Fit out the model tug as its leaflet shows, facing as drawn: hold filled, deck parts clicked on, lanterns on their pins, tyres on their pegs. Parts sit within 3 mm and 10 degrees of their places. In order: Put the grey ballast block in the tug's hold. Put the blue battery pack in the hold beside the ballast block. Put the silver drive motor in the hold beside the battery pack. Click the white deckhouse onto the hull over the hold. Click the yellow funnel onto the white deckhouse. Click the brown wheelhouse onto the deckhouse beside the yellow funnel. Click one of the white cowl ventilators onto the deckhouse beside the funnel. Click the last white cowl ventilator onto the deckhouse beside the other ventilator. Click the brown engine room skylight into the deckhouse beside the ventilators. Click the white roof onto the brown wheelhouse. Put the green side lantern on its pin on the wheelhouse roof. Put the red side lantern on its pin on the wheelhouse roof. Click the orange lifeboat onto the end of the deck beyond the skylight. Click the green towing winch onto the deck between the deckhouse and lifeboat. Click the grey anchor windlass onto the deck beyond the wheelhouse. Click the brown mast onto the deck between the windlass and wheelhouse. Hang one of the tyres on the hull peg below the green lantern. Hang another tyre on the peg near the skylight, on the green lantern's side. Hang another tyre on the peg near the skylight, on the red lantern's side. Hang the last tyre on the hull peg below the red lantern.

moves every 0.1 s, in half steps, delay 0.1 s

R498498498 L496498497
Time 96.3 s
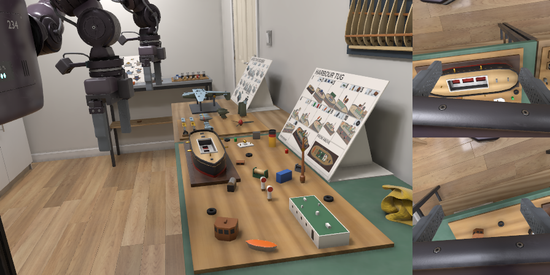C517 R452547408500600500509500600110e427447344 L455536516500600500510500600110e388446545

hold
L498498500
L498500502498498498500
L498500502494496497500
R496500499 L498500502492496499500
L498502502492496499500
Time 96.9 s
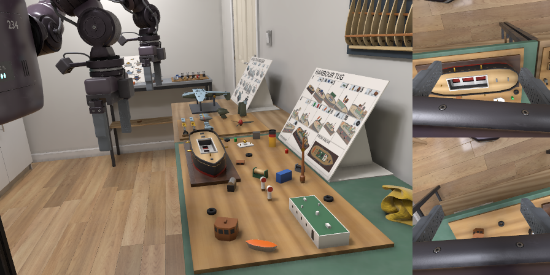C517 R452547408500600500509500600110e427447344 L455536517501600497508503600110e386449547

L498504502490494496500
L498506500488494496500e486532520
L498508498487494496500
L499510494484494497500e488540522
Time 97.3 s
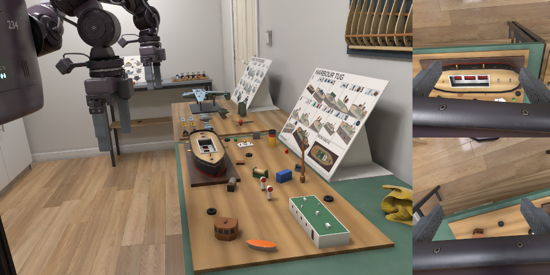C517 R452547408500600500509500600110e427447344 L455538517504599489504511599110e383455550

L500510490482496497500e492546523
L503512484480496497500e494550523
L504516478480498497500e498554522
L505518470478500496500e505560519
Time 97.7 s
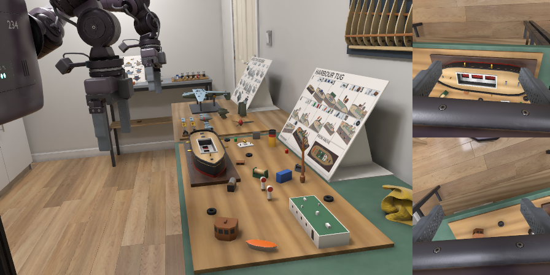C517 R452547408500600500509500600110e427447344 L456541515507596474501526597110e380466555

L508516463478502498500e511564520
L512516455478506498500e522562516
L513516449478508496500e522560512
L512514441480510497500e531560507
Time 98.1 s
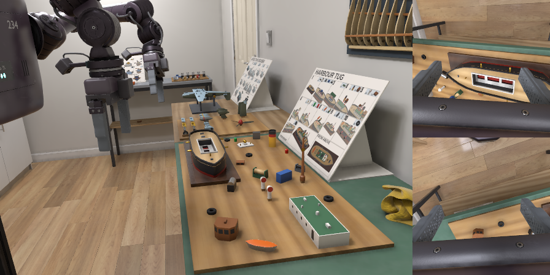C517 R452547408500600500509500600110e427447344 L459545506507590458504542591110e383479559

L513510435482514497500e542556505
L514508431484518497500e551550500
L514504429486520498500
L512502427488522498500e558538492
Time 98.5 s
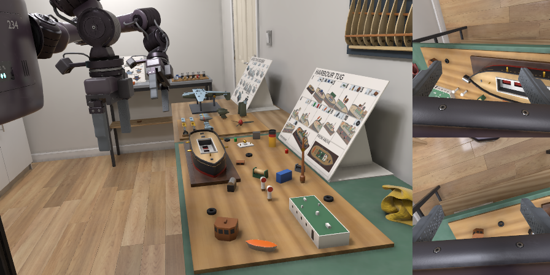C517 R452547408500600500509500600110e427447344 L462547494504585447514552584110e390487559

L510500429492524497500e563526488
L508498430497524495500e565514485
L507496436499524496500e566502481
L506496442503526496500e569494475
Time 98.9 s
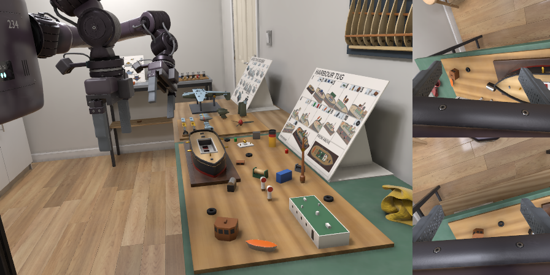C517 R452547408500600500509500600110e427447344 L465548478495581441529557577110e404493557

L505496448507526495500e569484473
L505494456512524492500e562472472
L504494466513522492500e554460468
L504496476515522492500e550458468
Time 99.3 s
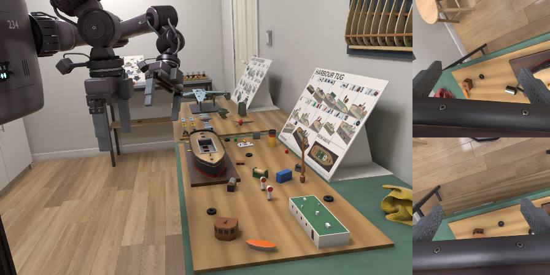C517 R452547408500600500509500600110e427447344 L467547467487584447546552572110e418490551

L508494487518520491500e544456467
L511494496520516491500e539450464
L512492502522514491500e532446465
L515490509522512490500e526446464
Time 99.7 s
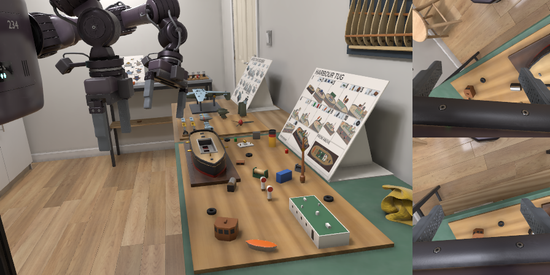C517 R452547408500600500509500600110e427447344 L470546464486592463561537570110e429476542

L517488517522510490500e518444466
L517486521522508490500e512444467
L516484523522506490500e509450469
L516484525520504491500e507456471
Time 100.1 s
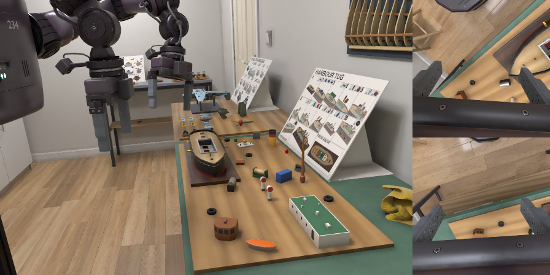C517 R452547408500600500509500600110e427447344 L474544468491598480569520570110e431464536

L516484525517504493500e503458472
L516482523515502492500e500462474
L512482522513500492500e500470478
L509486520513500494500e499474482
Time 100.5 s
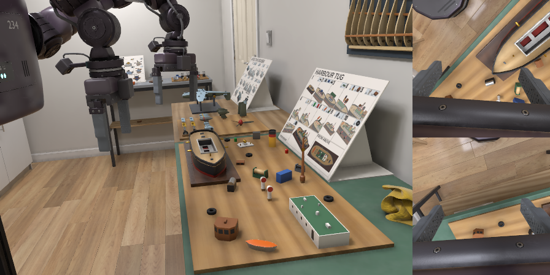C517 R452547408500600500509500600110e427447344 L478540474497600493571507570110e430456532

L508488515509500495500e501480484
L505490509507500497500e502486488
L501494504e504492490
L500496502502500498500
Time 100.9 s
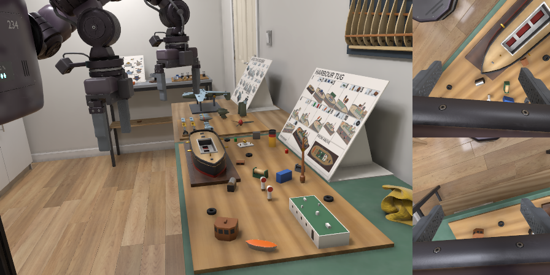C517 R452547408500600500509500600110e427447344 L480538477499600499571501570110e429453530

hold
hold
hold
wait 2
L494498497
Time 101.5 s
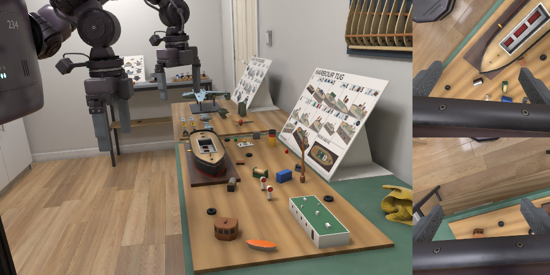C517 R452547408500600500509500600110e427447344 L480538477500600500571500570110e429453530

hold
hold
hold
B504503503
B511511508
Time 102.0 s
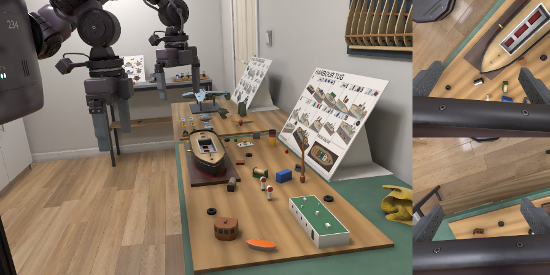C517 R452547408500600500509500600110e427447344 L480538477500600500571500570110e429453530

B520520514
B529528519
B536534524
B540539528
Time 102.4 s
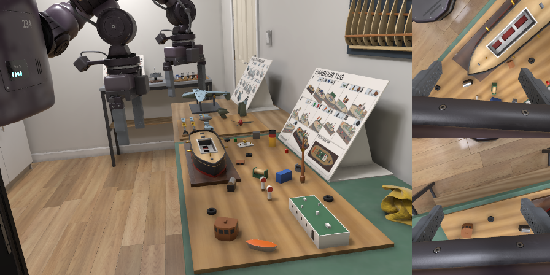C517 R463547421500600500504500600110e446447359 L488538491500600500567500574110e437453544

B542542530
B543542530
B541541529
B538538527
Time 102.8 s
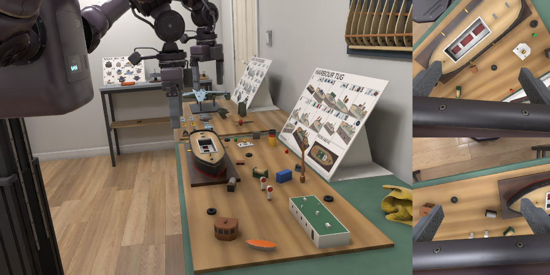C517 R485547449500600500495500600110e472447385 L503538521500600500560500580110e446453569

B533533523
B527526519
B519518513
B510509507
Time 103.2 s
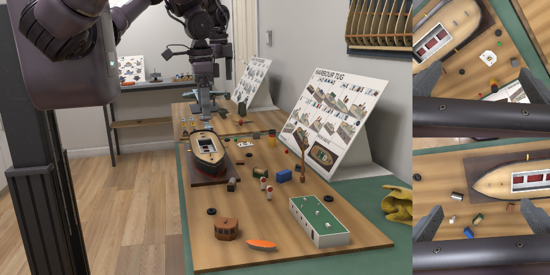C517 R498547470500600499488501599110e487447402 L511538544500600500555500584110e450452585

hold
hold
hold
hold
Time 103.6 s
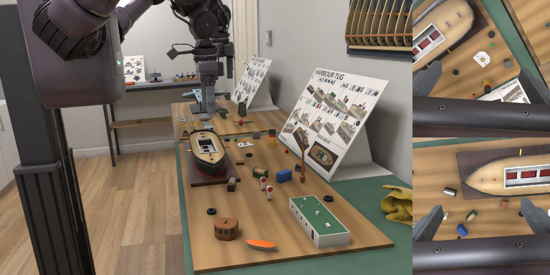C517 R498547471500600500487500599110e488447403 L511537544500600500554500584110e451452585

hold
hold
hold
hold
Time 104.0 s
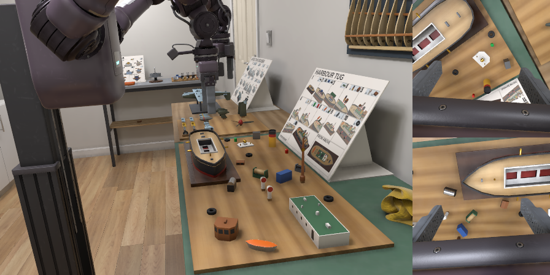C517 R499547472500600500487500599110e489447404 L512538545500600500554500584110e451453585

hold
hold
R516512492499520502460 L516520504500496500460
R536524486501544503460 L532542511500492500460
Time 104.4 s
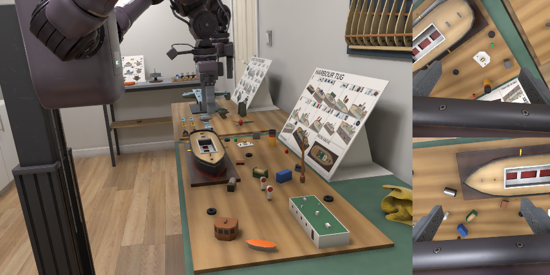C517 R499547472500600500487500599110e488447403 L511538545500600500554500584110e451453585

R552534482502566505460 L550562514500488500460
R558538478501582507500 L560576516500484500500
R557538477502590505460 L562584517501480498500
R551536480505592504460 L560584518501476498460
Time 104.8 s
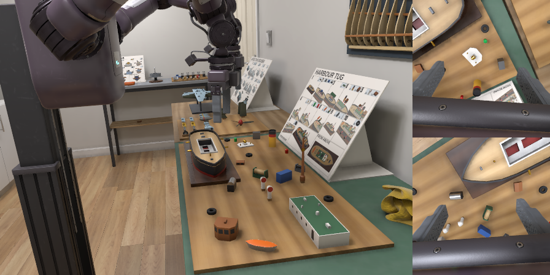C517 R510554468496600501535500594090e493455401 L522551548499600500546501589096e460459582

R546534482505592504460 L555584518501476498460e555566477
R546532482506592502460 L554586515501478498460e549576479
R550532483508592501460 L550592516501480498500e548576472
R549532485508592501465 L544590513501482498500e540574471
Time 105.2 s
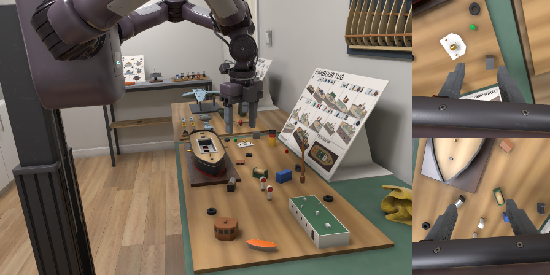C517 R521562464496600508588500547062e496465395 L536571552499600500530500595039e472472578

R550534483506592500500 L529574508501488498500e529568477
R550536483507592499500 L512552503501492498500
R552538482508592497500 L502526501
R553542480508592497500
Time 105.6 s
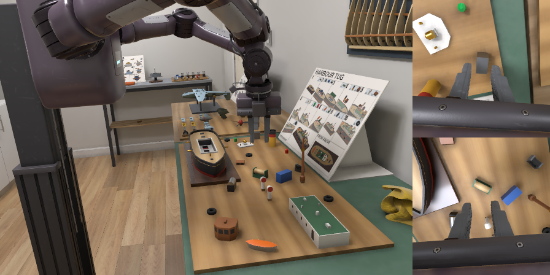C517 R535572460505599514595500469027e497477389 L543589555499600500519500598027e478486573

R558548480507590494500e510538508
R556556479504584495500
R535554488503552497500
R513544494501520496500
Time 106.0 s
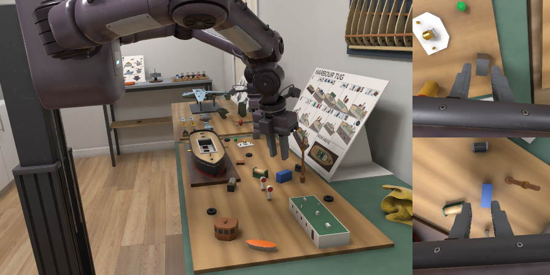C517 R547583456516598512557501418027e499486391 L543589555500600500519500598027e478486573

R501522498
R496504499
R496498500
hold
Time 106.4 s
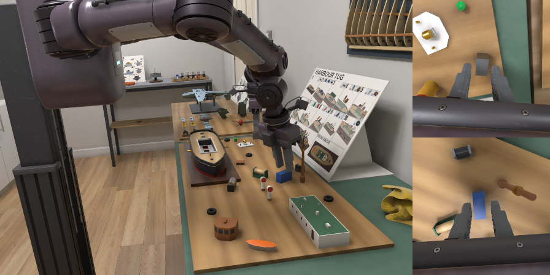C517 R548588456518598511553500415027e499487391 L543589555500600500519500598027e478486573

hold
hold
L497498501
R496496499 L497498501
hold
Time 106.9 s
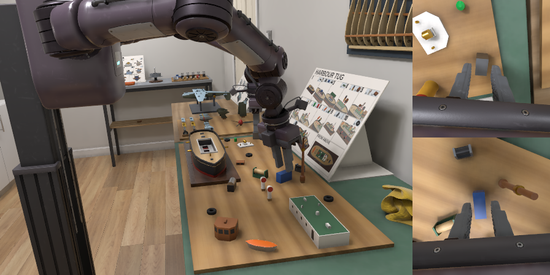C517 R548588456518598511553500415027e499487391 L543589555500600500519500598027e478486573

hold
hold
L498512499
L498524499498500499500
L496524499
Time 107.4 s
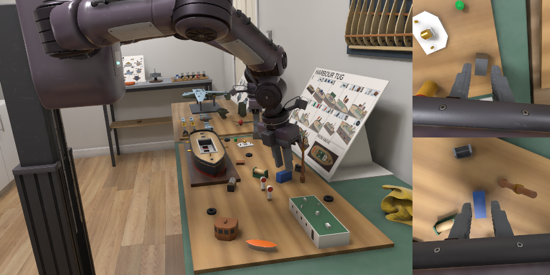C517 R548588456518598511553500415027e499487391 L543591555500600500519500598027e478488573

L498514499
L496506499
L496502499
hold
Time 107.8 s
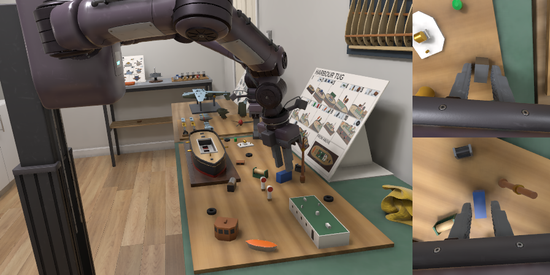C517 R548588456518598511553500415027e499487391 L543594555500600500519500598027e478490573

L498498499500500500496
hold
hold
hold
L496498500500500500496
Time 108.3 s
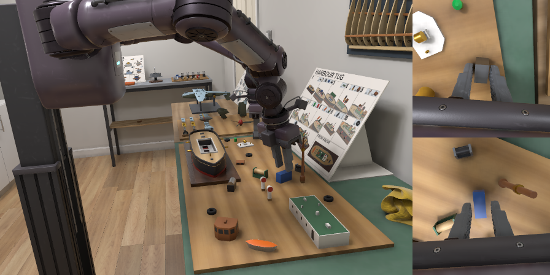C517 R548588456518598511553500415027e499487391 L543594555500600500519500598023e478490572

hold
L498498499500500500496
L498498499
L498498499501500498496
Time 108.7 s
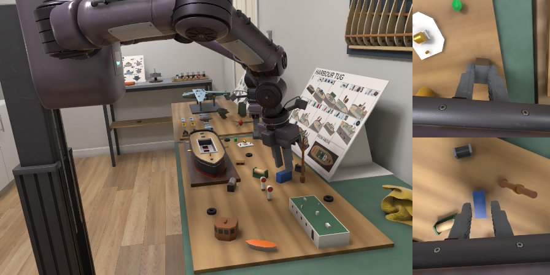C517 R548588456518598511553500415027e499487391 L543594555500600499519501598018e478490572

hold
hold
hold
L494476498500504500500
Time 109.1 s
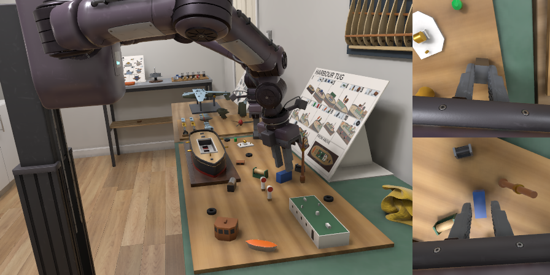C517 R548588456518598511553500415027e499487391 L543594555501600500519500598018e478490573

L490454492500510500500
L478438474500520500500
L461432452500530500500e491454505
L451440435500536500500e490454504
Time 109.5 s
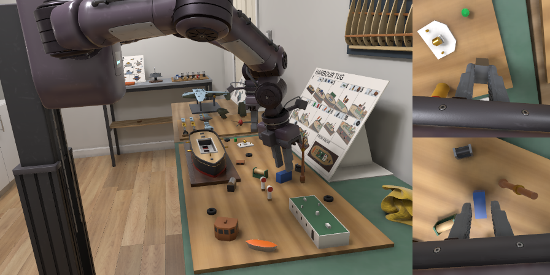C517 R548588456518598511553500415027e499487391 L539582549501600500534500594018e475481576

L442458425501542503500
L437472421501546503500
L438478419500548500500
L438484419500548500500
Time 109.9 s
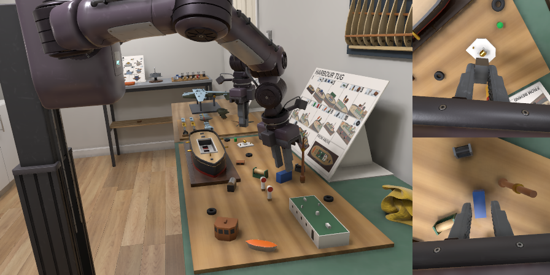C517 R548588456518598511553500415027e499487391 L525575532501600500564499577018e474475576

R497498501 L436490418499548502500e514486476
L437494416499550502500e519488469
L437496416500548500500e521490463
L437498416500546500500e524492458
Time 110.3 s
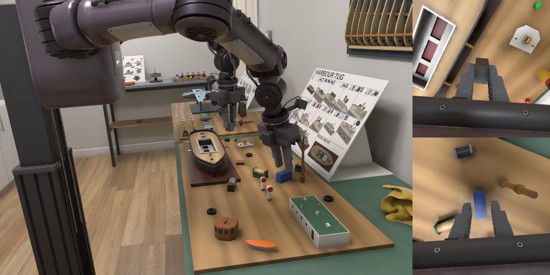C517 R548588456518598511553500415027e499487391 L512573513500600500588499547018e477472570

L437504416500544500500e526496450
L440516420500538500500
L445526428499532502500
L461534452497524501500
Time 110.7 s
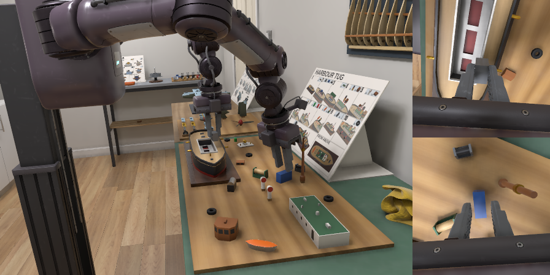C517 R548588456518598511553500415027e499487391 L499577495500600501598500519018e483473558

L479534477498514499500
L490520492
hold
L497498501500500500500
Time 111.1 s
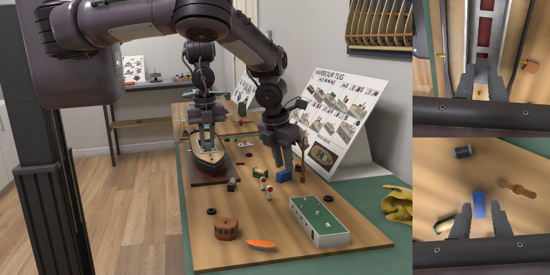C517 R548588456518598511553500415027e499487391 L496582492500600500599500513018e485476555

hold
L499500502
L499514502
L499526504
L497520501
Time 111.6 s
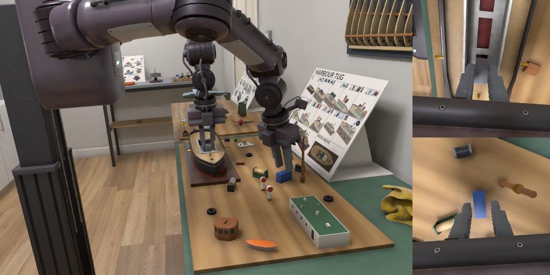C517 R548588456518598511553500415027e499487391 L496585492500600500599500513018e486478555

L497508501
L497504501
L497504501
L497508501
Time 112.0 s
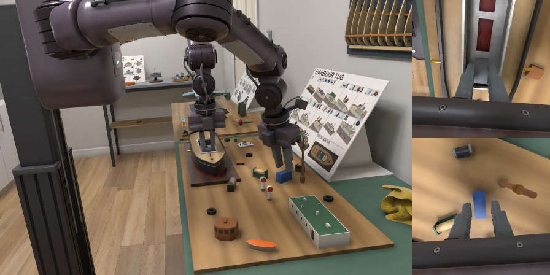C517 R548588456518598511553500415027e499487391 L496587492500600500599500513018e486479555

L499512502
hold
hold
L497502501500500500514
L497502501500500500505
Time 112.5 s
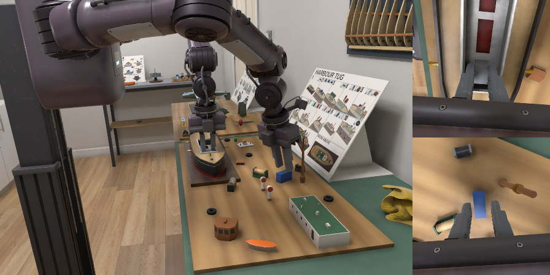C517 R548588456518598511553500415027e499487391 L496589492500600500599500513018e486480554

hold
hold
hold
hold
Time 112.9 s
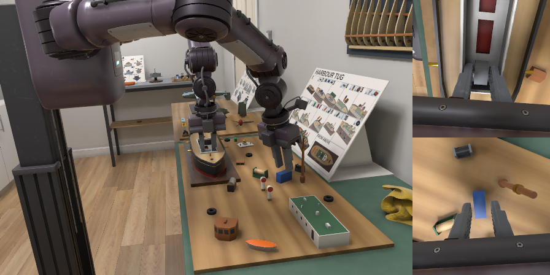C517 R548588456518598511553500415027e499487391 L496589492500600500599500513023e486481554

hold
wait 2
R499510504 L497478501e497484501
R498522506 L501454503500504500513e493466501
R498522506 L511432509500518500500
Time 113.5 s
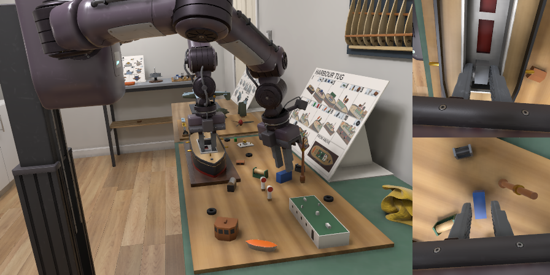C517 R548590456518598511553500415027e499489392 L496586492500600500599500512023e485477555

R497516501499500502496 L524420520500532500500
R497508501 L543426537500542500500
L562442551500550500500
L576460558500556500500e479464515
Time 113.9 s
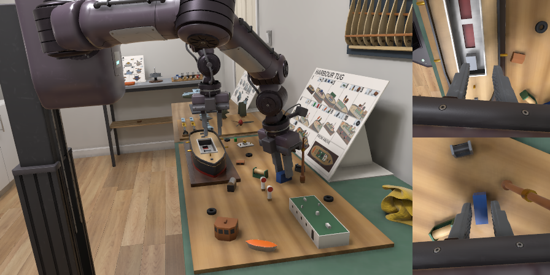C517 R548593456517598511553500415027e500490393 L502571497500600500600500490036e481468559

R498498499499500497496 L579474562500558500500
L580484563500560500500
R498498499500500500496 L582490563500560500500
L582496563501558498500e508508490
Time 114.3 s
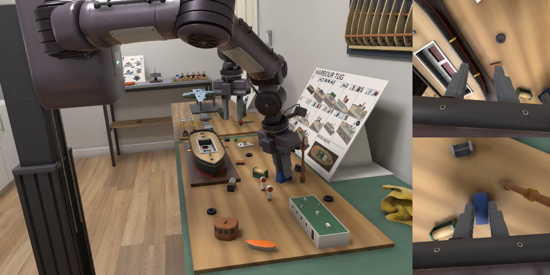C517 R548593456518598511553499415019e500490393 L520565510500600500586500448036e477462562

R497498501500500500496 L583498561501558498500e515522491
L581498561501552498500e522538489
L575498560501544498500e524540484
L559500547500530500500e520530478
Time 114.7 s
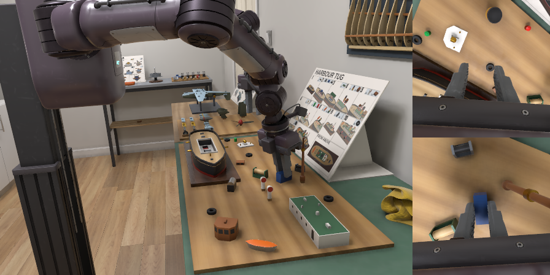C517 R548593456518598511553500415017e500490393 L541564526500600500553500415036e481467560

L539498531501518498500e517524479
L517498516e512518487
L502498505501502498500
hold
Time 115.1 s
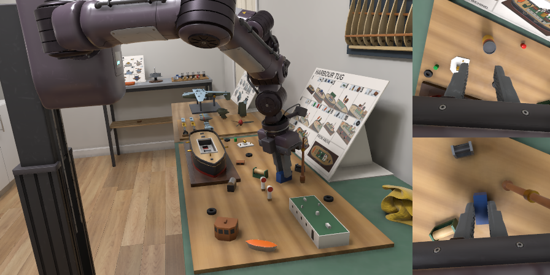C517 R548593457518598511553500415017e500490393 L549565532500600500542500409036e482470559

hold
R497478501500496500500
R494456504500490500500
R481434514500482500500
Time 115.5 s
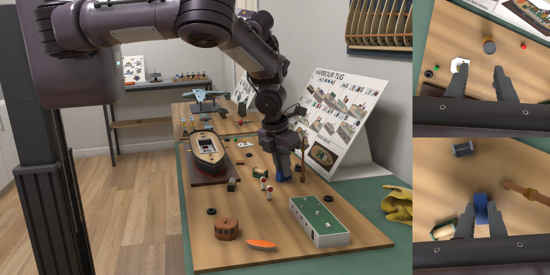C517 R548590457517598511555500417017e499487392 L549565532501600500542500409036e482470559

R465422529500474500500
R448428544500466500500
R436444556499462502500
R430460562499460502500
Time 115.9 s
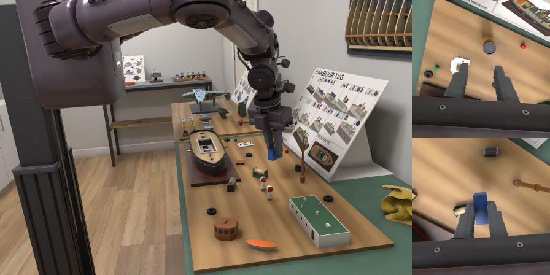C517 R541576463515598515570500428017e498481391 L549564532501600500542500409036e482470559

R426472567500458500500e508478533
R421480567500456500500
R419488567500454500500
R421492567500454500500 L496498499
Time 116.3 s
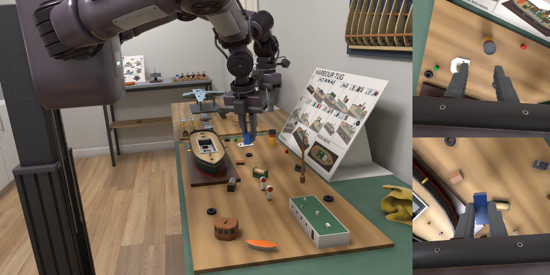C517 R523569479509598518591499459017e500476399 L549565532501600500542500409036e482470559

R420496569502456501500
R421504567501460503500
R423514564499462502500
R430530560500464500500
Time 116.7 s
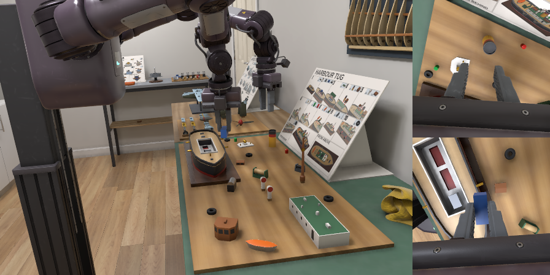C517 R507569492502598520599500487017e502475409 L549564532501600500542500409036e482470559

R439544551501470498500
R460548529502480501500
R483540510502488501500
R496522500
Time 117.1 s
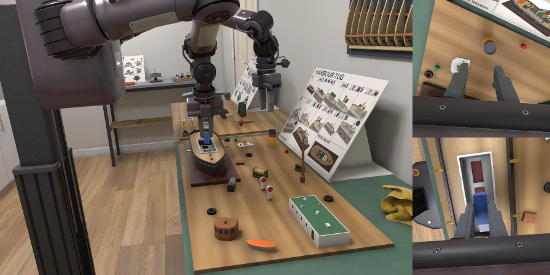C517 R495579504497598520599500511017e504482422 L549565532501600500542500409036e482470559

hold
hold
R498498499
R498500499
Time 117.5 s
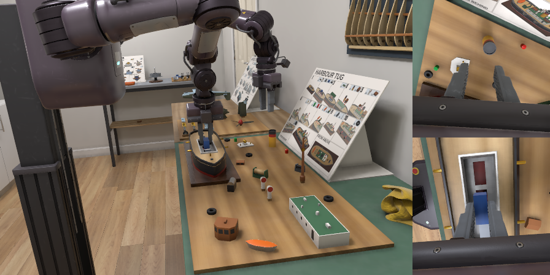C517 R494581504497598521599500512017e504482422 L549565532501600500542500409036e482470559

R500512500500498500500e499504513
R500524500
R500520500
R498510499
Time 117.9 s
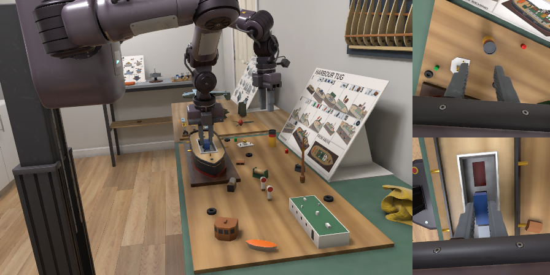C517 R495585504497598520599500513017e504484424 L549565532501600500542500409036e482470559

R496504499
R496504499
R498508499
R498512499
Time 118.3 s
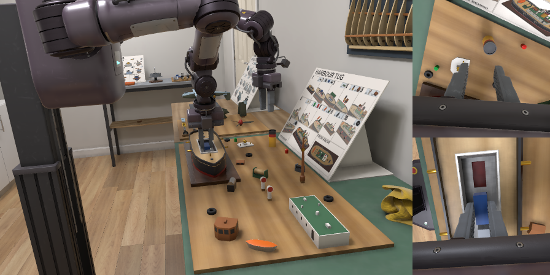C517 R494586504497598521599500513017e504484424 L549565532501600500542500409036e482470559

R498508499
hold
hold
R498500499499500497515
R498500499499500497505
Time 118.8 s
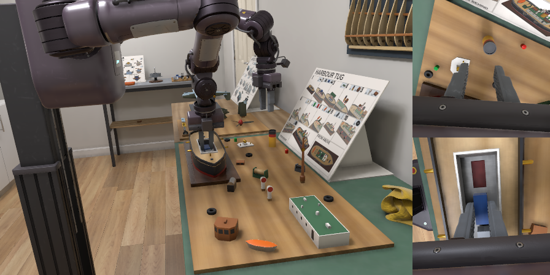C517 R494587504497598521599500513017e504485425 L549565532501600500542500409036e482470559

R498500499500500500500
hold
hold
hold
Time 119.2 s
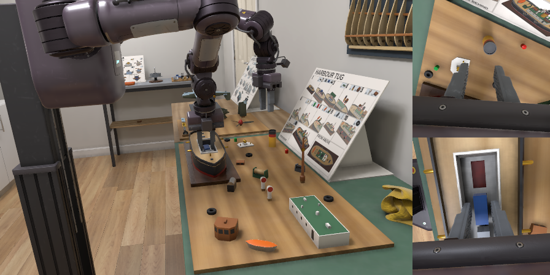C517 R495588504498598520599500513027e504485425 L549565532501600500542500409036e482470559

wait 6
R499500497
hold
R497498497
R497498497
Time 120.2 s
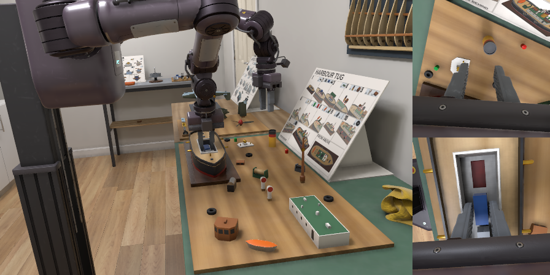C517 R495588504498598520599500513022e504485425 L549565532501600500542500409036e482470559

hold
R498496499
R499478497
R501458492500502500505
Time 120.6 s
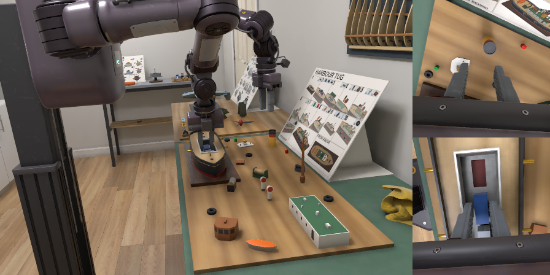C517 R494587504498598520599500513022e504484424 L549565532501600500542500409036e482470559

R509446463496508499500
R518446429492512499500
R524462408491516501500
R527482395489520500500
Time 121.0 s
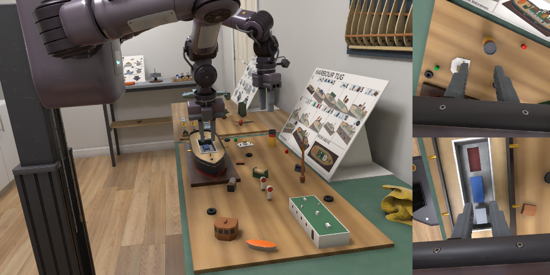C517 R498576494500599517600499506027e503477412 L549565532501600500542500409036e482470559

R531494392489520500500e483484424
R531502392488520502500e480488432
R528508393488520502500
R527516395488520502500
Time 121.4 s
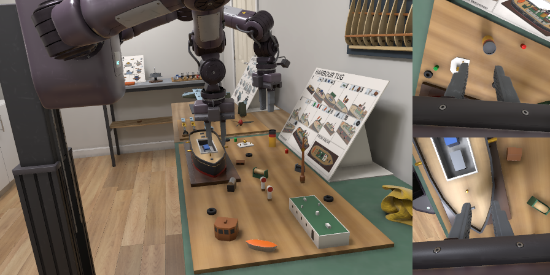C517 R504575472501600510600500492027e500474399 L549565532501600500542500409036e482470559

R526532403488520502500
R524544415489516500500
R514550443494510500500
R507544473496506500500
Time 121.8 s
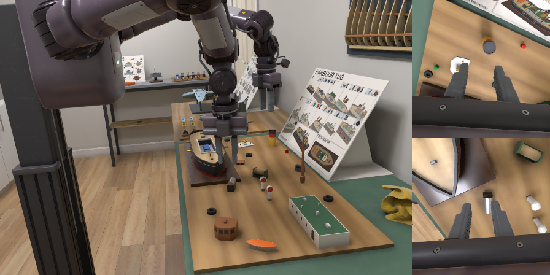C517 R510582451500600502598500478027e495477386 L549564532501600500542500409036e482470559

R499526491
R498506499
hold
hold
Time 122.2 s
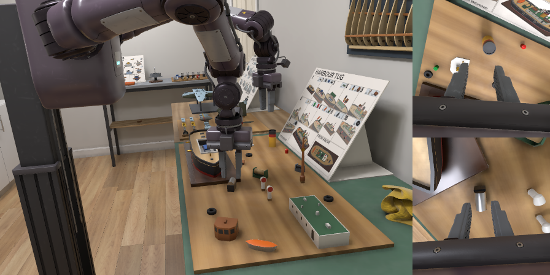C517 R511588447500600500597500475027e496480386 L549565532501600500542500409036e482470559

hold
hold
R499498502500502500500
R499498504
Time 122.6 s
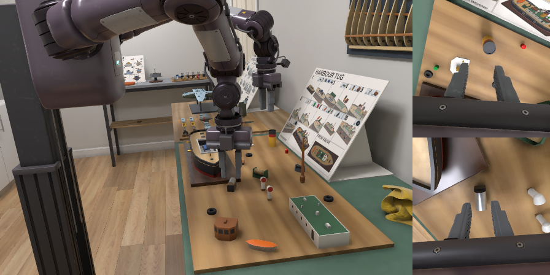C517 R511588447500600500597500475027e496480386 L549564532501600500542500409036e482470559

hold
hold
hold
R499512502
R499526504500498500500
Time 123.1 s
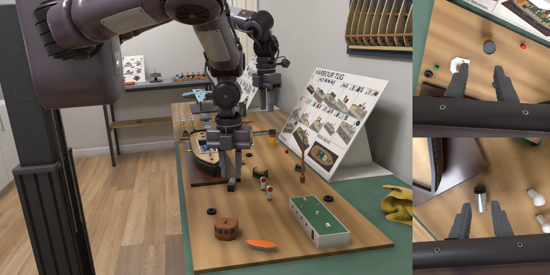C517 R511588448500600500597500475027e496481387 L549564532501600500542500409036e482470559

R499526504e508510512
R497520501e506506511
R498510499
hold
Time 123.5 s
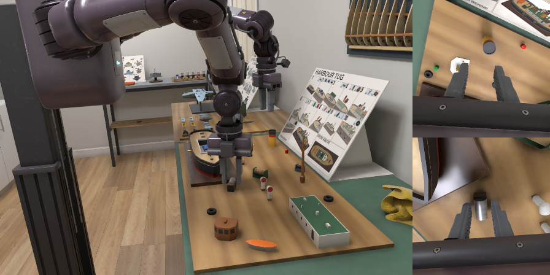C517 R511594448500600499597500475027e497483388 L549565532501600500542500409036e482470559

hold
R497498501501500498496
hold
hold
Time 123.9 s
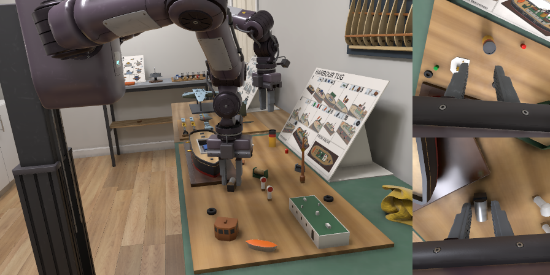C517 R511594448501600500597499475027e497483388 L549564532501600500542500409036e482470559

hold
hold
R498498499500500500496
hold
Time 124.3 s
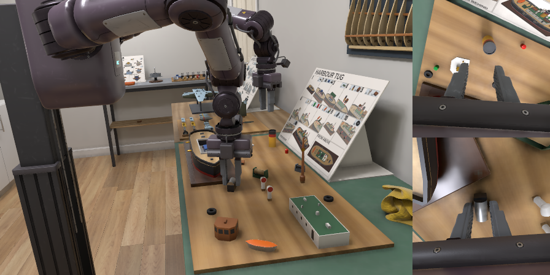C517 R511594448501600500597499475019e497483388 L549565532501600500542500409036e482470559

R498500499500500500496
hold
R498500499500500500496
hold
hold
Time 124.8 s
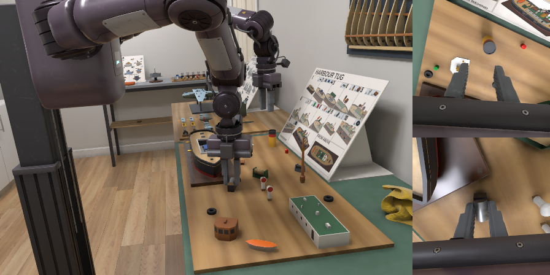C517 R511594448500600500597500475017e497483388 L549564532501600500542500409036e482470559

R497480501
R495456507500498500500
R491434522500494500500
R486422540500490500500
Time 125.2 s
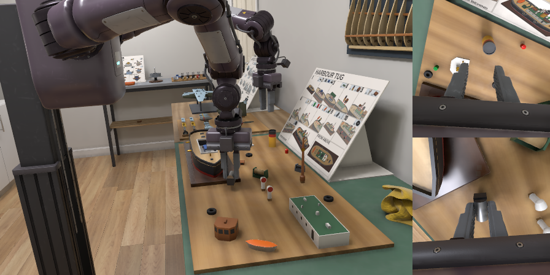C517 R511585450501600500597500477017e496478388 L549565532501600500542500409036e482470559

R482428562498488499500
R477444579497488501500
R475460589499486502500e521476577
R473470593500486500500
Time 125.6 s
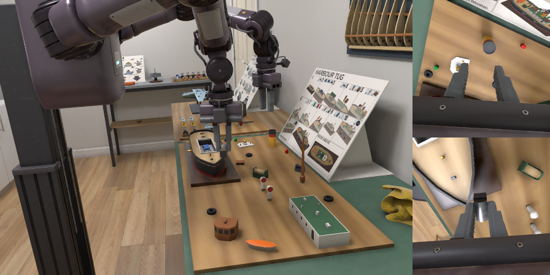C517 R506573466500600500599500487017e500472400 L549565532501600500542500409036e482470559

R472480596500486500500
R470488596502484501500
R470492596503484499500
R472496596501486498500
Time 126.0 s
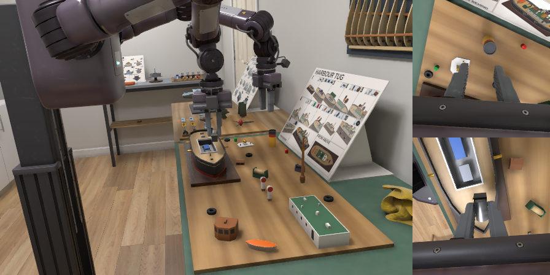C517 R501570485500600500600500498017e502471415 L549565532501600500542500409036e482470559

R472504596500486500500
R473514595500486500500
R475530585503488499500
R478544571503490499500
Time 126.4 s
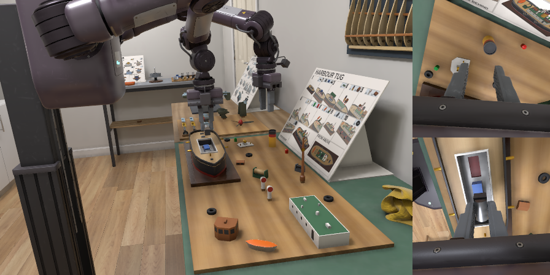C517 R494573509500600499600500509017e500475442 L549565532501600500542500409036e482470559

R487546544
R495540517500496500500
R499522502
R497506497
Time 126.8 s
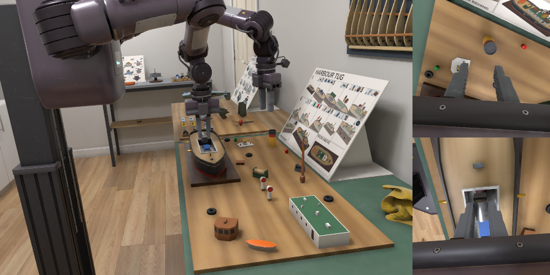C517 R493582516500600499599500513017e498480450 L549565532501600500542500409036e482470559

hold
hold
hold
hold
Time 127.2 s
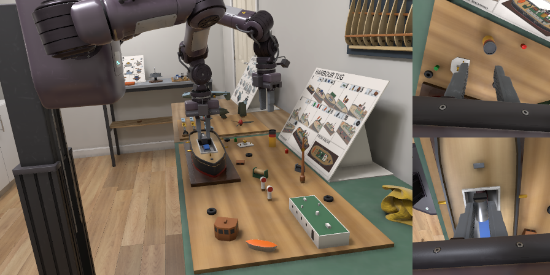C517 R493582516500600499599500513017e498480450 L549565532501600500542500409036e482470559

R500498496
hold
hold
hold
R499502497
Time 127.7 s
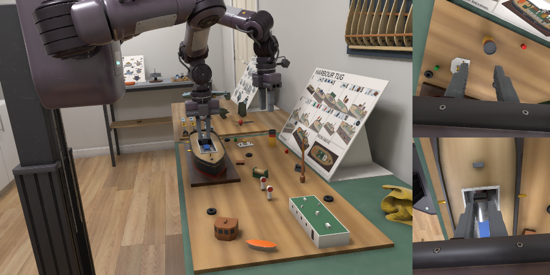C517 R493582516500600499599500513017e498480449 L549565532501600500542500409036e482470559

R499508497501502498500
R498514499
R498518499
R499514497
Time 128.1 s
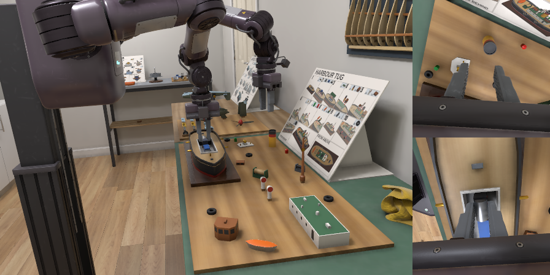C517 R493584516501600500599499512017e498481450 L549565532501600500542500409036e482470559

R499508497502500501500
R499506497
R497506497
R497508497
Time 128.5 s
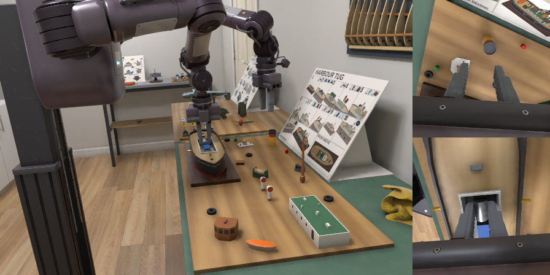C517 R493587516500600500599500512017e498483450 L549565532501600500542500409036e482470559

R498510499
R498506499
hold
hold
R499502497500500500514
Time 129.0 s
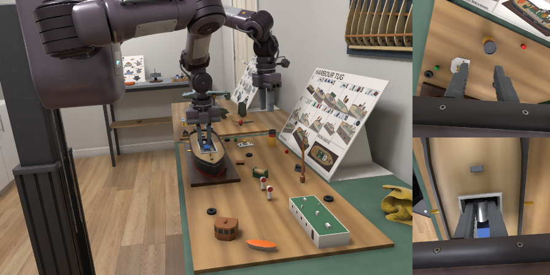C517 R493588516500600500599500512017e498484450 L549565532501600500542500409036e482470559

R499502497500500500505
hold
hold
R499500497
hold
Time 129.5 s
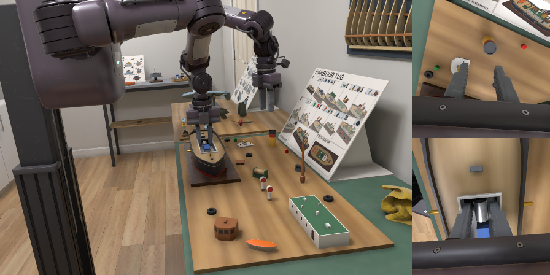C517 R493589516500600500599500512022e498484450 L549565532501600500542500409036e482470559

hold
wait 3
R499478497
R500454496500500500540
R506432481500500500540
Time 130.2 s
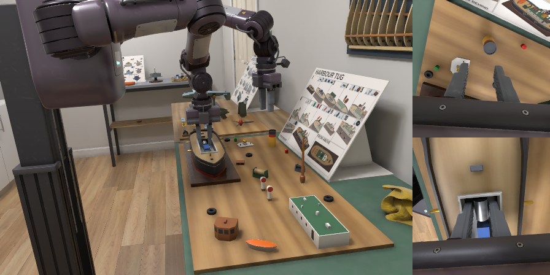C517 R493586516500600500599499512022e498481449 L549565532501600500542500409036e482470559

R513420462500500500540e507446455
R527430438500500500540
R538448421500500500530
R543466409
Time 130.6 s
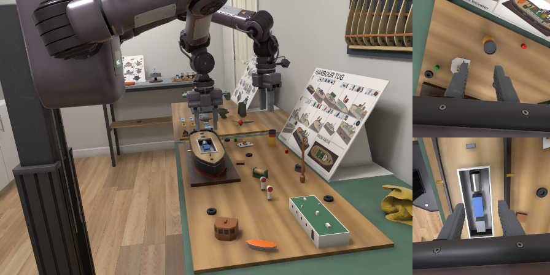C517 R497572508501600500599499512053e500473439 L549564532501600500542500409036e482470559

R545480404
R545488404
R545494404
R547496405
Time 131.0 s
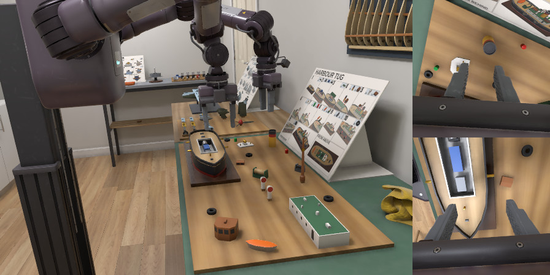C517 R509566485501600501599499512069e501468414 L549565532501600500542500409036e482470559

R547498405
R545500404e483494431
R545500404e479494435
R545498404e477498439
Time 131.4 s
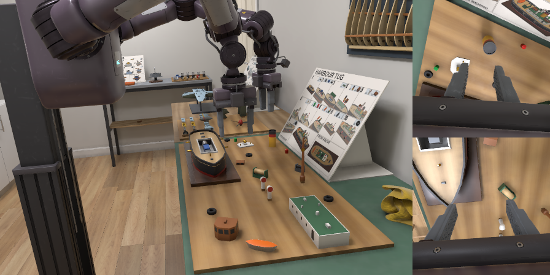C517 R518566466500600501599499512069e498467400 L549565532501600500542500409036e482470559

R547498405
R547498405
R545498404
R546500407
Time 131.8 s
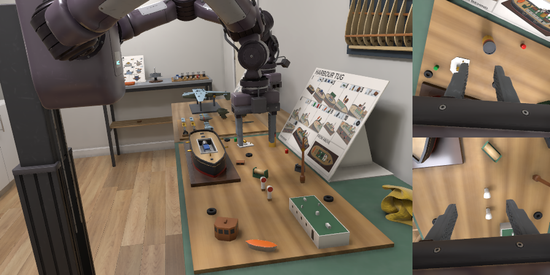C517 R529566444500600501599500512069e492467386 L549564532501600500542500409036e482470559

R546500407
R546504407e488520471
R546512408e494526478
R543524409e500522489
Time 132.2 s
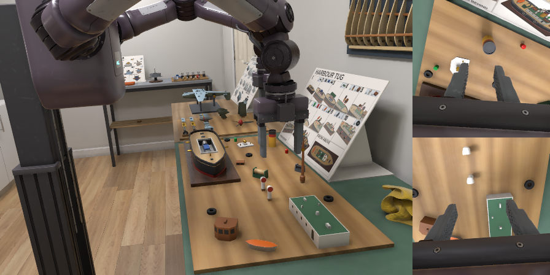C517 R541567420500600501599500512069e487470375 L549565532501600500542500409036e482470559

R541534413e507534494
R536554426e512544498
R525570443
R515564467
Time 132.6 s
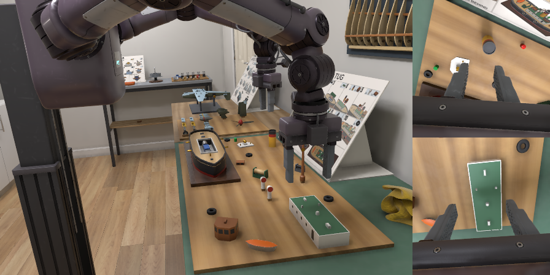C517 R550578402500600501599500512069e488478374 L549564532501600500542500409036e482470559

R504548489
R500524500
R497504503
hold
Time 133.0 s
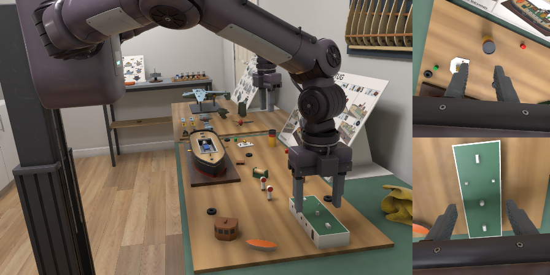C517 R552587399500600500599500512069e489482375 L549565532501600500542500409036e482470559

hold
hold
hold
R499498504
R498498506
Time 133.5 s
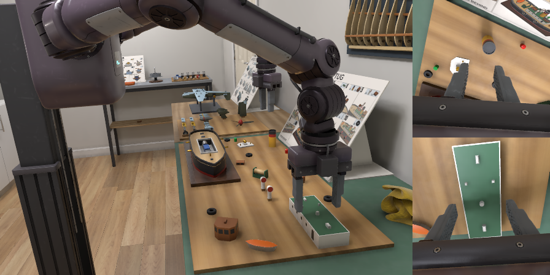C517 R552587399500600500599499512069e489482375 L549564532501600500542500409036e482470559

hold
hold
hold
R496516505500498500500
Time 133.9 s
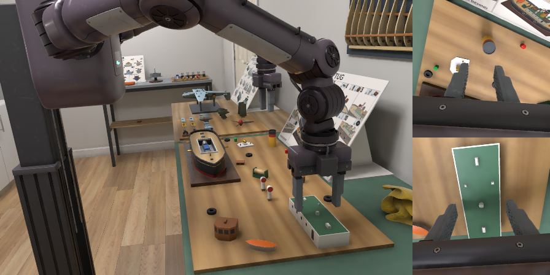C517 R552587400501600500599499512069e489482375 L549564532501600500542500409036e482470559

R497534507
R499534504
R497526501498500499500
R497512501
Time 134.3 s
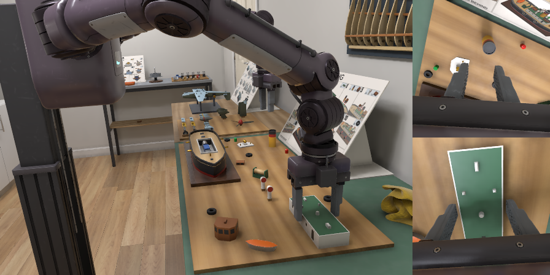C517 R552594400500600500599500513069e491485377 L549565532501600500542500409036e482470559

hold
hold
R496498500500500500496
R497498501
hold
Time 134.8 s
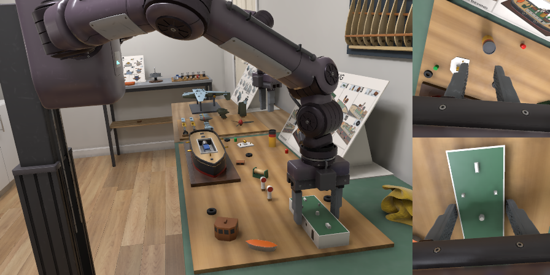C517 R552594400500600500599500513069e491486377 L549564532501600500542500409036e482470559

hold
hold
R496498500500500500496
hold
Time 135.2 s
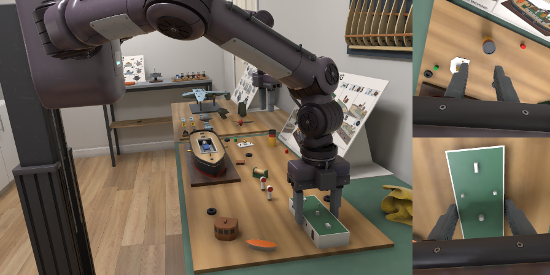C517 R552594400500600500599500513061e491486377 L549564532501600500542500409036e482470559

R497498501500500500496
hold
R497498503500500500496
hold
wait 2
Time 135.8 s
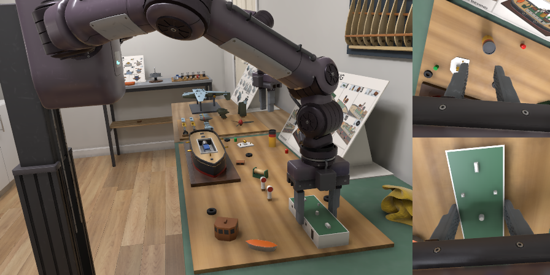C517 R552595400500600500599500513059e491486377 L549564532501600500542500409036e482470559

R496474505
R490450513
R476436538
R462436562
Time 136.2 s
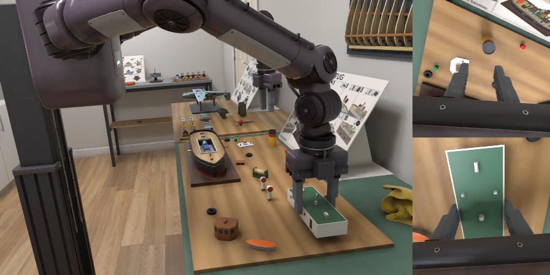C517 R551588403500600500599500513059e490483376 L549565532501600500542500409036e482470559

R455446579
R450462586
R449472589
R448478591
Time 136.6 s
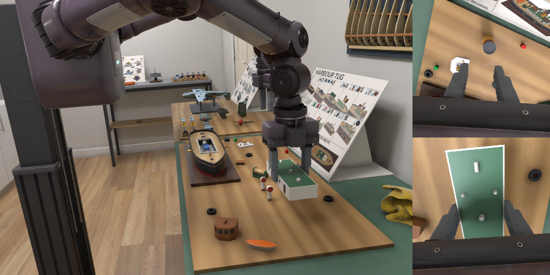C517 R540577423500600500599500513059e489477376 L549564532501600500542500409036e482470559

R448484591e521490534
R446488592e524490542
R446488592
R446490592
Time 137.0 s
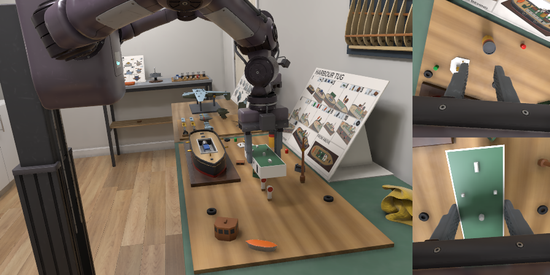C517 R528574443500600500599500513059e494475384 L549565532501600500542500409036e482470559

R447494593
R447496593
R446498592
R446498590
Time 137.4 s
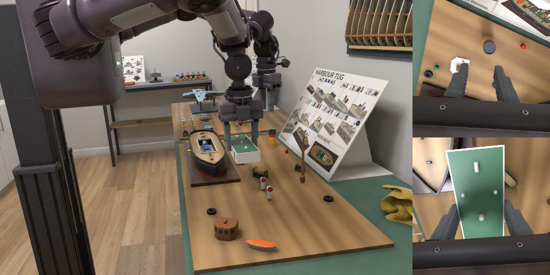C517 R517573464500600500599500513059e500476398 L549565532501600500542500409036e482470559

R446498590
R448498591e514498588
R448500591e506484597
R446502590e501488595
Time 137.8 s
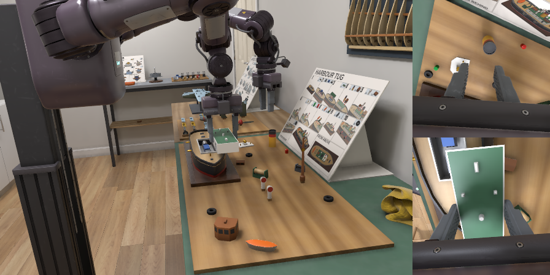C517 R505573485500600499599500513059e503475417 L549564532501600500542500409036e482470559

R449508589
R452514582
R463520559
R477524536
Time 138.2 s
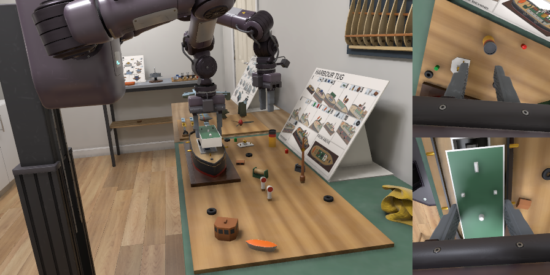C517 R495577503500600499599500513059e502478436 L549565532501600500542500409036e482470559

R490514515
hold
hold
hold
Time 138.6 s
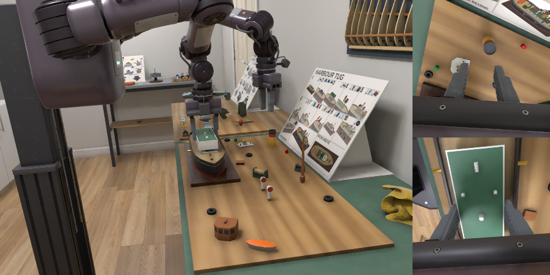C517 R494579505500600500599500513059e502479438 L549565532501600500542500409036e482470559

hold
hold
R498500495
hold
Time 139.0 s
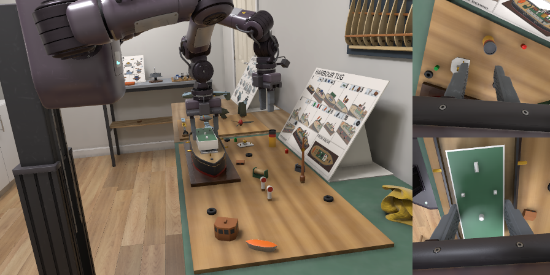C517 R494579505500600500599500513059e502479438 L549565532501600500542500409036e482470559

hold
hold
R500502496
R500506494
R500506496
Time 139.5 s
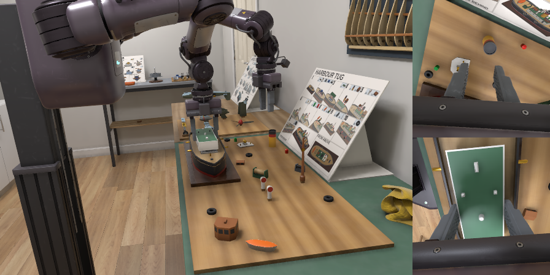C517 R494580504500600500599500513059e502480437 L549565532501600500542500409036e482470559

R499506497
R498506499
R498504499
R497506497
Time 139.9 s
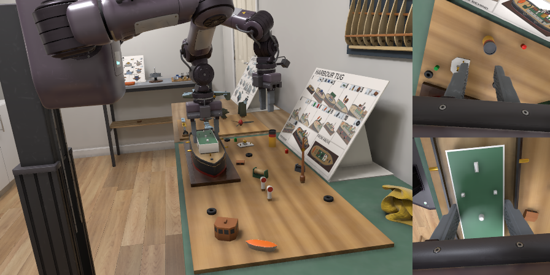C517 R494581504500600500599500513059e502480438 L549565532501600500542500409036e482470559

R497508497
hold
R497504497
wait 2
R497500497
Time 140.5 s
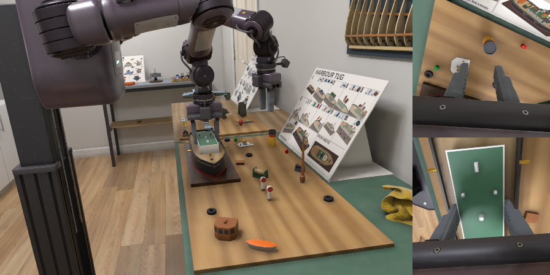C517 R495582504500600500599500513059e502481438 L549565532501600500542500409036e482470559

R497498497
R497496497
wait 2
R497498497500500500514
R497498497500500500509
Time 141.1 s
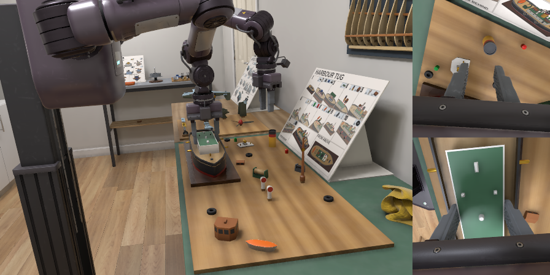C517 R495582504500600500599500513059e502481438 L549565532501600500542500409036e482470559

hold
hold
hold
hold
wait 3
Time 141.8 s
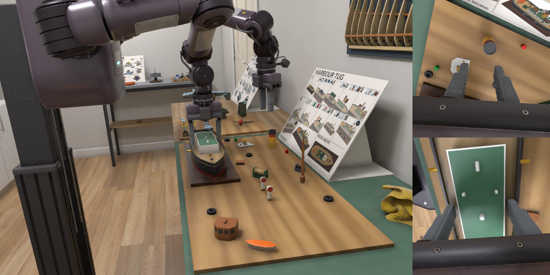C517 R494582504500600500599500513069e502481438 L549565532501600500542500409036e482470559

hold
hold
hold
R499476497 L510510491
R499456493 L520524487
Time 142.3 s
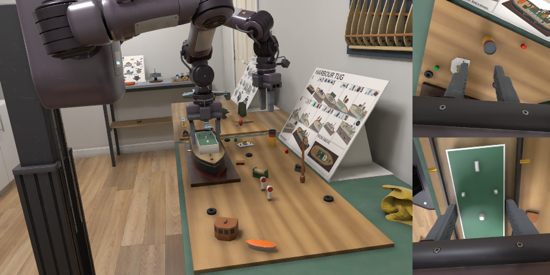C517 R494580504500600500599500513068e502480437 L550566532501600500542500409036e483471557

R500452461500502500500 L519548486
R503460428500506500484 L513564490
R508474404500510500500 L505558493
R508492393500510500500 L501538496
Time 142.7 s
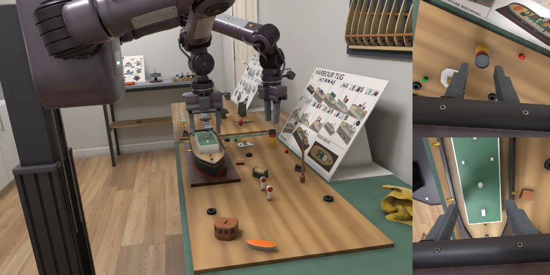C517 R495572493500600500600500510068e503475428 L554577530500600500542500409036e486478553

R507500391500510500500 L498518499500500500500
R505504392500512500500e485496399
R507506393500512500500e476496400
R509506392500512500500
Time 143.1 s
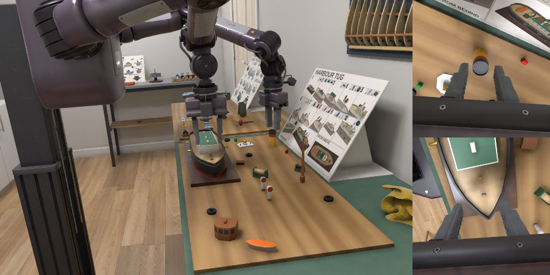C517 R498572466501600501600499500052e499473398 L554580530500600500542500409036e487481552

R507508391498514499500
R507510391497514501500 L496498499
R508510393499514502500
R508510393500514500500
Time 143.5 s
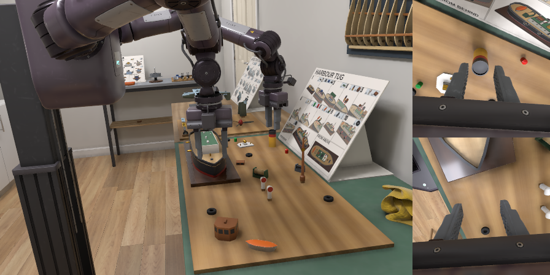C517 R500575442500600500599500489052e488476375 L554580530500600500542500409036e487481552

R507512393498514499500e431514420
R508514393498514499500
R510516396500512500500
R508518395500510500500
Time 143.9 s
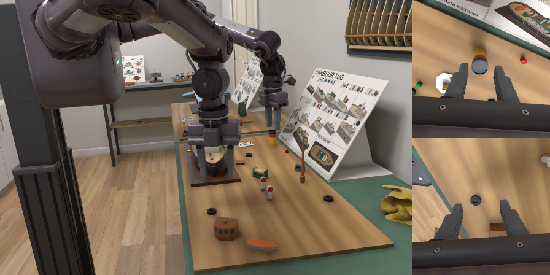C517 R502578418500600501598500479052e470481357 L554580529500600500542500409036e487481552

R507522397498510499500
R506528405498510499500
R505530429498506499500
R502528458498504499500
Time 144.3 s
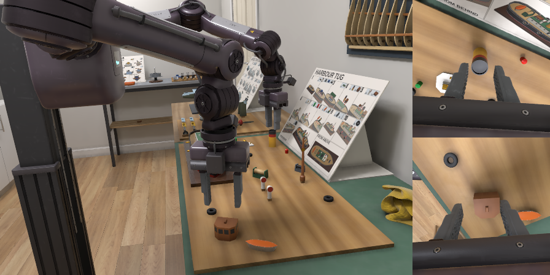C517 R504583398500600501596500473052e457487350 L554580529500600500542500409036e487481552

R500516483
R499504497
hold
hold
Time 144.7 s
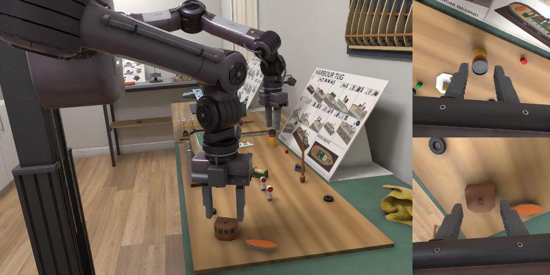C517 R505587395500600500596500472052e454489349 L554580530500600500542500409036e487481552

R497498501
hold
R499498504 L497498503
hold
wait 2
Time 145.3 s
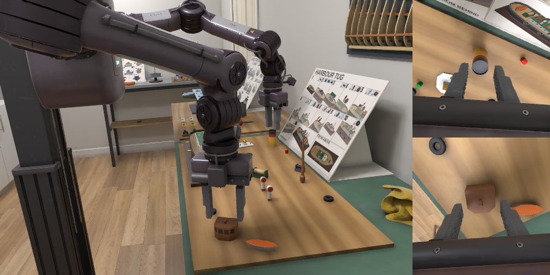C517 R505587395500600500596499472052e454489349 L554580530500600500542500409036e487481552

L495514502
L493530501
L495536502e506540496
L497532503e504542495
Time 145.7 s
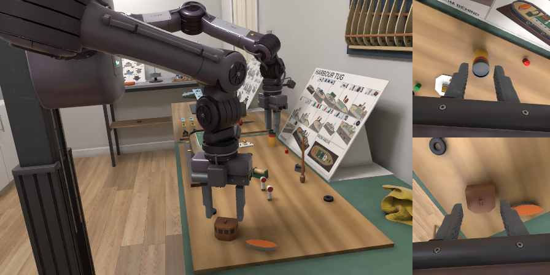C517 R504587395501600500596499472052e454489349 L553584530500600500542500409036e487483552

L497530503
L497520501
L496510500
hold
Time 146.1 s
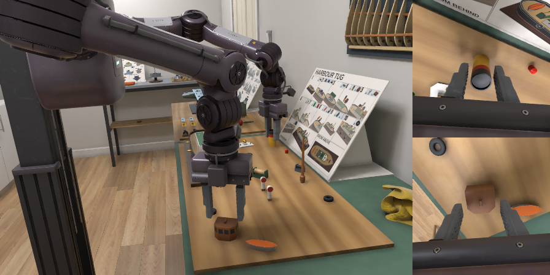C517 R505587395501600500596499472052e454489349 L553591530500600500542500409036e488490551

hold
L497498503500500500496
hold
L497498501
hold
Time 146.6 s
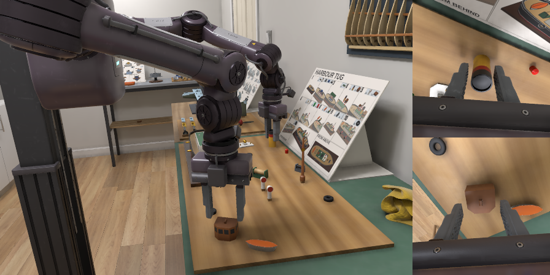C517 R505587395500600500596499472052e454489349 L553591530500600500542500409035e488490551

hold
L497498501501500498496
hold
L497498503498500499496
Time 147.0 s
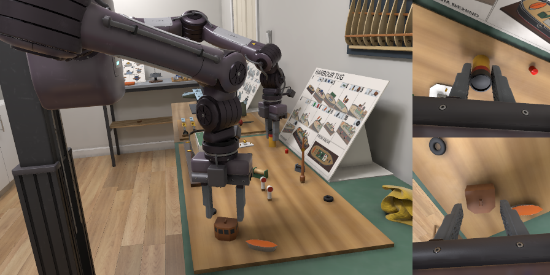C517 R505587395500600500596499472052e454489349 L554591530500600501542500409028e488490551

hold
L496498500500500500496
hold
hold
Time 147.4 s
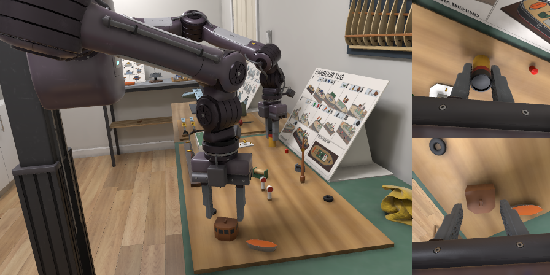C517 R505587395500600500596499472052e454489349 L553591530500600500542500409026e488490552

hold
L497500503
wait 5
L497500503
hold
hold
L495480502
L489456500
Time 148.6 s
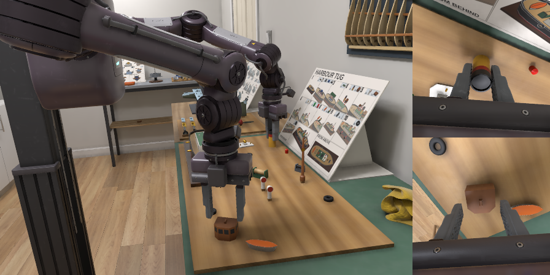C517 R505587395500600500596499472052e454489349 L553590530500600500542500409026e488489552

L475434492
L455424482500502500500
L437430475
L422444469499502502500
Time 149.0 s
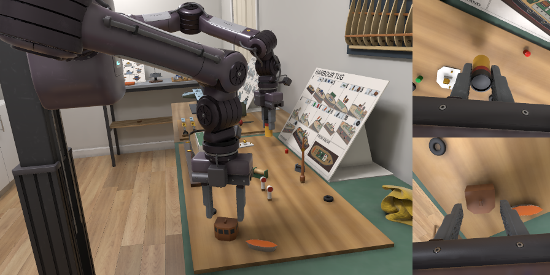C517 R505587395500600500596500472052e454489349 L549578528501600500542500409026e485481558

L414460463
L410470462499502502500e481478527
L408478461e482480523
L406484460499502502500e487486516
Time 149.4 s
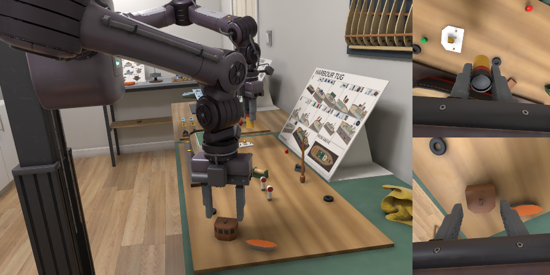C517 R505587395500600500596499472052e454489349 L530568519501600500540500408026e479474568

L404490459499504502500e490478504
L407492458e494480498
L406496460e498492499
L412500462500502500500e503496493
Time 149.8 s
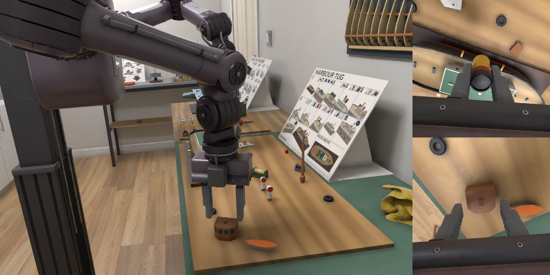C517 R505587395500600500596500472052e454489349 L507565509501600500538500408026e476469570

L433508473e507506492
L459514484e510512491
R499498504e504504501 L480512492499500502500e507508494
hold
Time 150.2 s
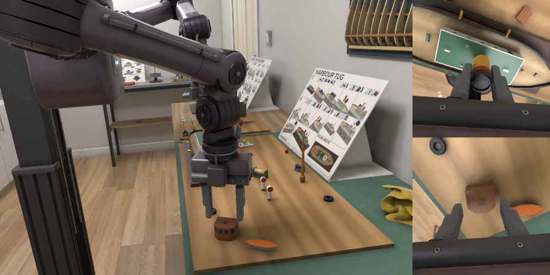C517 R504587395501600500596499472052e454489349 L495567503501600500538500407026e477470569

hold
hold
hold
L497504501
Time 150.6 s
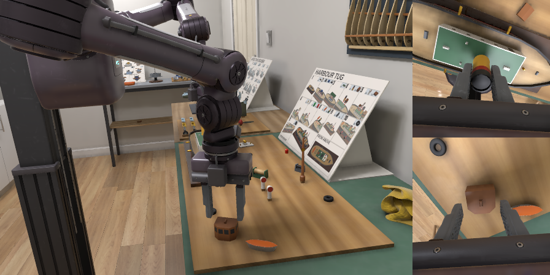C517 R505587395501600500596499472052e454489349 L495568503500600500538500407026e477470569

L497508501
L497508501
L497506501
L497506501
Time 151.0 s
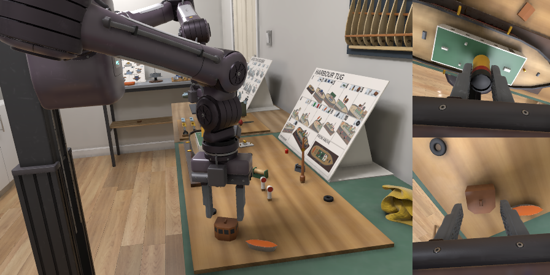C517 R505587395500600500596499472052e454489349 L495569503500600500538500407026e478471569

L499506502
L497510503
L497512503
hold
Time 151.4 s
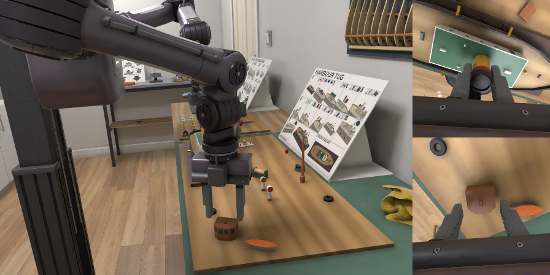C517 R505587395500600500596499472052e454489349 L495571503501600500538500407026e478472568

L497504503
hold
hold
L497500503
L497498503
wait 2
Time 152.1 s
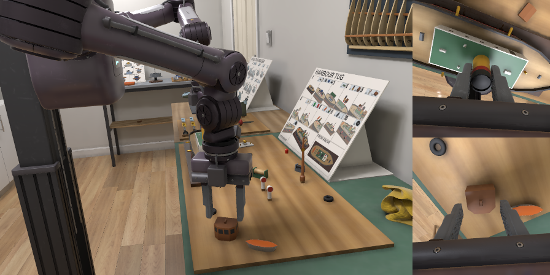C517 R505587395500600500596500472052e454489349 L495571503501600500538500407026e478472568

L497498503500500500515
L497498503500500500510
hold
hold
hold
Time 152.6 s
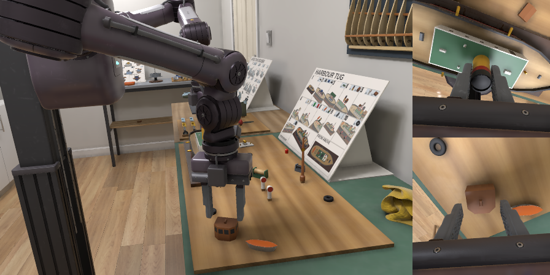C517 R505587395501600500596499472052e454489349 L495571503501600500538500407036e478472569

L497498501
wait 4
L499498502
hold
hold
hold
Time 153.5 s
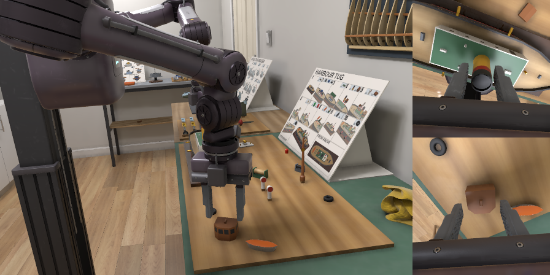C517 R505587395500600500596499472052e454489349 L495571503501600500538500407036e478472568

R499518504 L497478501
R500536506 L499454502e488470502
R500536504 L507428505e477440499
R499526502500500500496e513510505 L516414513500502500496e468434504
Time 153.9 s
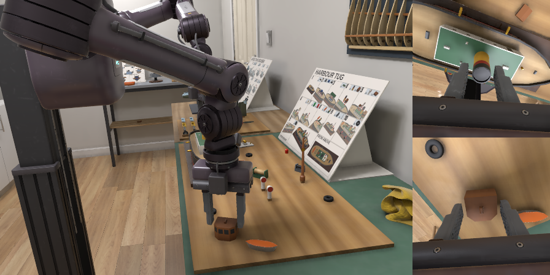C517 R505592396500600500596500472052e456490350 L495564503501600500538500407036e477469569

R497512501 L538422528500504500500e470452511
L564440545499504502500e473456504
R499498502 L579462556499504502500e482466497
L586476559500506500500e494486493
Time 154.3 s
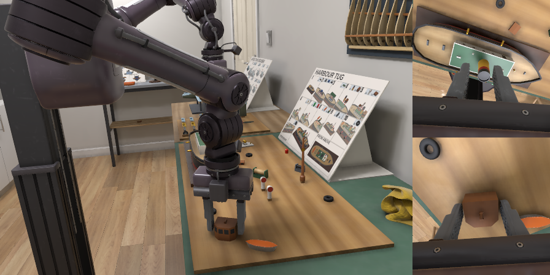C517 R505595396500600500596500472052e458491350 L506548510500600500535500406032e469456571

R497498501500500500496 L588486559501506498500e506500490
L586494559501506498500e515504484
R497498501500500500496 L585504558e523512479
L580514554501504498500e529524477
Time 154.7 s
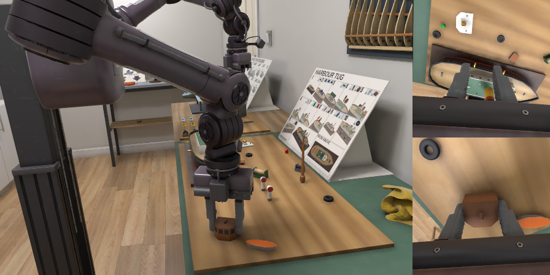C517 R505595396500600500596500472043e458491350 L527546523500600500531500405032e469454569

R497500501500500500496 L557526540
L530534523
L510522508
hold
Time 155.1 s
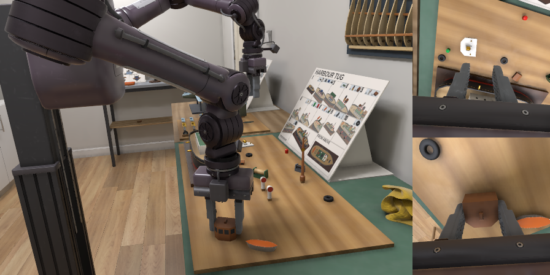C517 R505595396500600500596500472043e457491350 L538552531500600500529500404032e475460566

hold
hold
hold
R498474506500498500500
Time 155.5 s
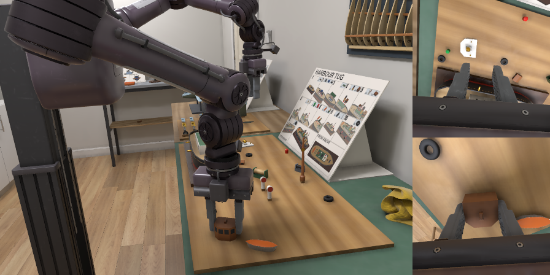C517 R505595396500600500596500472043e457491350 L538552530501600500529500404032e474460566

R497448514500496500500
R493432538500494500500 L497498503
R492426563500492500500
R492436583500490500500
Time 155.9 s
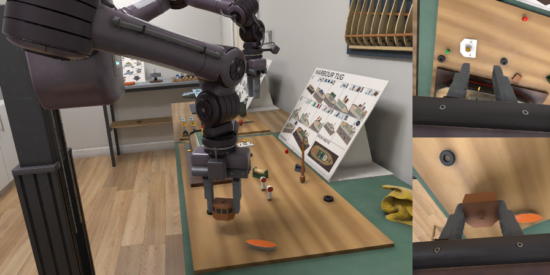C517 R504581404501600501597500476043e458489350 L538552530501600500529500404032e474460566

R490452595497488501500
R489464601499486502500e586468554
R488472605502486501500e584458564 L497500501
R488478605501486498500e582456574
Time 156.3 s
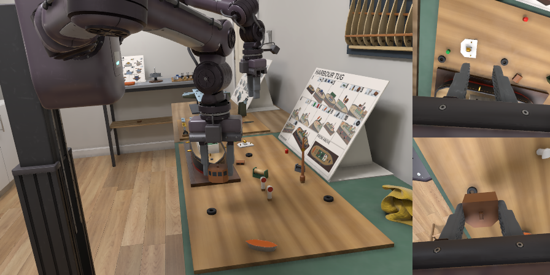C517 R503573423500600500599500485043e471484358 L538552531501600500530500404032e474460566

R487482607501486498500e580464586
R486488609502486501500e573460596
R489490608502486501500e565466602
R490492606500486500500e557484600
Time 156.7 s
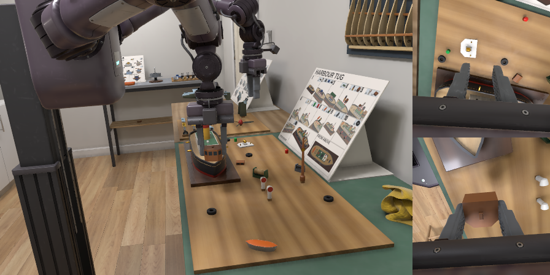C517 R500570449500600500600500497043e492473382 L538552531501600500529500404032e474459566

R487494607500486500500e548494606
R487496607500488500500e539496606
R488498605502488501500
R488500605503488499500
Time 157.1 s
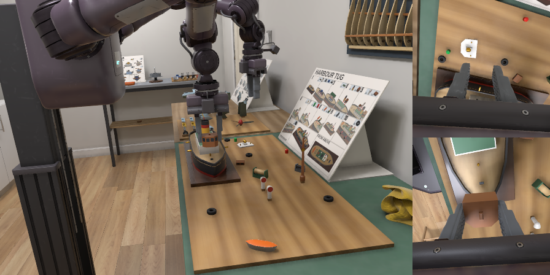C517 R498569473500600499600500507043e501472406 L538552531501600500529500404032e474459566

R490500600501490498500
R492508574500494500500
R493514549502496501500
R495510522503498499500
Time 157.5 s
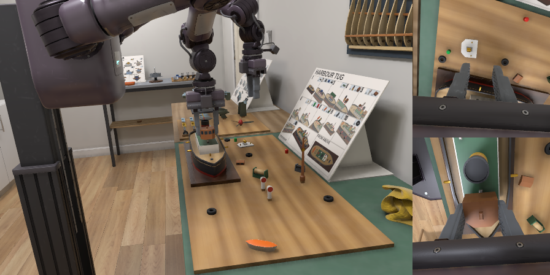C517 R496571490500600499599500512043e503473421 L538552531501600500529500404032e474460566

hold
hold
hold
hold
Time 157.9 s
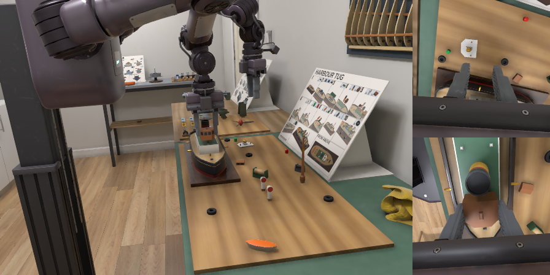C517 R496572492500600500599500513043e503474424 L538552531501600500529500404032e474460566

hold
R500500496
hold
hold
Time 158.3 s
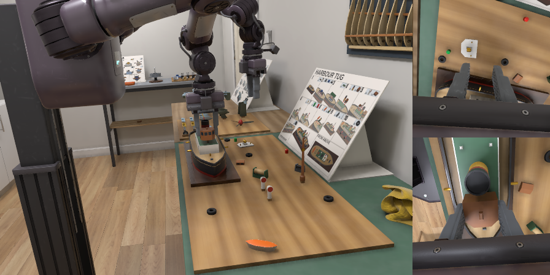C517 R496572492500600500599500513043e503474424 L538552531501600500529500404032e474460566

hold
R499504497
R499508497
R498506499
R498504499
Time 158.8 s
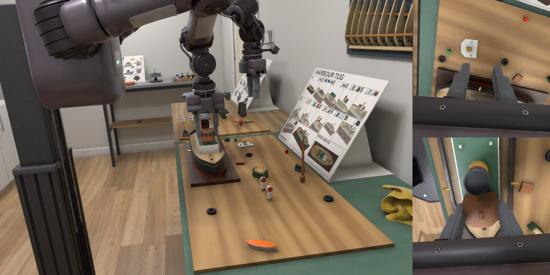C517 R496573491500600500599500513043e503475424 L538552531501600500529500404032e474460566

R499506497
R497506497
R496508499
R498510499
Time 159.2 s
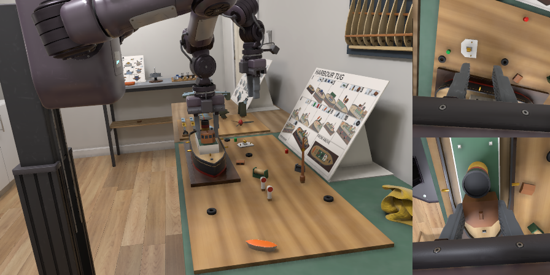C517 R496574491500600500599500513043e503476424 L538552531501600500529500404032e474460566

hold
R499502497
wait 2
R499500497
R499496497
hold
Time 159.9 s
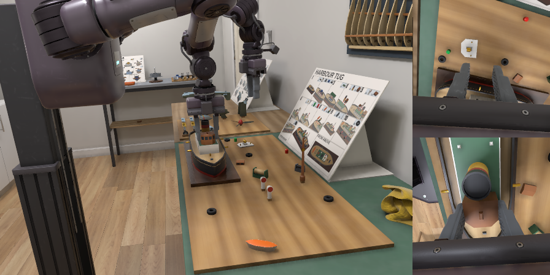C517 R496575491500600500599500513043e503476424 L538552531501600500529500404032e474460566

hold
hold
R499496497500500500514
R499496497500500500510
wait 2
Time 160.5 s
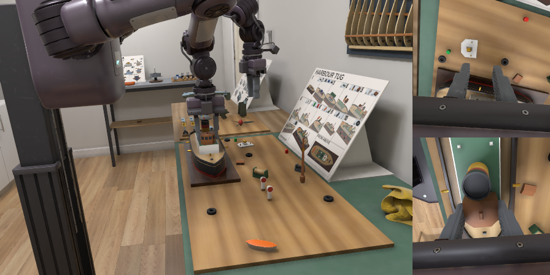C517 R496575491500600500599500513043e503476424 L538552531501600500529500404032e474460566

hold
hold
R496500499
hold
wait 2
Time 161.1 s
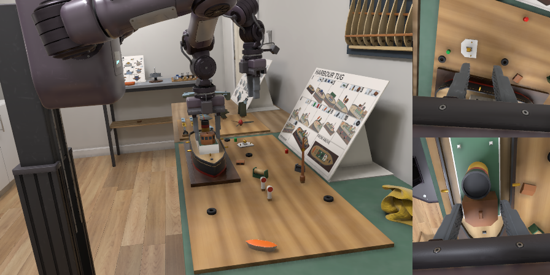C517 R496575491500600500599500513053e503476424 L538552531501600500529500404032e474460566

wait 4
R496478499
R498456495e492468493
R510440476e484440476
R523434453500500500472e482440454
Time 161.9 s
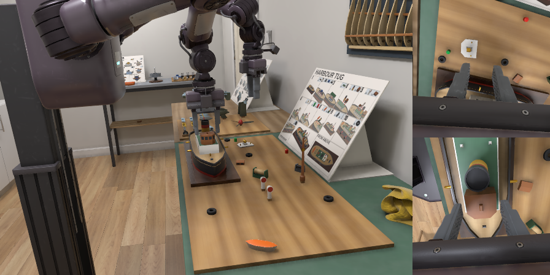C517 R497567489500600500599500513053e501469421 L538552531501600500529500404032e474460566

R537454431e485464431
R548482414
R553498405
R553506407
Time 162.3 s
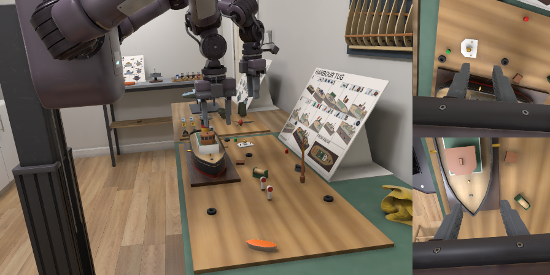C517 R507561472500600500599500513039e498464403 L538552531501600500529500404032e474460566

R552510409
R552510409
R550514408
R549520410
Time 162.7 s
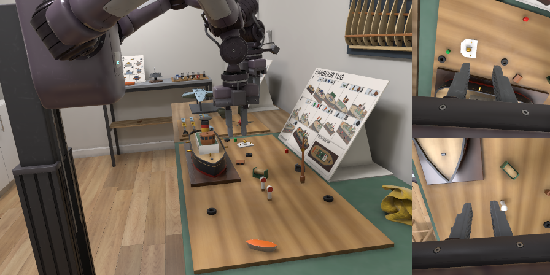C517 R518563454500600500599500513025e494465391 L538552531501600500529500404032e474460566

R549532412e484514464
R546544417
R541558430e500540478
R531570444e507556483
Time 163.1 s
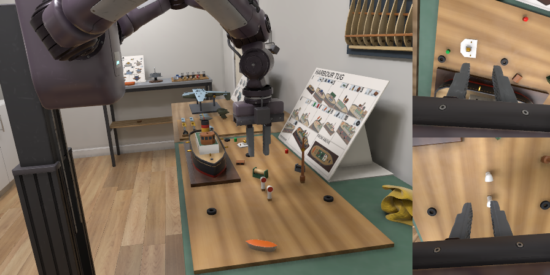C517 R530574433500600500599500513025e490471379 L538552531501600500529500404032e474460566

R518564466
R506550485
R499526497
hold
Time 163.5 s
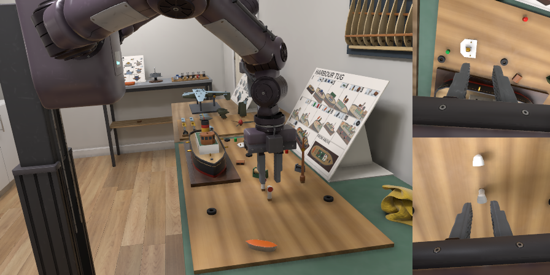C517 R533585428500600500599500513025e491478378 L538552531501600500529500404032e474460566

hold
hold
R498498499
hold
R499498502
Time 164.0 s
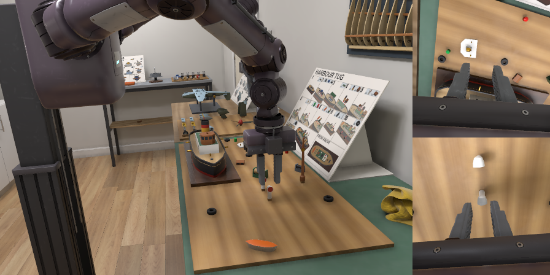C517 R533585428500600500599500513025e491478378 L538552531501600500529500404032e474460566

hold
hold
hold
R499514504
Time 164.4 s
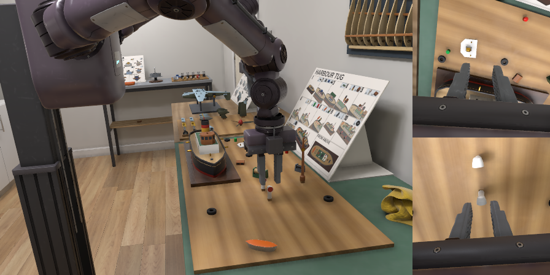C517 R533585428500600500599500513025e491478379 L538552531501600500529500404032e474460566

R498528506
R498530506
R499522502
R498512499
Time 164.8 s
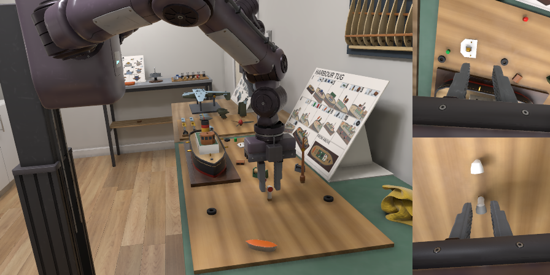C517 R533591429500600500599500513025e493482380 L538552531501600500529500404032e474460566

hold
hold
R497498501498500499496
R497498501
hold
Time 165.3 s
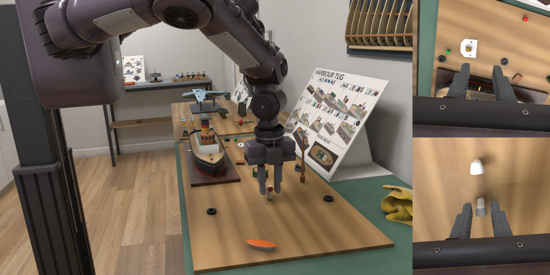C517 R533592429500600499599500513025e493482381 L538552531501600500529500404032e474459566

hold
hold
R497498501501500498496
hold
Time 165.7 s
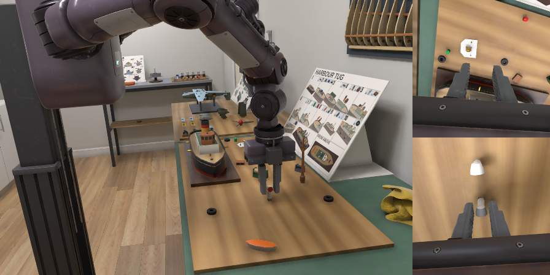C517 R533592429500600499599500513017e493482381 L538552531501600500529500404032e474460566

R498498499500500500496
hold
R497498501500500500496
hold
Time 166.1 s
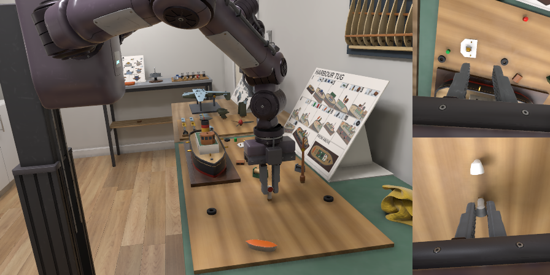C517 R533592429500600500599500513015e493482381 L538552531501600500529500404032e474460566

hold
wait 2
R498476499
R498450499
R497424501
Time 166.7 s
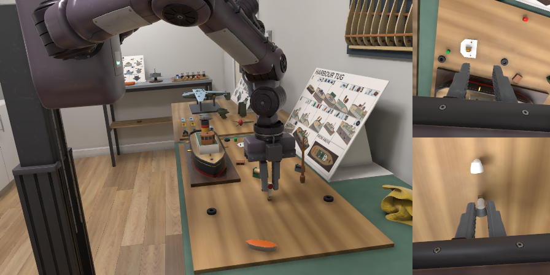C517 R533586429501600500599499513015e492479379 L538552531501600500529500404032e474460566

R497402501
R496392500
R493392506
R486400524
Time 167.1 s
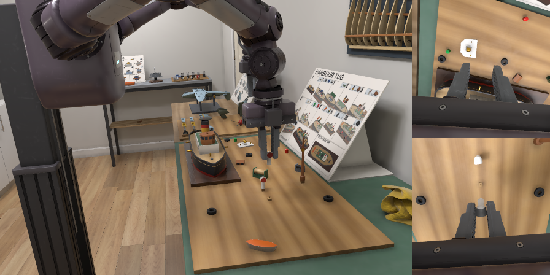C517 R533564430501600500599499513015e487470376 L538552531501600500529500404032e474460566

R473412545e498448527
R462436569e505448541
R452460586e512452555
R447480595e518464561
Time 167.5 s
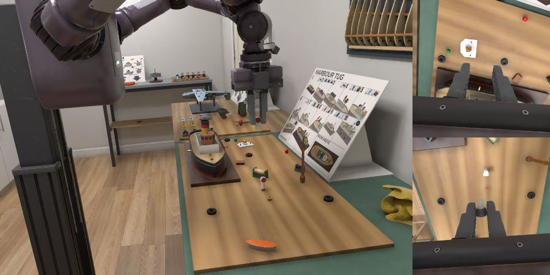C517 R527550441501600500599499512015e486462380 L538552531501600500529500404032e474460566

R446490597e525482562
R445496594e528494565
R445498594e526496569
R447498595e524498574
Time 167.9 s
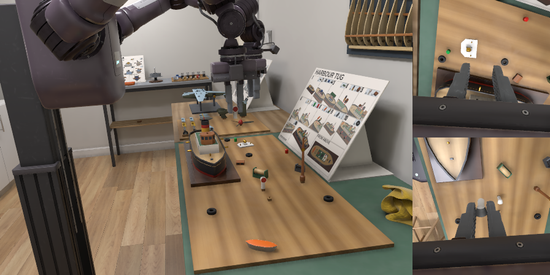C517 R513548465501600499599499512015e492456398 L538552531501600500529500404032e474460566

R446500597e522500580
R446500597e518500585
R445500594
R445504594
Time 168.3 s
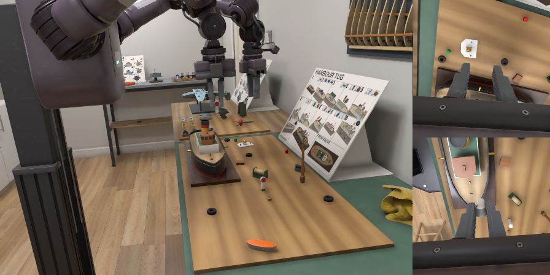C517 R502548487501600499599500513015e496455417 L538552531501600500529500404032e474459566

R446508592
R449520589
R454536583
R468564554
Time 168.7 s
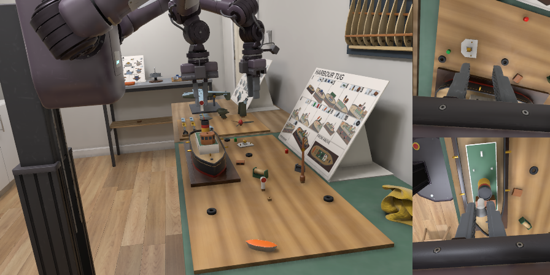C517 R492552505500600499599500512015e496458433 L538552531501600500529500404032e474460566

R485586520
R497578501
R500556496
R500528496
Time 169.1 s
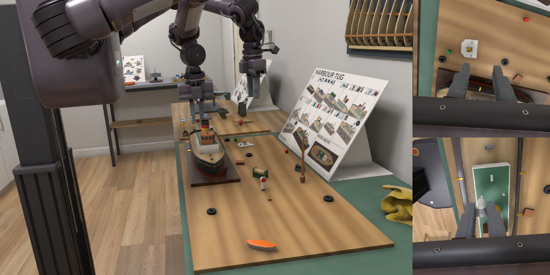C517 R489568510500600499599500513015e497467443 L538552531501600500529500404032e474460566

hold
hold
hold
hold
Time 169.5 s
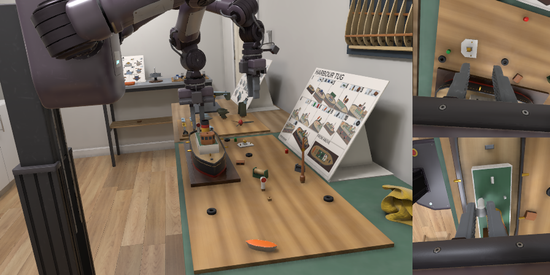C517 R489570510501600500599499513015e497469444 L538552531501600500530500404032e474459566

hold
R500500496
hold
hold
R497498497
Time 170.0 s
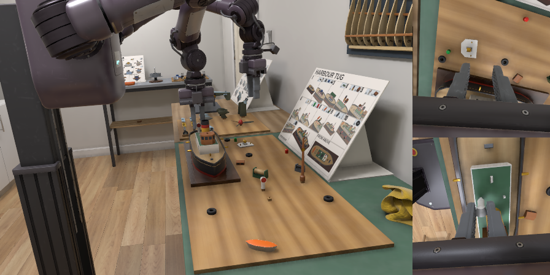C517 R489571510501600499599500513015e497469444 L538552531501600500529500404032e474460566

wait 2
R499504497
R499508497
R499508497
R498504499
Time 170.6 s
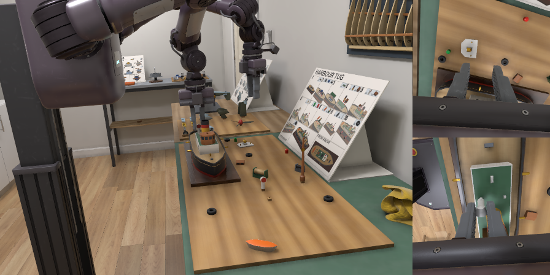C517 R489572510501600499599500513015e498470444 L538552531501600500529500404032e474460566

R498504499502500501500
R497506497
R497508497
R499508497
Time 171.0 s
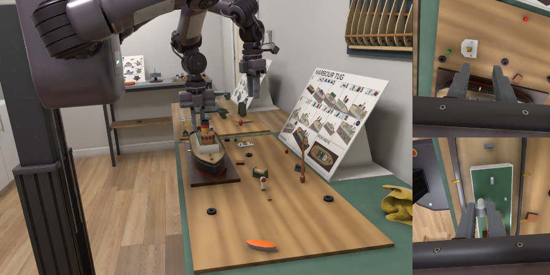C517 R489573510500600500599500513015e498471444 L538552531501600500529500404032e474460566

R499506497
hold
hold
hold
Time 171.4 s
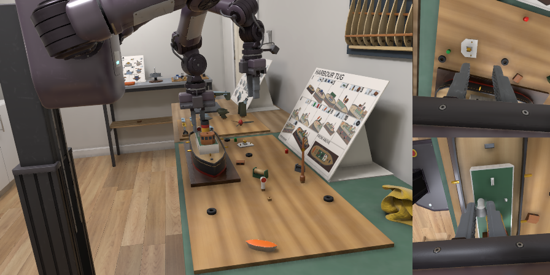C517 R489574510500600500599500513015e498471444 L538552531501600500529500404032e474460566

R499500497
R499498497
hold
R499496497
hold
hold
R499496497500500500514
R499496497500500500510
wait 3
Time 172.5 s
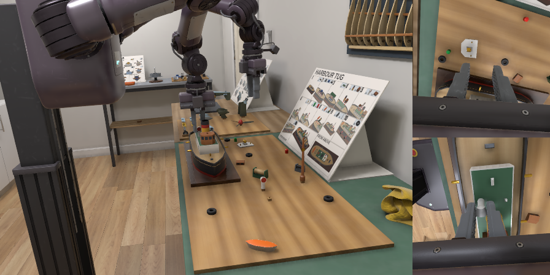C517 R489574510500600500599500513025e498471444 L538552531501600500529500404032e474459566

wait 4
R497500497
R496500499
hold
R496498499
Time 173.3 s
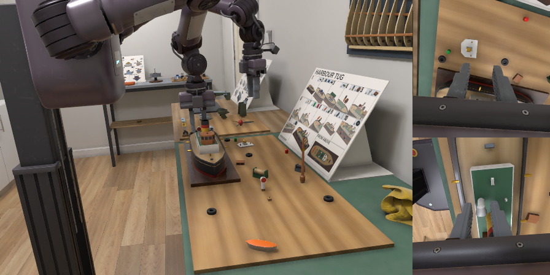C517 R489574510500600500599500513025e498471444 L538552531501600500529500404032e474460566

hold
hold
R499478497
R499454497
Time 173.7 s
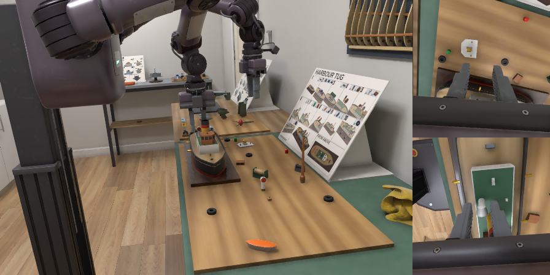C517 R489572510500600500599500513025e498470444 L538552531501600500529500404032e474460566

R496428499
R499414491
R518428466
R536454437
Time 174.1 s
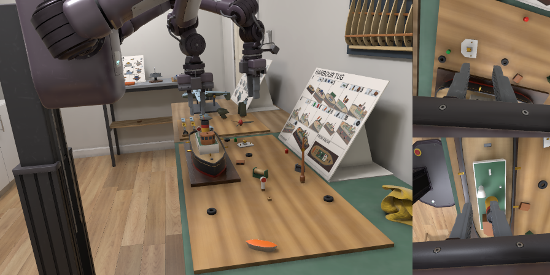C517 R491556507500600500599500513025e496461437 L538552531501600500529500404032e474459566

R549482416
R554502410
R554512410
R551514411
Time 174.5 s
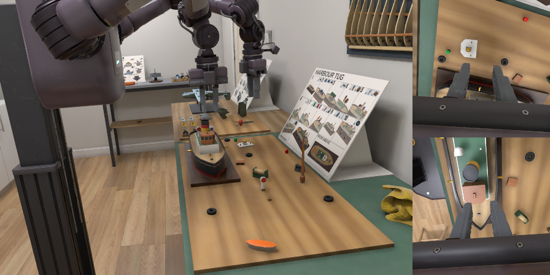C517 R503555488500600500599500513025e498460418 L538552531501600500529500404032e474460566

R551516411
R553518411
R553518411
R553518411
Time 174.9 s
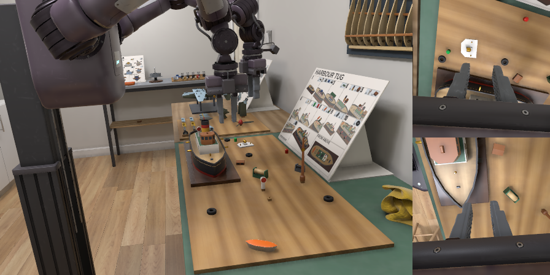C517 R515559468500600500599500513025e496462401 L538552531501600500529500404032e474459566

R553520411
R552524413
R549534416
R543548425
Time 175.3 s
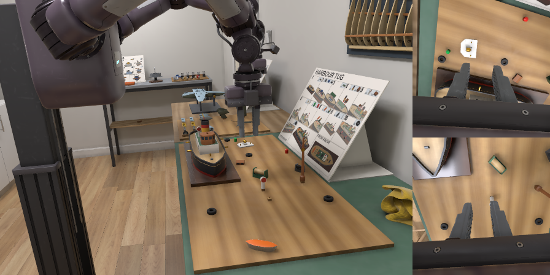C517 R527565449500600500599500513025e493466389 L538552531501600500529500404032e474459566

R528570451
R513584479e517538511
R502574494
R497550501e513534510
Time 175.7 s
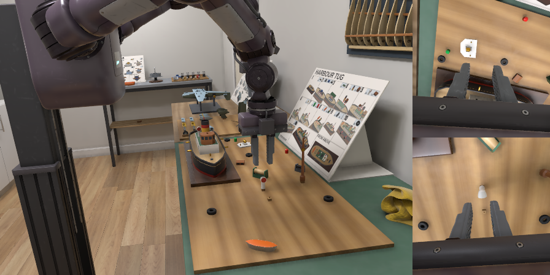C517 R531580442499600500599501513025e495472388 L538552531501600500529500404032e474460566

R497524501e509524506
R497506501e505512504
hold
hold
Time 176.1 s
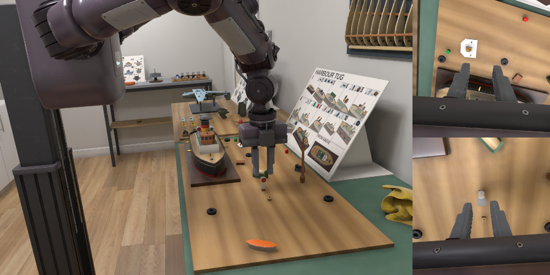C517 R531585442500600500599500513025e496477389 L538552531501600500529500404032e474460566

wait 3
R499496502
hold
R497498501
hold
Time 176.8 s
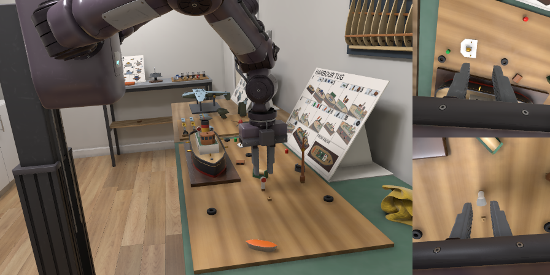C517 R531585442500600500599500513025e496476389 L538552531501600500529500404032e474460566

hold
R497514501
R499530504500498500500
R499532504
R499524502
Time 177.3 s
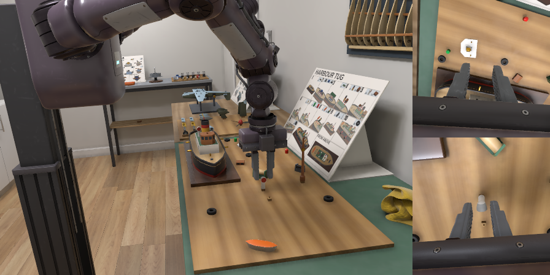C517 R531590443500600500599500513025e498479390 L538552531501600500529500404032e474460566

R498510499
R496502499
R498498499501500498496
R498498499
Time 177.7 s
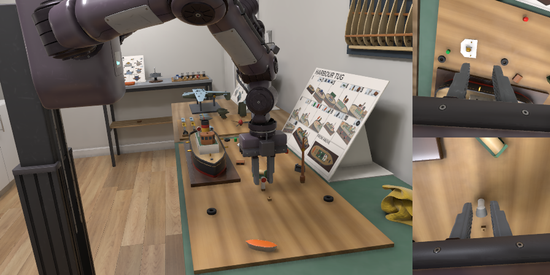C517 R531592443500600500599500513025e498480391 L538552531501600500529500404032e474460566

hold
hold
R497498501498500499496
hold
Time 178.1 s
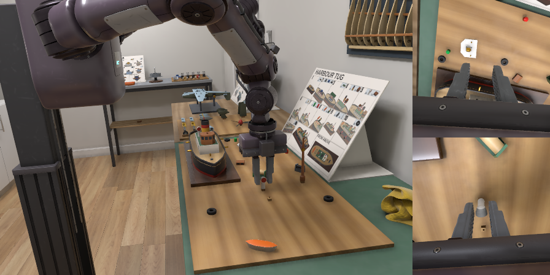C517 R531592443500600500599500513017e498480390 L538552531501600500529500404032e474460566

R497498501500500500496
hold
R498500499500500500496
hold
R498498499
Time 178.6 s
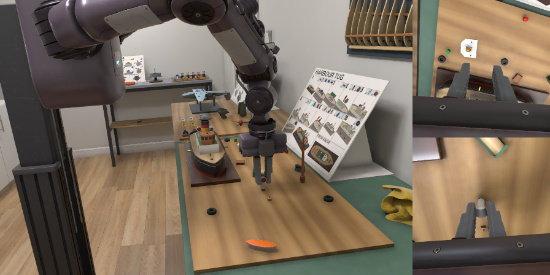C517 R531592443500600500599500513015e498480391 L538552531501600500529500404032e474460566

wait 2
R498478499 L521498502
R497454501 L543498505
R497426501 L548500504
R497406503 L542502504500502500500
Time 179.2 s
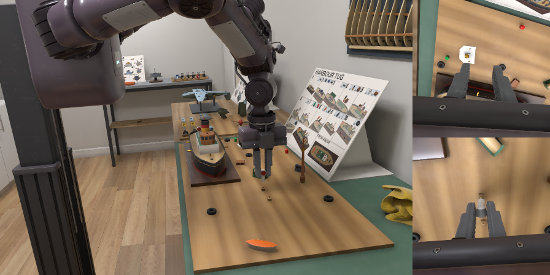C517 R531585443501600500599500514015e497478389 L544552531500600500529500404032e477461562

R489402517 L522500505
R479410537
R466428562e503462536 L497498503
R458448582
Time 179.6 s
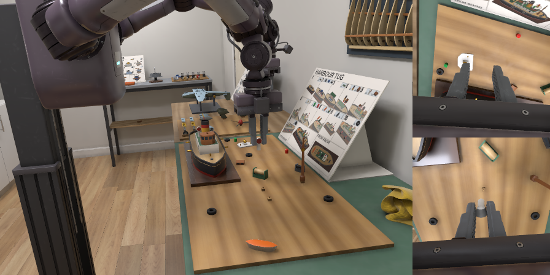C517 R527563451501600500599499513015e494466390 L549552532500600500529500404032e480462557

R454464592
R454474593
R452478593
R452480593 L496498499
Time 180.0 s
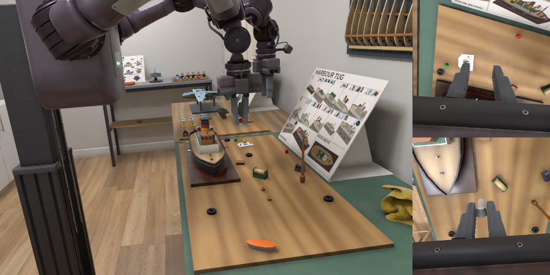C517 R519557469501600499599500513015e497463401 L549553532500600500529500404032e480462557

R451480595e504478581
R450480596e495470588
R451482595e493484588
R453488595e493498586
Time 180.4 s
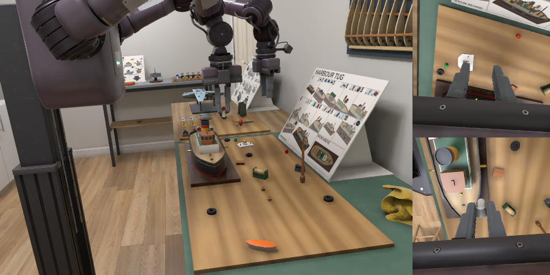C517 R507552493500600499599500513015e497458424 L549552532500600500529500404032e480462557

R454500592502502501500
R457520584
R471554555
R487582521
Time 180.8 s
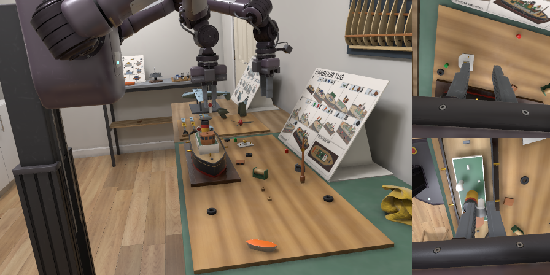C517 R498558511500600499599500513015e496462441 L549552533500600500529500404032e480462557

R497576501
R500554496
R498528495e507526503
Re504516500
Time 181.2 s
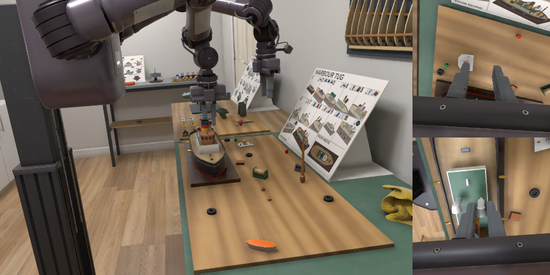C517 R498571512500600500599500513015e498470444 L549553532500600500529500404032e480462557

hold
hold
hold
hold
R500498496 L497500497
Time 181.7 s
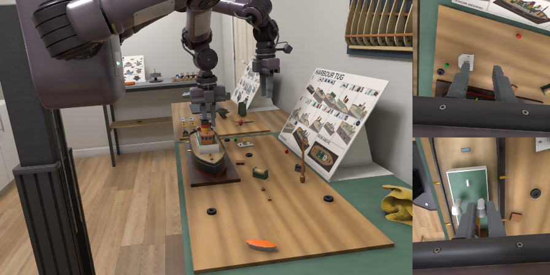C517 R498571512500600500599500513015e498471444 L549552532500600500529500404032e480462557

L496500494
hold
R497500497 L497498497
hold
hold
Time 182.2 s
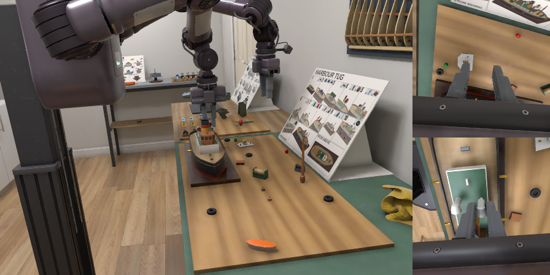C517 R498571511500600500599500513015e498471443 L549553532500600500529500404032e480462557

R499502497
R499506497
R499508497
R499506497
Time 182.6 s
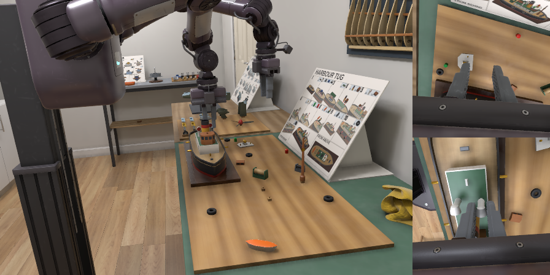C517 R498572511500600500599500513015e498472443 L549553532500600500529500404032e480462557

R497504497
R497506497
R499508497
R499510497
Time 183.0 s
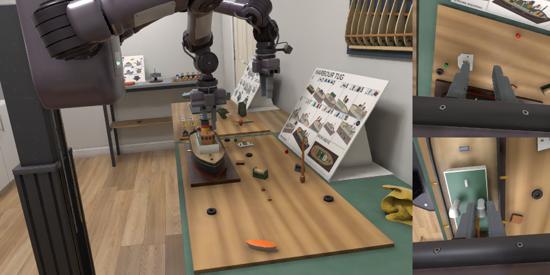C517 R498573511500600500599500513015e498472444 L549553532500600500529500404032e480462557

hold
hold
R497500497
R497498497
hold
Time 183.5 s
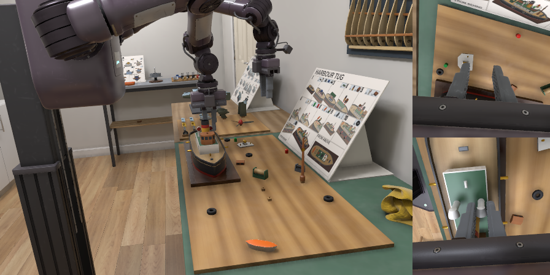C517 R498574511500600500599500513015e498473444 L549553532500600500529500404032e480463557

hold
R497498497500500500515
R499498497500500500510
hold
hold
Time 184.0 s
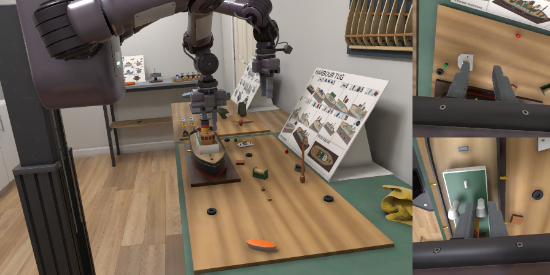C517 R498574511500600500599500513030e498473444 L549553532500600500529500404032e480462557

hold
hold
R496498499
hold
hold
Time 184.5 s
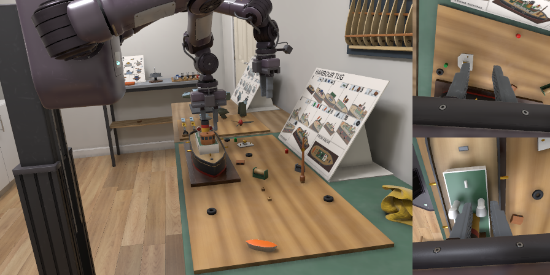C517 R498574511500600500599500513025e498473444 L549553532500600500529500404032e480462557

R499498497
hold
R499496497
R499480497
R497458497
R497432497
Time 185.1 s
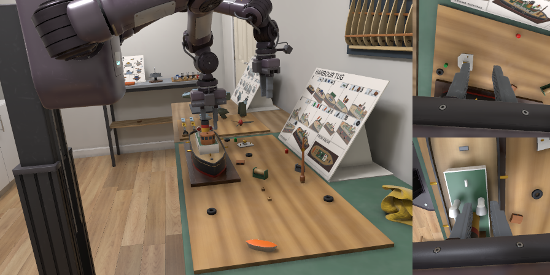C517 R499571511500600500599500513025e498470443 L549553532500600500529500404032e480462557

R499414491
R503416467
R509426441e487438441
R516446418e487444426
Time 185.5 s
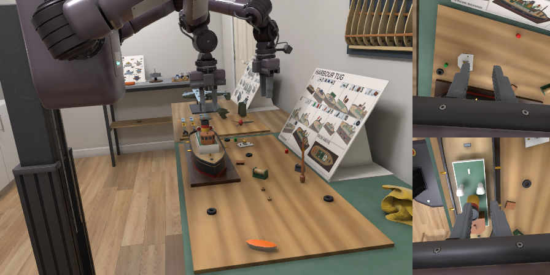C517 R499553507500600500599500513025e496458433 L549553532500600500529500404032e480462557

R518464406 L496498494
R518478402 L484500476500502500500
R519484400 L468500457500506500500
R520490398 L453504436500512500500
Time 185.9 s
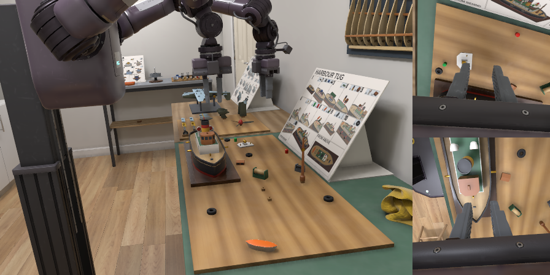C517 R503546489500600500599500513025e495454418 L548553530500600500528500404032e480462557

R520494398 L442510420500516500500
R519498400 L437520414500520500500
R519502400e474504420 L439532415500522500500e512504477
R521506401e470506425 L443546421500522500500
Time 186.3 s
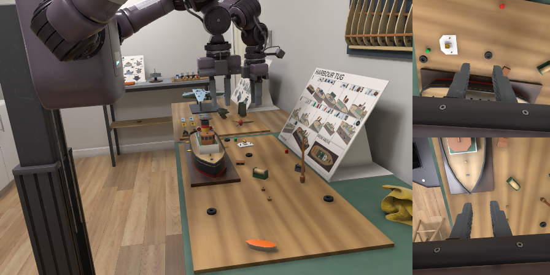C517 R509545463500600500599500513025e489454392 L535556511501600500514500401032e480462556

R521510401 L447558427500522500500
R519522404498500499500 L456572439500522500500
R518532412 L466584452500522500500
R512554432 L475594466498520499500
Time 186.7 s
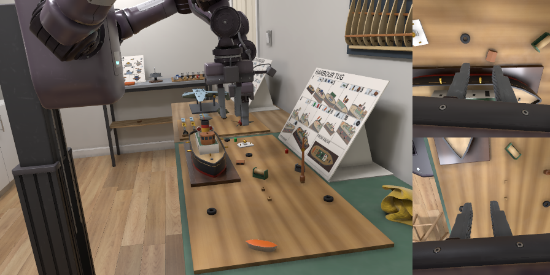C517 R513549441500600500599500513025e481459376 L524571496500600501497501400032e485469548

R508570454 L482594480498516499500
R505564478 L488578493500510500500
R501546496 L494554498500506500500
R497522503 L497526501498504499500
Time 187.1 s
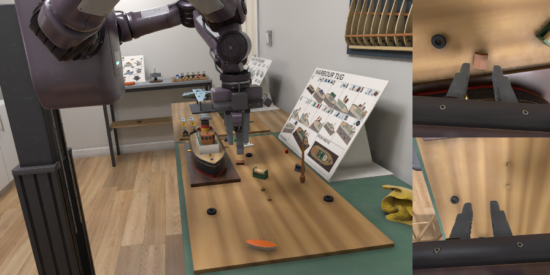C517 R516563432500600500599500513025e483466373 L521590491500600501487501401032e489479544

R497504503
hold
hold
R497498501
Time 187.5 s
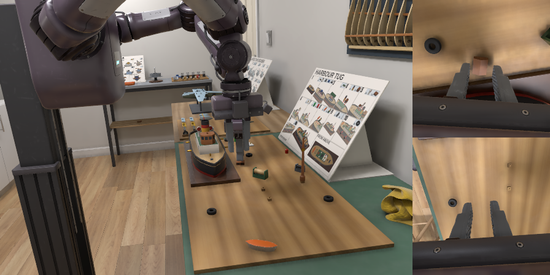C517 R515565433501600500599500513025e483466373 L521592491500600500485500401032e489480544

hold
L499498504
L498498506
hold
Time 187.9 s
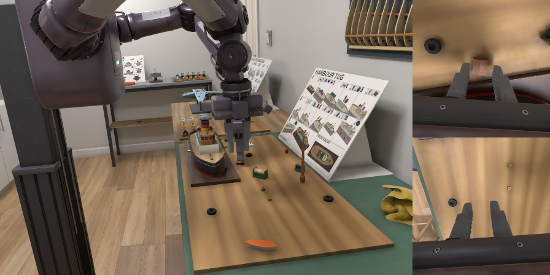C517 R516565432500600500599500513025e483466373 L521592491500600500485500401032e489480544

hold
hold
L498500506500508500500
L497504507500514500500
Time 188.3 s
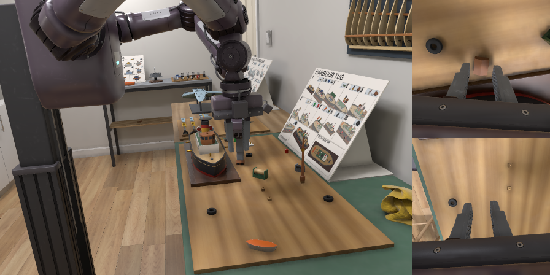C517 R515565432500600500599500513025e483466373 L521592492500600500483500401032e489480544

L498518506500510500500
L497528503e504512484
L497520501e503508486
Le501506496
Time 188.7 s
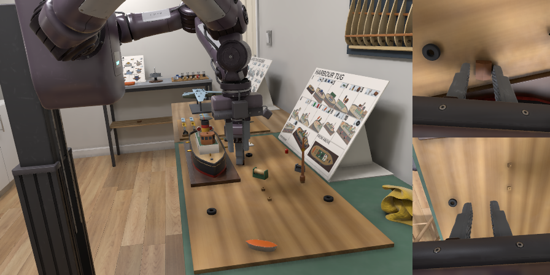C517 R515565433500600500599500513025e483466373 L521596493500600500478500402032e489481543

hold
L497498503500500500496
hold
hold
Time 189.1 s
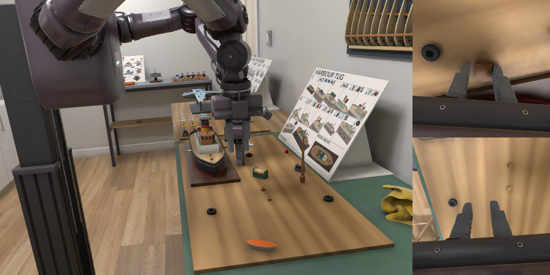C517 R515565433500600500599500513025e483466373 L521597493500600500478500402032e489481543

hold
L497498501500500500496
hold
L497498501500500500496
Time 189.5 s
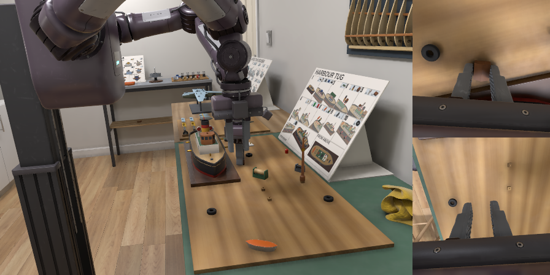C517 R515565432500600500599500513025e483466373 L521597492500600500478500402024e489481543

hold
L497498501500500500496
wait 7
L497478503500506500500
L497454503500512500500
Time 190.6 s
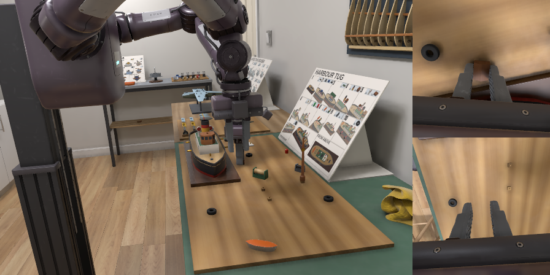C517 R515565433500600500599500513025e483466373 L521596492500600500478500403022e489480543

L493428506500522500500
L488410508500536500500
L483402515500544500500
L476402523500548500500
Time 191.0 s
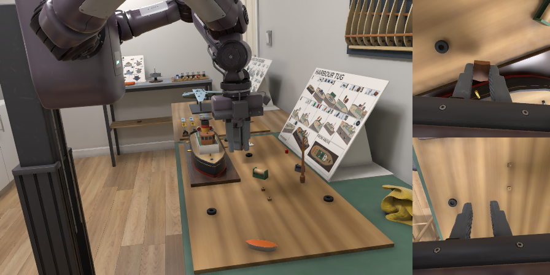C517 R515565433500600500599500513025e483466373 L520579494501600500457500410022e484466548

L463410533499552502500
L452422543499554502500e451432541
L442440554500556500500
L432462563502556501500
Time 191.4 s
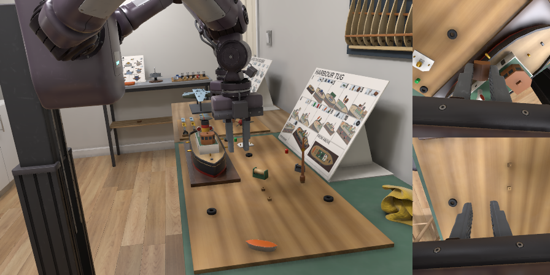C517 R515565433500600500599500513025e483466373 L511560501501600500424500434022e473451558

L426488567501552503500e453490567
L429516564501550503500e466520573
L447550552500546500500e493552560
L465574533500538500500e517574543
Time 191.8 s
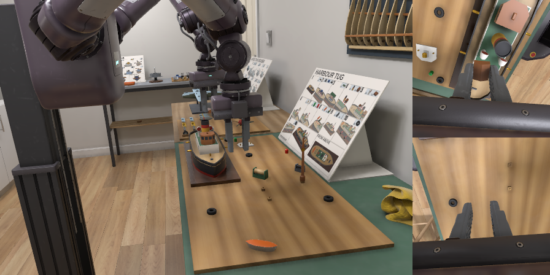C517 R515565433501600500599500513025e483466373 L496560515501600500405501470022e465454573

L481570516502528501500e524562520
L491550505502516501500e522538500
L496524500500506500500e510512496
Le503502497
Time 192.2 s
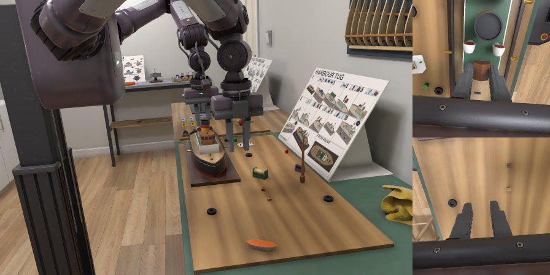C517 R516565433500600500599500513025e483466373 L493574519500600500401500487022e469463576

hold
hold
L501504503
L502508501
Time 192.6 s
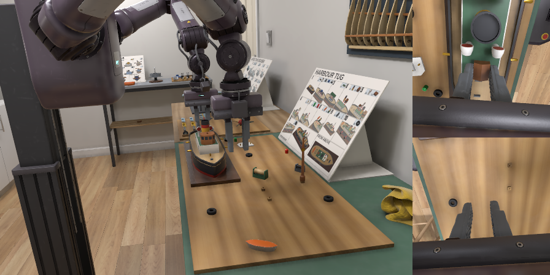C517 R515565433501600500599499513025e483466373 L492574519500600500401500488022e469463576

L500508500
L496506500e504518506
L496506500e503522510
L497506501e504520506
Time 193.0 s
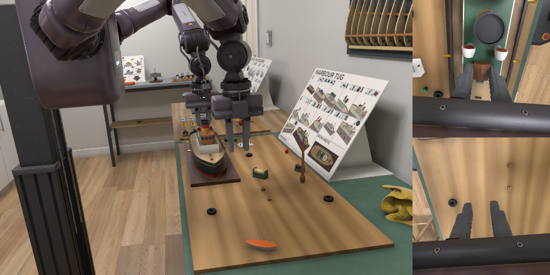C517 R515565433500600500599500513025e483466373 L493576519500600500401500487022e470466577

L497506501
L497506501
L497504501
hold
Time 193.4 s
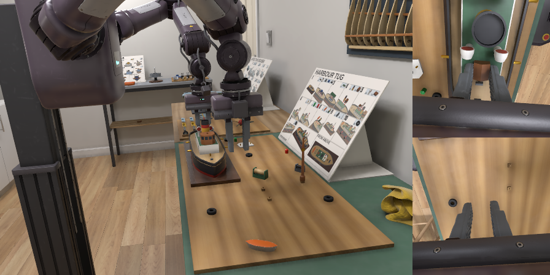C517 R515565433500600500599500513025e483466373 L493577519500600500401500487022e470468577

L497502501
hold
hold
L497500501
L497498501
L497496501
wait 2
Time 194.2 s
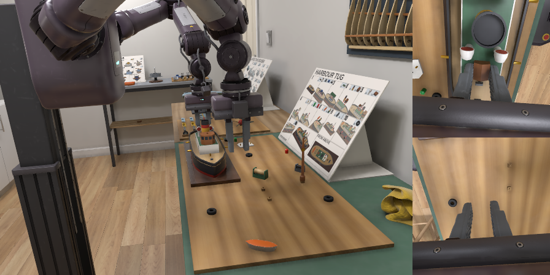C517 R515565433500600500599500513025e483466373 L493577519500600500401500487022e470468577

L497496501500500500514
L497496501500500500505
hold
hold
L498500499500500500496
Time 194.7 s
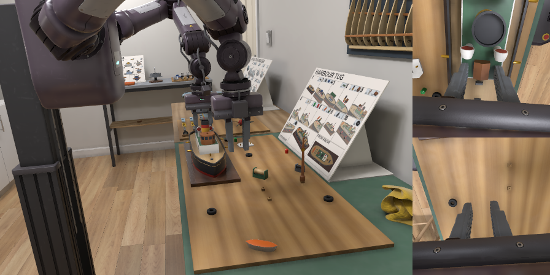C517 R515565433501600500599500513025e483466373 L493577519500600500401500487027e470468577

hold
hold
L497498501500500500496
hold
hold
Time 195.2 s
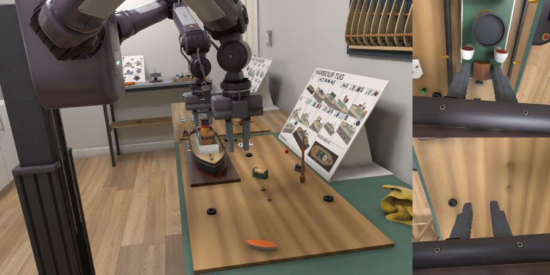C517 R515565433500600500599500513025e483466373 L493577519500600500401500487032e470468577

hold
hold
hold
L499480502
L505460504500498500535
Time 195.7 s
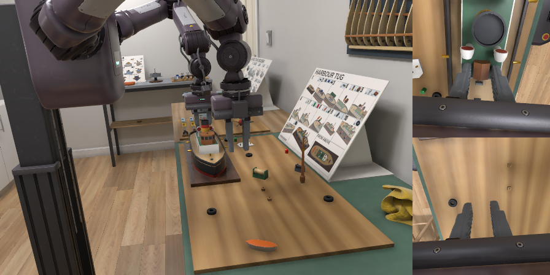C517 R515565433500600500599500513025e483466373 L493577519500600500401500487028e470468577

L532458517500496500500
L562468534500494500500
L582494542500492500500
L588520544500490500500
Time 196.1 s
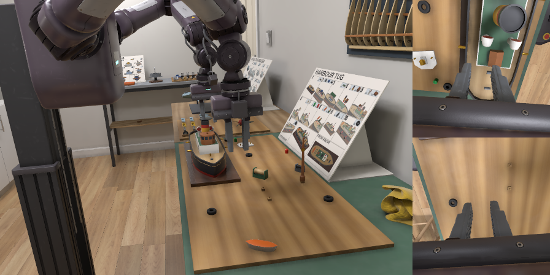C517 R515565433501600500599499513025e483466373 L503568524500600500401500484037e468465579

L586536543500490500500e525542493
L582544542501490498500
L570556539501490498500e531552482
L558564532501492498500e532562480
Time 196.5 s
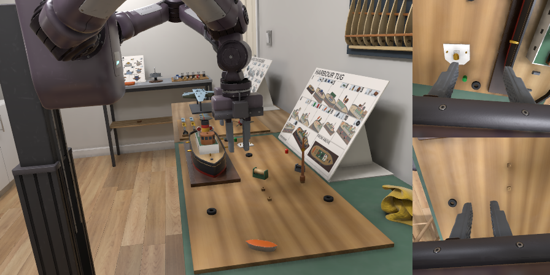C517 R516565433500600500599500513025e483466373 L520576532499600500403499477063e472471577

L537562519
L516548509499498497500
L504526501
L498508499501498498500
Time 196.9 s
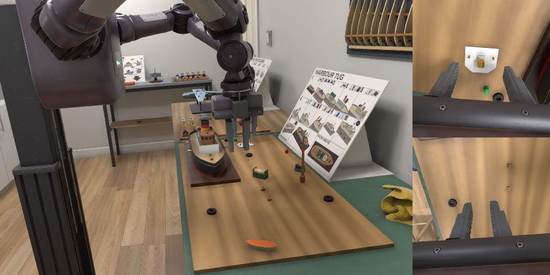C517 R516565433500600500599500513025e483466373 L530590537500600500404500473063e477482574

hold
hold
hold
hold
L498498499
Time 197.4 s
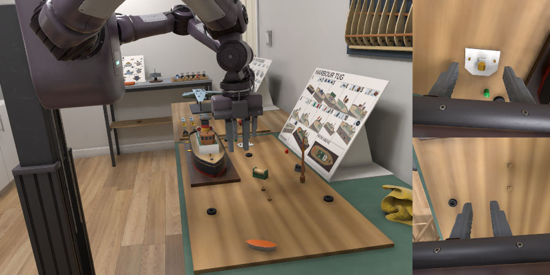C517 R515565433500600500599500513025e483466373 L530590537500600500404500472063e477482574

hold
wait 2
L498514499
L498530499
L496532500
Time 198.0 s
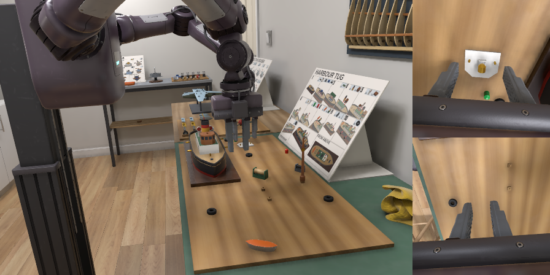C517 R515565433500600500599500513025e483466373 L530594537500600500404500472063e478484573

L497524501
L497512501
hold
L498498499
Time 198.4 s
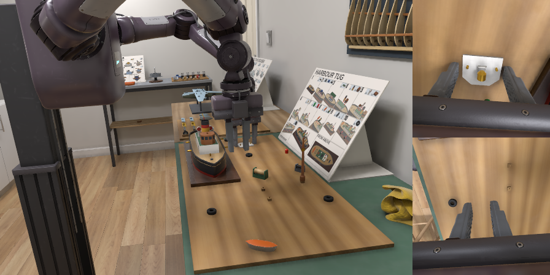C517 R515565433500600500599500513025e483466373 L530597537500600500404500472063e478486573

L498498499500502500496
hold
hold
hold
hold
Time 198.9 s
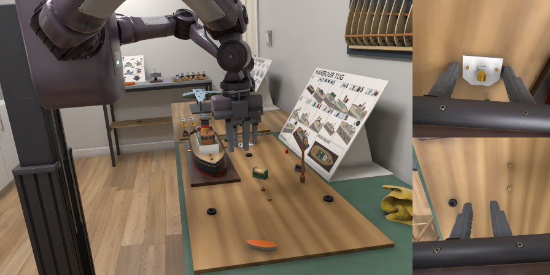C517 R515565433500600500599500513025e483466373 L530597537500600500404500473063e478486572

L497500501500498500496
hold
L496498500498500499496
hold
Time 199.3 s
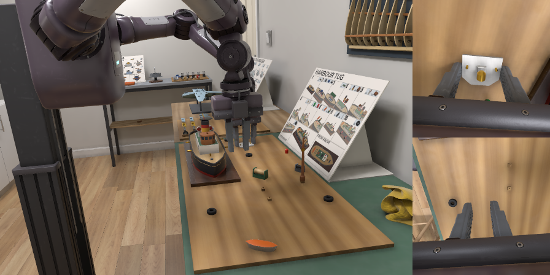C517 R515565433500600500599500513025e483466373 L530597537500600500404500472055e478486572

L498498499500500500496
hold
hold
hold
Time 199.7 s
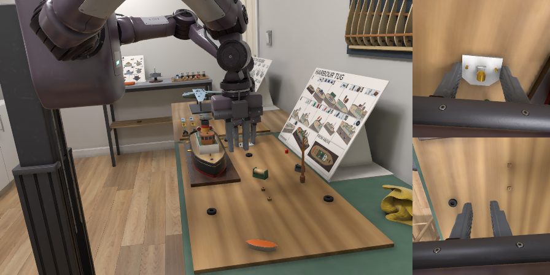C517 R515565433500600500599500513025e483466373 L529597537500600500404500472054e478486573

L497478501500492500500
L497452501500478500500
L495426496500456500500
L489408491500434500500
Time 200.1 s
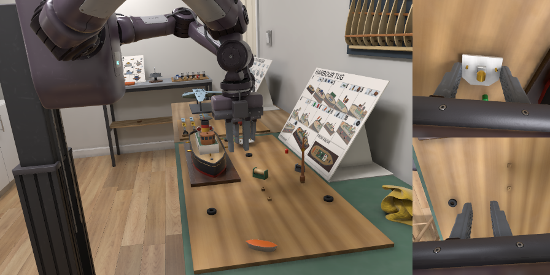C517 R516565433500600500599500513025e483466373 L530592537500600500406500465054e477484574

L485398483500418500500
L479400477500410500500e490466503
L474410468502406501500e493446491
L469418459500404500500e493430480
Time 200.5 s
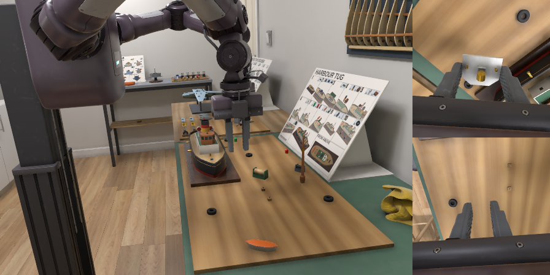C517 R515565433500600500599500513025e483466373 L526568532501600500451500413054e472473578

L462430450499404502500e494438478
L456442443499402502500e496452477
L452454437500402500500e504474480
L447466433500402500500e512494481
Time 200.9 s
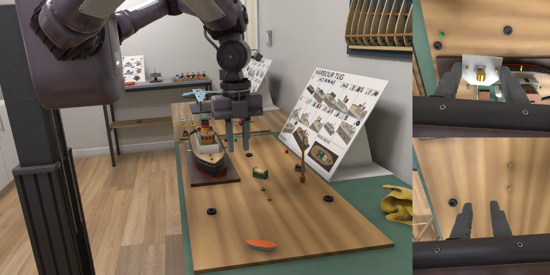C517 R515565433500600500599500513025e483466373 L519555522501600500514500401054e470463575

L445478428499402502500e518502477
L444488426499404502500
L443502423500406500500e525498460
L444518426500410500500e526494450
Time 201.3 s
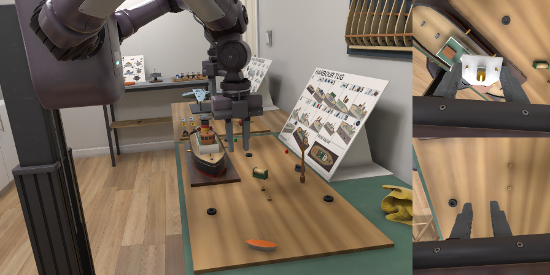C517 R515565433500600500599500513025e483466373 L507549507500600500577500437054e474463570

L451544439500416500500e528504453
L464570455498424499500e531526461
L479570477498444499500e527538476
L490554492498466499500
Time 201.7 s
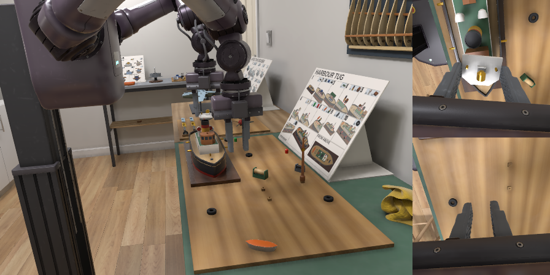C517 R515565432501600500599500513025e483466373 L497559492500600501600500496054e480464559

L496528500498484499500
hold
L497498501
L497498501500500500500
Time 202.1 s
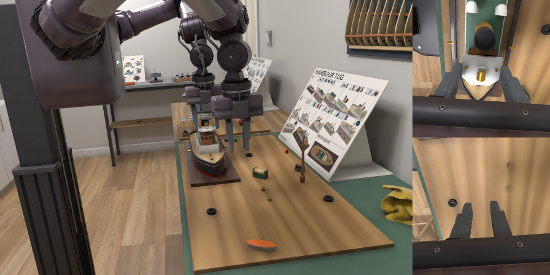C517 R515565433500600500599500513025e483466373 L496567491500600500599500512054e482469558

hold
L499504502500498500500
L500506500
L498504499
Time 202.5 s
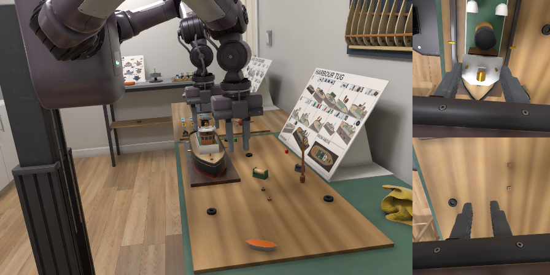C517 R515565433500600500599500513025e483466373 L496567491500600500599500513054e482469558

L497502501
L497504503
L497504503
L497504501
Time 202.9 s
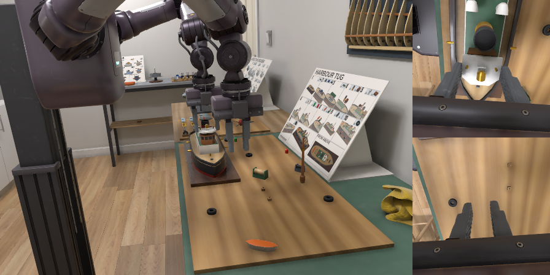C517 R515565433500600500599500513025e483466373 L496568491500600500599500513054e483470558

L497506501
L497508501
L497508501
hold
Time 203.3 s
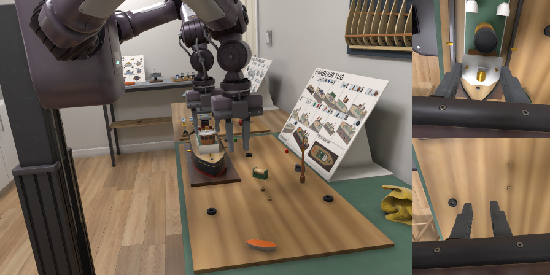C517 R515565433500600500599500513025e483466373 L496570491500600500599500513054e483471557

L497502501
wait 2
L497500501
L497496501
hold
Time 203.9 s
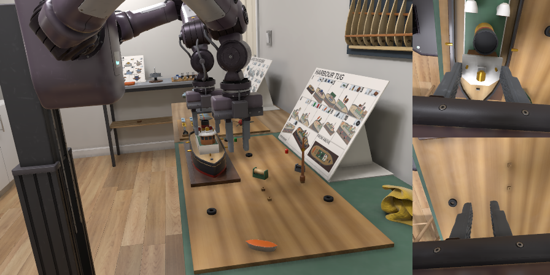C517 R516565433500600500599500513025e483466373 L496570491500600500599500513054e483471558

hold
hold
L497496501500500500514
L497496501500500500509
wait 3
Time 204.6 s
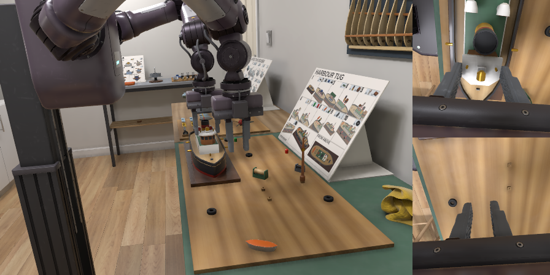C517 R515565433500600500599500513025e483466373 L496570491500600500599500513054e483471558

L497498501
hold
hold
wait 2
L497478501
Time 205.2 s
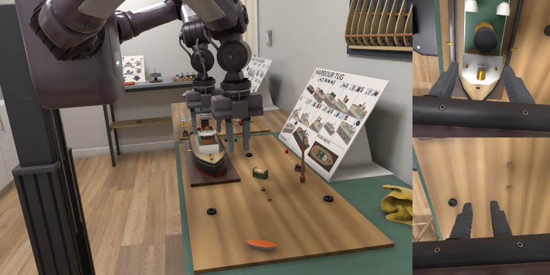C517 R515565433500600500599500513025e483466373 L496570491500600500599500513063e483471557

L498454506500502500500
L507436525500516500500
L517430548500530500460e462446534
L528452574500542500460e454452544
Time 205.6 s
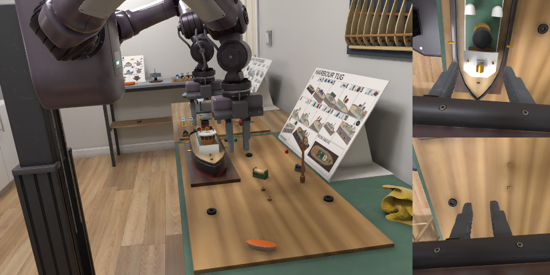C517 R515565432500600500599500513025e483466373 L497561493500600500600500507063e480466560

L536480592500550500460e457478554
L539500600500556500500e461494553
L541508601500560500500
L541516601500562500466
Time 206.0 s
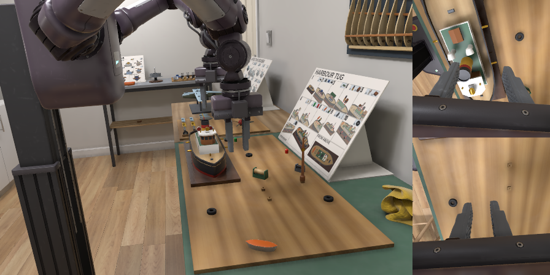C517 R515565433501600500599500513025e483466373 L505555512500600499596500471053e470459572

L540524598501564498500
L536538592503564499500
L534550587503562499500e497536523
L532564575501560498500e504560527
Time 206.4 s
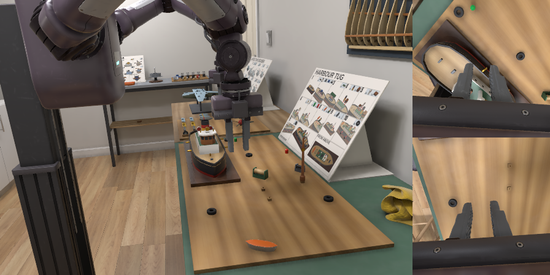C517 R515565433501600500599500513025e483466373 L516562536500600500566500425022e464464582

L526578564500558500500e508568523
L517590548500554500500e517564507
L511594530501546498500e516562502
L505578515501532498500e517550496
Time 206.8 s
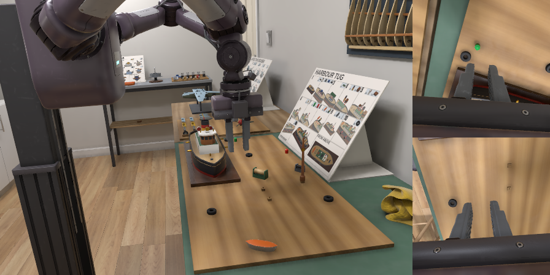C517 R515565433500600500599500513025e483466373 L521581549499600500530500405019e466478585

L500554504501518498500
L499526497501508498500
L499506497
hold
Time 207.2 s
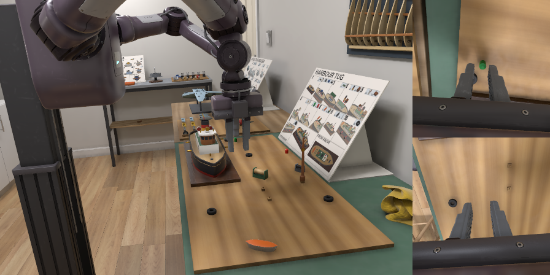C517 R515565433500600500599500513025e483466373 L522591550500600500518500402019e468483584

hold
L496512499
L497522497498502499500
L497522497
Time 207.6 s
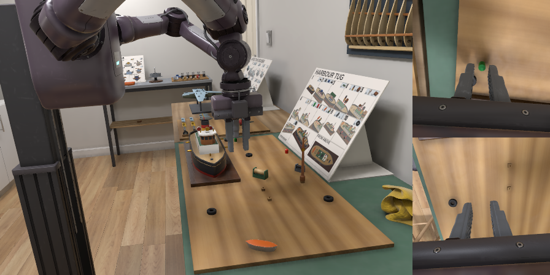C517 R515565433500600500599500513025e483466373 L522594550500600500517500401019e469484584

L498516499
L497508501
hold
L498498499
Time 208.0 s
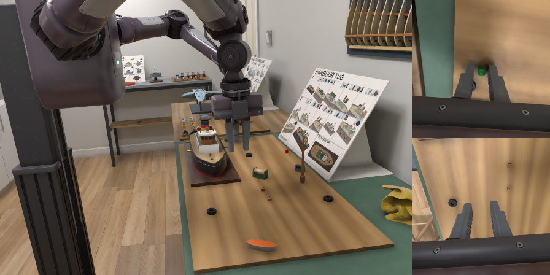C517 R515565433500600500599500513025e483466373 L522596550500600499517499401019e469485584

L498498499500500500496
hold
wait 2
L498500499500500500496
hold
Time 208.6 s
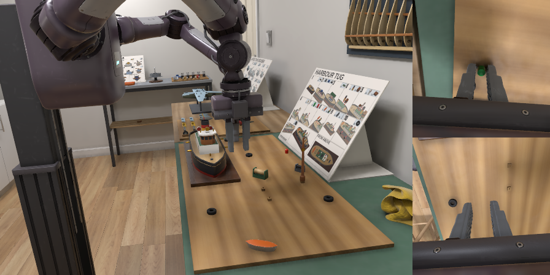C517 R515565433500600500599500513025e483466373 L522596550500600499517499401011e469485584

L498498499501500498497
hold
hold
hold
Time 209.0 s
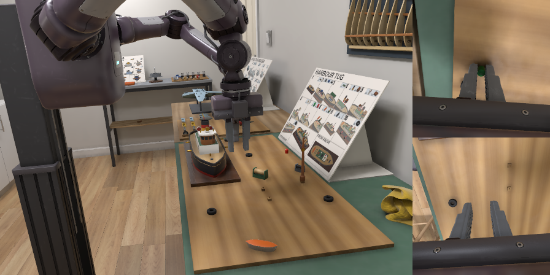C517 R515565433500600500599500513025e483466373 L522596550501600500517500401011e469485584

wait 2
L498476499
L496452499
L491426490
L487408480
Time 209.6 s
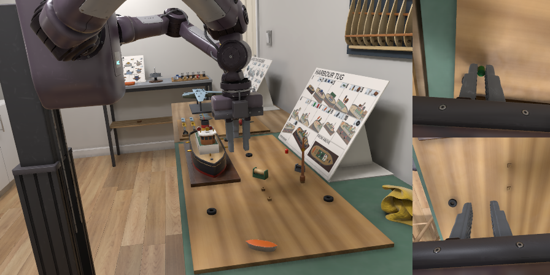C517 R516565433500600500599500513025e483466373 L521589550501600500517500401011e466481586

L481404467499502502500e490452498
L471410454
L464422438502502501500
L460436428502502501500
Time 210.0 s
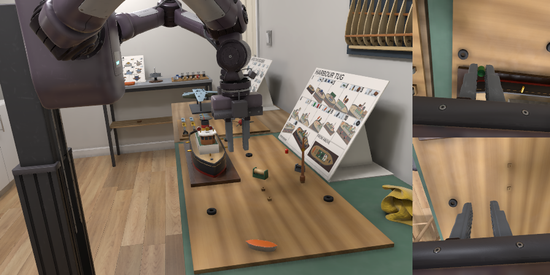C517 R515565433500600500599500513025e483466373 L517569541501600499516499401011e464471586

L456448417
L453460412500502500500e521466465
L450472411e525460454
L449480408499502502500e530474452
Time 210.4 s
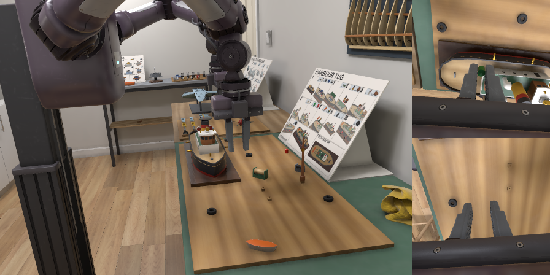C517 R515565433500600500599500513025e483466373 L508559525501600500515500401011e466466581

L449488406e534484449
L449496408499502502500
L452510411500502500500
L457526420498502499500
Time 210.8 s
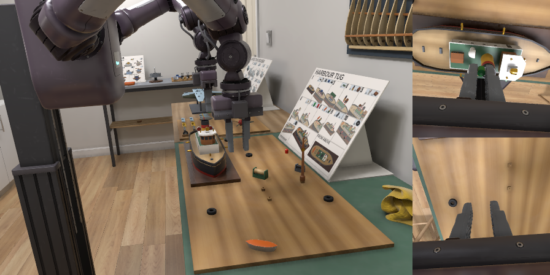C517 R515565433500600500599500513025e483466373 L496557502500600500513500401011e476462565

L470536447
L484538476
L493524495
hold
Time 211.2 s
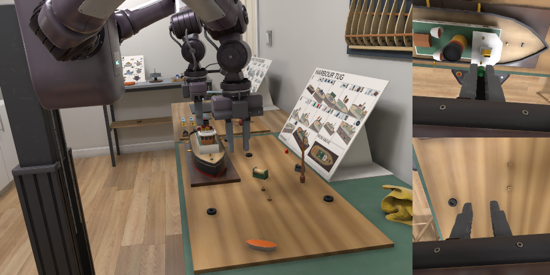C517 R515565432500600500599500513025e483466373 L491564492500600500513500401011e480466559

hold
hold
L499502502500502500500
L501506503
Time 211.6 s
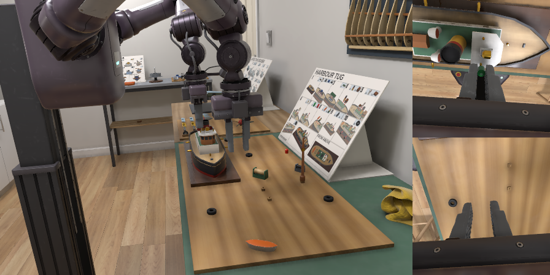C517 R515565433500600500599500513025e483466373 L491565492500600500512500401011e481466559

L499506504
L499504504
L497502501
L497504501
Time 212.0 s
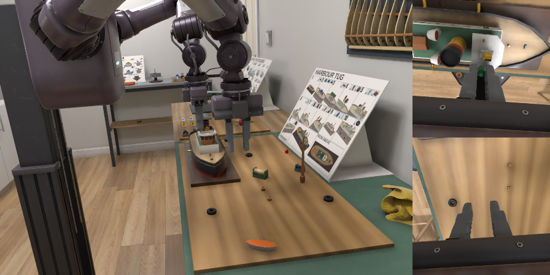C517 R515565433500600500599500513025e483466373 L491566492500600500512500401011e481467559

L497506501
L497506501
L497508501
L497508501
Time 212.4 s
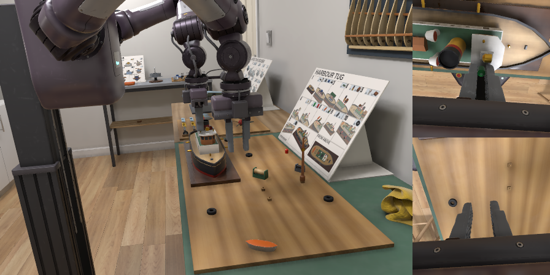C517 R515565433500600500599500513025e483466373 L491568492500600500512500401011e482468559

L497504501
hold
L499500502
hold
L499500502500500500509
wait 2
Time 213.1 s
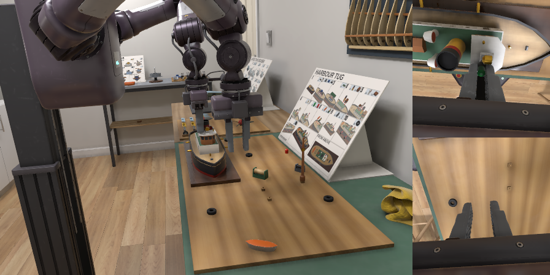C517 R515565433500600500599500513025e483466373 L491569492500600500512500401011e482468558

hold
hold
hold
hold
hold
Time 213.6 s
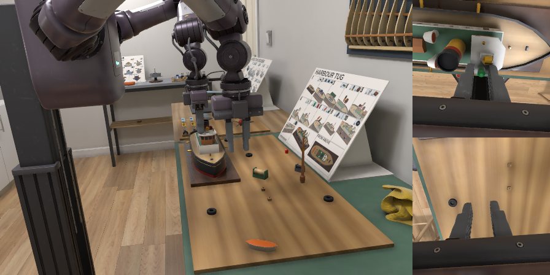C517 R515565433500600500599500513025e483466373 L491569492500600500512500401020e482469558

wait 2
L497480501
L499458502500498500500
L510436506500490500500e482464512
L528424516500480500500e471446512
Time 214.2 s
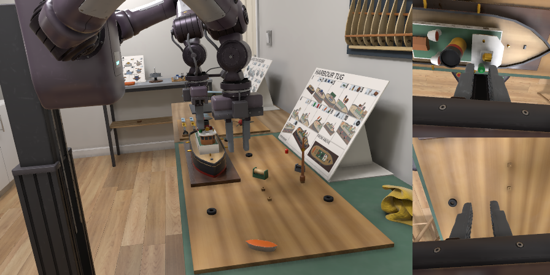C517 R515565433500600500599500513025e483466373 L492563492500600500513500401020e479464560

L550432525500476500500e470448510
L571448533500472500500e480468507
L584464538500470500500e492488503
L589478540500468500500e501500498
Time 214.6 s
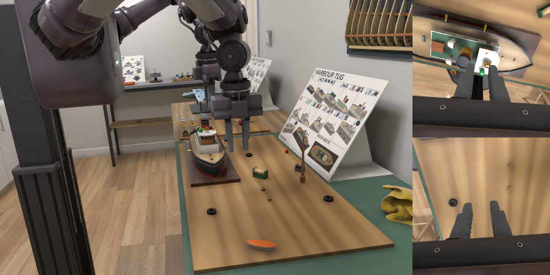C517 R515565433501600500599499513025e483466373 L505549498500600500533500406020e475456562

L589488542500466500500
L588494540501466498500
L589500540501466498500
L589506540501466498500
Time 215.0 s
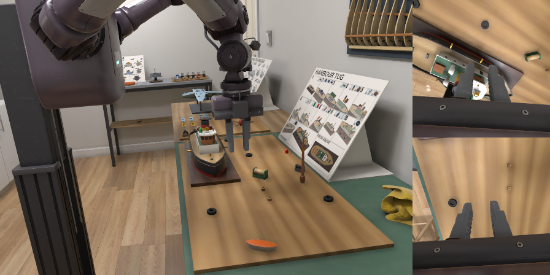C517 R515565433500600500599500513025e483466373 L526547507500600500556500417020e477458559

L588518540501468498500
L584528538501470498500
L573546534501472498500
L557560525501476498500
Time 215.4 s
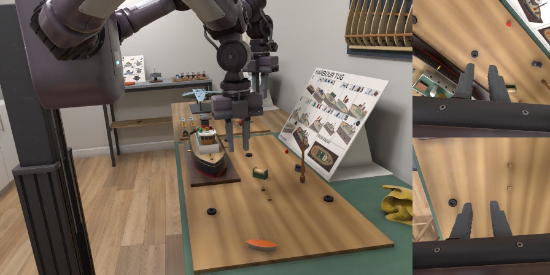C517 R516565433500600500599500513025e483466373 L546552516500600500575500434020e483466552

L533558515501484498500
L512546507499492497500
L501526503499496497500
hold
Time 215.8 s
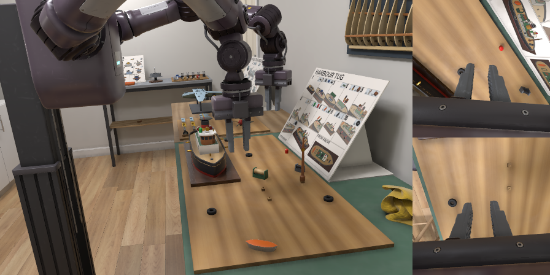C517 R516565433500600500599500513025e483466373 L552563518500600500582500442020e486473549

L496498500500500500500
hold
hold
hold
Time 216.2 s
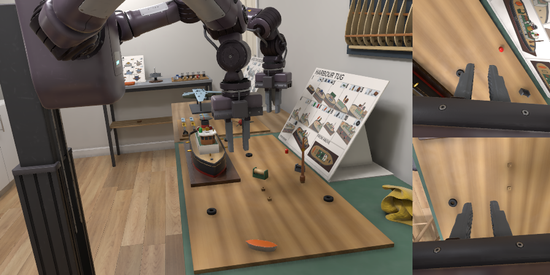C517 R515565433500600500599500513025e483466373 L552563518500600500582500442020e486473549

hold
hold
L495500502
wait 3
B503497500
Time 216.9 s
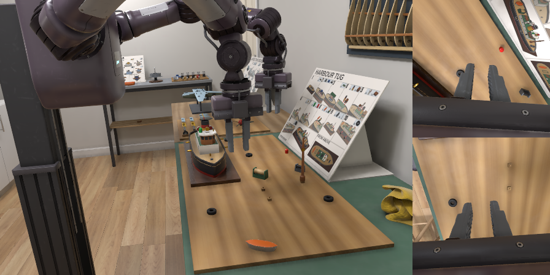C517 R515565433500600500599500513025e483466373 L552564518500600500582500442020e486473549

B511488500
B519478500
B521475501
B516481500
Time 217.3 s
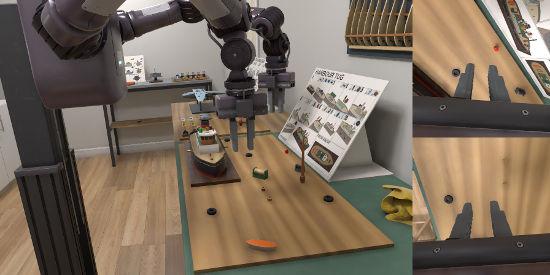C517 R521564428501600499599499513025e491466366 L558564514500600499582499443020e494473542

B507491500
hold
hold
hold
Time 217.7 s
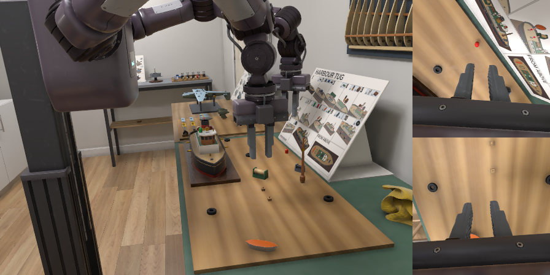C517 R525565423500600500599500513025e493466364 L562563509500600500582500443020e495472542

hold
hold
hold
hold
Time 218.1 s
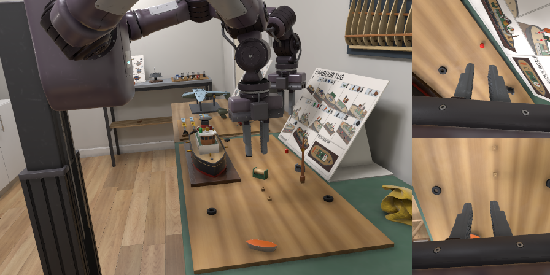C517 R525565424500600500599500513025e493466364 L562564510500600500582500443020e496473540

hold
hold
L496518505
L498540504
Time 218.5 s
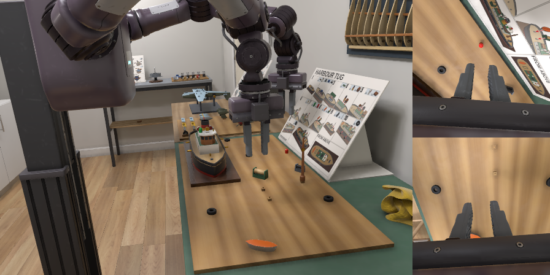C517 R525565424501600500599499513025e493466364 L562564510500600500582499443020e496474541

L497562503
L497576503
L497582503
L495576502
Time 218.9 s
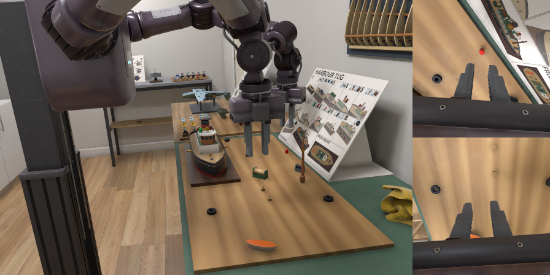C517 R525565424500600500599500513025e493466364 L562577510500600500582500443020e497480540

L495560502
L497540501
L497518501
hold
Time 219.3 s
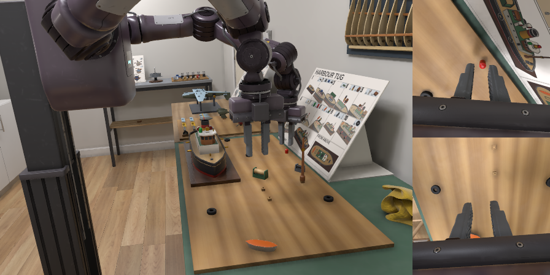C517 R525565424500600500599500513025e492466364 L562591511500600500582500443020e499489538

hold
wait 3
L497498501
L498498499
hold
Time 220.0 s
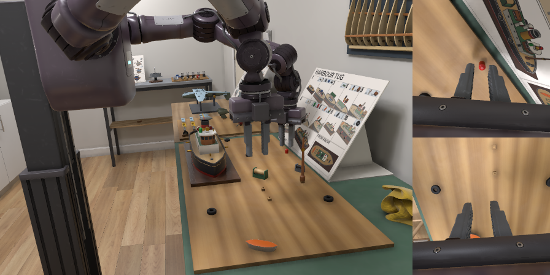C517 R525565424500600500599500513025e493466364 L562591510500600500582500443020e499489538

hold
hold
L496510500
L496522500
L496524500
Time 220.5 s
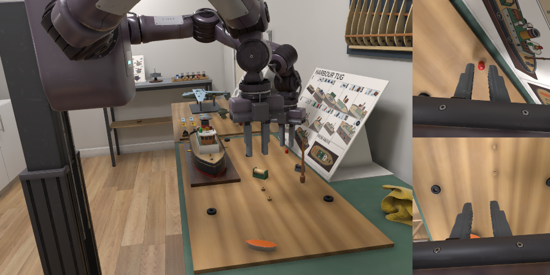C517 R525565424500600500599500513025e493466364 L562593510500600500582500443020e499491537

L497518501
L497508501
hold
L497498503500500500496
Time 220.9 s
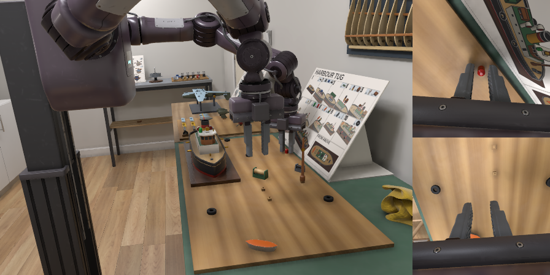C517 R525565424500600500599500513025e493466364 L562596510500600500582500443020e499493536

L497498503
hold
hold
hold
L496498500500500500496
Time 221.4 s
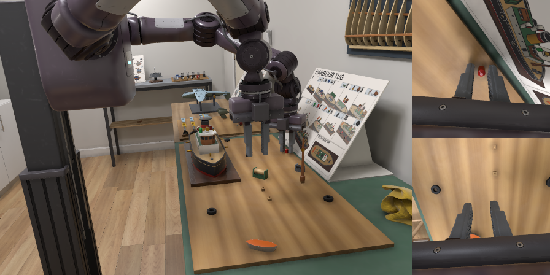C517 R525565424500600500599500513025e493466364 L562596510500600500582500443016e499493536

hold
L497498501501500498497
hold
hold
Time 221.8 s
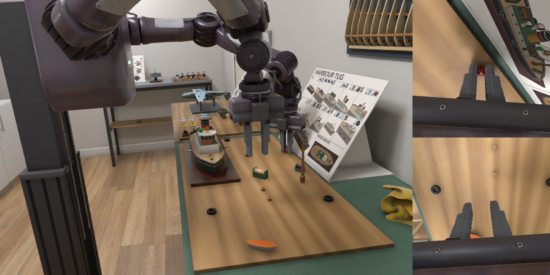C517 R525565424500600500599500513025e493466364 L562596510500600500582500443011e499493536

hold
hold
L495476502500502500500
L491452501500506500500
L479426498498510499500
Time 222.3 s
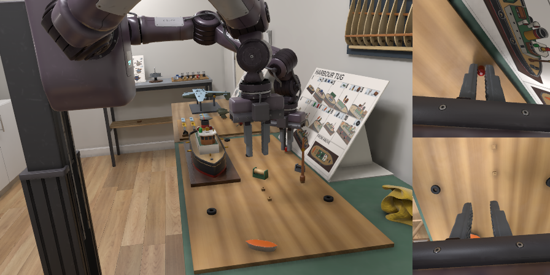C517 R525565424500600500599500513025e493466364 L561591510501600500581500441011e499489538

L464412494499516502500e488436530
L446412489499520502500e483432532
L429424484500522500500e475438541
L415438481500524500500
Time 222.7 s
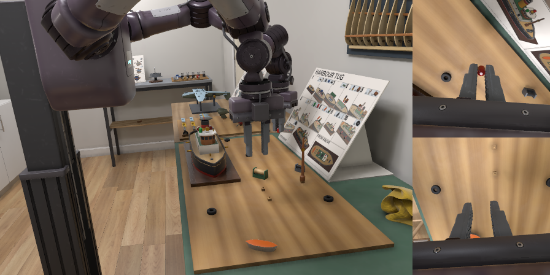C517 R525565424500600500599500513025e492466364 L551573507501600500571499430011e494474548

L406452477499526502500
L400464475499526502500
L398474474501526503500
L396482473501526503500
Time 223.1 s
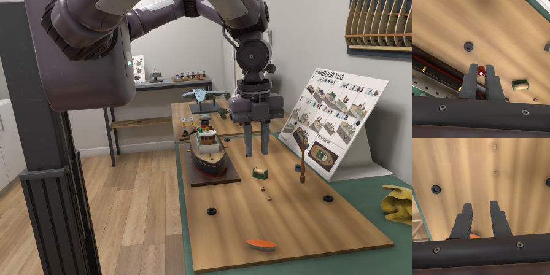C517 R525565424500600500599500513025e492466364 L529564502501600500556500417011e487467557

L395486472500524500500e485484516
L394492474500522500500e488488513
L402496475499518502500e494494504
L426508481499512502500e501502498
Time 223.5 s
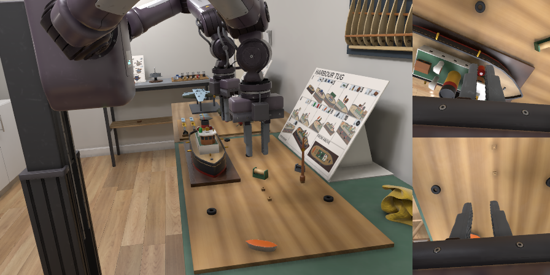C517 R525565424500600500599500513025e493466364 L507562496501600500541500409011e484464560

L453516488499508502500
L474512494
hold
L497500501
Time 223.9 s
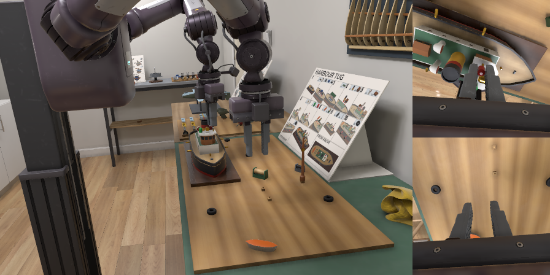C517 R525565424500600500599500513025e493466364 L500565494500600500538500407011e485465559

hold
hold
hold
L500502500
L501506498
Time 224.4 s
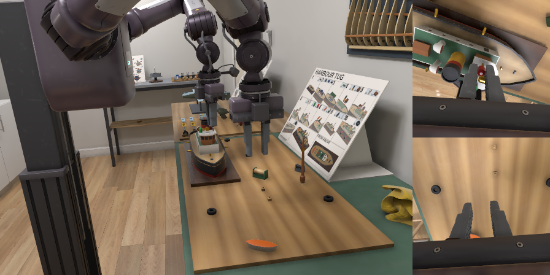C517 R525565424500600500599500513025e493466364 L501565494500600500538500407011e485465559

L499506497
hold
L497502501
L497504501
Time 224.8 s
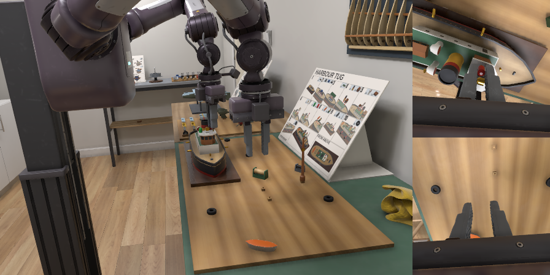C517 R525565424500600500599500513025e493466364 L501566493500600500538500407011e486466559

L497506501
L497506501
L497508501
L497508501
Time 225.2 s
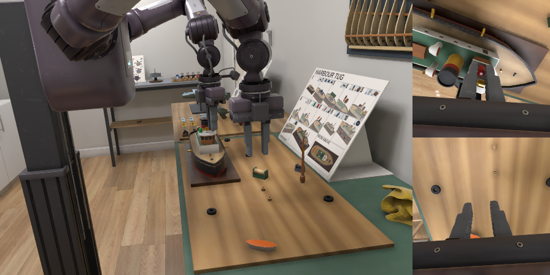C517 R525565424500600500599500513025e493466364 L501568493500600500538500407011e486467559

L497506501
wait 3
L497502501500500500509
hold
hold
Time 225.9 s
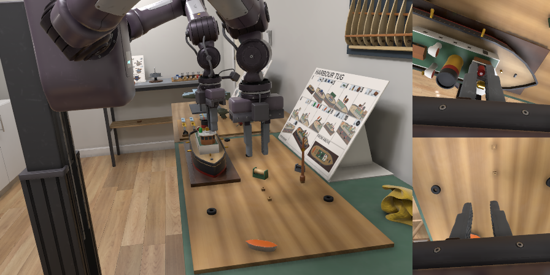C517 R525565424500600500599500513025e493466364 L501568493500600500538500407011e487467558

hold
hold
hold
hold
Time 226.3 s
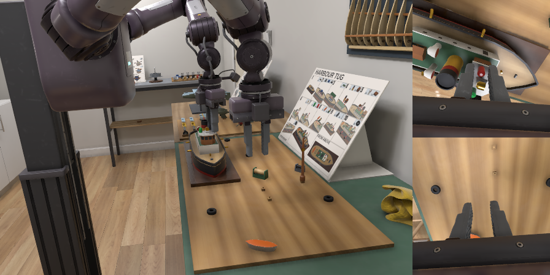C517 R525565424500600500599500513025e493466364 L501569493500600500538500407020e487468558

hold
L497484501
L497468501
L497450501
L497440501
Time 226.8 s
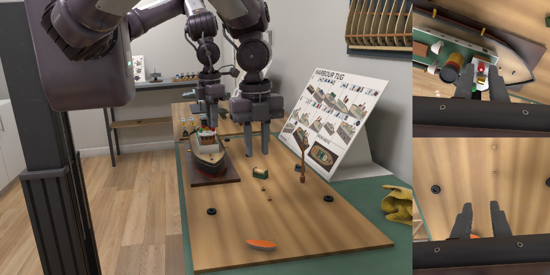C517 R525565424500600500599500513025e493466364 L501564493500600500538500407020e486466559

L497448501
L497464501e489478500
L497480501
hold
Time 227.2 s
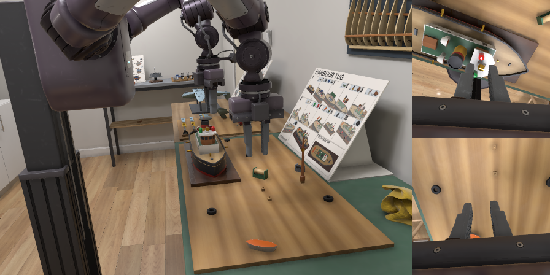C517 R525565424500600500599500513025e493466364 L501554493500600500538500407020e482460561

hold
hold
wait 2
B498508500
B495522500
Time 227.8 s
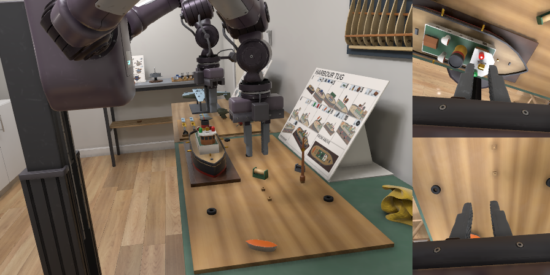C517 R525565424500600500599500513025e492466365 L501554493500600500538500407020e481459562

B492536499
B489546500
B488552501
B488553500
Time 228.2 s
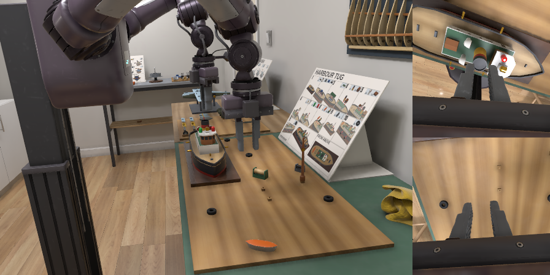C517 R519565441500600500599500513025e486466384 L494554510500600500538500407020e474460581

B488549499
B490540500
B494527500
B497513500
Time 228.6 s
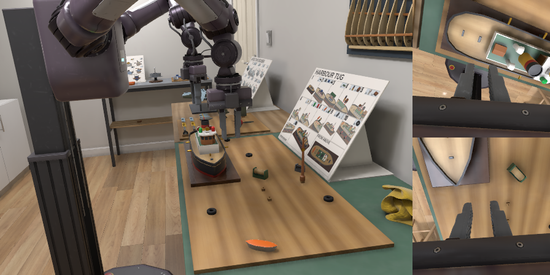C517 R511564461501600499599499513025e479466401 L487554530500600499538499407020e468459597

hold
hold
hold
hold
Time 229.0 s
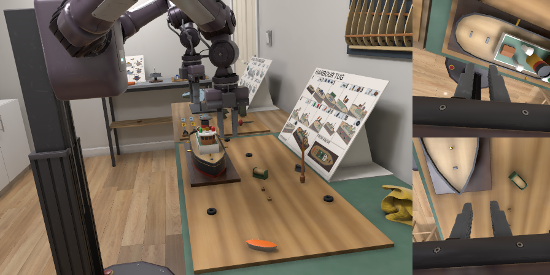C517 R511565461500600500599500513025e478466402 L487554530500600500537500407020e468459598

hold
hold
hold
hold
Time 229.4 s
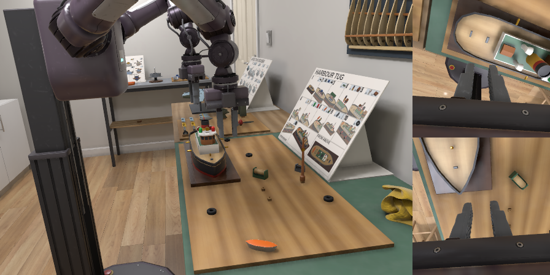C517 R511565462501600500599500513025e478466402 L486554531500600500538500407020e468459598

R502506475500512500504 L502476505e487478501
R504512448500528500500 L511452515e471458503
R504516420500546500500 L529444535e464464515
R507520402500562500500 L546446557e459468522
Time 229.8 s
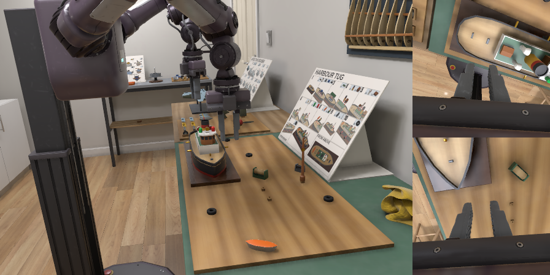C517 R512567454500600500600500498025e473470395 L489547534500600500537500407020e462453600

R511524397500574500500 L558458571e461470517
R513524398500580500500 L566472576e473484513
R511524399500586500500e455546462 L567482579
R511526399498588499500e457542468 L567486581
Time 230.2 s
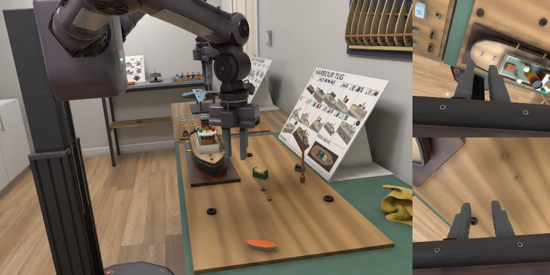C517 R515572430500600501582501443029e461479384 L503539549500600500537500407020e455449604

R510528396498588499500 L565490580
R509528398498588499500 L560494576
R509528398500586500500 L549496561
R511530399500580500500 L535498542
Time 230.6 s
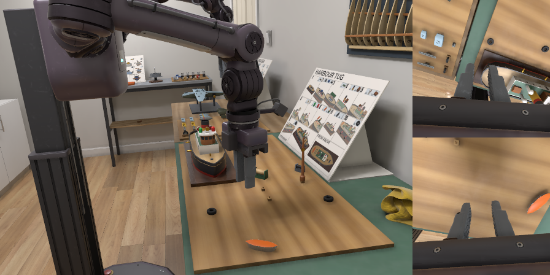C517 R518579407500600500526501404029e453486379 L517537566500600499538499407020e455450605

R509534402498572499500 L515500521
R509536409498564499500e506518500
R506534431498544499500
R504530458498524499500
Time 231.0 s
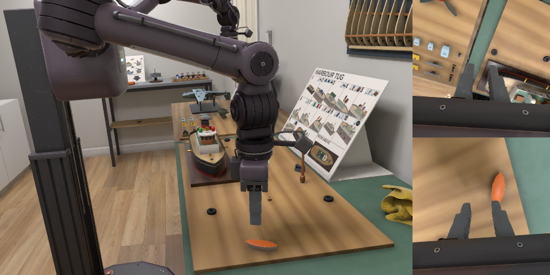C517 R520587386499600501474500404029e452489379 L521537570500600500537500407020e456451605

R502516484498510499500
L499500504
hold
hold
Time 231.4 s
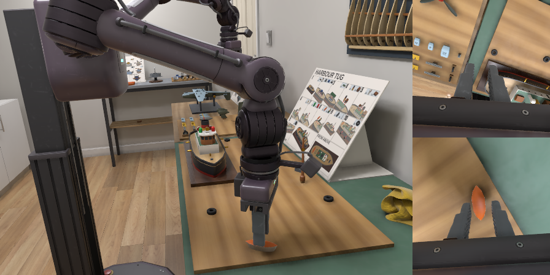C517 R521591382499600500466500406029e454489379 L521537570500600500537500407020e456451605

hold
hold
R497498503
R496498505
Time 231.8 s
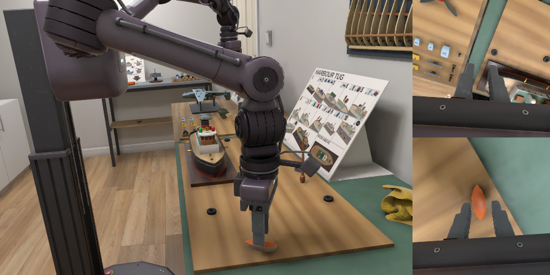C517 R521591382500600500467500406029e453489379 L521537570500600500537500407020e456450605

hold
R499496504
hold
hold
R499512504501500498500
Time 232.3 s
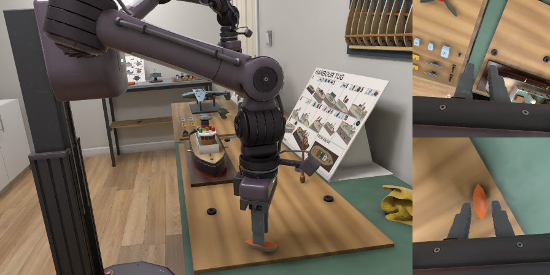C517 R521591382500600500467500406029e453489379 L521537570500600500537500407020e456450605

R499524504501498498500
R499522502
R499516502
hold
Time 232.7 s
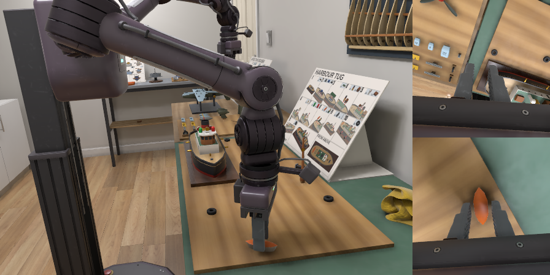C517 R521595383500600500468500405029e455490380 L521537570500600500538500407020e456450605

R497500503
R497498503500500500496
hold
hold
hold
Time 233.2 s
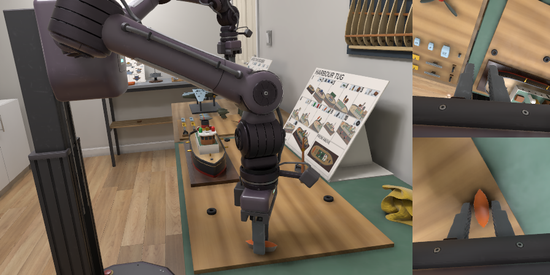C517 R521596383500600500468500405029e455490380 L521537570500600500537500407020e456450605

hold
R497496501500500500496
hold
R497498501498500499496
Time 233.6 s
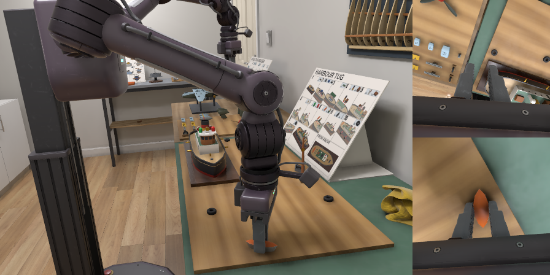C517 R521596383500600500468500405020e455490380 L521537570500600500538500407020e456450605

R497498501
hold
hold
R497498501500500500496
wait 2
R500474504501498498500
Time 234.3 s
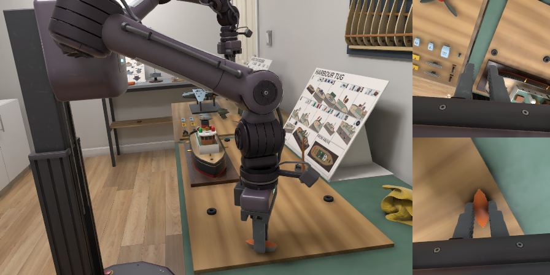C517 R521596383500600500468500405019e455490380 L521537570500600500538500407020e456450605

R501446509
R500424526500496500500
R499412545
R498416564499494502500
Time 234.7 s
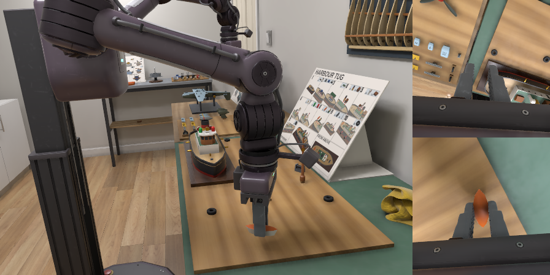C517 R521584387501600500470501405019e451489378 L521537570500600500537500407020e456450605

R495428578499494502500
R495440588500494500500
R493450597502492501500
R492458600501492503500
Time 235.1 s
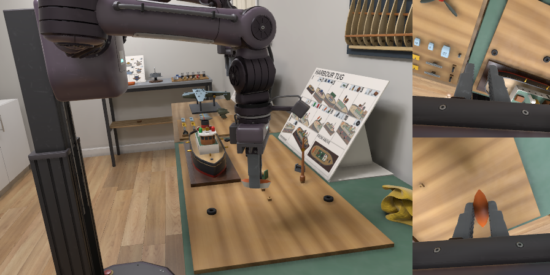C517 R521569404501600500474500403019e453486379 L521537570500600500538500407020e456451605

R490466604500492500500e541470521
R490472606500492500500e545458527
R488474605500492500500e549458533
R486480604502492501500e551456540
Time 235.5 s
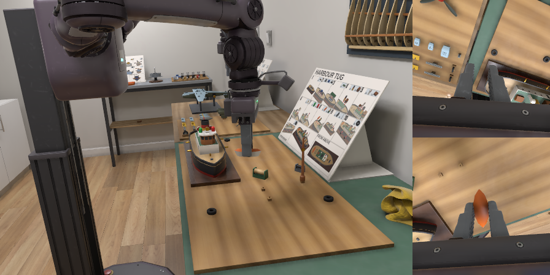C517 R519562427501600499481500402019e463478385 L521537570500600500537500407020e456450605

R486482604502492501500e553460545
R486484604500492500500e555466550
R483488607500492500500e555458561
R479490606502490501500e552462564
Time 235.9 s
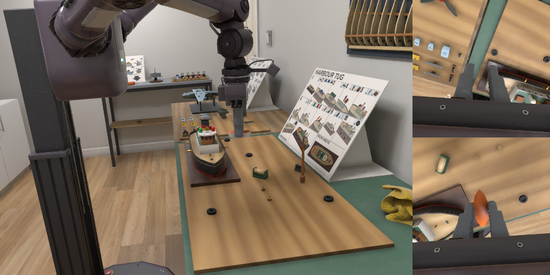C517 R516558451500600500487500401019e474469396 L521537570500600500537500407020e456450605

R478490603502490501500e549472565
R476492602500492500500
R473492604500492500500
R471494603503490499500
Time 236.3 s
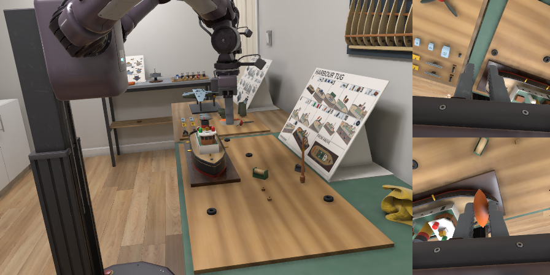C517 R511556474500600499494499400019e485464412 L521537570500600500537500407020e456450605

R470496602503490499500
R468500601500492500500e535492590
R468502601500492500500e530494596
R466504601500492500500e525502594
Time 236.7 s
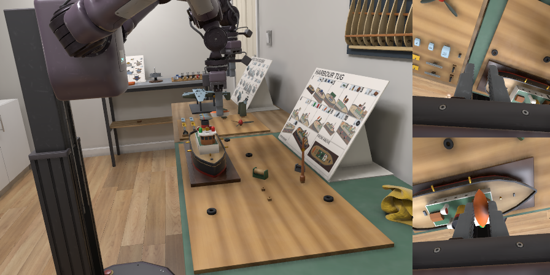C517 R505556497500600499501499400019e492462431 L521537570500600500537500407020e456450605

R467510599502494501500e518508594
R467516597502494501500
R466522594501492498500
R468532591501492498500
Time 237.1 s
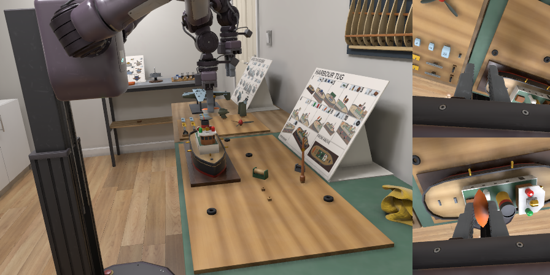C517 R499559517500600500505500400019e495464447 L521537570500600500537500407020e456450605

R467544586503494499500
R471560572502494501500
R478572554500494500500
R486566529
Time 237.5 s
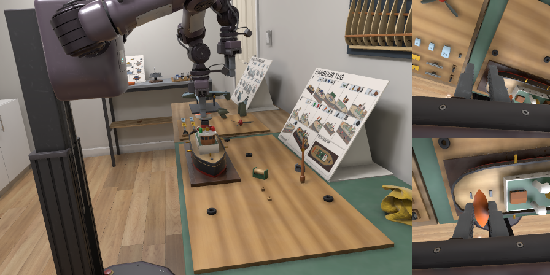C517 R492569536500600499511500401019e495471468 L521537570500600500537500407020e456450605

R492548510
R496526500503500499500
hold
hold
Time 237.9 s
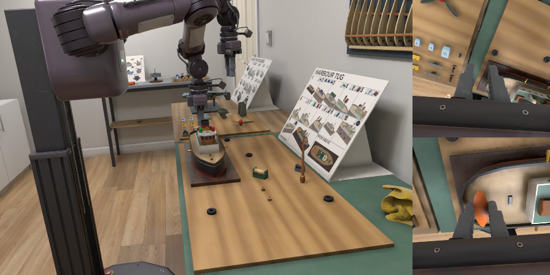C517 R490580541500600500512500401019e495478474 L521537570500600500537500407020e456450605

hold
R499498497
hold
R500498496
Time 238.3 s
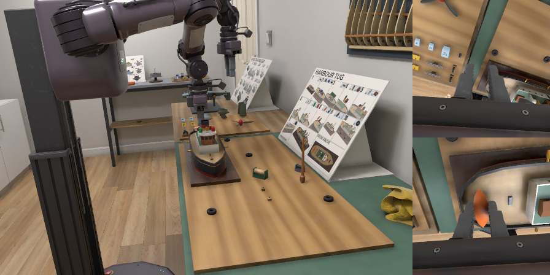C517 R490580541500600500512500401019e495478474 L521537570500600500537500407020e456450605

R500498494
hold
hold
hold
R498504495500498500500
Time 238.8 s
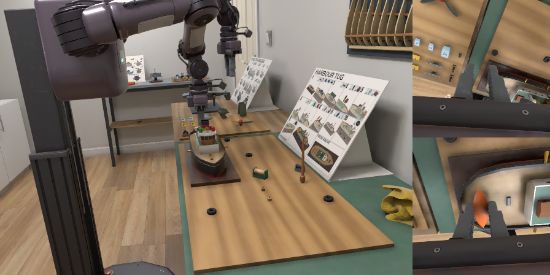C517 R490580540500600500512500401019e495478474 L521537570500600500537500407020e456450605

R497506492
R496504494
R497502497
R499504497
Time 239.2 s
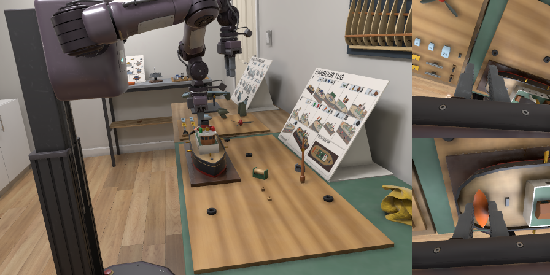C517 R490582540500600500513500401019e495479473 L521537570500600500537500407020e456450605

R498504499
R498504499
R499506497
R499508497
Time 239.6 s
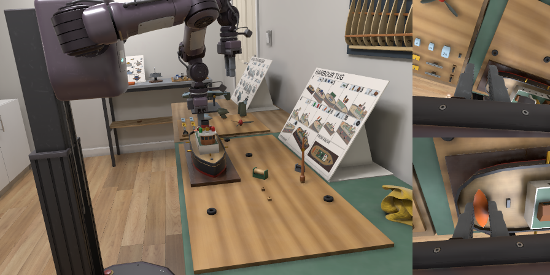C517 R490583540500600500513500401019e495479474 L521537570500600500537500407020e456450605

R499508497
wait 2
R499500497
R499496497
hold
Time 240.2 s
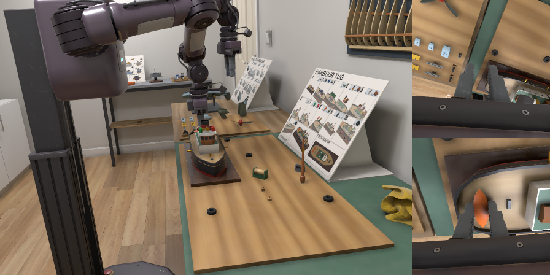C517 R490584540500600500513500401019e495480474 L521537570500600500537500407020e456450605

hold
hold
R499496497500500500515
R499496497500500500510
hold
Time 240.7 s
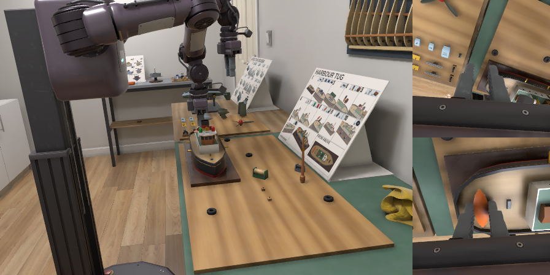C517 R490584540500600500513500401023e495480474 L521537570500600500537500407020e456450605

hold
hold
hold
hold
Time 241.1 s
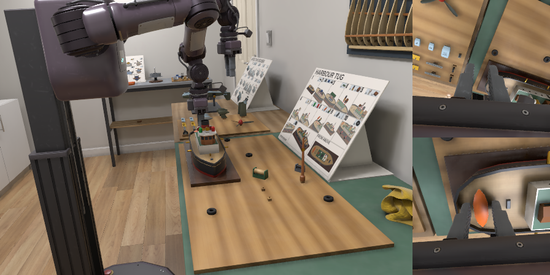C517 R490583540500600500513500401029e495480474 L521537570500600500538500407020e456450605

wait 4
R496498499
hold
hold
hold
R499478497
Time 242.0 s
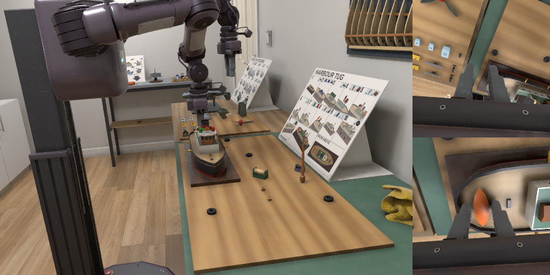C517 R490583540500600500513500401029e495480474 L521537570500600500538500407020e456450605

R501456492500498500520
R514440471500492500500
R526434446500486500500
R539446425500482500500
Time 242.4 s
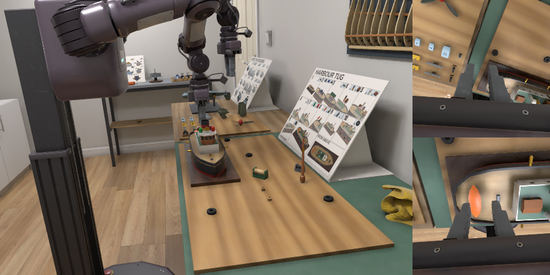C517 R493571534500600500519500402036e496472466 L521537570500600500537500407020e456450605

R547466409500478500500
R550484404500476500500
R550492404500476500500
R552496404498474499500
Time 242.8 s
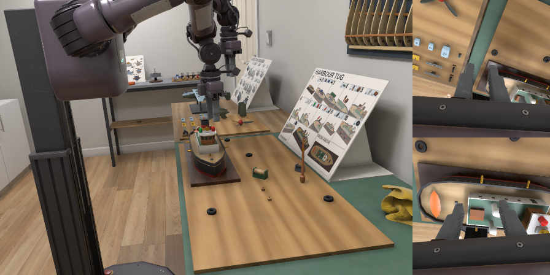C517 R503567516500600500534500406049e496467450 L521537570500600500537500407020e456450605

R552498404498472499500
R552500404500474500500e484486433
R550502402500474500500
R552506404500474500500
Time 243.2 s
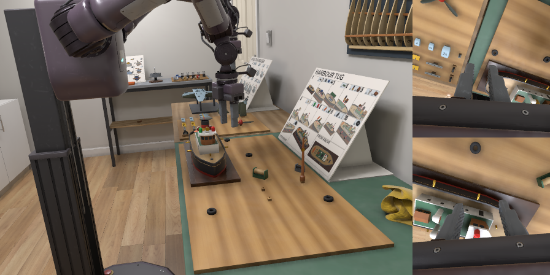C517 R517567492500600500555500416049e492464429 L521537570500600500538500407020e456450605

R551514406500474500500
R549528410498474499500e492528451
R545542415498476499500e498554452
R537564429500480500500e504556469
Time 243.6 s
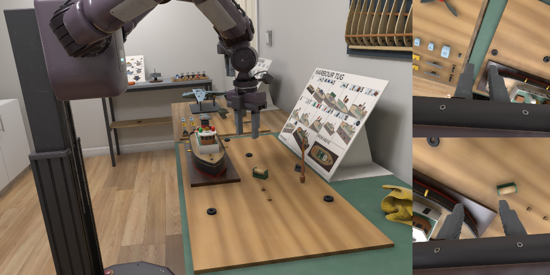C517 R528573472500600500570500429049e490470417 L521537570500600500537500407020e456450605

R529576445500482500500e508556486
R515568469498486499500e510556496
R504552489499492497500e509538504
R499528497
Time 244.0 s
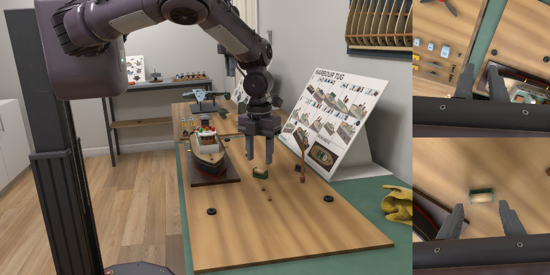C517 R532588464500600500577500436049e491480414 L521537570500600500537500407020e456450605

R497506501
hold
hold
hold
hold
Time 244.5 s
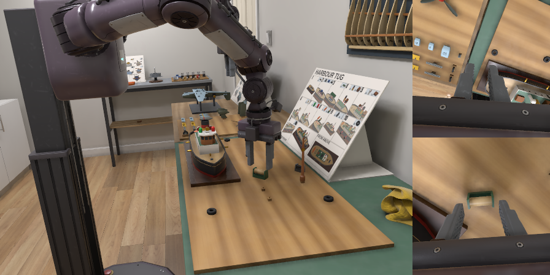C517 R532589464500600500577500436049e491481415 L521537570500600500537500407020e456450605

R499498502
hold
R497498501
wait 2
R497516501
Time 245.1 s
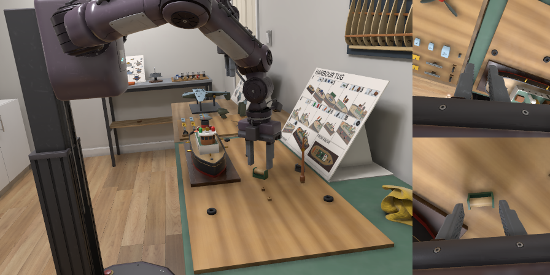C517 R533589464500600500577500436049e491481415 L521537570500600500537500407020e456450605

R497532501
R497534501
R499526502
R498514499
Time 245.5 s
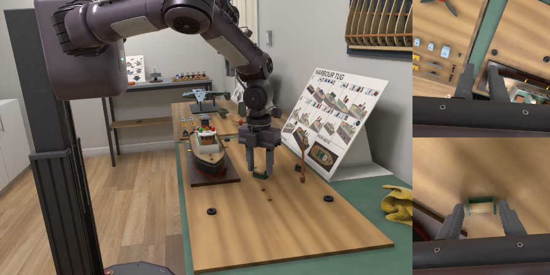C517 R533595465500600500577500436049e493485417 L521537570500600500538500407020e456450605

hold
hold
R497498501500500500496
hold
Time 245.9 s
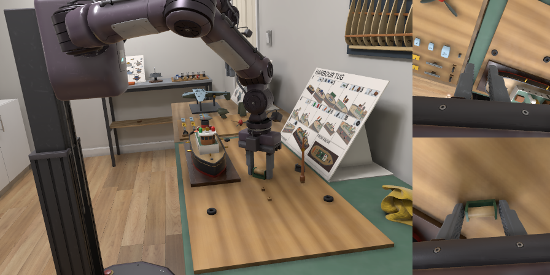C517 R532597464500600500577500436049e493485417 L521537570500600500537500407020e456450605

hold
R498498499
R498498499500500500496
hold
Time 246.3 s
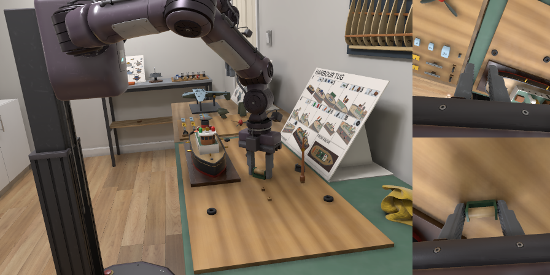C517 R533597465500600500577500436045e493485417 L521537570500600500538500407020e456450605

R498498499500500500496
hold
R498498499500500500496
hold
hold
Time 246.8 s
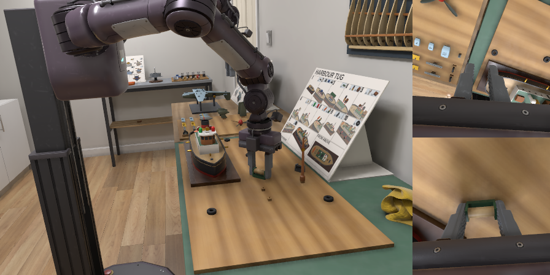C517 R533597464500600500577500436040e493485417 L521537570500600500537500407020e456450605

hold
R497476501500506500500
R497450503500516500500
R492424510500530500500
R484410517500544500500
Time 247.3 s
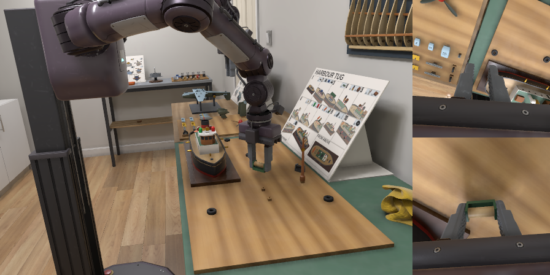C517 R532587466500600500568500427040e491481414 L521537570500600500537500407020e456450605

R477408530500554500500
R469416544499558502500e500470511
R462426556499562502500e506464528
R456438566500566500500e508458540
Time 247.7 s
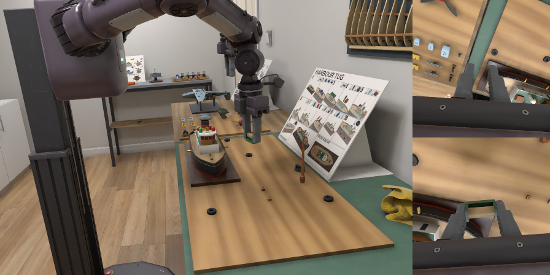C517 R526568475500600500530500405040e490473415 L521537570500600500537500407020e456450605

R450452575500570500500e510458549
R448464580500572500500e512462556
R445474583502572501500e514474562
R445484583502574501500e516488562
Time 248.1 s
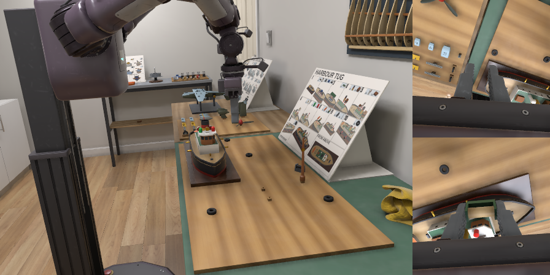C517 R515559492501600500476500403040e492465426 L521537570500600500538500407020e456450605

R445492583500574500500e515490571
R443498583500572500500e515498575
R445504583502570501500e515512575
R446514582502568501500e508506581
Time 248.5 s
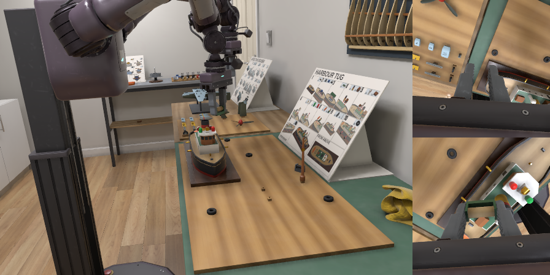C517 R503559512500600500428500430040e495464442 L521537570500600500537500407020e456450605

R450530577500564500500e508518583
R454546570502560501500e509540579
R463566554502556501500e509552562
R475576535501548498500
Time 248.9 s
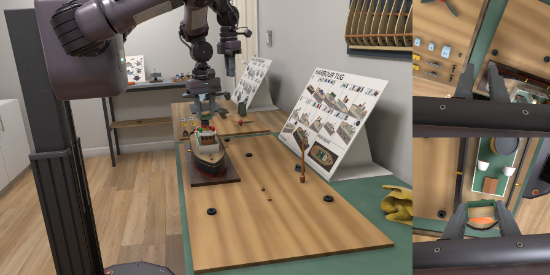C517 R493569527500600499405499470040e497471459 L521537570500600500538500407020e456450605

R484566517501532498500
R491548505502518501500
R496524499502508501500
hold
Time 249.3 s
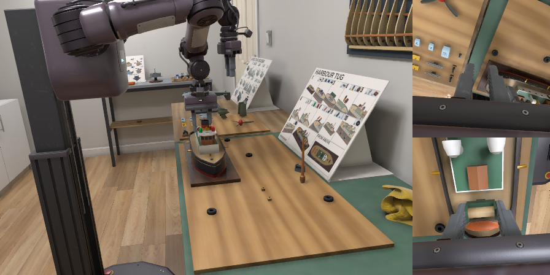C517 R491581530500600500401499486040e498479464 L521537570500600500537500407020e456450605

R499498497
hold
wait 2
R500498496
hold
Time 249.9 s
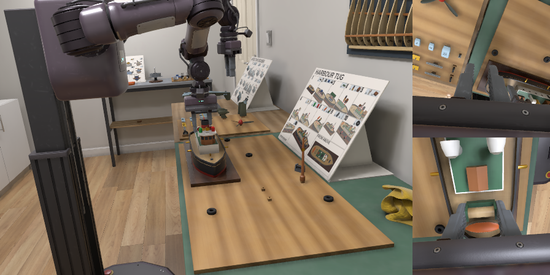C517 R491581530500600500401500487040e498480463 L521537570500600500538500407020e456450605

R498500495
R497500497
hold
hold
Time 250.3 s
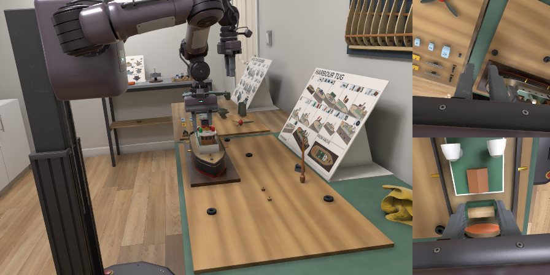C517 R491581530500600500401500487040e498480463 L521537570500600500537500407020e456450605

R498502499500502500500
R499506497
R499508497501502498500
R499506497
R496506499
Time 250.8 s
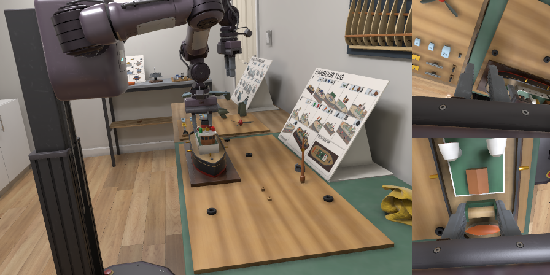C517 R491582530500600500401500488040e498481464 L521537570500600500537500407020e456450605

R496506499
R499506497
R499506497
R499504497
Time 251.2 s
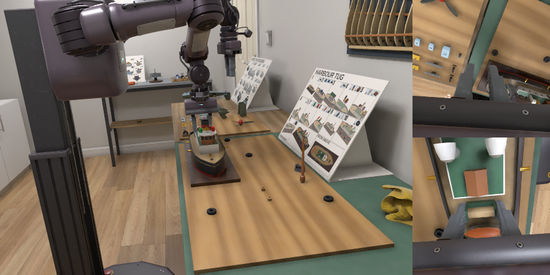C517 R491584530500600500401500488040e498482464 L521537570500600500537500407020e456450605

hold
hold
R499498497
R499496497
hold
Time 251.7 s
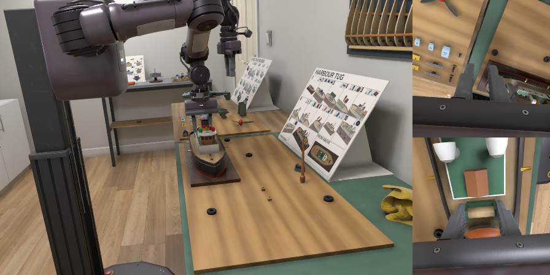C517 R491584530500600500401500488040e498482464 L521537570500600500537500407020e456450605

hold
R499496497500500500514
R499496497500500500509
hold
hold
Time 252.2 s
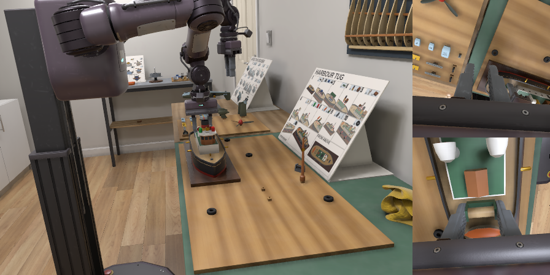C517 R491584530500600500401500488040e498482464 L521537570500600500537500407020e456450605

hold
hold
hold
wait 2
R496478499
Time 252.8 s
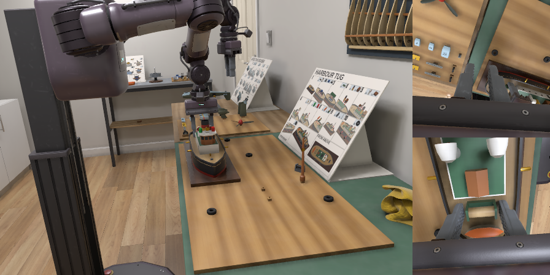C517 R491584530500600500401500488049e498482464 L521537570500600500537500407020e456450605

R497452497
R503428493
R512416486500504500486e494452478
R541442463500514500500e498464456
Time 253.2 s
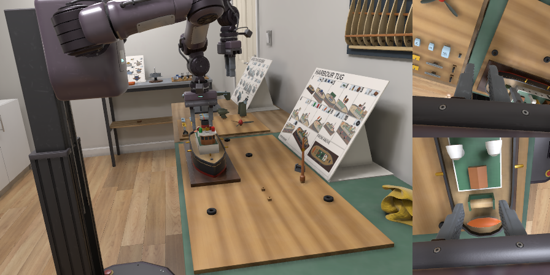C517 R492572529500600500401500488049e497473460 L521537570500600500538500407020e456450605

R568476439500524500500e502488441
R581498427500530500500e503502439
R583506428500532500500
R580510429500536500500
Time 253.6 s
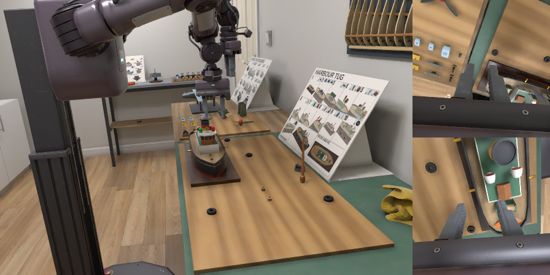C517 R508567516500600500400500508035e498472446 L521537570500600500537500407020e456450605

R579510428500538500500
R579510428501538498500
R580510429499538497500
R580512429498538499500e499508482
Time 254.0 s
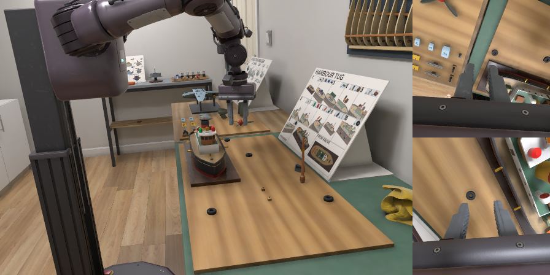C517 R526569500500600500407500536035e498476435 L521537570500600500538500407020e456450605

R582510432500540500500
R582510432501538498500
R579514428500536500500
R578518430500532500500
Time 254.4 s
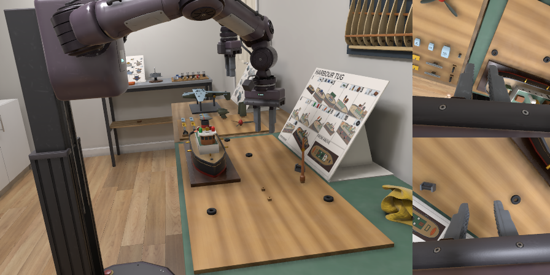C517 R545572485500600500422500562035e498479433 L521537570500600500537500407020e456450605

R576524436501528498500
R561544445499522497500
R544562462499514497500
R520562482501508498500
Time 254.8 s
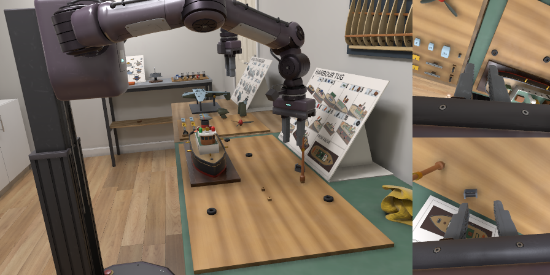C517 R560581472500600500435500576035e499487437 L521537570500600500537500407020e456450605

R501550496500502500500
R496526500
R496506500
hold
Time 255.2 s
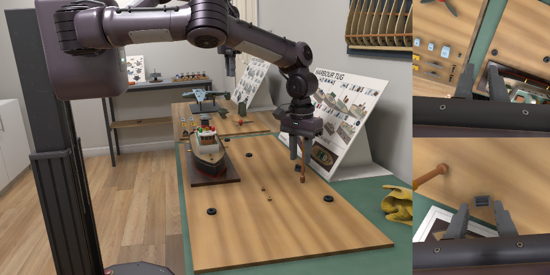C517 R562590470500600500437500578035e500491439 L521537570500600500537500407020e456450605

hold
hold
hold
R495498502
hold
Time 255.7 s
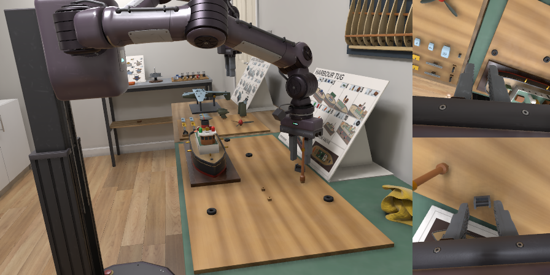C517 R562590471500600500437500578035e500491439 L521537570500600500537500407020e456450605

R496498500
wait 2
R498510499
R500522500
R497524501
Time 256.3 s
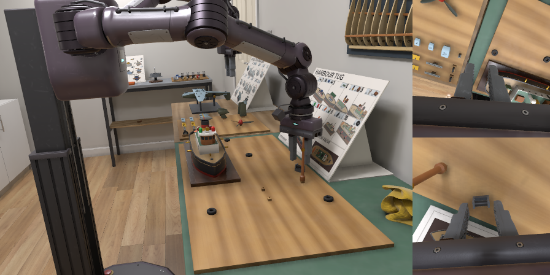C517 R562592471500600500437500578035e500493441 L521537570500600500537500407020e456450605

R496516499
R496508499
hold
hold
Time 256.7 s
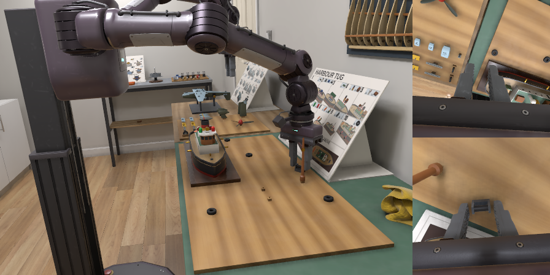C517 R562595471500600500437500578035e500495441 L521537570500600500537500407020e456450605

R496498499501500498496
hold
hold
hold
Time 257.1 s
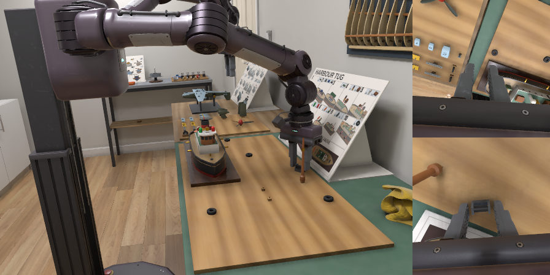C517 R562595471500600500437500578035e500495441 L521537570500600500537500407020e456450605

hold
R496498499500500500496
hold
R496498499500500500496
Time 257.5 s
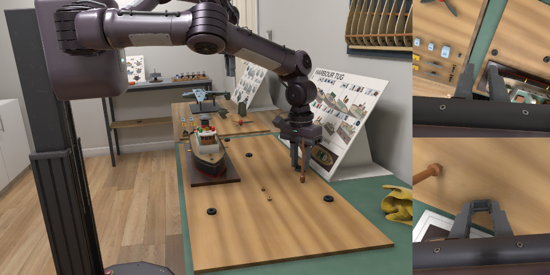C517 R563595471500600500437500578027e500495441 L521537570500600500538500407020e456450605

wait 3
R496498499500500500496
hold
hold
R494478500500496500500e500486504
R487456499500492500500e497466492
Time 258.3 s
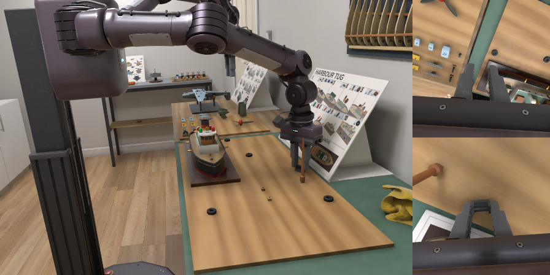C517 R563595471500600500437500578025e500495441 L521537570500600500537500407020e456450605

R468438500500482500500
R444432501500470500500
R425440500500464500500
R410456498499460502500
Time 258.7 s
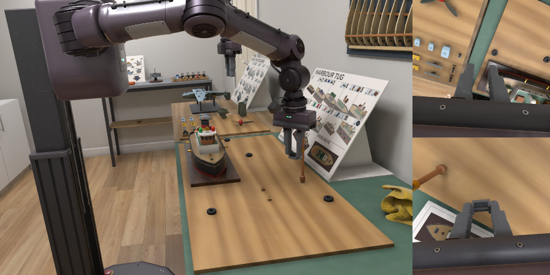C517 R554581471501600500424501565025e497481427 L521537570500600500537500407020e456450605

R403470500499456502500
R400478503499454502500e477472456
R400484503499454502500e478476463
R400490503499454502500e479484466
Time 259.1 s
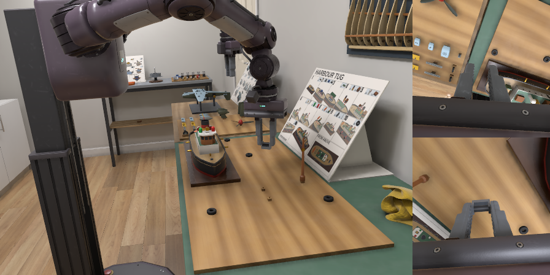C517 R533575472501600500407501536025e491475415 L521537570500600500537500407020e456450605

R398496502499456502500e482490471
R398498502500458500500e483494474
R402504502500462500500e487498480
R409514502499468502500e495504491
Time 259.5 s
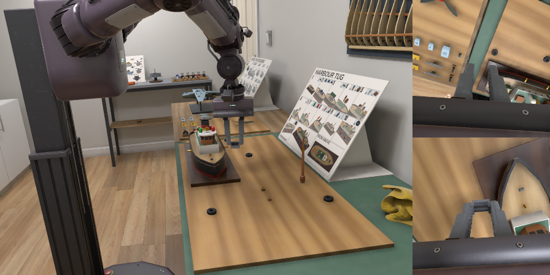C517 R513574472501600500400501506025e487473410 L521537570500600500537500407020e456450605

R435524502499478502500
R465528501500488500500
R485518500500494500500
hold
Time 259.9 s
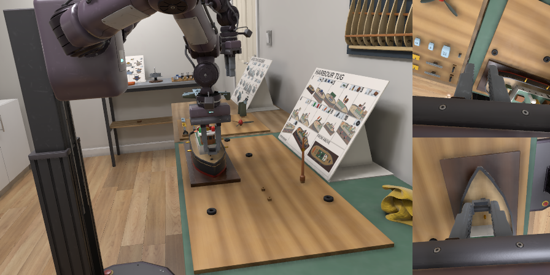C517 R499579472501600500401501488025e486475408 L521537570500600500538500407020e456450605

hold
hold
R498502499
R498508499
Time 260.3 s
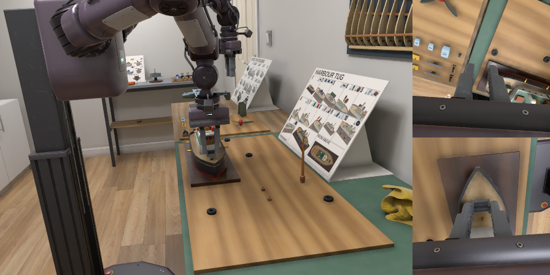C517 R498579472501600500401501487025e487475408 L521537570500600500537500407020e456450605

R498508499
R498506499
R498506499
R498506499
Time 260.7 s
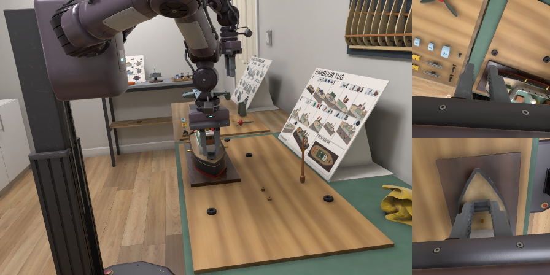C517 R498581472500600500401500487025e487476408 L521537570500600500538500407020e456450605

R497506501
R497506501
R498506499
hold
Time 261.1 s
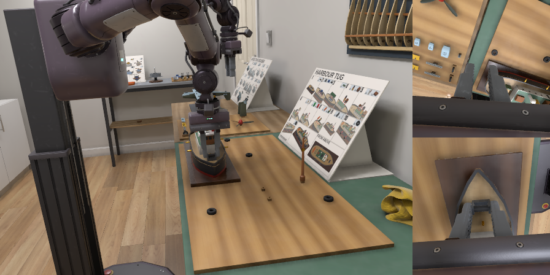C517 R499582472501600500401501487025e487477409 L521537570500600500537500407020e456450605

hold
hold
R497500501
R497498501
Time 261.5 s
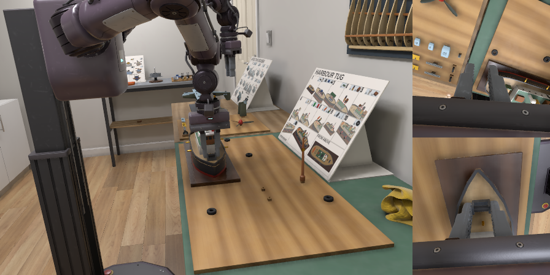C517 R499582472501600500401501487025e487477409 L521537570500600500537500407020e456450605

R497496501
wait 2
R497496501500500500514
R497496501500500500505
hold
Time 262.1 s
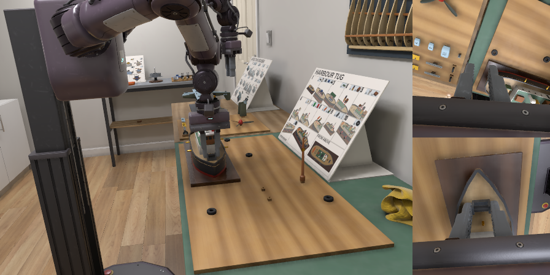C517 R499582472500600500401500487025e487477409 L521537570500600500537500407020e456450605

hold
hold
R498500499500500500496
hold
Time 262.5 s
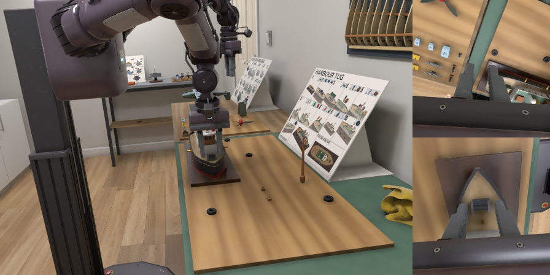C517 R498582472501600500401501487030e487477409 L521537570500600500538500407020e456450605

hold
hold
R496498499500500500496
hold
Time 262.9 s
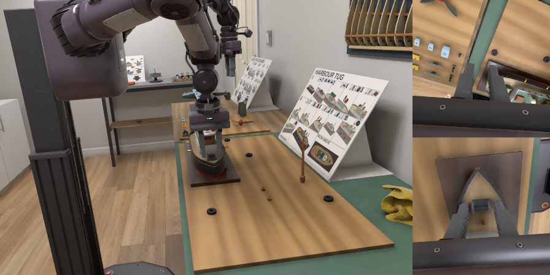C517 R499582472500600500401500487035e487477408 L521537570500600500538500407020e456450605

hold
hold
R500500500500500500506
hold
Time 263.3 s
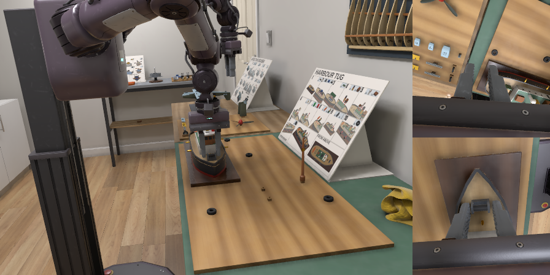C517 R498582472500600500401500487031e487477408 L521537570500600500537500407020e456450605

hold
hold
R496480499
R501460498500500500496
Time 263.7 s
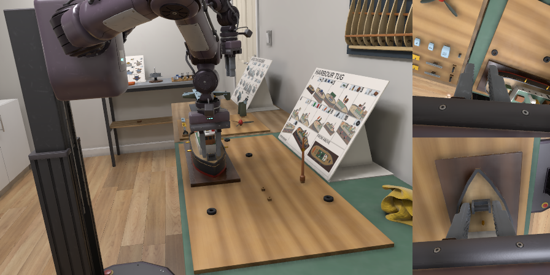C517 R498581472500600500401500487031e487476408 L521537570500600500537500407020e456450605

R520442493
R540434486500498500496e483468489
R563442478e487472495
R578456473500498500496e494482500
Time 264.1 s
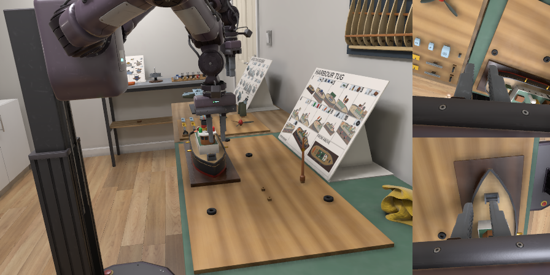C517 R507568469500600500401500487023e483470405 L521537570500600500537500407020e456450605

R586470470e501486509
R591478468500498500500
R591484468
R588488469498498499500
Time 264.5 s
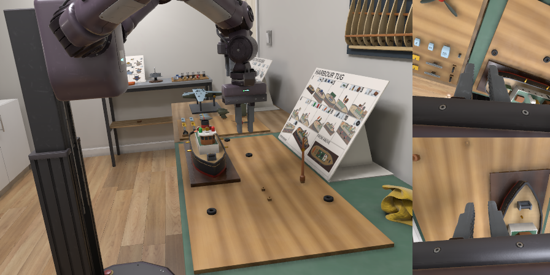C517 R528562462500600501401500485019e484468407 L521537570500600500537500407020e456450605

R590492469
R590494469501498498503
R588496469501498498500e529502551
R584500469499498497500
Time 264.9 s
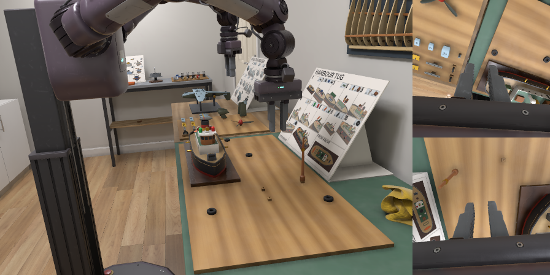C517 R546561456500600501401500484019e487469413 L521537570500600500538500407020e456450605

R563508478499498497496
R538514487
R515510495
hold
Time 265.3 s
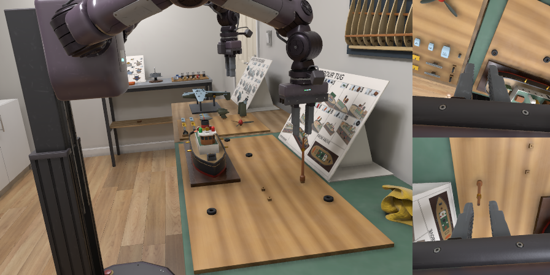C517 R559564452500600500402500483022e492470422 L521537570500600500537500407020e456450605

R496498500
hold
hold
hold
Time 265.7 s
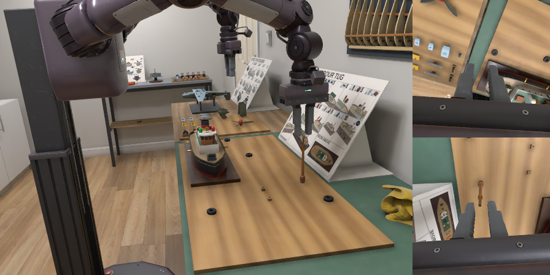C517 R559564452501600500402501483018e492471422 L521537570500600500538500407020e456450605

R499524502
R499548502
R500556500e516546513
R498552499500500500500
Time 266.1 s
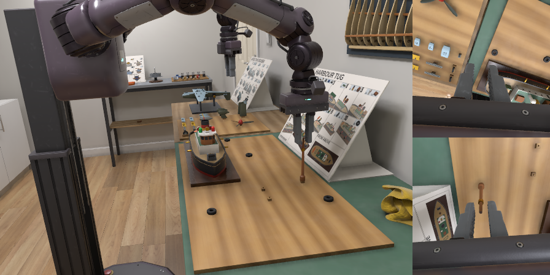C517 R559572452500600500402500483018e494476423 L521537570500600500537500407020e456450605

R496550499
R497542501
R496534500
R496526499
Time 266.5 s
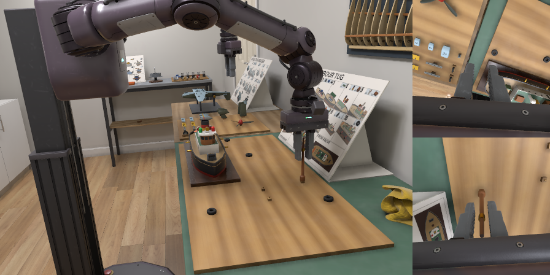C517 R559582452500600500402500483018e496482424 L521537570500600500537500407020e456450605

R498514499
hold
hold
R496498500500500500496
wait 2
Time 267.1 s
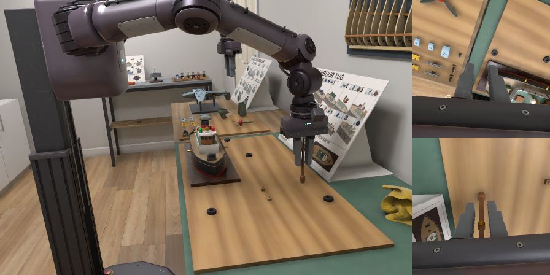C517 R559584452500600500402500483018e496484424 L521537570500600500538500407020e456450605

R498498499
hold
R496498500500500500496
R496498500
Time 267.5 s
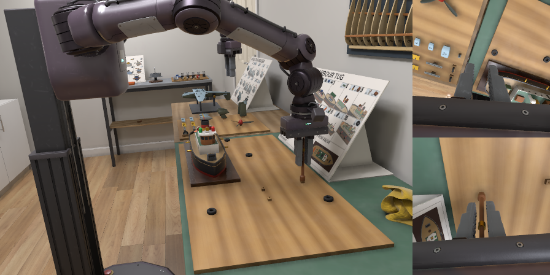C517 R559585452500600500402500483009e496484424 L521537570500600500537500407020e456450605

R498496499500500500497
hold
hold
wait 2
R496478500
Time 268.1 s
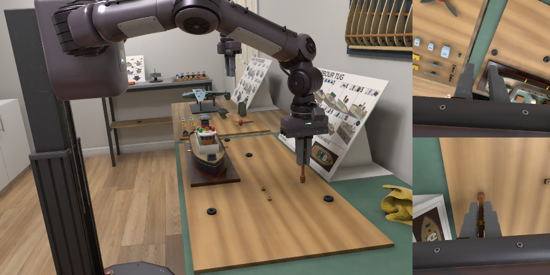C517 R559584452500600500402500483007e496484424 L521537570500600500537500407020e456450605

R490456503500498500500
R471438512500496500500
R448432522500494500500
R427440531500492500500
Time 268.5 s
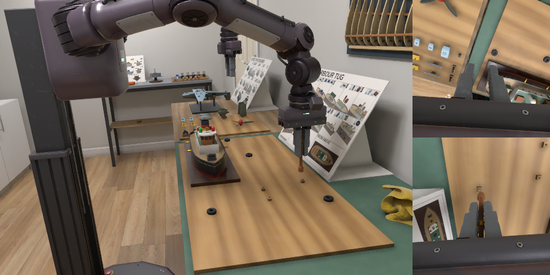C517 R557576453500600500402500481007e494479421 L521537570500600500537500407020e456450605

R413458538500492500500
R407472542500492500500
R405480543499490502500
R402486545501490503500
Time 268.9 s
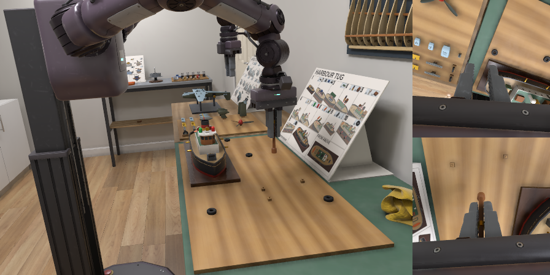C517 R536565463501600500403501474007e487472411 L521537570500600500538500407020e456450605

R402492545502490501500e491492490
R402494545500490500500e494474504
R403498543499492502500e500478511
R405506544499492502500e507494514
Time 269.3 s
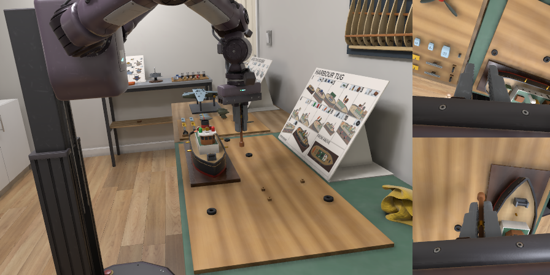C517 R518564471501600500405501467007e485470409 L521537570500600500537500407020e456450605

R410514541502492501500e512504518
R435522528
R462526515499498502500
R482518508499498502500
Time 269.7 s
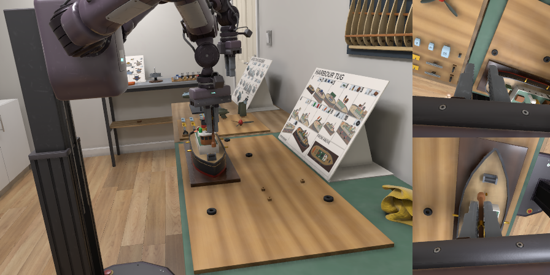C517 R500567479501600500407501463007e487469412 L521537570500600500537500407020e456450605

R495506502
hold
hold
hold
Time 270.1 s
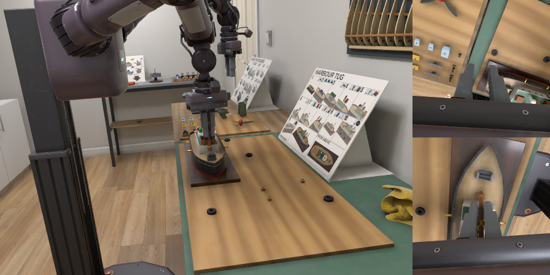C517 R497569480500600500407500462007e488471413 L521537570500600500537500407020e456450605

hold
R501498498
hold
hold
R498500499
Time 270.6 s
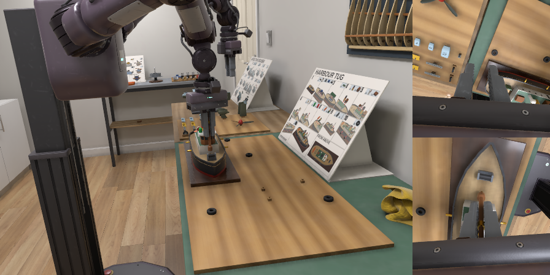C517 R498569480500600500407500462007e488471413 L521537570500600500538500407020e456450605

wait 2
R496502499
R496506499
R496506499
hold
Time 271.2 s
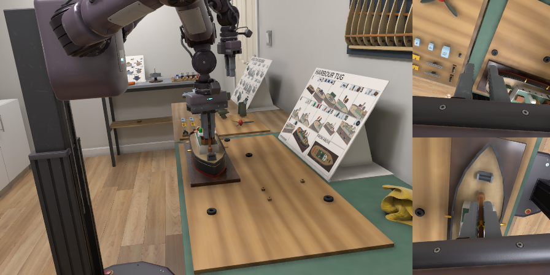C517 R498570480500600500407500462007e488471413 L521537570500600500537500407020e456450605

R497502501
R497504501
R498506499
R498506499
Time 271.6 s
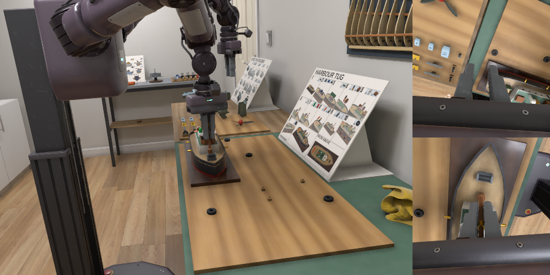C517 R498571480500600500407500462007e489472413 L521537570500600500537500407020e456450605

R498510499
R498514499
R498510499
hold
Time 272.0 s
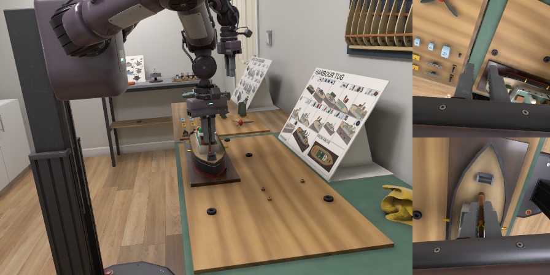C517 R498574480500600500408500462007e489473414 L521537570500600500537500407020e456450605

hold
R498498499
R498496499
hold
hold
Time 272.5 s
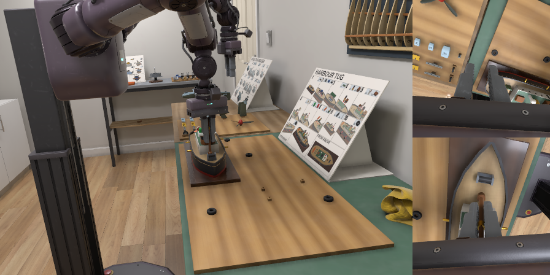C517 R498574480500600500408500462007e489473414 L521537570500600500538500407020e456450605

R498496499500500500510
hold
hold
hold
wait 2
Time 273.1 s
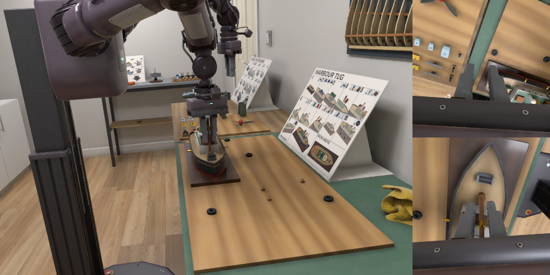C517 R498573480500600500408500462017e489473414 L521537570500600500537500407020e456450605

hold
hold
R498480499
R498456499
R496432499
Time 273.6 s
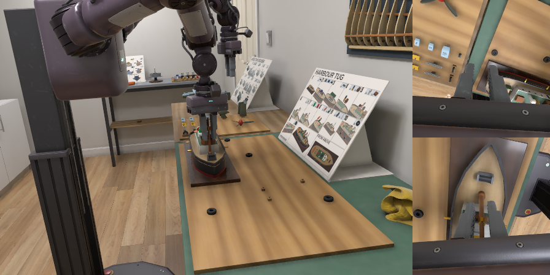C517 R498569480500600500407500462017e488471413 L521537570500600500538500407020e456450605

R496412499e474442494
R503404497498498499500e467422502
R516408492494494498515e464420509
R546430477489486496500e475440518
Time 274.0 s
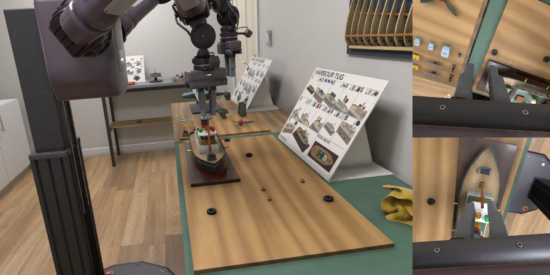C517 R499549479501600498408500460017e481456412 L521537570500600500538500407020e456450605

R577456464484478491500e485452531
R593476456480474490500e492456542
R597484453479472487500e500470543
R596488455478470485500e507484537
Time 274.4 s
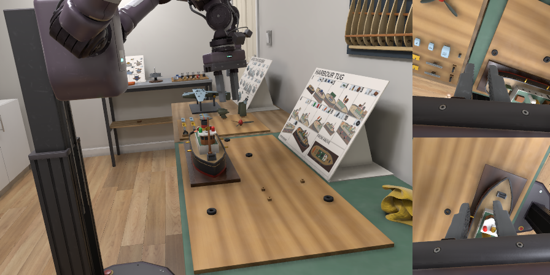C517 R519542470510599486418500443032e478447419 L521537570500600500537500407020e456450605

R596490455478466480500
R599492454479464478500
R600494454479464477500
R602498457480464475500
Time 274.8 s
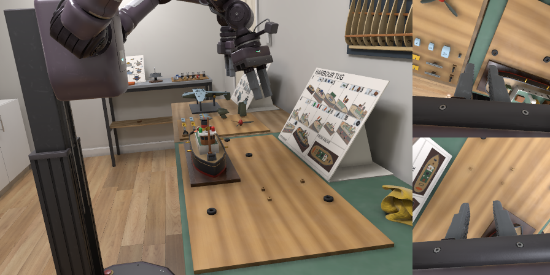C517 R541540460529592475436500424032e479446424 L521537570500600500537500407020e456450605

R601498459483464474500e518532483
R601498459485464472500e521554459
R601500459487464473500e518564449
R598500460488466471500e511568446
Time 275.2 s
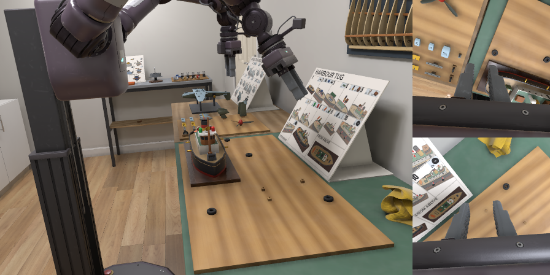C517 R565539452553582476459500409032e482455416 L521537570500600500538500407020e456450605

R597502462490468472500e505572446
R597506462493470474500e503576450
R597510464495472474500e501570460
R590522463496474477500e502564473
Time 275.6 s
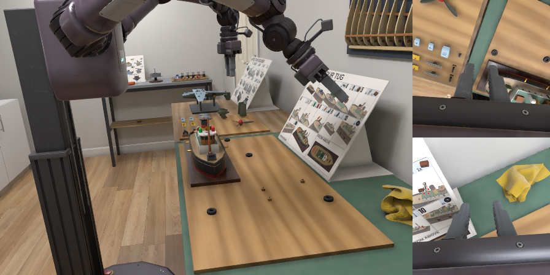C517 R587541443571569486481500402032e483469406 L521537570500600500538500407020e456450605

R577534469497478480500e507556488
R544540481499488487500
R513540494
R497524501
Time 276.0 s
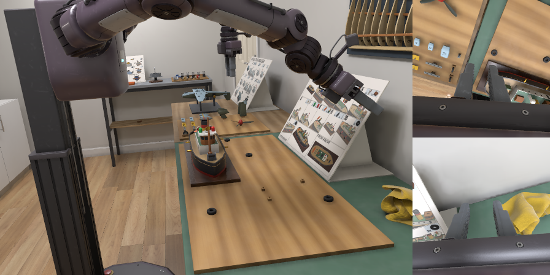C517 R598548439578562493491500400032e484477404 L521537570500600500537500407020e456450605

R495506502
hold
hold
hold
hold
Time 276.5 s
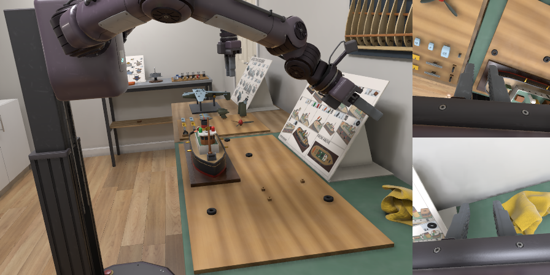C517 R598550439578562493491500400032e484478404 L521537570500600500537500407020e456450605

hold
R497498503
hold
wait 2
B496499500
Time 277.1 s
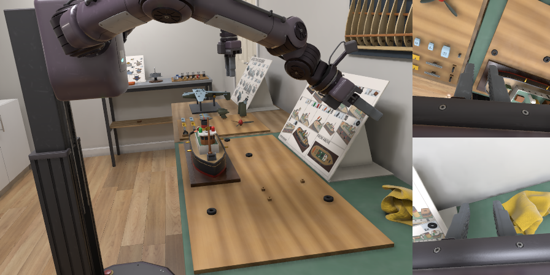C517 R598550439578562493491500400032e484478404 L521537570500600500537500407020e456450605

B485495500
B470490500
B458487500
B452485500
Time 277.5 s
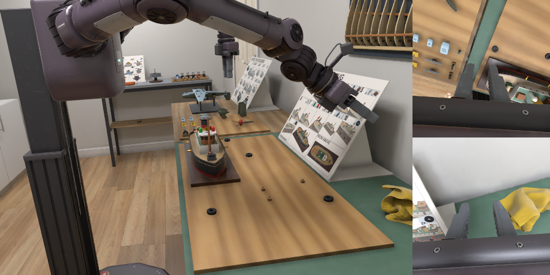C517 R591551436578562493491500400032e473478398 L513538567500600500538500407020e444450600

B452485500
B459487501
B472491501
B487496500
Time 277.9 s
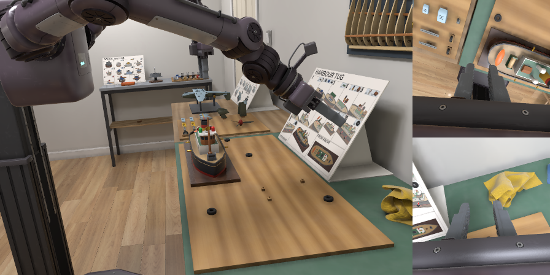C517 R569549426579561493491500400032e456479391 L492536557501600500538500407020e428450591

hold
hold
hold
hold
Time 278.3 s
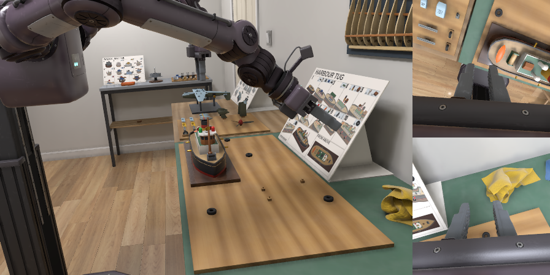C517 R571551427578562493491500400032e456479391 L493538557500600500538500407020e427450591

hold
hold
hold
hold
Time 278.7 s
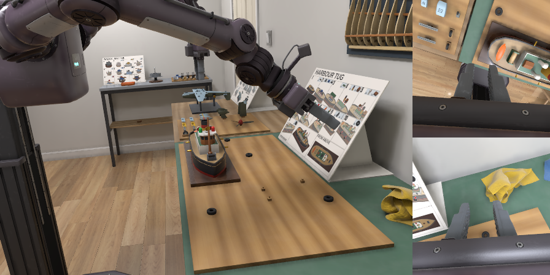C517 R569550426579561493491500400032e455478391 L491537556501600500538500407020e427450591

hold
R496516500
R494538500e509528506
R496564498e511544509
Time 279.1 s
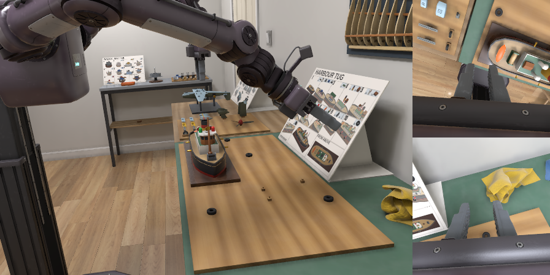C517 R569554426578562493491500400032e456481391 L492537557500600500538500407020e427450592

R498582499
R498590499
R497590501
R495586502
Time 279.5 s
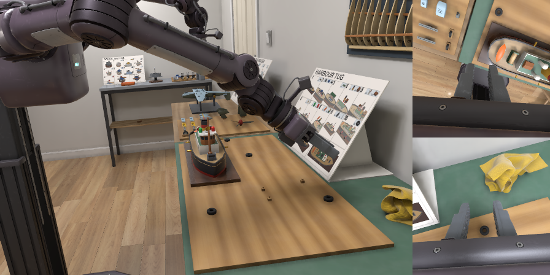C517 R569570426578562493491500400032e458489393 L492537557500600500538500407020e427450591

R496580500
R496562500
R496542500e506538517
R497520501e501528509
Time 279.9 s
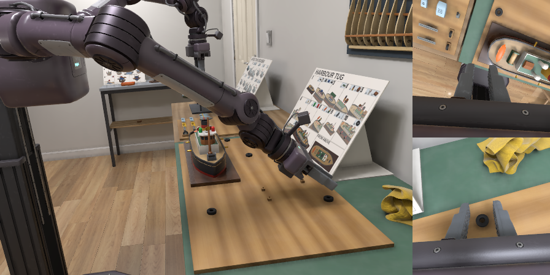C517 R569589426578562493491500400032e461500398 L492537557500600500538500407020e427450592

hold
hold
hold
hold
hold
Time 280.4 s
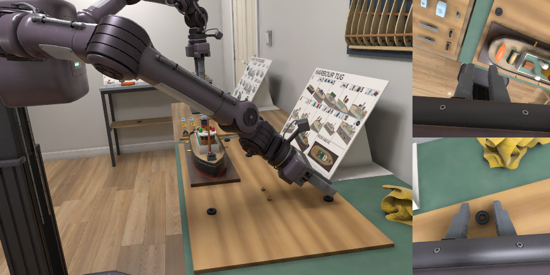C517 R569590426578562493491500400032e461501398 L492537557500600500538500407020e427450592

R496496498
hold
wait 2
R497510501
R499522502
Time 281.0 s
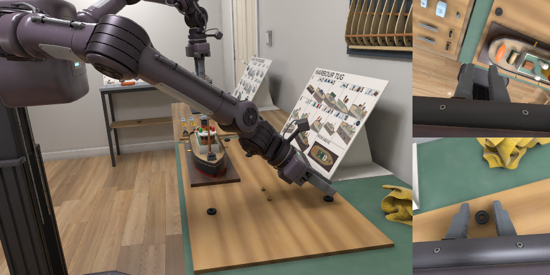C517 R569590426578562493491500400032e461501398 L492537557500600500538500407020e427450592

R499522502
R497516501
hold
hold
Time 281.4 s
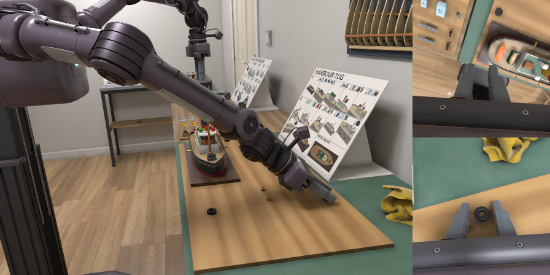C517 R569596426578562493491500400032e461504400 L492537557500600500538500407020e427450592

hold
R498498499500500500496
hold
R497498501
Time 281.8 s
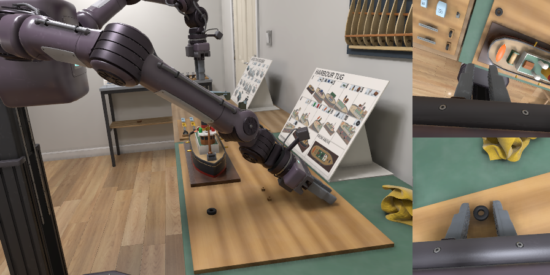C517 R569595426578562493491500400032e461504400 L492537557500600500538500407020e427450592

hold
hold
R497496501501500498496
hold
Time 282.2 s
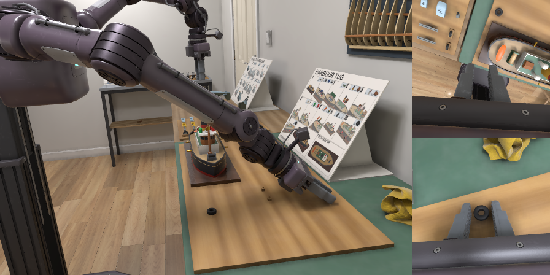C517 R569595426578562493491500400024e461504400 L492537557500600500538500407020e427450592

R498498499500500500496
R498498499
R497498501498500499496
hold
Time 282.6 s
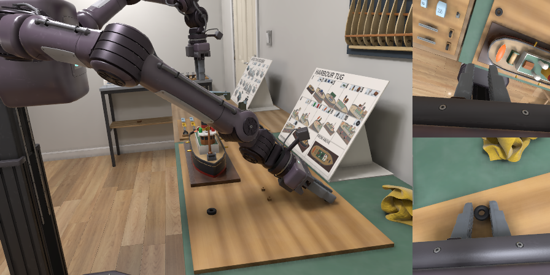C517 R569595426579561493491500400022e461504400 L492537557500600500538500407020e427450592

R497498501500500500500
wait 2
R495472502500492504500
R493444506501482509500
R489418511499470513500
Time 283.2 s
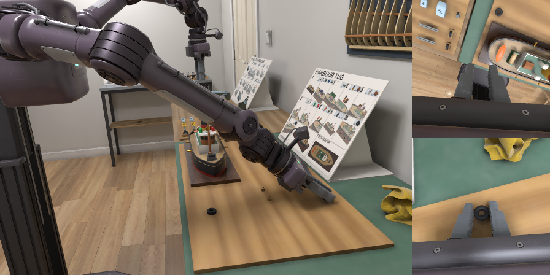C517 R569593426578562495494500400022e461503399 L492537557500600500538500407020e427450592

R480402518499458519500
R469396524497450524500
R457402532493446527500e487428488
R445410540489442528500e494440500
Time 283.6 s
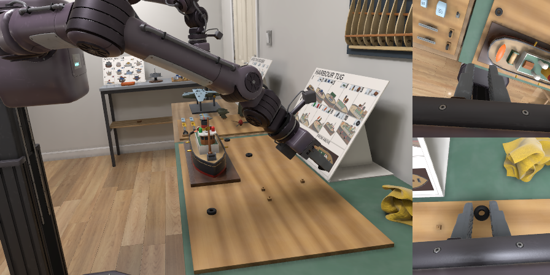C517 R564571431565574519528500404022e455485389 L492537557500600500538500407020e427450592

R434416545485438526500e499452508
R423428551483434526500e507446525
R413438555479432526500e515446538
R408448558473430524500e519450549
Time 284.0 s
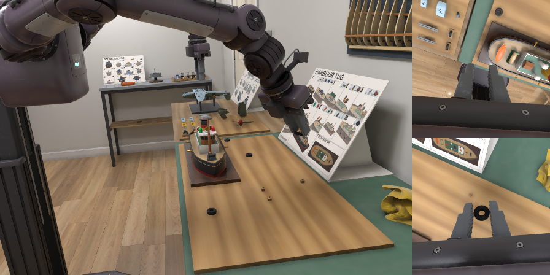C517 R549554441536587533570499428022e455473392 L492537557500600500538500407020e427450591

R403460558470428520500e522452558
R401470557467426517500e522458563
R401478557465424512500
R403484558465424507500
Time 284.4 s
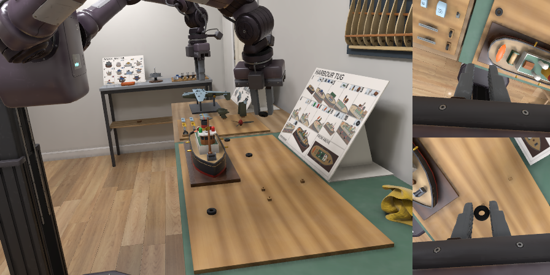C517 R531547451510596526595499469022e457465399 L492537557500600500538500407020e427450591

R404490556462426502500
R407496555463426496500
R409502554465426490500
R413508555468428487500
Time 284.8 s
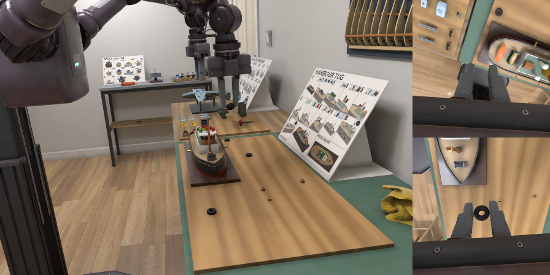C517 R510544464501600500596499527022e457454413 L492537557500600500538500407020e427450591

R417516555472430484500
R422526555476430479500
R424536555479432477500
R431550552484436476500
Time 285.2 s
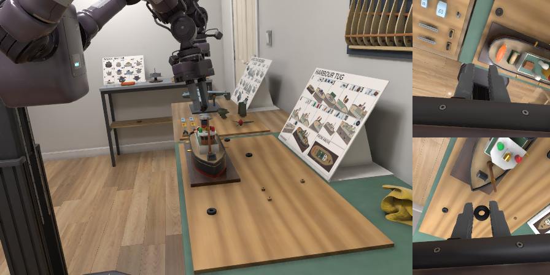C517 R492548477520597483567500574022e456447426 L492537557500600500538500407020e427450591

R439564549486438475500
R450578542492442473500e511524595
R462590536495446474500e513540596
R474594526498450478500e516560582
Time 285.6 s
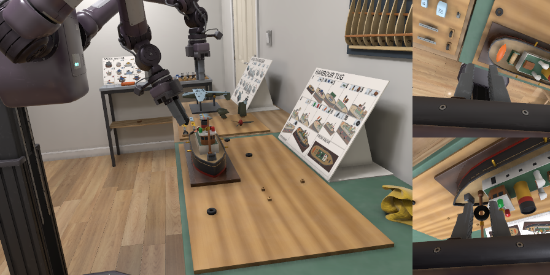C517 R478565489549587490520500598022e458451451 L492537557500600500538500407020e427450591

R484594517499456480500e531588551
R491578507502468486500e536592519
R497556501502480490500e529574499
R498528499502490494500e516540492
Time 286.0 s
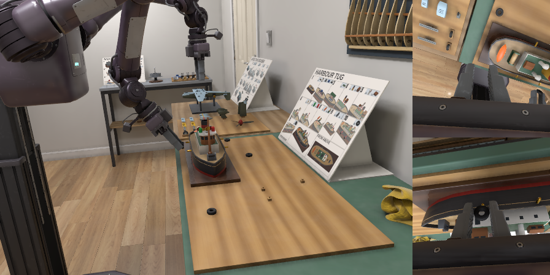C517 R475584493560580506490500599022e464469459 L492537557500600500538500407020e427450591

R499506497501498498500
hold
hold
hold
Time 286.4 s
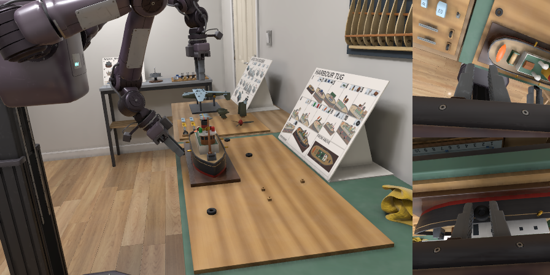C517 R475586493561579508487500599022e465471458 L492537557500600500538500407020e427450591

hold
R500500496
R500502496
hold
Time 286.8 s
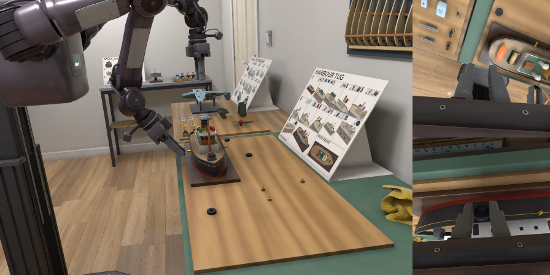C517 R475586493561579508488500599022e465471458 L492537557500600500538500407020e427450591

hold
hold
R503498499
R506496500
R504496500
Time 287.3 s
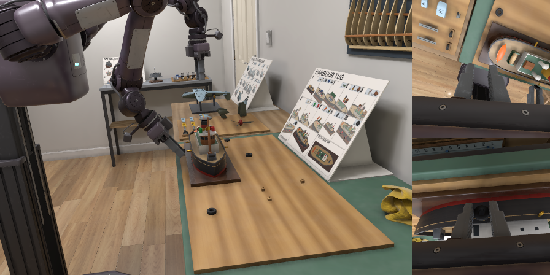C517 R476586493561579508488500599022e465470458 L492537557500600500538500407020e427450591

R504498500
R506498500
R509498499
R511498500
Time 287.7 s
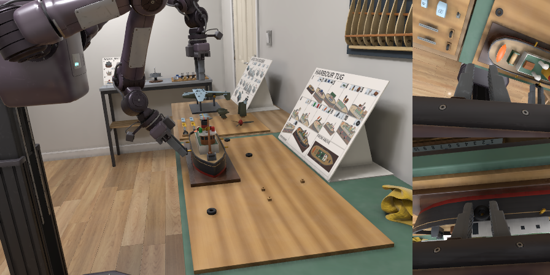C517 R478586493561579508488500599022e465470457 L492537557500600500538500407020e427450591

R511498500
R509500499
R507502499
hold
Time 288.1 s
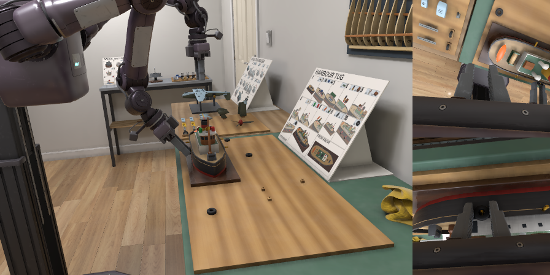C517 R480586494561579507488500599022e465469456 L492537557500600500538500407020e427450591

hold
hold
R501500498500500500514
R501500498500500500509
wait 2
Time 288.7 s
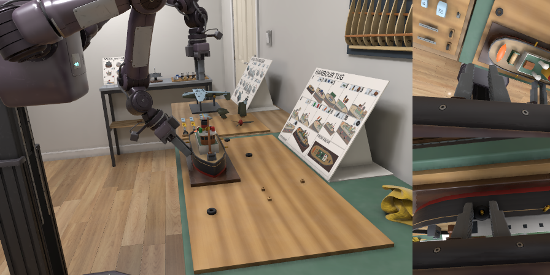C517 R480586494561579507488500599022e465469455 L492537557500600500538500407020e427450591

hold
hold
hold
hold
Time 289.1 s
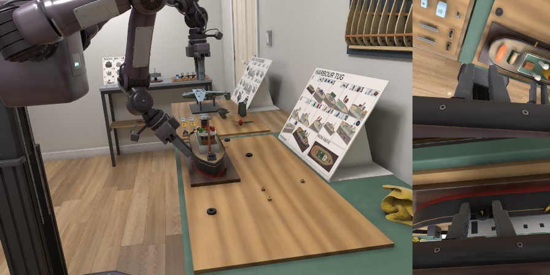C517 R481587493561579507488500599031e465469455 L492537557500600500538500407020e427450591

hold
R490492498
R482486497
R476476495
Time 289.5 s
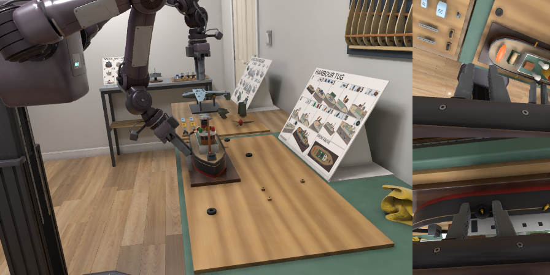C517 R480585493561579508488500599031e465469455 L492537557500600500538500407020e427450591

R478466491500502500500
R490456477500512511500
R503450456499526523500
R512460427501538535500
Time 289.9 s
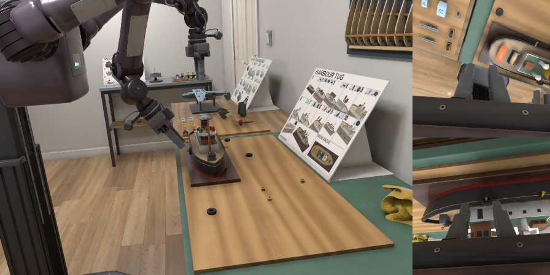C517 R477577490557582503494500600031e464464452 L492537557500600500538500407020e427450591

R513476408504546545500
R513488404510550549500
R513496408515554549500
R513500415519554549500
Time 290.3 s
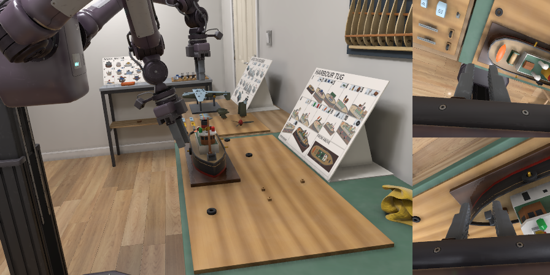C517 R480573471525597493530499595031e462457422 L492537557500600500538500407020e427450591

R513500421522552546500e468546381
R513502425528552542500e461566383
R514504428532554539500e455576393
R516504429535554536500
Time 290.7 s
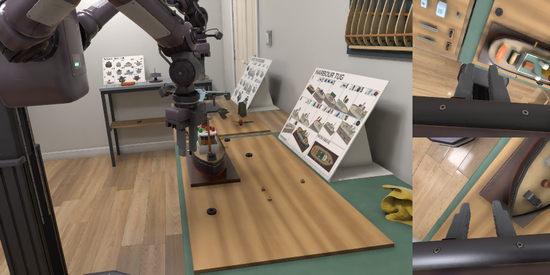C517 R484573452487598514570499571031e451471388 L492537557500600500538500407020e427450592

R518504430538554533500
R521508431543554526500
R523512432545552522500
R528518431547552517500
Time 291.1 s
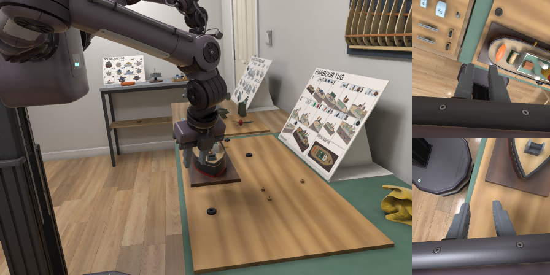C517 R488575438480586547591499541031e441480376 L492537557500600500538500407020e427450591

R532528431547552512500
R530544437545548507500
R525554448540542501500
R515550467529530499500
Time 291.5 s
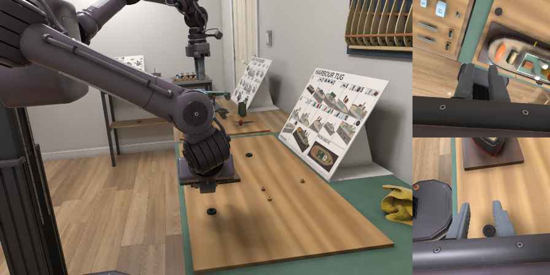C517 R496585421500559581600500500031e429494368 L492537556500600500538500407020e427450591

R506540490515518500500
R501520503507510499500
R500504506
hold
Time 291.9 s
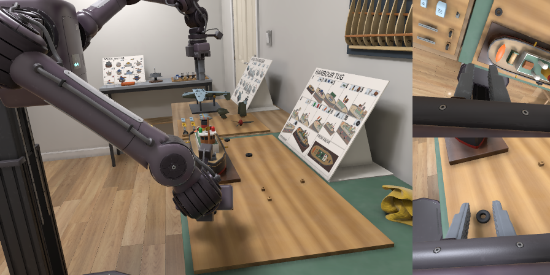C517 R497590419508553585600500491031e428498368 L492537557500600500538500407020e427450591

R498498504
hold
hold
R498496504
R497496507
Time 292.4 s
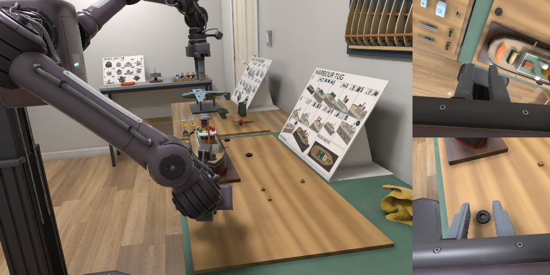C517 R497590419508553585600500491031e428498368 L492537556500600500538500407020e427450591

hold
hold
R499510502
R499522502
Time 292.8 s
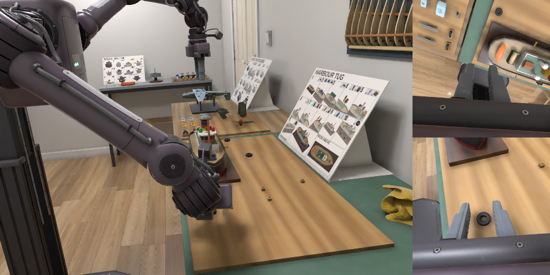C517 R497590420508553585600499491031e429499368 L492537557500600500538500407020e427450591

R499522502
R499516502
R497508501
hold
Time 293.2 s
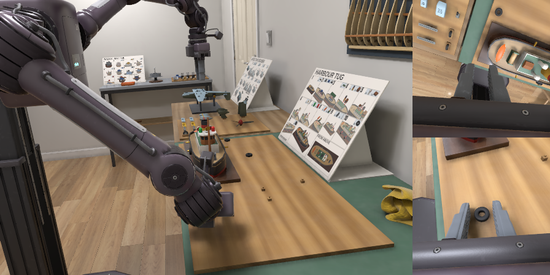C517 R498595420508553585600500491031e430501369 L492537557500600500538500407020e427450591

hold
R497498501498500499496
hold
hold
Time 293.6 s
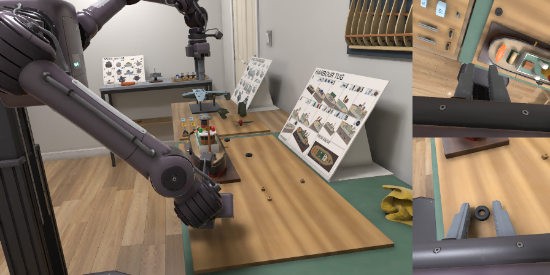C517 R497595420508553584600499491031e430501369 L492537557500600500538500407020e427450591

R497498501500500500496
hold
R497498501500500500496
hold
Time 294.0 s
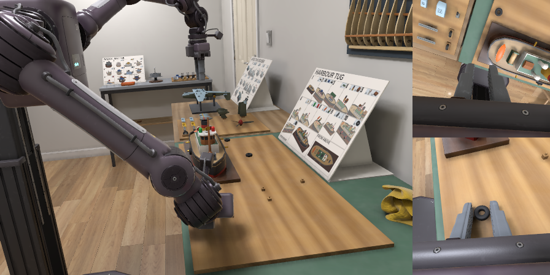C517 R497595420508553584600499491022e430501369 L492537557500600500538500407020e427450591

R497498503500500500496
hold
hold
hold
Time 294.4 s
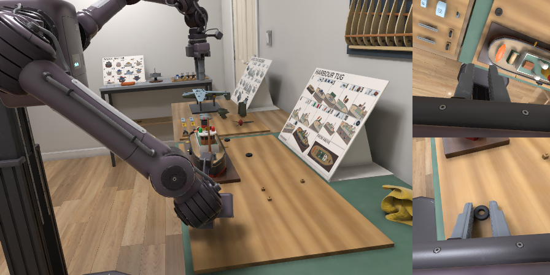C517 R497595420508553584600500491022e430501369 L492537557500600500538500407020e427450591

hold
R497472503496494500500
R495446507489488500500
R490424520480478501500
R481412536474468500500
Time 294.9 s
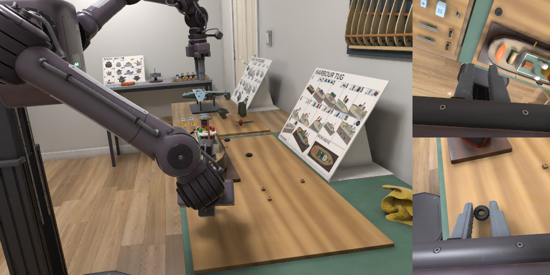C517 R496586422500560580600499500022e430494368 L492537556500600500538500407020e427450591

R476418553468462498500
R470430570463460496500
R468446580461456491500
R465460585461454489500
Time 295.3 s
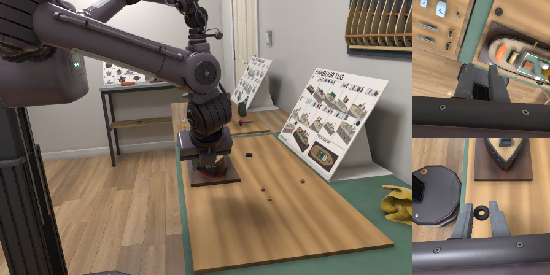C517 R492571434484576563597499526022e433486370 L492537557500600500538500407020e427450591

R466470590461452484500
R469476591463452479500
R469484591465452475500
R471490594466450471500
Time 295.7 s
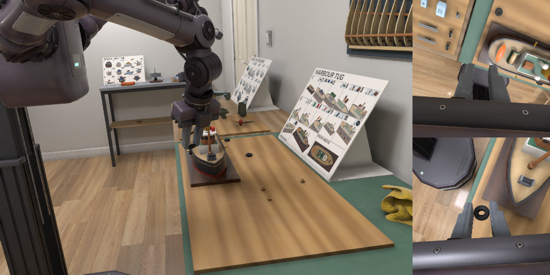C517 R484565456480595526578499563022e450473386 L492537557500600500538500407020e427450591

R474494595468450468500
R476494596471450465500
R477498599476450464500
R477502599481452462500
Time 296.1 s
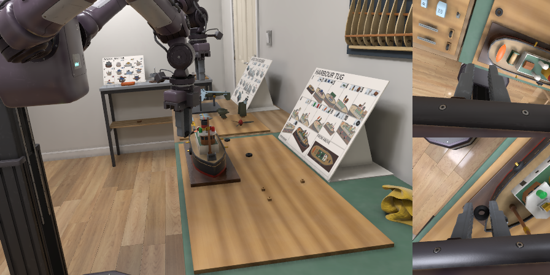C517 R480565475498600501551500586022e460466405 L492537557500600500538500407020e427450591

R478508601485454462500
R478514601490456461500
R480526598493458463500
R481538594495460465500
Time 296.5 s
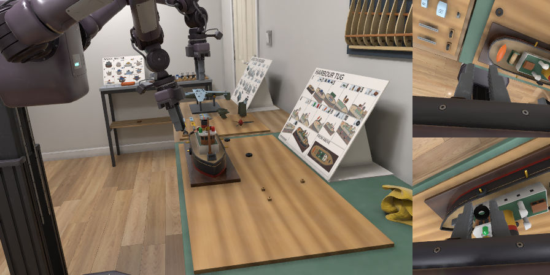C517 R475569501532595495514500599022e465462444 L492537557500600500538500407020e427450591

R485556580498462467500
R488570562501466470500
R492566536502476479500e496554557
R497550512503486488500e507554520
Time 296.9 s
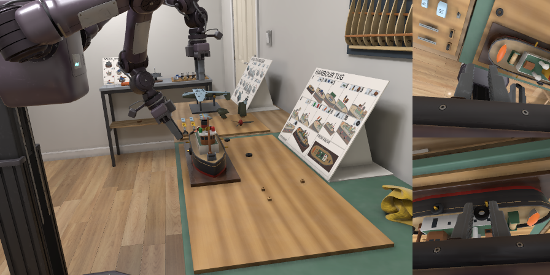C517 R472582515551586505490501599022e462472465 L492537557500600500538500407020e427450591

R501528498e508534501
hold
hold
hold
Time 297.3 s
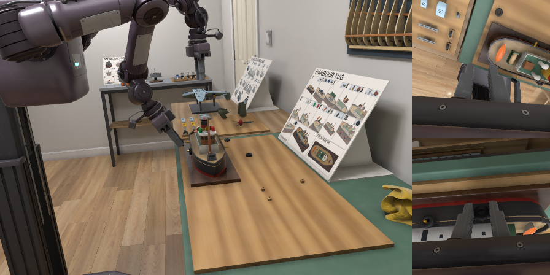C517 R472586515553585507487500599022e463476466 L492537557500600500538500407020e427450591

R498498499
hold
R500500496
R499500493
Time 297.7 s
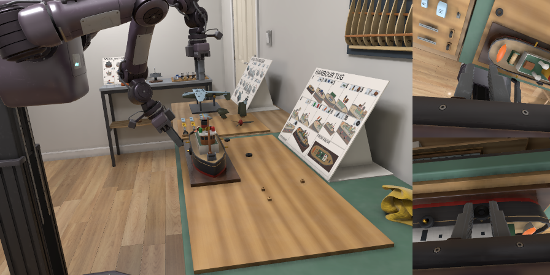C517 R472586516553585507487500599022e463476466 L492537557500600500538500407020e427450591

hold
hold
hold
R504498500
R510498502
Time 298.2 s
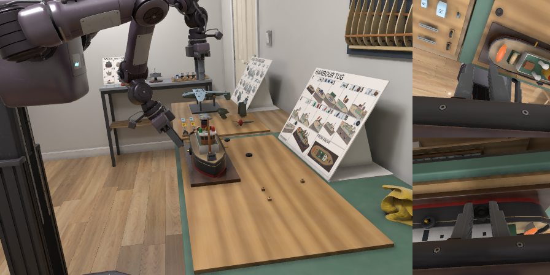C517 R473586515553585507487500599022e464476465 L492537557500600500538500407020e427450591

R513498501
R511498500
R511498500
R511500500
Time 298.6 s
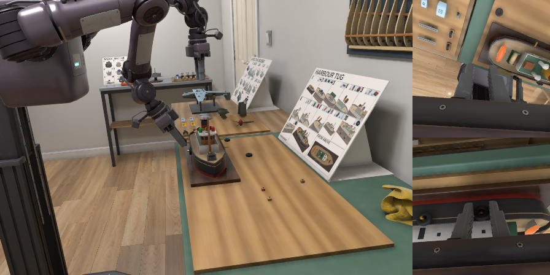C517 R476586516553585506487500599022e464475464 L492537557500600500538500407020e427450591

R509500499
R505502498
R503500499
hold
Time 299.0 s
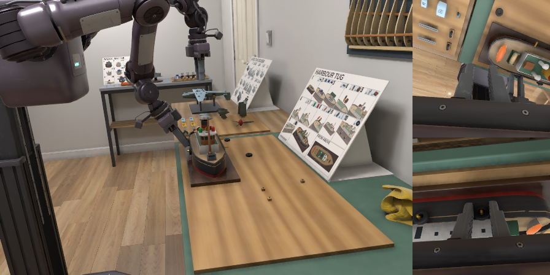C517 R478586516553585506487500599022e464476464 L492537557500600500538500407020e427450591

hold
R499500497501500498515
R499500497501500498509
R499498497500500500500
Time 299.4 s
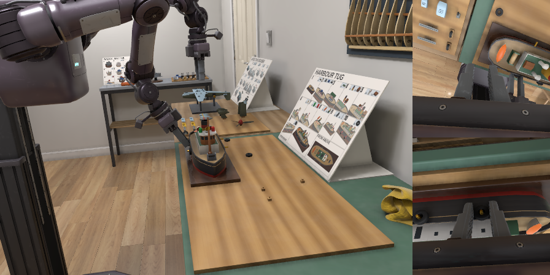C517 R478587516553584507487500599022e464476464 L492537557500600500538500407020e427450591

hold
hold
hold
hold
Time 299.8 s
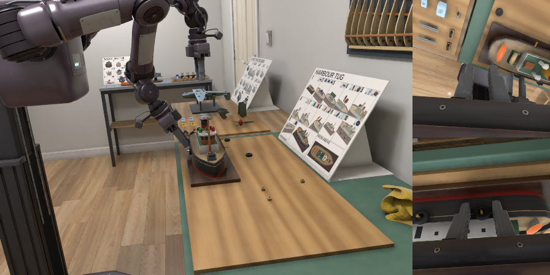C517 R478586516553585506487500599031e464476464 L492537557500600500538500407020e427450591

hold
hold
hold
hold
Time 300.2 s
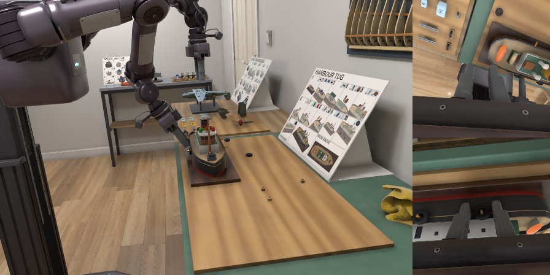C517 R478586516553585506487500599031e464476464 L492537557500600500538500407020e427450591

hold
hold
hold
R490494498
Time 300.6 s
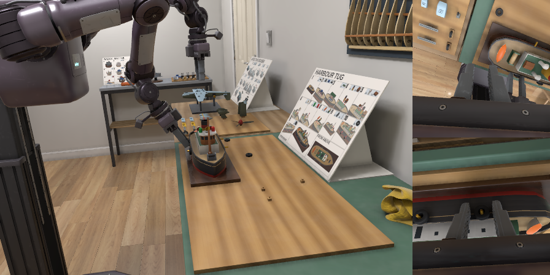C517 R478586516553585506487500599031e464476464 L492537557500600500538500407020e427450591

R482486497
R478476495
R479464494
R484444496
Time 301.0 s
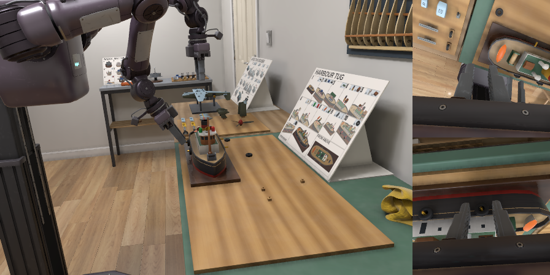C517 R474581516553585507487500599031e463472463 L492537557500600500538500407020e427450591

R494426498
R499412497
R499408497e477428476
R496426498e474434483
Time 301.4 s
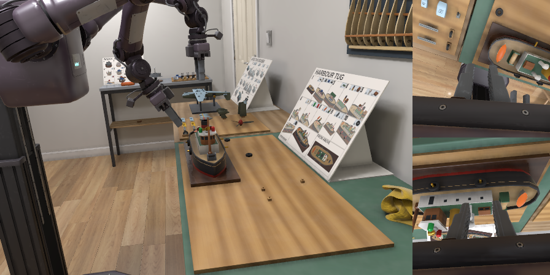C517 R473563515553585507487500599031e460459458 L492537557500600500538500407020e427450591

R496448498
R498474499
R501492498
hold
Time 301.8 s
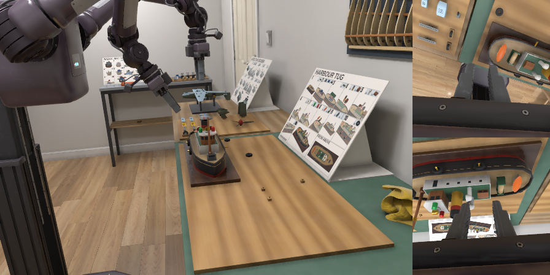C517 R473556516553585507487500599031e458454456 L492537557500600500538500407020e427450591

hold
hold
B505500500
B514500500
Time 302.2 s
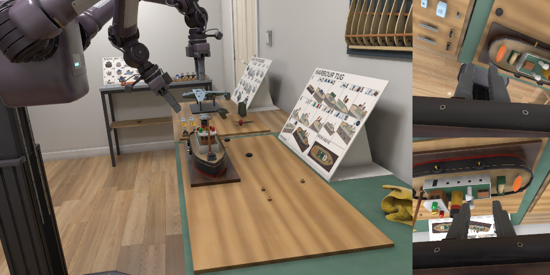C517 R474556516553585507487500599031e459454456 L492537557500600500538500407020e428450591

B524500500
B532500500
B538500500
B542500500
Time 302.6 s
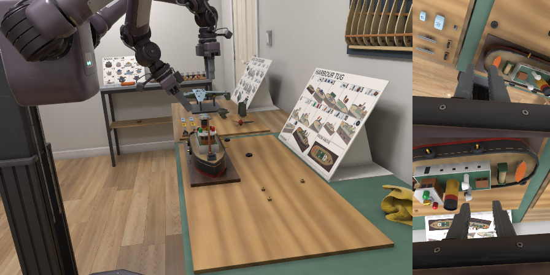C517 R485556517553585506487500599031e468454457 L504537559500600500538500407020e437451592

B543499500
B541499500
B536500500
B530500500
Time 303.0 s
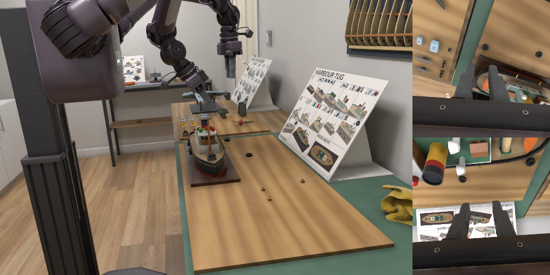C517 R506556519553585507487500599031e490454460 L524537561500600500538500407020e459450595

B523500500
B514500500
hold
hold
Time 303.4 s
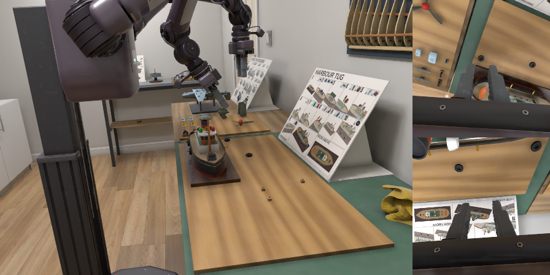C517 R513556520553585506487500599031e497454461 L531537562500600500538500407020e465450596

R498500516499508513500 L500496515500480500500 B500500500
R504506538499518530500 L513500538500458500500
R511518554500528543500e503520525 L523510555500438500500
R508522561502534553500e501528535 L525514562500420500500
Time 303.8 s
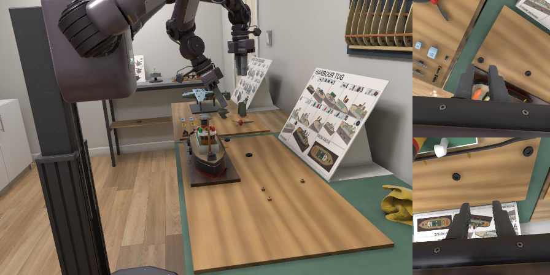C517 R513558528535594500501500600031e498457464 L533538569500600500563500422020e466453598

R499524560506536559500 L517516559500412500500
R494528552511536558500 L512522550503412499500
R493532543513536557500 L511534541503412499500
R494536541518538557500 L511544532500418500500e517534507
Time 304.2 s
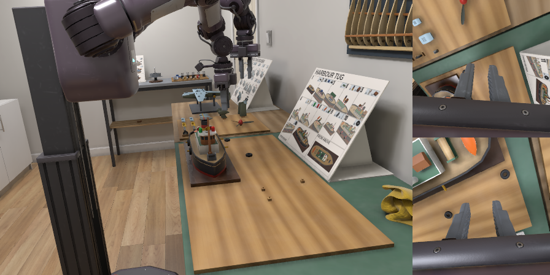C517 R513564541491600503529500596031e501470469 L537544582500600500598500480020e467460602

R495542539523538555500 L507546520500440500500e514528503
R495544535527536552500 L503540510501462498500e512524503
R494546530532536550500 L497522501501482498500
R493548527534538548500
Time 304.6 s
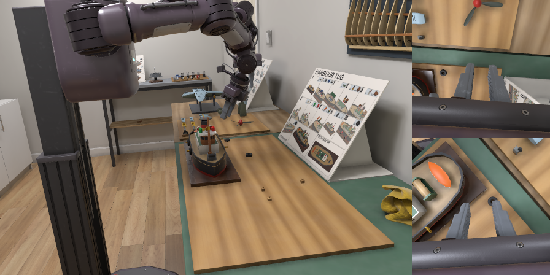C517 R512575549456585529555500584031e506491464 L539552585500600500599500513020e468464604

R495554522536538545500
R497558518538534539500
R497552512532528528500
R498540506521518517500
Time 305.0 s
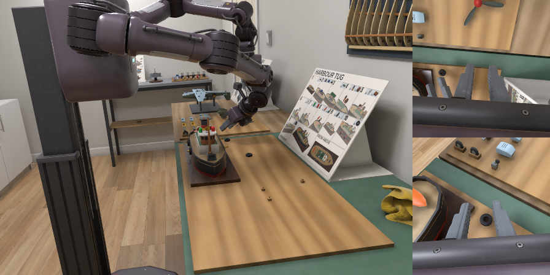C517 R512587554446558561574500567031e506513454 L539552585501600500599499513020e468464604

R499522502510508508500
hold
R496498498
hold
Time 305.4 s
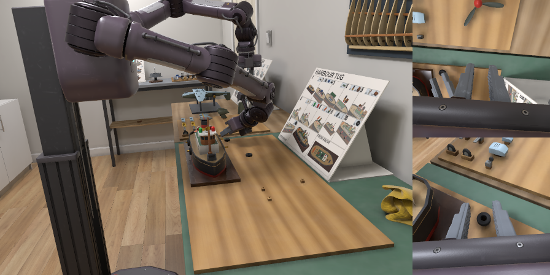C517 R512590554446553565577500564031e504517454 L538552585501600500599499513020e468464604

hold
hold
L498498495
R496496498 L499498493
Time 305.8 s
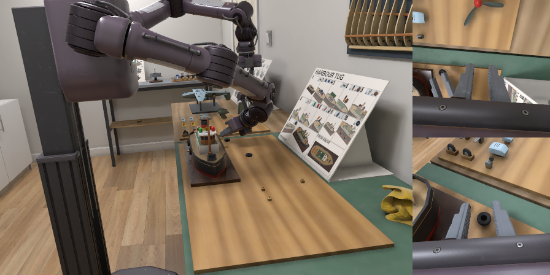C517 R512590554446553565577500564031e504517454 L539552585501600500599499513020e468464604

hold
hold
hold
R499510497
R501524498
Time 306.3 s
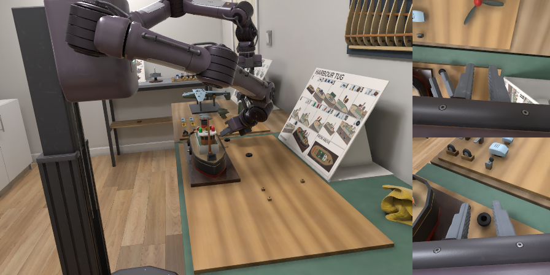C517 R512590554446553565577500564031e504517454 L539552584501600500599499513020e468464604

R498524499
R496518498
hold
R497500497
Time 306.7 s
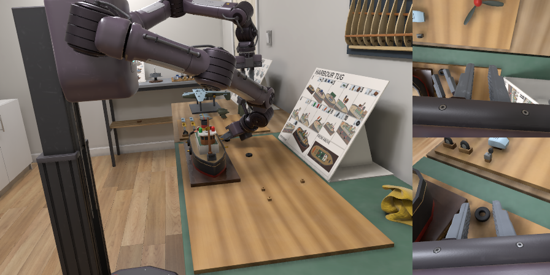C517 R512595555446553565577500564031e503519457 L539552585501600500599499513020e468464604

R497498497500502500496
hold
hold
R499498497503500499496
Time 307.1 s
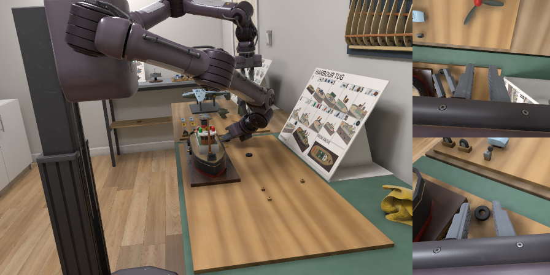C517 R512595554446553565577500564027e503519456 L539552584501600500599499513020e468464604

hold
R497498497500500500496
hold
hold
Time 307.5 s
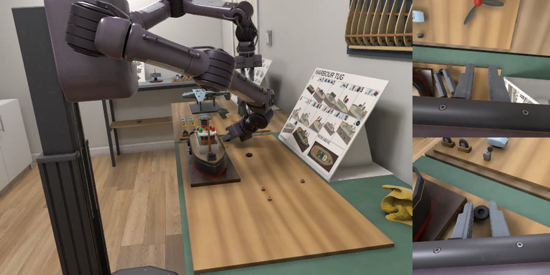C517 R513595554446553566577500564022e503519456 L539552584501600500599499513020e468464604

hold
R496498498500500500496
hold
hold
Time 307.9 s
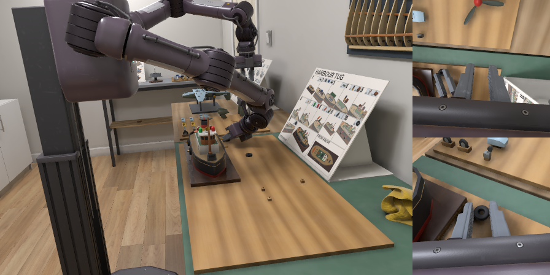C517 R513595555446553566577500564022e503519456 L539552584501600500599499513020e468464604

hold
hold
hold
R497474497
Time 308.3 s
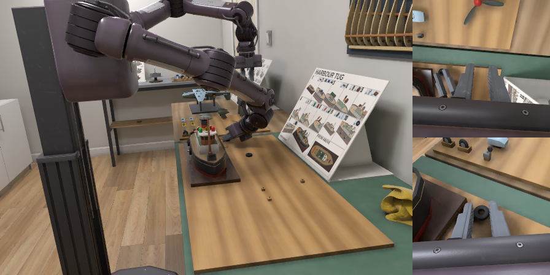C517 R513595555446553566577500564022e503519456 L539552584501600500599499513020e468464604

R497454497498502499500
R501456492486520492500
R505466489476538486500
R509470482469550481500
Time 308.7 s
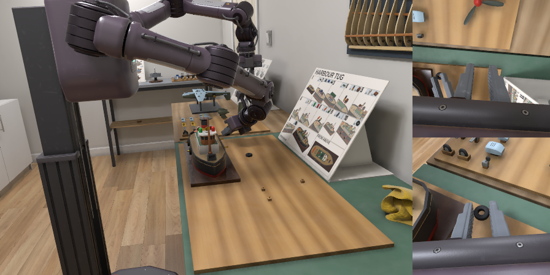C517 R513588554456560567584501555022e506517444 L539552585501600500599499513020e468464604

R512474475462560482500
R512480466456564486500
R509488461452566491500
R508494458449568499500
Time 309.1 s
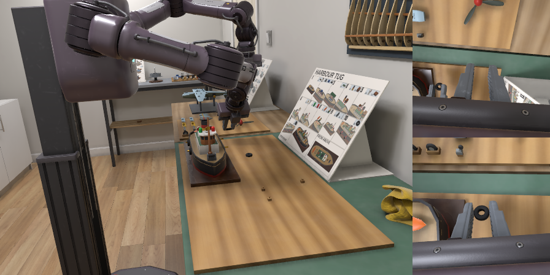C517 R516583548493583556599501512022e507513437 L539552584501600500599499513020e468464604

R507496455448568505500
R503496456451566510500e504456592
R497498454452566517500e500434595
R494498452453566524500e492426594
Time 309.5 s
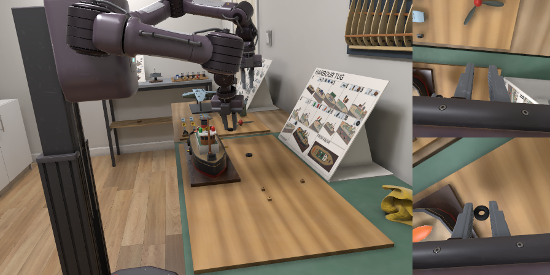C517 R517582539508598521592501461022e508503454 L539552585501600500599499513020e468464603

R492496451458568530500e485434585
R489494452462568534500e481448574
R488494454467566538500e478468565
R487496458475566541500e482482551
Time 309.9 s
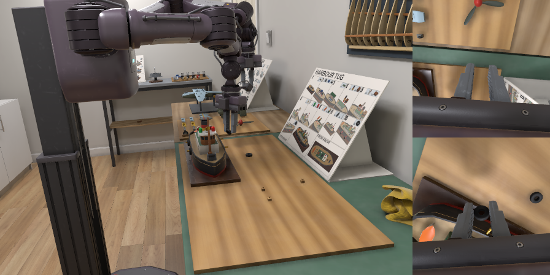C517 R515582530490599492565501424022e506493466 L539552585501600500599499513020e468464603

R486502460480566544500e483500536
R486508464486558540500e489514521
R489518478493538527500e489522517
R492522488498518514500e491522516
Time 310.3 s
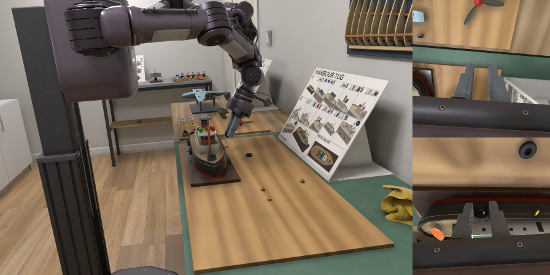C517 R513583522454588490520500402022e503492473 L539552584501600500599499513020e468464603

R492514493e494514509
R493504495500502500500e500504506
hold
hold
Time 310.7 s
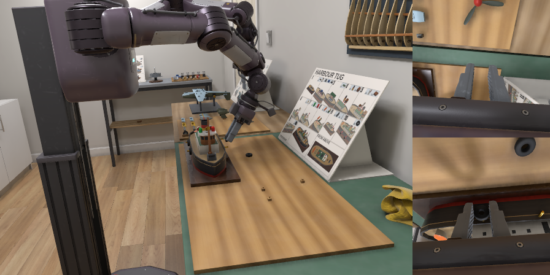C517 R513586521448585494512500401022e503494473 L539552585501600500599499513020e468464604

hold
hold
R494500493
hold
hold
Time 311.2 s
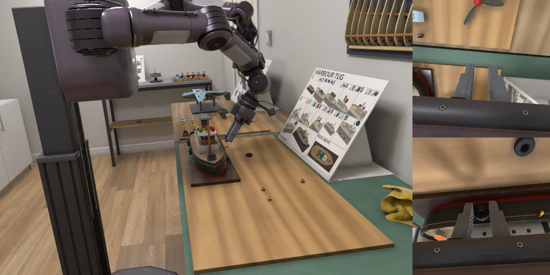C517 R513586520448585494512500401022e503494473 L539552585501600500599499513020e468464603

R495498496
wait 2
R493498497500498500500
R486496497
R483496495
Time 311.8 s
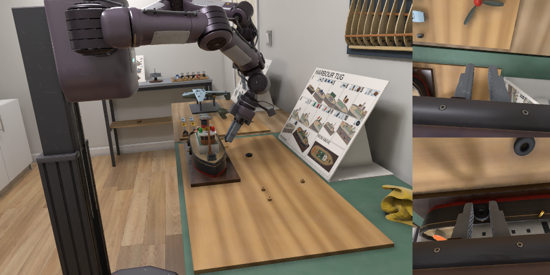C517 R513586520448585494512500401022e503494473 L539552584501600500599499513020e468464603

R483498493e503492497
R483498495e503488499
R484498496e504492495
R484500496e503496497
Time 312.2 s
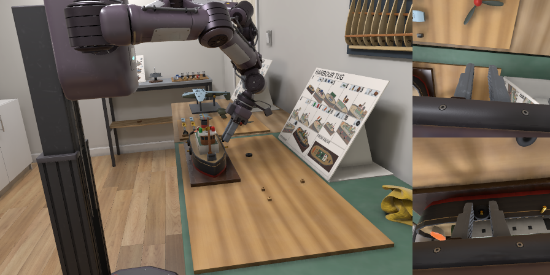C517 R509586520448585493513500401022e504492469 L539552584501600500599499513020e468464604

R489500495e502496501
R491500496
hold
R494498498
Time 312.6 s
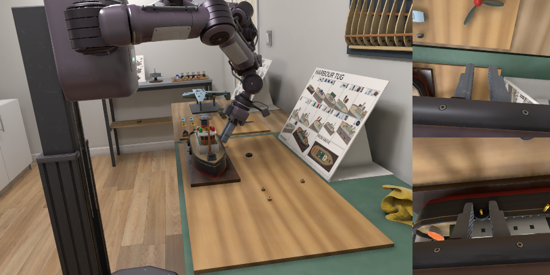C517 R508586520448585493513500401022e505491468 L539552585501600500599499513020e468464604

hold
hold
hold
R494498498499500502515
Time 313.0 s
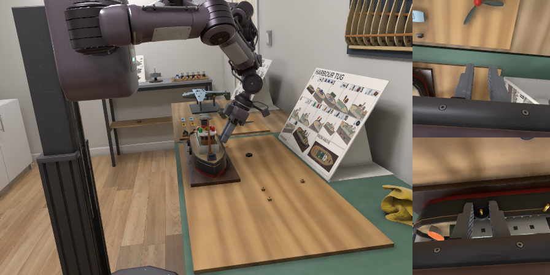C517 R508586520448585493513500401022e505491468 L539552584501600500599499513020e468464604

R494498498499500502509
hold
hold
hold
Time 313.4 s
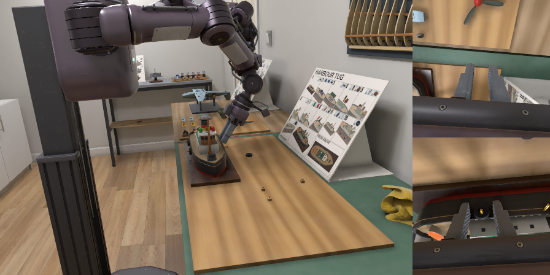C517 R508586520447585493513500401034e505491469 L539552584501600500599499513020e468464604

hold
hold
hold
R503494497
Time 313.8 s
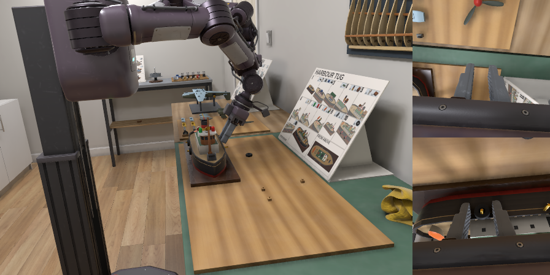C517 R508586520447585493513500401031e505491469 L539552585501600500599499513020e468464604

R512486498
R516474498e491474518
R519468497502496496500
R520468487505480483500
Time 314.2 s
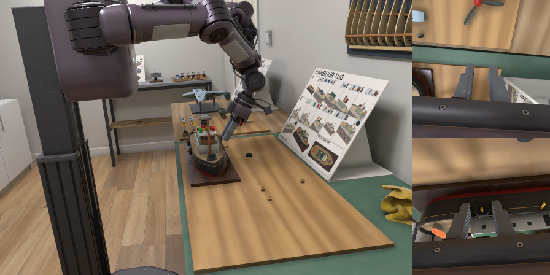C517 R511583520448585493513500401031e504486471 L539552585501600500599499513020e468464604

R522476477509462467500
R527490470514452456500
R534498469520446452500e511458440
R535502473525442454500e511464429
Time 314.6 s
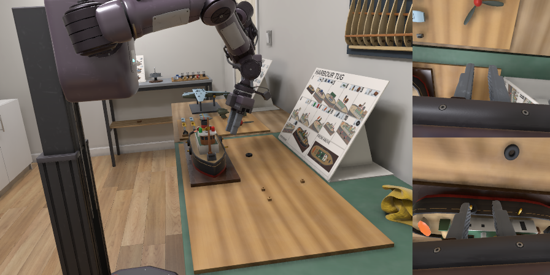C517 R516579516470595488538500407031e505477464 L539552585501600500599499513020e468464603

R532504479531442456500e507466423
R529506482537444461500e505474413
R525506486540444466500
R522508487544442470500e502514384
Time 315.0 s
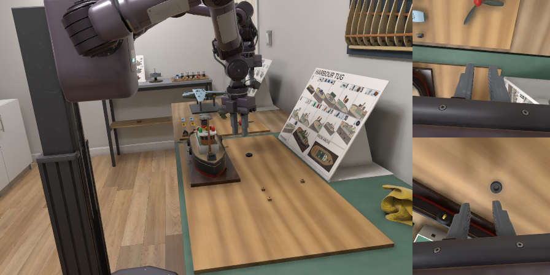C517 R525580511508599511578501437031e507468440 L539552584501600500599499513020e468464603

R517512490549442475500e498556361
R513516490551444482500e487598350
R510520491551444486500e476606374
R507524492553444491500e474586416
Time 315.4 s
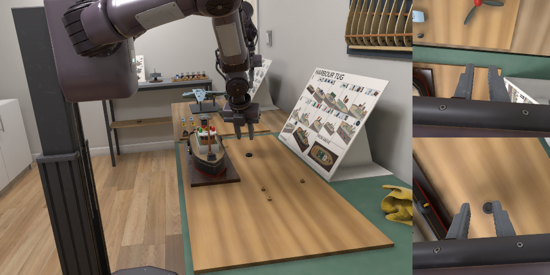C517 R528583510511586550597501477031e504485410 L539552584501600500599499513020e468464604

R502528496551446497500e479582455 Le507502494
R497528497539458499500e491568485
R496524498525472502500e500546506
R496514500513486501500e503526510
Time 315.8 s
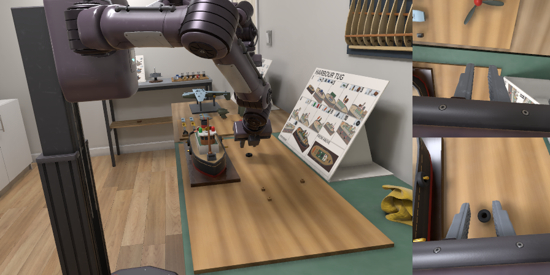C517 R529589509490565576599500513031e501498405 L539552584501600500599499513020e468464603

R496504498
R497498497502500501500
R496500498
hold
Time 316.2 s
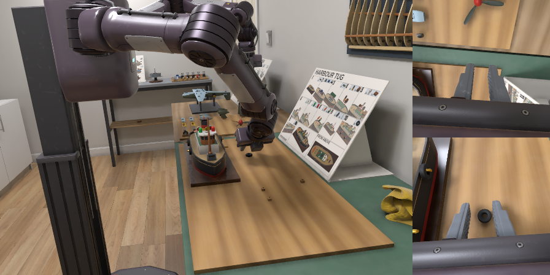C517 R528590509487561578599500517031e501499405 L539552584501600500599499513020e468464604

hold
hold
R500498500
R501498503
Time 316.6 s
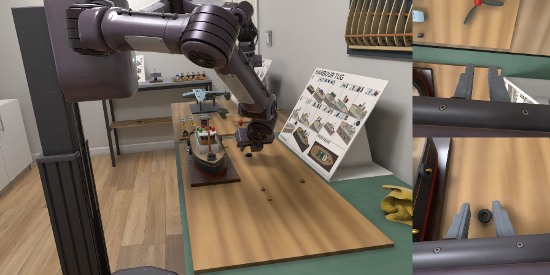C517 R529590509487561578599500517031e501499405 L539552584501600500599499513020e468464603

R500498504
hold
hold
hold
R499510497
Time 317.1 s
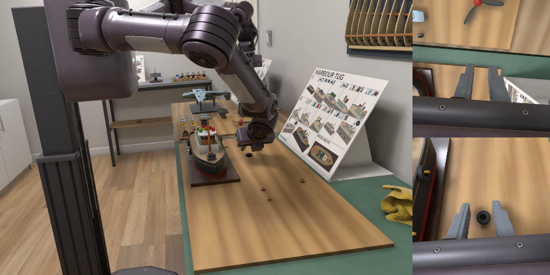C517 R529590510487561578599500517031e501499406 L539552584501600500599499513020e468464603

R501522498
R500522500
R500516500
hold
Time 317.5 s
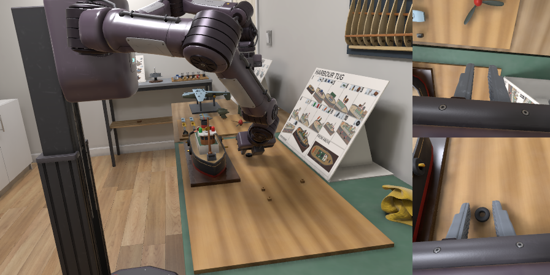C517 R529594510487561578599500517031e502502407 L539552584501600500599499513020e468464603

R498500499
R498498499500500500496
hold
hold
hold
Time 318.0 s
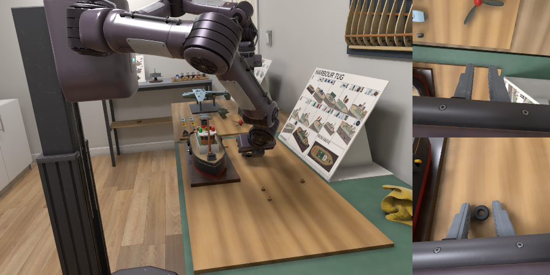C517 R530595510487561578599500517028e502502408 L539552584501600500599499513020e468464603

R496498498500500500496
hold
R498498499500500500496
hold
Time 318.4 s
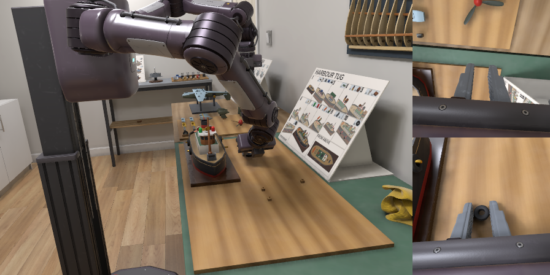C517 R529595510486561578599500517022e502502408 L539552584501600500599499513020e468464603

hold
hold
R498478499498502499500
R499460497492508499500
R503466493473526498500
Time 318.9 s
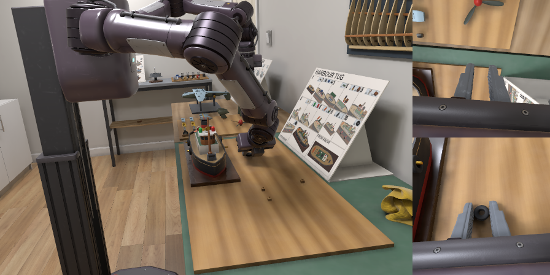C517 R529594510487562577599500516022e502501407 L539552584501600500599499513020e468464603

R504480491455546499500
R502488486447554502500
R498490484445554508500
R496490483445556514500e534456592
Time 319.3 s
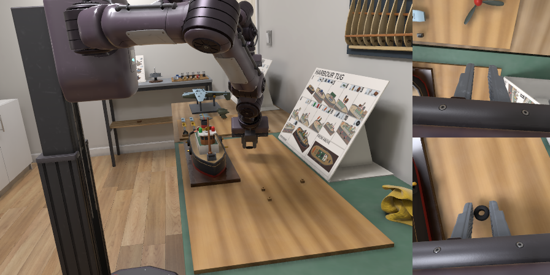C517 R530588508507582557599501486022e503492407 L539552584501600500599499513020e468464603

R491492479445556519500e532462608
R487492480449556525500e524478611
R480492479453556531500
R476492479455556536500
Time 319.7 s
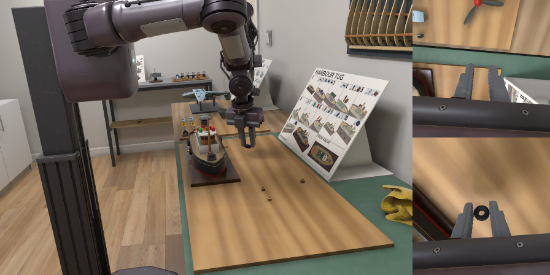C517 R528586503507599511581501442022e510484433 L539552585501600500599499513020e468464603

R471494482460558540500e502506602
R467494485466558547500e494496601
R467494486472556549500e488494592
R466492488478556549500e486504578
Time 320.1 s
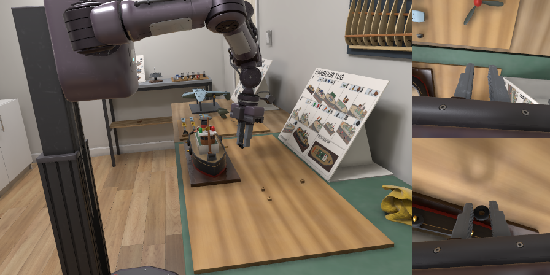C517 R523585500479597487553500415022e510483449 L539552584501600500599499513020e468464603

R467492491483552547500e484520565
R476500495489538537500e490530550
R483510495497524523500e491530527
R487508495500510511500e497520514
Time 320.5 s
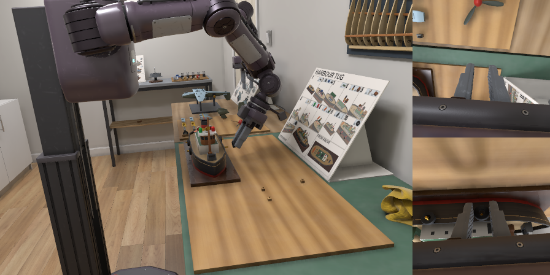C517 R518585499443582489518500402022e507486461 L539552584501600500599499513020e468465603

Re498508510
R494500498500500500500
hold
hold
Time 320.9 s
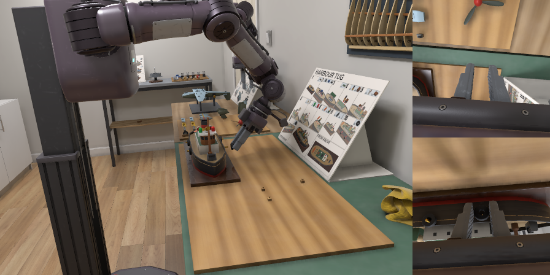C517 R516586499439579492513500401022e507488462 L539552584501600500599499512020e468464604

hold
R496500494
R494500493
R494500493
hold
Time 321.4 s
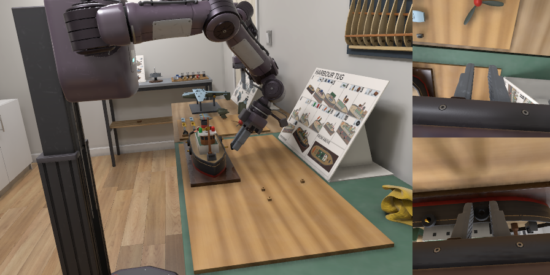C517 R516586498439579492513500401022e507488461 L539552584501600500599499513020e468464603

hold
R490498498
R484498498
R483496495
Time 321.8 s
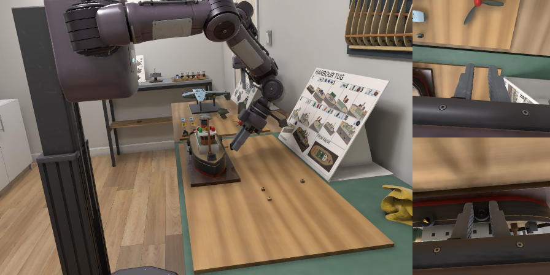C517 R515586498439579492513500401022e508488460 L539552585501600500599499513020e468464603

R483498495
R483498495
R483500495
R486500497
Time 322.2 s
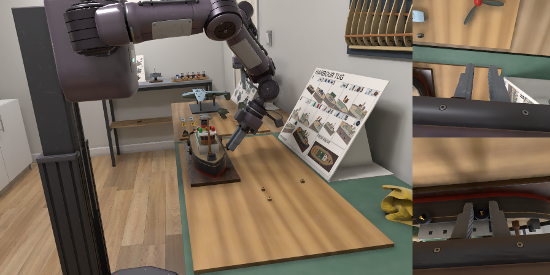C517 R512586498439579492513500401022e509487456 L539552584501600500599499513020e468464603

R489502495
hold
hold
hold
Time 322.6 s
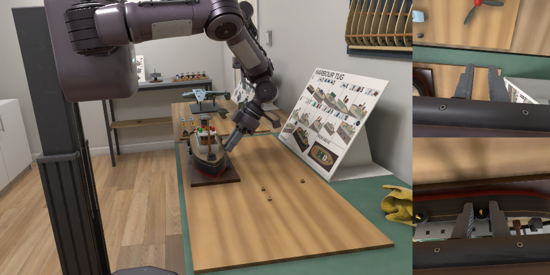C517 R511586497439579492513500401022e509488455 L539552584501600500599499513020e468464603

hold
R496498498
hold
R498498499
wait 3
R497498497500500500514
R497498497500500500509
hold
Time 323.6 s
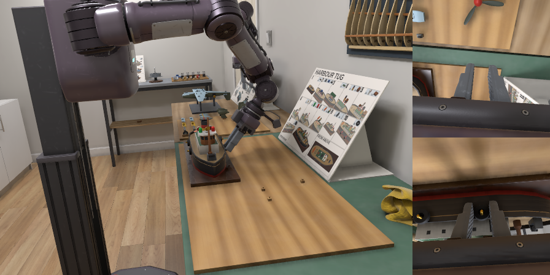C517 R511586498439579492513500401022e509488456 L539552584501600500599499513020e468464603

hold
hold
hold
hold
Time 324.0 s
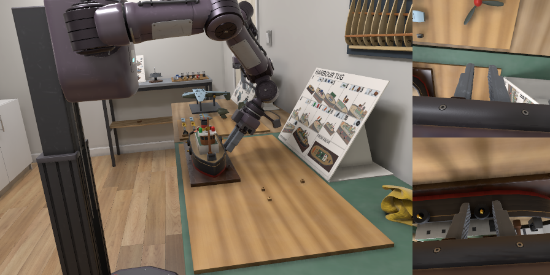C517 R511586498439579492513500401031e509488456 L539552584501600500599499513020e468464603

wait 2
R503494499
R511486500
R517476500
R518466499499500497540 L498498499500500500540
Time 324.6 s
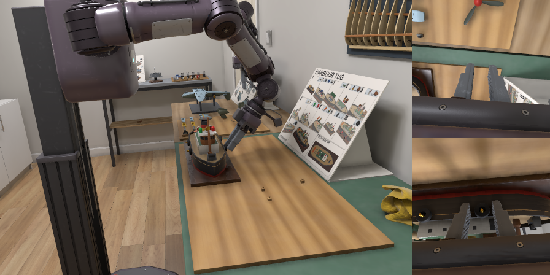C517 R513584498439579492513500401031e508486458 L539552584501600500599499513020e468464603

R515450491500500483540e502454468 L496498498500500500540
R514438482505500467540e504434420 L497498497500500500540
R523438464508500454540 L496496494500500500540
R534446447507500445540 L496496494502500501540
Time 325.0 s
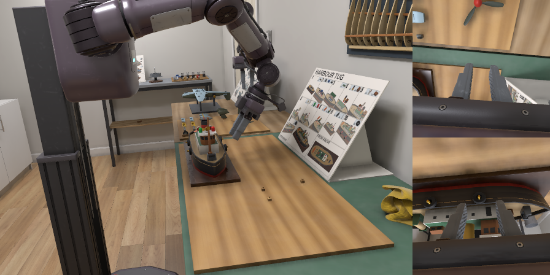C517 R517575497450586493513499401048e508477449 L539553585500600500599500513030e468464604

R543460436508500443540 L497498497502500501540
R545474432507500447533 L498500499500500500540
R535486441505500461500 L499500502500500500536
R524494458502500479500
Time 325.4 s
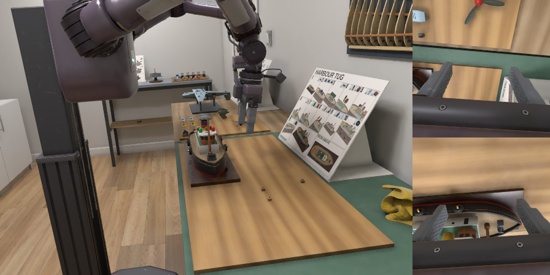C517 R527565482494600499513500401110e502465419 L539552584500600500599500512095e469464603

R511498479501500492500
hold
hold
R496500498
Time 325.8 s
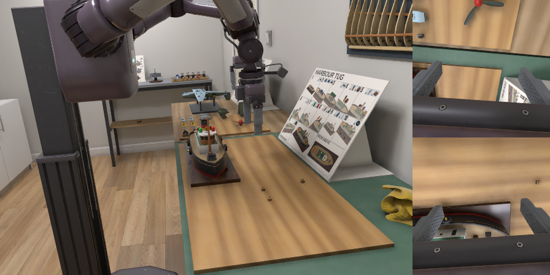C517 R530565478500600500513500401110e501464416 L539552585500600500599500512110e469464603

hold
hold
L496498498
hold
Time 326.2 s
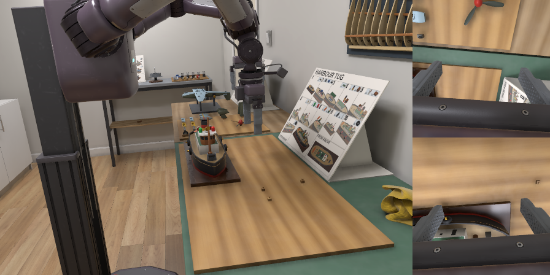C517 R529565478500600500513500401110e501464416 L539552585500600500599500512110e469464603

hold
hold
hold
hold
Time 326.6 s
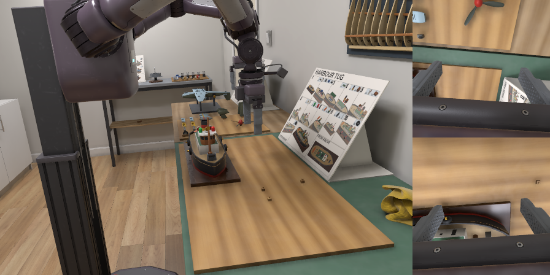C517 R529565478500600500513500401110e501464416 L539552585500600500599500512110e469464603

done
